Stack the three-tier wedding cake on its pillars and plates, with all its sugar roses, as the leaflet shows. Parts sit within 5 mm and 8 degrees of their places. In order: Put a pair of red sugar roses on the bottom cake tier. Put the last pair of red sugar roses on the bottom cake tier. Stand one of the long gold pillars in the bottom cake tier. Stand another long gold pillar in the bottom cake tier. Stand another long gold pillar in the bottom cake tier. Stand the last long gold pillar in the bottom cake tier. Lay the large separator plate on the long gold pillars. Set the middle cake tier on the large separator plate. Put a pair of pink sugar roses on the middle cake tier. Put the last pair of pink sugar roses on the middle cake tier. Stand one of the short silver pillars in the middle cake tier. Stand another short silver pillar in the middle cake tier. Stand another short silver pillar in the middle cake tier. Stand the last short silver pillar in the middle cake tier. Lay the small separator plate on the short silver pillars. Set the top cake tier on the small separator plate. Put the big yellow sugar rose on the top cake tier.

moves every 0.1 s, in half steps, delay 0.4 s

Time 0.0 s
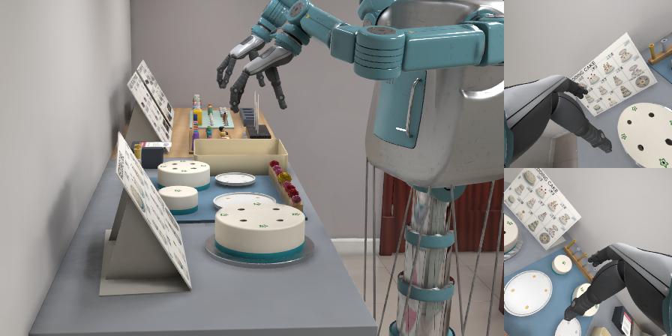C514 R494567769500600500406500467096t515488623i521606624m504606625e562466791 L504565663500600500594500533096t515512623i521394624m504394625e561529607

hold
Lm500502500
Li498500500m500519499
Li496500500m500544485
Li495500500m501555462
Lm502540457
Li498500500m502517469
Lm501504487
Lm500501494
Lm500500496
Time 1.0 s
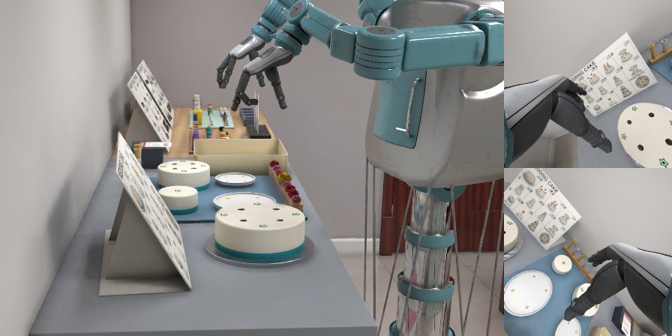C514 R494567769500600500406500467096t515488623i521606624m504606625e562466791 L504565663500600500594500533073t515512623i516395624m505452591e561529607

Rm500498500
Ri498500500m500481499
Ri496500500m500456485 Lm500500499
Ri495500500m501445462
Rm502460457
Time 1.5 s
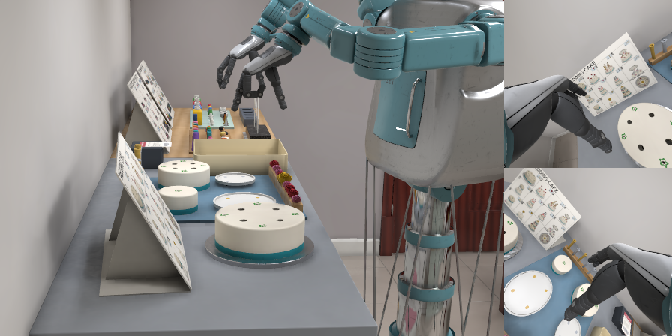C514 R494567769500600500406500467096t515488623i521606624m504606625e562466791 L504565663500600500594500533072t515512623i516394624m506456575e561529607

Ri498500500m502483469
Rm501496487
Rm500499493
hold
Rm500500497
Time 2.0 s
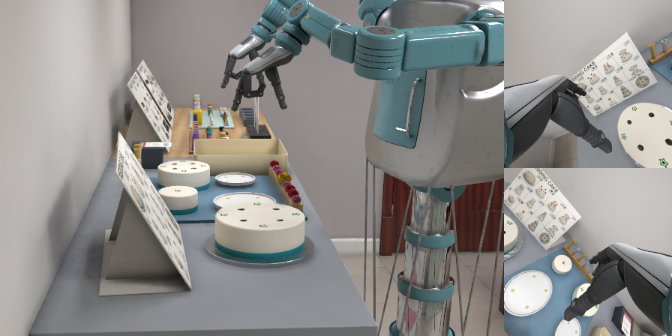C514 R494567769500600500406500467072t515488623i516604624m505545585e562466791 L504565663500600500594500533072t515512623i516394624m506456574e561529607

R497500503501502502500
R489500506501502504500
R483500511502504506500
R476500515503506509500
R470500517502508512500
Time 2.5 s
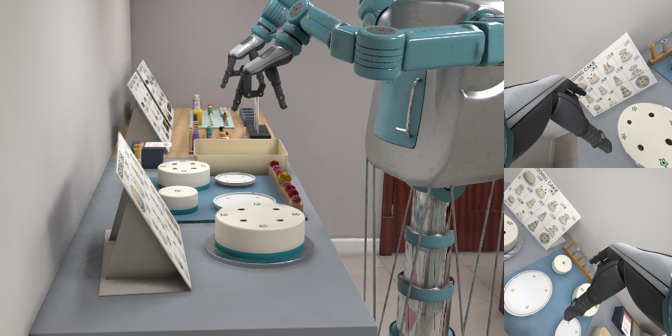C514 R493567769499600500405500468072t515488623i516605624m506544575e562466792 L504565663500600500594500533072t515512623i516394624m506456574e561529607

R464500519502512512500e508554563
R461500523502514512500e507566566
R461500521502516512500e505576566
R459498521502518512500e502586563
R460500519502520512500e497596556
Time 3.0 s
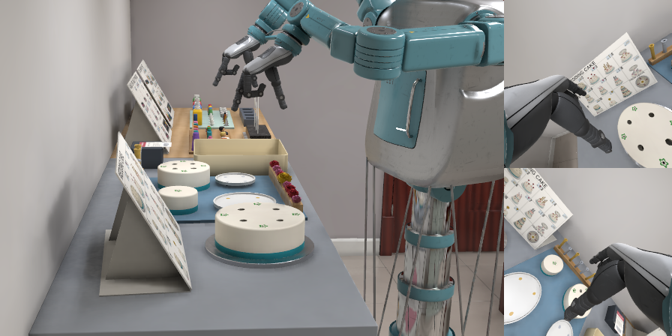C514 R486567774491600503404492474072t515488623i516605624m506544574e564475803 L504565663500600500594500533072t515512623i516394624m506456574e561529607

R463502516501522508500e492604548
R466504512500522506500e486610537
R470504507499522503500e482612526
R475506501497522499500e478612515
R482510496496520495500e470604500
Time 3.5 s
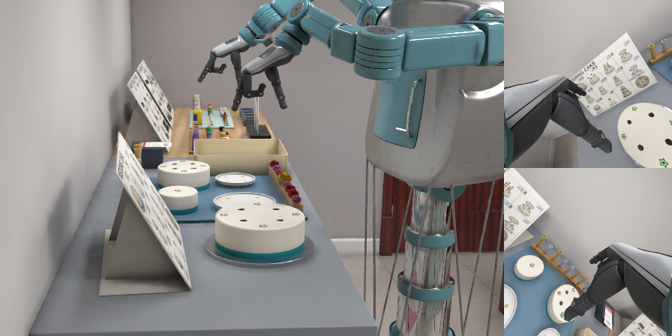C514 R476567779483598506402483490072t515488623i516605624m506544574e564498819 L504565663500600500594500533072t515512623i516394624m506456574e561529607

R488510490495518491500e466598489
R492510484494516489500e468592482
R496510478494512489500e468582476
R501510478496510489500e468570471
R503508478496508489500e473558472
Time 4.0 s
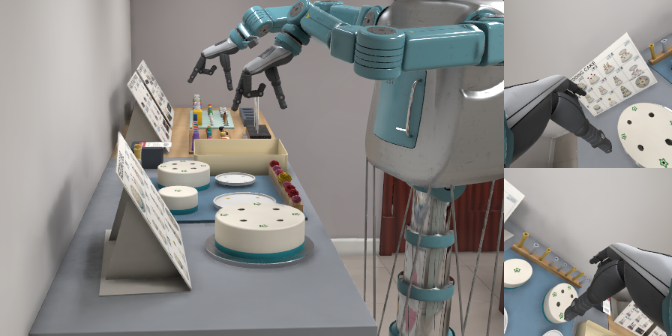C514 R470568779485599506401485508072t515488623i516605624m506544574e559521822 L504565663500600500594500533072t515512623i516394624m506456574e561529607

R503504478496506489500e475544473
R504504482497504491500e481534477
R502504487498502494500e488522485
R502502493499500496500e493510492
Re499506498
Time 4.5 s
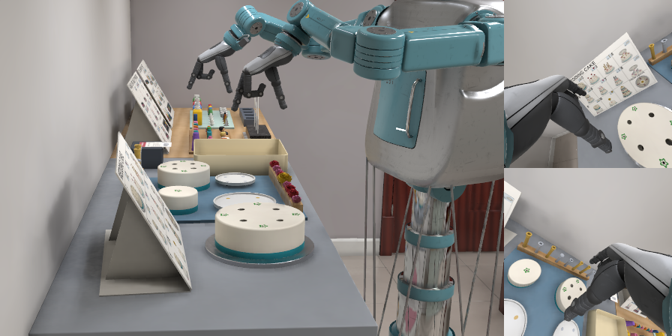C514 R470571773496600502402496518072t515488623i516605624m506544574e550541816 L504565663500600500594500533072t515512623i516394624m506456574e561529607

hold
hold
R503512501500502500500t500501500i500499500 L502514510500506500500t500499500i500501500
R506528500500504500500t500506502i500494502 L506532521500514500500t500494502i500506502
R511552500500508500500t500511501i500489501 L511556541500524500500t500489501i500511501
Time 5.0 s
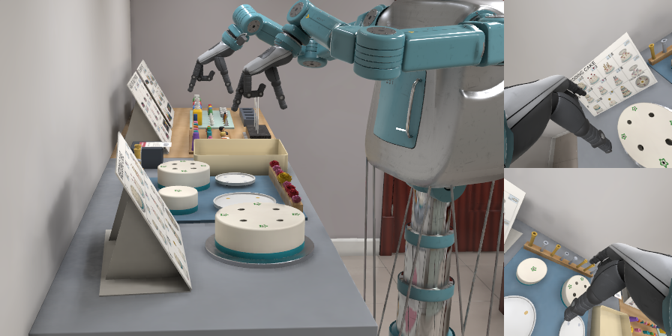C514 R471571771500600500402500519072t515488623i516605624m506544574e547546812 L504565663500600500594500533072t515512623i516394624m506456574e561529607

R517572500500510500500t500515501i500485501 L514576555500532500500t500485501i500515501
R520586501500512500500i500488500 L514588563500536500500i500512500
R522592501501514502500t500510500i500490500 L513592565500538500500t500490500i500511500e501544519
R521594499500514500500t500511500i500488500 L513592565500538500500t500489500i500512500e501542521
R521594499500512500500t500512500i500489500 L515592565501538502500t500488500i500511500e503546525
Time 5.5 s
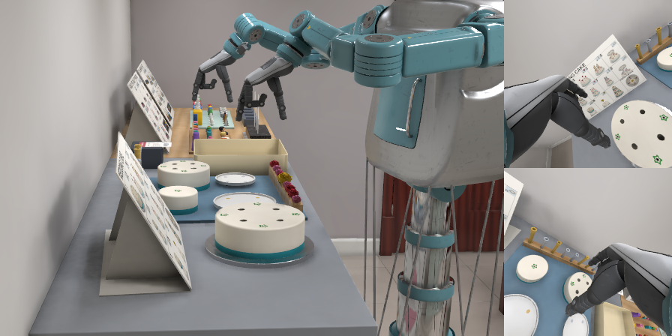C514 R473581771500600500403500524054t515499625i516593626m506544574e550549813 L506576671500600500598500518055t515501625i516407626m506456574e561536608

R522594501500512500500t500510500i500496500 L515592565503538501500t500490500i500504500e504546528
R523594500500514500500t500502500i500497500 L515592565502538499500t500498500i500503500
R522588501500514500500t500502500 L514590563500538500500t500498500
R519582499500512500500t500499500i500497500 L513584559500536500500t500500499i500502500
R513560500501508502500t500505499i500493499m500500498 L510564545503526501500t500495499i500507499m500500498
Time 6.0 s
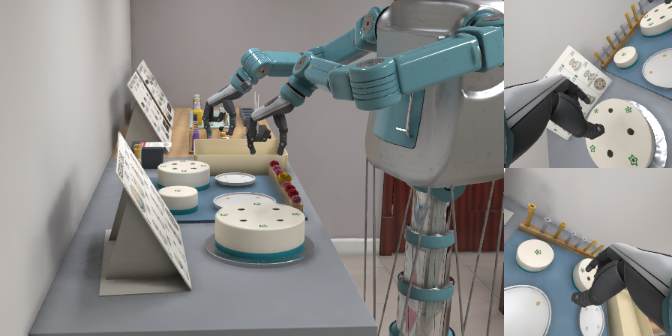C514 R478604771500600500406500534031t515514625i516578626m506544574e555555813 L509598686500600499599500486032t515486625i516423626m506456574e561545613

R508538499501504502500t500501500i500498500m500500499 L507542530503516501500t500499500i500502500m500501500
R504518501500502500500t500501500i500501500m500500501 L505520513500508500500i500499500m500500501
Rm500500501 L501506504500504500500m500500501
Ri499502500
hold
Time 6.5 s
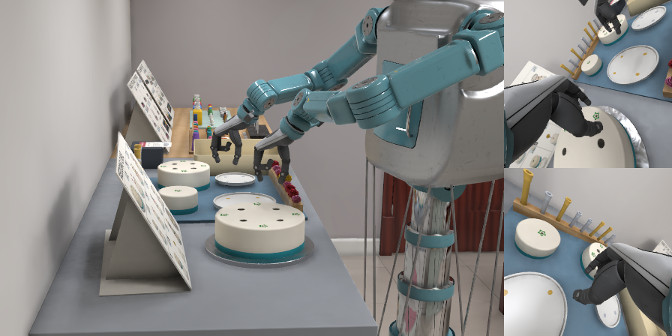C514 R482624771500600500410500544025t515518624i516572625m506544573e560566809 L513619701500600500591500458025t515481624i516427625m506456573e562556623

hold
B498497496
B493489483
B486478465
B480468450
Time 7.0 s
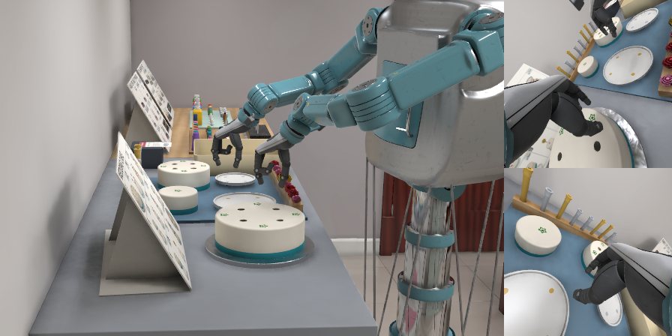C514 R483625771500600500410500544026t515518625i515575625m506544574e560567808 L513620702500600500589500455027t515482625i516425625m506456574e562557624

B475462441
B474461439
B476464443
B481471453
B487481468
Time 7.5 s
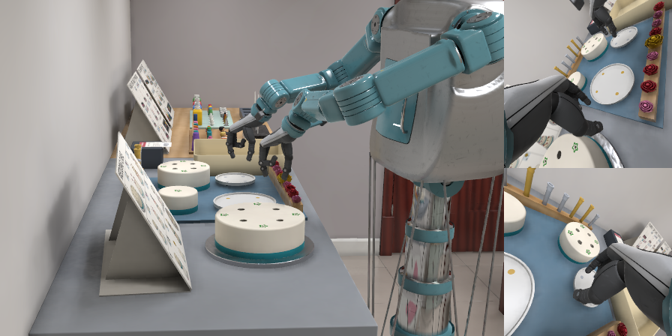C514 R499625805500600500418500557026t515518625i515575625m506544574e581567831 L519620732500600500582500443027t515482625i516425625m506456574e556557648

B495492486
hold
hold
hold
hold
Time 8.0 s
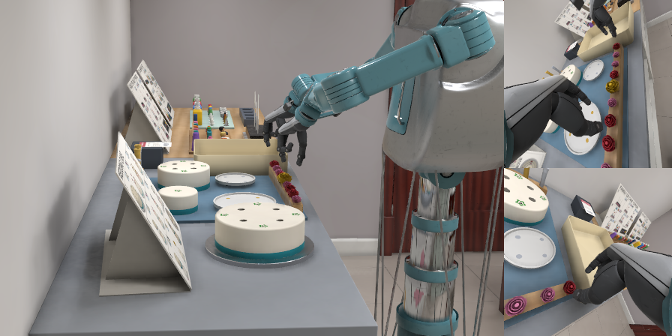C514 R522625838499600500427500569026t515518625i515575625m506544574e606567851 L530620763500600500572500431027t515482625i516425625m506456574e554557674

hold
hold
hold
R500510500500488500500 L500512500500496500500
R501520502500476500500 L501524502500490500500
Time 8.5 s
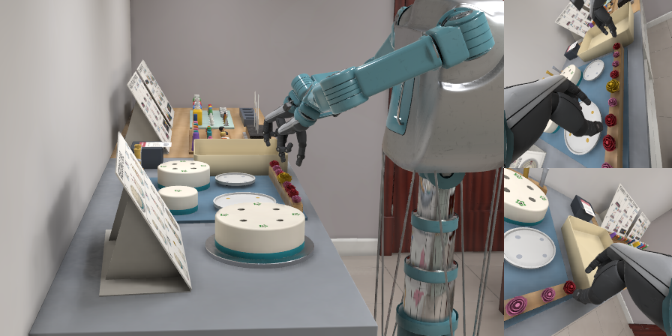C514 R521625837500600500427500568026t515518625i515575625m506544574e605567850 L529620762500600500573500431027t515482625i516425625m506456574e554557673

R503526503500468500500 L501544504500482500500e527546516
R503528501500466500500 L501556504500478500500e541564519
R501528502500466500500 L501550502500480500500e538556518
R501524502500472500500 L500534500500486500500e526536514
R500514500500484500500 L500518500e514518508
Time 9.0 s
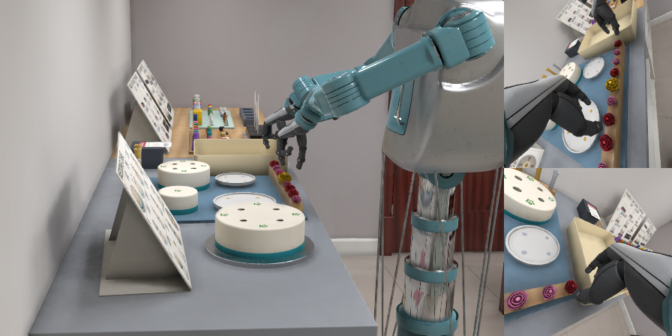C514 R521628837500600500418500557026t515518625i515575625m506544574e607565852 L529625762500600500577500437027t515482625i516425625m506456574e556562675

R500504500500494500500 L500506500501498502500
hold
hold
hold
hold
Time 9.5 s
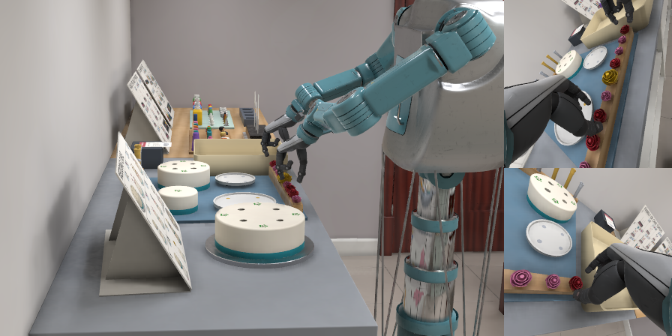C514 R521633837500600500408500540026t515518625i515575625m506544574e608562853 L529633762500600500584500445027t515482625i516425625m506456574e562570678

hold
R498514501t500502500i500498500 L498512501t500498500i500501500e510512505
R498528501497500499500m500500499 L499526503m500500499e521524510
R498536501t500503500i500498500m500500501 L501534502499500498500t500497500i500502500m500500501e521524511
R500534500i500498500m500500499 L500534500m500500499e514516510
R500522500 L499522498
Rt500501500i500498500m500500499 Lt500499500m500499500
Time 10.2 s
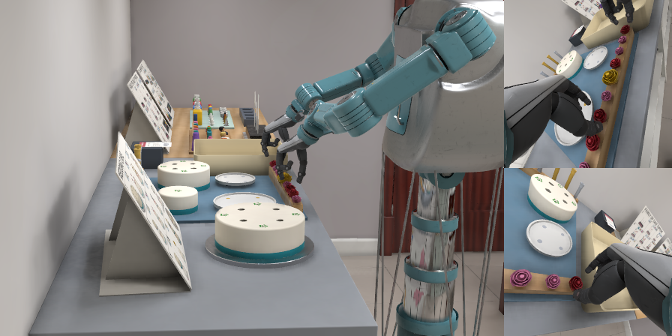C514 R521635837500600500408500540025t515519625i515574625m506544574e608564852 L529635762500600500584500445026t515481625i516425625m506456574e565573678

Ri500499500m500500501 Lt500499500i500501500m500500499
Rt500503500i500497500 L502500499t499498500i499502500m500500501
Rt500505500i500495500 Lt499495500i499505500
Rt500505500i500495500 Lt500495500
Rt500505500i500494500 Lt500495500i500505500
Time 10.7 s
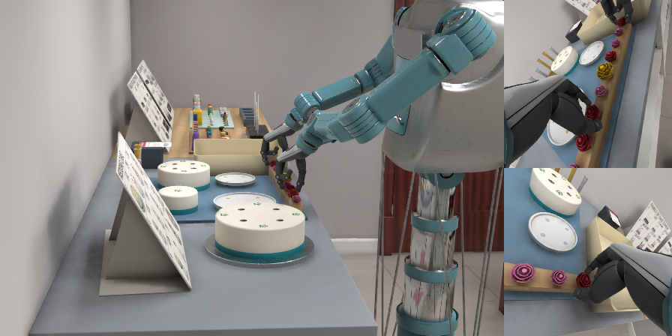C514 R520641837501600499408501539022t515521625i515572626m506543573e608567851 L529641763501600500584499445022t515479625i516427625m506456573e566575679

Rt500505500i500494500 Lt500495500i500506500
Rt500501499i500498499 Lt500500499i500501500
Ri500499499m500500499 Lt500499499i500501499m500500499
hold
hold
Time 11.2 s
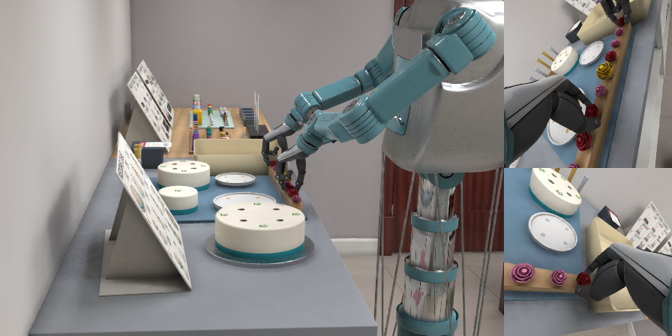C514 R520641837501600499408501540014t516526625i515567626m506543574e608567851 L529641762501600500584499445014t515473625i515432626m506456574e566575679

Rm500500499 Lm500500499
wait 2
R500484500t500503500i500498500m500500499 L500492500t500498500i500502500m500500499
R500466500 L500484500i500503500m500500498
R501448496m500500498 L500470500
R499438485500496500500i500497499 L500456500
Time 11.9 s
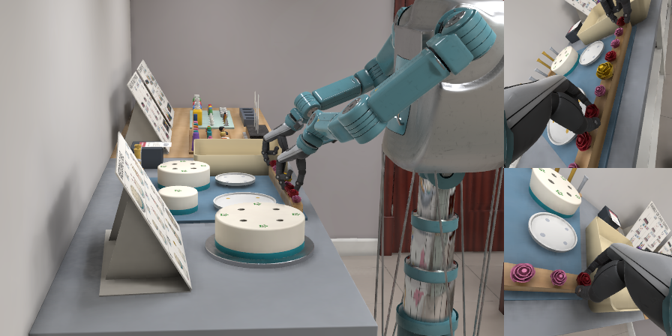C514 R520641837501600499408501540014t516526624i515567625m506544573e608567851 L529641762501600500584499445014t515474624i515432625m506456573e566575679

R495438457500488500500 L499448496t501497500m500500499
R492450426500480500500 L498450490
R489470406500478500500 L500454477
R487486396500478500500 L500460464e483484459
R488494392500476500500 L500472447498502501500e486486445
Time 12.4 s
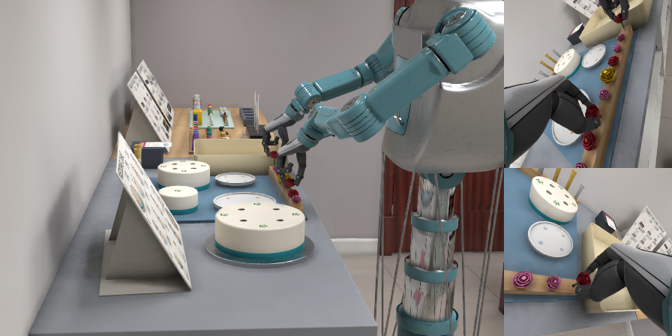C514 R520631836500600499408501539014t515526624i515566626m506544571e608561854 L530634763500600500584500445014t515474624i515433625m506456571e565574678

R488494392500474500500 L499482434e495490434
R488494392500474500500 L498488426500502500500e501492427
R488496392500474500500 L498492426e504492424
R489496393500476500500 L498494426500502500500e507490427
R489496393498476501500 L498494426
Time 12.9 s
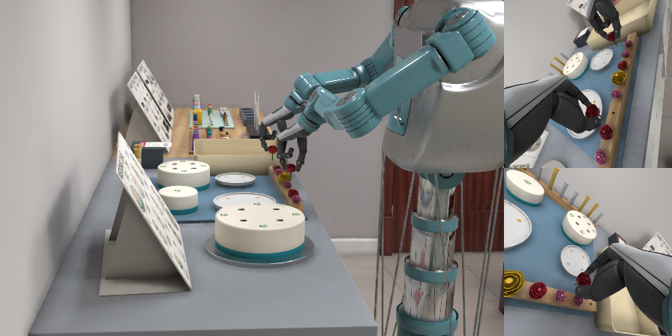C514 R518623812500600500402500520014t515526624i515566625m506544571e602567849 L529623755500600500583500445014t515473625i515433626m506456570e561570669

R489496393498474501500 L500494423500502500500
R489496393500474500500 L500496423
R488494392500474500500 L500496423499502498500
R489494393500476500500e451514437 L500494425499504498500
R489496393498476501500e453508436 L498494426
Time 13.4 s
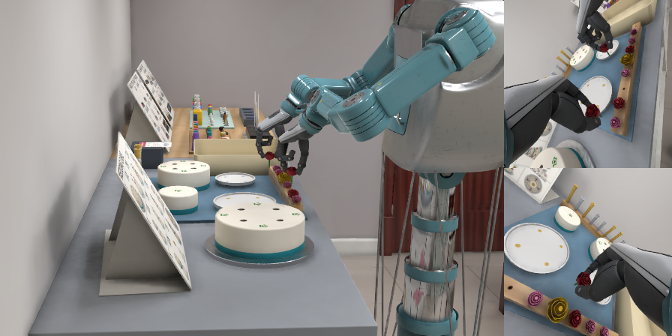C514 R514622781500600500400500494014t515526624i515566625m506544571e589579833 L529621733499600500582500443014t515473625i515433626m506456570e564567645

R489496393498474501500 L498494426
R490494391500474500500 L498494426500502500500e529468438
R491494393500474500500 L500496423e531466440
R489494393498476501500 L500496423500502500500t499497499
R489496393498476501500 L500496425
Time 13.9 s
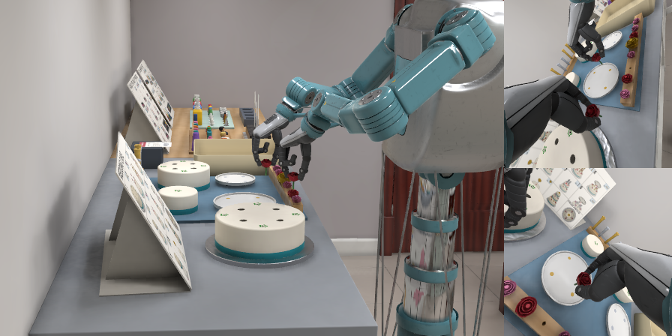C514 R511621752500600500404500471014t515526624i515566625m506544571e576582815 L529619713500600500581500441014t515473625i515433626m506456570e570562627

R489494393500474500500 L498496426500502500500
R489494393501474502500 L498498426
R489494395499476503500 L499498432499502498500
R490496403498478501500 L500498442
R492496426500482500500 L500498460
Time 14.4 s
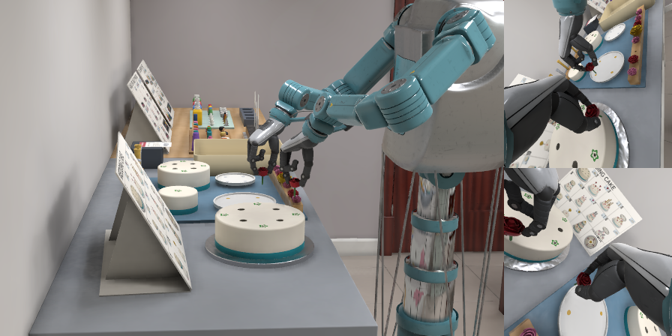C514 R508620726500600500412500452014t515526624i515566625m506544571e568581799 L528618695499600500580500440014t515473624i515433626m506456570e577555615

R495498453500488500500e483474464 L500500477
R498500477e487482488 L498500490
hold
hold
hold
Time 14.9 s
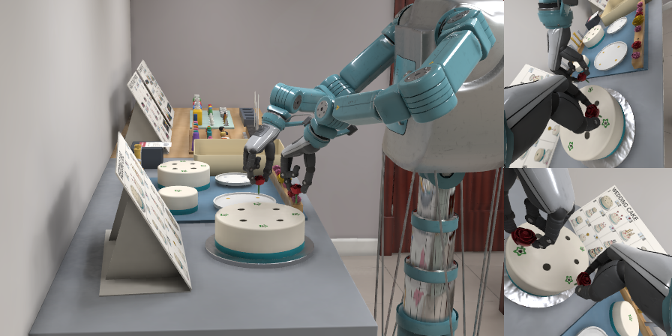C514 R505618701500600501424500434014t515526624i515566625m506544571e561575778 L528617679500600500579500439014t514473624i515433626m506456570e586548606

hold
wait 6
R498512501e495496504 L502516499
R498524501e491492505 L501532497
R498528501e493494505 L499532498
R500524500e497496503 L499524498t501498500
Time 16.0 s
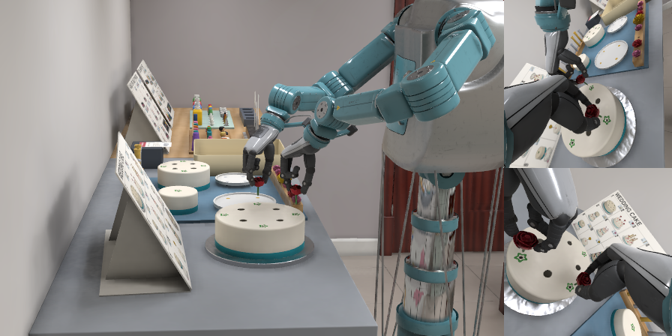C514 R505618698500600500426500433014t515526624i515566625m506544571e560573777 L528617677500600500579500439014t514473624i515433626m506456570e586548605

R501518502e498496501 L500520500
R500516500e498496501 L500516500501500502500
Re498498501 L500510500
R500504500
L500500500
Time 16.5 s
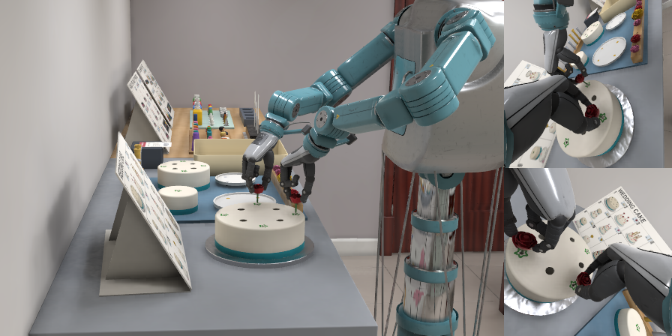C514 R504624698500600500426500433014t515526624i515566625m506544571e558571777 L528624677500600500579500439014t515473624i515433626m506456570e586551606

hold
hold
R500510500 L500510500
R502520499 L500520500
R502522499 L500522500
R499518498i500498500e497496499 L500516500
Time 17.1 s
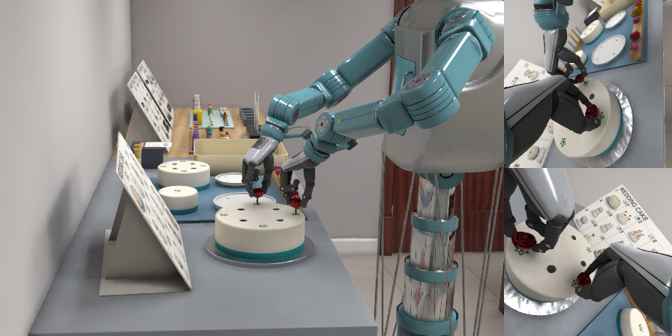C514 R505626698500600500426500433014t515526624i515566625m506544571e558571777 L528625677499600500579500439014t515474625i515433626m506456570e587552607

R500512500t500501500i500499500e494490500 L502510499t500499500i500501500
Rt500499500i500501500e494490502 L500506500t500501500i500499500
R500502500t500498500i500501500 Lt500502500i500498500
Rt500498500i500502500 L500502500t500502500i500498500
Rt500497500i500503500 Lt500503500i500497500
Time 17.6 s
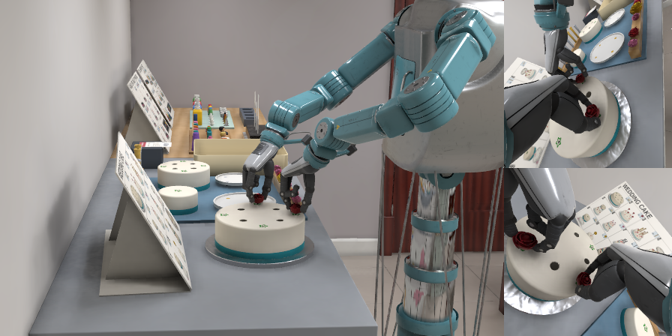C514 R505630698500600500426500433014t515526624i515566625m506544571e558571777 L528630677499600500579500439014t515474625i515433626m506456570e587554608

Rt500496500i500505500m500500502 Lt500505500i500495500m500500502
Li500496500
Ri500503500m500500502 Li500498500m500500502
R500498500m500500502 L500498500m500500502
R500484500 L500490500
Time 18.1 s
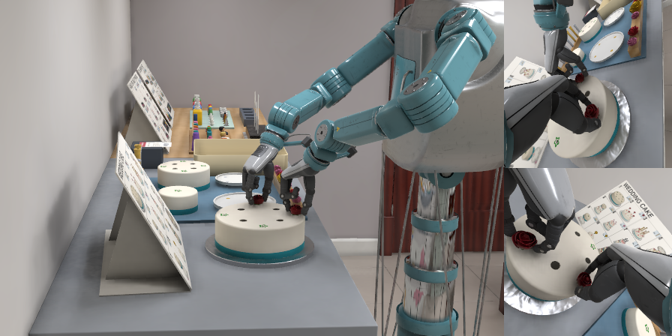C514 R505630698500600500426500433018t515523624i515569625m506544571e558570777 L528630677499600500579500439019t515477625i515430626m506456570e587554608

R500468500t500498500i500502500 L500478500
R501454502t500497500i500502500 L500464500m500500501
R499452504t500498500 L500454500t500501500i500499500
R503464525500504500500 L499460504500502500500t500502500i500498500
R510482550500508500500 L500474513e489486500
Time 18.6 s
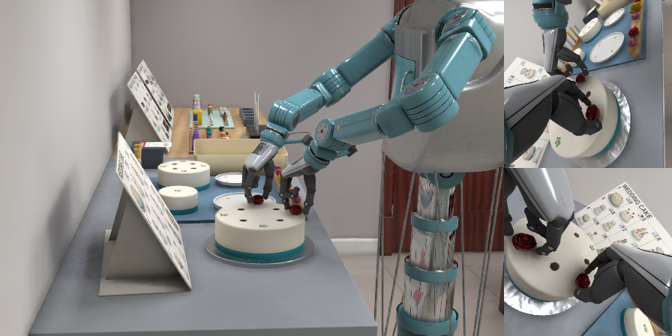C514 R505627698500600500426500433023t515520624i515573625m506544574e557569777 L528628677499600500579501439024t515480625i515427626m506456573e587553607

R515498582500510500500 L502486533
R520504601500512500500e513514600 L503494554499502498500
R522508611500512500500 L502500574
R522510611499512498500 L503506584500504500500
R520512612501514497500 L504510588
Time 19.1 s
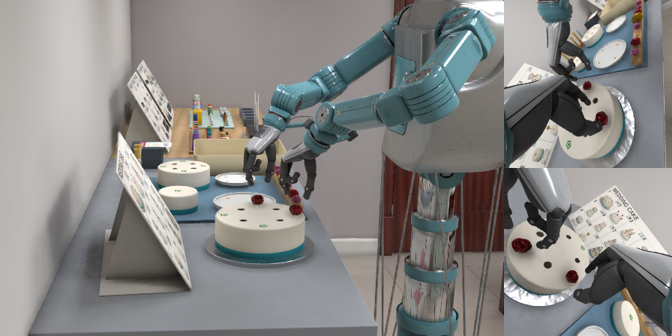C514 R506619705499600500423500436026t515519624i515575625m506544574e556569785 L528620679499600500579501438026t515482625i515425626m506456574e586549606

R521512609502514499500 L502512587500504500500
R521512609500514500500 L502514587
R521510609499514498500e546484590 L503516589500502500500e463530567
R522510611501512497500e547476587 L504516588500504500500
R522512611502512499500e551472581 L502516587
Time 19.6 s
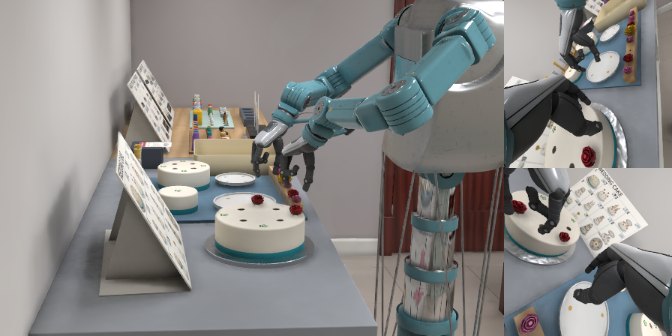C514 R512622734500600500416500445026t515519624i515575625m506544574e563572811 L529621699500600500577500436026t515482625i515425626m506456574e577557616

R522512611500514500500 L504518586500504500500
R521510609500514500500 L504516586
R521512609500514500500 L504516586501504502500
R519512610500514500500 L504516586
R520516608500512500500 L504518581500502500500
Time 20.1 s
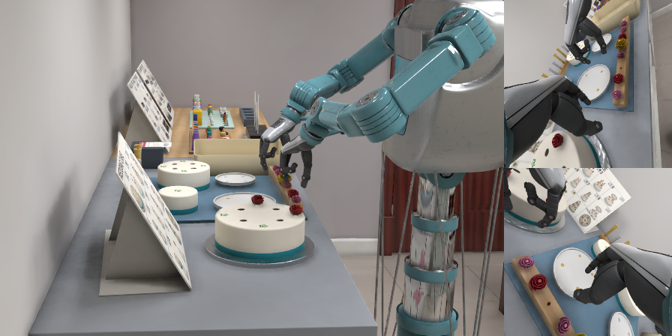C514 R518625767500600500410500457026t515519624i515575625m506544574e579566839 L530626725501600499575499434026t515482625i515425626m506456574e566566639

R519522599499512498500 L503520571500502500500e491510569
R513530572499510498500 L501520549
R507532538500506500500 L501518525
R502520512 L501512508502502499500
R501508502 L501506502
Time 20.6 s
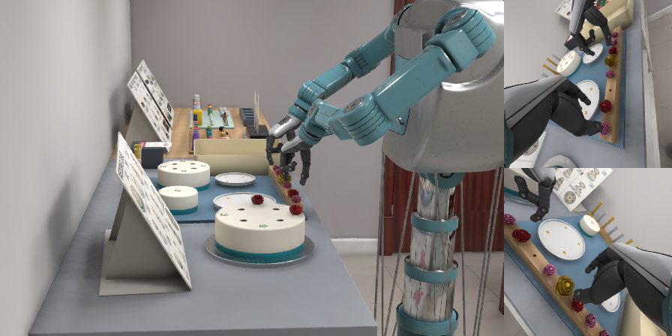C514 R524629795500600500405500468026t515519624i515575625m506544574e594555853 L531631747500600499573499432026t515482625i515425626m506456574e563572659

hold
L500500500
hold
hold
hold
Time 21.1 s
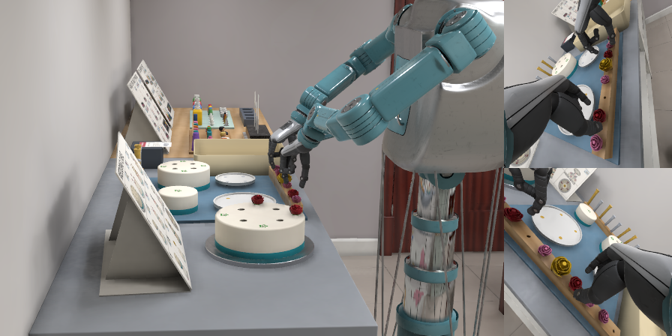C514 R525633800500600500404500471026t515519624i515575625m506544574e596555854 L531633750501600500573499431026t515482625i515425626m506456574e563573663

hold
R499514498502500499500t500503500i500498500 L498514501501500502500t500496500i500503500
R497528499t500502500 L496528499501498502500t500497500i500502500
R500536500t500502500m500500499 L497536499i500502500m500500499
R500534500t500501500i500498500m499500500 L498534501t500499500i500502500m499500500
R502522499t500501500m500500499 L500522500
Rt500501500m500500501 Lm500500501
R500500500
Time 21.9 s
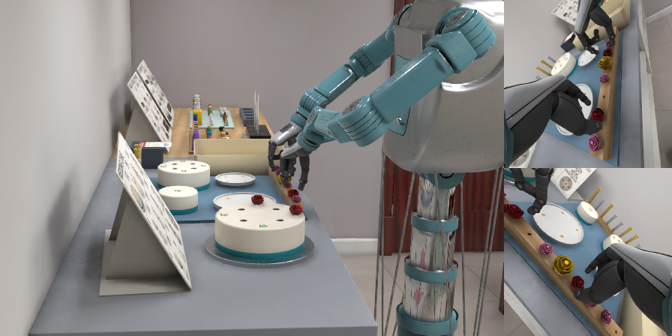C514 R525637800500600500404500471023t515521624i515573625m506544574e595558853 L531637750500600500573500432023t515479625i515426626m506456574e565575663

Rt500503500i500497500 L500500500t500497500i500504500
Rt500505500i500495500 Lt500494500i500506500
Rt500505500i500495500 Li500506500
Rt500505500i500495500 Lt500494500i500506500
Rt500504500i500494500 Lt500498499i500503499
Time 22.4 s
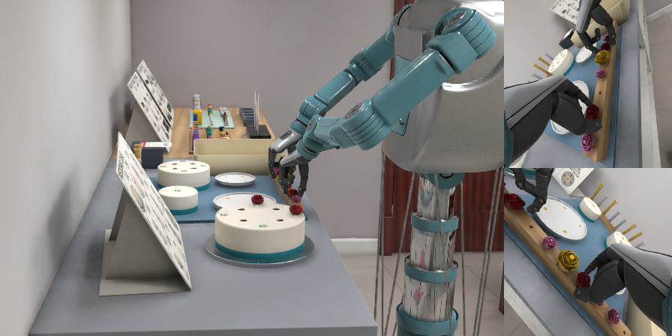C514 R525641800500600500404500471021t515521624i515572625m506543574e595560852 L531641750500600500573500432021t515479625i515428626m506457574e566576664

Rt500500499i500498499m500500499 Lm500500499
Ri500499499 Lm500500498
Li500501500
Rm500500499
Rt500502500
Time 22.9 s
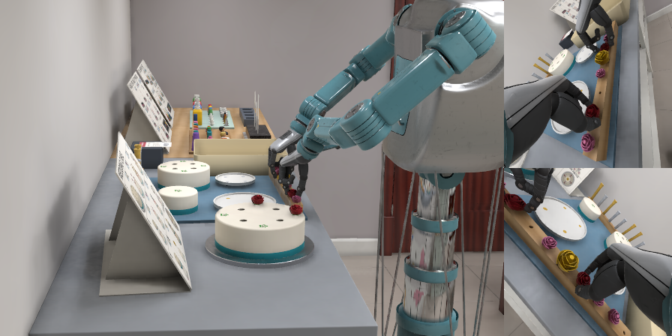C514 R525641800500600500404500471014t515526625i515567626m506543574e595560852 L531641750500600500573500432014t515474625i515433626m506456575e566576664

hold
hold
R500488500t500502500m500500499 L500488500i500503499m500500499
R500472500i500498500m500500498 L500474500t500497500
R497454499t500502500 L498454501i500503499m500500498
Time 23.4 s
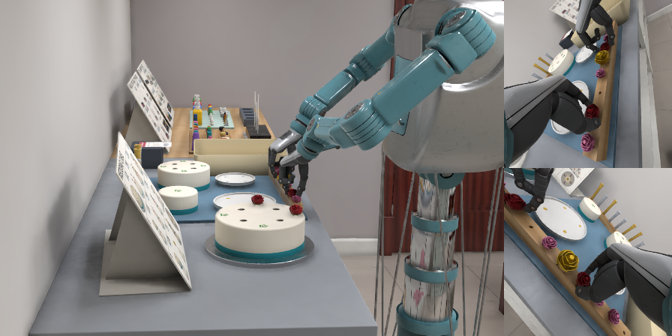C514 R525641800500600500404500471015t515525624i515567625m506544573e595560852 L531641750500600500573500432015t515474624i515433626m506456573e566576664

R494440496e495464515 L494440502
R483432487500498500500t500503500m500500499 L480434503500502500500
R468430476500494500500i500497499 L462432506e465456504
R450438461499490498500 L445430507500502500500
R437448451499488498500 L440430509497504499500
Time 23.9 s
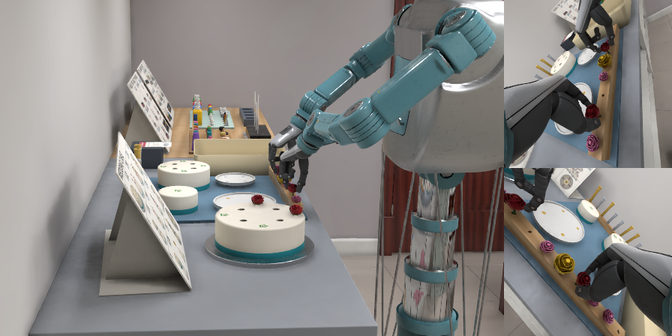C514 R524634800500600500404500471014t515526624i515567626m506544571e595555854 L530634750500600500573501432014t515474624i515434625m506456571e564573662

R436458447500488500500 L440432509
R440464452498488501500 L445438507500502500500
R455474463498490501500 L460452506
R470484477 L474470503500502500500
R488494490501498502500 L488486502
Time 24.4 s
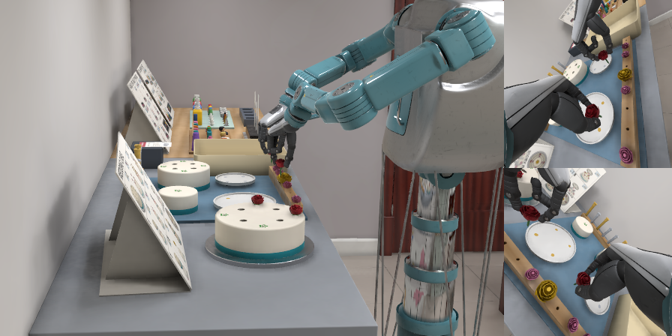C514 R513618791501600500407501464014t515526625i515566625m506544570e584554849 L518615752500600499572500430014t515474625i515434625m506456571e555560665

hold
R500500500
hold
hold
hold
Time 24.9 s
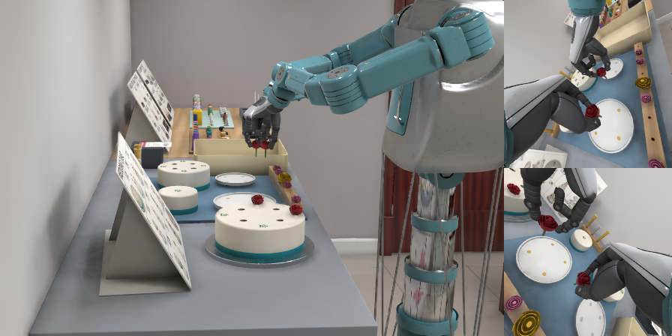C514 R504613784500600500409500458014t515526625i515566625m506544570e578556845 L510606753500600499571500429014t515474625i515434625m506456571e553556668

B500500501
B502502507
B504504518
B507506531
B509509544
B511511554
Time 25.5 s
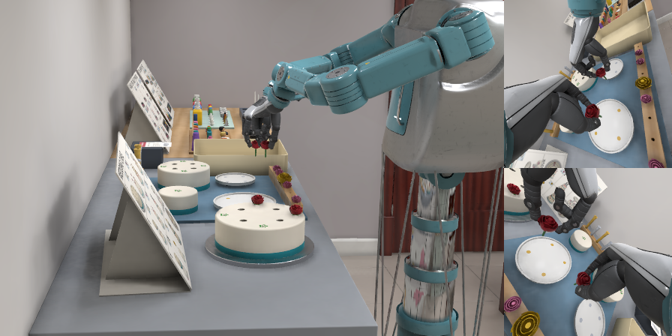C514 R504613783500600500409499457014t515526625i515566625m506544570e576556844 L510606752500600499571500430014t515474625i515434625m506456571e553556667

L499500498 B512513562
B514514568
B515515571
B515516573
B514516572
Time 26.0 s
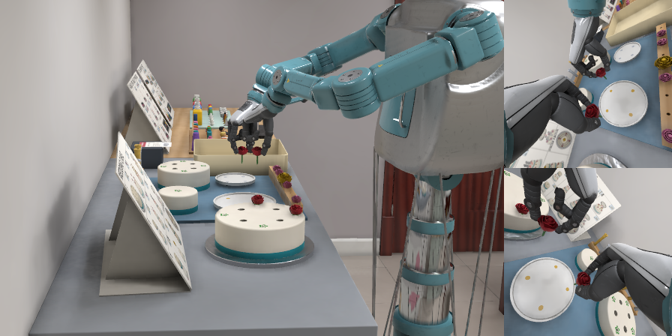C514 R491613754500600500419500442014t515526625i515566625m506544570e552556828 L503607725500600499583500444014t515474625i515434625m506456571e560556649

B514514569
R503498501500500500500 B513513563
R499500503 B511511555
B509509545
B507507534
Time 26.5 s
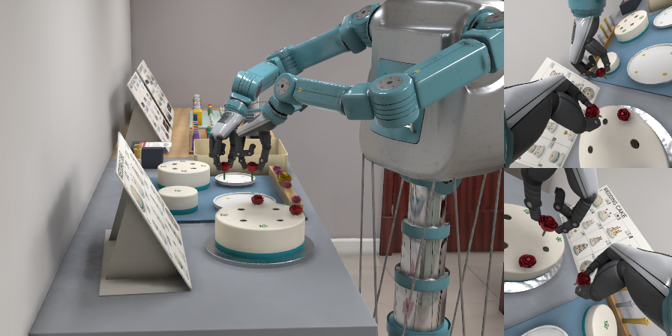C514 R482613710500600500436500423014t515526625i515566625m506544570e525556801 L501607685500600500594500466014t515474625i515434625m506456571e574556628

B504505522
B502502509
R501500502
hold
hold
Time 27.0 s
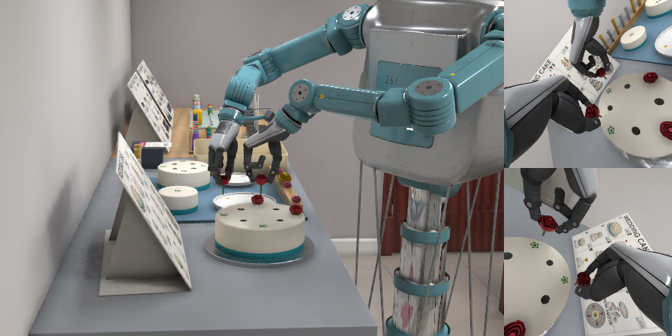C514 R483613678500600500451500413014t515526625i515566625m506544570e507556771 L506607657500600500599500484014t515474625i515434625m506456571e591556612

hold
R501504496 L501510497
R502510493500498500500 L502522495
R503518490 L505538490500498500500
R503520486500498500500 L505548485500496500500
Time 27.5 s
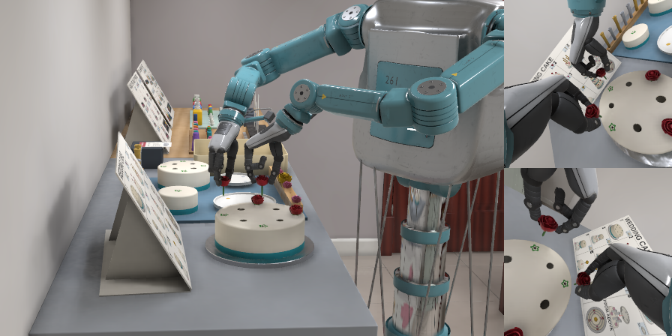C514 R483613678500600500451500413014t515526625i515566625m506544570e507556770 L506607657500600500599500484014t515474625i515434625m506456571e591556612

R503518486500498500500 L504544488
R503512490500498500500 L503530490
R501506496 L501514496
hold
L500500500
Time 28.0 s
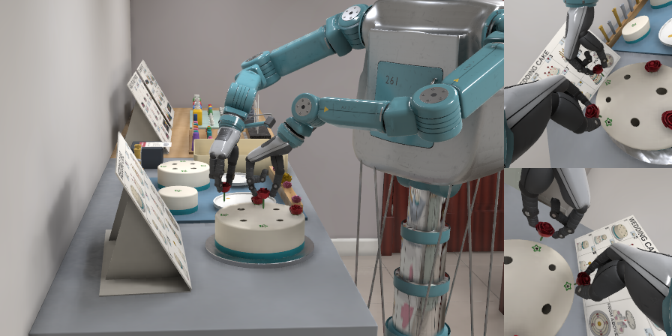C514 R484617675500600500452500412014t515526625i515566625m506544570e507558767 L507616654501600500599499486014t515474625i515434625m506456571e593560613

hold
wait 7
R501516502 L498514501
R499532504 L498530501
R499534504 L498532501
R500524500 L501524502
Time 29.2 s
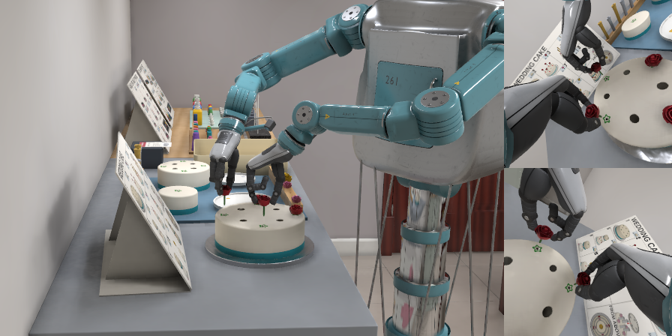C514 R484617674500600500453500412014t515526625i515566625m506544570e507559767 L508618654500600500599500486014t515474625i515434625m506456571e594561613

R500520500 L500518500
R500516500 L500516500
R500510500 L500512500
hold
hold
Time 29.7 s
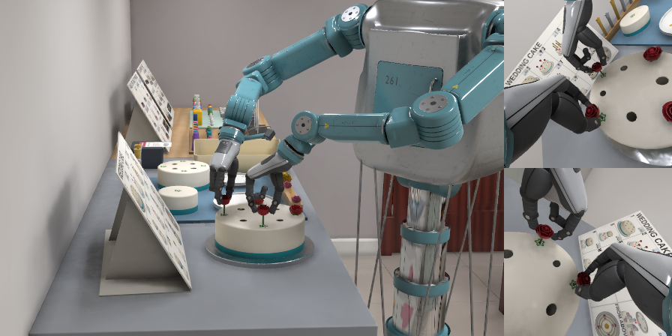C514 R484624675500600500453500412014t515526625i515566625m506544570e508561766 L507624654500600500599499486014t515474625i515434625m506456571e594564615

hold
R500510500 L500508500
R499518498 L502518499
R499520498 L502520499
R500516500i500498500 L499516498i500502500
R500512500t500501500i500499500 L500512500t500499500i500501500
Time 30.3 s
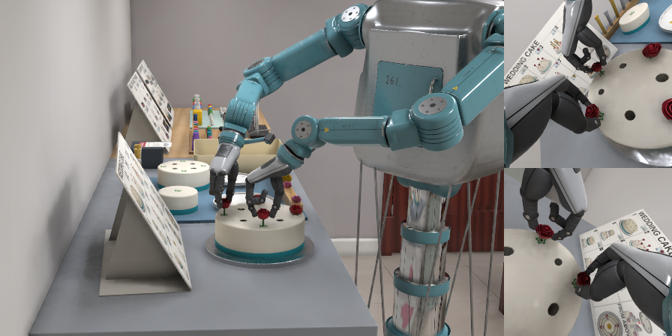C514 R484626675500600500453500412014t515526625i515566625m506544570e509562766 L507626654500600500599500486014t515474625i515434625m506456571e594565616

R500506500t500499500i500501500 Lt500501500i500499500
R500502500t500498500i500501500 L500502500t500502500i500499500
Rt500498500i500502500 Lt500502500i500498500
Rt500497500i500503500 Lt500503500i500497500
Rt500495500i500505500m500500502 Lt500504500i500495500m500500501
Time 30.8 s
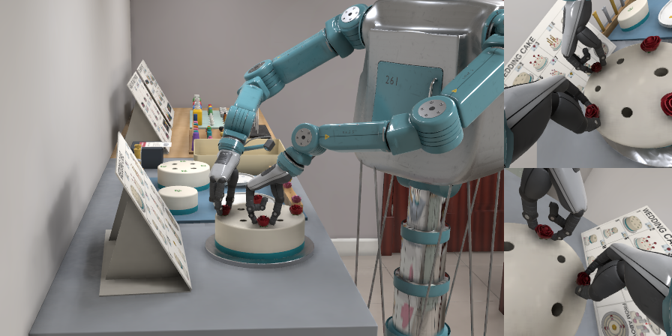C514 R484630674500600500453500412015t515526625i515567625m506544570e509564765 L508630654500600500599500486015t515475625i515433626m506456571e594566617

Rt500496500 Lm500500502
Ri500503500m500500502
R500498500m500500502 Lt501501500m500500502
R500486500 L500486500m500500502
R500472500t500502500i500498500 L500470500
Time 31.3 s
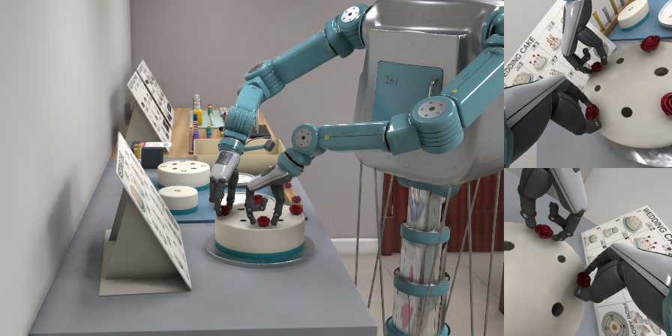C514 R484630674500600500453500412022t515521625i515572625m506544572e509564765 L507630654500600500599500486022t514479625i515428626m506456572e594566617

R500458500t500506499i500496499 L500456500e498478482
R499450503t500502500i500499500 L503452497500498500500e498476477
R487452511500508500500 L514458486500494500500
R472462521500516500500t500499500 L529466474500490500500
R452460537500522500500 L550468456502488499500
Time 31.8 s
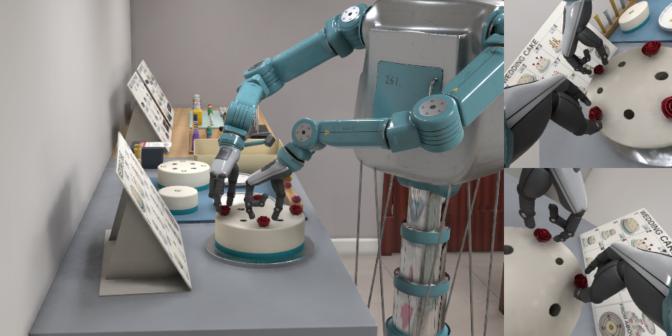C514 R484625674500600500453500412021t515522625i515571625m506544574e509562766 L507625654500600500599500486023t515480625i515427626m506457574e594564615

R436454551500524500500 L565466440502486499500
R428448558500528500500 L573464433500484500500
R426448559500530500500 L575462432500482500500e571482438
R426450559502530499500 L575462432500482500500
R425448557500532500500 L575462432499482498500
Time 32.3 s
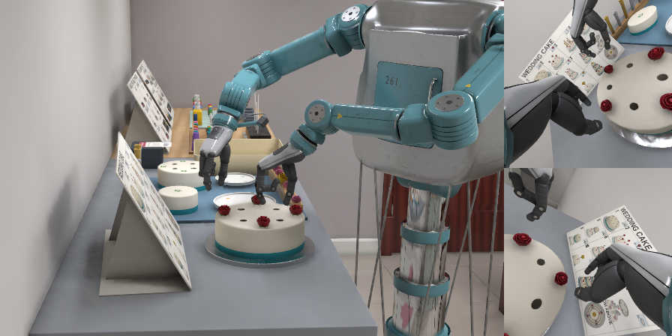C514 R474613682500600500441500420020t515523624i515572625m506544574e507556772 L517615645500600500600500495023t515480625i515427626m506457574e603562603

R428448558501532502500e495466517 L577464431499482498500
R428448558501532502500 L575462432499482498500
R426450559500530500500 L575462432501482497500
R428450558500530500500 L575462432502480499500
R431452555500528500500 L575464432500480500500
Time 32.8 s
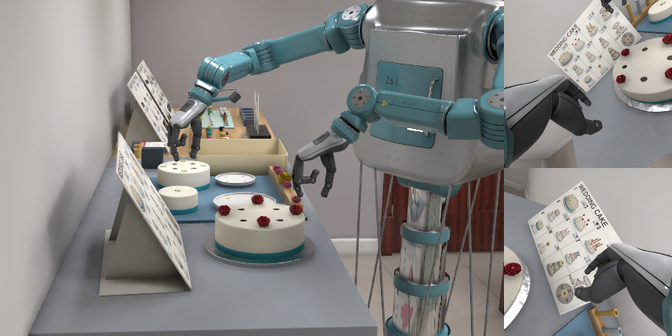C514 R455599698500600500420500440020t515523624i515572625m506544574e506547778 L537604626499600500599501512023t515480625i515427626m506457574e623557589

R438458551502524499500 L575464432499482498500e586456479
R451472539503520501500 L575462432499482498500
R463490528501518502500 L573462433500482500500
R472518521501518502500 L571462433500482500500
R472546521500516500500 L568464437502484499500
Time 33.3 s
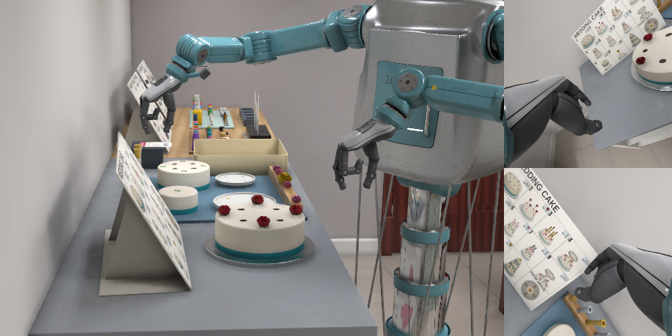C514 R437586713501600500407500462020t515523624i515572625m506544574e505542779 L557594608499600500596501529023t515480625i515427626m506457574e646548581

R470576524500514500500 L552472451501488497500
R468592524501514502500 L533482469499492498500
R470598524501514502500 L516492486
R473594520500512500500 L506498493500498500500
R482574515500510500500
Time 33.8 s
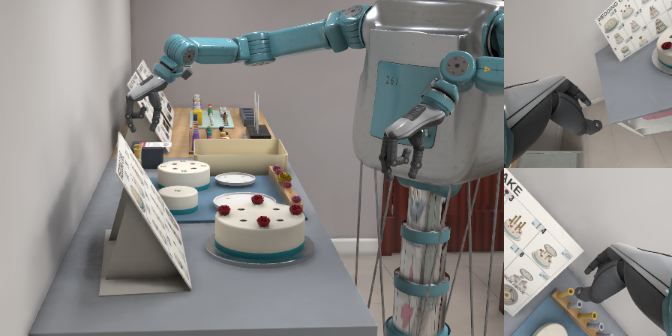C514 R428594720500600500403500477020t515523624i515572625m506544574e504544776 L575585592499600501590500543023t515480625i515427626m506457574e668537582

R490548508501508502500e499512481
R497524503
hold
hold
hold
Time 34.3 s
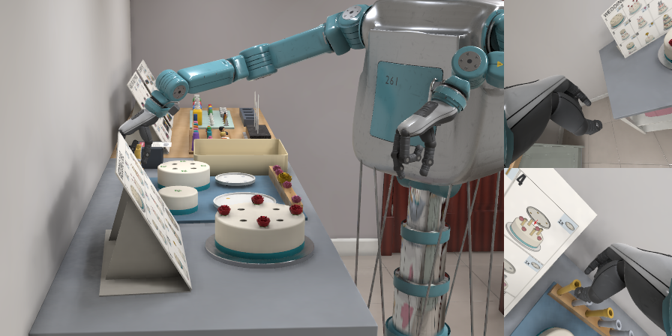C514 R422615724500600500401500487020t515523624i515572625m506544574e505552769 L577584590500600500590500544023t515480625i515427626m506457574e671535582

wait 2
R498512501500502500500t501502500i500498500
R498528501t500503500i500497500
R498538501t501507499i501493499m500500498
R500538500t500503500i500496500m500500501
R500526500t500504500i500496500
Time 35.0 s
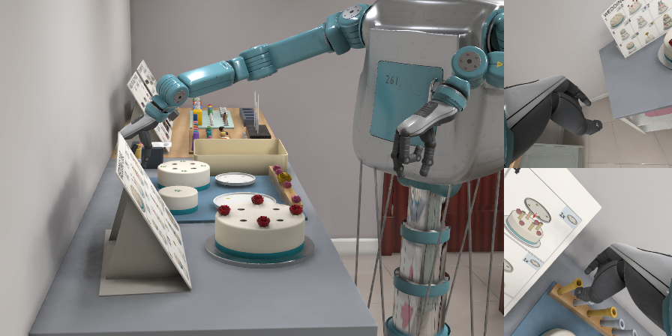C514 R422616724500600500401500488020t515523624i515572625m506544574e505552769 L577584590500600500590500544023t515480625i515427626m506457574e671535582

R500512500i499497500
Rt500503500i500496500
Rt500503500i500496500
Rt499504500i500496500
Ri500496500
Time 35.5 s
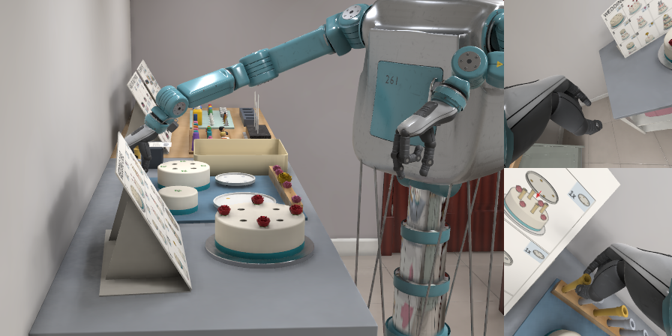C514 R422624725500600500401500488011t515528624i516566625m506543574e505556765 L577584590500600500590500544023t515480625i515427626m506457574e671535582

Rt500504500i501495500
Rt501502499i501497499m500500499
Rt501506498i501494498m500500497
Rt501510497i501491497
Rm500500497
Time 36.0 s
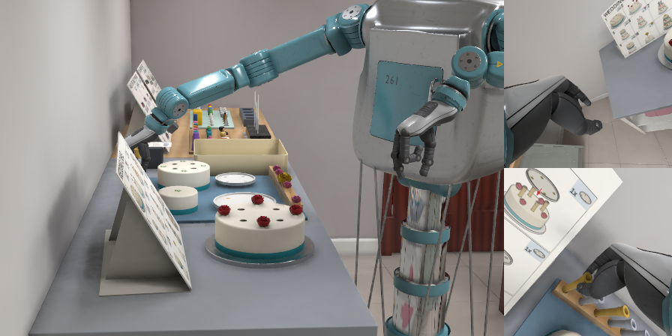C514 R422624725500600500401500488005t515532624i515561626m506544575e505556765 L577584590500600500590500544023t515480625i515427626m506457574e671535582

R502492499t501510497i501491497m500500497
R502478499m500500497
R503458501m500500497
R504440501499500498500t500508498i501492498m500500497
R523430504t500505499i501495499m500500497
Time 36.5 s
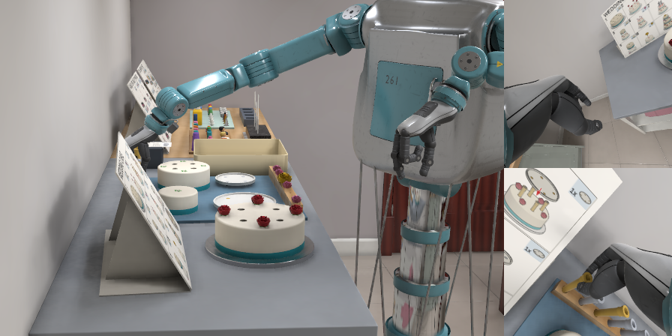C514 R422624725500600500401500488003t515533624i516559625m507544571e505555766 L577584590500600500590500544023t515480625i515427626m506457574e671535582

R550428507t500503499i500496499m500500497
R570438504500496500500t501504499i501495498m500500499
R576452493500490500500t501506499i501494498
R577468476499480498500t501507498i501494498m500500499
R574486462499472498500t501509498i501493498m500501498
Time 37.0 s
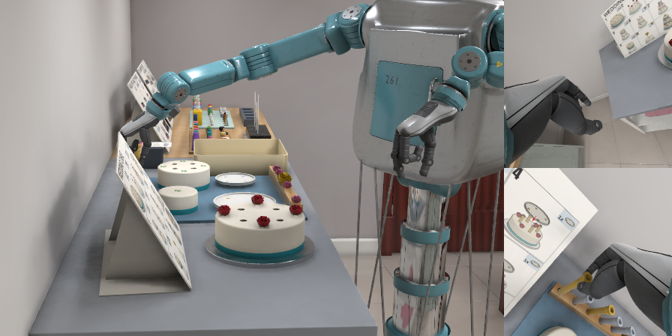C514 R425610725500600500401500488004t515533624i516560626m507544566e506549776 L577584590500600500590500544023t515480625i515427626m506457574e671535582

R571496455499466498500t501509497i501492497
R570500453499464498500t501508498i501493498m500501498
R572500452499462498500t501504499i501496499
R571500450499462498500t500503499m500499501e499490504
R571500450500464500500m500499503e498494501
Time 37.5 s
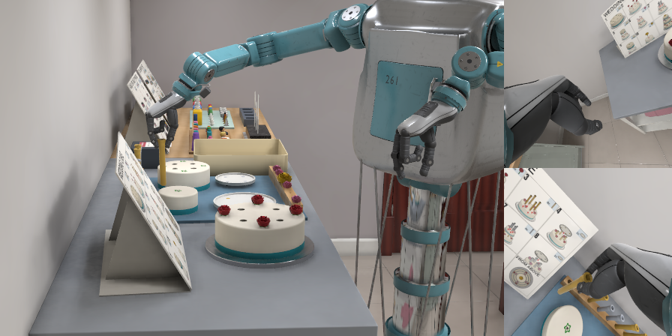C514 R443601721499600500403499475004t515533624i516559625m507544565e510544786 L577584590500600500590500544023t515480625i515427626m506457574e671535582

R569498451500464500500t500504499
R571498450499464498500
R571498450499464498500
R573500450499464498500m500500501
R571500450500464500500
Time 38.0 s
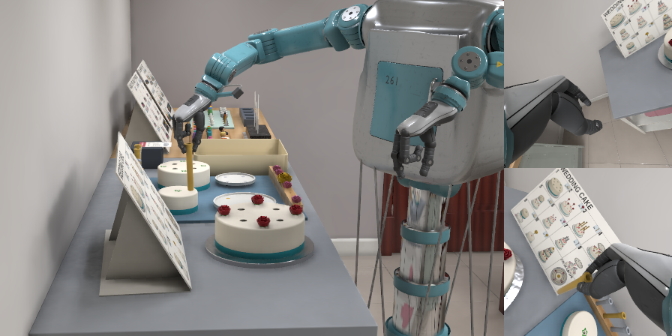C514 R464601707499600500419500442004t515533624i516560625m507544565e511542788 L577584590500600500590500544023t515480625i515427626m506457574e671535582

R569500451500466500500
R568500454499468498500
R558504462499470498500
R543510472500474500500
R524510483500484500500
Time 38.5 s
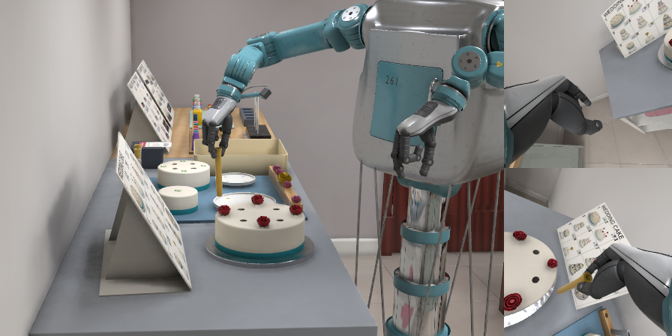C514 R483600694500600500442500419004t515533624i516560625m507544567e509546784 L577584590500600500590500544023t515480625i515427626m506457574e671535582

hold
R502502499499498498500
hold
R500500500
hold
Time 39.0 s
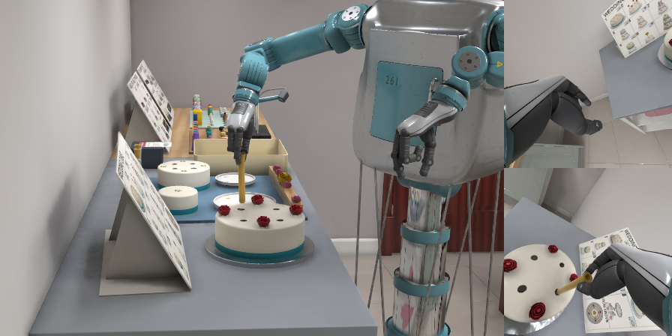C514 R494602686500600500461500408004t515533624i516560625m507544567e508549781 L577584590500600500590500544023t515480625i515427626m506457574e671535582

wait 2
R493508498
R490516497
R493520498
R496518499
R498518501
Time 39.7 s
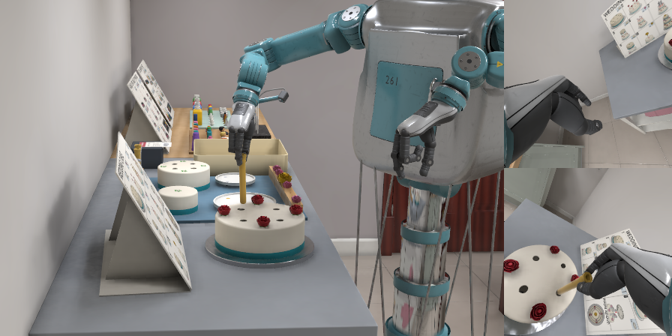C514 R494602686501600500461500408004t515533624i516560625m507544567e508549780 L577584590500600500590500544023t515480625i515427626m506457574e671535582

R500516500
R502512499
hold
R500500500
hold
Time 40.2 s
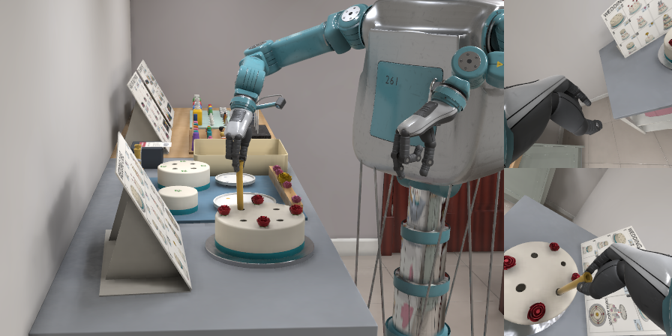C514 R492607685501600500461500408004t515533624i516560625m507544567e509551780 L577584590500600500590500544023t515480625i515427626m506457574e671535582

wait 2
R503518503
R507538506
R508554505
R506562504
R503552503
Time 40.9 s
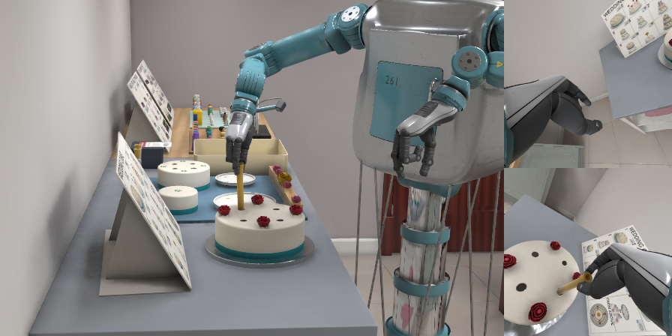C514 R493608685501600500461500408004t515533624i516560625m507544567e509552780 L577584590500600500590500544023t515480625i515427626m506457574e671535582

R503536501t501503499i500497499
R500520500t500501500i500499500
R500508500t500499500i500501500
Rt500499500i500501500
Rt500498500i500502500
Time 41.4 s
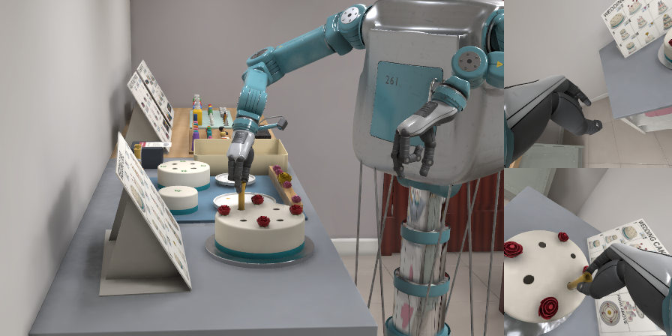C514 R494622686501600500461500408004t515533624i516560625m507544567e511557779 L577584590500600500590500544023t515480625i515427626m506457574e671535582

Rt500497500i500503500
Rt500494500i500506500m500500501
Rt500494500i500507500m500500502
Rt500495500i499505500
Rm500500502
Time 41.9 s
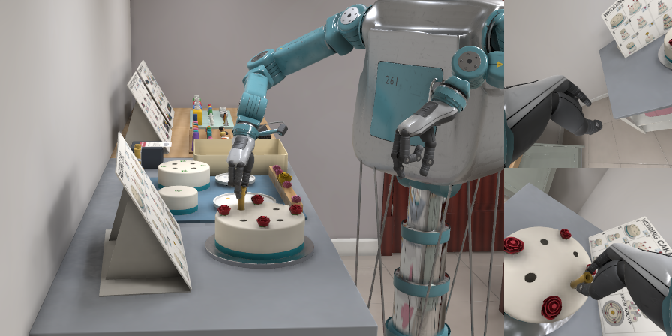C514 R494623686501600500461500408008t515530624i516563626m507544567e511557779 L577584590500600500590500544023t515480625i515427626m506457574e671535582

Rm499499505
R500498500
R500486500e494488502
R500470500t500498500i500502500m500500502
R498452501
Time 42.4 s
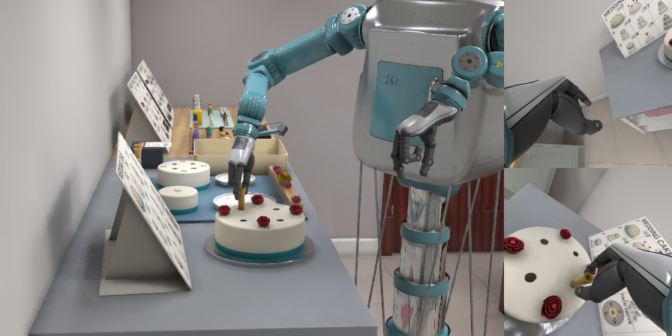C514 R494623686501600500461500408017t515524624i515569626m507544570e511557779 L577584590500600500590500544023t515480625i515427626m506457574e671535582

R498444501500502500500
R489458510500508500500
R476478522500516500500
R456492537500524500500
R440498552500528500500
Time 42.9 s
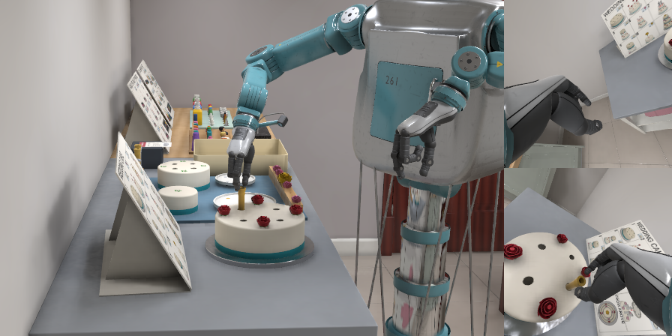C514 R494614687501600500461500408020t515522624i515571626m506543574e510553780 L577584590500600500590500544023t515480625i515427626m506457574e671535582

R429502562500532500500
R424502566500534500500
R424500566501536502500
R424500566501536502500
R426502565500536500500
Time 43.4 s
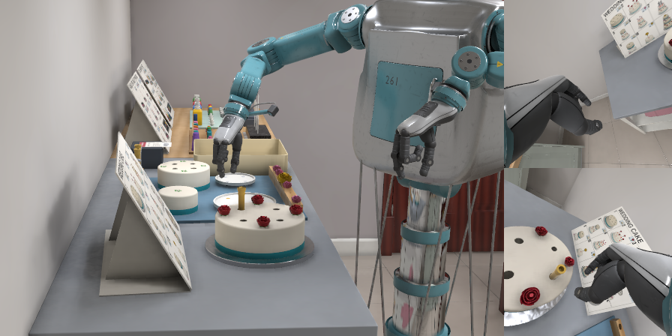C514 R482612697501600499442500419020t515522624i515572626m506543574e511548787 L577584590500600500590500544023t515480625i515427626m506457574e671535582

R426502565500536500500
R426502565500536500500
R426500565501536502500
R425500564501536502500
R425500564503536501500
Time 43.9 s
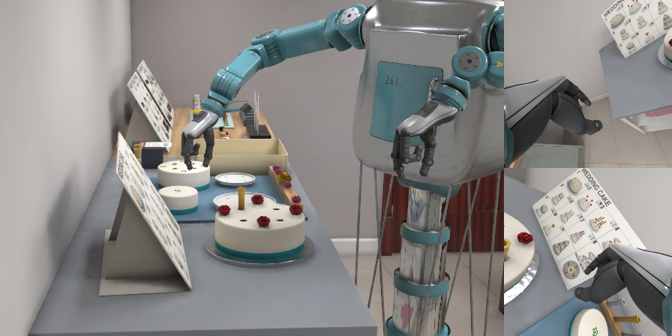C514 R464612713500600499420500440020t515522624i515572626m506543574e513544792 L577584590500600500590500544023t515480625i515427626m506457574e671535582

R425500564502536499500e491500488
R424500566500536500500
R426500565501536502500
R428502565501536502500
R425504564501536502500
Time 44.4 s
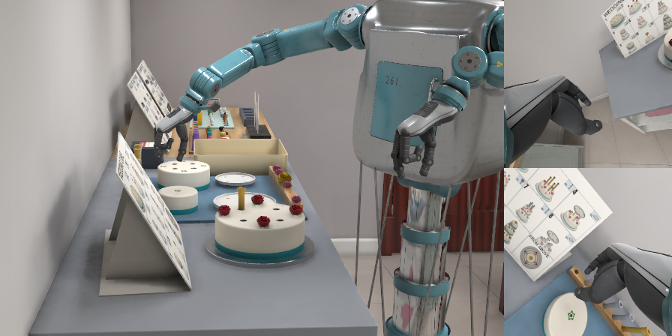C514 R442612733500600500404500472020t515522624i515572626m506543574e513543791 L577584590500600500590500544023t515480625i515427626m506457574e671535582

R430508560501532502500
R450516544501526502500
R471518526503518501500
R488514509
hold
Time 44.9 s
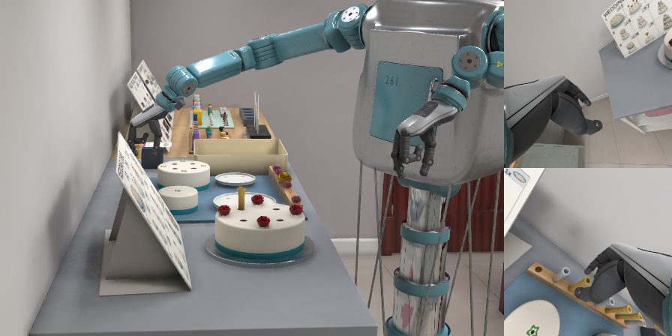C514 R424613748500600499400500502020t515522624i515572626m506543574e510546786 L577584590500600500590500544023t515480625i515427626m506457574e671535582

R500500500500500500500
R500500500
hold
hold
R500514500t500501500i500499500
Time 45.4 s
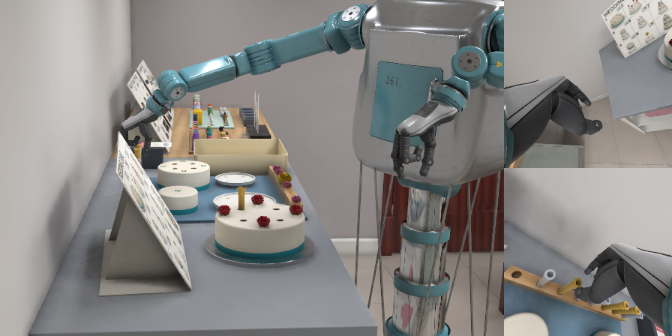C514 R419616753500600500401500512020t515522624i515572626m506543574e508549780 L577584590500600500590500544023t515480625i515427626m506457574e671535582

R500528500t500505499i500495499m500500499
R499538498t500502500i500498500m500501500
R499538498t500503500i500497500
R500526500t500500501i500499500m500500501
R501512502t500503500i500495500
Rt500504500i500495500
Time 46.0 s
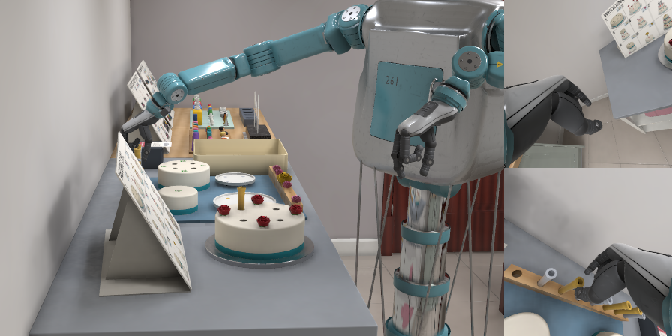C514 R419619753500600500401500512016t515525624i515569625m506543574e508551777 L577584590500600500590500544023t515480625i515427626m506457574e671535582

Rt500505500i500495500
Rt500504500i500495500
Rt500504500i500495500
Rt500504500i500495500
Rt500504500i501494500
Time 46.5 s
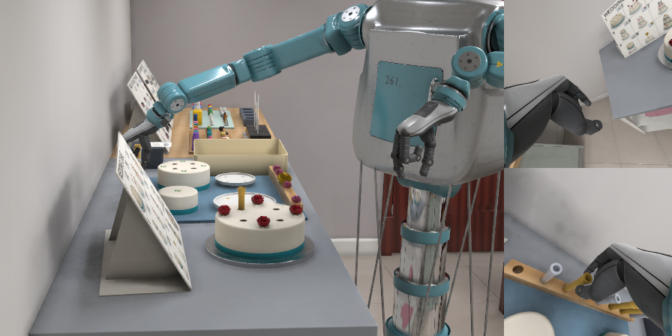C514 R419624753500600500401500512011t515528624i515565626m506543574e508553776 L577584590500600500590500544023t515480625i515427626m506457574e671535582

Rt500502499i500497499
Rt500506498i501493497m500500498
Rt501510497i502490496m500500497
R500492500m500500497
R500478500t501511497m500500497
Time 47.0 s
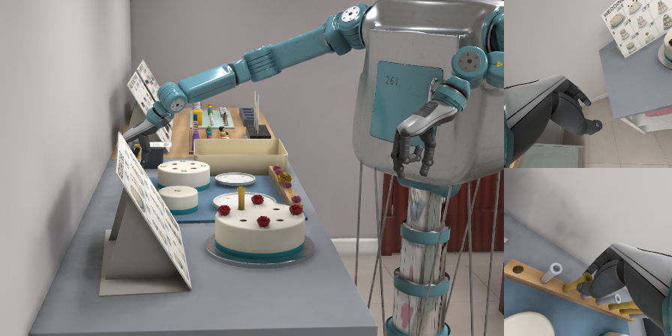C514 R419624753500600500401500512004t515532625i516559626m506543574e508553776 L577584590500600500590500544023t515480625i515427626m506457574e671535582

R502458499m500500497
R506440500m500500497
R525430504m500500497
R551428507
R570438498500496500500m500500497
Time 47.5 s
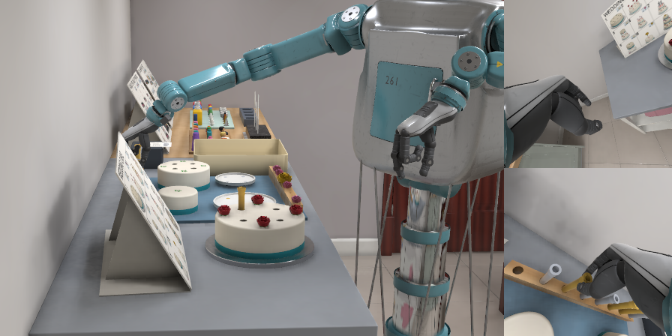C514 R419621753500600500401500512003t515533624i516558625m506544571e508551778 L577584590500600500590500544023t515480625i515427626m506457574e671535582

R574450481500490500500
R570466457499480498500t502510497m500500497 L500500500
R562480437499470498500
R559490423499466498500
R557492417499464498500m500501498
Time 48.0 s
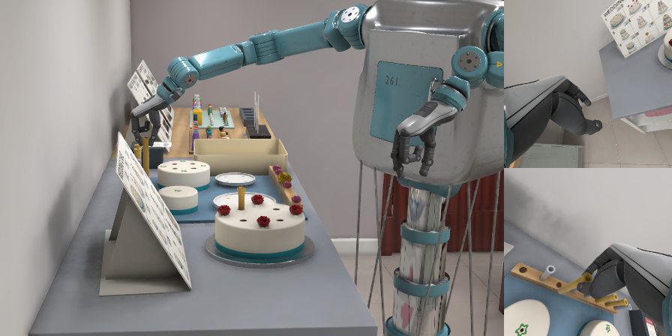C514 R430604753499600500401499510003t515533624i516558625m506544566e514539794 L577584590500600500590500544023t515480625i515427626m506457574e671535582

R557494417499462498500e496500495
R555494418500462500500e492500490
R555494418500464500500e491508486
R557494417499464498500
R558492419499464498500
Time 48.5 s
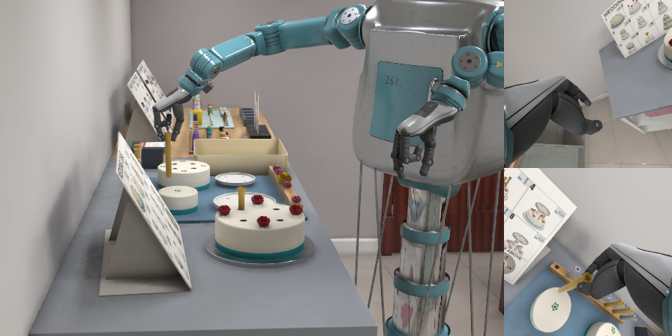C514 R446599735499600500402500482003t516533624i516558625m506544563e515536796 L577584590500600500590500544023t515480625i515427626m506457574e671535582

R556492420500464500500
R556494420500464500500
R555494418497464499500
R557494417499464498500
R558492419500464500500
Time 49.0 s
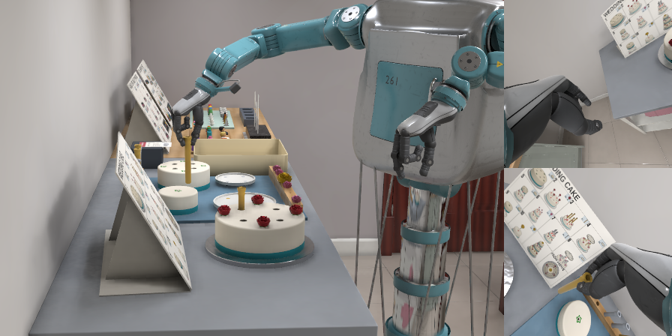C514 R461597713499600500413500451004t516533624i516558625m506545563e512540791 L577584590500600500590500544023t515480625i515427626m506457574e671535582

R557492417500464500500
R557494417500464500500
R557498417499466498500
R555500422499466498500
R550510426498466501500e488516443
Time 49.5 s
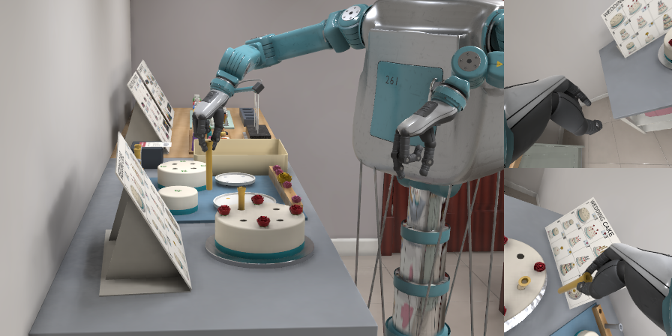C514 R476596691499600500434500425004t516533624i516558625m506545563e507548780 L577584590500600500590500544023t515480625i515427626m506457574e671535582

R549526431498468501500
R539534443500474500500
R525534463500482500500
R513524483500490500500
R505512496
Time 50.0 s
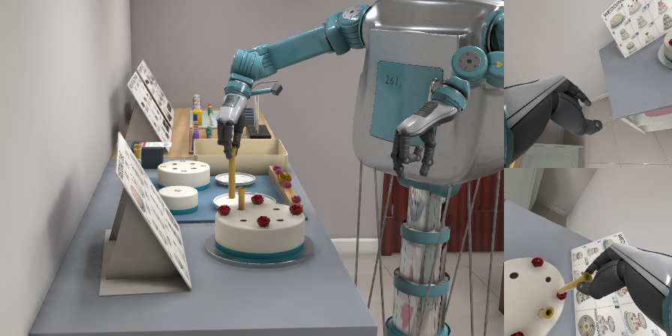C514 R490597670499600500461499408004t516533624i516558625m506545563e504554764 L577584590500600500590500544023t515480625i515427626m506457574e671536582

hold
hold
hold
hold
hold
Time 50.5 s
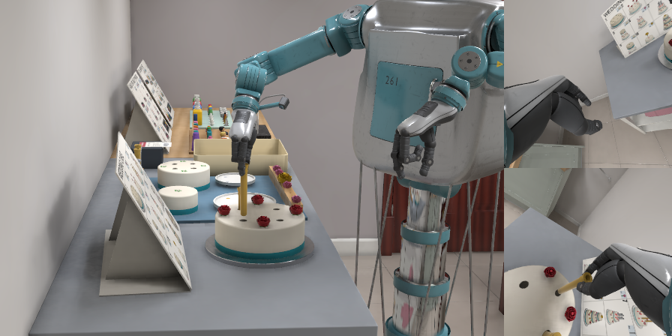C514 R495603663499600500472500404004t516533624i516558625m506545563e504557759 L577584590500600500590500544023t515480625i515427626m506457574e671535582

hold
R498504501
R496510501
R497516503
R499518503
R500518500
R502516499
R500510500
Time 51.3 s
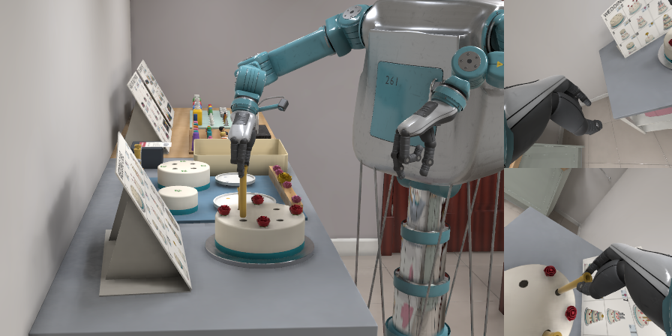C514 R495605664499600500472500404004t516533624i516558625m506545563e504557759 L577584590500600500590500544023t515480625i515427626m506457574e671535582

R500504500
hold
hold
hold
R501516502
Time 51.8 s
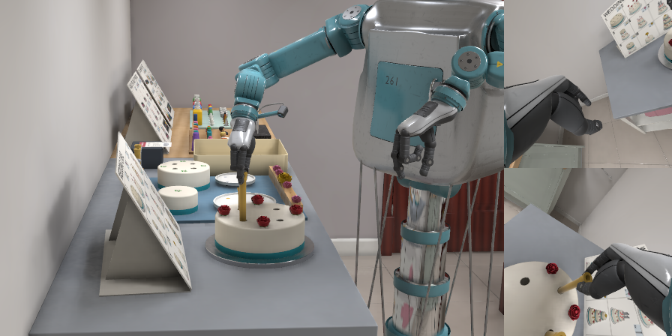C514 R495608664499600500472500404004t516533624i516558625m506545563e505559760 L577584590500600500590500544023t515480625i515427626m506457574e671535582

R503536503
R503554503
R503562503
R503552501
R501536502t502508498i501493498
R501520502t500503499i500498499
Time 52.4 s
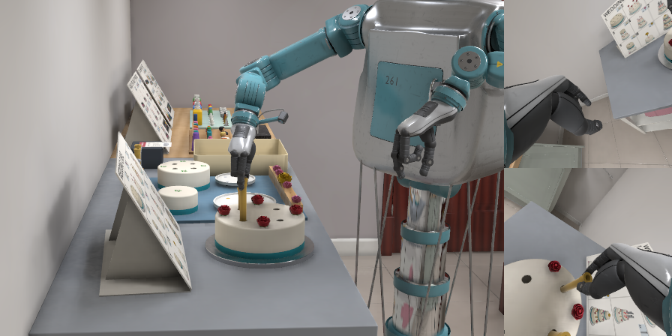C514 R495615664499600500472500404004t516533624i516558625m506545563e507561760 L577584590500600500590500544023t515480625i515427626m506457574e671535582

R500510500t500499500i500501500
Rt500498500i500501500
Rt500498500i500501500
Rt500498500i500502500
Rt500495500i500506500m500500502
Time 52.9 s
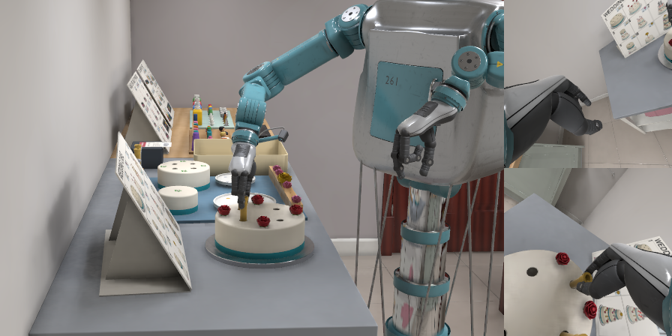C514 R495623664499600500472500404005t516532624i516560625m506545563e509565759 L577584590500600500590500544023t515480625i515427626m506457574e671535582

Rt499494500i499508500
Ri499507500m500499507
Rm500498508
R500498500m500499507
R500484500t500499500m500499503
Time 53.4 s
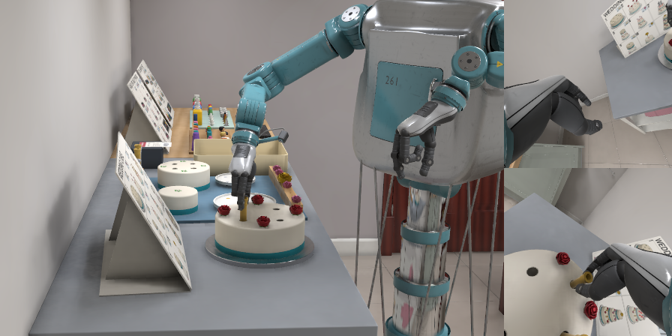C514 R495623664499600500472500404013t515527624i516566625m506545564e509565759 L577584590500600500590500544023t515480625i515427626m506457574e671535582

R500466500t500498500i500501500m500500502
R500452500m500501502
R499444503i500501500
R484454514500510500500
R468470529500520500500
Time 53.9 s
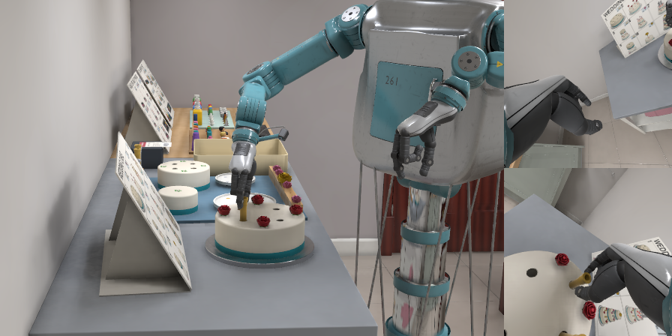C514 R495621664499600500472500404017t515524624i515570626m507543572e508564759 L577584590500600500590500544023t515480625i515427626m506457574e671535582

R448480549500526500500
R430480564500530500500
R422480573499534498500e500466551
R421480574500536500500
R419478574500538500500
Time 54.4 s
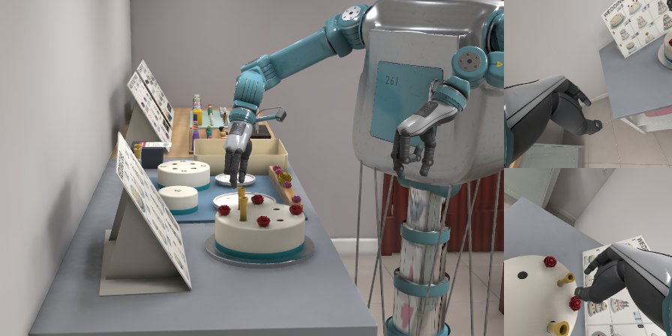C514 R491610669499600500463500407019t515523624i515571626m507544574e506560763 L577584590500600500590500544023t515480625i515427626m506457574e671535582

R419478574500538500500
R419480574500538500500
R420480572500538500500
R420480572500538500500
R419478574502538499500
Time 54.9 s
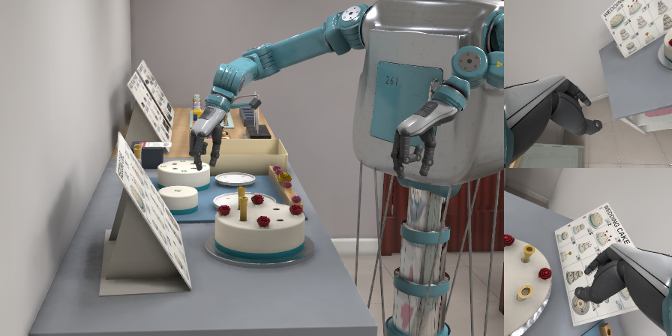C514 R468604690500600500433499426019t515523624i515571626m507544574e507551778 L577584590500600500590500544023t515480625i515427626m506457574e671535582

R421478574502536499500
R424482571501534502500
R433488561501532502500
R443498553501532502500e493490494
R441514554500532500500e493500488
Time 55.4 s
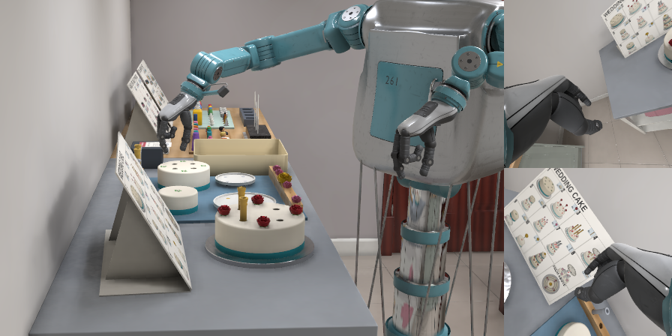C514 R447598710501600500412500453019t515523624i515571626m507544574e508546782 L577584590500600500590500544023t515480625i515427626m506457574e671535582

R430528564500532500500e493510481
R427540567500532500500
R428538565501534502500
R444530550501528502500
R463518533501518502500
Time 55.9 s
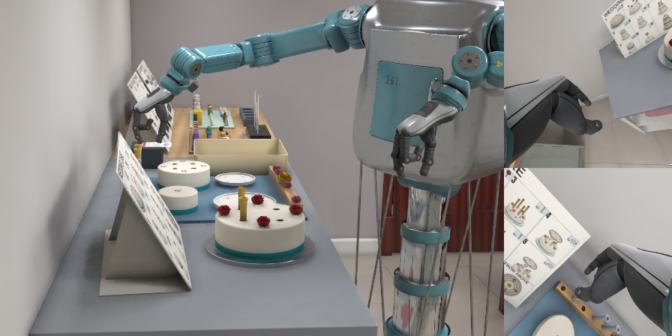C514 R431599724500600499402500478019t515523624i515571626m507544574e507545782 L577584590500600500590500544023t515480625i515427626m506457574e671535582

R481510518
hold
hold
hold
R500500500500502500500 B498498500
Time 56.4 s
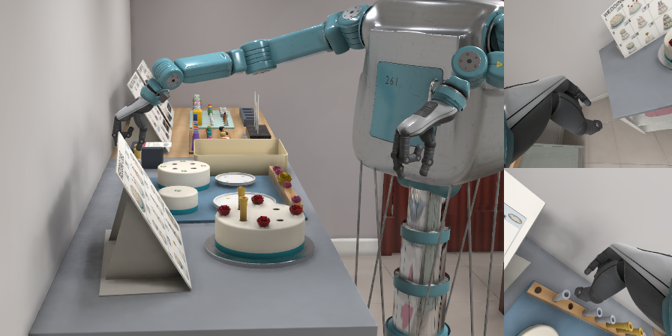C514 R417607738500600499400500502019t515523624i515571626m507544574e505549773 L577584590500600500590500544023t515480625i515427626m506457574e671535582

B493491500
R501500502500500500500 B486481501
B478471503
B472463503
B467457503
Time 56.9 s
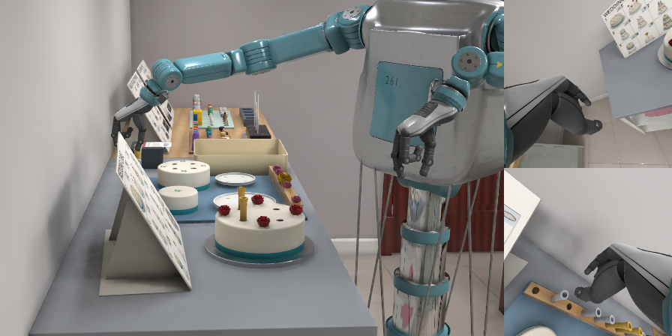C514 R417607739500600500400500503019t515523624i515571626m507544574e505549775 L577584591500600501590500544023t515480625i515427626m506457574e671536584

B464453504
B463451504
B464452504
B466455504
B470461504
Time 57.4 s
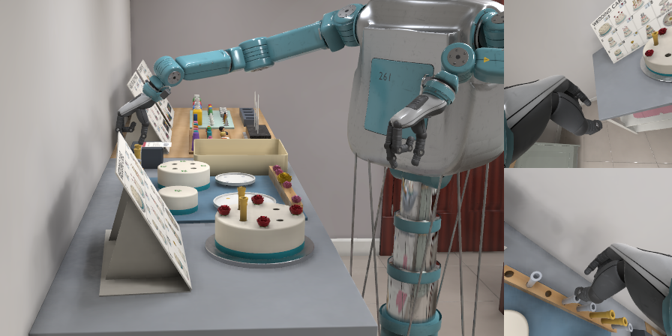C514 R416607764500600500400500501019t515523624i515571626m507544574e503549800 L578584618500600500589500546023t515480625i515427626m506457574e672535611

B475468503
B482476502
B489486501
hold
hold
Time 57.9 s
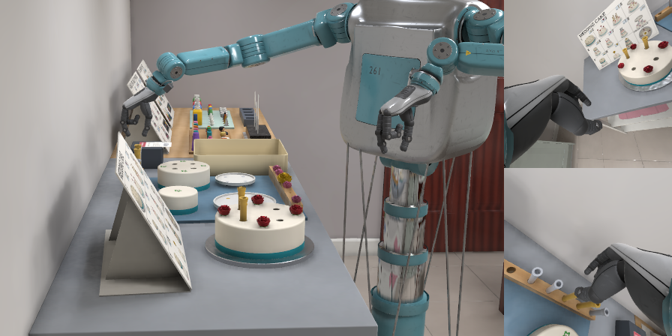C514 R414607791500600499400500500019t515523624i515571626m507544574e501549828 L579584647500600500588500547023t515480625i515427626m506457574e672536642

hold
hold
hold
hold
hold
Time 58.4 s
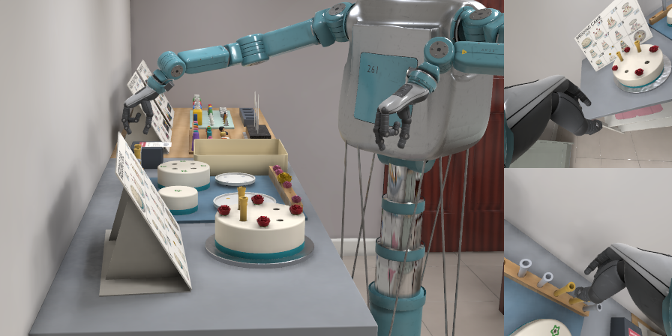C514 R414607794500600500400500499019t515523624i515571626m507544574e501549832 L579584651500600500588500547023t515480625i515427626m506457574e672536646

R500516500
R499534503
R497544503500502500500
R499540503
R500526500
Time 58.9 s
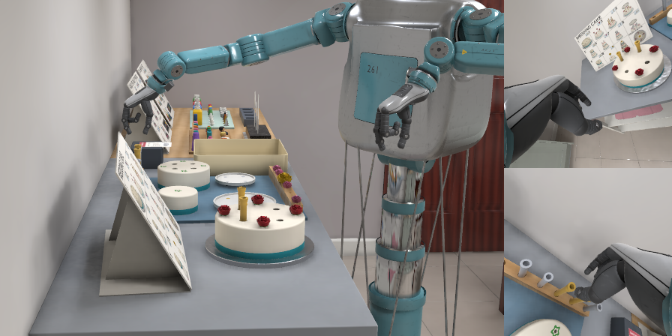C514 R414608795500600500400500499019t515523624i515571626m507544574e501549832 L579584651500600500588500547023t515480625i515427626m506457574e672535646

hold
hold
hold
hold
R500512500t500502500i500497500
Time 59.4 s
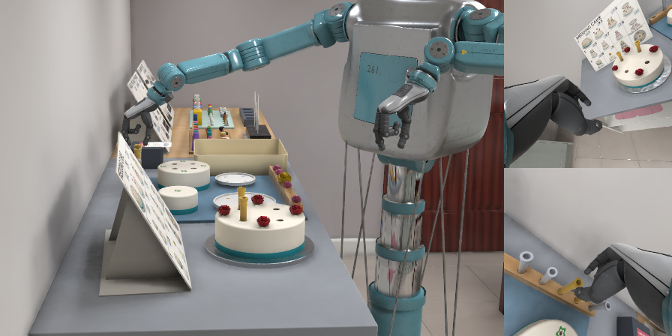C514 R414616795500600500400500500019t515523624i515571626m507544574e501552829 L579584651500600500588500547023t515480625i515427626m506457574e672536646

R500528500t501506499i501493499m500500499
R500538500t500502500i500498500m499500500
R501538502t500501500i499498500m500500501
R500526500t500502500i499497500m500500501
Rt500503500i500495500
R499502498t500503500i500495500
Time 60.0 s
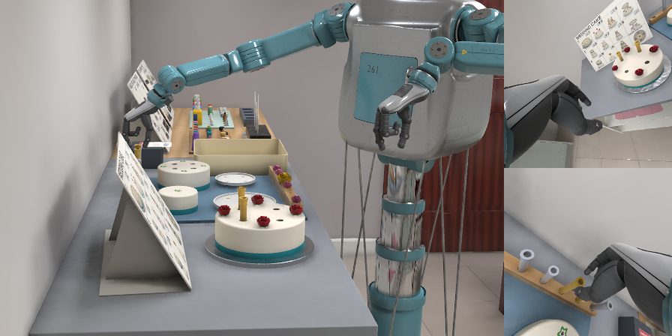C514 R414618795500600500400500500016t515525624i516568625m507544574e502554828 L579584651500600500588500547023t515480625i515427626m506457574e672535646

Rt500503500i501495500
Rt500503500i501495500
Rt500503500i501495500
Rt500503500i500495500
Rt500501500i500498499
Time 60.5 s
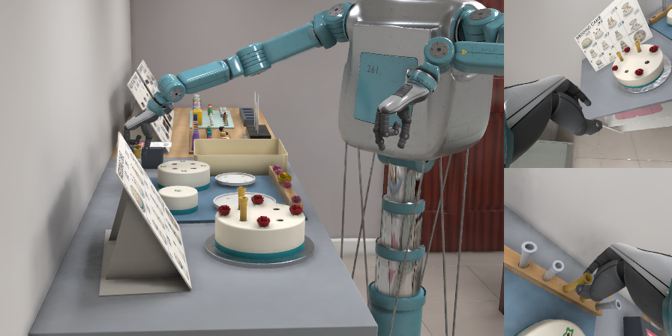C514 R414624795500600500400500500009t515529624i515562625m506544574e502556825 L579584651500600500588500547023t515480625i515427626m506457574e672535646

Rt500505499i500494498m500500498
Rt500509497i501491496m500500497
Rt501510497m500500497
R500490500t501511497i502490497m500500497
R500474500m500500497
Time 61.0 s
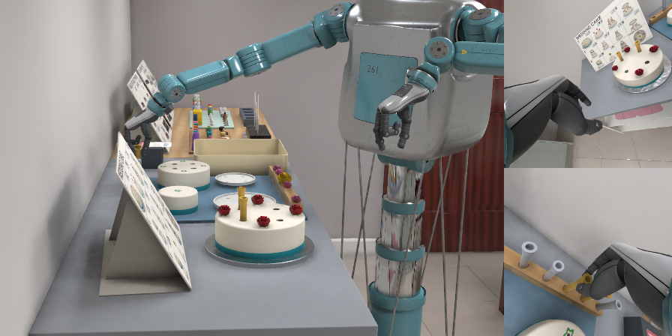C514 R414624795500600500400500500006t515530624i516558626m506544574e502556825 L579584651500600500588500547023t515480625i515427626m506457574e672536646

R503454501m500500497
R509438501502500499500m500500497
R529428502
R557426505m500500497
R578436493500494500500
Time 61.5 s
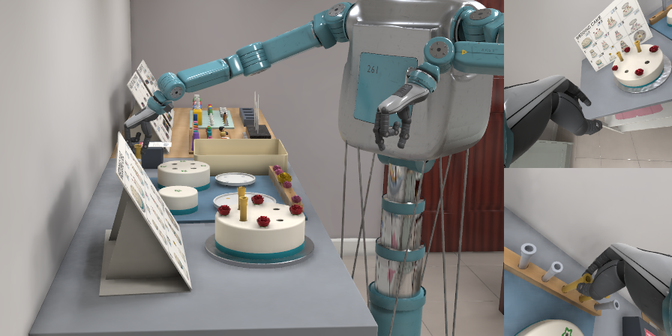C514 R414620795500600500400500500004t515532624i516557625m506544569e502554828 L579584651500600500588500547023t515480625i515427626m506457574e672536646

R586454468499484498500m500500497
R583472442499476498500e510474533
R577486421499472498500
R574494411499468498500t502510497m500501498
R572496412499466498500
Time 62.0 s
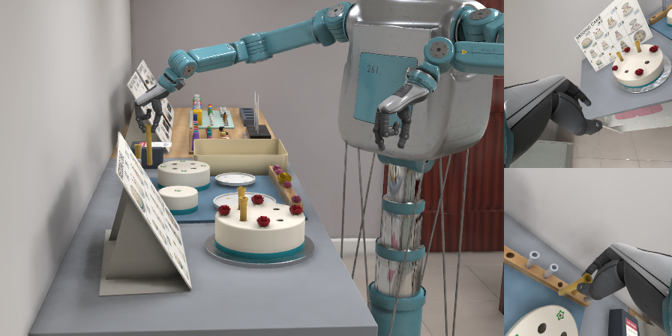C514 R427603794499600501400499497004t515532624i517557626m507544565e506545845 L579584652500600500588500547023t515480625i515427626m506457574e672535646

R572496412499468498500
R572494412499468498500
R570494413499468498500
R570494413500468500500
R570494413500468500500e487516458
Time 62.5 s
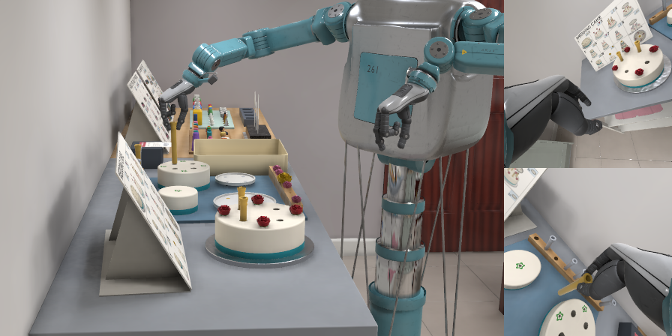C514 R447599773499600500405499470004t515532624i517557626m507545562e505546844 L579584651500600500588500547023t515480625i515427626m506457574e672535646

R570494413499466498500
R570494413499466498500
R570494413500468500500
R571494414500468500500
R571494414500468500500
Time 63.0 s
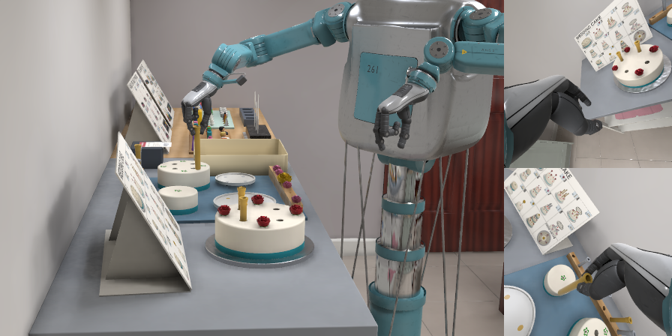C514 R465598750500600500417500444004t515532624i517557626m507545562e502551834 L579584651500600500588500547023t515480625i515427626m506457574e672536646

R572494412499468498500
R570494413499468498500
R570496413500468500500e500506423
R571496414500468500500
R573496414499468498500
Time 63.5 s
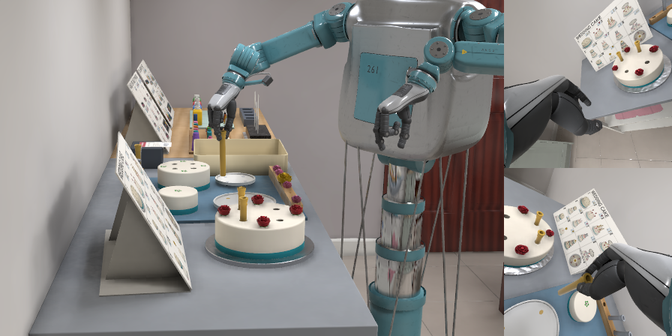C514 R484596727500600501438500422004t515532624i517557626m507545562e501557816 L579584651500600500588500547023t515480625i515427626m506457574e672536646

R572498412497468499500
R569508415498470501500
R563524422500472500500t503510498
R550534439500476500500
R531536463498484501500
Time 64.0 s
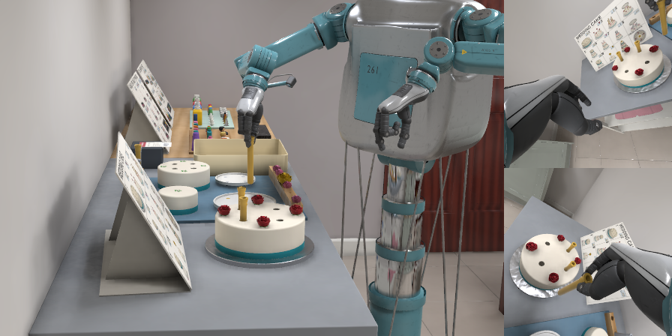C514 R503595703500600501464501407004t515532624i517557626m507545562e502559795 L579584651500600500588500547023t515480625i515427626m506457574e672536646

R513528484498492501500
R503514497
hold
R500500500
hold
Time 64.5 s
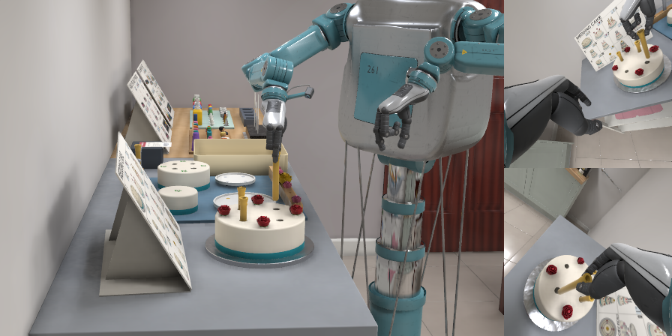C514 R516602687500600501484501401004t516532624i517557626m507545562e508561782 L579584651500600500588500547023t515480625i515427626m506457574e672536646

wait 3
R499502496
R498506494
R499512496
R498518501
R500520500
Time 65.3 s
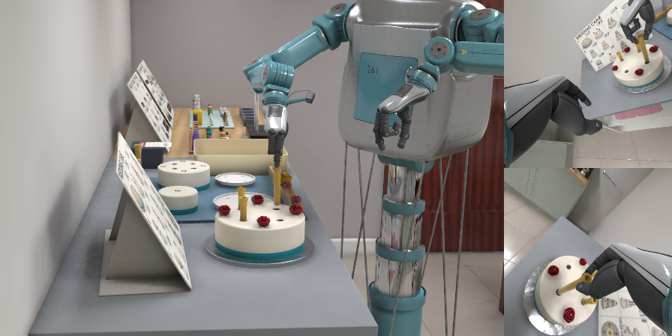C514 R516603687500600500484500401004t516532624i517557626m507545562e508562782 L579584651500600500588500547023t515480625i515427626m506457574e672536646

R500516500
R500510500
hold
hold
hold
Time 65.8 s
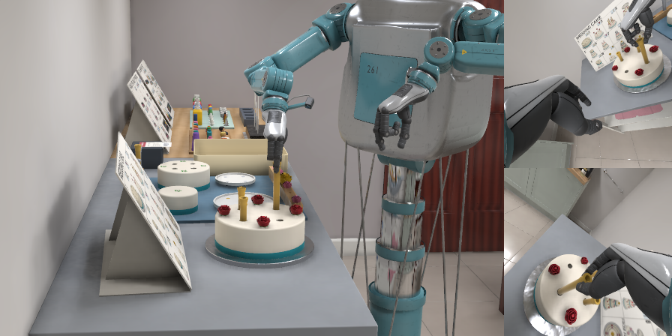C514 R516607686500600500484500401004t517532624i517557626m507545562e509563782 L579584651500600500588500547023t515480625i515427626m506457574e672536646

R501516502t500510497
R502536506
R505556507e509516507
R504562505
R501552502
R501536502t501507498i500492498
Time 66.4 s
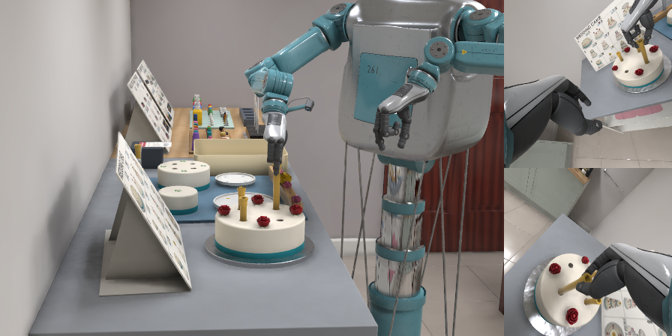C514 R516609686500600500484500401004t516532624i517557626m507545562e510564782 L579584651500600500588500547023t515480625i515427626m506457574e672536646

R501518502t500502499i500497499
R501510502t500499500i501500500
R500504500t500499500i501501500
Rt500498500i500502500
Rt500497500i499502499
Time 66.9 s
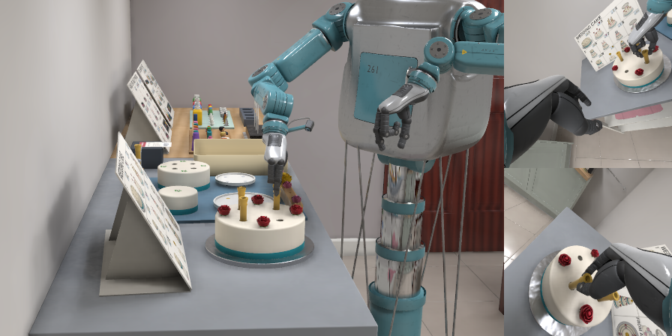C514 R516622687500600500484500401004t516532624i516558626m507545562e513568783 L579584651500600500588500547023t515480625i515427626m506457574e672535646

Rt500495500i499507499m500500502
Rt500493500i499510500m500497504
Rt500496500m500500505
Rm500499507
R500490500i500501500m500500506
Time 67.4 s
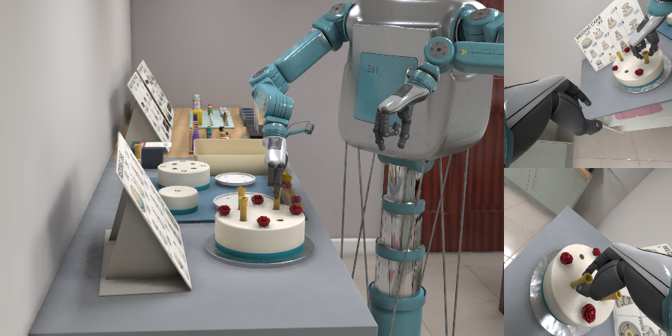C514 R516623688500600500484500401009t515529624i516561625m507545562e513569783 L579584651500600500588500547023t515480625i515427626m506457574e672535646

R500474500m500500502
R500458500t500499500i500501500m500500502
R500446500m500500502
R492452507502502499500
R480470522502508499500t500499500m500500502
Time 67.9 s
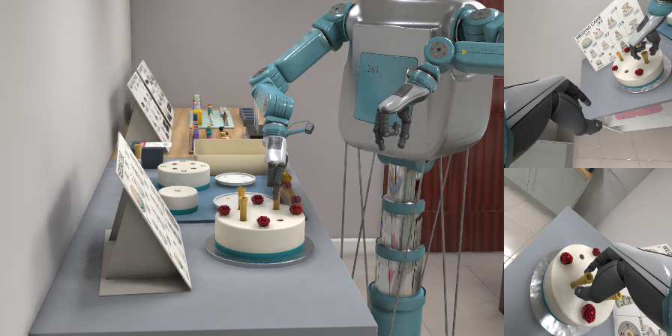C514 R516622688500600500484500401018t515524624i515570626m507543571e512568784 L579584651500600500588500547023t515480625i515427626m506457574e672535646

R465488543500516500500
R444496563500524500500
R433500578500530500500
R427500584500530500500e478492580
R427502584500528500500
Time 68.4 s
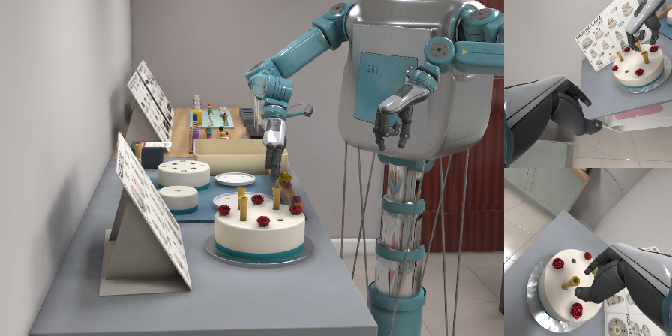C514 R514611691500600501480501402019t515523624i515571626m507543573e508565788 L579584651500600500588500547023t515480625i515427626m506457574e673535646

R426500583500528500500
R428502582500530500500
R428502582500532500500
R428502584502530499500
R427502584502530499500
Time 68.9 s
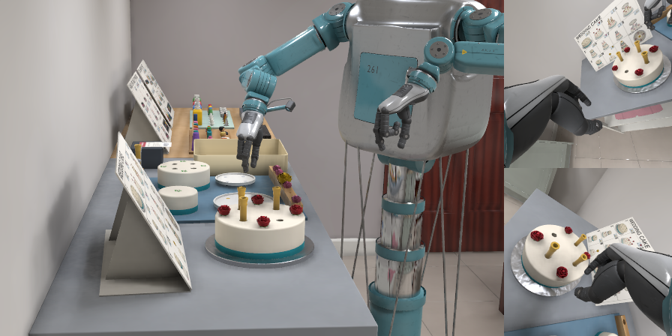C514 R495611712500600500456500410020t515523624i515571626m507543574e504564809 L579584651500600500588500547023t515480625i515427626m506457574e673536646

R427500584500530500500e498474558
R428500584500530500500
R428500582501530502500
R426502583501530502500
R427502584500530500500
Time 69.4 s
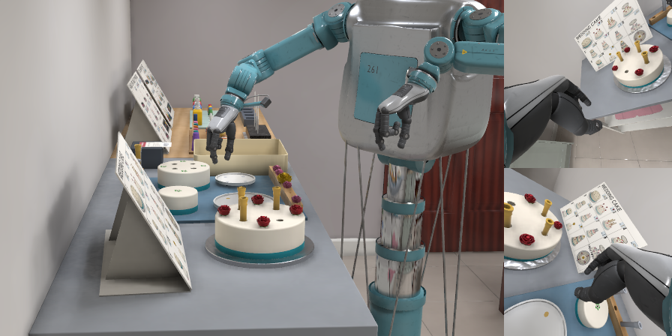C514 R478612732500600500434501424020t515523624i515571626m507543574e504561823 L579584651499600500588500547023t515480625i515427626m506457574e673535646

R427500584500530500500
R427500584502530499500
R428502582500530500500
R428502582501532502500
R428500584501530502500e501484515
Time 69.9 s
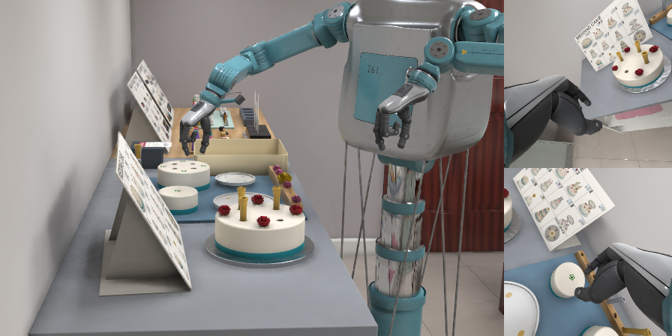C514 R457612756500600500415500448020t515523624i515571626m507543574e505554838 L579584651499600500588500547023t515480625i515427626m506457574e673536646

R427500584500530500500e499484509
R427500584500530500500e496490501
R426500583501530502500e496496495
R426500583501530502500
R430502581502530499500
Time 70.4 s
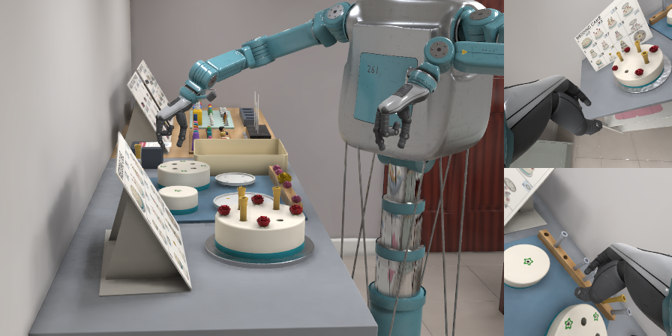C514 R440612776500600500404500471020t515523624i515571626m507543574e506550842 L579584651500600500588500547023t515480625i515427626m506457574e673536646

R431506579500528500500
R443512566501524502500
R463518543501518502500
R482516520503510501500
R494508507503504501500
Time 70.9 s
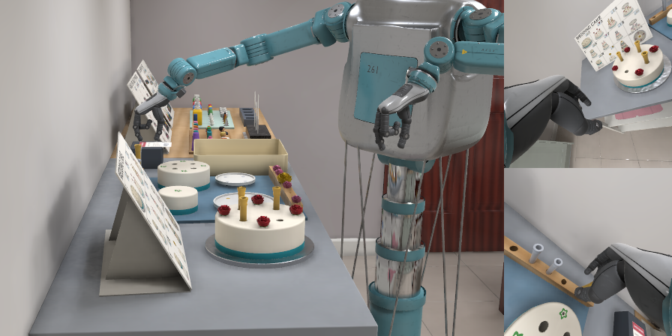C514 R419612801501600500400501501020t515523624i515571626m507543574e504550838 L579584651500600500588500547023t515480625i515427626m506457574e673535646

hold
hold
hold
hold
R501516502t500502500i500497499
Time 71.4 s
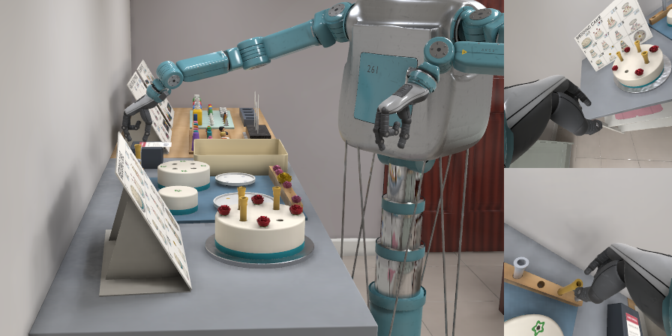C514 R412615809500600500401500512020t515523624i515571626m507543574e502551833 L579584651500600500588500547023t515480625i515427626m506457574e672536646

R501532504498500501500t501506499i501493498m500500499
R503540501t500501500i500498500m499500500
R503538501t500504500i500496500m500500499
R500526500i499499501m500501501
Ri500497500
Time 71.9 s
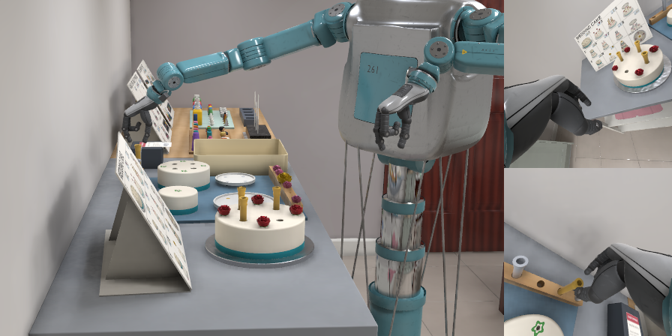C514 R412617810500600500401500512018t515523624i515570625m507543574e502552832 L579584651500600500588500547023t515480625i515427626m506457574e672535646

R500502500t500503500i500496500
Rt500504500i500495500
hold
Rt499503500i500496500
Rt500503500i501495500
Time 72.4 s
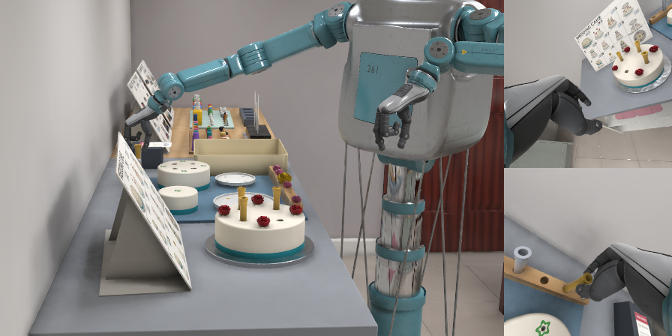C514 R412624810500600500401500512010t515529624i516564625m506544574e503555829 L579584651500600500588500547023t515480625i515427626m506457574e672535646

Rt500501500i501497500
Rt500503499i500497499
Rt501507498i501494497m500500497
Rt501510497i501491496
R500492500m500500497
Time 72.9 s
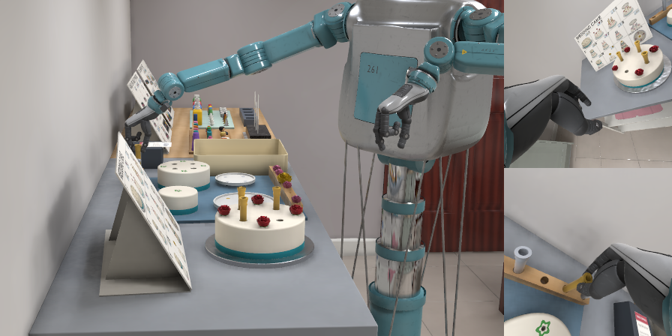C514 R412624810500600500401500512005t515532624i516560626m506544574e503555829 L579584651500600500588500547023t515480625i515427626m506457574e672535646

R500476500t501510497m500500497
R503456501m500500497
R507438502m500500497
R525430504m500500497
R551428507e519450580
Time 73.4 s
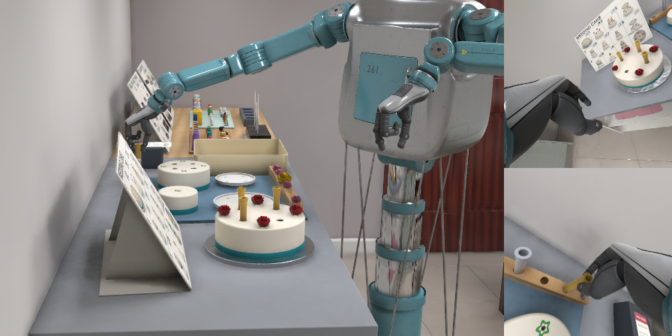C514 R412623810500600500401500512003t515533624i516559625m507544571e503555830 L579584651500600500588500547023t515480625i515427626m506457574e672536646

R573438495500498500500m500500497
R581452470499492498500
R576468440499484498500m500500497
R566484418499478498500
R561494410499476498500
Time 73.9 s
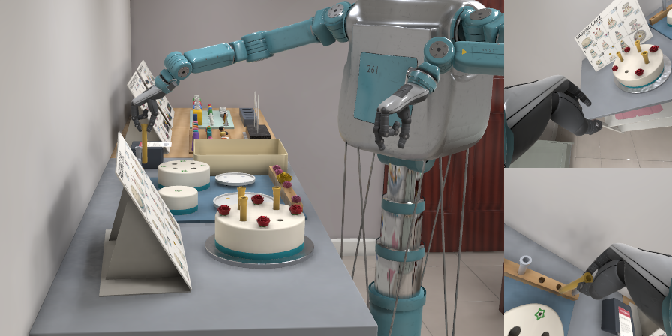C514 R419606810499600500401499512003t515533624i516559625m507544567e505547843 L579584651500600500588500547023t515480625i515427626m506457574e672535646

R559496406499476498500
R557494407499476498500
R557496407499476498500
R557496407500476500500
R559496406500476500500e486522462
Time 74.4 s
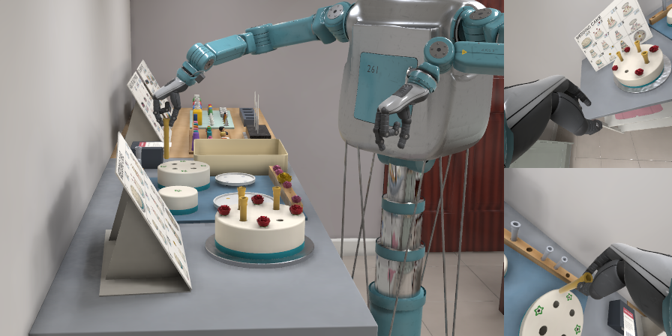C514 R438600792500600500400500496003t515533624i516559625m507545563e508541851 L579584651500600500588500547023t515480625i515427626m506457574e672535646

R558494408500476500500e484520457
R558496408499478498500
R558496408499478498500
R558494408500476500500
R560494408500476500500
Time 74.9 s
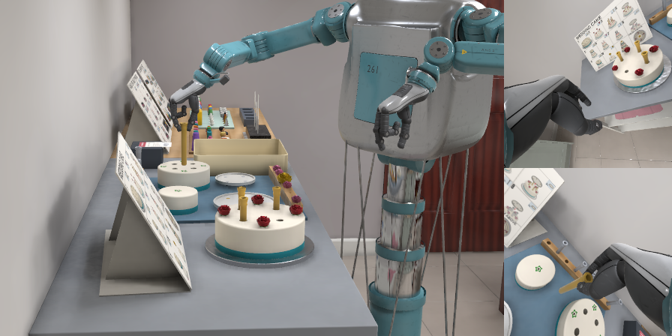C514 R455599765500600500404500472003t515533624i516559625m507544563e504548841 L579584651500600500588500547023t515480625i515427626m506457574e672536646

R559496406500476500500
R557496407500476500500
R558496408500476500500e495512427
R558494408500476500500
R558494408500476500500
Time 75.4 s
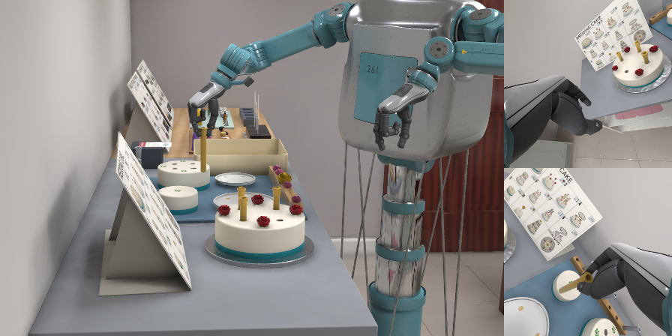C514 R470597740500600500412500452003t515533624i516559625m507544563e502556825 L579584651500600500588500547023t515480625i515427626m506457574e672536646

R558496408499478498500
R558494408497478499500
R558496408498476501500
R558496408498478501500e515496418
R558498408500478500500
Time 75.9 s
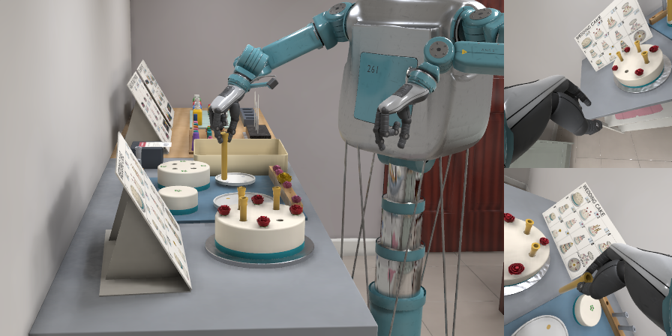C514 R485596715500600500425500434003t515533624i516559625m507544563e502559804 L579584651500600500588500547023t515480625i515427626m506457574e672535646

R558504408500474500500
R558510408500474500500
R559516410498476501500
R557520411498480501500
R554524414498482501500
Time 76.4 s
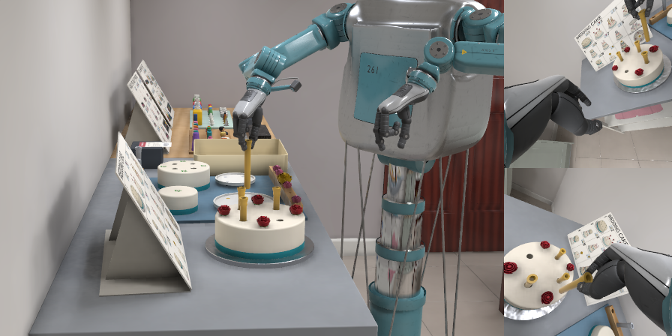C514 R501596691500600501441501419003t515533624i516559625m507544563e507559782 L579584651500600500588500547023t515480625i515427626m506457574e672536646

R546522428498484501500
R532520452498486501500
R514516476498490501500
R504508492
hold
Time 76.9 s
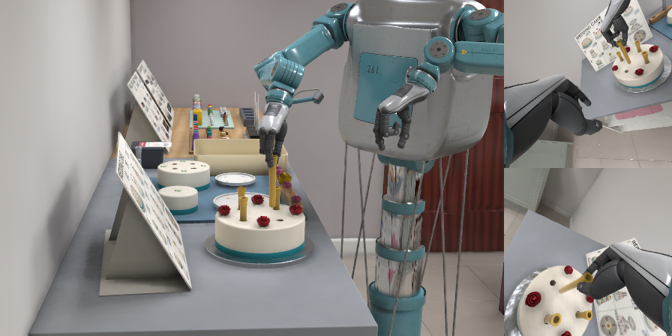C514 R515601668500600501457500410003t515533624i516559625m507544563e519558763 L579584651500600500588500547023t515480625i515427626m506457574e672536646

hold
hold
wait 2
R500500500
hold
hold
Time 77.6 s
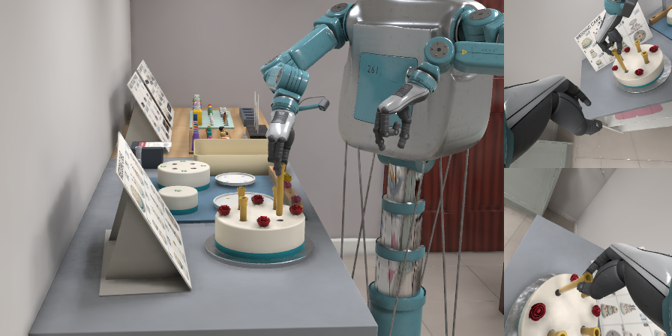C514 R517603665499600500461499408003t515533624i516559625m507544563e521558760 L579584651500600500588500547023t515480625i515427626m506457574e672536646

R503504501
R504508505e495498504
R502514506
R501518502
R500520500
R500516500
R500510500
hold
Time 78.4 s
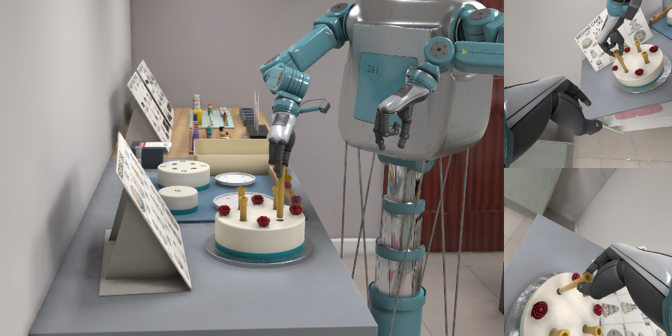C514 R517606666499600500461499408003t515533624i516559625m507544563e521558761 L579584651500600500588500547023t515480625i515427626m506457574e673535646

R500502500
hold
hold
R500516500
R502536499
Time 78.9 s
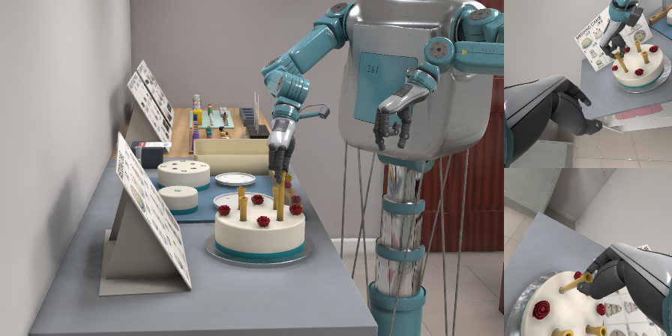C514 R517608666499600500461499408003t515533624i516559625m507544563e521559761 L579584651500600500588500547023t515480625i515427626m506457574e672536646

R504556499
R504562499
R502552499
R500534500500500500500t502507498i501494498e507502495
R500518500t500502500i500498500e499492496
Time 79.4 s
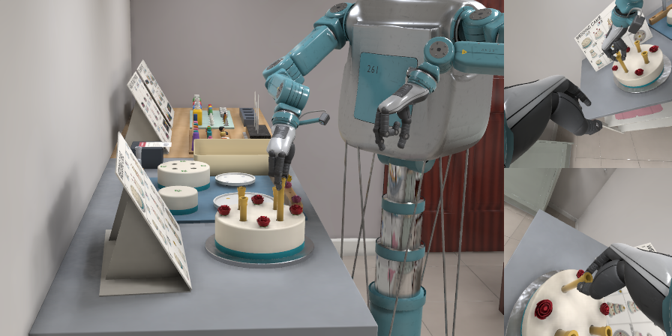C514 R518613665499600500461500408003t515533624i516559625m507544563e522561761 L579584651500600500588500547023t515480625i515427626m506457574e672536646

R500508500t500499500i500501500e497492497
Rt500499500i500501500
Rt500498500i500502500
Rt500498500i500502500
Rt500494500i500506500m500500502
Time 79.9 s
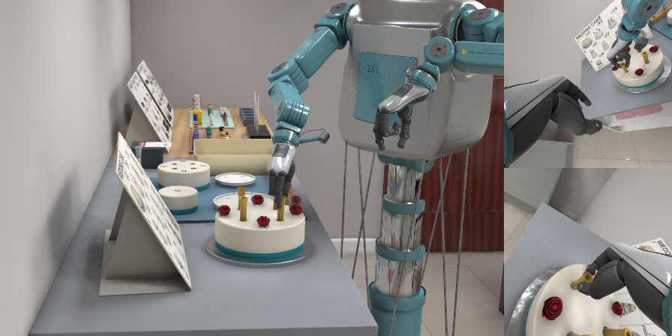C514 R518623665500600500461500408005t515532624i516560625m507544563e525563760 L579584651500600500588500547023t515480625i515427626m506457574e672535646

Rt500494500i500507500m500499505
Rt500495500m500499504
Rm500499507
R500492500i499502500m499500506 L495502504t500505500i500495500
R500478500 L490506512t500510500i500489500
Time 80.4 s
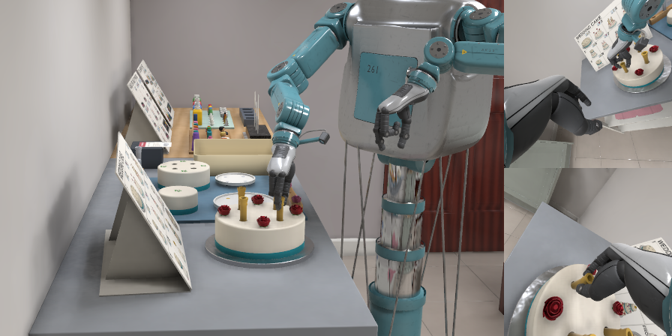C514 R518624665500600500461500408011t515528624i516565625m507544564e525563760 L579584651500600500588500547023t515480625i515427626m506457574e672535646

R498460501t500494500i500506500m500500502 L477516525503500501500t500514500i500486500
R500446500t500488500i500511500m500500502 L462526542503502503500t500510500
R496450508499502498500t500484500i500515500 L449534553505502502500
R493468522499508498500t500486500i500513500 L443538559505502502500
R486486548499512496500 L442538562505502502500
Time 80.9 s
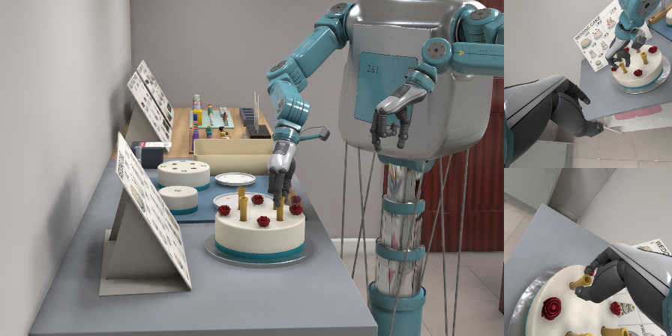C514 R518619665499600500461500408019t515524624i515571625m506543573e524561760 L576585654499600501588500547037t515489625i515417626m506456574e670537646

R479496576497514497500i500503500e452518573 L442538564505502502500
R471500596496516495500e449520593 L442538564505502502500
R469502603496518495500e455520599 L440540564506502504500
R469504603496520495500e465518602 L442540564
R469510603496520495500e474516603 L442538562503502503500
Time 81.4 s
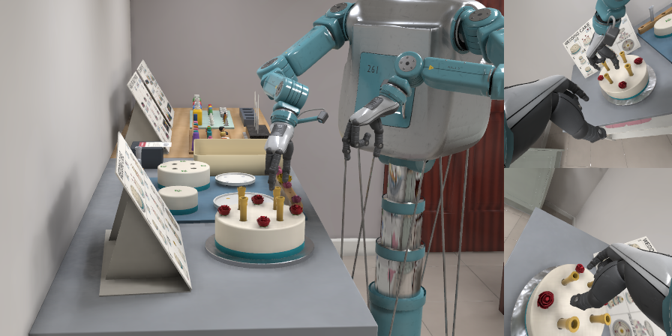C514 R515611675501600498454499411044t515506624i515588625m506543575e515562770 L562595670497600506589500545045t515494625i515412626m506456574e651550645

R469518603495520493500e482514602 L442538562506502504500
R471526602495520493500e490512602 L442540564506502504500
R473534600496520495500e496508599 L442540564505502502500
R472536598496520495500 L442538562505502502500e438528540
R472538598496520495500 L442538562504500505500e441526543
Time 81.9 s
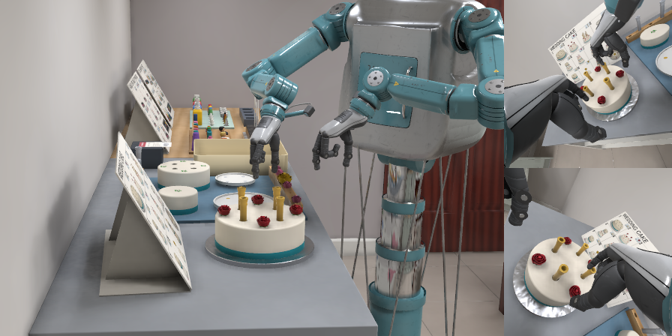C514 R508613699504600493440497420045t515505624i515588625m506543575e508566792 L548604685495599510590500544045t515494625i515412626m506456574e636559650

R472538598496520495500 L442538562504502505500
R472538598496518495500 L442538562506502504500
R472538598494518496500 L442538562506502504500
R472538598494520496500 L442540564505502502500
R472538598496520495500 L442538564505502502500
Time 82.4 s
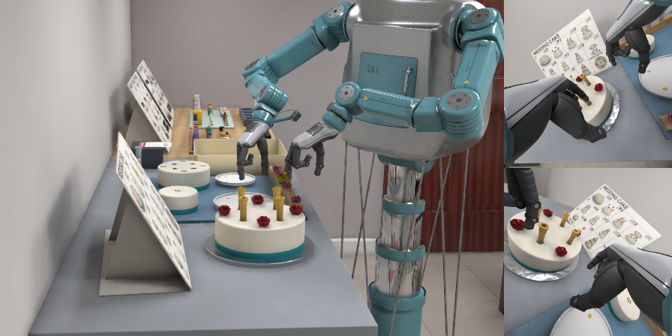C514 R500623728508599487425497434045t515505624i515588625m506543575e508567824 L531616704493599515591500542045t515494625i515412626m506456574e616570663

R472538598496520495500 L444540561506502504500e452510562
R472538598496520495500 L443542559e455508563
R471536596496518495500 L451550552504500505500e461508563
R472536593497518497500 L462560542504500505500e469504554
R478530578497516497500 L477558525503502503500e478498538
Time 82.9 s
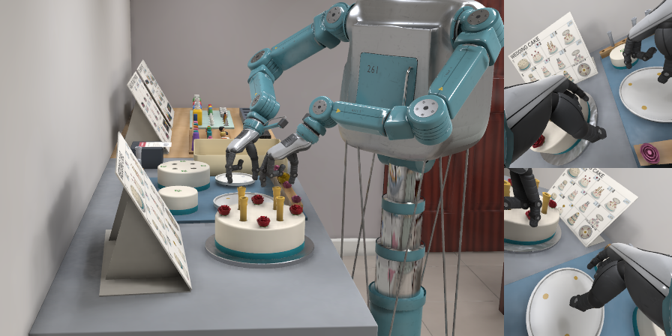C514 R493632754509598481414498448045t515505624i515588625m506543575e513561845 L515627721491598520591500541045t515494625i515412626m506456574e603575680

R486522554497510497500 L489544510e489500523
R490512531497506499500 L496526501
hold
L502502499
hold
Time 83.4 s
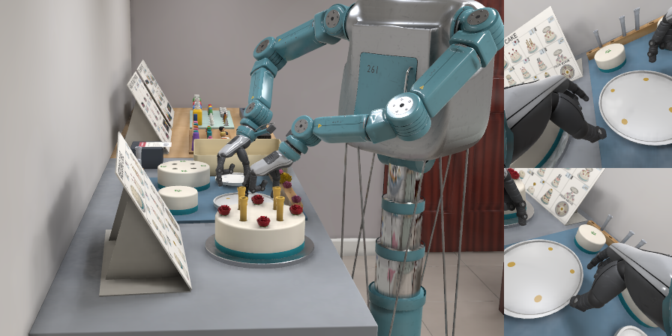C514 R487641776509597476408499461045t515505624i515588625m506543575e517553856 L506640730489597523592501540045t515494625i515412626m506456574e596576692

hold
hold
R502514499 L497512499
R502526499 L497526499
R502538499 L500536500502498499500
R501540497503502501500 L500538500
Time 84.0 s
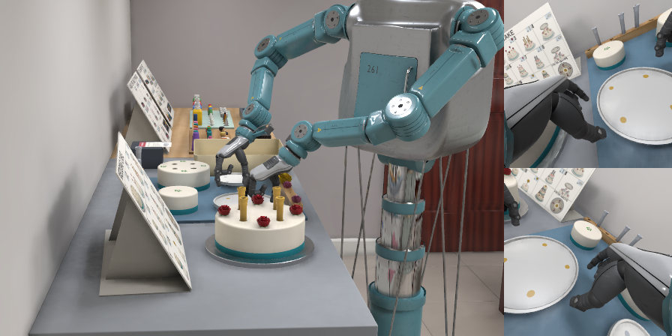C514 R486641777509597475407499462045t515505624i515588625m506543575e517553856 L507641730489597523592501540045t515494625i515412626m506456574e596576693

R504528492 L496528508
R507514485500500500500 L493514515
R506504483e496508489 L492504518
R507502485 L493500515
R505500490 L495500510
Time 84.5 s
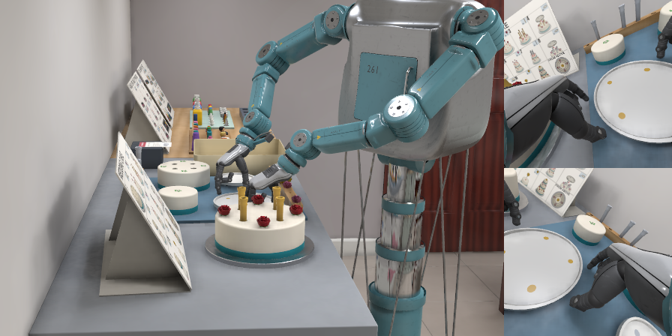C514 R487648777509597476407499463045t515505624i515588625m506543575e519559854 L506648730489597524591501541045t515494625i515412626m506456574e596578697

hold
Rt502501501 Lt502498500i500502500
Rt502504500 Lt503494500i501506500m500500498
Rt502505500i501496500m500500499 Lt503489500i501511500m500500497
Rt502509500i501492500m500500497 Lt503489500i501511500m500500497
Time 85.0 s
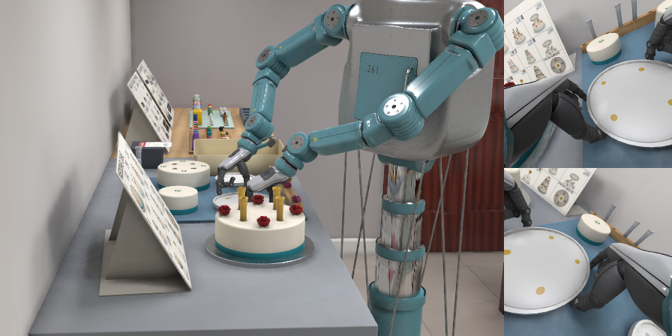C514 R488650774508597476407499463046t513505624i515589625m506543575e519561852 L505650734489597523591501541046t513495624i515412626m506456574e594577702

Rt502512500i501488500 Lt503488500i501510500m500500497
Rt502513500i501488500m500500497 Lt503488499i501510499m500500497
Rt502513500i502489500m500500497 Lt503490499i501508499m500500497
Ri502490500m500500497 Lt503493500i501504500m500500497
R502502493t502509500i502493500m500500497 Lt503496500i501502500m500500497
Rt502507500i501495500m500500497 Lt503497500i501501500m500499498
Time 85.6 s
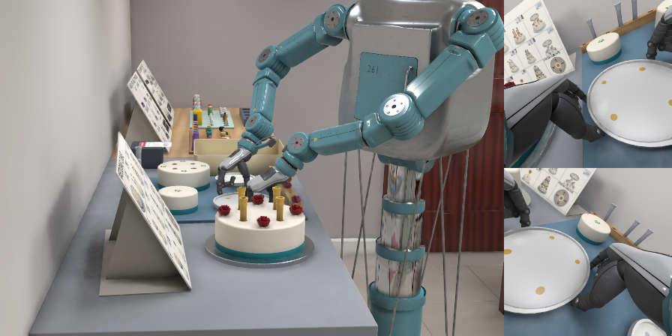C514 R488650774508597476407499463042t513507624i514586625m506543572e519561852 L505650733489597523591501541039t513491624i515418626m506456571e594578702

Rt502505500i501497500m500500497 Lt503498500i501500500m500499500
R502496493t502503500i501499500m500501499 L498492505t503499500i501500500m500500502
R502484495i502499500m500500501 L499480504m500501503
R501462496t503502500m500500503 L499462504t504500500i501500500m500501504
R502442495i502498500m500500503 L500442506501502502500e499486468
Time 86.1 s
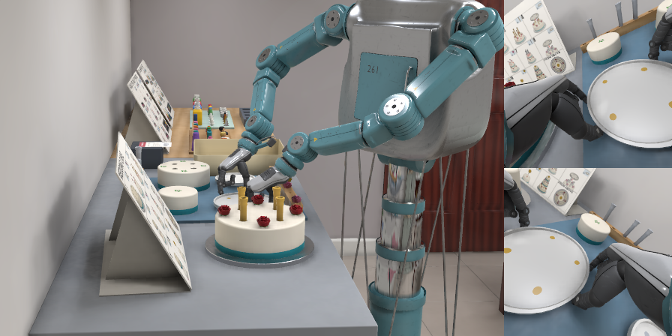C514 R488650774509597477407499463039t513509624i514582625m506543567e518561852 L505650733489597523591501541037t512489624i515418625m506456566e594577702

R502426495m500500503 L499426503m500500502e496480461
R504414492t502501500i501499500m500500503 L498414501m500500502e494476460
R506412481 L500410489e496474455
R508416463 L502414471e497466446
R511426443500502500500m500500501 L506426451e503462439
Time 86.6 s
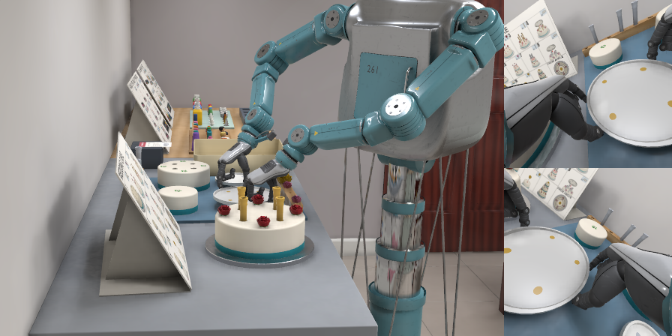C514 R488641774508597476407499463040t513509624i514584625m506544569e517554855 L505641733488597523591501540038t512490624i515417625m506457570e594575695

R512436428 L506438436502502499500e511466436
R514444421 L508446429e518470438
R515450418497500499500 L509448424500502500500m500500501e523470440
R515450418 L509450424e525468446
R516452415 L508452423500504500500
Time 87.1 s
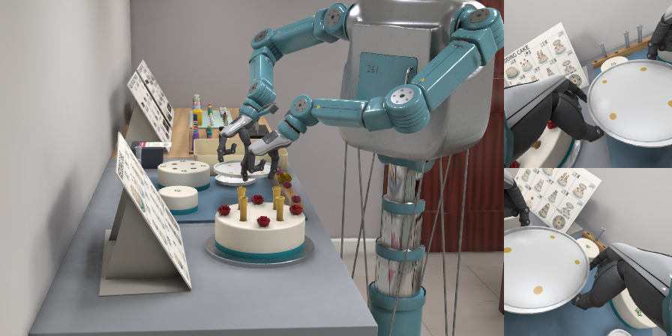C514 R489622768508597476407499464040t513509624i514585625m506544572e514548855 L506622727488597523592502540038t513490624i515417625m506457572e594569684

R517460413500500500500m500500501 L509460420
R516470409500502500500 L508470416
R515480407e488536404 L509482414503502501500
R516490405e492530403 L508490412
R516496405498500501500e498526403 L510494411500502500500
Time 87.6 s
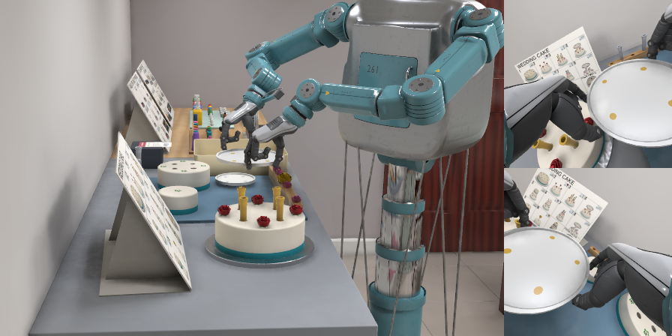C514 R492608745508597476406499465040t513509624i514585625m506543572e508560837 L508609704489597523592501538039t513490624i515417625m506457573e602559666

R516498405 L510496411500502500500
R516496405498502501500 L508496412
R518496404 L508498412501502502500
R518504408 L507506414
R516520415498500501500 L508520423500502500500
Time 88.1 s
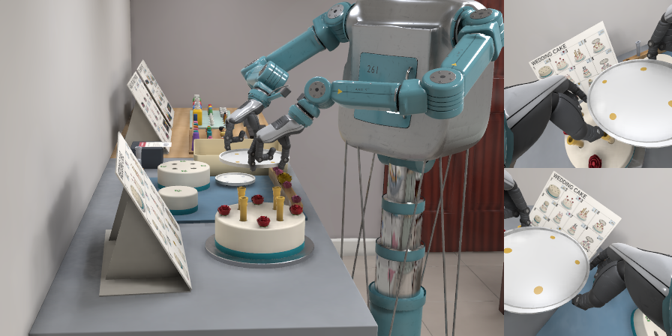C514 R495605722507597476406499467040t513509624i514585625m506543573e507568812 L511606680490597523593501537039t513490624i515417625m506457573e610555657

R511528436 L505528445
R508530465 L500530472e497504503
R505522485 L498522494501502502500e495502504
R504510494497500499500
hold
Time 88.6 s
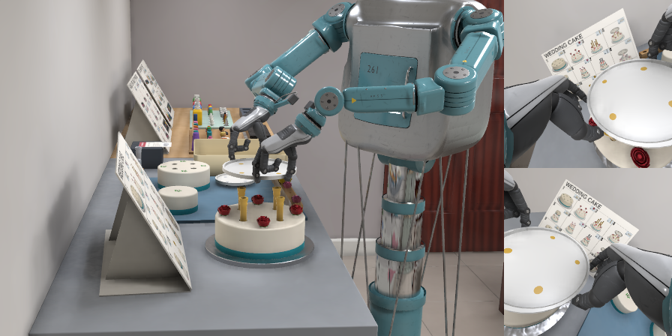C514 R499608699507597476405499468040t513509624i514585625m506543573e512571791 L513609658490597523593501536039t512490624i515417625m506457573e613554655

R503500497
hold
L498498505
hold
hold
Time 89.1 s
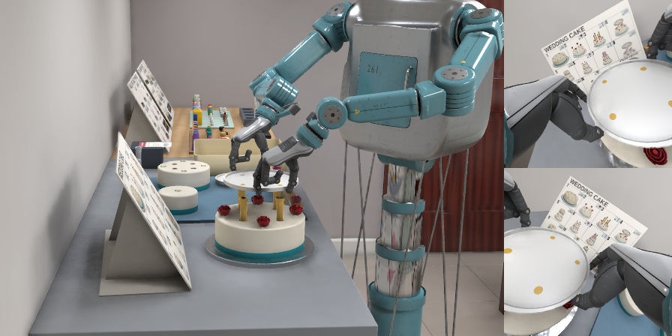C514 R499612697507597476405499469040t513509624i514585625m506543573e513572790 L513612655490597523594501535039t512490624i515417625m506457573e613554655

R501510496500496500500 L499508504502496499500
R498520494499492498500 L502518506502494499500
R498524494497492499500 L503524508500494500500
R500522494497494499500e499500503 L502522506500496500500
R502518495 L500520506
R502514495 L498516505
L498508505500500500500
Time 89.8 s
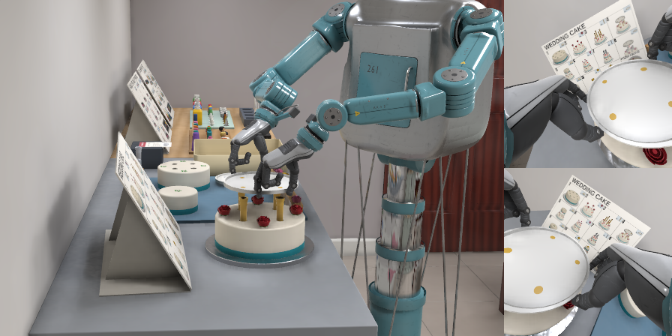C514 R499615696508597476406500466040t513509624i514585625m506543573e513573790 L514615655490597523593501538039t513490624i515417625m506457573e613556656

R503502497
hold
hold
R498498505 L502498495
R497494514t502500500i501499500 L505492485t502501501i500499500
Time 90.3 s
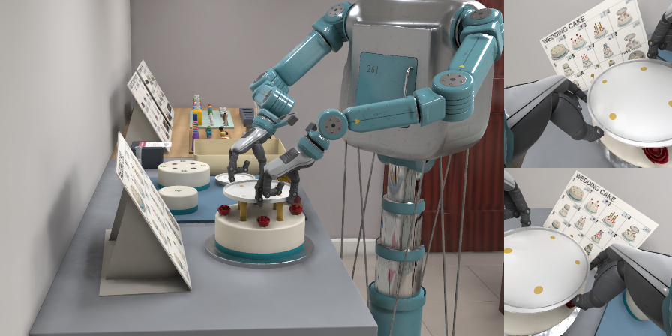C514 R498619696509597476407499464040t513509624i514585625m506543573e514573790 L514619655490597523592500539039t513490624i515417625m506457573e613557657

R495478515t502497500i501502500m500500501 L505468485t502503500i500497500m500500501
R495460508t501497500 L502440487t501502500
R488442490497498499500t500497500i500503500 L492416484503496501500t500503500i500497500
R479434472497494497500t500498500 L484402478505492502500i500498500
R470432458495490498500 L479396472508492504500e489450487
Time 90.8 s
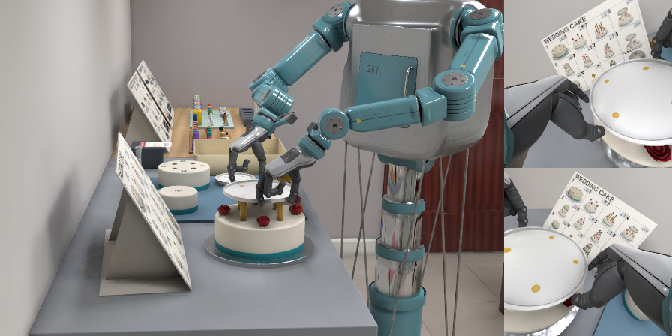C514 R498617698509597475407499464040t515509624i515585625m506543573e513573793 L515617653490597523592501539040t515491624i515416625m506457573e614556656

R464432449492490496500 L477398472508492504500
R464434447492490496500 L477402472506490504500
R467440450494490496500 L478408474506490504500
R474456463495492498500e492466471 L484428478505494502500
R483472476 L489454487503496501500
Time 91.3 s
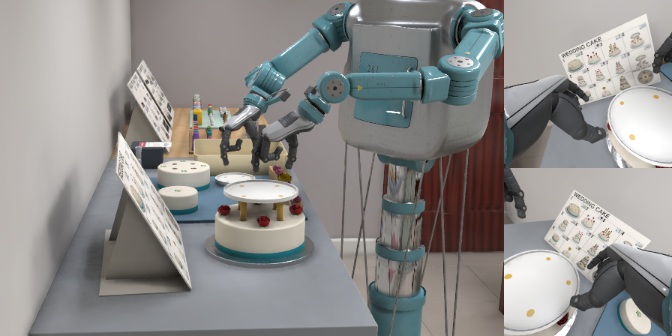C514 R492600690512595472409500459044t515506624i515587625m506543574e509565787 L511591647486595527589501545045t515494624i515413625m506457574e612545652

R492488490498498501500 L496478495
R499496496 L499492498
hold
hold
hold
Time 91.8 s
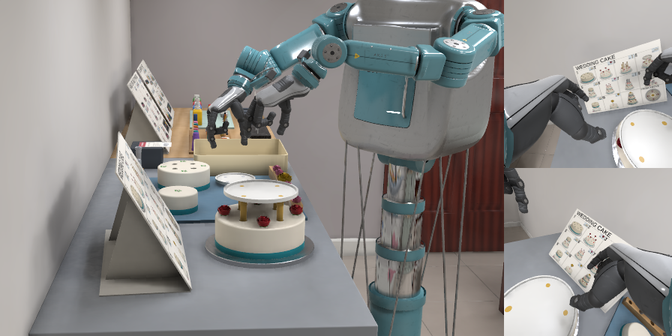C514 R486590682516594470412500453045t515506624i515587625m506543574e507558780 L507575643482594529587501550045t515494624i515413625m506457574e608538652

B500501495
B500501487
B501502478
B501503469
B501503461
B501504453
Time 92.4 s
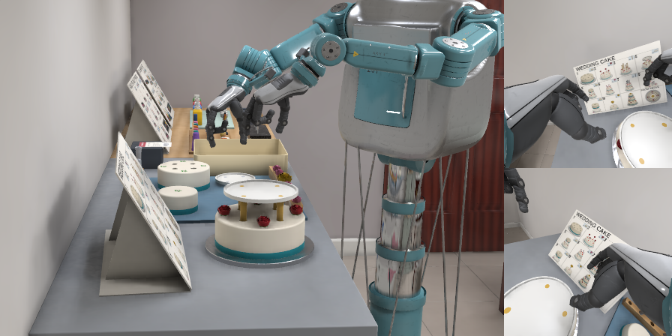C514 R485590683515594469411500454045t515506624i515587625m506543574e507558781 L506575644482594529587501549045t515494624i515413625m506457574e608538652

B501505446
B501505439
B501505434
B501506430
B501506426
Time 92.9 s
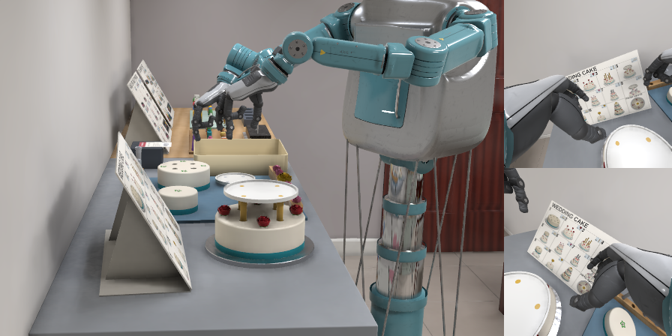C514 R474590704510594467405500470045t515506624i515587625m506543574e512558797 L487575662488594532594501533045t515494624i515413625m506457574e588538653

B501507423
B501507422
B502507421
B502506421
B502506423
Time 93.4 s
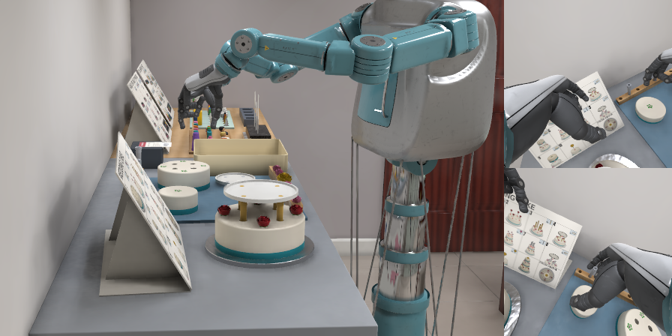C514 R463590742501594466400500497045t515506624i515587625m506543574e526558821 L464575698497594534600501506045t515494624i515413625m506457574e559538661

B501506426
B501506430
B501506434
B501505440
B501505446
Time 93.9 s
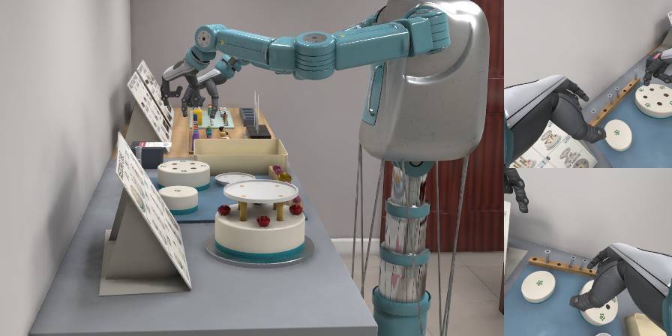C514 R463590781491594467403500525045t515506624i515587625m506543574e542558838 L452575738506594533598501478045t515494624i515413625m506457574e536538675

B501504453
B501503461
R500500500 B500502469
B500502478
B500502487
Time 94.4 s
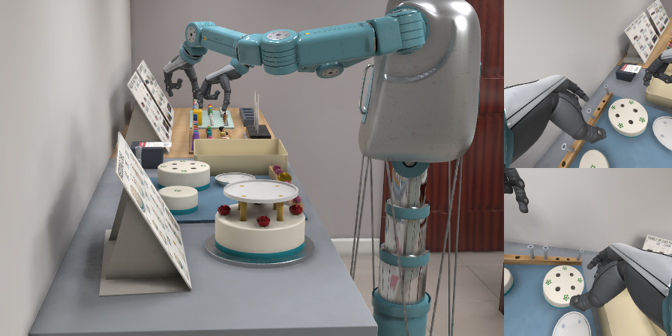C514 R471590814484594470412500547045t515506624i515587625m506543574e563558851 L451575775514594531590501456045t515494624i515413625m506457574e517538694

hold
hold
hold
hold
R500502500 L500502500
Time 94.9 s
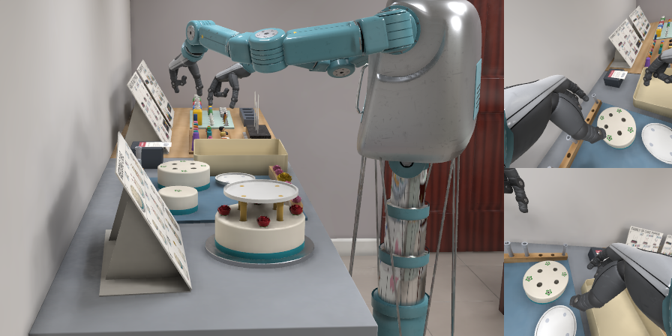C514 R477590825481594471416500555045t515506624i515587625m506543574e573558854 L453575788517594530585501448045t515494624i515413625m506457574e510538704

R500508500e500518494 L500508500e501518504
R500522500e500540487 L500522500e502540506
R500536500e501558485 L500536500e500558506
R498546501e501566485 L498546501e500566506
R500552500e501568485 L498552501e500568506
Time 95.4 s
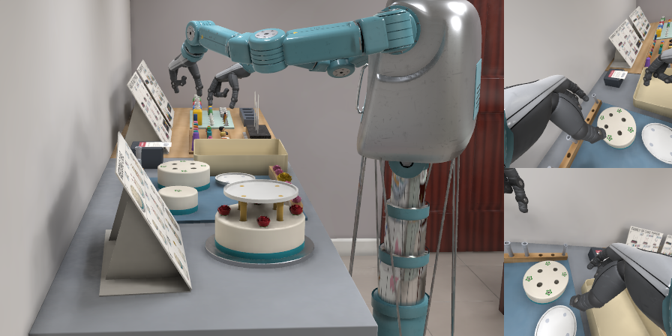C514 R477591825481594471416500555045t515506624i515587625m506543574e573559854 L453576788517594530585501448045t515494624i515413625m506457574e510539704

R499546498500500500500e500562487 L501548502e499560504
R500542500e497554492 L500542500e497554503
R500542500e498554494 L500540500e496552501
R500542500e498556494 L500542500e496554501
R498540501e497556492 L500542500e496556501
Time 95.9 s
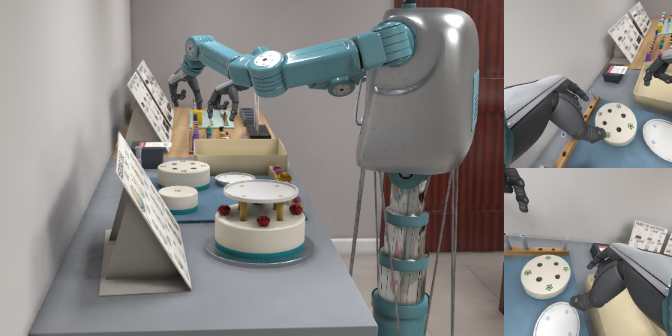C514 R477602825481594471416500555045t515506624i515587625m506543574e573576850 L453588788517594530585501448045t515494624i515413625m506457574e511556705

R500542500e498554494 L500542500e497556503
R500540500e496552495 L500538500e494552502
R500540500e496554495 L500538500e494552502
R500540500e495556493 L499540498e494554502
R500542500e497556491 L500542500e497558503
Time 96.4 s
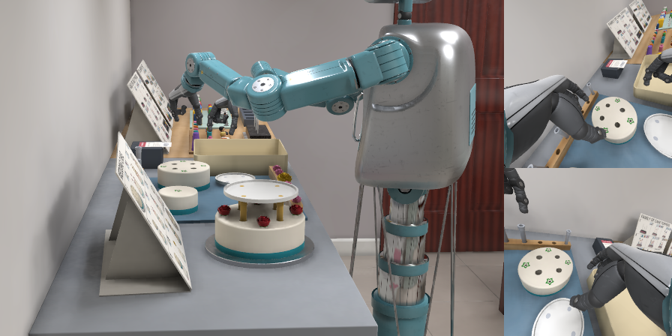C514 R477614825481594471416500555045t515506624i515587625m506543574e573590848 L453599788517594530585501448045t515494624i515413625m506457574e510570706

R500538500e497556491 L500538500e495554504
R500534500e494556489 L501534502e495554504
R500526500e492554490 L502526499e493552505
Re493538488 L502514499e496538508
L500502500e500516506
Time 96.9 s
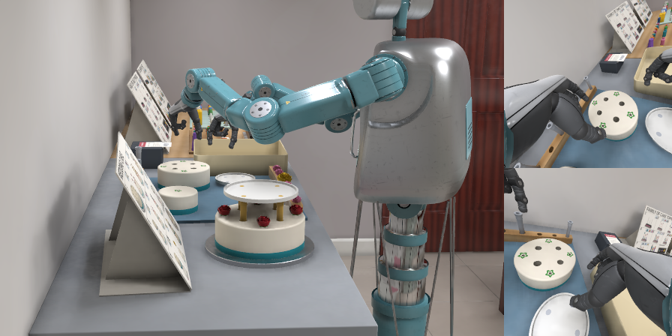C514 R477624825481594471416500555045t515506624i515587625m506543574e572605846 L453609788517594530585501448045t515494624i515413625m506457574e509585706

hold
R502502499
hold
hold
hold
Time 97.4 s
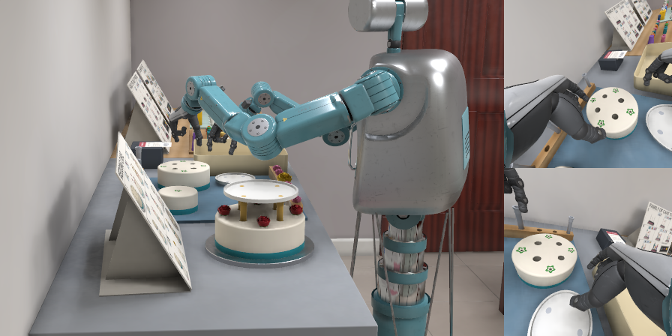C514 R477627825481594471416500555045t515506624i515587625m506543574e571613844 L453612788517594530585501448045t515494624i515413625m506457574e508592707

Re500486523
Re500468547
Re498456558
Re497452555
R500500500e495450551
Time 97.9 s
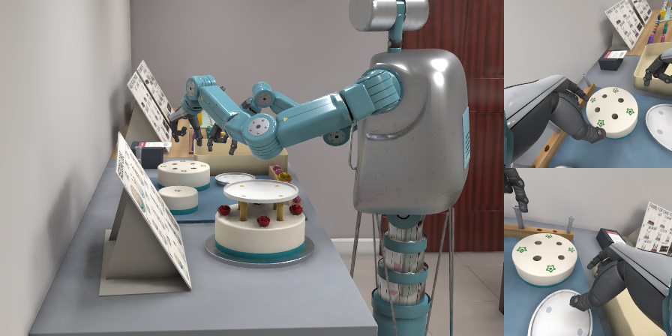C514 R477628825481594471416500555045t515506624i515587625m506543574e571612846 L453613788517594530585501448045t515494624i515413625m506457574e508592707

Re495446544
Re494442541
Re493440534
Re491440529
Re492438524
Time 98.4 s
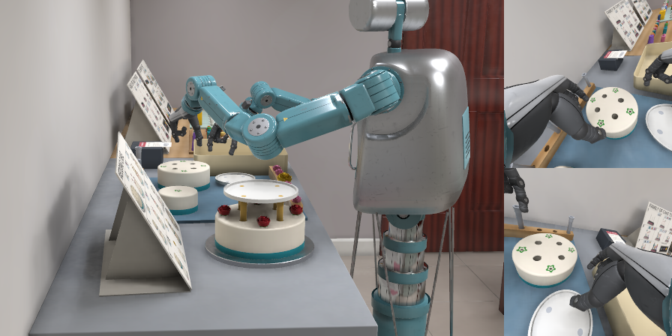C514 R477628825481594472416500555045t515506624i515587625m506543574e570602857 L453613788517594530585501448045t515494624i515413625m506457574e508592707

Re490436519
Re492444514
hold
hold
hold
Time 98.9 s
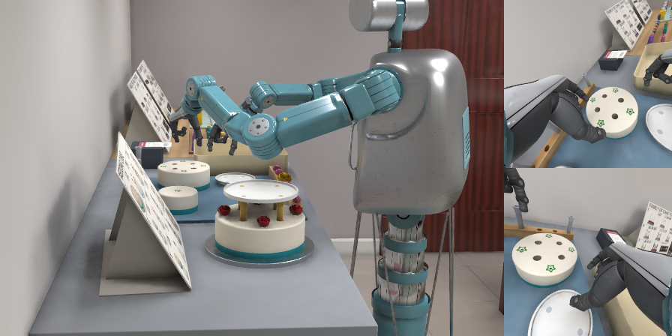C514 R477628825481594471416500555045t515506624i515587625m506543574e568583867 L453613788517594530585501448045t515494624i515413625m506457574e508592707

hold
Le497492492
Le491476482
Le487464475
Le486458473
Le487458477
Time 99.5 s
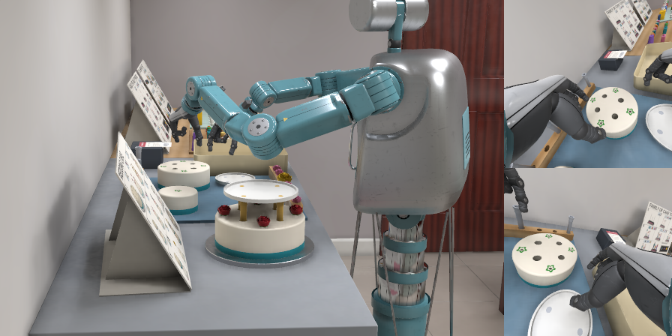C514 R477628825481594471416500555045t515506624i515587625m506543574e567579868 L453613788517594530585501448045t515494624i515413625m506457574e508593707

Le489456481
Le489454483
L500500500e491454486
Le493452488
Le497462491
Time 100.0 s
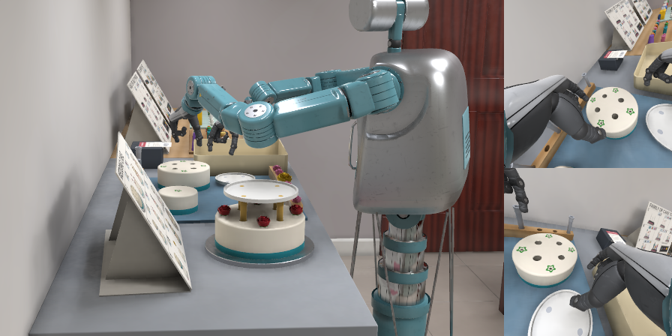C514 R477628825481594471416500555045t515506624i515587625m506543574e567579867 L453613788517594530585501448045t515494624i515413625m506457574e504581701

hold
hold
hold
R492502503498498501500 L493508498500498500500
R481504505499496503500 L483520495502496499500
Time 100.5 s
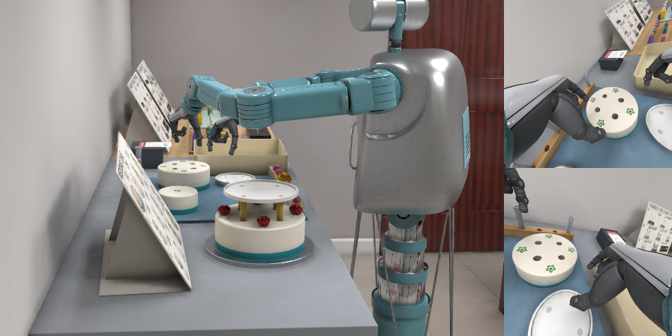C514 R477628825481594471416500555045t515506624i515587625m506543574e567579867 L453613788517594530585501448045t515494624i515413625m506457574e503572698

R460506506497492503500 L468538495505492496500
R441508509493490505500 L457552492507490495500
R435508513491488505500 L450562491507488495500
R438508512493488505500e472498465 L452560490508488497500
R454504508496492506500 L463544492506490498500
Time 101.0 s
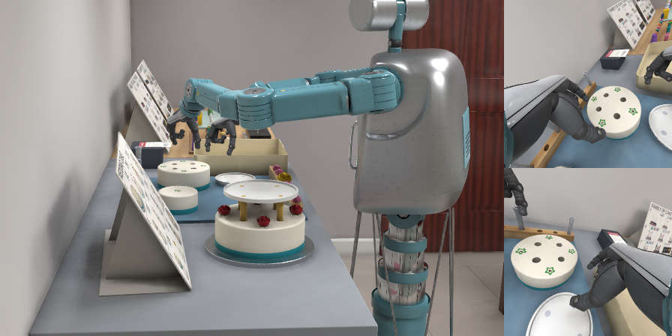C514 R474628826481594470415500553045t515506624i515587625m506543574e567579867 L450616788517594531587501450045t515494624i515413625m506457574e503573699

R470502507498496505500 L477528496504494499500
R487502505499498503500 L489512498
hold
hold
hold
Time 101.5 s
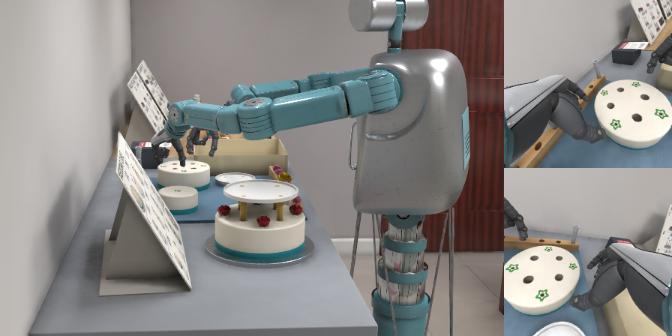C514 R459630828480591463410499544045t515506624i515588625m506543574e560580858 L439630786517591538591500458045t515494624i515413625m506457574e504581706

hold
R500512500 L498510501
R499524498499500498500 L498522501
R499528498 L500528500
R499524498 L500526500503500501500
R500516500 L500516500
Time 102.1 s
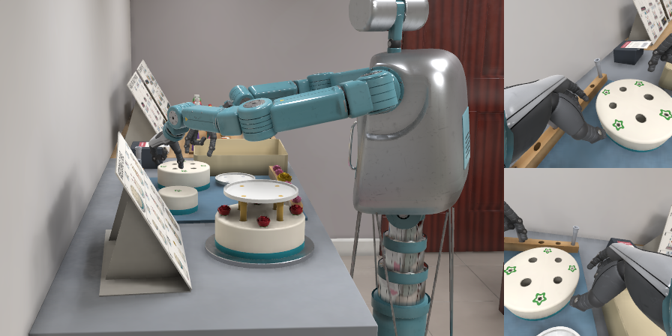C514 R458630828480591463410498544045t515506624i515588625m506543574e559580858 L438630786517591539591501459045t515494624i515413625m506457574e504581706

L500506500
hold
hold
R499514498 L500514500e500498506
R499530498 L500530500497498499500
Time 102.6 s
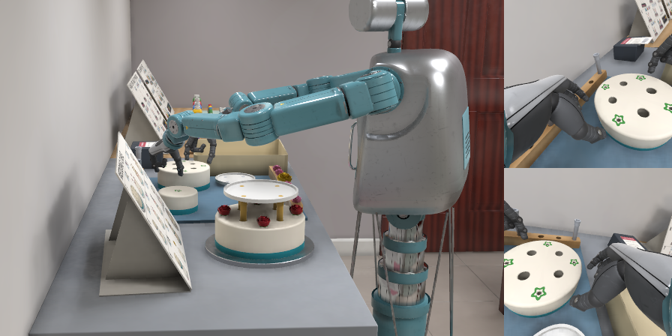C514 R458636828481591462410499544045t515506624i515588625m506543574e559583856 L438636786516590540591502459045t515494624i515413625m506457574e505584707

R500542500 L500542500
R499544498 L501546502
R495530491501500502500 L503530509
R492512484 L508512516
R491502482 L509502520
R493500481 L509502518
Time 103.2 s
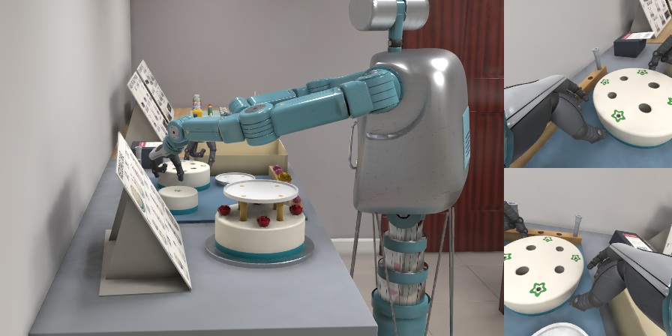C514 R458643828481591462410500544045t515506624i515588625m506543574e559587853 L438643786517591539591501460045t515494624i515413625m506457574e506587711

R496500489 L504500511
Lt502500500
Rt503500501i501499501
Rt503504501i501496501 Lt503497500i501501500
Ri501494500 Li501504501
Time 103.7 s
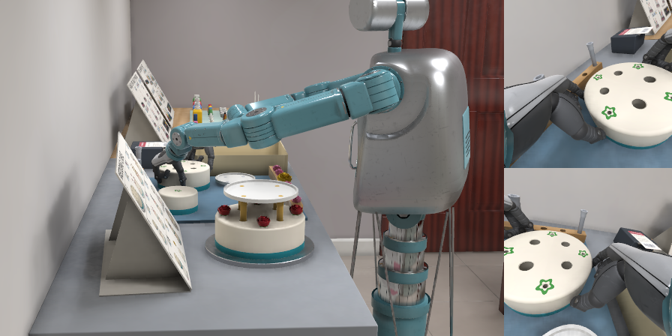C514 R456645824480591463410499544045t513505624i515588625m506543574e557588849 L440645789516591538591501460045t513495624i515412625m506457574e507588713

Rt502508500i501491500m500500498 Lt503492501i501508501m500500498
Rt502512500i501487500m500500497 Lt503489500i501512500m500500497
Rm500500497 Lt503489500m500500497
Ri502489500m500500497 Li502511500m500500497
Rt503510499i502490499m500500497 Lt504489500i502512500m500500497
Rt504510499m500500497 Lt504491500i502509500m500500497
Ri502492500m500500497 Lt504495501i501506500m500500497
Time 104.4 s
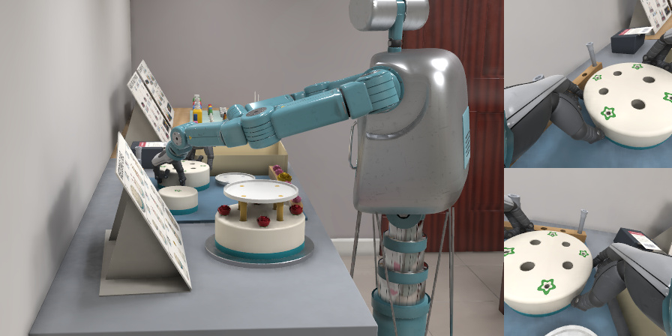C514 R456645825480591463410499544040t512508625i514584625m506544572e557588849 L440645789516591538592501460041t512492624i514415625m506457572e507588713

Rt504505500i501496500m500500497 Lt504497501i501504500m500500497
R497492491t504503500i501498500 L505494507t504499500i501502500m500499499
R497480491t504501500i501498500m500501500 L505482507t504498500i501501500m500500501
R499458492i501499500m500500502 L503460508m500500503
R499436492t504501500m500500503e499466520 L503438508502502499500t504499500i501501500m500500503
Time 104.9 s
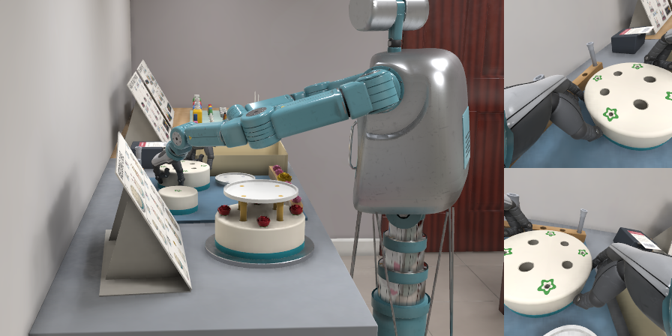C514 R456645825480591463410499544036t511512624i514582625m506544568e557588849 L439645789516591538592501460037t511489624i514418626m506457567e507588713

R506420487500502500500t504500501m500500503e499458526 L508420504502504499500m500500503
R515412477i501499501m500500503e505458530 L515412495502504499500i501501500
R530416466498504501500e510464533 L529416481502506499500m500500502
R547428453498506501500m500500502e514470531 L543428467502508499500m500500502
R560440442498506501500t504502500i501497500e515476529 L554440457502508499500i501501500
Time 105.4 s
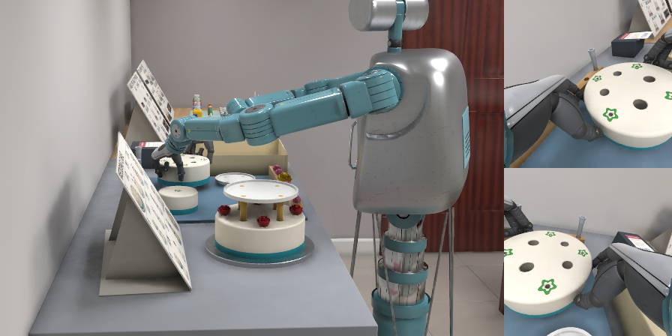C514 R456636825480591463411499545038t511511624i514583625m506544568e557582853 L440636789517591538591500459039t511490624i514416625m506456569e505583709

R566448435498506501500t505507500i502494500m501500500 L559448453502508499500t504500500e508472416
R568450435498506501500t504510499i502490499m500500497 L561452452500508500500m500500501
R568450435500506500500t504508500i502492500 L561452452500510500500
R568450435500506500500t504505500i501495500m500500497 L562452449501510497500
R568452435498506501500t504502500i501497500m500500497e491476493 L562450449501508497500
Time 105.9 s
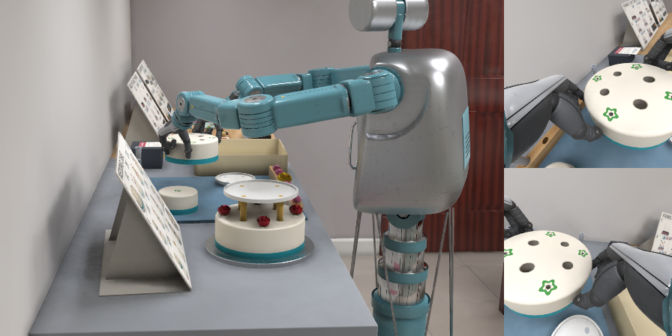C514 R467618815478591464413499549038t511510624i514583626m506544571e561575861 L449619780518591538589501455039t511490624i514416625m506456572e505575689

R568452435497506499500t504501500i501498500m500500498 L562450449502508499500
R567452437499506498500t504500500i501499500m500500501 L561452452502510499500
R567452437500506500500 L561454452501510497500
R565454438500506500500t504500501i502500500m500500503 L559454451499508498500
R555460448500506500500m500500503e479474467 L551460458500506500500
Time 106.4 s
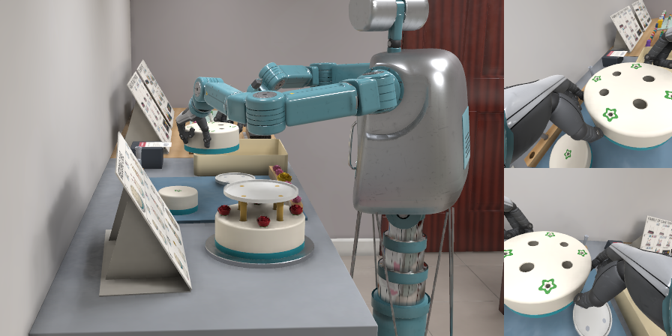C514 R485607799476591466417498555036t511512624i514582626m506544567e560570861 L464607766520591536586501449040t511491624i514416625m506456573e511570670

R539470462i501500500e484476474 L538470471500506500500
R523482477t503500500m500500502 L522482485
R509492488498500501500 L509492497
Rm500500501
Rm500500501
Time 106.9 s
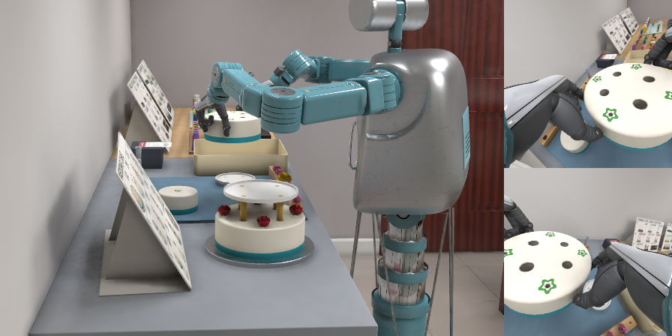C514 R501596785474591468420498560038t512511625i515583625m506544570e555564854 L477596753522591535583502444040t511491624i514416625m506456573e519566657

Rt503500500
Rm500500501
B497505502
B492515504
R502496493500500500500 L506496498502500499500 B486525507
R500496489 B481534510
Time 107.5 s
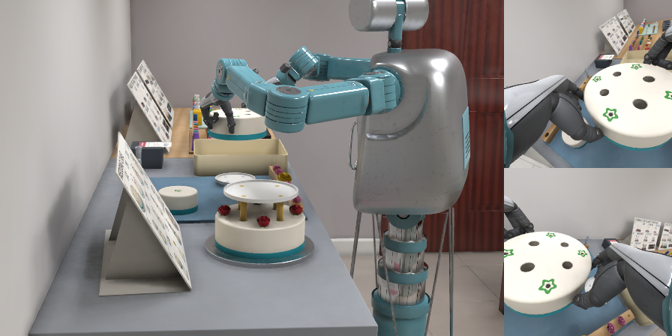C514 R502595783474591467420499560039t512510624i514584625m506544572e555564853 L479595752523591534582501443040t511491624i514416625m506456573e519566657

B476541513
L503498501 B473547515
B470552516
B469555516
R501498496 B468555516
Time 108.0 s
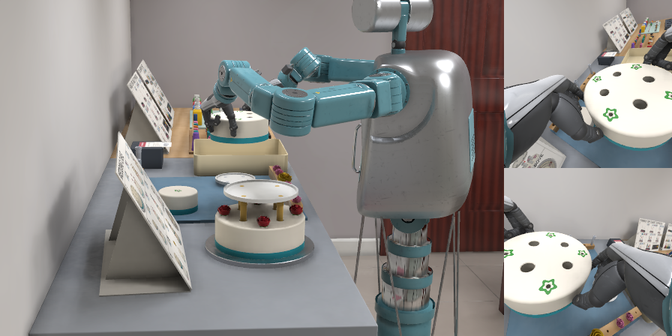C514 R504595767475591467419499559039t512510624i514584625m506544573e554564834 L481595734522591535583501445040t511491624i514416625m506456573e525566637

B469554516
B471550516
B474545514
B478539512
B482532510
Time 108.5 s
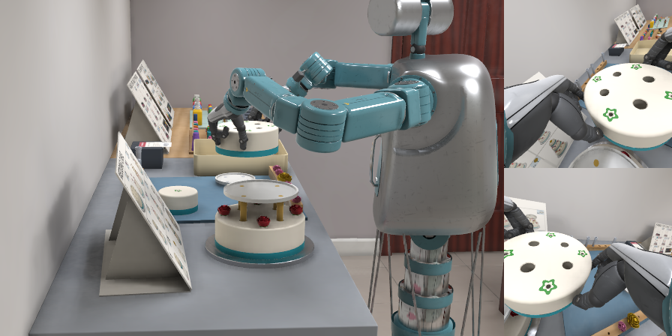C514 R509595726477591465415499553039t512510624i514584625m506544573e555564796 L489595692520591537587501450040t511491624i514416625m506456573e539566597

B487523507
B493512504
hold
hold
hold
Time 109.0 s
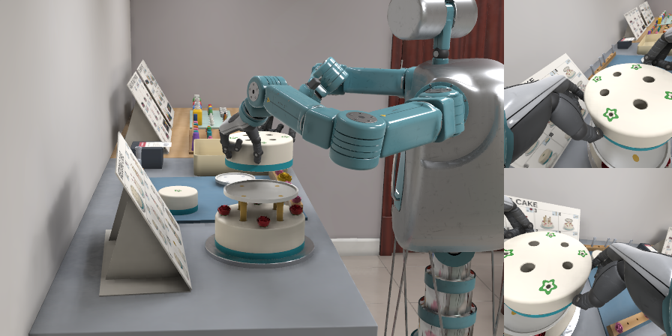C514 R515595695479591464413499549039t512510624i514584625m506544573e557564770 L496595660518591538589501455040t511491624i514416625m506456573e549566571

hold
hold
hold
hold
R501506497 L501504504500502500500
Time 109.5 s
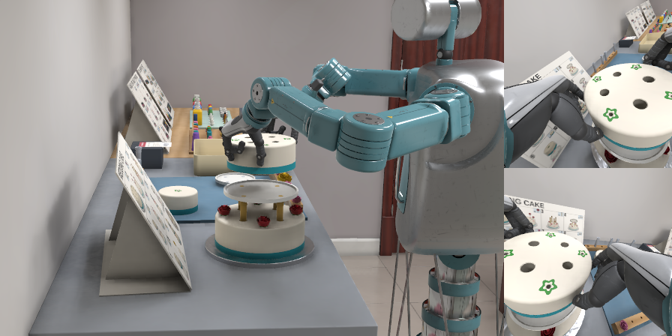C514 R515595693479591464413499549039t512510624i514584625m506544573e557564770 L497595659518591538589501455040t511491624i514416625m506456573e550566570

R502514495498502501500 L501514504500504500500
R503528497499506503500 L498528505500506500500
R505536496501508502500 L496536508503508501500
R504534494501506502500 L498532507
R502522495 L499522504500504500500
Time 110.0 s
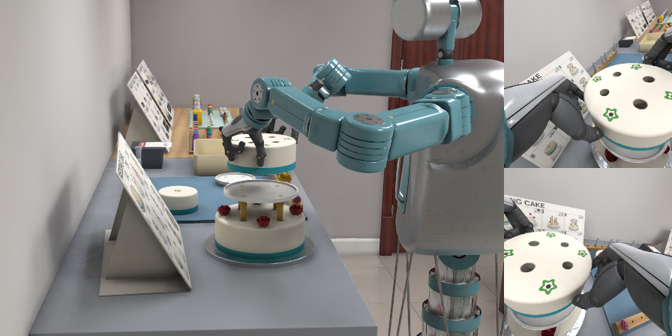C514 R516596693479591464413499549039t512510624i514584625m506544573e557565769 L497596658518591537589501454040t511491624i514416625m506456573e550566570

L501510504
hold
hold
hold
hold
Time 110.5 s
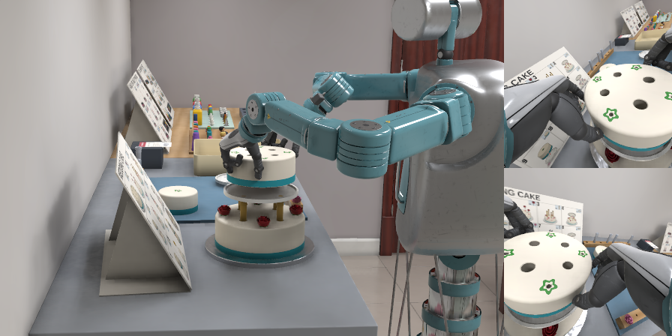C514 R516603692476591466415498553039t512510624i514584625m506544573e557569768 L496603659519591537587502450040t511491624i514416625m506456573e550569570

R499510498 L503508503
R499520498 L504520505503502501500
R499524498 L502524506
R499522498501500502500 L501522504
R501518497 L503520503
R501514497e499502498 L503516503
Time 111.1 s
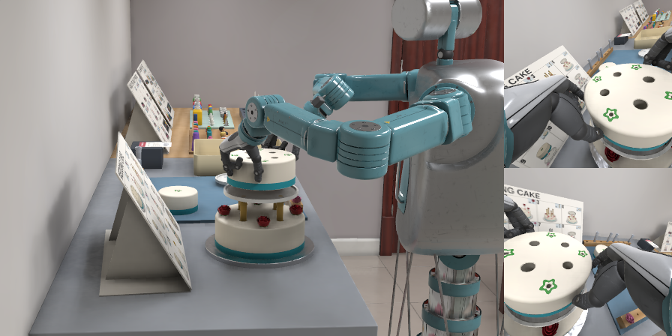C514 R516606693476591465415498553039t512510624i514584625m506544573e557570768 L496606659519591537586502450040t511491624i514416625m506456573e550570570

hold
R499500498
hold
hold
R505498507t503500500i501500500 L496498495i501500500
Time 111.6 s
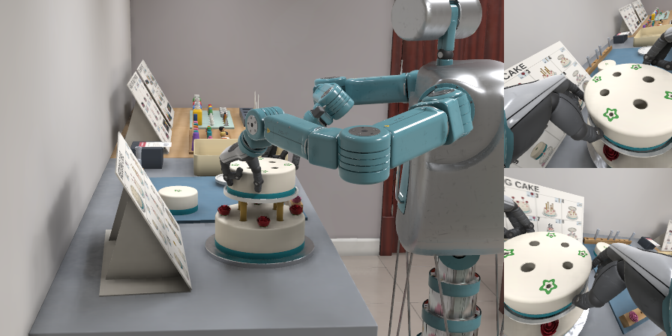C514 R517610693476591466415497553039t512510624i514584625m506544573e557573768 L496611659519591537586502449040t512491624i514416625m506456573e550572570

R510490516t503498500i501501500m500500501 L491494486t503501501i501498500m500500501
R510464516t502496500i501503500m500500502 L491474486t503503500i501496500
R503438509t500503500i500497500 L497452492m500500501
R500430511t500510500i500490500e500458506 L499436498m500500501
R500440523501502497500t500512500i500488500e505460513 L502432506500498500500t500496500i500504500
R503468554505504496500t500502500i500498500e516476539 L512452527496494501500t500490500i500510500
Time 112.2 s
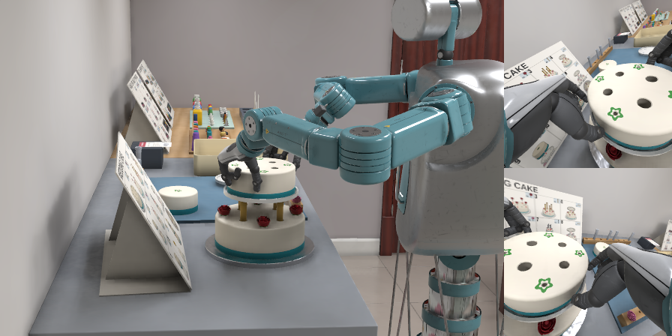C514 R518607695475591466415497553041t515508624i515585625m506544573e558571770 L494608657520591537586502449042t515492624i515414625m506456573e551571570

R503496584508504493500t501506499i501495499m500500498e530494564 L526476552492488501500t500487500i500513500
R503518601508504493500t500501500i500497500m500499500e542506579 L534492577487484500500t500498500i500501500
R504530605508504493500t500503500m500500501e550512580 L541496589485480501500t500495500i500504500m500500499e447482560
R504536605508506493500m500500501e556512577 L544496592486478503500t500499500i500504500m499500500e442478574
R504536605508506493500t501506499i501494499m500500498 L545494594488480502500t500497500i500505500m500500501e441478590
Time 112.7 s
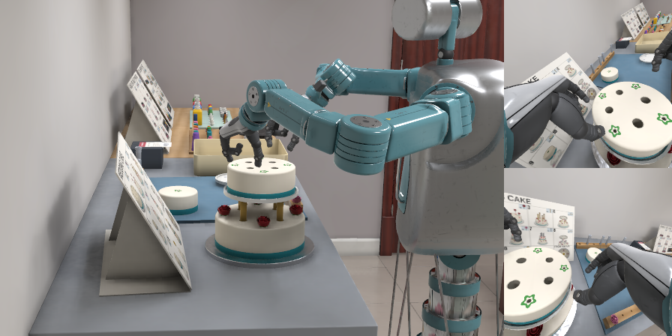C514 R519596706477592469416498555028t515517624i515576625m506544574e561564778 L497595662517592536588501453032t515486624i515422625m506456574e547566572

R504538605510504492500t500499500i500499500m500501500 L543498595488480502500t500497500i500503500m500500501e442480604
R502536606510504492500t500500501i500501500 L543498595486480503500t500498500i500503500e448476619
R502536606508506493500t500499501m500500501 L543502593485478501500t500494500i500507499m500500498e458472628
R502536606508506493500 L543506593487478500500t500501500i500501500m500500499
R504536605510506492500 L541522589488480502500t500497500i500503500
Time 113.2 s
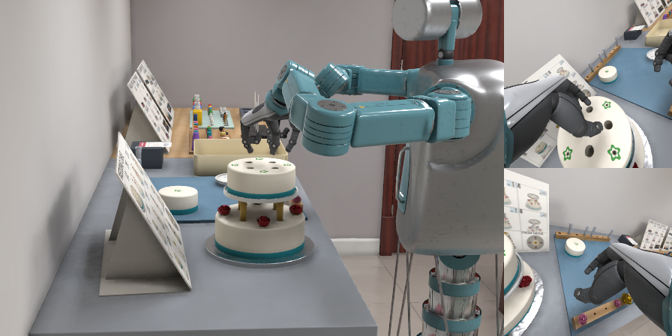C514 R520604731482595476419499558020t515522624i516570625m506543573e573566795 L507594684511596527595499468026t515482624i515426625m506457574e535563588

R504536605510506492500 L539540584488482502500t500501500i500497500m500500501
R502536606508504493500 L536556574488484502500
R502536606508504493500 L534566571490486502500
R504536605510506492500 L531570567490486502500
R504536605510506492500e542496516 L531570567490486502500e528528599
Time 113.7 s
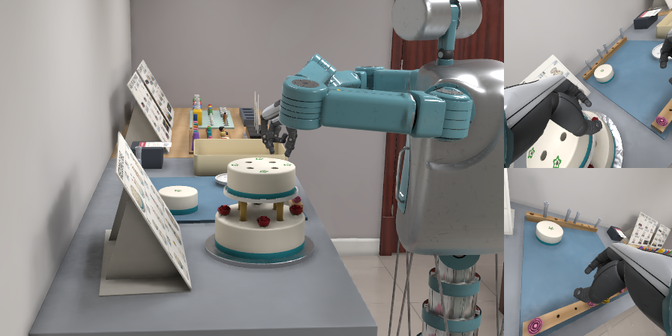C514 R521615762489598485422500562022t515521625i515573625m506543574e594569810 L519599710504599516599498489021t515479624i515430625m506457574e526558628

R502536606508506493500e539494513 L531570567492486501500e532528595
R502536606509504495500 L530570566492486501500e539532590
R503536601509504495500 L528570560492486501500e545544583
R502536593508506493500 L523564551492488503500e549558569
R503534567507504495500 L514552533494492502500
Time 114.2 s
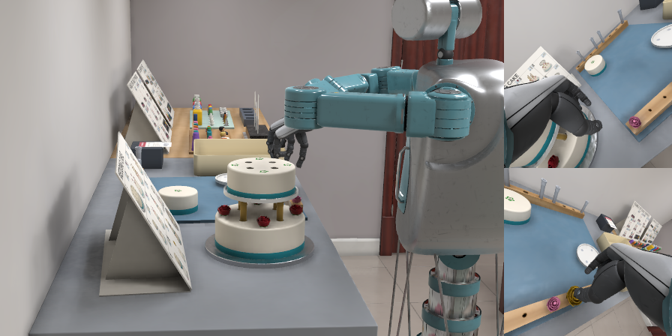C514 R522623788495600492424501565022t515521625i515573625m506543574e605570815 L526615726502600507600498501023t515480624i515427625m506457574e529564650

R500530536506502498500 L507538514498496501500e520536520
R500518513 L501520502e506522504
hold
hold
L502500499500500500500
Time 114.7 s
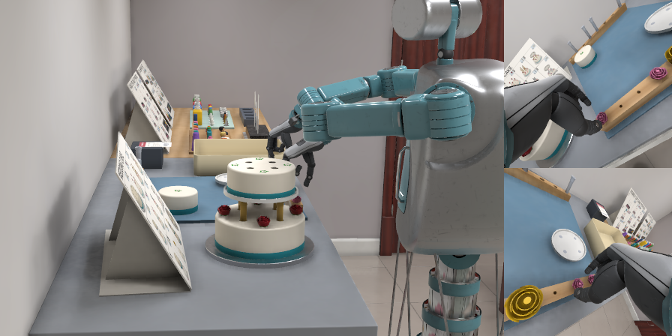C514 R524633811500600499427501568022t515521625i515573625m506543574e611570816 L532632738500600500599500512023t515480624i515427625m506457574e541575670

R500500500 L500500500
hold
hold
hold
R501510502t500502500i500499500 L499514498t500496500i500503500
R501522504t500503500m500500499 L501528496t500499500i500500501m500500499e504526494
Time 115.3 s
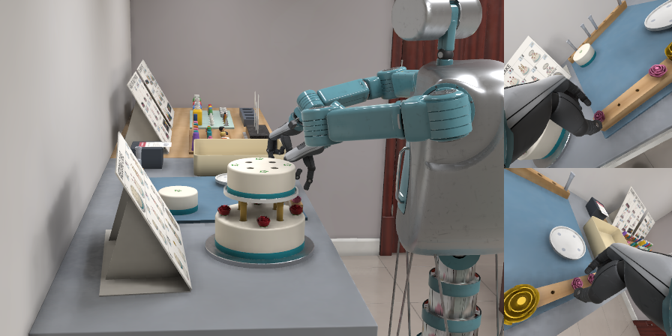C514 R523634812500600500427500568022t515521625i515573625m506543574e611571816 L532633738500600500599500512023t515480624i515427625m506457574e542578670

R501532502t500503500m499500500 L501536496t500499500i500500501m500499500e508540493
R500534500m499500500 L499536498t500499500i500501500m500499500e509540495
R500522500i500499500m500500499 L499524498m500500499e508526497
R500508500t500501500i499500500m501500500 Lt499500500i500502499m500500501
Rt500502500i500499500 Lt499500500i500502500m500501500
Rt500503500i500498500m500500501 L500500500t500499500m500500501
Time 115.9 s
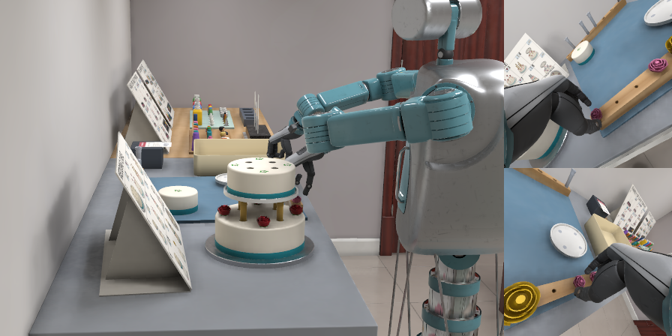C514 R524639812500600500427500568019t515523625i516572625m506543574e610573816 L532639738500600500599500512021t515478624i515428626m506456574e543585669

Rt500505500i500496500 Lt500496500i499504500
Rt500505500i500496500 Li499505500
Rt500505500i500496500 Lt500496500i500505500
Rt500505500i500496500 Lt500496500i500505500
Rt500501500i500499500 Li500505500
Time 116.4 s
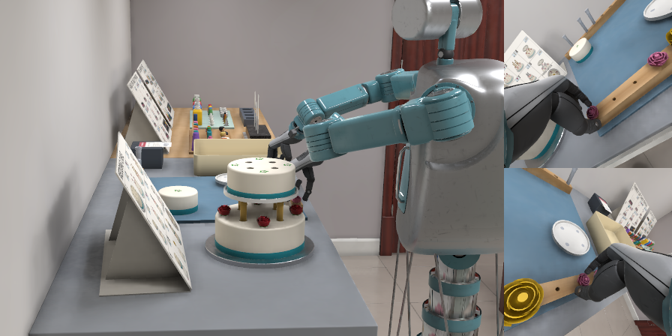C514 R524641812500600500427500568016t516526625i515570625m506543574e610573815 L532641738500600500599500512018t515477624i516430625m506457574e543586669

Rm500500499 Lt500501500i500502500
Lm500500499
hold
Rt500503499i500497499m500500499 Lt500499500i500500499m500500498
hold
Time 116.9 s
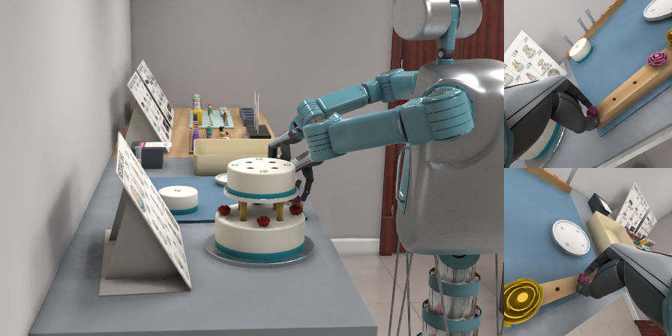C514 R524641812500600500427500568010t516530625i515568626m506543574e610573816 L532641738500600500599500512012t515473624i515436626m506456574e543586669

Ri500498500 Lt500497500i500502500
Li500502500
hold
R500492500i500497499m500500499 L500494500t500497499i500504499
R500478500t499503499i500496499 L500486500m500500499
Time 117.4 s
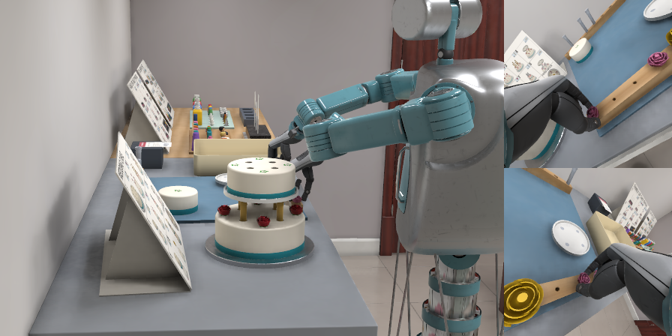C514 R524641812500600500427500568010t516530625i515567625m506543573e610573816 L532641738500600500599500512013t515474624i515436625m506456572e543586669

R499458498m500500498 L500470500
R497442492 L500454500m500500499
R494438472499492498500 L499442496500502500500m500500499
R491446441499484498500 L495436491500506500500e479460490
R487452417500478500500 L488432485500510500500e472442481
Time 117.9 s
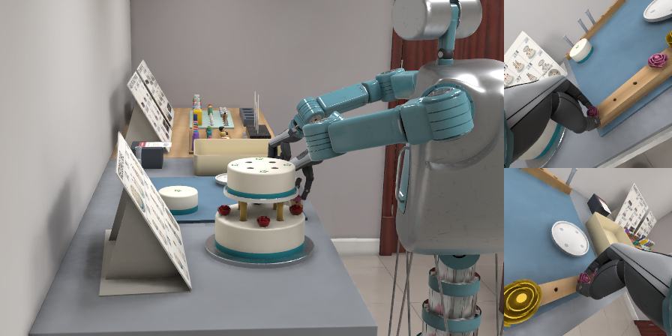C514 R524638812500600500427500568009t515531624i515567625m506543572e611572816 L532639738500600500599500512012t515473624i515437626m506456572e543584669

R485456406500474500500 L484430478500516500500e466424470
R485458401500472500500 L476432470498518501500e466428459
R484460399500472500500 L469438467498520501500e469442450
R484462399499474498500 L464440464499520498500e472442440
R485464401499474498500 L462442461499522498500e474442435
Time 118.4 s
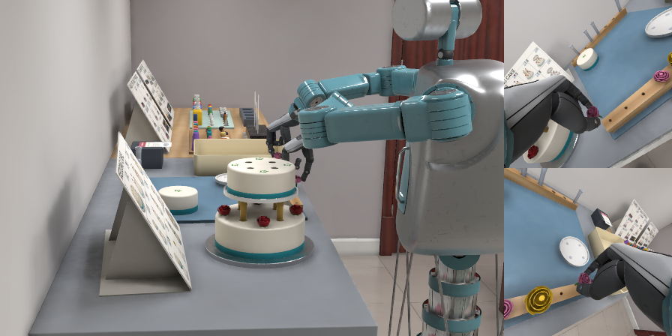C514 R521623799500600500419500559009t515531624i515567625m506543570e607568815 L531623735500600501600500507012t515473624i515437626m507456571e537572665

R485464401498472501500 L465444455500522500500
R484464399498472501500e448484474 L466446448500522500500
R484464399500472500500 L468444441500522500500
R484464399500474500500 L472444434500522500500
R484464399500474500500 L475448426499524498500
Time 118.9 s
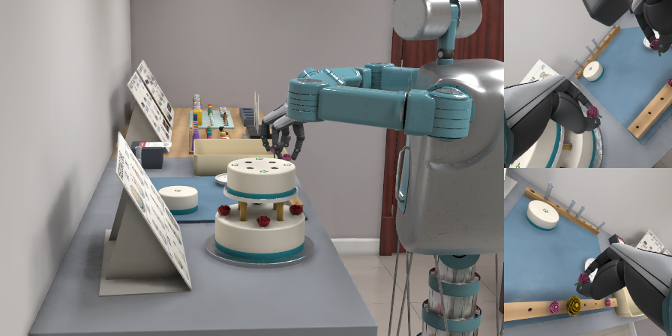C514 R518614775501600500408501539009t515531624i515567625m506543570e597566812 L523608727500600500599500490012t515473624i515437626m507456571e531559653

R485464401500472500500 L475452420499524498500
R485464401498472501500e447478453 L475462415500524500500
R484464399498472501500e447476447 L478474410500526500500
R483464402500474500500e446480441 L479486403498528501500
R485464401500474500500e449482438 L484494399498530501500
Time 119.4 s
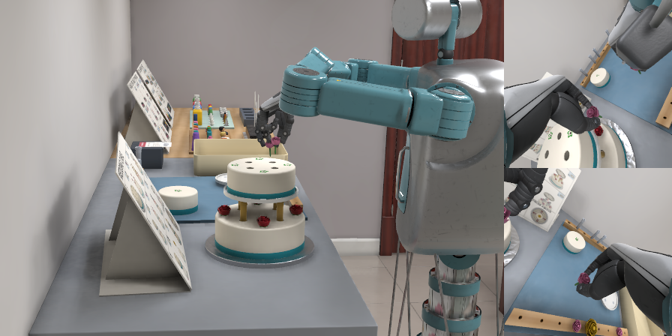C514 R513603746500600500401500513009t515531624i515566625m506543570e579562800 L514592709500600500594500467012t515473624i515437626m507456571e526552625

R484464399498472501500e455478435 L491498399499530498500
R484464399498472501500 L495498400499528498500
R485466401500474500500 L495498406500526500500
R486474403500474500500 L493500417500526500500
R487482417498478501500 L492500437500522500500
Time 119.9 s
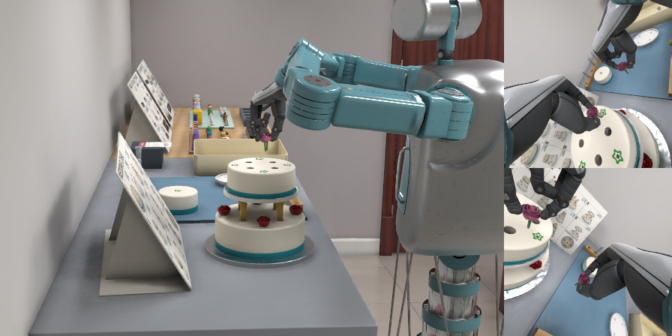C514 R509594719501600500401501487009t515531624i515566625m506543570e566556785 L509587684499600500583500444012t515473624i515437626m507456571e532555595

R491490441498484501500t501503500 L493498458497514499500
R495494468498490501500 L496498478497506499500
R498498488
L500502500500500500500
hold
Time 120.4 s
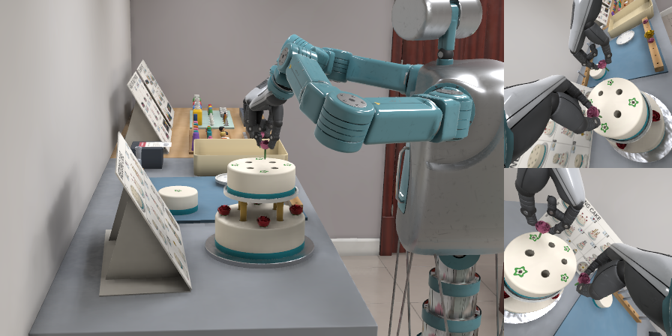C514 R505587695501600500406501465009t515531624i515566625m506543570e557553768 L507586662500600500568501427012t515473624i515437626m507456571e543559576

L500500500
hold
hold
hold
hold
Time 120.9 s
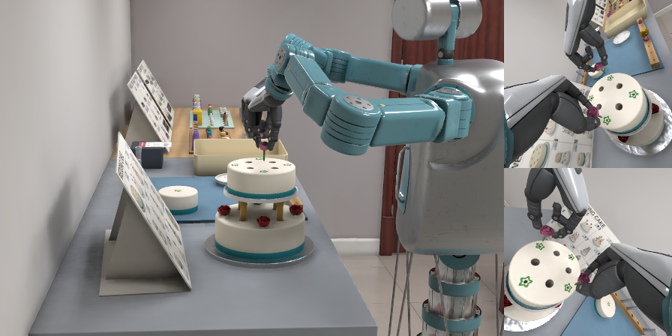C514 R504586692501600499407500463009t516530625i515566625m506543570e557553767 L507586660500600500567500426012t515473624i515437626m507456571e544559576

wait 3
R504516499 L500518500
R508530497 L499532498
R506532498e499512503 L499534498
R502524499e502502506 L500526500
R501520502e501502504 L500518500
R501516502e501506504 L500516500
R500510500e498512501
Re497508499 L500504500
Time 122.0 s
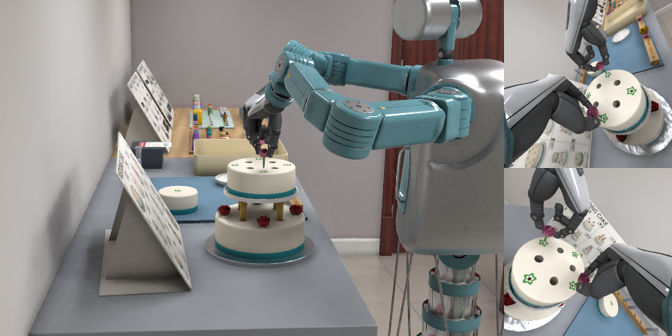C514 R505592691501600499407500463009t516530625i515566625m506543570e557555768 L507592660500600500567500426012t515473624i515437626m507456571e545561575

hold
hold
R502500499
R500506500 L500504500
R500516500 L499514498
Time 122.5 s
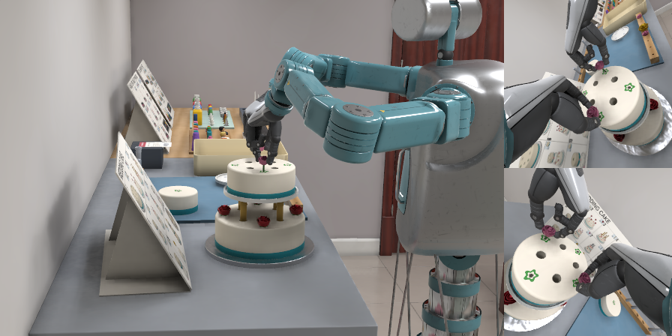C514 R505595692501600499407500463009t516531625i515566625m506543570e557557768 L507595660500600500567500426012t515473624i515437626m507456571e545563575

R502520499 L499520498
R502520499 L500520500
R501514502t499502500i500499500 L500514500t500498500i500502500
R501510502t500499500i500499500 L500508500t500499500i500501500
Ri500501500 L500504500t500501500i500499500
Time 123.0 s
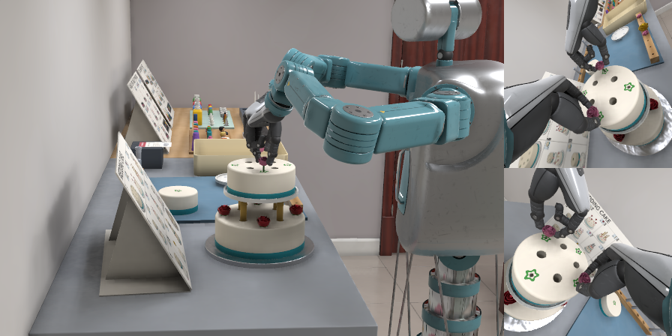C514 R506597692501600499407500463009t516531625i515566625m506543570e557558768 L507596660500600500567500426012t515473624i515437626m507456571e545564574

Rt500498500i500502500 Lt500502500i500498500
Rt500498500i500503500 Lt500503500i500497500
Rt500496500i500503500 Lt500503500i500496500
Rt500493500i500504500m500500502 Lt500503500i500494500m500500502
Rt500495500i500502500 Lt501501500
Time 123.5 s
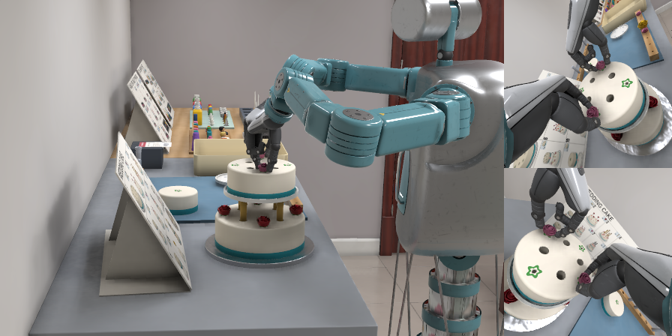C514 R506599692501600499407500463010t515530625i515567625m506543570e557560769 L507599660500600500567500426013t515474624i515436626m507456571e545565574

Rm500500502 Lm500500502
R500494500t500499499m500500502 L500494500m500500502
R500480500 L500484500
R501464504t500498500i500501500 L501472502t500502500i500498500
R505454515t500498500 L502458506
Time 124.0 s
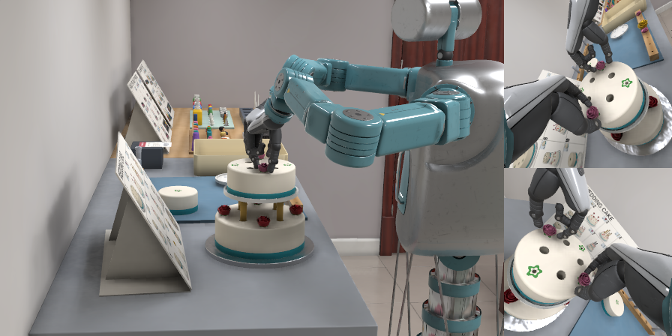C514 R506599692501600499407500463019t515523625i515571625m506543572e557560769 L507599660500600500567500426019t515477624i515430626m507456572e545564574

R514460538500498500500i500501500e516474532 L509458518500494500500
R527480567502496499500 L521470539500482500500
R535502585500494500500 L529486555500474500500
R536524593500494500500 L532496563500470500500
R536538591 L533502567500470500500
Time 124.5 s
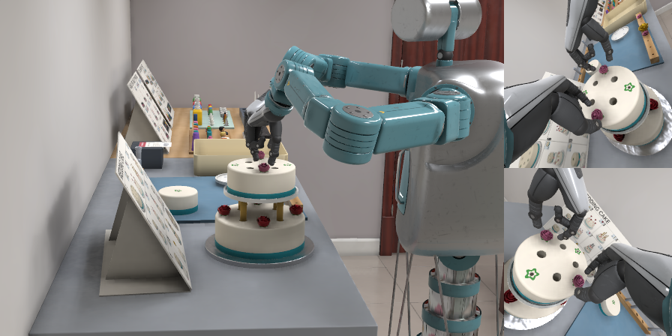C514 R506593693501600499407500463021t515522624i515572626m506543574e557557769 L507594661500600500567500426021t515478624i515428626m507456574e544562575

R537546589502496499500 L536506570500470500500
R537548589500496500500 L539510571500470500500e459480592
R535550589500494500500 L539510571500468500500e464478600
R534550588e578520563 L536512570500468500500e470484605
R534550588502496499500 L536514568500470500500e479484606
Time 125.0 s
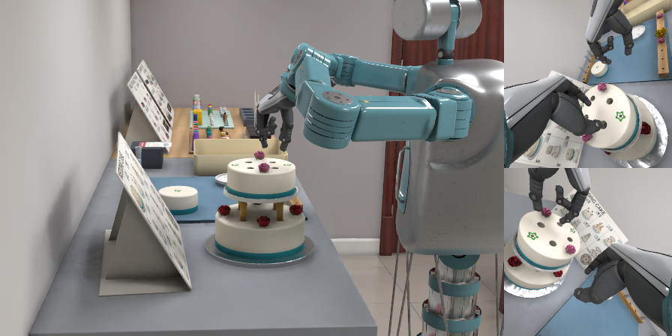C514 R516596716500600500409500459022t515521624i515572626m506543574e572561794 L515590676500600500583500445022t515479624i515427626m507456574e533558593

R534548588502494499500 L536512568500470500500e489470604
R536548587 L536512570500470500500e501450602
R536548587499496498500 L536512568500470500500e512446602
R533546584500496500500 L534512564502470499500e523444598
R528540571500496500500 L531512555502474499500e526452582
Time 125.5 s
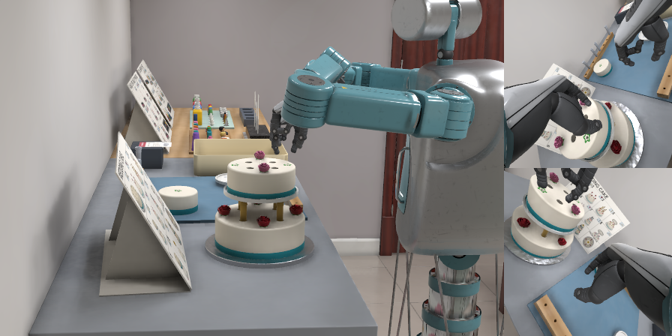C514 R525609740499600500411500455022t515521624i515572626m506543574e594567810 L525593695500600499595500470022t515479624i515427626m507456574e526552621

R521528552 L521506539501482502500e521468558
R513518529 L513506523500490500500e514488538
R502508512 Le505496513
hold
hold
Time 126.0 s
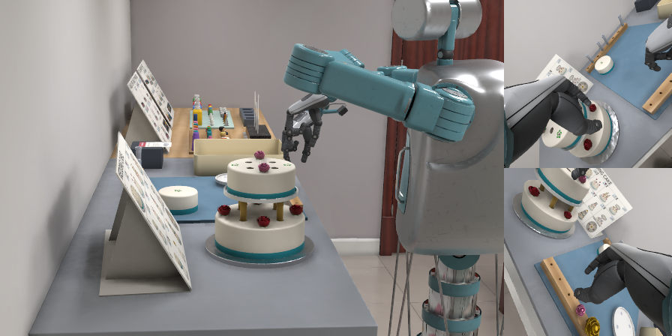C514 R534620761500600500413500451022t515521624i515572626m506543574e614569817 L534596711500600500600500495022t515479624i515427626m507456574e532539644

hold
hold
R500500500500498500500
hold
L498500501
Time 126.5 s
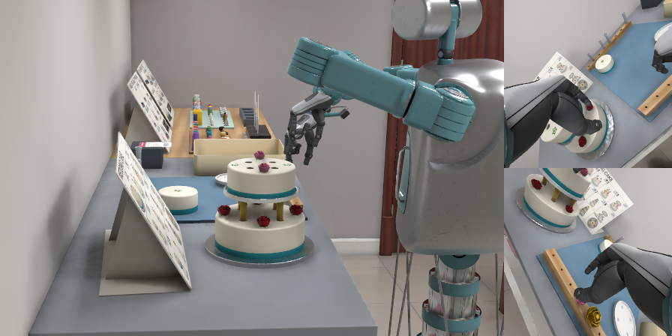C514 R535622763500600500413500451022t515521624i515572626m506543574e615569817 L535597713500600500600500498022t515479624i515427626m507456574e532538646

hold
hold
hold
B501498501
B502490502
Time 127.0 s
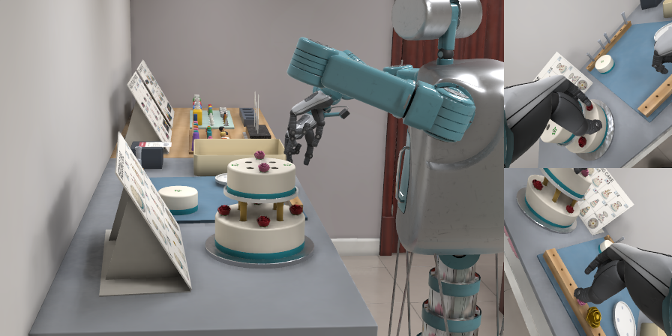C514 R535622763500600500413500450022t515521624i515572626m506543574e615569817 L535597713500600500600500498022t515479624i515427626m507456574e532539646

B504479505
B507468508
B509459510
L499500504500498500500 B511451512
L501500502 B512445514
B513440515
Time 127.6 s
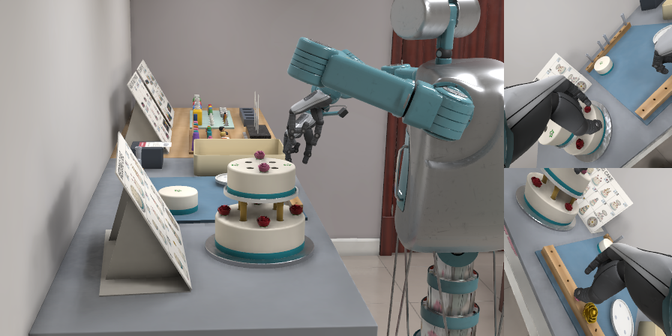C514 R534622770500600501414500449022t515521624i515572626m506543574e613569825 L534596720500600500600500500022t515479624i515427626m507456574e533539653

B514438515
B514439515
B513441515
B512445514
B511451512
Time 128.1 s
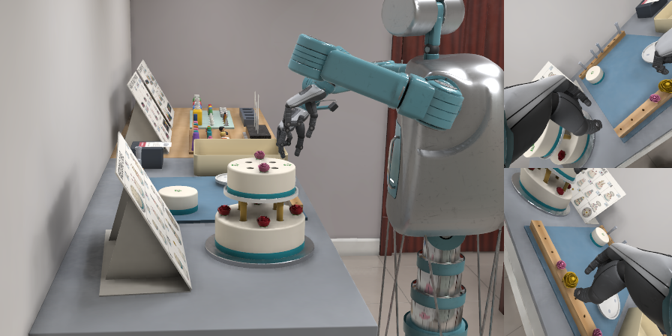C514 R529622797500600500417500445022t515521624i515572626m506543574e605569856 L532596747500600500600500506022t515479624i515427626m507456574e534539680

B509459510
B507468508
B505478506
B502489503
hold
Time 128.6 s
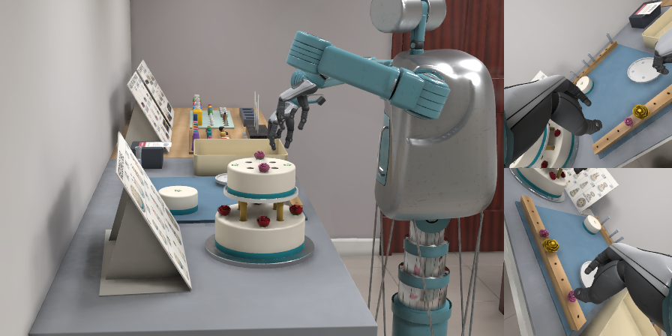C514 R523622822500600500420500440022t515521624i515572626m506543574e596569885 L529597772500600500599500511022t515479624i515427626m507456574e534539705

hold
hold
hold
hold
hold
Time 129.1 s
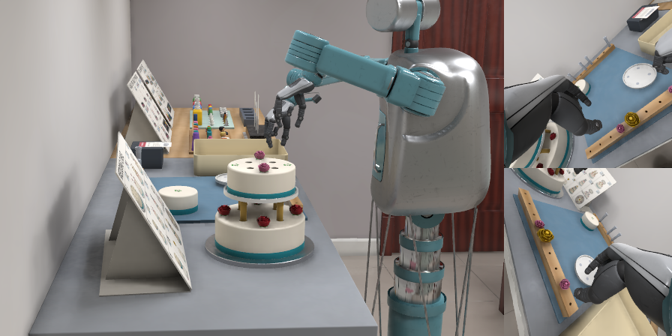C514 R522622827500600500420500440022t515521624i515572626m506543574e594569890 L528596777500600500599500512022t515479624i515427626m507456574e534539710

L500502500
R500504500500498500500 L500514500500498500500
R499508498500496500500 L499530498500496500500
R501516496500494500500 L501556496500492500500
R501524496500490500500 L501578496500490500500
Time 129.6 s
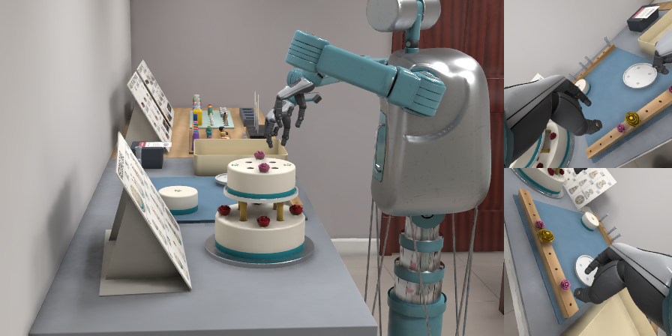C514 R522622827500600500420500440022t515521624i515572626m506543574e594569890 L528597777500600500599500512022t515479624i515427626m507456574e534539710

R501532496500486500500 L500594494500488500500
R500536494500486500500 L500598494500486500500e494550519
R502534493500486500500 L500596494500486500500e494568517
R502528493500488500500 L500588494501488502500e494592507
R501520496500492500500 L501568496500492500500e496588499
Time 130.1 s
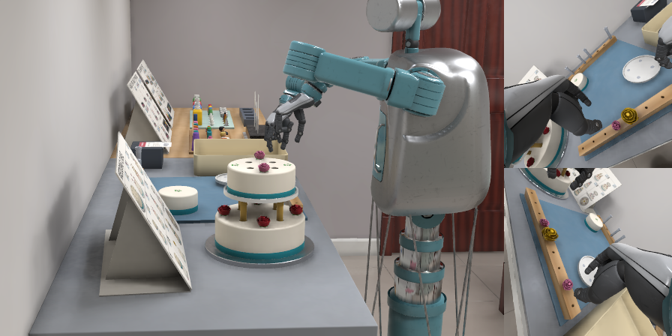C514 R522627826500600500425500434022t515521624i515572626m506543574e593570890 L528613776500600500598500519022t515479624i515427626m507456574e532548713

R499510498500496500500 L499542498500494500500e500550500
L500520500e500520500
L500506500
hold
hold
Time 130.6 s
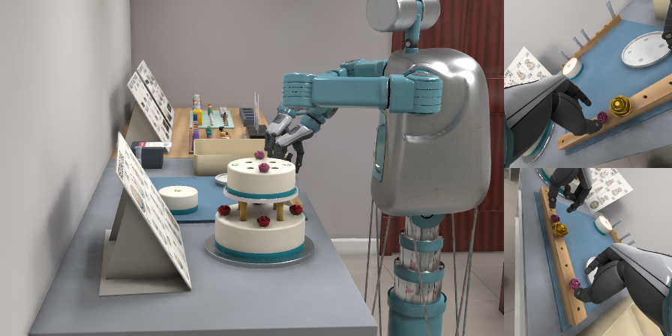C514 R522633825500600500431500427022t515521624i515572626m506543574e591573889 L528633775500600500596500529022t515479624i515427626m507456574e531566715

hold
L500498500
hold
hold
hold
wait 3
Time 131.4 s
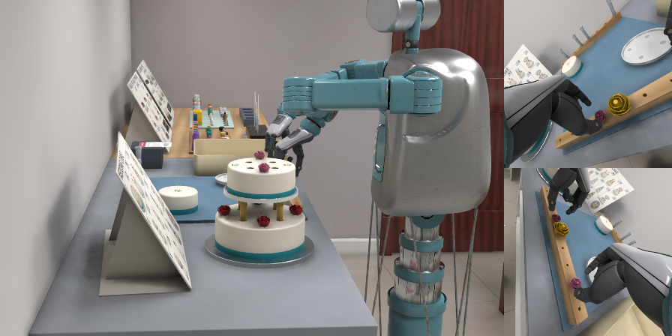C514 R522634825500600500431500427022t515521624i515572626m506543574e591573889 L528634775500600500596500529022t515479624i515427626m507456574e531567715

L502500499
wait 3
R500514500t500501500i500498500 L500514500t500498500i500503499
R502528499499498498500t500502500 L498528501m500500499
R501536497i500498500 L498536501m499500500e504532499
R499534498i500498500 L500536500
R500522500t500501500m500500499 L501522497m500500499
Rt500501500i500498500m500500501 L500508500
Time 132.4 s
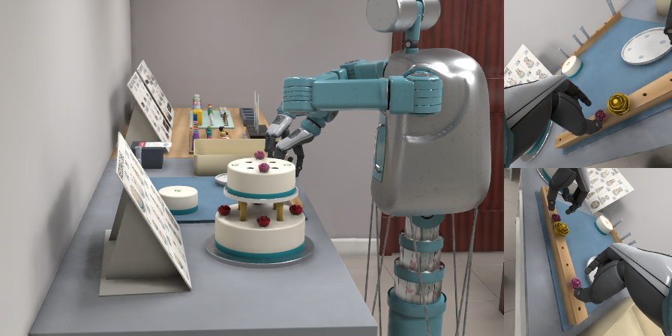C514 R522636825500600500432500427021t515521624i515572626m506543574e591574889 L528635775500600500596500529021t515478624i515429625m507456574e531569715

Rm500501500
R500500500t500502500i500497500m500500501 Lt500498500m500500501
Rt500505500i500495500 Lt500495500i500503500
Ri500494500
Rt500505500i500494500 Lt500495500
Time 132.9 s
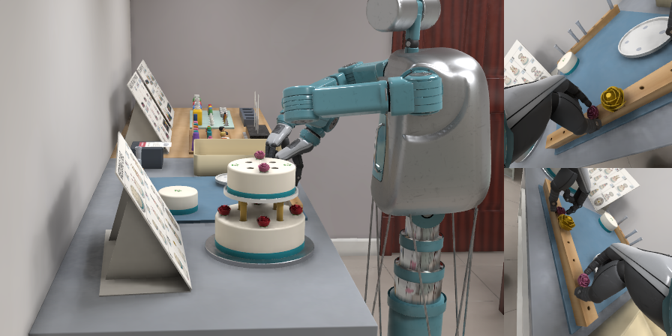C514 R522641825501600500432500427018t515523624i516569626m506544574e590575888 L528641775500600500596500529019t515477624i515430625m506456573e532573715

Rt500504500i500494500 Lt500496500i500503500
Rt500501499i500498499m500500499 Lt500496500
Lt500501500i500501500
Lt499500500i500499500
Rt500501500m500500499 Lm500500499
Ri500499500 Lt500498500i500501500
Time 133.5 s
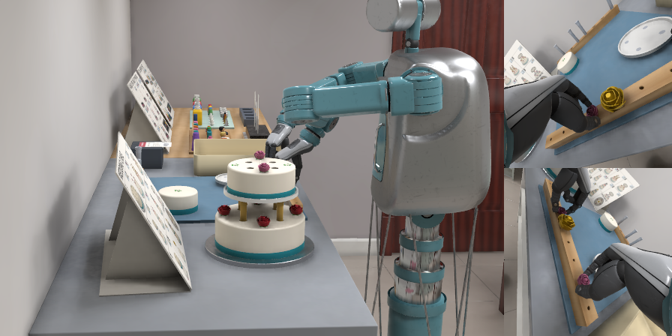C514 R522641825501600500432500427011t515528625i515563626m506543574e590575888 L528641775500600500596500529011t516471624i516433625m506456574e532573715

hold
hold
Rm500500499
Lt500498499
R500492500t500502499i500498499 L500492500t500497499i500502500m500500499
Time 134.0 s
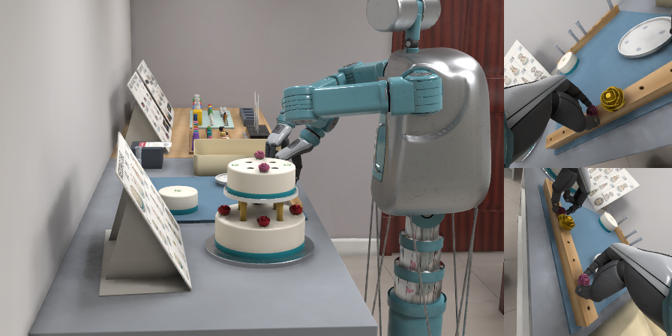C514 R522641825501600500432500427012t515527624i515563625m507543573e590575888 L528641775500600500596500529011t515471625i516433625m506456573e532573715

R500476500t500503499i500497499m500500499 L500478500m500500498
R499456498 L500460500i500503499
R495438493t500503500m500500498 L500444500
R483430476500502500500 L499440496500506500500m500500499
R464430454500506500500 L493448492500516500500i500502500
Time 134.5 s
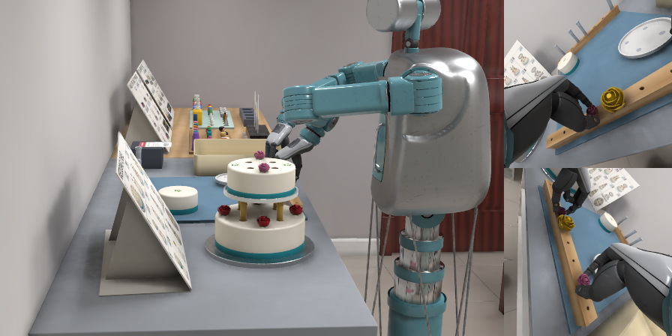C514 R522639825501600500432500427011t515527624i515563625m507544572e590575888 L528639775500600500596500529010t515470624i516433626m506456572e532572715

R451432437500508500500 L486448484500522500500
R447432430500508500500e424480462 L476436475500526500500e494446443
R447432430501508502500e424474455 L469428469500530500500
R447430430501508502500 L469426467500534500500
R447432430498508501500 L471430468500536500500
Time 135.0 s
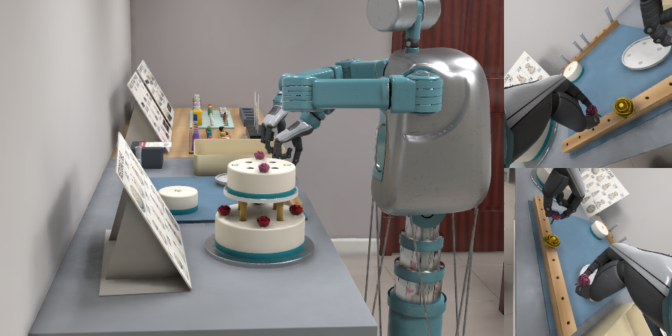C514 R515622816501600500430500429011t515527624i515563625m507544570e582571885 L526625773500600500598500520010t515470624i515434625m506456570e530564709

R447432430498508501500 L469430469500536500500
R449432429501508502500 L469430469500536500500
R449432429501508502500 L469428469500536500500
R447432430501508502500 L469430467500536500500e523472430
R447432430500508500500e453454417 L469430467500534500500e526474437
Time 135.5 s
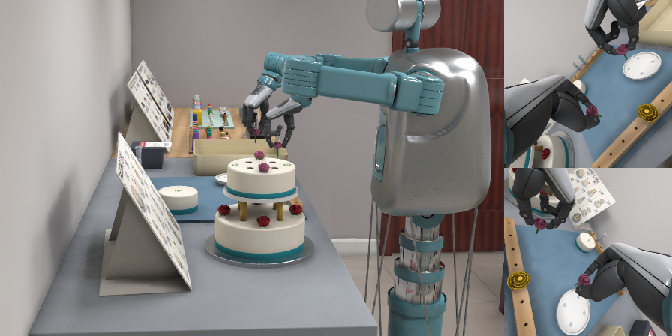C514 R501603798500600500425500434011t515527624i515563625m507544570e562564871 L518606765500600500599500489010t515470624i515434625m506456570e531551690

R447434432498508501500e461452416 L469430469500534500500e527480445
R450436433499508503500 L471430468500536500500
R458446443501508502500 L475440473500532500500
R468460460501506502500 L480454480500524500500
R482478479 L488474490500514500500
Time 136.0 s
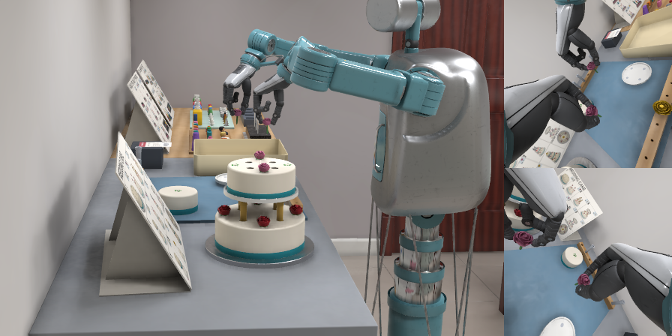C514 R487585779500600500420500440011t515527624i515563625m507544570e549553850 L510587756500600500591501458010t515470624i515434625m506456570e537544672

R493492492 L495488498
L500498500
hold
hold
hold
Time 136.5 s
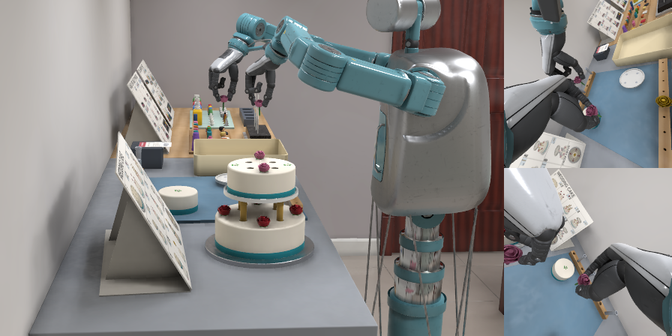C514 R480576770500600500418500443011t515527624i515563625m507544570e545548837 L506577752500600501581501442010t515470624i515434625m506456570e540543667

hold
B500500503
B501500511
B503500524
B505501537
R499500498 B507501547
B508500556
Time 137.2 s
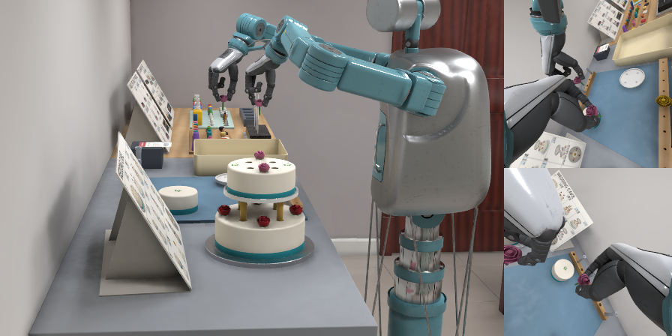C514 R480576768499600500418499442011t515527624i515563625m507544570e544548836 L506576750500600501582501443010t515470624i515434625m506456570e541543665

B508500564
B509500569
B510500573
B510501574
B509501572
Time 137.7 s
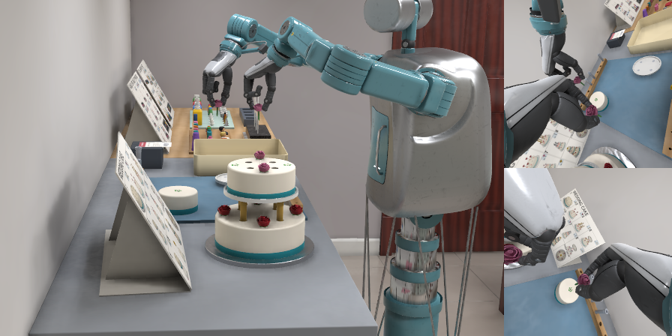C514 R476576739499600500431500428011t515527624i515563625m507544570e526548818 L506577727500600501592501460010t515470624i515434625m506456570e556543650

B509501569
B508500564
B507500556
B506500547
B505500537
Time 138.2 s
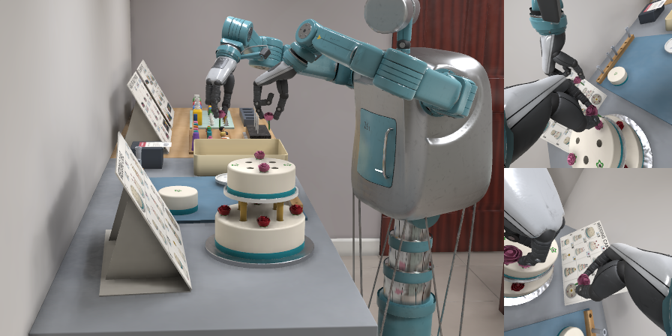C514 R481576702499600500452500413011t515527624i515563625m507544570e511548794 L512577697499600501599501485010t515470624i515434625m506456570e578543637

L500500500 B504500525
B502500512
hold
hold
hold
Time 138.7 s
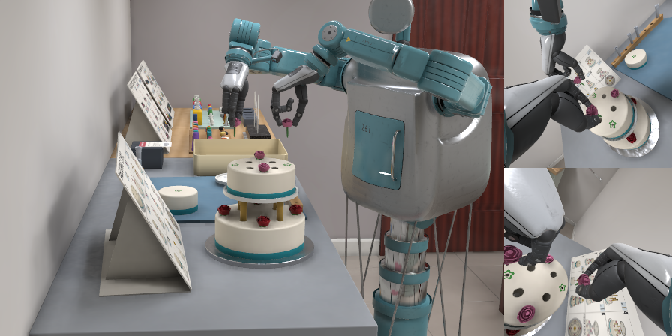C514 R491576674499600500469500405011t515527624i515563625m507544570e501548768 L523577676499600501600501504010t515470624i515434625m506456570e601543629

hold
R500502500 L500502500
R500508500 L501508502
R499520503 L499520503
R499536503 L497536503
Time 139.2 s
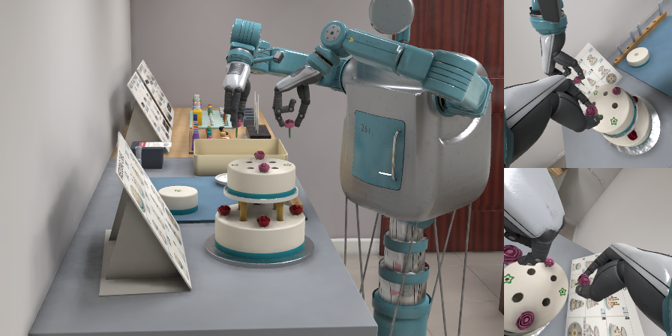C514 R491576674499600500470499405011t515527624i515563625m507544570e501548767 L523577676499600500600501505010t515470624i515434625m506456570e602543629

R497548503 L497546503499502498500
R497542503502502499500 L497540503
R499528503 L497526503
R500512500 L501512502
L500504500
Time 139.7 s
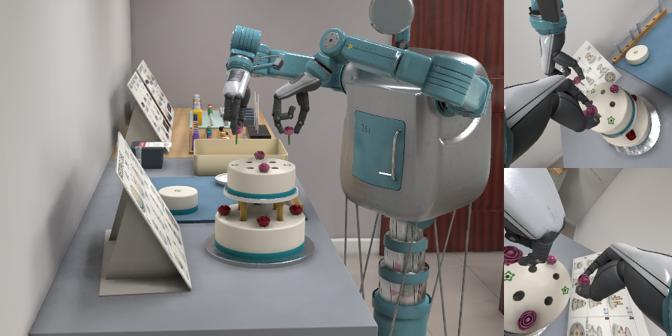C514 R491583675499600500470499405011t515527624i515563625m507544570e500552768 L522583676500600500600500504010t515470624i515434625m506456570e601546629

R500500500
L500500500
hold
hold
hold
hold
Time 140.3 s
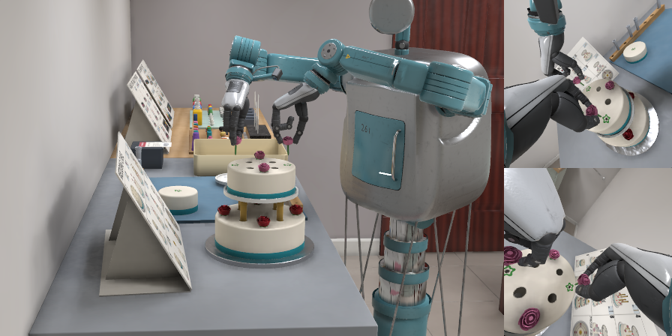C514 R491587675500600500469500405011t515527624i515563625m507544570e499553769 L522587677500600500600500504010t515470624i515434625m506456570e601548629

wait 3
R500516500 L500516500
R502530499 L498530501
R502532499 L497532499
R500522500 L499524498
R500518500 L502518499
R500518500 L500516500
L500512500
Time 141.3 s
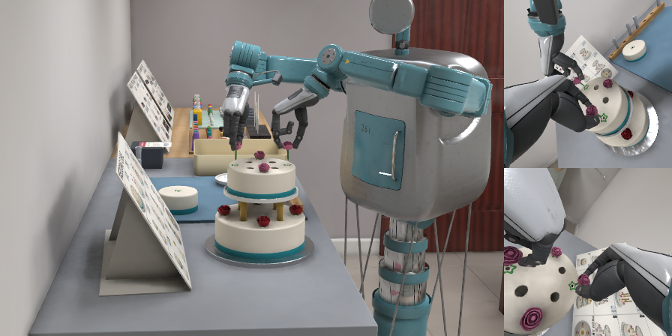C514 R491591675500600500469500405011t515527624i515563625m507544570e499556769 L522592677500600500600500504010t515470624i515434625m506456570e600551628

hold
R500500500
hold
hold
R498510501 L500508500
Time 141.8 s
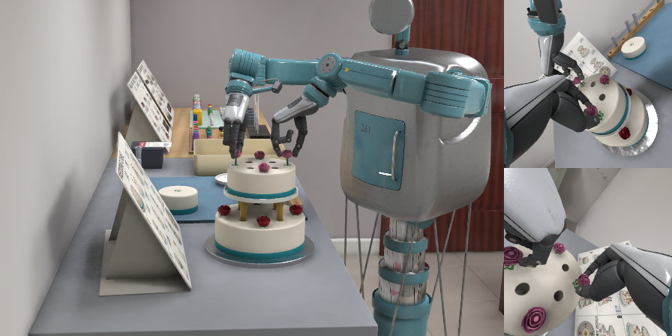C514 R491595675500600500469500405011t515527624i515563625m507544570e499558769 L522595677500600500600500504010t515470624i515434625m506456570e601552628

R498518501 L500516500
R500522500 L501520502
R499518498i500498500 L501518502e500502500
R500512500t500501500i500499500 L502512499t500499500i500501500
R500506500t500499500i500501500 L501506497t500501500i500499500
Rt500498500 Lt500502500i500499500
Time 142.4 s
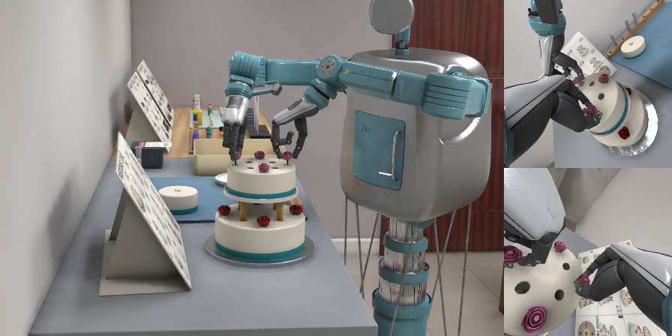C514 R491597675500600500469500405011t515527624i515563625m507544570e498559770 L522597677500600500600500504010t515470624i515434625m506456570e600554628

Rt500498500i500502500 Lt500502500i500498500
Rt500497500i500503500 Lt500503500i500497500
Rt500496500i500507500m500500501 Lt500505500i500497500m500500502
Rt500498500i500508500m500500502 Lt500505500
Ri499507500 Lm500500502
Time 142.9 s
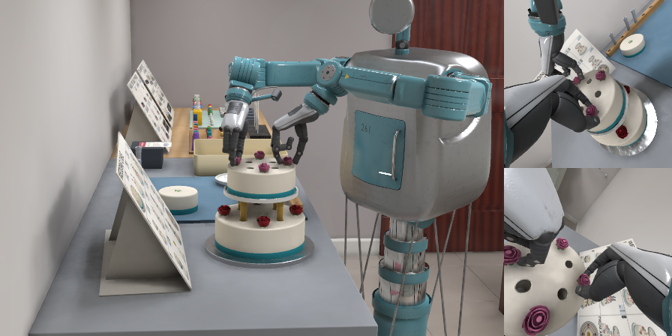C514 R491599675500600500469500405013t515526624i515564625m507544570e498560770 L522599677500600500600500504012t515471624i515433626m506456570e601554628

R500498500i499505500m500500502 L500498500m500500502
R500486500m500500502 L500486500
R498472501t500499500i500501500e501480502 L500470500
R492458507500502500500i500498500e500472506 L511458494500498500500m500500501
R481454518500508500500 L524452483500494500500
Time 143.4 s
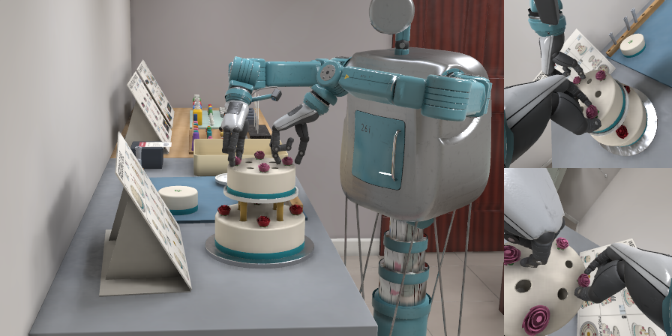C514 R491600675500600500469500405020t515523624i515572625m507544572e498560770 L522599677500600500600500504019t515477624i515429626m506456572e601554628

R460466536500518500500 L548460463500490500500
R439486554500526500500 L570474447500484500500
R428504565499530498500 L581482436500482500500
R423516569500530500500 L585482435500482500500
R424524571500530500500e488504554 L587482434499480498500e603500486
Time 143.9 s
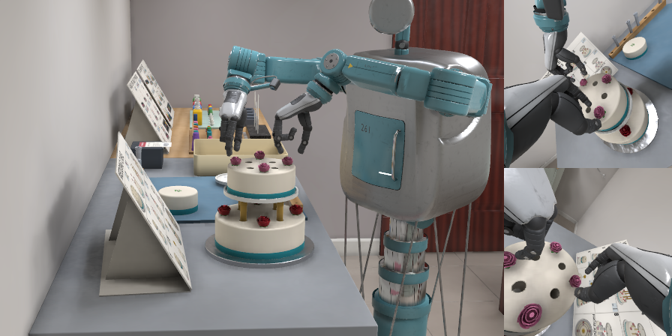C514 R488591677500600500465500406021t515522624i515572625m507544574e498555773 L526590674500600500600500506019t515477624i515429626m506457574e607550626

R423528569500530500500 L585480435499480498500e604498494
R425528568500532500500 L583482436499482498500
R425530568500532500500 L578484440499482498500
R423528569500530500500 L561488452500486500500
R423528569500530500500 L540492470500492500500
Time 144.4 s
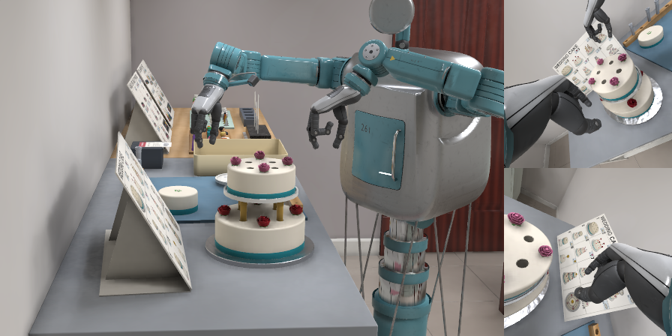C514 R468593695500600500441500419021t515522624i515572625m507544574e494556787 L547585657499600500597501523019t515477624i515429626m506457574e633550621

R426528565500528500500 L520494484499496498500
R429528562503526501500e499506522
R437528555503526501500e502504516
R446528550500528500500
R444534550500528500500
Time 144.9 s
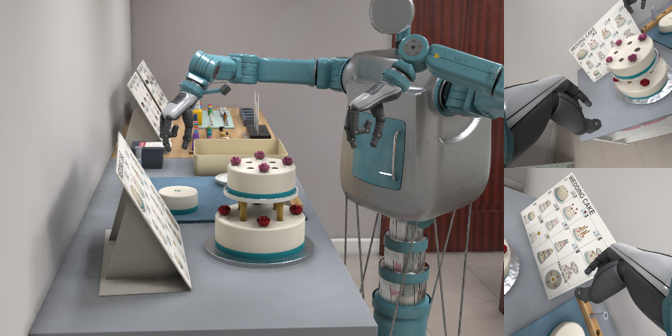C514 R448601713501600499421500439021t515522624i515572625m507544574e493561797 L563581645499600500594501535019t515477624i515429626m506457574e650553622

R436544558501526502500
R434550558500524500500
R439550554500522500500
R457544539501518502500
R476534522501512502500
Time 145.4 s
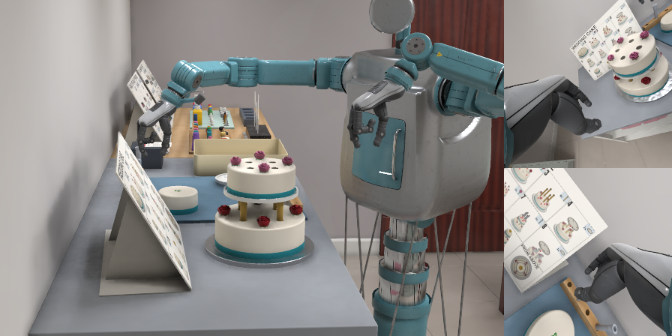C514 R434608726501600500409501458021t515522624i515572625m507544574e493563799 L564581644500600500594500535019t515477624i515429626m506457574e650553622

R492520507501506502500
R498506501
R500500500500502500500
hold
hold
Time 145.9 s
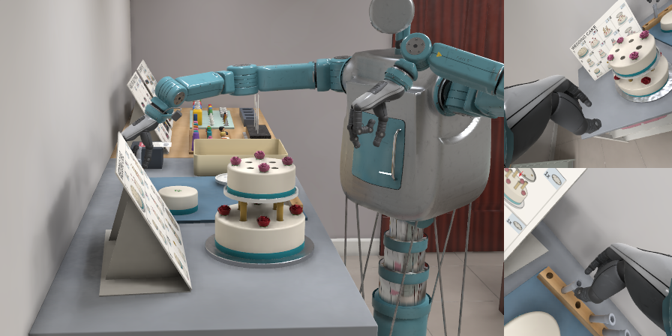C514 R420621739500600500403500475021t515522624i515572625m507544574e494569798 L564581644500600500594500535019t515477624i515429626m506457574e650553622

R500512500t500502500i500498500
R501524502t501503500i501498500
R501536502t501507499i501494499m500500498
R501536502t500504500i500496500m499500501e500510500
R500526500t500504500i500497500
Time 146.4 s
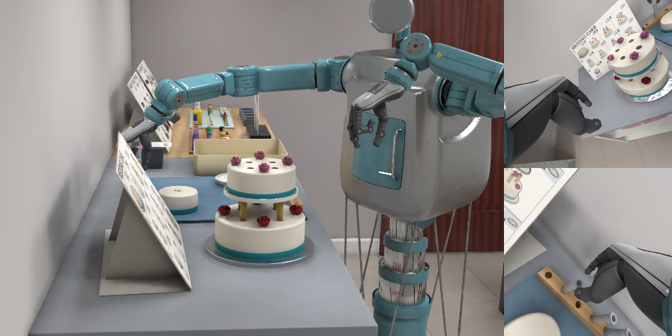C514 R420621739500600500403500476021t515522624i515572625m507544574e494569798 L564581644500600500594500535019t515477624i515429626m506457574e650553622

R500512500t500503500i500498500 L500500500
Rt500504500i500496500
hold
Rt500503500i500497500
Rt500504500i500496500
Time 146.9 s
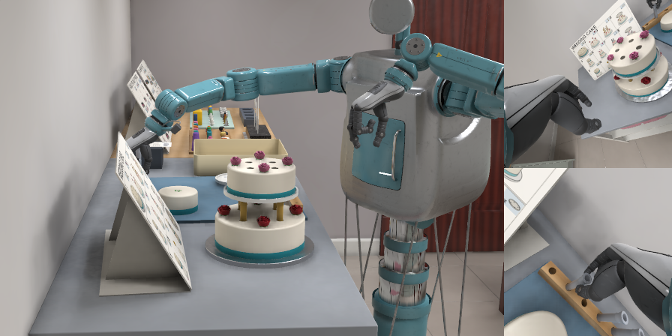C514 R420629739500600500403500476012t515528624i516567625m506543574e494572798 L564581644500600500594500535019t515477624i515429626m506457574e650553622

hold
Rt499504500i500496500
Rt500501499i500498499
Rt500505498i500494498m500500498
Rt501509497i501491497m501500497
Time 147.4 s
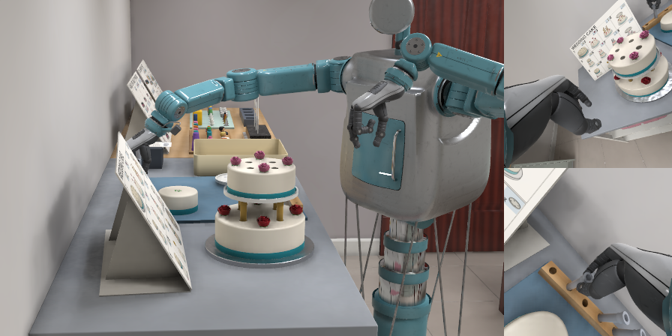C514 R420629739500600500403500476005t516533624i516563625m506543574e494572798 L564581644500600500594500535019t515477624i515429626m506457574e650553622

R500492500
R500478500t501509497m500500497
R502458499m500500497
R504440501m500500497
R524430502m500500497
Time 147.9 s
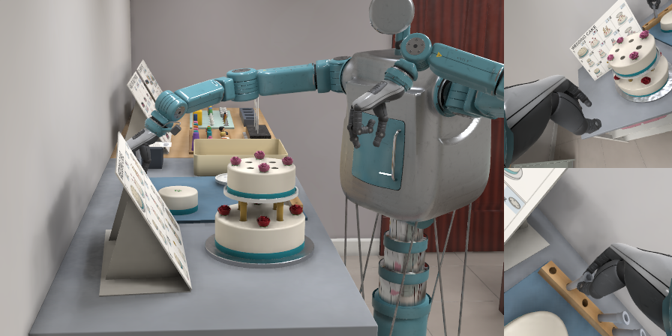C514 R420629739500600500403500476003t515534624i516560625m506544572e494571798 L564581644500600500594500535019t515477624i515429626m506457574e650553622

R551428505
R569432502500496500500i501491498m500500497e505466554
R577438489500488500500e504468541
R576446470499480498500i501491497m500500497e504474522
R574454452501472497500
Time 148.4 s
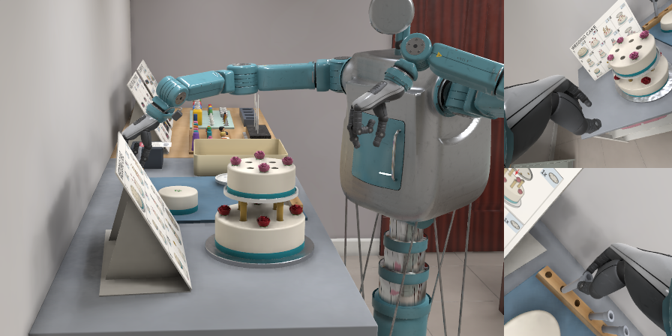C514 R424615739500600500403500476002t516535623i516561625m507544568e494565804 L564581644500600500594500535019t515477624i515429626m506457574e650553622

R570458442502466499500m500501498
R571462438502462499500
R571458438499462498500
R570458436499464498500
R571460438499464498500e499480473
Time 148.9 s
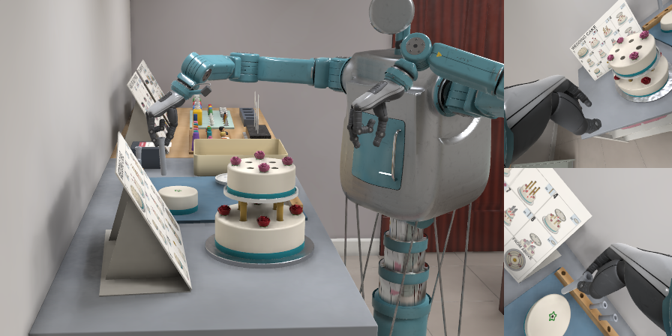C514 R443600732500600500408500460002t516535623i516560625m507544564e494559809 L564581644500600500594500535019t515477624i515429626m506457574e650553622

R569460439500464500500e500478470
R569458439500464500500e501476461
R569456439499464498500
R571460438499464498500
R569460439500464500500
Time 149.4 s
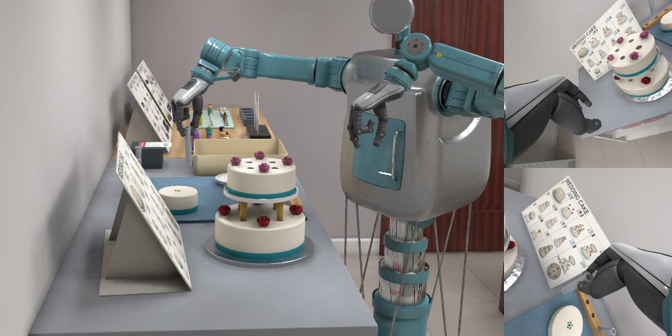C514 R462590716500600500427500432003t516535623i516560625m507545564e494554802 L564581644500600500594500535019t515477624i515429626m506457574e650554622

R569462439500464500500
R571468438500466500500
R569478439499466498500
R565488440499468498500e513488448
R554500450498472501500e511496460
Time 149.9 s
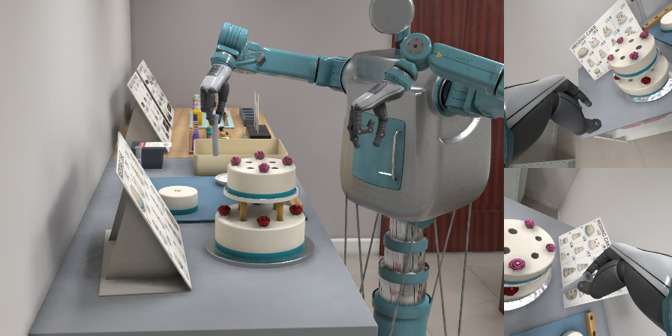C514 R480578699500600500453500412003t516535623i516560625m507545564e495549789 L564581644500600500594500535019t515477624i515429626m506457574e650553622

R539508467498478501500
R523512481500484500500
hold
hold
hold
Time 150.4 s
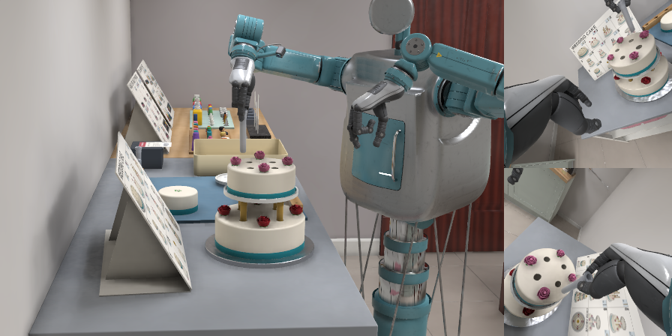C514 R496575685500600500478500402003t516535623i516560625m507545564e497547778 L564581644500600500594500535019t515477624i515429626m506457574e650553622

hold
hold
hold
hold
R499504496
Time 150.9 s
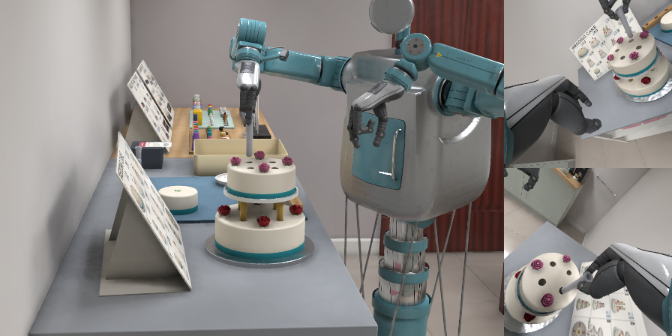C514 R499576682500600500485500401003t516535623i516560625m507545564e498549775 L564581644500600500594500535019t515477624i515429626m506457574e650553622

R498510494
R498516494
R499518498
R502518499
R500518500
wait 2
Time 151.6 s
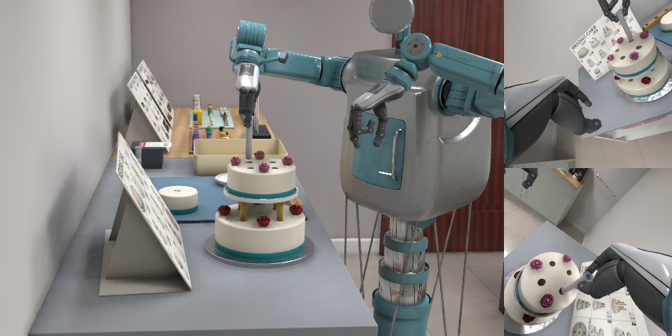C514 R498579682500600500485500401003t516535623i516560625m507545564e498550775 L564581644500600500594500535019t515477624i515429626m506457574e650553622

R500500500
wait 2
R501518504
R504536505t500508498i502491497m500500499
R504546505
R503544503
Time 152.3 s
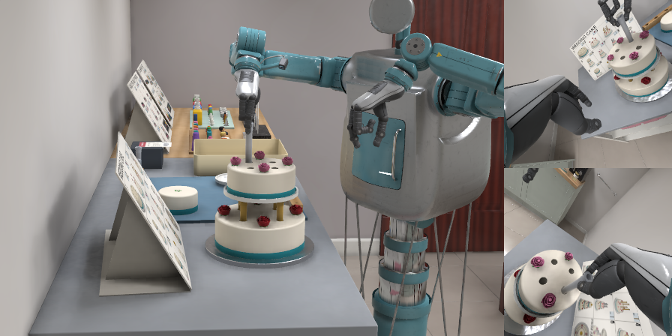C514 R498581681500600500485500401003t516535623i516560625m507545564e497552775 L564581644500600500594500535019t515477624i515429626m506457574e650553622

R501538502
R500530500t500507498i500493498
R500518500t500502499i500498499
R500510500t500499500i500501500
Rt500499500
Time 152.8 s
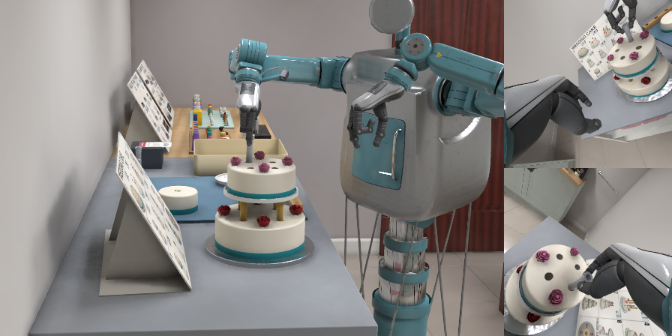C514 R499591682500600500485500401003t515534624i516560625m507545563e496557777 L564581644500600500594500535019t515477624i515429626m506457574e650553622

Rt500498500i500502500
Rt500498500i500502500
Rt500494500i500506500m500500502
Rt500493500i500506500m500499506
Rm500498507
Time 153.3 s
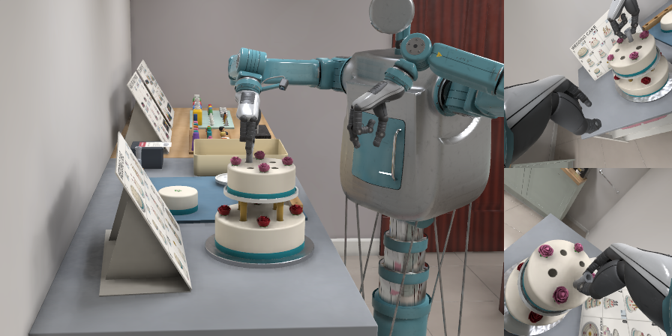C514 R499594682500600500485500401006t515533624i516562625m507545563e496559777 L564581644500600500594500535019t515477624i515429626m506457574e650553622

Ri499503500m500499507
R500490500t500498500m500500505 L500494500
R500476500m499500504e501482502 L500482500
R500460500t500498500i500502500e502472499 L500472500
R501446502 L500468500
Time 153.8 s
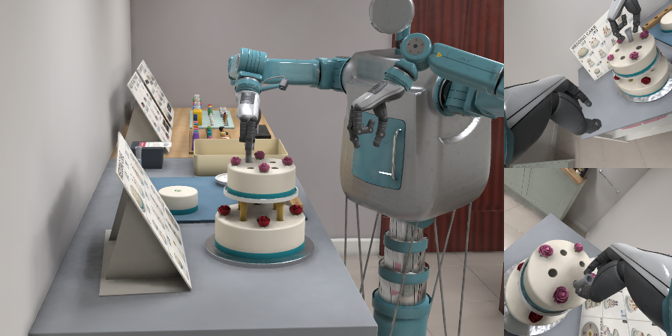C514 R499595682500600500485500401015t515525624i516568625m507543569e496559777 L564581644500600500594500535019t515477624i515429626m506457574e650553622

R495450508500504500500 L499474498
R480468520500510500500 L500488500
R461490538500518500500
R442506557500524500500
R431518572500528500500
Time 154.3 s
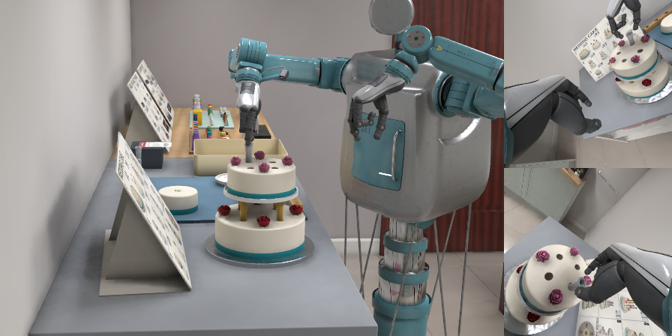C514 R499585683500600500485500401019t515523624i515571625m506543574e496553777 L564575644500600500594500535019t515477624i515429626m506457574e648551622

R426528576499528498500e490510572
R426532576500528500500
R428534575500530500500
R427536574500530500500
R425536574500530500500
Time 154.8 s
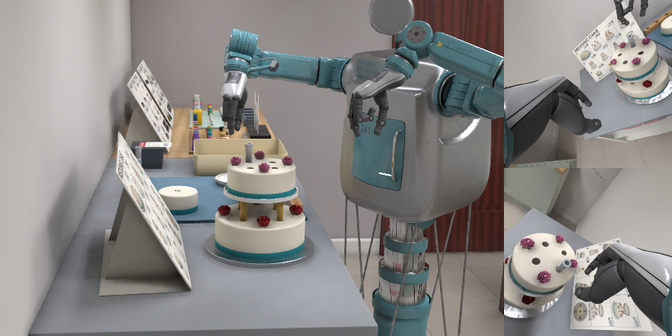C514 R488584694500600500468500405019t515523624i515571625m506543574e494554788 L564575644500600500594500535019t515477624i515429626m506457574e648551622

R427536574502530499500
R428534575502530499500
R428534575501530502500e508510546
R427534574501530502500e509508542
R427534574500528500500e509510535
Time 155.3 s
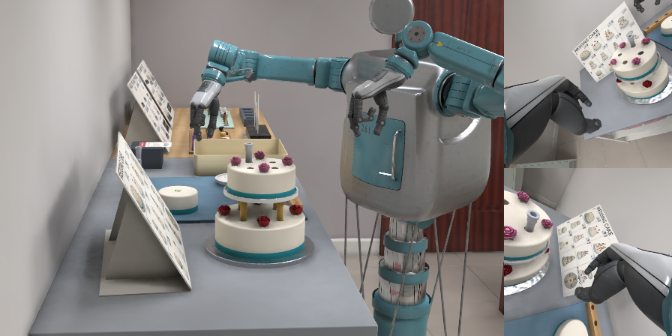C514 R466594716500600499441500419019t515523624i515571625m506543574e494559808 L564575644500600500594500535019t515477624i515429626m506457574e648551622

R425536574500530500500e510512533
R425534574500530500500
R428534575500530500500
R428536575501530502500
R427534574501530502500
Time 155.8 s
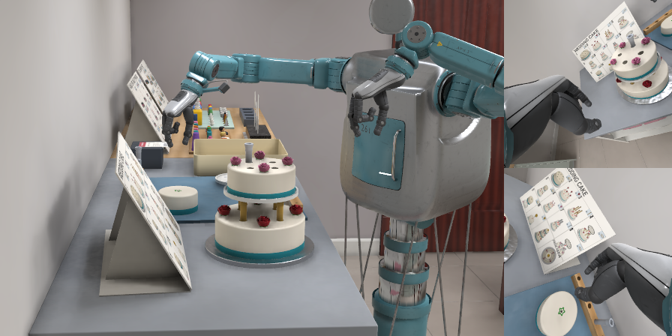C514 R449603734500600500424500435019t515523624i515571625m506543574e496562817 L564575644500600500594500535019t515477624i515429626m506457574e648551622

R428534571500528500500
R432536570500526500500
R444538557501522502500
R466534536501516502500
R484524514501510502500
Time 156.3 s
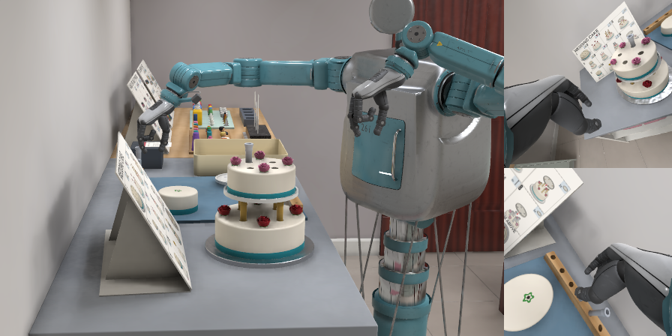C514 R429612755500600500409500459019t515523624i515571625m506543574e498565821 L564575644500600500594500535019t515477624i515429626m506457574e649551622

hold
R498502501
hold
hold
hold
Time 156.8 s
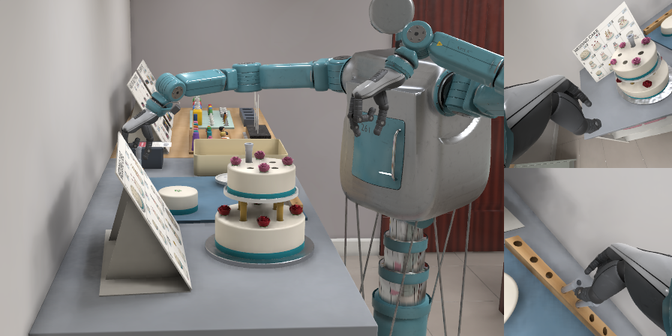C514 R417621767500600500403500476019t515523624i515571625m506543574e497569819 L564575644500600500594500535019t515477624i515429626m506457574e649551622

R500512500i500501500e497496499
R500526500t501504500i500497500m500500499
R499536503t501501500i500499500m500500501
R500538500t500501500
R500526500t500505499i500495499m500501499
R500512500t500503500i500497500m500501500
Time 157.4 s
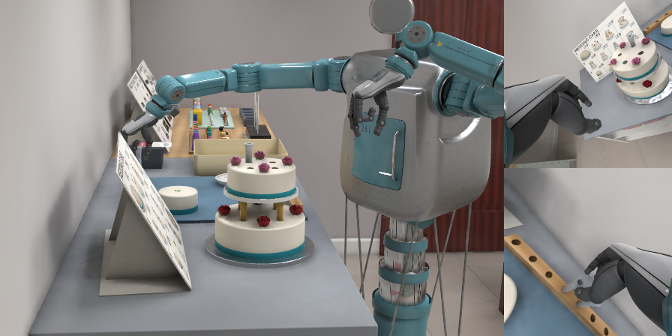C514 R417623767500600500403500476018t515524624i516571625m506543574e497569819 L564575644500600500594500535019t515477624i515429626m506457574e648551622

hold
Rt500501501i500498501
Rt500502501i500497501
Rt500503500i500496500
Rt500504500i500494500
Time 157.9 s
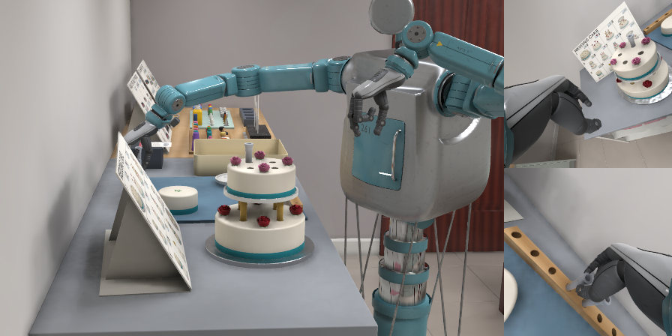C514 R417629767500600500403500476013t515528624i516568625m506544574e497571819 L564575644500600500594500535019t515477624i515429626m506457574e648551622

Rt500504500i500494500
Rt500504500i500494500
Rt499504500i500494500
Rt500502499i500496499
R500492500t500506498i501493497m500500498
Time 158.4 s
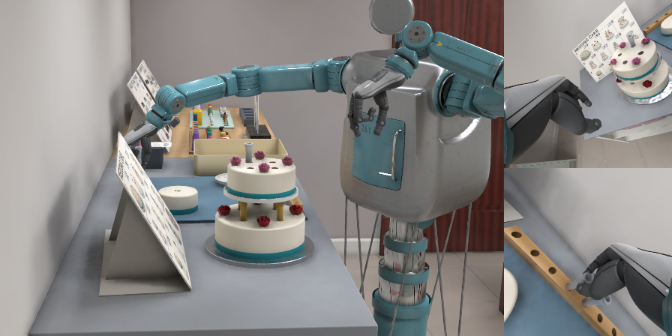C514 R417629767500600500403500476006t516532624i516562626m506544574e497571819 L564575644500600500594500535019t515477624i515429626m506457574e648551622

R500478500t501510497i502490496m500500497
R502456499t501511497
R506438500t501511497i501490497m500500497
R524430502i501490497m500500497
R551428505m500500497
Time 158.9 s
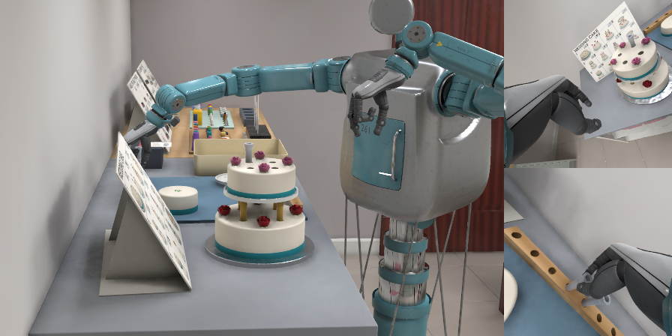C514 R417627767500600500403500476004t515532624i516559625m506544573e497571819 L564575644500600500594500535019t515477624i515429626m506457574e648551622

R570432498499498498500m500500497
R575436479499494498500
R572444452502488499500m500500497e503476508
R564454430502484499500e495478487
R560458419499482498500m500500497e486482469
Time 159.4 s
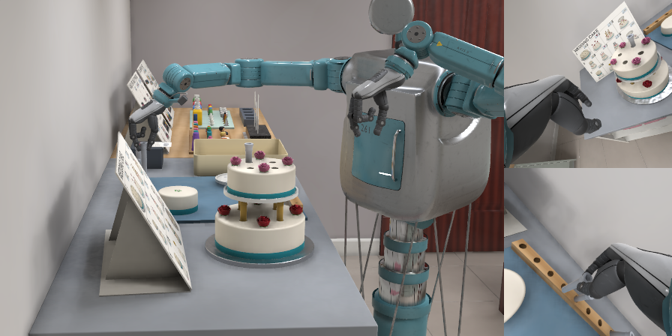C514 R426610767500600499403500476003t515533624i516559626m506544568e500565828 L564575644500600500594500535019t515477624i515429626m506457574e648551622

R556460415499480498500e484486461
R557462417499480498500m500501497e485484459
R556460415500480500500e485482454
R557458417500480500500e486482450
R557462417499482498500e488478443
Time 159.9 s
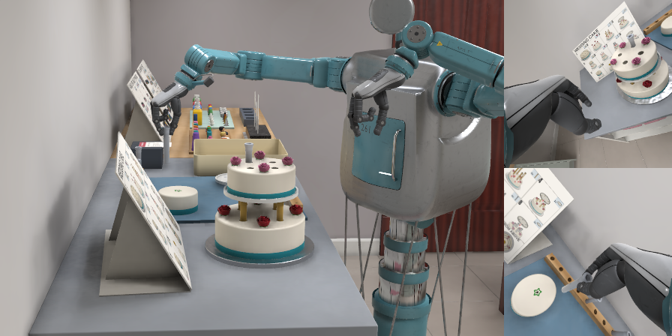C514 R443597750500600500407500462004t515533624i516559626m506545564e498560824 L564575644500600500594500535019t515477624i515429626m506457574e648551622

R556460415499482498500
R557460417500480500500
R557462417500480500500
R555460416500482500500
R557460417500482500500
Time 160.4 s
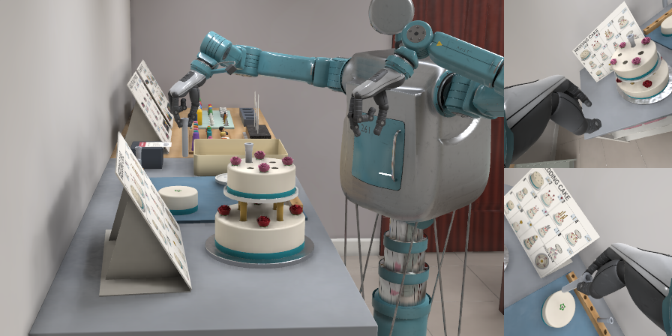C514 R458586728500600500415500447004t515533624i516559626m506546562e495554811 L563575644500600500594500535019t515477624i515429626m506457574e649550622

R558460419500480500500e507468431
R557460417498480501500
R555460418498482501500
R557460417499482498500
R557460417499482498500
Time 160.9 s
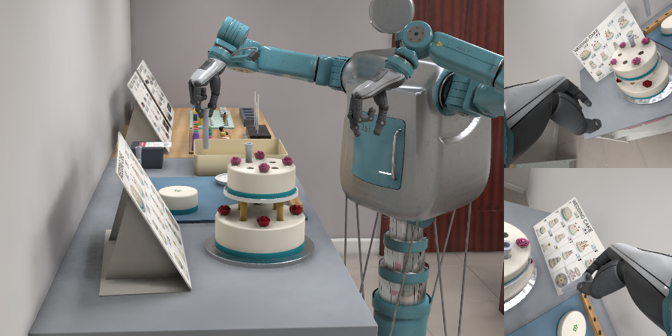C514 R472577708500600500425500434004t515533624i516559626m506546562e494550796 L564575644500600500594500535019t515477624i515429626m506457574e649551622

R557468417498480501500
R557484417498480501500
R554510421500482500500e532496435
R547540432500484500500
R533552452498488501500
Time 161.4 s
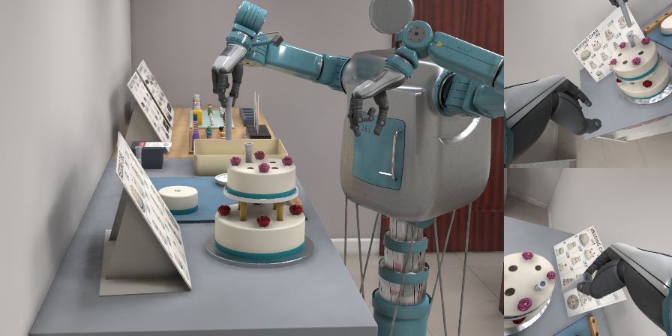C514 R487566686501600500438501422004t515533624i516559626m506546562e499543776 L564575644500600500594500535019t515477624i515429626m506457574e648551622

R518548474498492501500
R507530489
R501514497
hold
hold
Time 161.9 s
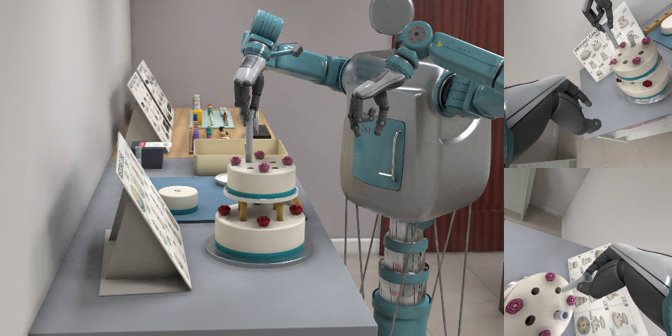C514 R499574668500600500450500413004t515533624i516559626m506546562e505545760 L564575644500600500594500535019t515477624i515429626m506457574e648551622

R500500500
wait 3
R499508503
R499516504
R499520503
R498520501
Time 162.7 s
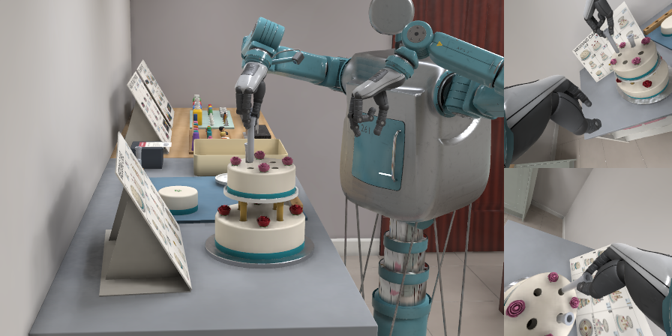C514 R499576668500600500450500413004t515533624i516559626m506546562e505546759 L564575644500600500594500535019t515477624i515429626m506457574e648551622

R500518500
R500516500
R500510500
hold
Rt502511497
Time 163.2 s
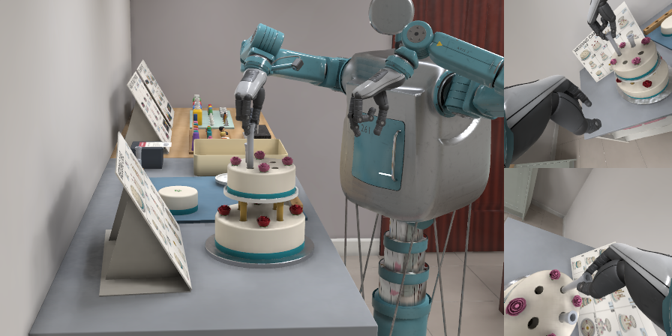C514 R499580668500600500450500413004t515533624i516559626m506546562e504549760 L564575644500600500594500535019t515477624i515429626m506457574e648551622

hold
hold
R502518499
R504536501
R504546501
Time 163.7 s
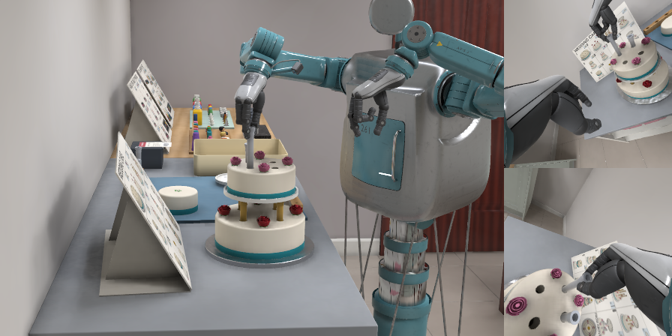C514 R499582668500600500450500413004t516533624i516559626m506546562e504549761 L564575644500600500594500535019t515477624i515429626m506457574e648551622

R504544501
R503538501
R501530502t500508498i501493498e497508503
R500520500t500503499i500498499
R500508500t500499500i500501500
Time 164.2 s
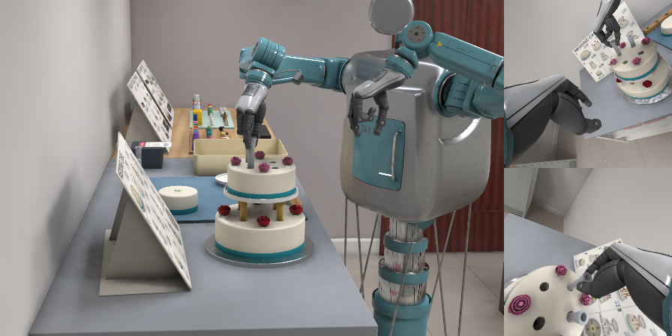C514 R500590668500600500450500413004t516533624i516559626m506546562e503554761 L564575644500600500594500535019t515477624i515429626m506457574e648551622

Rt500498500i500501500
Rt500498500i500501500
Rt501498500i500502500
Rt500495500i499506500m500500502
R500500500t500493500i500509500m500497504
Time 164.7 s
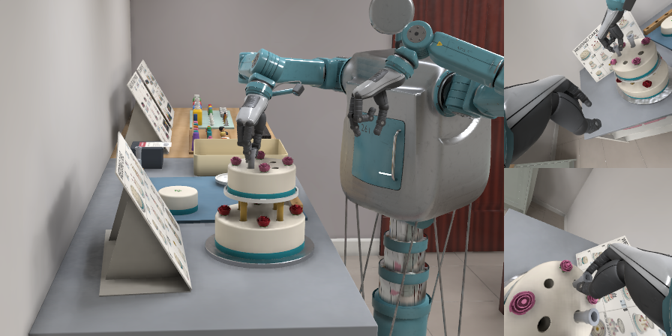C514 R500594668500600500450500413006t516532624i516561626m506545562e502555762 L564575644500600500594500535019t515477624i515429626m506457574e648551622

Rt499494500m500499504
Rm500499507
Rm500500506
Rm500500503
R500496500m500500502
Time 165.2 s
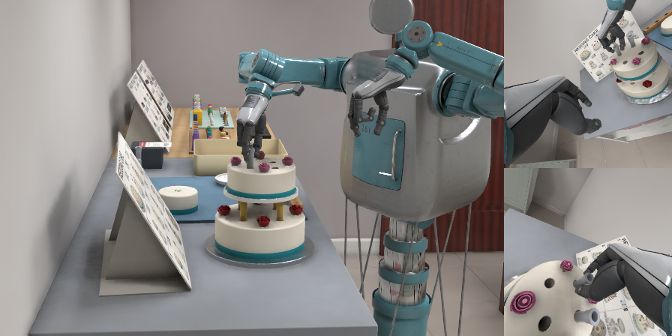C514 R500595668500600500450500413016t516525624i515569626m506543566e502555762 L564575644500600500594500535019t515477624i515429626m506457574e648551622

R500482500m500500502
R500464500t500499500i500501500
R500448500m500500502
R497446503500502500500
R488462515500506500500
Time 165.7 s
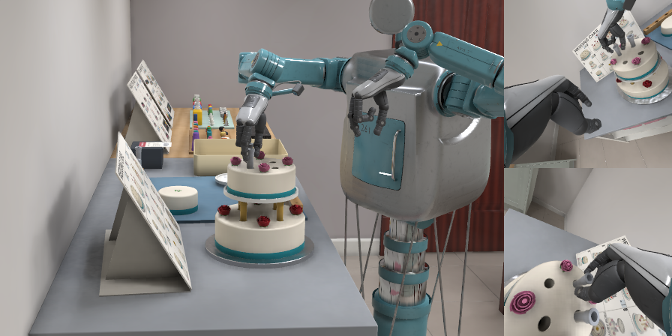C514 R500593668500600500450500413018t515524624i516571626m506543572e502555762 L564575644500600500594500535019t515477624i515429626m506457574e648551622

R474484535502510499500
R454494560500514500500
R441500577500516500500e470498570
R435508585500518500500e471502579
R434516588500520500500e475508577
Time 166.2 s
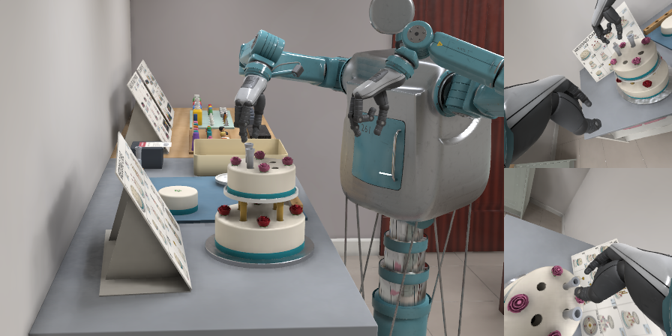C514 R497583672501600500447500415020t515523624i516572626m506543574e502550764 L564575644500600500594500535019t515477624i515429626m506457574e648551622

R435524585502520499500e480514580
R435528585502520499500
R437530585502520499500
R437532585500520500500
R437530583500520500500
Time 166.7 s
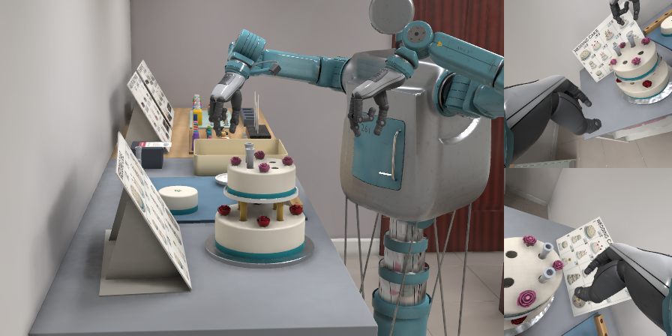C514 R481586694500600500433500426020t515523624i516572626m506543574e495552784 L564575644500600500594500535019t515477624i515429626m506457574e648551622

R437530583500520500500
R437530583503520501500e504512564
R437532585503520501500e507510561
R435530584500520500500e510512556
R435530584500520500500e510512552
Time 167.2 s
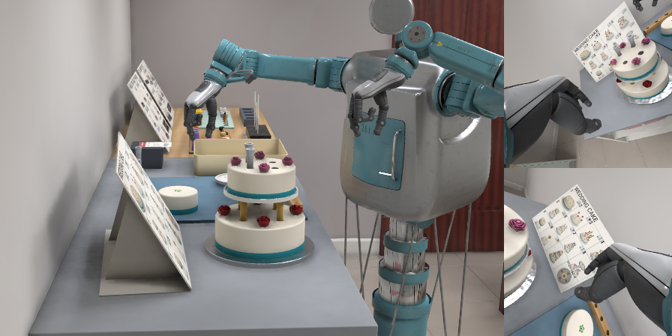C514 R464594716501600499421500439020t515523624i516572626m506543574e494558803 L564575644500600500594500535019t515477624i515429626m506457574e648551622

R437530585500520500500
R437532585502520499500
R437530583501520502500
R437530585501520502500
R437530585500520500500
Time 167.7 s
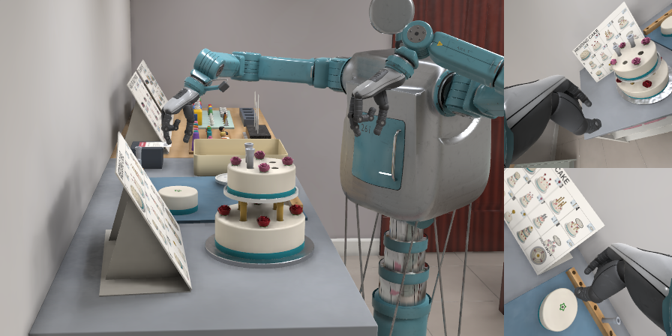C514 R449601737500600500412500453020t515523624i516572626m506543574e496560815 L564575644500600500594500535019t515477624i515429626m506457574e648551622

R437530583500520500500e507504519
R437530583501520502500
R437530583501518502500
R440534581500518500500
R447534571500516500500
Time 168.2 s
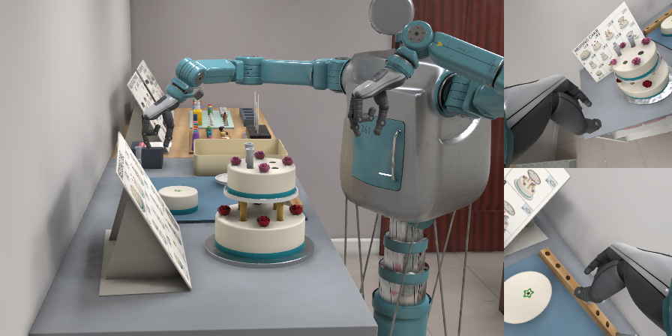C514 R432609759501600500405501470020t515523624i516572626m506543574e499564825 L564575644500600500594500535019t515477624i515429626m506457574e648551622

R464532547501512502500
R481526524501508502500
R493514509
hold
hold
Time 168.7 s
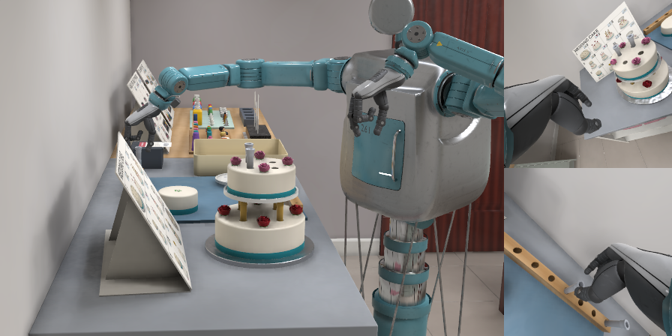C514 R416619780500600500401500486020t515523624i516572626m506543574e500567827 L564575644500600500594500535019t515477624i515429626m506457574e648551622

hold
hold
R499514498t500501500i500498500
R499528498
R499538498
R500538500t500503500i500496500
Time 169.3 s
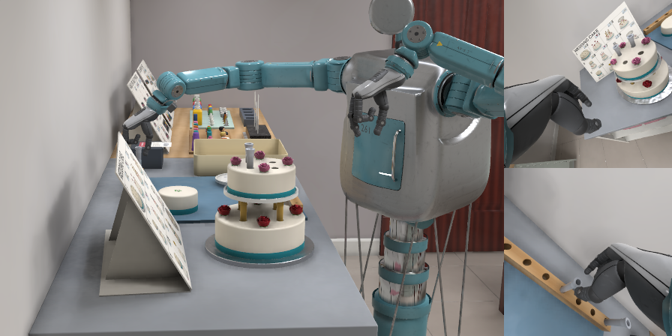C514 R415620782500600500401500488020t515523624i516572626m506543574e500568826 L564575644500600500594500535019t515477624i515429626m506457574e648551622

R500526500t500505500i500494500
R500512500i500493500
Rt500505500i500493499
Rt500504500i500493500
R500500500t500504500i500494500
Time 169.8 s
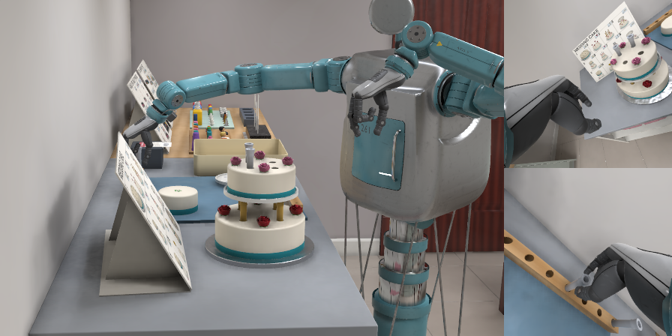C514 R415629781500600500401500488014t515526624i516567626m506543574e499571825 L564575644500600500594500535019t515477624i515429626m506457574e648551622

Rt499504500i500494500
Rt500502499i501496498
Rt500506498i501493497m500500499
Rt501511497i502490496m500500497
Rt501511497
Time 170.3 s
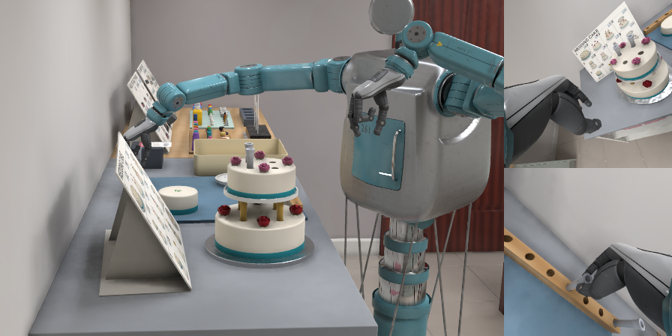C514 R415629781500600500401500488005t515531625i516559626m506543574e499571825 L564575644500600500594500535019t515477624i515429626m506457574e648551622

Rt501511497m500500497
R500492500i501490497m500500497
R500476500m500500497
R504454501m500500497e501476508
R509438501
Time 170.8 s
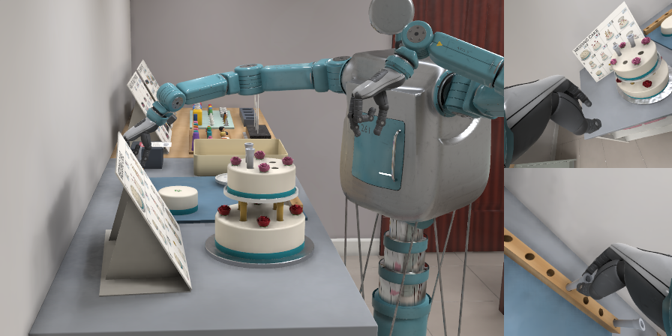C514 R415629781500600500401500488004t515532624i516558625m506543571e499571825 L564575644500600500594500535019t515477624i515429626m506457574e648551622

R529428502m500500497
R555428505
R573432497500498500500m500500497
R580438473499490498500
R579448448501484497500
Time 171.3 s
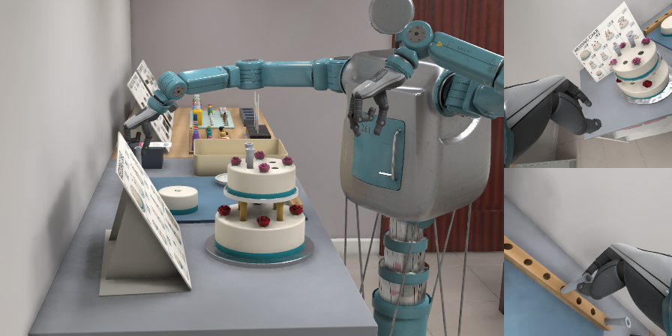C514 R418617781500600500401500488004t515532624i516558626m506544567e500566829 L564575644500600500594500535019t515477624i515429626m506457574e648551622

R575458430501478497500t502510497m500501498
R571464421499476498500
R568464418499476498500e488482479
R568464418500476500500
R568464418500474500500
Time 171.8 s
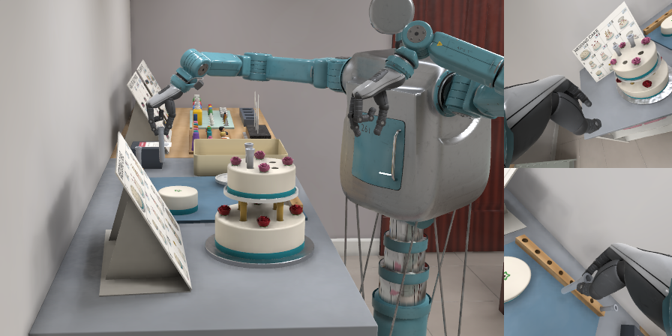C514 R436602774500600500402500480004t515532624i516558626m507544564e505562837 L564575644500600500594500535019t515477624i515429626m506457574e648551622

R569466420499474498500
R569466420499476498500
R569464420500476500500
R569466420500476500500e483474447
R569466420499476498500
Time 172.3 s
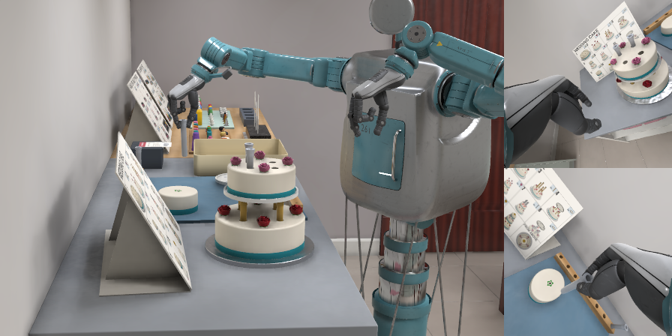C514 R456592751500600500410500456004t516532624i516558626m507545562e501558830 L564575644500600500594500535019t515477624i515429626m506457574e648551622

R567464420499476498500
R567464420500474500500
R568464418500474500500
R569466420499476498500
R569466420499476498500e499470428
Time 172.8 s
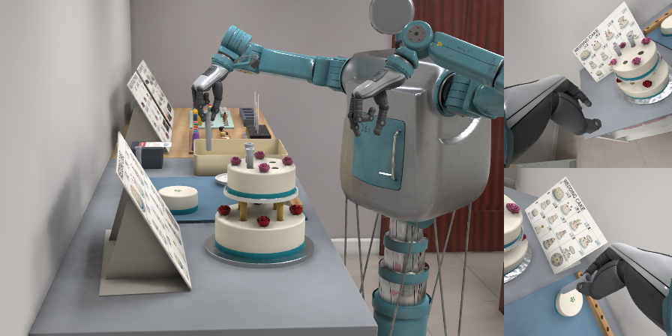C514 R474583729500600500422500438004t516532624i516558626m507545562e496553815 L564575644500600500594500535019t515477624i515429626m506457574e648551622

R567466420500476500500
R569466420498476501500
R570474417498476501500
R570482417498476501500
R565496423500476500500
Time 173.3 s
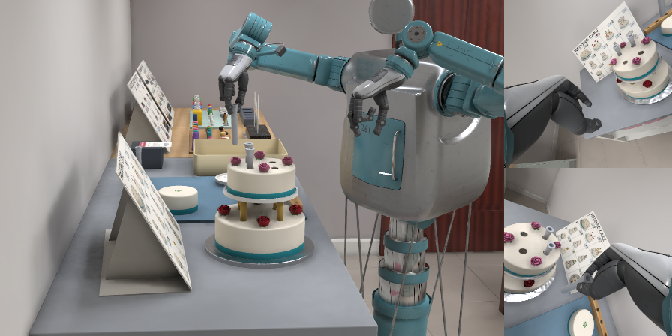C514 R492573708500600501438501422004t516532624i516558626m507545562e495546796 L564575644500600500594500535019t515477624i515429626m506457574e648551622

R558514432499478498500e517502441
R543528450499484498500e511506460
R524534472498490501500e503514480
R509528488t500509497i502489496
R501516497
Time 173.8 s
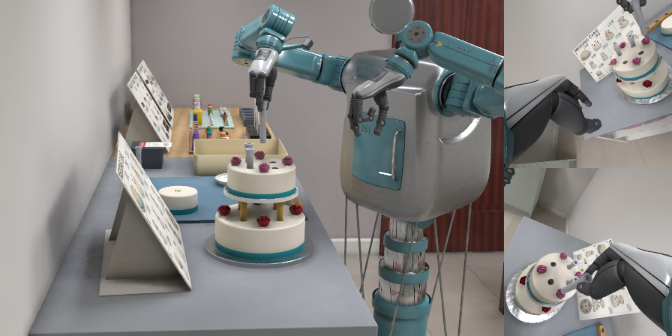C514 R509571687500600501456501410004t516532624i516558626m507545562e499543776 L564575644500600500594500535019t515477624i515429626m506457574e648551622

hold
hold
R500498500
hold
hold
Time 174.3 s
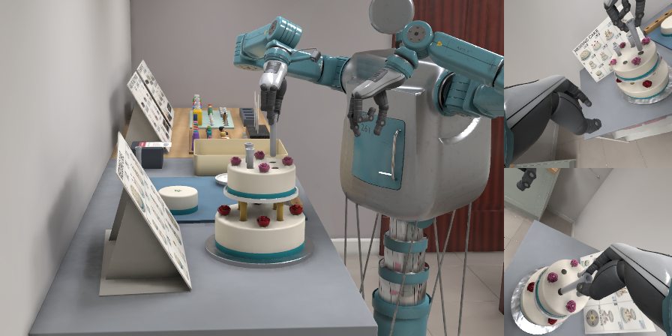C514 R513576683500600500461500408005t515531624i516557625m507545562e499545773 L564575644500600500594500535019t515477624i515429626m506457574e648551622

hold
R499506498
R497512497
R497518497
R499520498
R500520500
R500518500
hold
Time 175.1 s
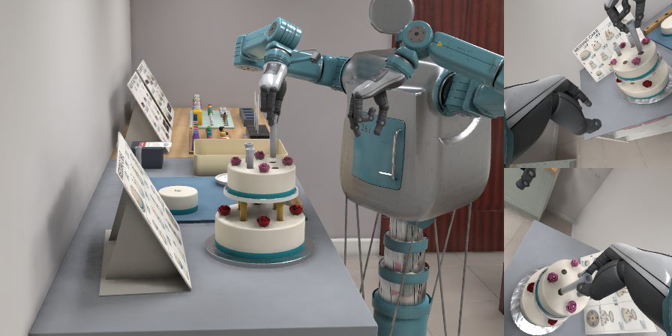C514 R512578682500600500460500408005t515531624i516557625m507545562e499547773 L564575644500600500594500535019t515477624i515429626m506457574e648551622

hold
hold
R503518503
R505536507
R505546507
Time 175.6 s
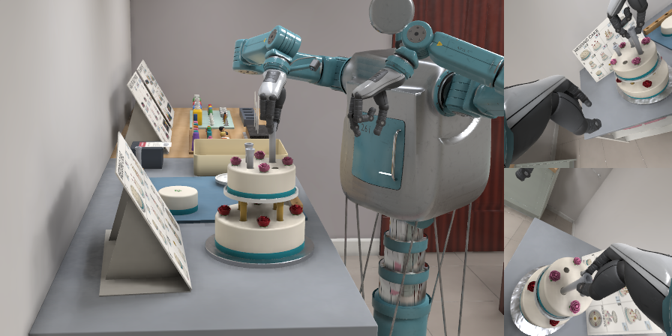C514 R512582682500600500460500408005t515531624i516557625m507545562e499548773 L564575644500600500594500535019t515477624i515429626m506457574e648551622

R504544505
R505540502
R503530501t501508498i501493498
R500518500t500503499i500498499
R500508500t500499500i500501500
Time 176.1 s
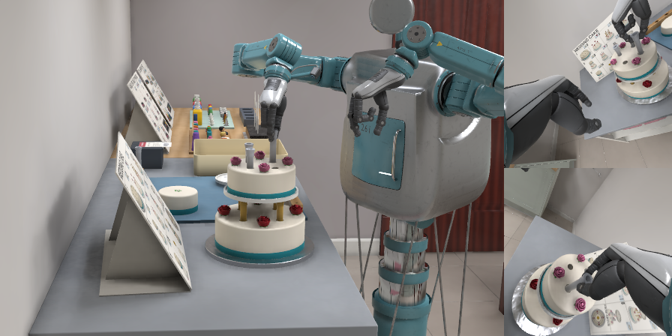C514 R513589683500600500460500408005t515531624i516557625m507545562e497553774 L564575644500600500594500535019t515477624i515429626m506457574e648551622

Rt500498500i500501500
Rt500498500i500501500
Rt500498500i500502500
Rt500495500i499507500m500500502
Rt500494500i499510500
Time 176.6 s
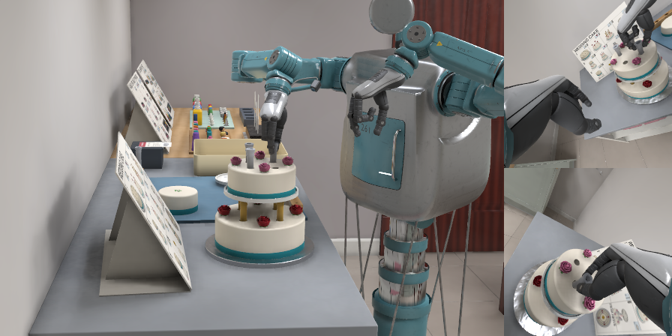C514 R513594683500600500460500408007t515530624i516559626m507545562e497556774 L564575644500600500594500535019t515477624i515429626m506457574e648551622

Rt500496500m500500505
Rm500497506
R500492500m500499507
R500476500
R500458500t500499501i500501500m500501504e504472499
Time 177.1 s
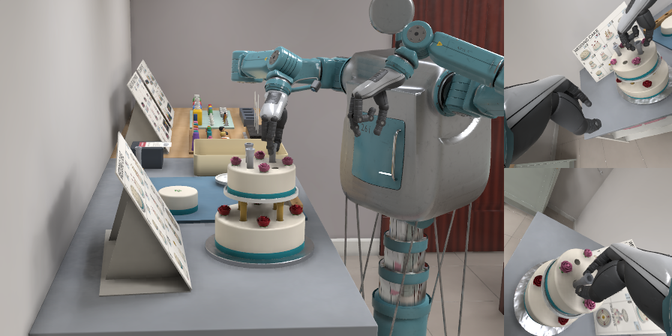C514 R513594683500600500460500408015t515525624i515566626m507545564e497556774 L564575644500600500594500535019t515477624i515429626m506457574e648551622

R500444500e506464498
R493450509500504500500m500500502
R480472527500510500500
R463492550500518500500
R446504573500526500500
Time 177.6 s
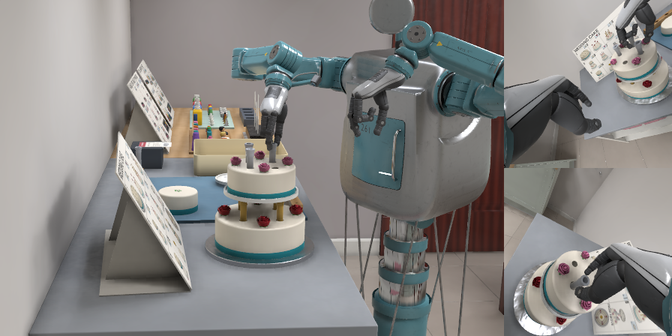C514 R513590683500600500460500408019t515523624i515570626m507543572e497553774 L564575644500600500594500535019t515477624i515429626m506457574e648551622

R435512585500528500500
R433518591502528499500e487512588
R433522591502530499500e493512586
R433524591500530500500e499512585
R432526589500530500500e503516584
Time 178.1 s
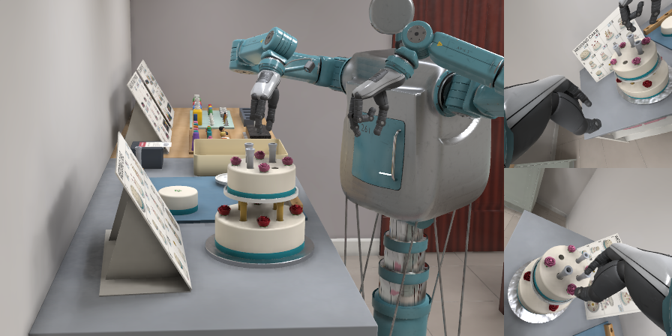C514 R504584695499600499447499415020t515523625i515571626m507543574e495551788 L564575644500600500594500535019t515477624i515429626m506457574e648551622

R432524589502530499500e508514580
R432524589502530499500
R434524588500530500500
R435526590500530500500
R435524590502530499500
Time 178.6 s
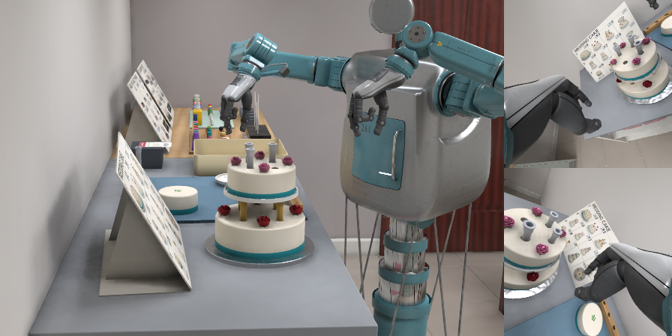C514 R487590720500600499426500433020t515523625i515571626m507543574e495554810 L564575644500600500594500535019t515477624i515429626m506457574e648551622

R432524589503532501500
R432524589501532502500e524508555
R432524589500530500500e525508551
R434522588500530500500e524508542
R434524588500530500500e522506537
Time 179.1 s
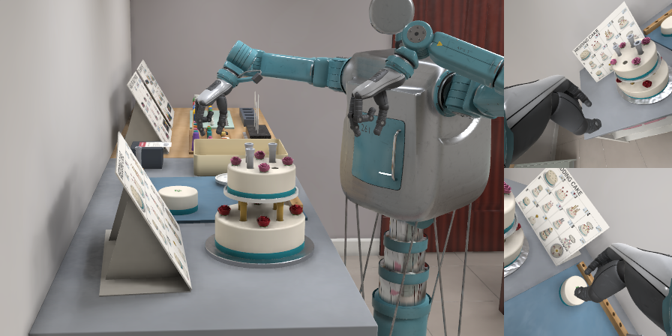C514 R469596743500600500410500456020t515523625i515571626m507543574e500559828 L564575644500600500594500535019t515477624i515429626m506457574e648551622

R433524591501530502500
R432524589503530501500
R432524589502530499500
R435524590500530500500
R435524590501530502500
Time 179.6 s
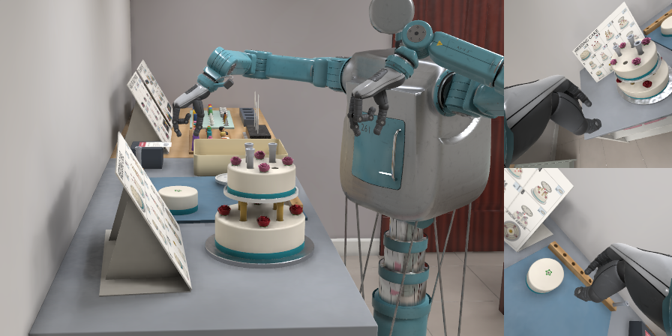C514 R452603767500600499402500482020t515523625i515571626m507543574e507561840 L564575644500600500594500535019t515477624i515429626m506457574e648551622

R432524589501530502500
R432524589501530502500
R434524588500530500500
R434524588500530500500e487500481
R434524586501530502500
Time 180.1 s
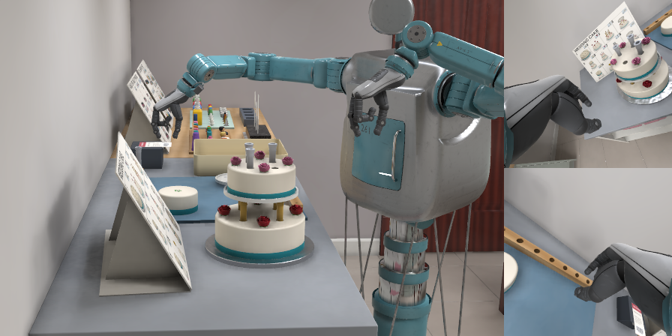C514 R436608789501600500400501507020t515523625i515571626m507543574e509563843 L564575644500600500594500535019t515477624i515429626m506457574e648551622

R435524584501528502500
R448530568501524502500
R467530544501518502500
R484522521503510501500
R494510507
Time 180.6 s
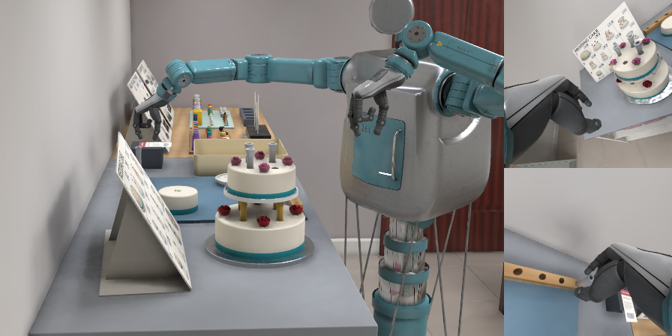C514 R418615813501600500406501534020t515523625i515571626m507543574e506564839 L564575644500600500594500535019t515477624i515429626m506457574e648551622

hold
hold
hold
hold
R500512500498500501500t500502500i500498500
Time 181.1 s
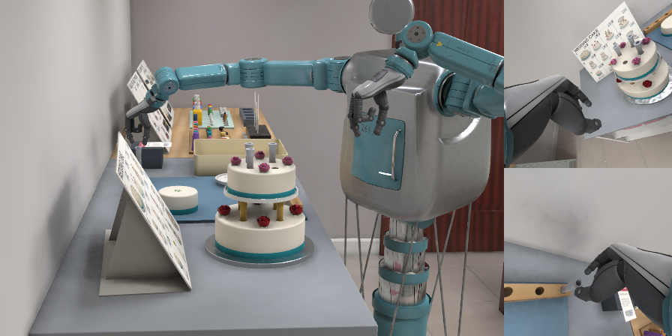C514 R410621824501600500412500547020t515523625i515571626m507543574e502567832 L564575644500600500594500535019t515477624i515429626m506457574e648551622

R500526500498502501500
R500536500
R499538498t500504500i500496500
R500526500t500506500i500494500
R500512500t500506500i500494500
Rt500506500i500494500
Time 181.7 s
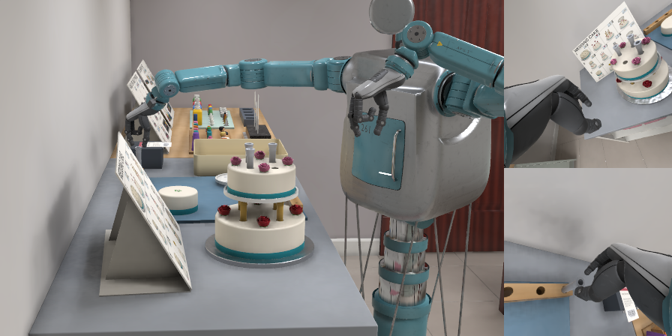C514 R410624824500600500412500548017t515524625i515570626m507543574e502568832 L564575644500600500594500535019t515477624i515429626m506457574e648551622

Rt500506500i500494500
Rt500506500i501494500
Rt500502499i500496499
Rt501505498i501494498
Rt501509497i501491497m500500497
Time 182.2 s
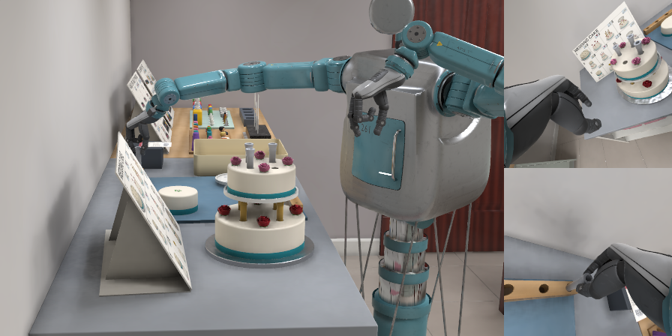C514 R410629824500600500412500548006t515532625i515562626m507543574e502570831 L564575644500600500594500535019t515477624i515429626m506457574e648551622

Rt502513496i502489496
Rt501512496m500500497
Rm500500497
R500490500m500500497
R500474500m500500497
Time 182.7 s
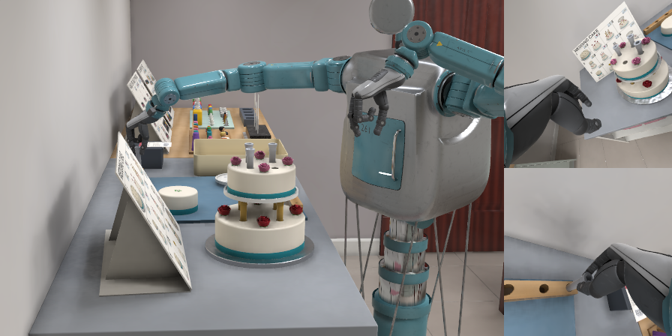C514 R410629824500600500412500548003t515533625i516559626m507543572e502570831 L564575644500600500594500535019t515477624i515429626m506457574e648551622

R504454499
R511438500m500500497
R529428504
R558426507t502511497m500500497
R576432491500494500500
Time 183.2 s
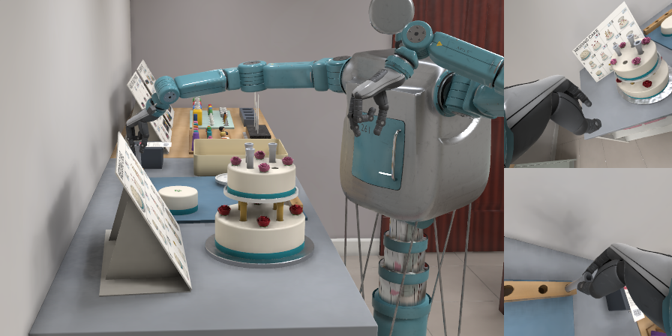C514 R410625824500600500412500548002t515534624i516559625m507544568e502568832 L564575644500600500594500535019t515477624i515429626m506457574e648551622

R576442464500484500500
R570454434499476498500m500501498
R563464415499470498500
R557470407499466498500e505488509
R555472405499466498500
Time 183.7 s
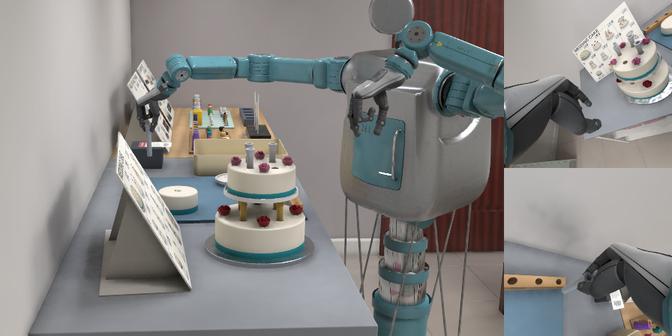C514 R423607822499600500411499545003t515534624i516559625m507544564e512563846 L564575644500600500594500535019t515477624i515429626m506457574e648551622

R554472404499466498500
R556472403499466498500
R555470405499468498500
R556470407499468498500
R555470405499466498500
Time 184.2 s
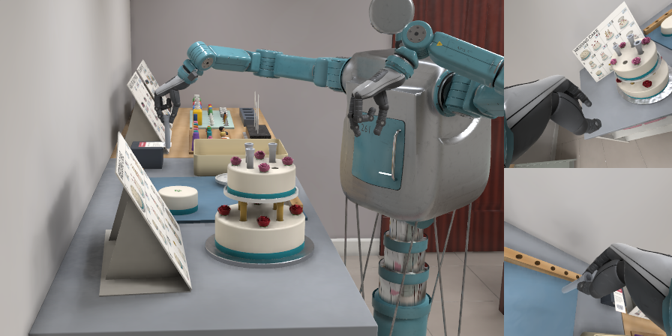C514 R439598800499600500402499518003t515534624i516559625m507545563e513561848 L564575644500600500594500535019t515477624i515429626m506457574e648551622

R555470405500466500500e475484467
R555470405500468500500e474480463
R556470407500468500500
R556472407499466498500
R555470405499466498500
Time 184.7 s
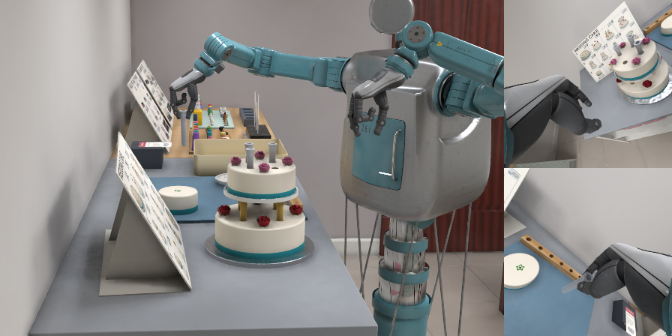C514 R453590775500600500401500488003t515534624i516559625m507545563e508558841 L564575644500600500594500535019t515477624i515429626m506457574e648551622

R555470405500468500500
R555470405500468500500
R553470406499466498500
R554470408497466499500e483474430
R556470407498468501500e485472431
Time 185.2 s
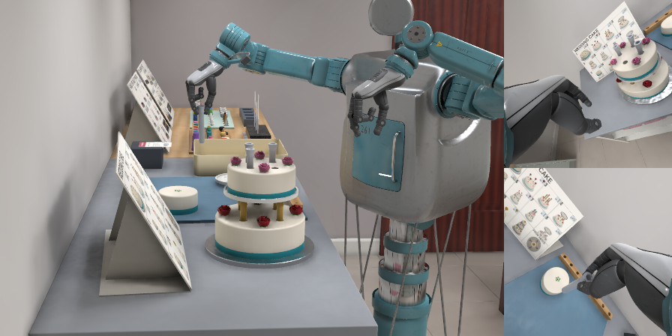C514 R466583752500600500408500461003t515534624i516559625m507545563e502555831 L564575644500600500594500535019t515477624i515429626m506457574e648552622

R556470407500468500500e489476423
R555472405500466500500e494480419
R555472405500466500500e498478420
R555470405498468501500
R556470407497468499500
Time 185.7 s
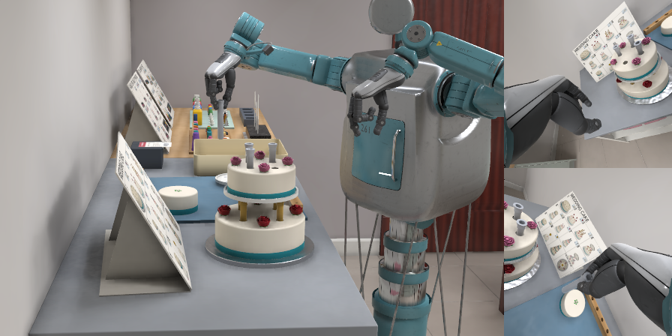C514 R481575727500600500423500436003t515534624i516559625m507545563e496548813 L564575644500600500594500535019t515477624i515429626m506457574e648551622

R556472407499468498500
R555476405500468500500
R555484405498468501500
R556498407498466501500e527496418
R549522414498468501500e524510427
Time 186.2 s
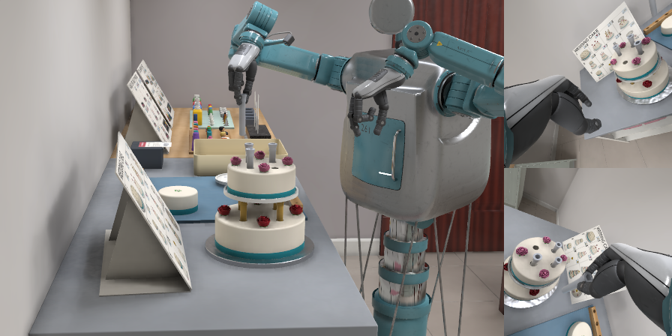C514 R497566699500600500449500414003t515534624i516559625m507545563e497542785 L564575644500600500594500535019t515477624i515429626m506457574e648551622

R541550425498474501500e519528440
R531562446500480500500e512530457
R521554469500486500500
R510534486
R502514495497498499500
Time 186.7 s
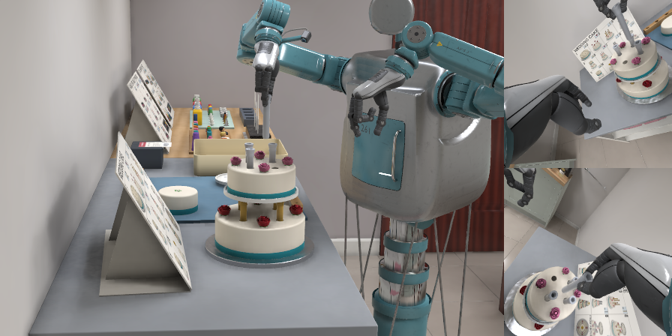C514 R511567675500600500476500403003t515534624i516559625m507545563e503544764 L564575644500600500594500535019t515477624i515429626m506457574e648551622

hold
hold
Rt503511497
hold
hold
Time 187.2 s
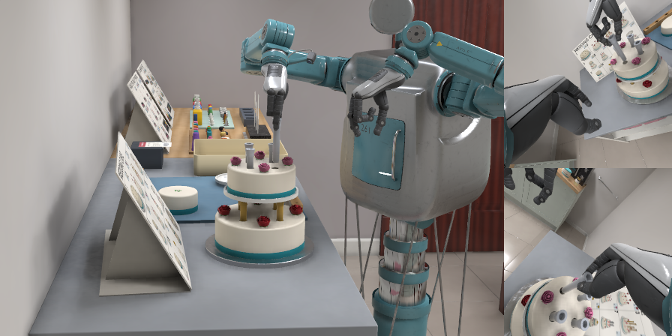C514 R514577669500600500485500401003t515534624i516559625m507545563e504548761 L564575644500600500594500535019t515477624i515429626m506457574e648551622

hold
R497504499
R497510497
R497516497
R499520498
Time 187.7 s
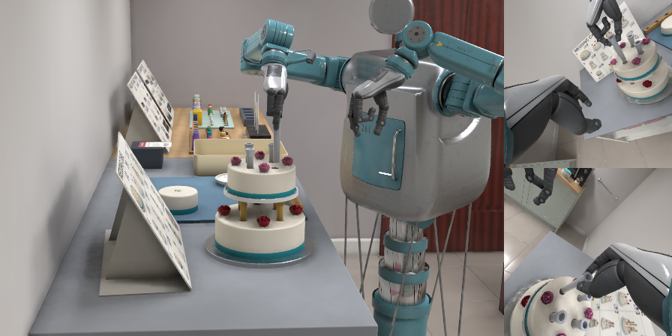C514 R514576669500600500485500401003t516534624i516559625m507545563e504548761 L564575644500600500594500535019t515477624i515429626m506457574e648551622

R500520500
R500516500
R500510500
hold
hold
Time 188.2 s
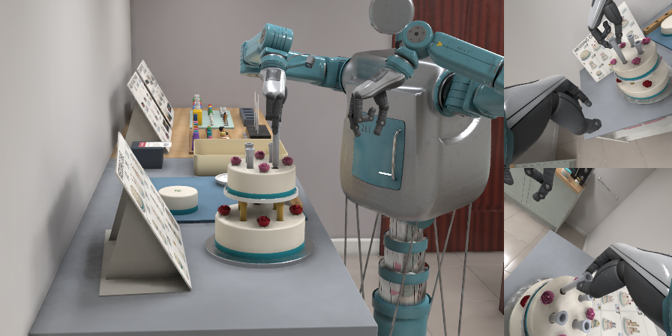C514 R514579668500600500485500401003t516534624i516559625m507545563e503550761 L564575644500600500594500535019t515477624i515429626m506457574e648551622

hold
R501516502
R501534504
R500546506
R499544504
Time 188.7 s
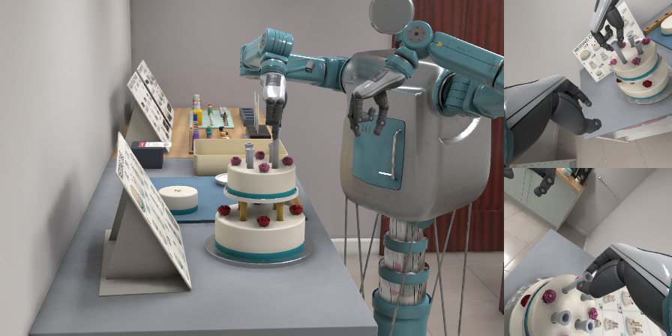C514 R514582668500600500484500401003t516534624i516559625m507545563e503551762 L564575644500600500594500535019t515477624i515429626m506457574e648551622

R501538502
R503530501t500509498i501492498
R500520500t500503499i500497499
Rt500499500i500501500
R500502500i500501500
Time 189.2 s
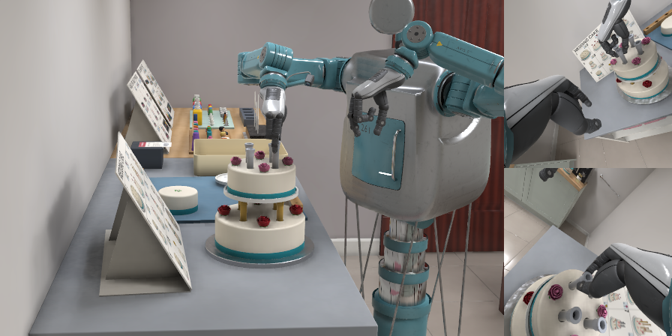C514 R514592669500600500484500401003t516534624i516559625m507545563e501557763 L564575644500600500594500535019t515477624i515429626m506457574e648551622

Rt501498500i500502500
Rt501498500i500502500
Rt500495500i500505500m500500502
Rt499493500i499507500
Rm500499507
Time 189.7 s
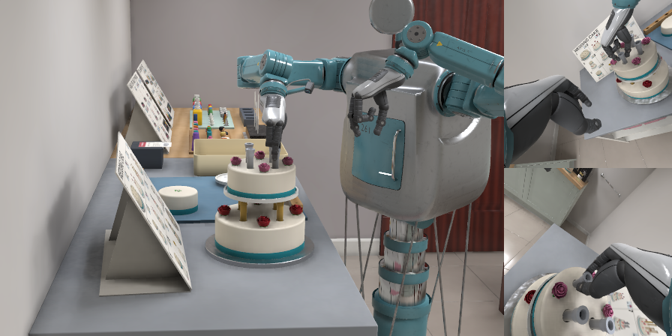C514 R514594669500600500485500401006t516532625i516562626m507545563e501558763 L564575644500600500594500535019t515477624i515429626m506457574e648551622

Ri500504500m499500506
hold
Rm500501503
R500490500m500500502 L494500502502500499500t500506500i499494500
R500476500i500499500m500500502 L487500505t500512500i499489500
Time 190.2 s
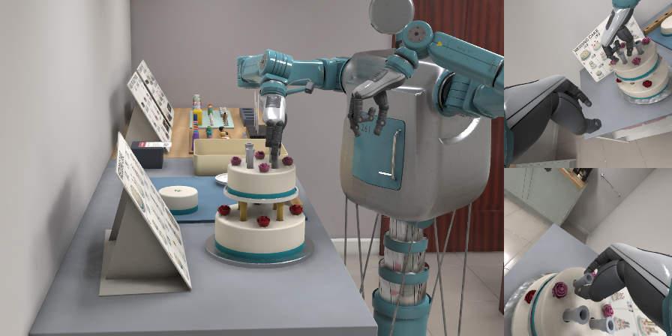C514 R514594669500600500484500401017t516525625i515569626m507544569e501558763 L564575644500600500594500535019t515477624i515429626m506457574e648551622

R500458500t500495500i500504500m500500502 L472500510503502501500i500489500
R500446500t500489500i500510500m500500502e506466493 L453502517503502503500
R496452506500506500500t500487500i500512500e503464503 L439502525505502502500
R486472514497518499500m500499502e495478517 L427502529505504502500
R472488529497528497500m500499501 L424502530505504502500
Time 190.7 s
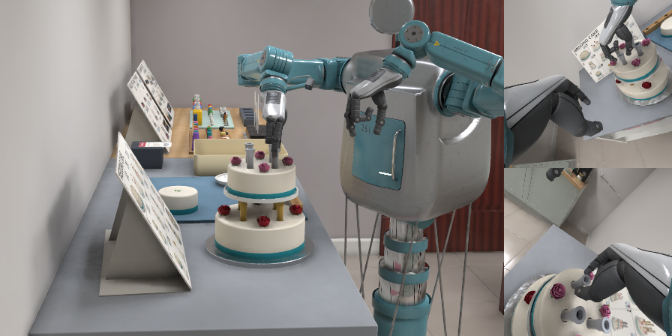C514 R514590669500600500484500401019t516523625i516571626m506544572e502556763 L561575645500600501594500535033t515486624i515420626m506457574e645550621

R457498546496532495500t500499500 L424502530507504502500e429488505
R451498552493532494500 L424500530508502504500e433484510
R453500553494534496500 L424500530506502504500
R457500550496536495500 L424502530506504504500
R458498547496536495500 L424502530506504504500
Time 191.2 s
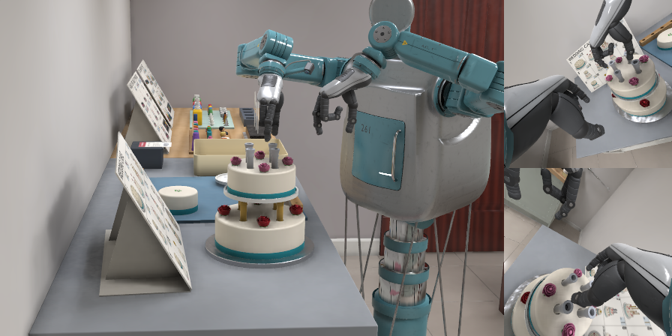C514 R510583673502600498470498405037t515511625i515582626m506544574e501551766 L544575652499600506595499532037t515489624i515417626m506457574e631548621

R458502547494534496500 L426502529506504504500
R458506547494534496500 L424502530506504504500
R458512547495536493500e493502545 L424502530505502502500
R457518546495536493500 L424502530505502502500
R458526547494536496500 L426502529506504504500
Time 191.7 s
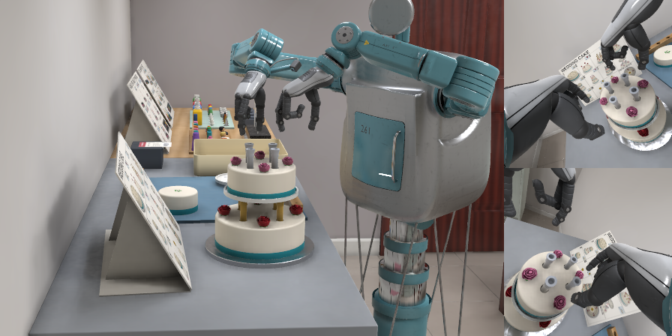C514 R497582688505599490439495421037t515511625i515583626m506543574e495552782 L522576661496599512596500529037t515489624i515417626m506457574e608545626

R458536547494534496500 L426504529506504504500
R456540548496534495500 L424502530506504504500
R458544547496536495500 L424502530508502504500
R458544547494536496500 L429500528506502504500
R460542547494534496500 L435502526505502502500
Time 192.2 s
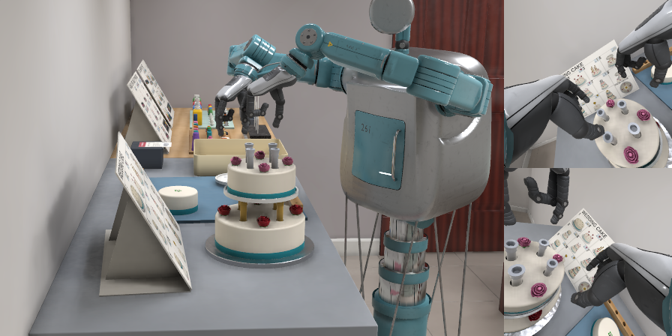C514 R486588700505598483417495445037t515511625i515583626m506543574e494555794 L501576670495598518597500526037t515489624i515417626m506457574e591546635

R464536541496530495500e501514532 L450502520503502503500
R473528531497524497500 L466500512
R483516519499514498500 L482500504501500502500e490492514
R494508507500506500500 Le498494505
R498502501500502500500 L500498500
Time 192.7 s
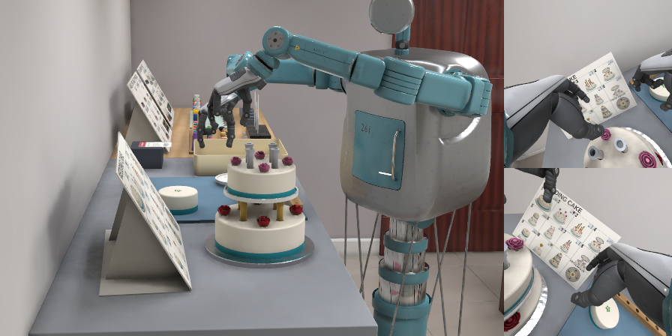C514 R475599713504597477404498473037t515511625i515583626m506543574e494561803 L484577677494597523597501523037t515489624i515417626m506457574e577548647

hold
hold
B500500499
B499500493
B498499483
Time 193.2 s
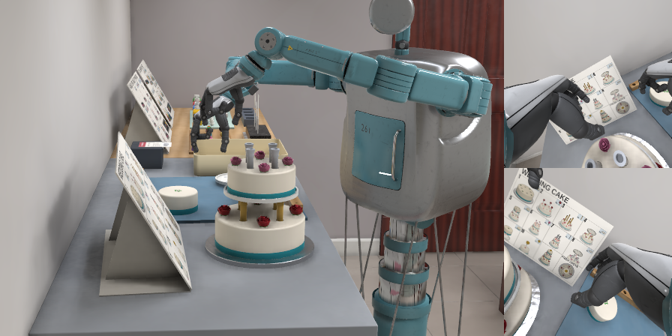C514 R473602715503597476402498480037t515511625i515583626m506543574e494562805 L481577678493597523597501523037t515489624i515417626m506457574e576547649

B496499471
B495499460
B494498450
B493498442
B492498436
B491498431
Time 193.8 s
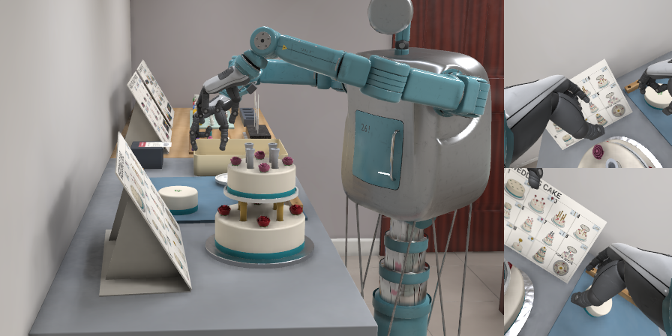C514 R471602725501597476401498487037t515511625i515583626m506543574e500562816 L477577688495597524599501517037t515489624i515417626m506457574e568547653

B491498427
B491498424
B491498424
B490498426
B491498430
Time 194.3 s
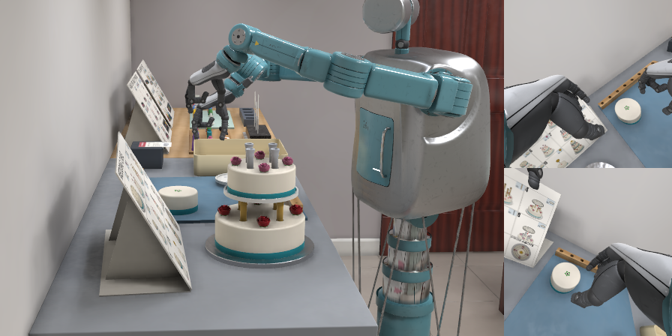C514 R472601764495597476401498511037t515511625i515583626m506543574e522562846 L469577726501597524600501493037t515489624i515417626m506457574e548547672

B492498435
B493498442
B494498450
B495499459
B496499470
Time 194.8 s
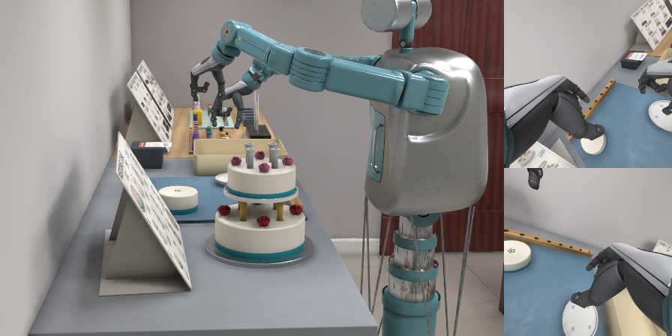C514 R485601807489597478408498539037t515511625i515583626m506543574e555562872 L471576772508597523594501465037t515489624i515417626m506457574e531547697

B498499481
B499500492
hold
hold
hold
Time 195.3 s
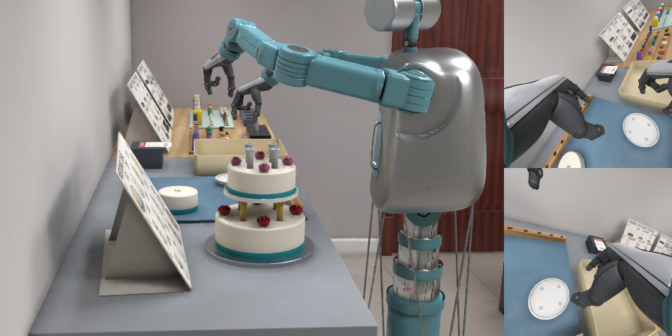C514 R497601830486597481415498553037t515511625i515583626m506543574e575562881 L478577797511597522587501450037t515489624i515417626m506457574e526547712

hold
R501508502 L501516502
R500518500 L501536502
R501534502 L499566503
R502550506 L500590506500502500500
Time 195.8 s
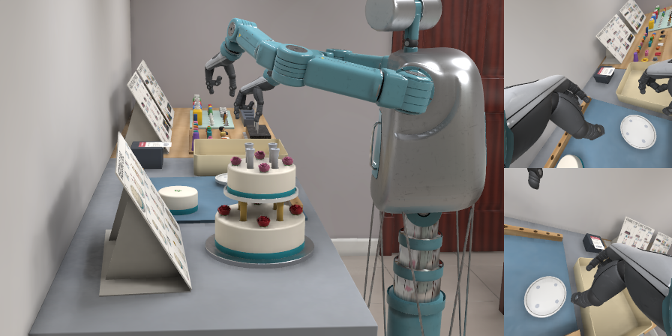C514 R497601830486597481416498554037t515511625i515583626m506543574e575562881 L478577798511597522586501449037t515489624i515417626m506457574e525547711

R503564508500502500500 L501604508
R502572506 L501608508e497550497
R504576505500502500500 L500608506500502500500e498548501
R505576507 L500608506e500552506
R503576508498502501500 L501610508e503556509
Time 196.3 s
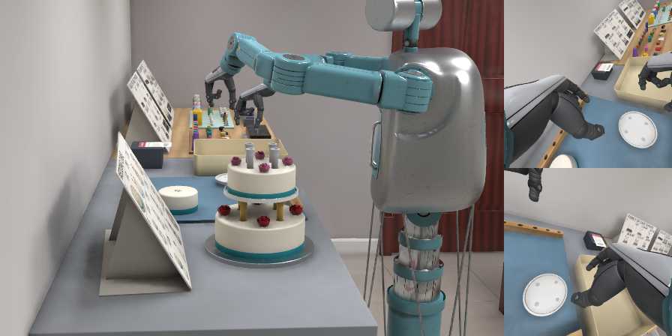C514 R498610831486597481416498554037t515511625i515583626m506543574e576567881 L478592799511597521586501449037t515489624i515417626m506457574e524557710

R502574506 L501608508501502502500e506556511
R502568506500502500500 L500606506e508556516
R501556504 L500598506e511552517
R501540504 L502576506
R503526503 L501550502500500500500
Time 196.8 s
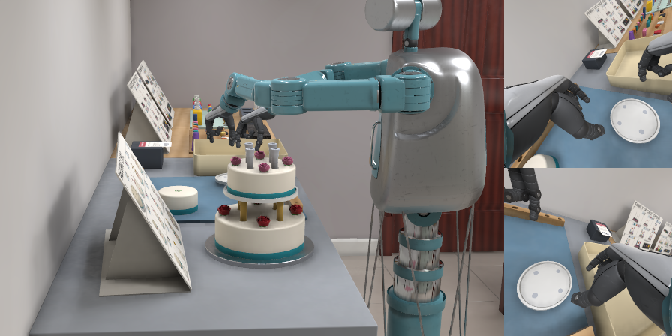C514 R499630833485597481417498556037t515511625i515583626m506543574e577577881 L478621801512597521585501448037t515489624i515417626m506457574e524571712

L500522500
L500506500
hold
hold
hold
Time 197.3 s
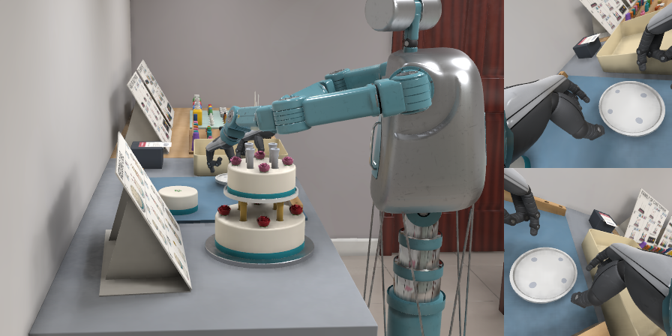C514 R499641834485597481417498556037t515511625i515583626m506543574e578581880 L478641802512597521585501447037t515489624i515417626m506457574e526580715

R498514501 L498512501
R497528499 L498526501
R499538498e495512491 L500538500500502500500
R499538496 L500540500
R495526491 L505528507
R490514484 L510514516
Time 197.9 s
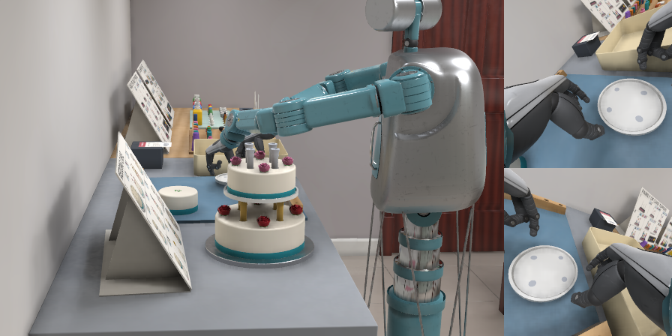C514 R499644834485597481417498556037t515511625i515583626m506543574e578582880 L478644802512597521585501447037t515489624i515417626m506457574e527582716

R487504483 L511504517
R490502484 L509502514
R495502491 L505500509
Rt503500500
Lt502501501i500501500
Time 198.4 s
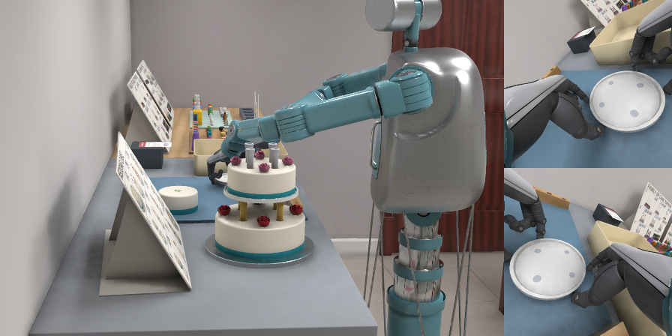C514 R497650832485597481417498556037t515511625i515583626m506543574e576585878 L479650804512597521584502446037t515489624i515417626m506457574e528585719

Rt504503500i500501500 Lt502498500
Rt503503500i500498500 Lt503493500i501505500m500500499
Rt503507500i500493500m500500498 Lt503489499i501509499m500500497
Rt504511499i501489499m500500497 Lt502488499i501511499
Rm500500497 Lt502488499i501510499m500500497
Rt503513499i501489499m500500497 Li501510499m500500497
Rt503512499m500500497 Lt503493500i501507500m500500497
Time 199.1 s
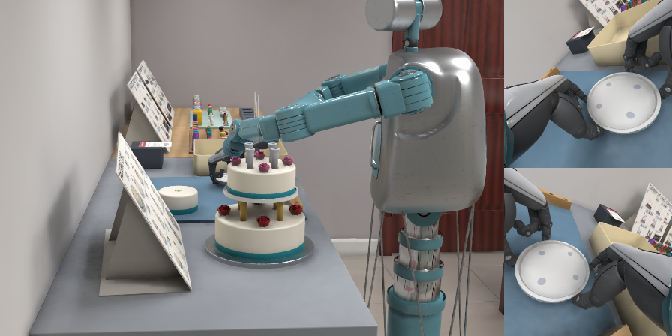C514 R497650831486597481417499556038t512511624i515583626m506543574e575585876 L480650805512597521584502446036t513488624i515417626m506457574e529586720

Rm500500497 Lt503496500i501504500m500500497
Rt503508500i502495500m500500497 Lt503498500i501502500m500500497
Rt503506500i502497500m500500497 Lt503499500i501502500
R498496494t503504500i502498500m500501498 L504494505t503499500i501501500m500500501
R498484494t503503500i501499500m500500501 L505484507t503500500i501501500m500500503
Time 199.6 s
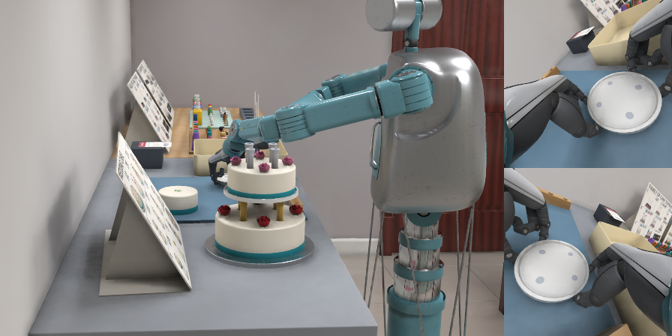C514 R497650831486597481417499556031t513514624i514577625m506544569e575585876 L480650805511597521585501447029t512483624i514423625m507456569e529585720

R496464495m500500503 L504464505502498499500i501501500
R496442495498496501500t503502500m500500503 L505444502502496499500i501501500m500500503e488466485
R492426490498490501500i501498500m500500503 L506426493500494500500
R489416481500488500500i501499500e491456505 L506418483499490498500m500500502
R487412471500486500500m500500502e485454499 L505414473501488497500t503500500i501501500
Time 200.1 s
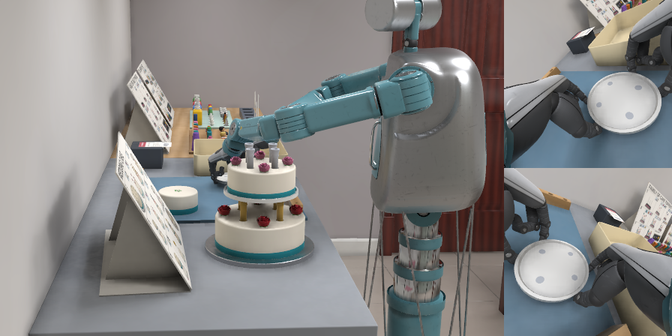C514 R497648831486597481417499556032t513514624i515579625m506544567e575584877 L480648805511597521585501447031t512485624i514422625m507456569e528584719

R487412464498486501500m500500502e483456494 L503414467502488499500m500500501
R486414461498486501500 L503416463500488500500m500500501
R483414459501484502500i501497500 L505416460500486500500
R483418459500482500500t503503500 L504420458502484499500
R484424457500484500500m500500499 L502424459502486499500
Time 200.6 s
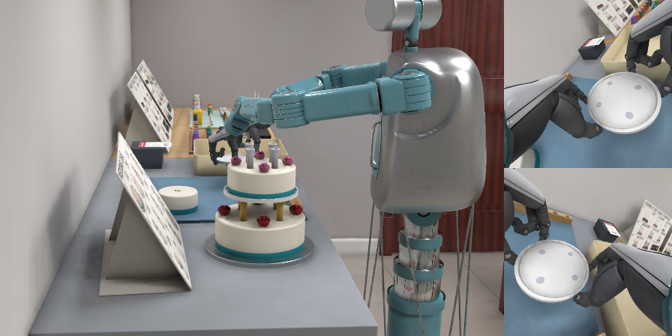C514 R494628827487597480413499549033t512514624i515580625m506544571e573574878 L480629800510597522589501454031t513485624i515421625m507456571e524572709

R485434459498486501500 L503434463499488498500e502458465
R486448461498484501500e483472483 L504448464499486498500
R483456459498482501500t503502501e482474479 L505456460500484500500
R480454450500480500500i501498500 L505454449500482500500
R477448438501478502500t503502500m500500501 L503450439500480500500
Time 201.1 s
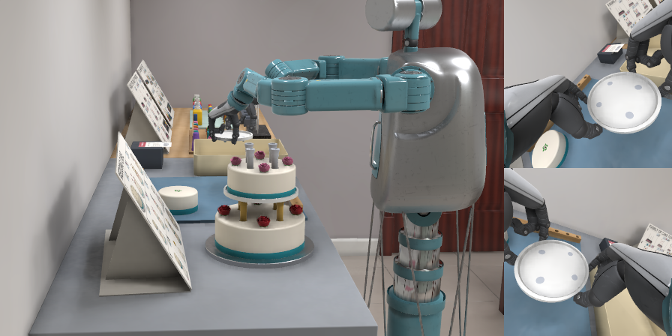C514 R491608817490597479407499537032t512514624i515579625m506544571e567565873 L480608789506597523594502467032t513485624i515421625m506457572e524562699

R476444430501478502500t503502500i500499500 L501446434500478500500
R475442426498476501500 L502446431499478498500
R473442427498476501500 L502444429501478497500
R473442425498476501500 L502442429502476499500e520468455
R474442424501474502500 L502444429500476500500
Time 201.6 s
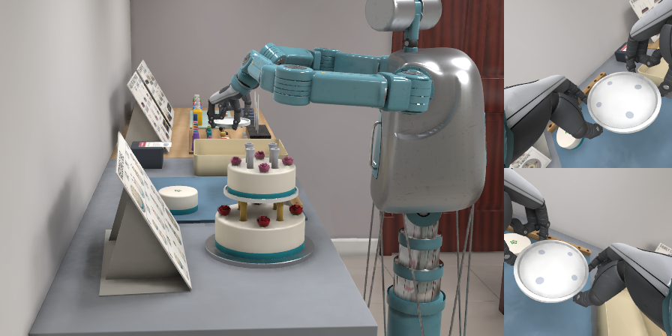C514 R486596805494597477402498521033t512514624i515579626m506544571e561559865 L480596775502597524598502483032t513485624i515421625m506457572e526555688

R474442424501474502500i501498500 L502444431500476500500
R475446426498476501500 L502446435499476498500
R479454437498480501500 L501454444499480498500
R485466454499486503500 L501468461500486500500
R492480471499492503500 L501480480
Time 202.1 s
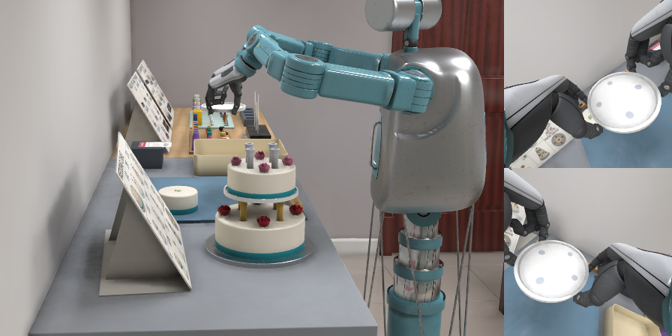C514 R479581787499597477400499499033t513514624i515579625m506544572e553552848 L480582756498597524600501504032t513485624i515421625m506457572e531548676

R497490486 L502490493
R500496494500498500500
L501498502500500500500
hold
B500500501
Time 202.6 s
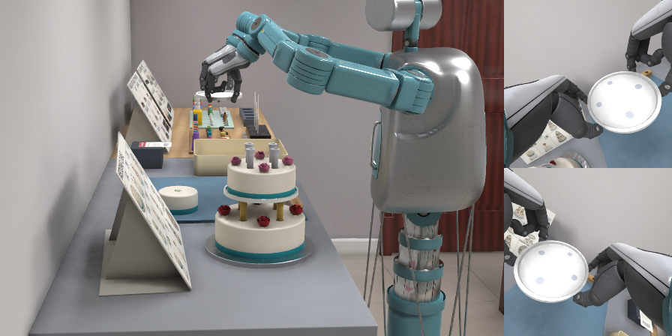C514 R475573776502597476401498486033t513514624i515579626m506544572e550549837 L480574745495597524598501517032t513485624i515421625m506457572e533546672

B501499506
L501498504500500500500 B502497516
B502495528
B503492539
B505490549
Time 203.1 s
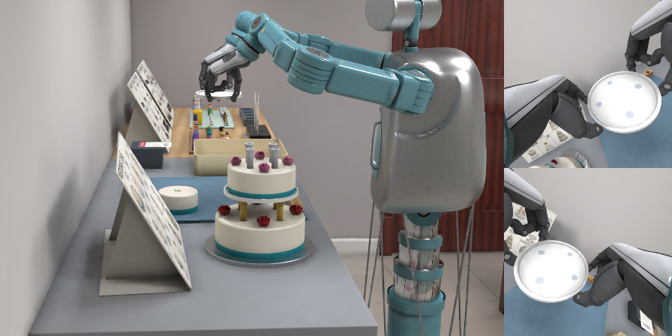C514 R474573775502597476401499485033t513514624i515579626m506544572e550548836 L480573745495597524598501518032t513485624i515421625m506457572e534545671

R503498497 B506489557
L499500503 B507488564
B507487569
B507486573
B508486575
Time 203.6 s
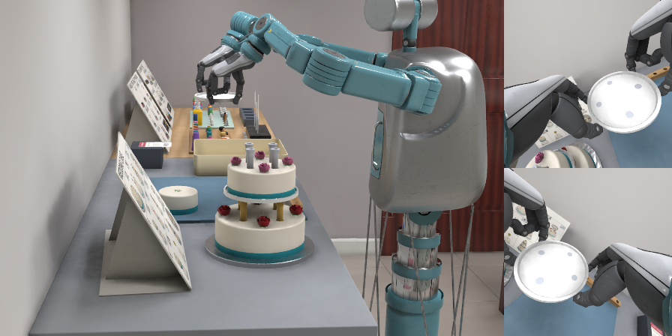C514 R473573758505597477404499471033t513514624i515579626m506544572e537548827 L483573728491597522595501532032t513485624i515421625m506457572e548545662

B508486575
B507486573
B507486570
B507488565
B506489558
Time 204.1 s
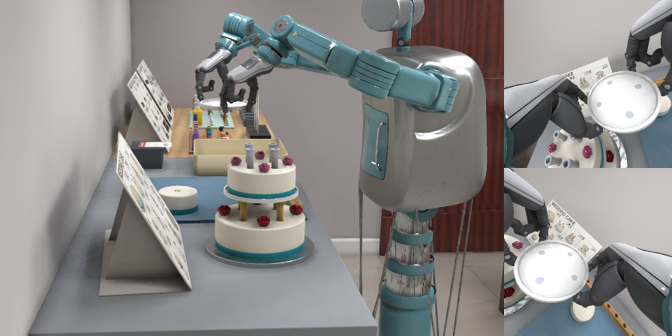C514 R476572727511597479414499449033t513514624i515579626m506544572e522548812 L492573701486597520584501555032t513486624i515421625m506457572e570545654

B505491549
B504492540
B502494529
B501497518
hold
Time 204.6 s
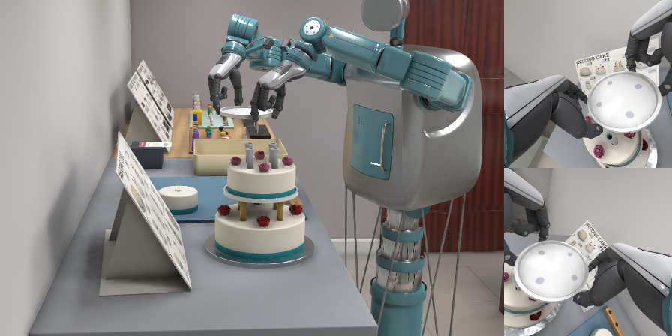C514 R488573694516597483432499427033t513514624i515579626m506544572e508548787 L511573673481597515565501576032t513486624i515421625m506457572e601545650

hold
hold
hold
hold
hold
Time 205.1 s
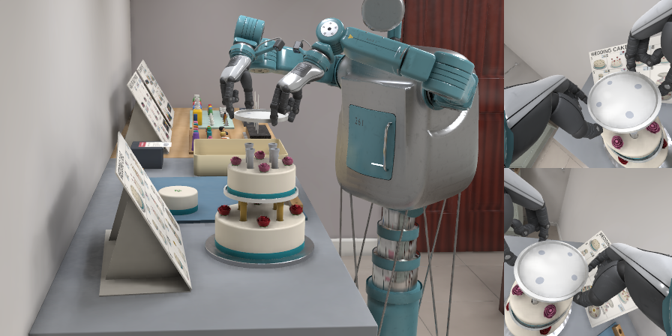C514 R493573686517597484438499422033t513514624i515579626m506544572e506548782 L518573667480597514559501581032t513486624i515421625m506457572e607545651

R503508497 L501508502
R504518494498496501500 L503518501500498500500
R505534492498492501500 L504536501501494502500
R505544492500492500500 L505546502501492502500
R505540492500494500500 L505540502500494500500
R506528493500494500500 L503528503500496500500
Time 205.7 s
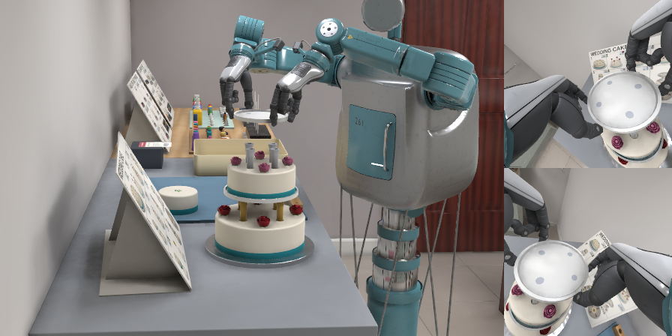C514 R493574686518597484438498421033t513514624i515579626m506544572e506550782 L518574667480597513559501581032t513485624i515421625m506457572e607546650

R505514496 L501514504
hold
hold
hold
hold
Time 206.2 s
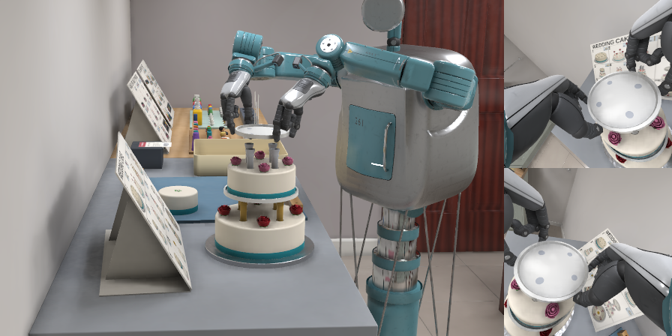C514 R494582684518597485442498418033t513514624i515579626m506544572e505554782 L519583667479597512555501584032t513486624i515421625m506457572e608550649

R504510499497500499500 L498510501
R504522499 L498520501
R502528499 L497524503
R502526499 L497522503497502499500
R504522499497500499500 L499520503
R504516499 L499518503500500500500
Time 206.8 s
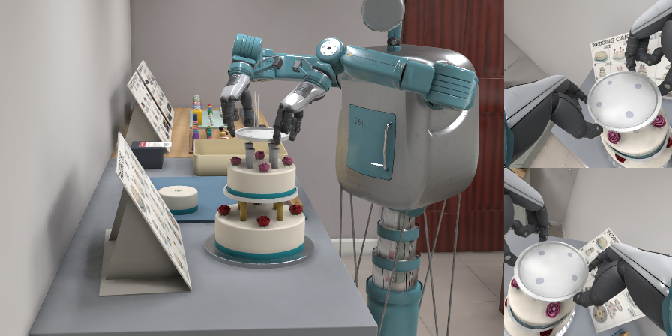C514 R494585684518597485443498418033t513514624i515579626m506544572e505556782 L519586667479597512554501584032t513486624i515421625m506457572e608551649

R504508499 L499510503
hold
hold
hold
R495500504i500499500 L509500495i501500500m500500501
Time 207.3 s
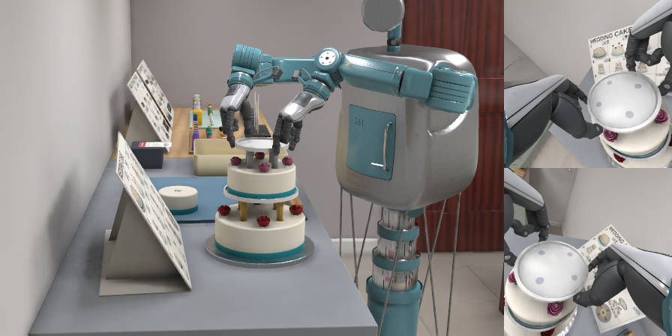C514 R493590684519597484443497418033t513514624i515579626m506544572e504559783 L519591667480597511554502584032t513486624i515421625m506457572e608553649

R488496509t502500500i500501500m500500501 L516494490t502502500i501498500
R486480509t502497500i500504500m500500502 L514472491t501503500i500496500m500500502e515480499
R489464506t501497500i500503500m500500502 L507450495i499497500
R487456511t500497500i500502500 L499452503501502502500t500502500
R480464520499502498500i500501500 L489470510
R462486537499504496500t500499500 L465484528503502501500
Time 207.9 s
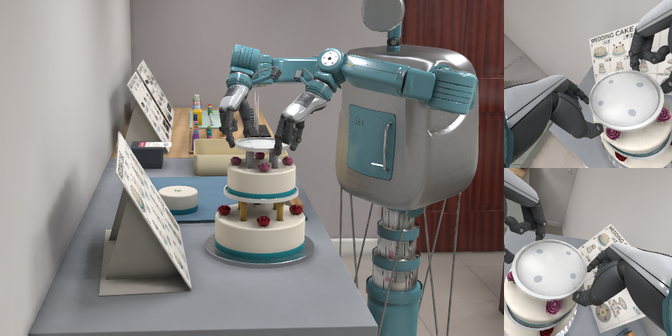C514 R492590685519597484443497418032t515515624i515579626m506544572e504560784 L521590666479597512555501584032t515486624i516421625m506457573e610554648

R449510553498506494500 L443492548503504503500
R443532559496506495500e469524560 L428498565504506505500
R445548559496504495500e471530562 L419500570505508507500e426496538
R448556555496504495500 L417500571505508507500e425492545
R448554555496506495500 L417500571505506509500
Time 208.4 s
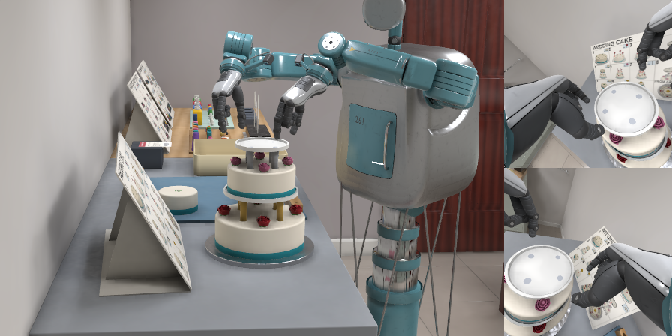C514 R486582691520596483441498419037t515511624i515582626m506544574e501557791 L517581670478597513556501583036t515489624i515418625m506457574e604548651

R446556556498506494500 L419512570505506509500
R446556556498504494500 L422526567505508509500
R448556555496504495500 L433552556505506507500
R447556553496506495500 L445574548504504505500e458536537
R447556553499506496500 L451588541502504506500e467544531
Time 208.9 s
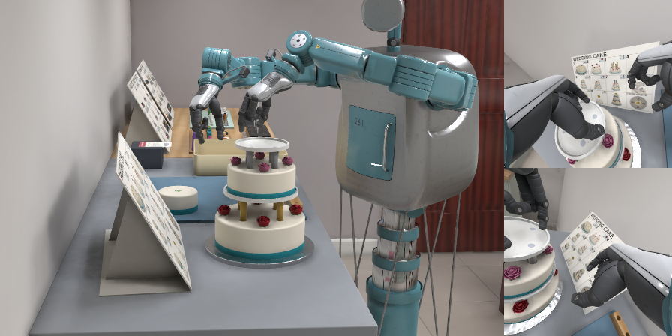C514 R472595706523595478437497423037t515511624i515582626m506544574e495566806 L495581689474595519561501579036t515489624i515418625m506457574e584549663

R448556555499506496500 L456592537502504506500e467550533
R448558555496506495500 L458596537504504505500e470554534
R448556555496506495500 L458594537504504505500
R451554552496504495500 L458592537504504505500
R453548547497504497500 L461586533501504504500
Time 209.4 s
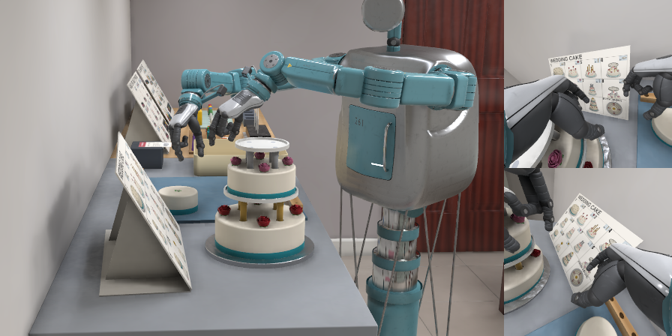C514 R458610721527593474433499426037t515511624i515583626m506544574e494575816 L479598703471593524565501576036t515489624i515418625m506457574e572559674

R466536534499504498500 L471566526501504504500
R480522522499502498500 L480542516
R493510509 L491520505
R497504503
hold
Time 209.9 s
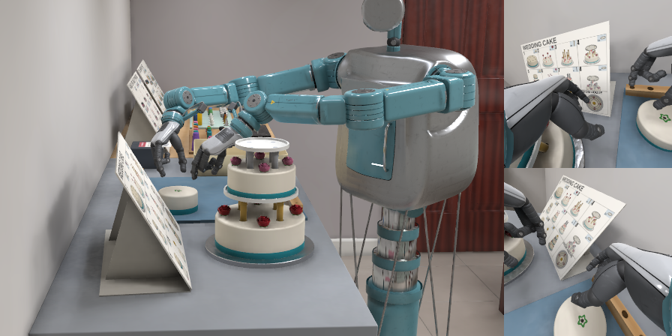C514 R446623733529591470430499428037t515511624i515583626m506544574e495581820 L469620711469591527568501574036t515489624i515418625m506457574e567571683

L500498500
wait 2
B500500498
B500500489
B500500473
B500500460
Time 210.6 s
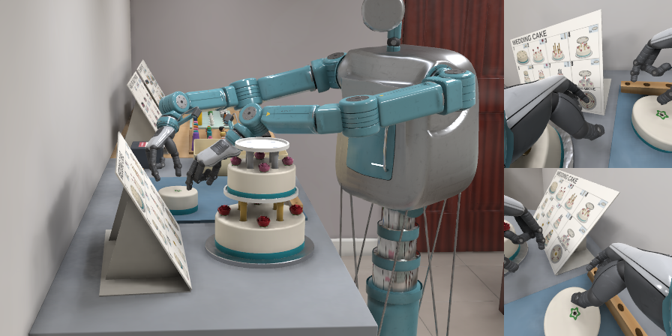C514 R443626736530591470430499429037t515511624i515583626m506544574e496582820 L467626714468591528568501573037t515489624i515418625m506457574e565575687

B500500458
B500500469
B500500487
hold
hold
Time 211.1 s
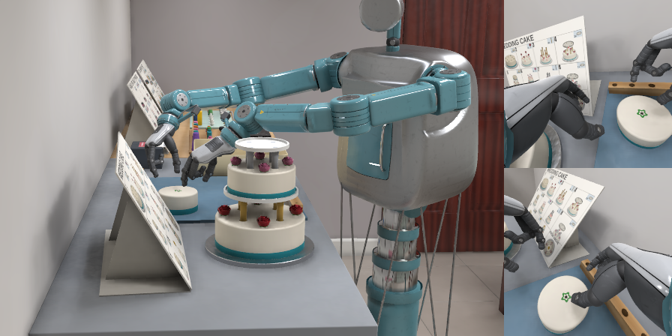C514 R440626752527591467423499436037t515511624i515583626m506544574e501582832 L461626727471591531575501567037t515489624i515418625m506457574e556575693

hold
hold
R500514500 L499514498
R499526498 L501528497
R497534499 L501534497
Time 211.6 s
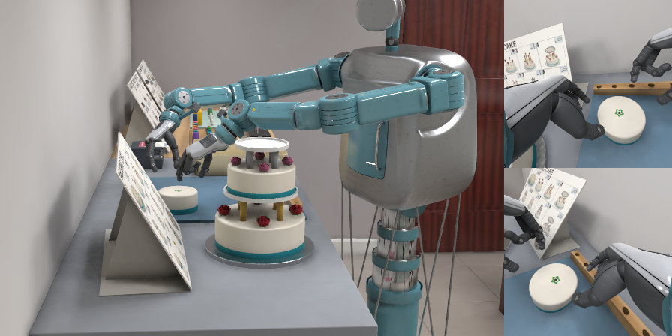C514 R439626759525591466421499439037t515511624i515583626m506544574e502582835 L460626733472591532577501564037t515489624i515418625m506457574e554575694

R498530501 L501530497500498500500
R500520500 L501520497
hold
hold
hold
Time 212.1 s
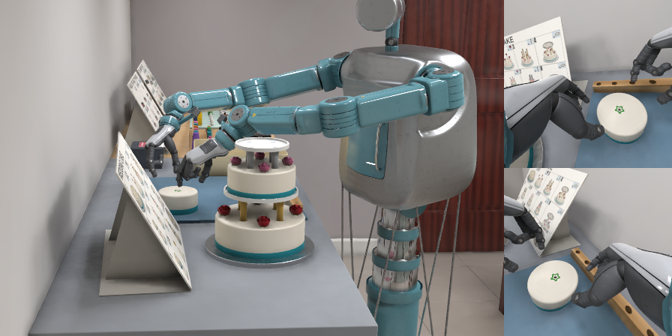C514 R439631759525591466421499439037t515511624i515583626m506544574e503585833 L460631733472591532577501564037t515489624i515418625m506457574e554578695

hold
R500512500 L500510500
R500522500 L500522500
R499528498 L500530500
R500526500499502503500 L499526498499500498500
R502516499 L499516498
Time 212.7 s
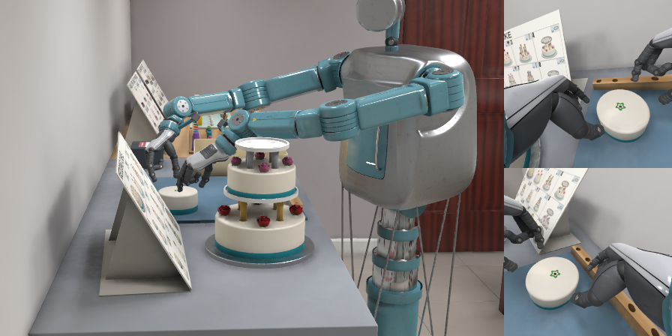C514 R439633759525591466421499439037t515511624i515583626m506544574e503586833 L460633732472591532577501564037t515489624i515418625m506457574e554579695

R500506500500500500500
hold
L500500500
hold
R500508500 L501506502
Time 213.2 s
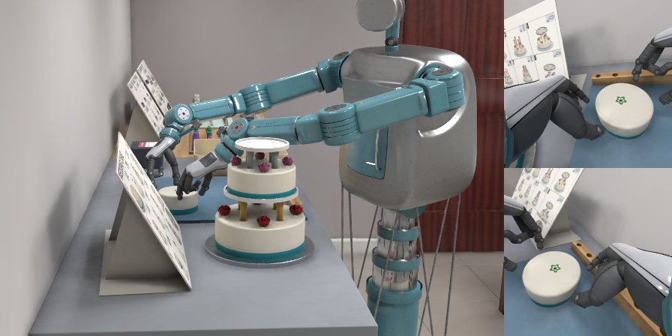C514 R439638758524591465421498439037t515511624i515583626m506544574e504588832 L460638732473591531577501564037t515489624i515418625m506457574e554582696

R500520500 L501518502501500502500
R502530499 L500530500
R502534499 L498536501
R504530494 L494530507
R510516488 L491516512
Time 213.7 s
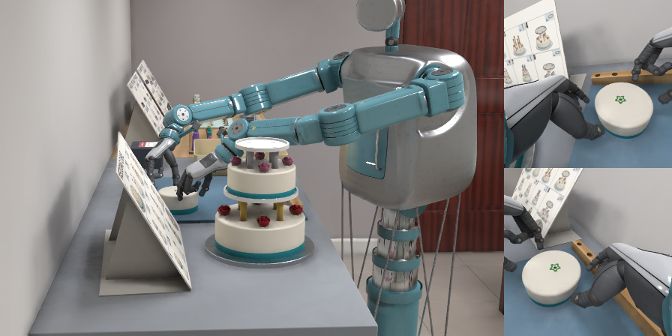C514 R439640758525591466421498439037t515511624i515583626m506544574e504589831 L460640732472591532577501564037t515489624i515418625m506457574e555583697

R512504485 L488504515
R512500485 L488500515
R509500488 L491500512
hold
L498500505i501500500
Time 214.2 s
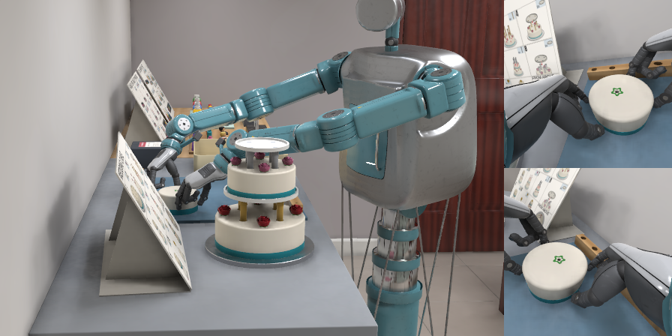C514 R440646756525591466421498439037t515511624i515583626m506544574e505592829 L458646734472591532577501564037t515489624i515418625m506457574e554586702

Rt502502500i501498500 Lt502498500i501502500
Rt502506500i501494500m500500499 Lt502493500i501506500m500500499
Rt502510500i501490500m500500497 Lt502489500i501511500m500500497
Rt502511499i501489499 Lt502488500i501512500
Ri502489499m500500497 Li502512499m500500497
Rt503511499i502489499m500500497 Lt504489499i502511499m500500497
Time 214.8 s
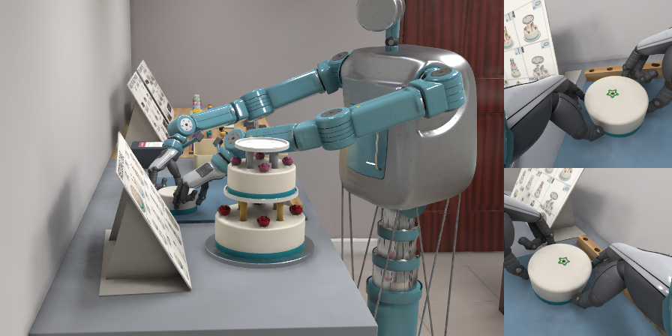C514 R441646755524591466421498439038t513511624i514584625m506544574e505592829 L457646735472591531576501565037t513489624i514417625m506457574e554586705

Rm500500497 Lt504491499i502509499m500500497
Rm500500497 Lt504494500i501506500m500500497
Lt504496500i501504500m500500497
Rt504510499m500500497 Lt504497500i500503500
R504494494 L498492507t504498500i500502500m500499500
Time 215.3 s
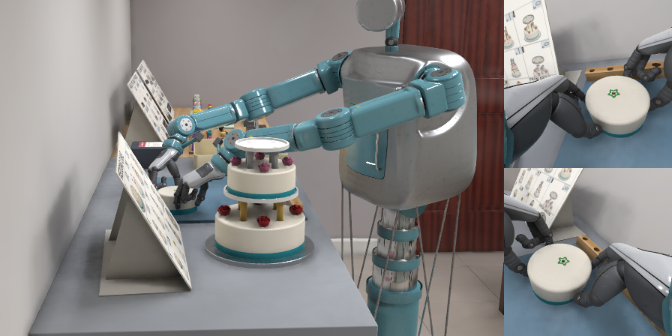C514 R441646756524591466421498439033t512514624i514581625m506544568e505592829 L457646735472591531576501565031t512484624i515421625m507456569e554586705

R504480494m500500497 L498478507t504499500m500500502
R504460494 L498458505i501501500m500500503
R506438493t504507500i501491500m500501498 L499438504m500500503
R507422491i501492500e486460520 L503420501m500500503
R513410483t504506500i501493500 L509410495503502501500i501501500
R522410473499500498500t505506500 L517410483t503499500
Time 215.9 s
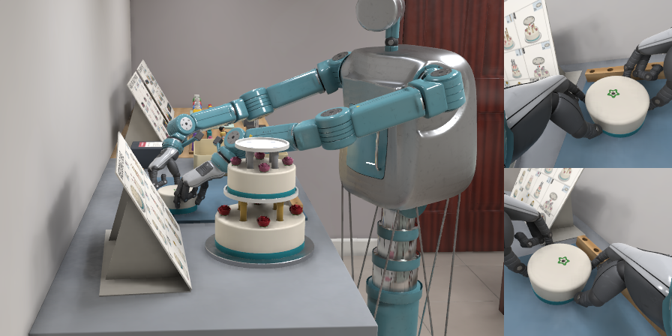C514 R441645756524591466421499439033t512515624i514581625m506544565e505591830 L457644735472591531576501565033t512486624i514420625m507456567e554585704

R533414462t505505500 L528414471500502500500t504498500i501502500m500500501
R540418453 L533418462500502500500t504497500i501504500
R545422447t504506500 L537422457t504496500i501505500m500500499
R546424445500500500500t504507500 L539424454i501504500m500500497
R546426445i501492499 L540426453500504500500t504497500i501503500e531460440
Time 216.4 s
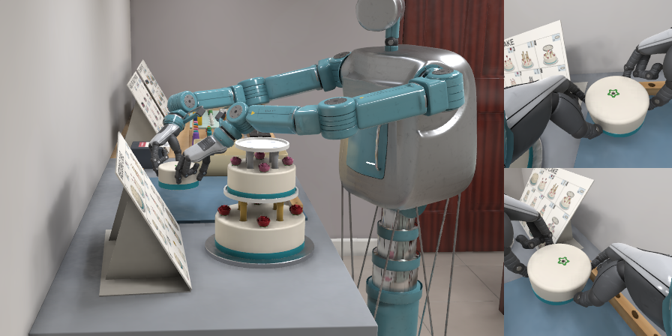C514 R444623752524591466420499440034t513514624i514581625m506545563e502581835 L460623732472591532577501564033t512486624i514420625m506456571e555575691

R547426447499502498500 L540426453t504498500i501502500m500500499e534458443
R547426447i501493499 L540426453i501501500m500500501e536462448
R546424445t504505500i502496500 L539424454t503499500e537464455
R546424445t504503500i502498500m500500501 L539424454m500500502e538464458
R547424447i501499500m500499503 L540426453502502499500e539466460
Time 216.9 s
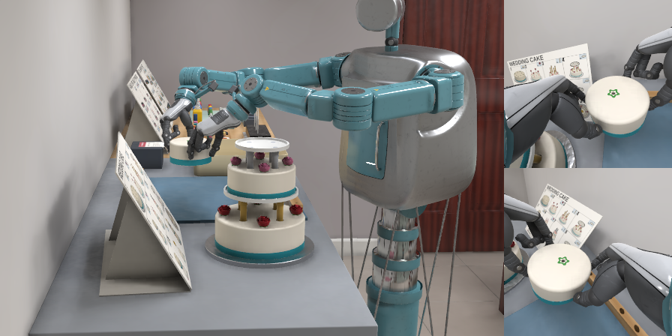C514 R454603740524591466420499440033t513514624i514580625m506545563e500572831 L470604719472591532578502563032t513486624i514420625m506456569e563565674

R547424447498500501500i501498500m500499504 L540426453t504497501i501503500
R548428444t503504500i501495500 L542428453500502500500t504496500i501504499m500500499
R551430441t503506500i501493500m500501500e509452448 L543432450i501504500m500500498
R556444437499500498500m500501498e512458445 L550446444500502500500t504497500i501503500
R562460431499502498500e515466441 L555462435i501502500
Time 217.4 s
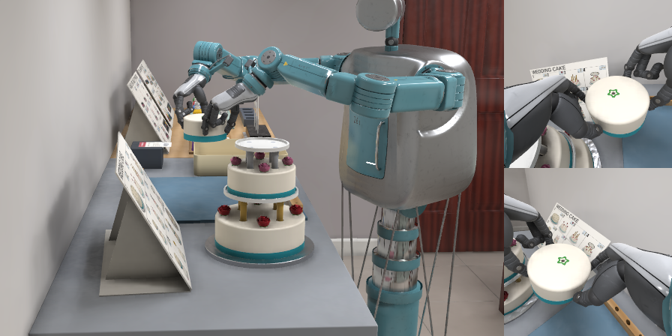C514 R465584727524591466419499441033t513514624i514581625m506544565e499562822 L480585706473591532578501562033t513486624i514420625m506456571e573557663

R566478425t503504500i501495500e517476443 L557480430500502500500t504498500
R567490422t503503500i501497500 L559490429t503498500m500500501
R568496424500500500500t503502500i501498500m500499501 L559496429501502502500
R568496424t503501500m500499502 L559498429t504497500
R568502424498502501500t503502500m500499503 L559506429500504500500t504496500i500503500e578506474
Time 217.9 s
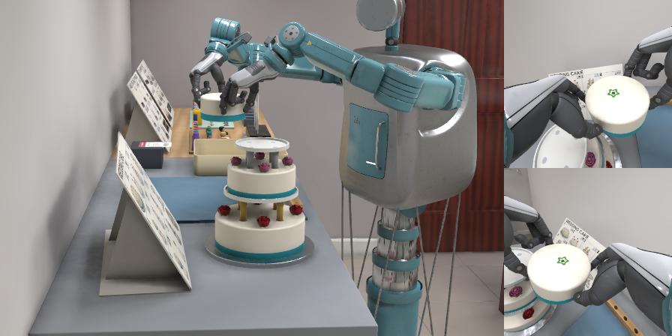C514 R476571713524591465419499442033t513515625i514580625m506545565e501554811 L491572692473591532579501562032t513486624i515420625m506456569e583553655

R565514427t504505500i502493500m500500501 L556514433m500500499e577506478
R551524443t504507499i502492499m500501499e527492456 L545524447e558514483
R532532465t503507499m500501497e513496478 L524532472t504497500e535518491
R513522484t502505500i501493500 L505522492i501502500
Rt502503500i501495500 L501510502t504498500i501501500m500500501
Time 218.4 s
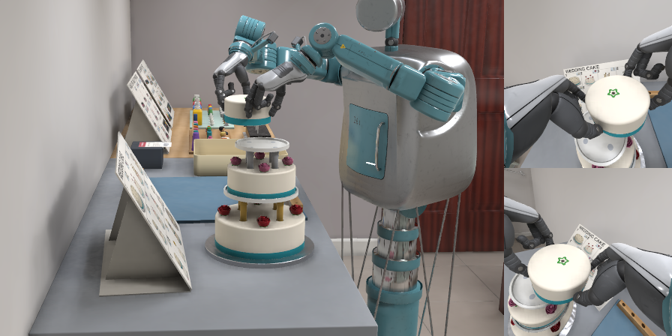C514 R492570694523591465418499443033t513514625i514581625m506544567e508550795 L507571673473590533580502560033t513486624i515420625m506456570e603556646

R508502497t503501500i501497500
Rt503501500i501498500m500500502
Rt503501500m500499503 Lt504497500m500500501
Rt503503500i502495500 Lt504496500i501503500
R506498498t503505500i502493500m500500501 Lm500500499
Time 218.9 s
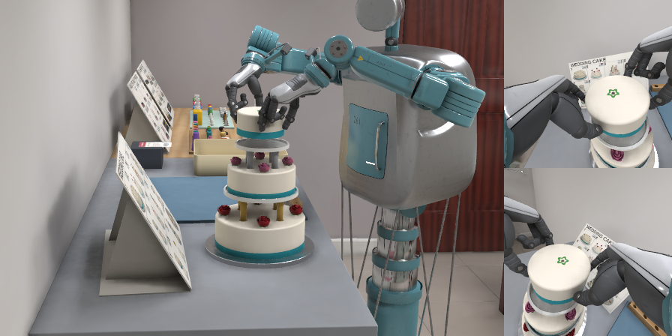C514 R498576687523591465417499444033t513515624i514581625m506545564e511550789 L513577665474591533580502560033t513486624i514420625m506456570e612559644

Rt503506500i502492500m500501498 L499498504
Rm500500497
R506500498t502504500i501495500m500500497 L499500504t504497500i501501500
R506508500t502502500i501496500m500500499 L500508506
R509518501t502501500i501497500m500500502 L502516510t503498500m500500501
R508522499i501498500m500500503 L501520508t504497500i500502500
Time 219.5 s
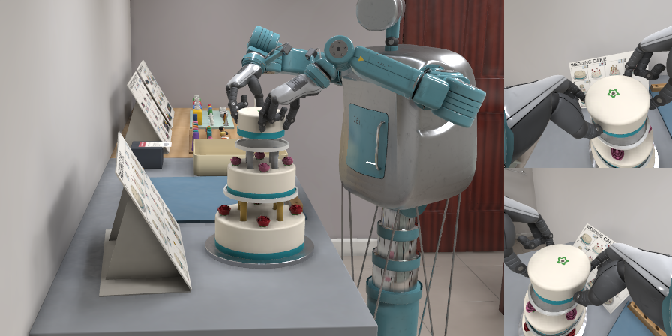C514 R499576686523591465417499444032t514515624i514581625m506544566e511550789 L513577664474591533580502560033t513486624i514421625m506456570e612559644

R506522500i501497500m500500503 L500522506t504496500i500503500
R506520498t503504500i502494500m500500501 L500520506t505495500i501504500m500500499
R506516498t503506499i502492499m500500499 L499514504i501503500m500500498
Rm500500497 L499508504t505496500i501502500
Ri501494500 Lt504497500
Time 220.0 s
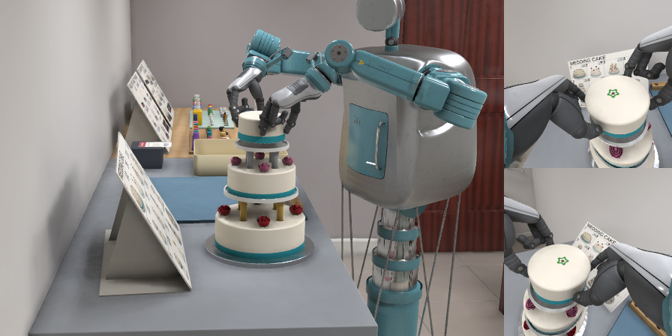C514 R499580687523591464417499444033t513514625i514581625m506544566e510552790 L514580665474591533580502560033t512486624i514420625m506456570e613560643

R507500495t502503500i501496500 Lt504498500i501501500m500500501
Rt502502500i501497500m500500501 Lt503498500m500500502
Rt502501500i501497500
R503498501t501501500i500498500 L502500499t502499500i500501500
R496496512t500501500i500499500m500500499 L509498490t500499500i499500500m500500499
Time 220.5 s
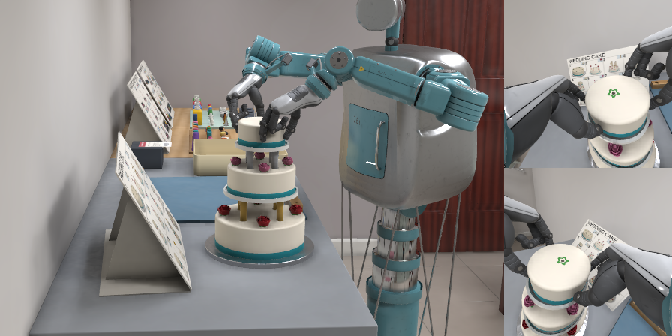C514 R499582687522591465417498444032t513515624i514581625m506544564e509554791 L514583665473591533580502560033t513486624i514420625m506456569e614561643

R493478515t500499500i500501500 L512482485t500501500i500499500
R493448511t500496500i500503500m500499500 L509454488t500503500i500497500
R495434510t501495500i501503500m500499505 L503438497t501502500i501498500m500500502
R497442520503500501500m500500506 L500436500m500500504
R492460548505500502500t501498500m500500506e488472536 L500452511497506499500t501500500
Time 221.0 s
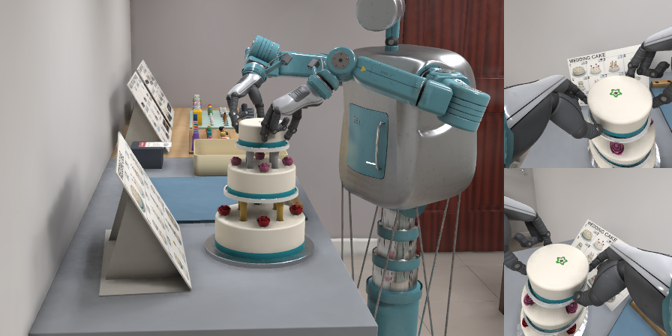C514 R499582689523591464418499443032t513515624i514580625m506544565e509554792 L515583664473591533580502560033t513486624i514420625m506456570e615561643

R488478579506498504500m500500505e473478572 L502474529496514499500t501500500
R482490602508498505500e467492591 L504488556494522500500m500500501
R483492611508500505500e470500594 L505496583492526501500
R484492612508500505500e476498598 L506498598490530502500e479488506
R484494612510498505500e484498597 L507500602490534502500
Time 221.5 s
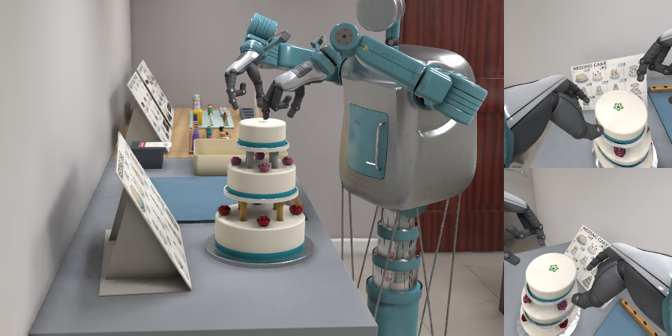C514 R497568699521592467418498443038t514510624i515583625m506543572e506546800 L516569666475591533583503556035t514488624i515418625m506456573e612557644

R484492612510498505500e491498593 L507504600490534502500
R484494612510498505500e497500591 L507516600489534500500
R483494611510500503500m500500501e502502593 L506528598489534500500
R481492611510500505500e508504591 L505542596492534501500
R483492611510498505500e515502588 L507552593492534501500
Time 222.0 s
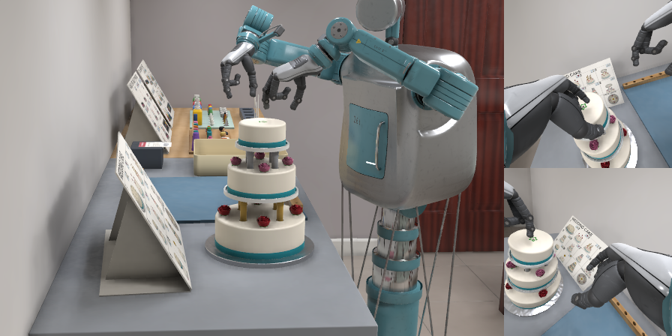C514 R492566729516595474418498442038t515510624i515583625m506543574e501545825 L518568690483594530595508530035t515488624i515418625m506456574e606554645

R485494610510498505500 L506558592492532501500
R484494612510498505500 L506560592490532502500
R483492611508498505500 L506560592490532502500
R483492611508500505500 L508560593492532501500
R483492611510500505500 L508558591492532501500
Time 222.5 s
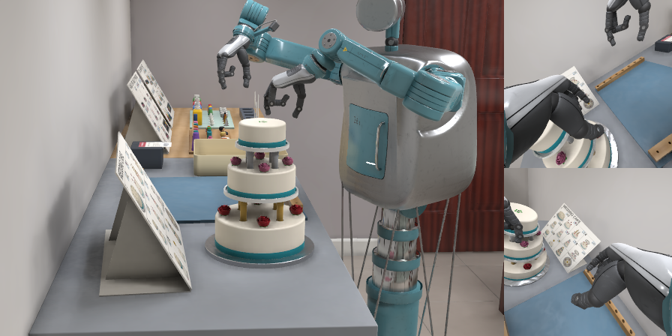C514 R488565759512598482419499441038t515510624i515583625m506543575e504546850 L520580715491596526600510499035t515488624i515418625m506456574e594557649

R483494611510500505500 L506558592490532502500e439518542
R483494611508498505500 L506560592490532502500
R484492612508498505500 L507560593492532501500
R483492611510500505500 L508560591492532501500
R484494608510500505500 L508560591490532502500
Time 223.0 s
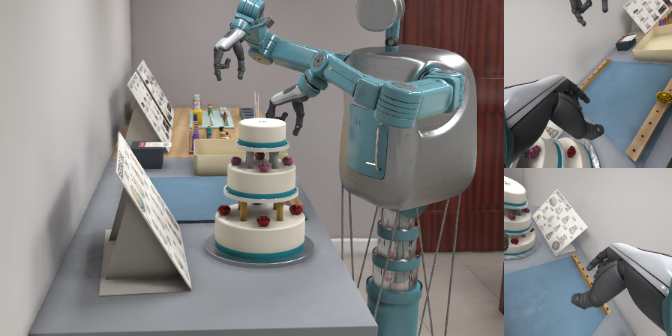C514 R483563789507599489419499441038t515510624i515583625m506543575e514550871 L522596740496598518595509469035t515488624i515418625m506456574e579563658

R485494605508500505500 L508560591490532502500
R487494592508500504500 L507560593490532502500e450520574
R490496565505500502500 L507558593490532502500
R494498536505500502500 L507560589492530501500
R497500514 L507562583492528501500
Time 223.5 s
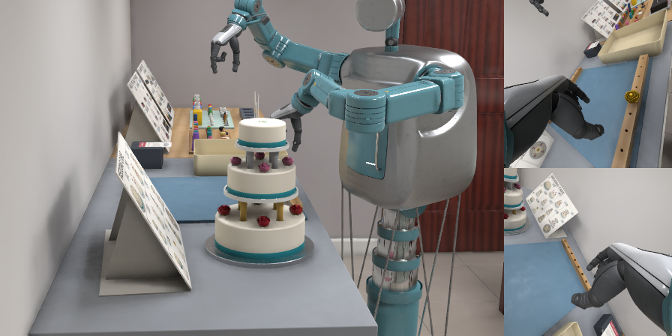C514 R480561815503600496420500440038t515510624i515583625m506543575e524554883 L524610761499599511583506445035t515488624i515418625m506456574e566569670

L506556564494524500500
L504544539496516501500
L502528516498508501500
L499512504
hold
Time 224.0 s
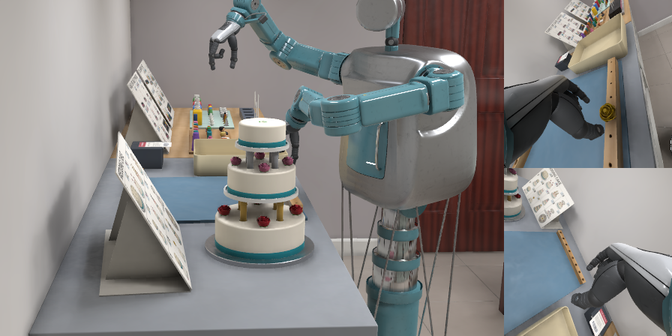C514 R478560828500600500420500440038t515510624i515583625m506543575e531555889 L526628786501600501563500422035t515488624i515418625m506456574e554576694

L500500500
hold
hold
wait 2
L501514497501502502500t501499500i500501500
L502530495499502503500t501498500
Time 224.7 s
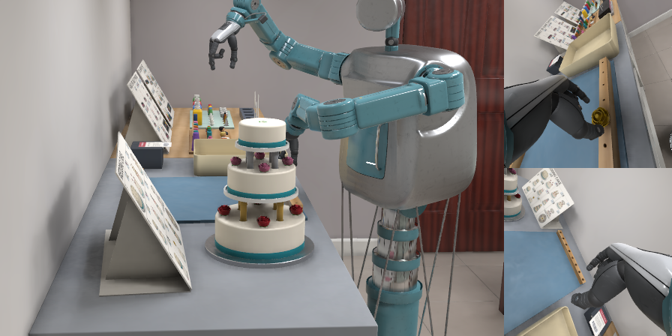C514 R478560828500600500420500440038t515510624i515583625m506543575e530555889 L526632788501600500560500420035t515488624i515418625m506456574e554578697

L503538497i500502500
L501534497
L500522500t500499500m500500499e501506502
Li500501500m500500501
Li500501500m499500500
Lt500498500i500502500m500500501
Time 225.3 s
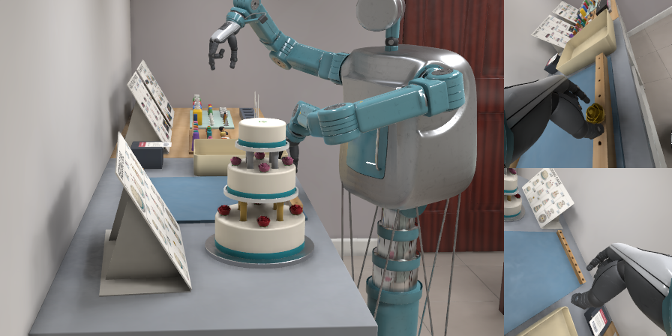C514 R478560828500600500420500440038t515510624i515583625m506543575e530555889 L527638787500600500560500420033t515486624i515420625m506456574e555582696

Lt500496500i500505500
Lt500496500i500505500
Lt500496500i500505500
Lt500496500i500505500
Li500505500
Lt500501500i500501500
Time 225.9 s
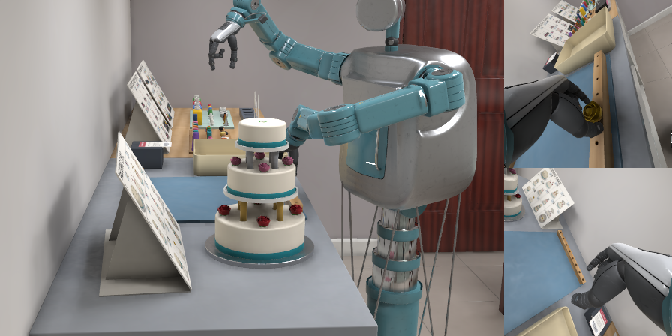C514 R478560828500600500420500440038t515510624i515583625m506543575e530556889 L527640787500600500560500420027t515483624i515425625m506456574e554582696

Lt500501500m500500499
hold
Lt500498500i500502500m500500498
hold
hold
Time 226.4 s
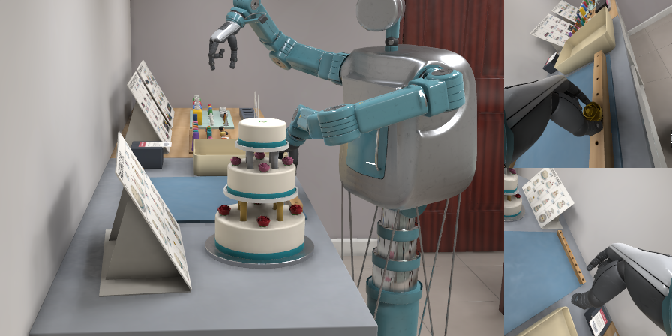C514 R478560828500600500420500440038t515510624i515583625m506543575e530556889 L527639787500600500560500420025t515482624i515428626m507456574e554582697

hold
R505500490 L500484500t500498500i500502499
R513500476 L499466498t500497500i500503499m500500499
R523498453 L500446494500498500500
R534498434e480486482 L498434484500494500500m500500499
R539500422498500501500e476478475 L492430456500486500500m500500499
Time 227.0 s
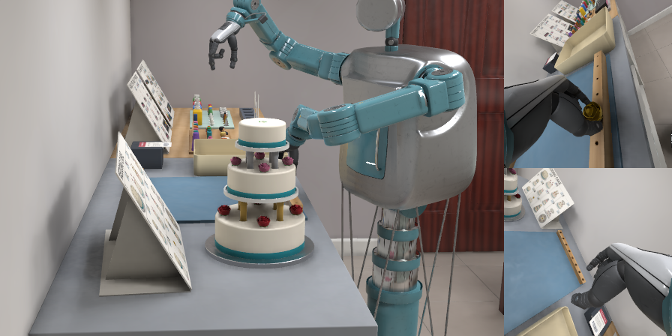C514 R478560828500600500420500440038t515510624i515583625m506543575e530555889 L527639787500600500560500420024t515481624i515428626m507456572e554581696

R542500417e467482467 L487432428500476500500
R540500417e463484462 L484436414500470500500
R536500425e464482460 L484436410499470498500
R528498447e475480467 L485436412499470498500
R518500468e484490478 L485436412500470500500
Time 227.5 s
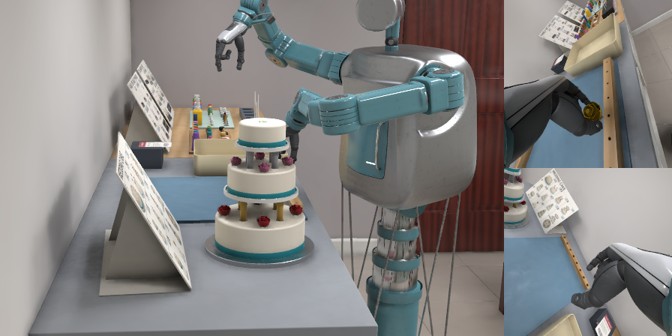C514 R485560813500600500420500440038t515510624i515583625m506543575e524552883 L525624781499600500565500424023t515481624i515429625m507456571e555572688

R509500484e492496490 L485436412500470500500
L485436412500470500500
L483436413499470498500
L483436413499470498500
L484436410500470500500
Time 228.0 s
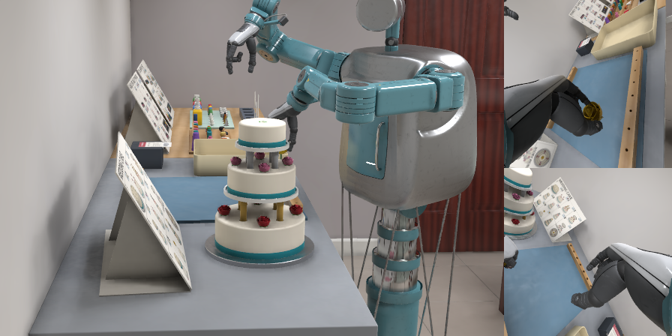C514 R492560798500600500420500440038t515510624i515583625m506543575e518548876 L522608760499600500582500443023t515481624i515429625m507456571e562564675

L484436410498470501500e541464468
L485436412497468499500e539462473
L483436413499468498500e537464478
L483436413500470500500
L484438410500470500500
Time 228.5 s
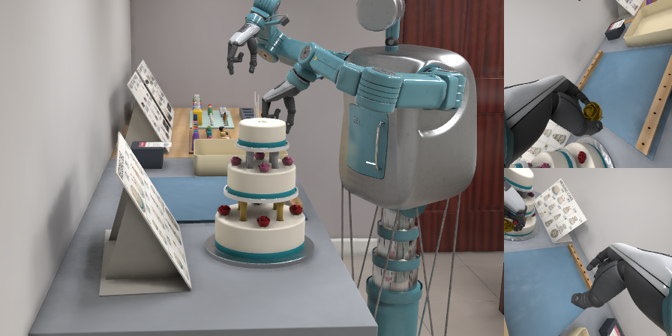C514 R493560797500600500420500440038t515510624i515583625m506543575e518548876 L517589734500600501596501471023t515481624i515429625m507456571e575553661

L485438412500470500500
L485436412498470501500
L483440408498470501500
L482448404500468500500
L481462402500466500500
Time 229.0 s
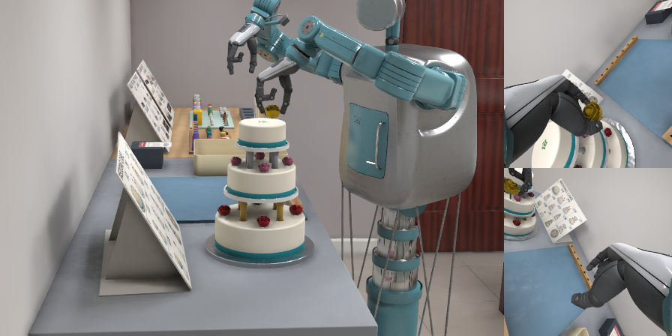C514 R493560797500600500420500440038t515510624i515583625m506543575e518548876 L512572710500600501600500499023t515481624i515429625m507456571e584545656

L483474406498468501500
L488486426498474501500e506490500
L493492451498482501500e506492500
L496498476e503492501
Le500498500
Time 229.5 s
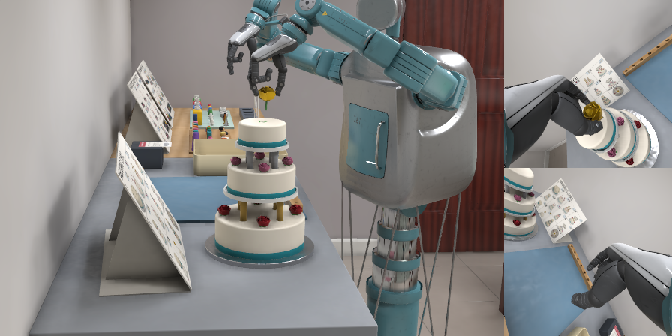C514 R493560797500600500420500440038t515510624i515583625m506543575e518548876 L508559685500600501596500528023t515481624i515429625m507456571e588541655

L500500500
hold
hold
hold
hold
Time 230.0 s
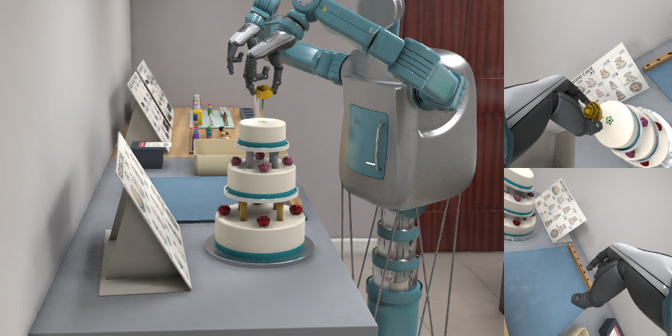C514 R493560797500600500420500440038t515510624i515583625m506543575e518548876 L506557676500600500593500538023t515481624i515429625m507456571e589540655

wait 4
L501520502
L501540502
L500540500
L500526500
L500520500
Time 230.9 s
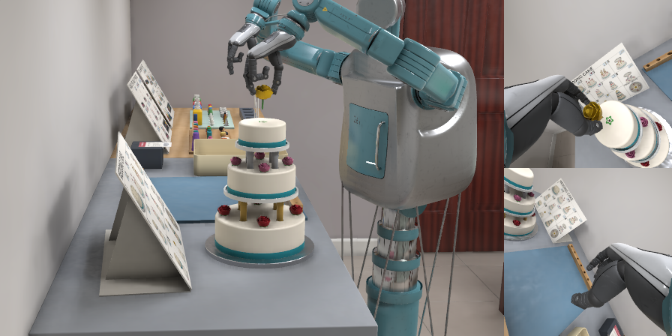C514 R493560797500600500420500440038t515510624i515583625m506543575e518548876 L506558676500600500593500538023t515481624i515429625m507456571e589540655

L500516500
L500510500
hold
hold
hold
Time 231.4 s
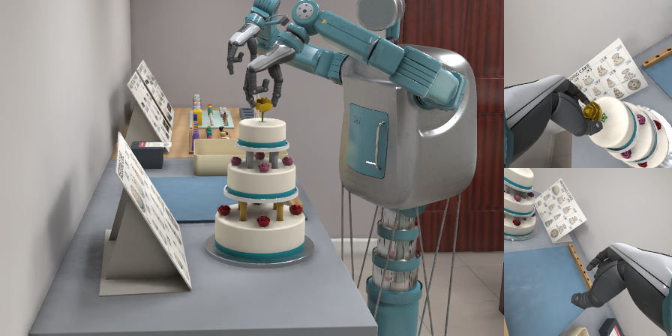C514 R493560797500600500420500440038t515510624i515583625m506543575e518548876 L506566676500600500593500538023t515481624i515429625m507456571e590544654

L500510500
L500518500
L499520498
L498516501t499498500
L498512501t500499500i500501500
L500506500t500501500i500499500
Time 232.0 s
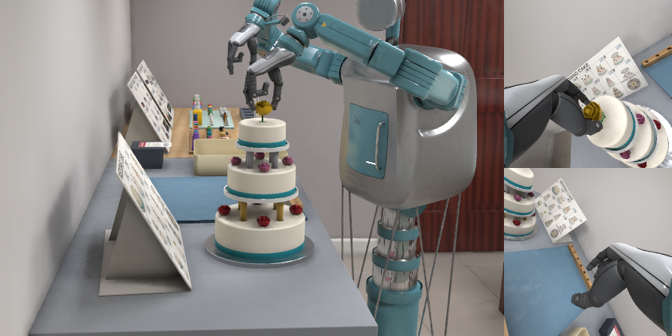C514 R493560797500600500420500440038t515510624i515583625m506543575e518548876 L506568676500600500593500538023t515481624i515429625m507456571e590545653

Lt500501500i500498500
Lt500502500i500498500
Lt500503500i500497500
Lt500505500i500494500m500500501
Lt500503500m500500502
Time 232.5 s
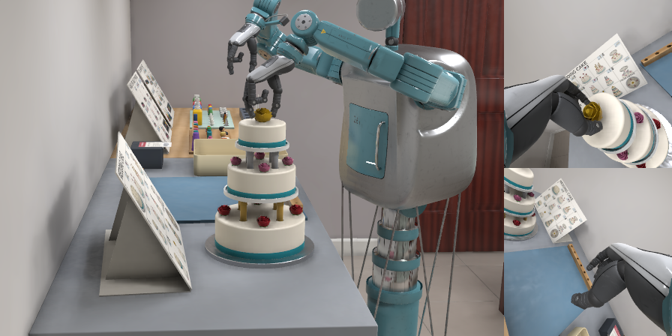C514 R493560797500600500420500440038t515510624i515583625m506543575e518548876 L506571676500600500593500538024t515481625i515428625m507456571e590547652

Lm500500503
L500498500
L500486500
L500472500
L500456500e493472511
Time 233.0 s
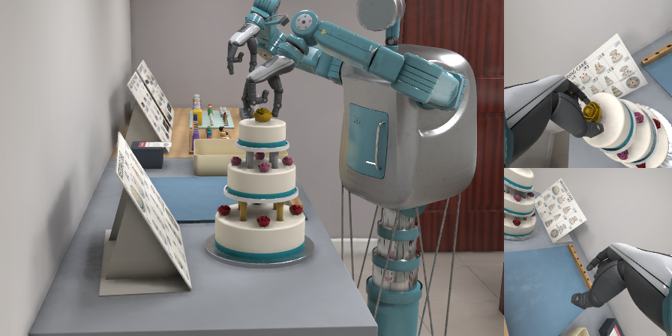C514 R493560797500600500420500440038t515510624i515583625m506543575e518548876 L506571676500600500593500538032t515486625i515422625m507457572e590547652

L501448497
L508458486
L519476472
L536490448
L549498429
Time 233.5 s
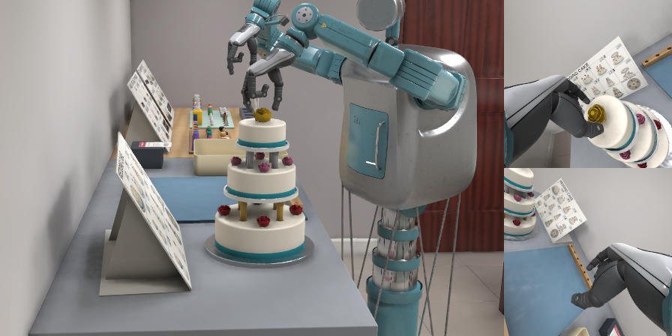C514 R493560797500600500420500440038t515510624i515583625m506543575e518548875 L506564676500600500593500538032t515486625i515421625m507456574e590542654

L557502417
L558502415
L558502415e563512479
L557502417e562510484
L558502419e559512487
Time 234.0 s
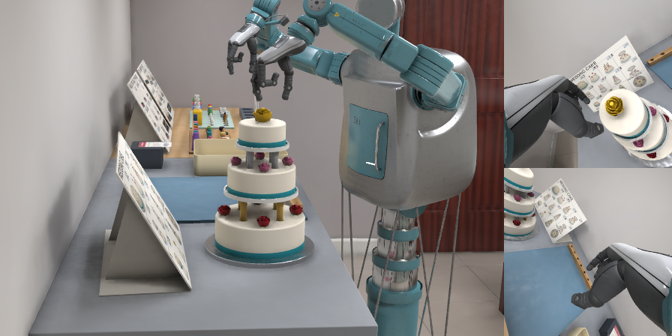C514 R493560797500600500420500440038t515510624i515583625m506543575e518548875 L514560664500600500593500538032t515486625i515421625m507456574e600544649

L551504424
L538502441
L525502463
L511500483
L503500497
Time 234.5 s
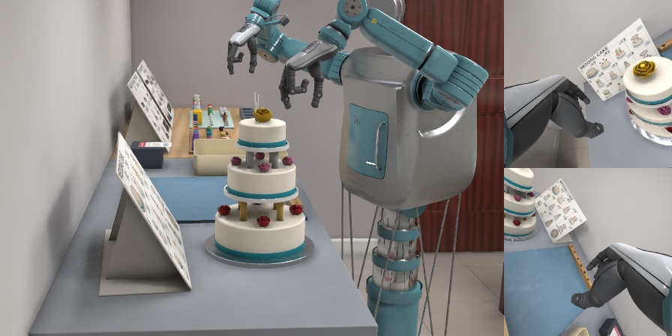C514 R493560797500600500420500440038t515510624i515583625m506543575e518548876 L528560644500600500593500537032t515486625i515421625m507456574e614548645

hold
hold
hold
hold
hold
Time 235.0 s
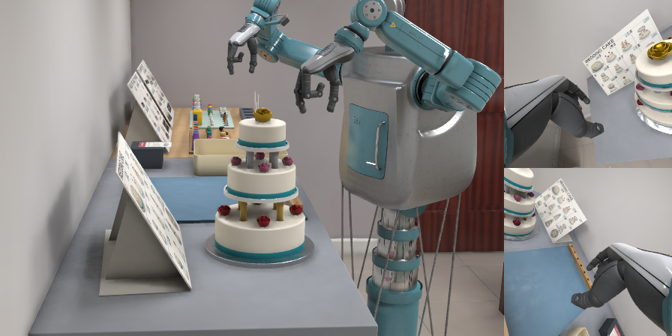C514 R493560797500600500420500440038t515510624i515583625m506543575e518548876 L534561635500600500593500537032t515486625i515421625m507456574e619549644

hold
hold
hold
hold
hold
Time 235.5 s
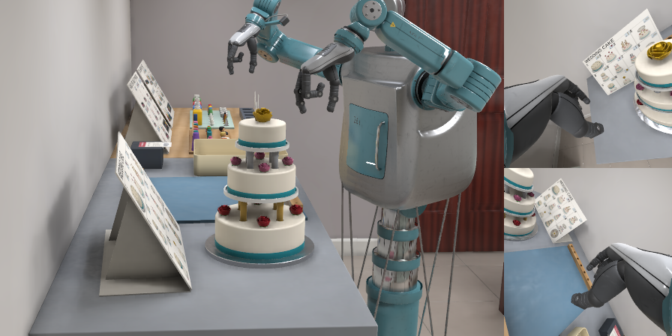C514 R493560797500600500420500440038t515510624i515583625m506543575e518548875 L534561635500600500593500538032t515486625i515421625m507456574e619549644

hold
hold
hold
hold
hold
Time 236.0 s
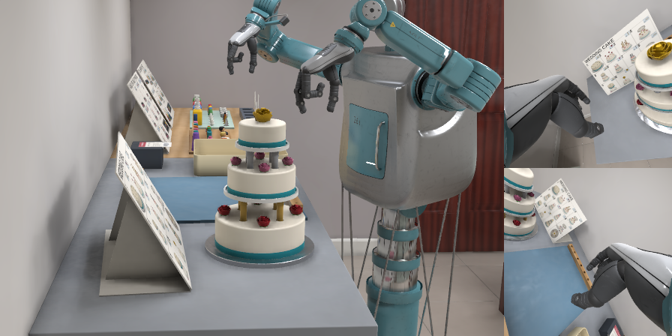C514 R493560797500600500420500440038t515510624i515583625m506543575e518548875 L534561635500600500593500538032t515486625i515421625m507456574e619549644

done
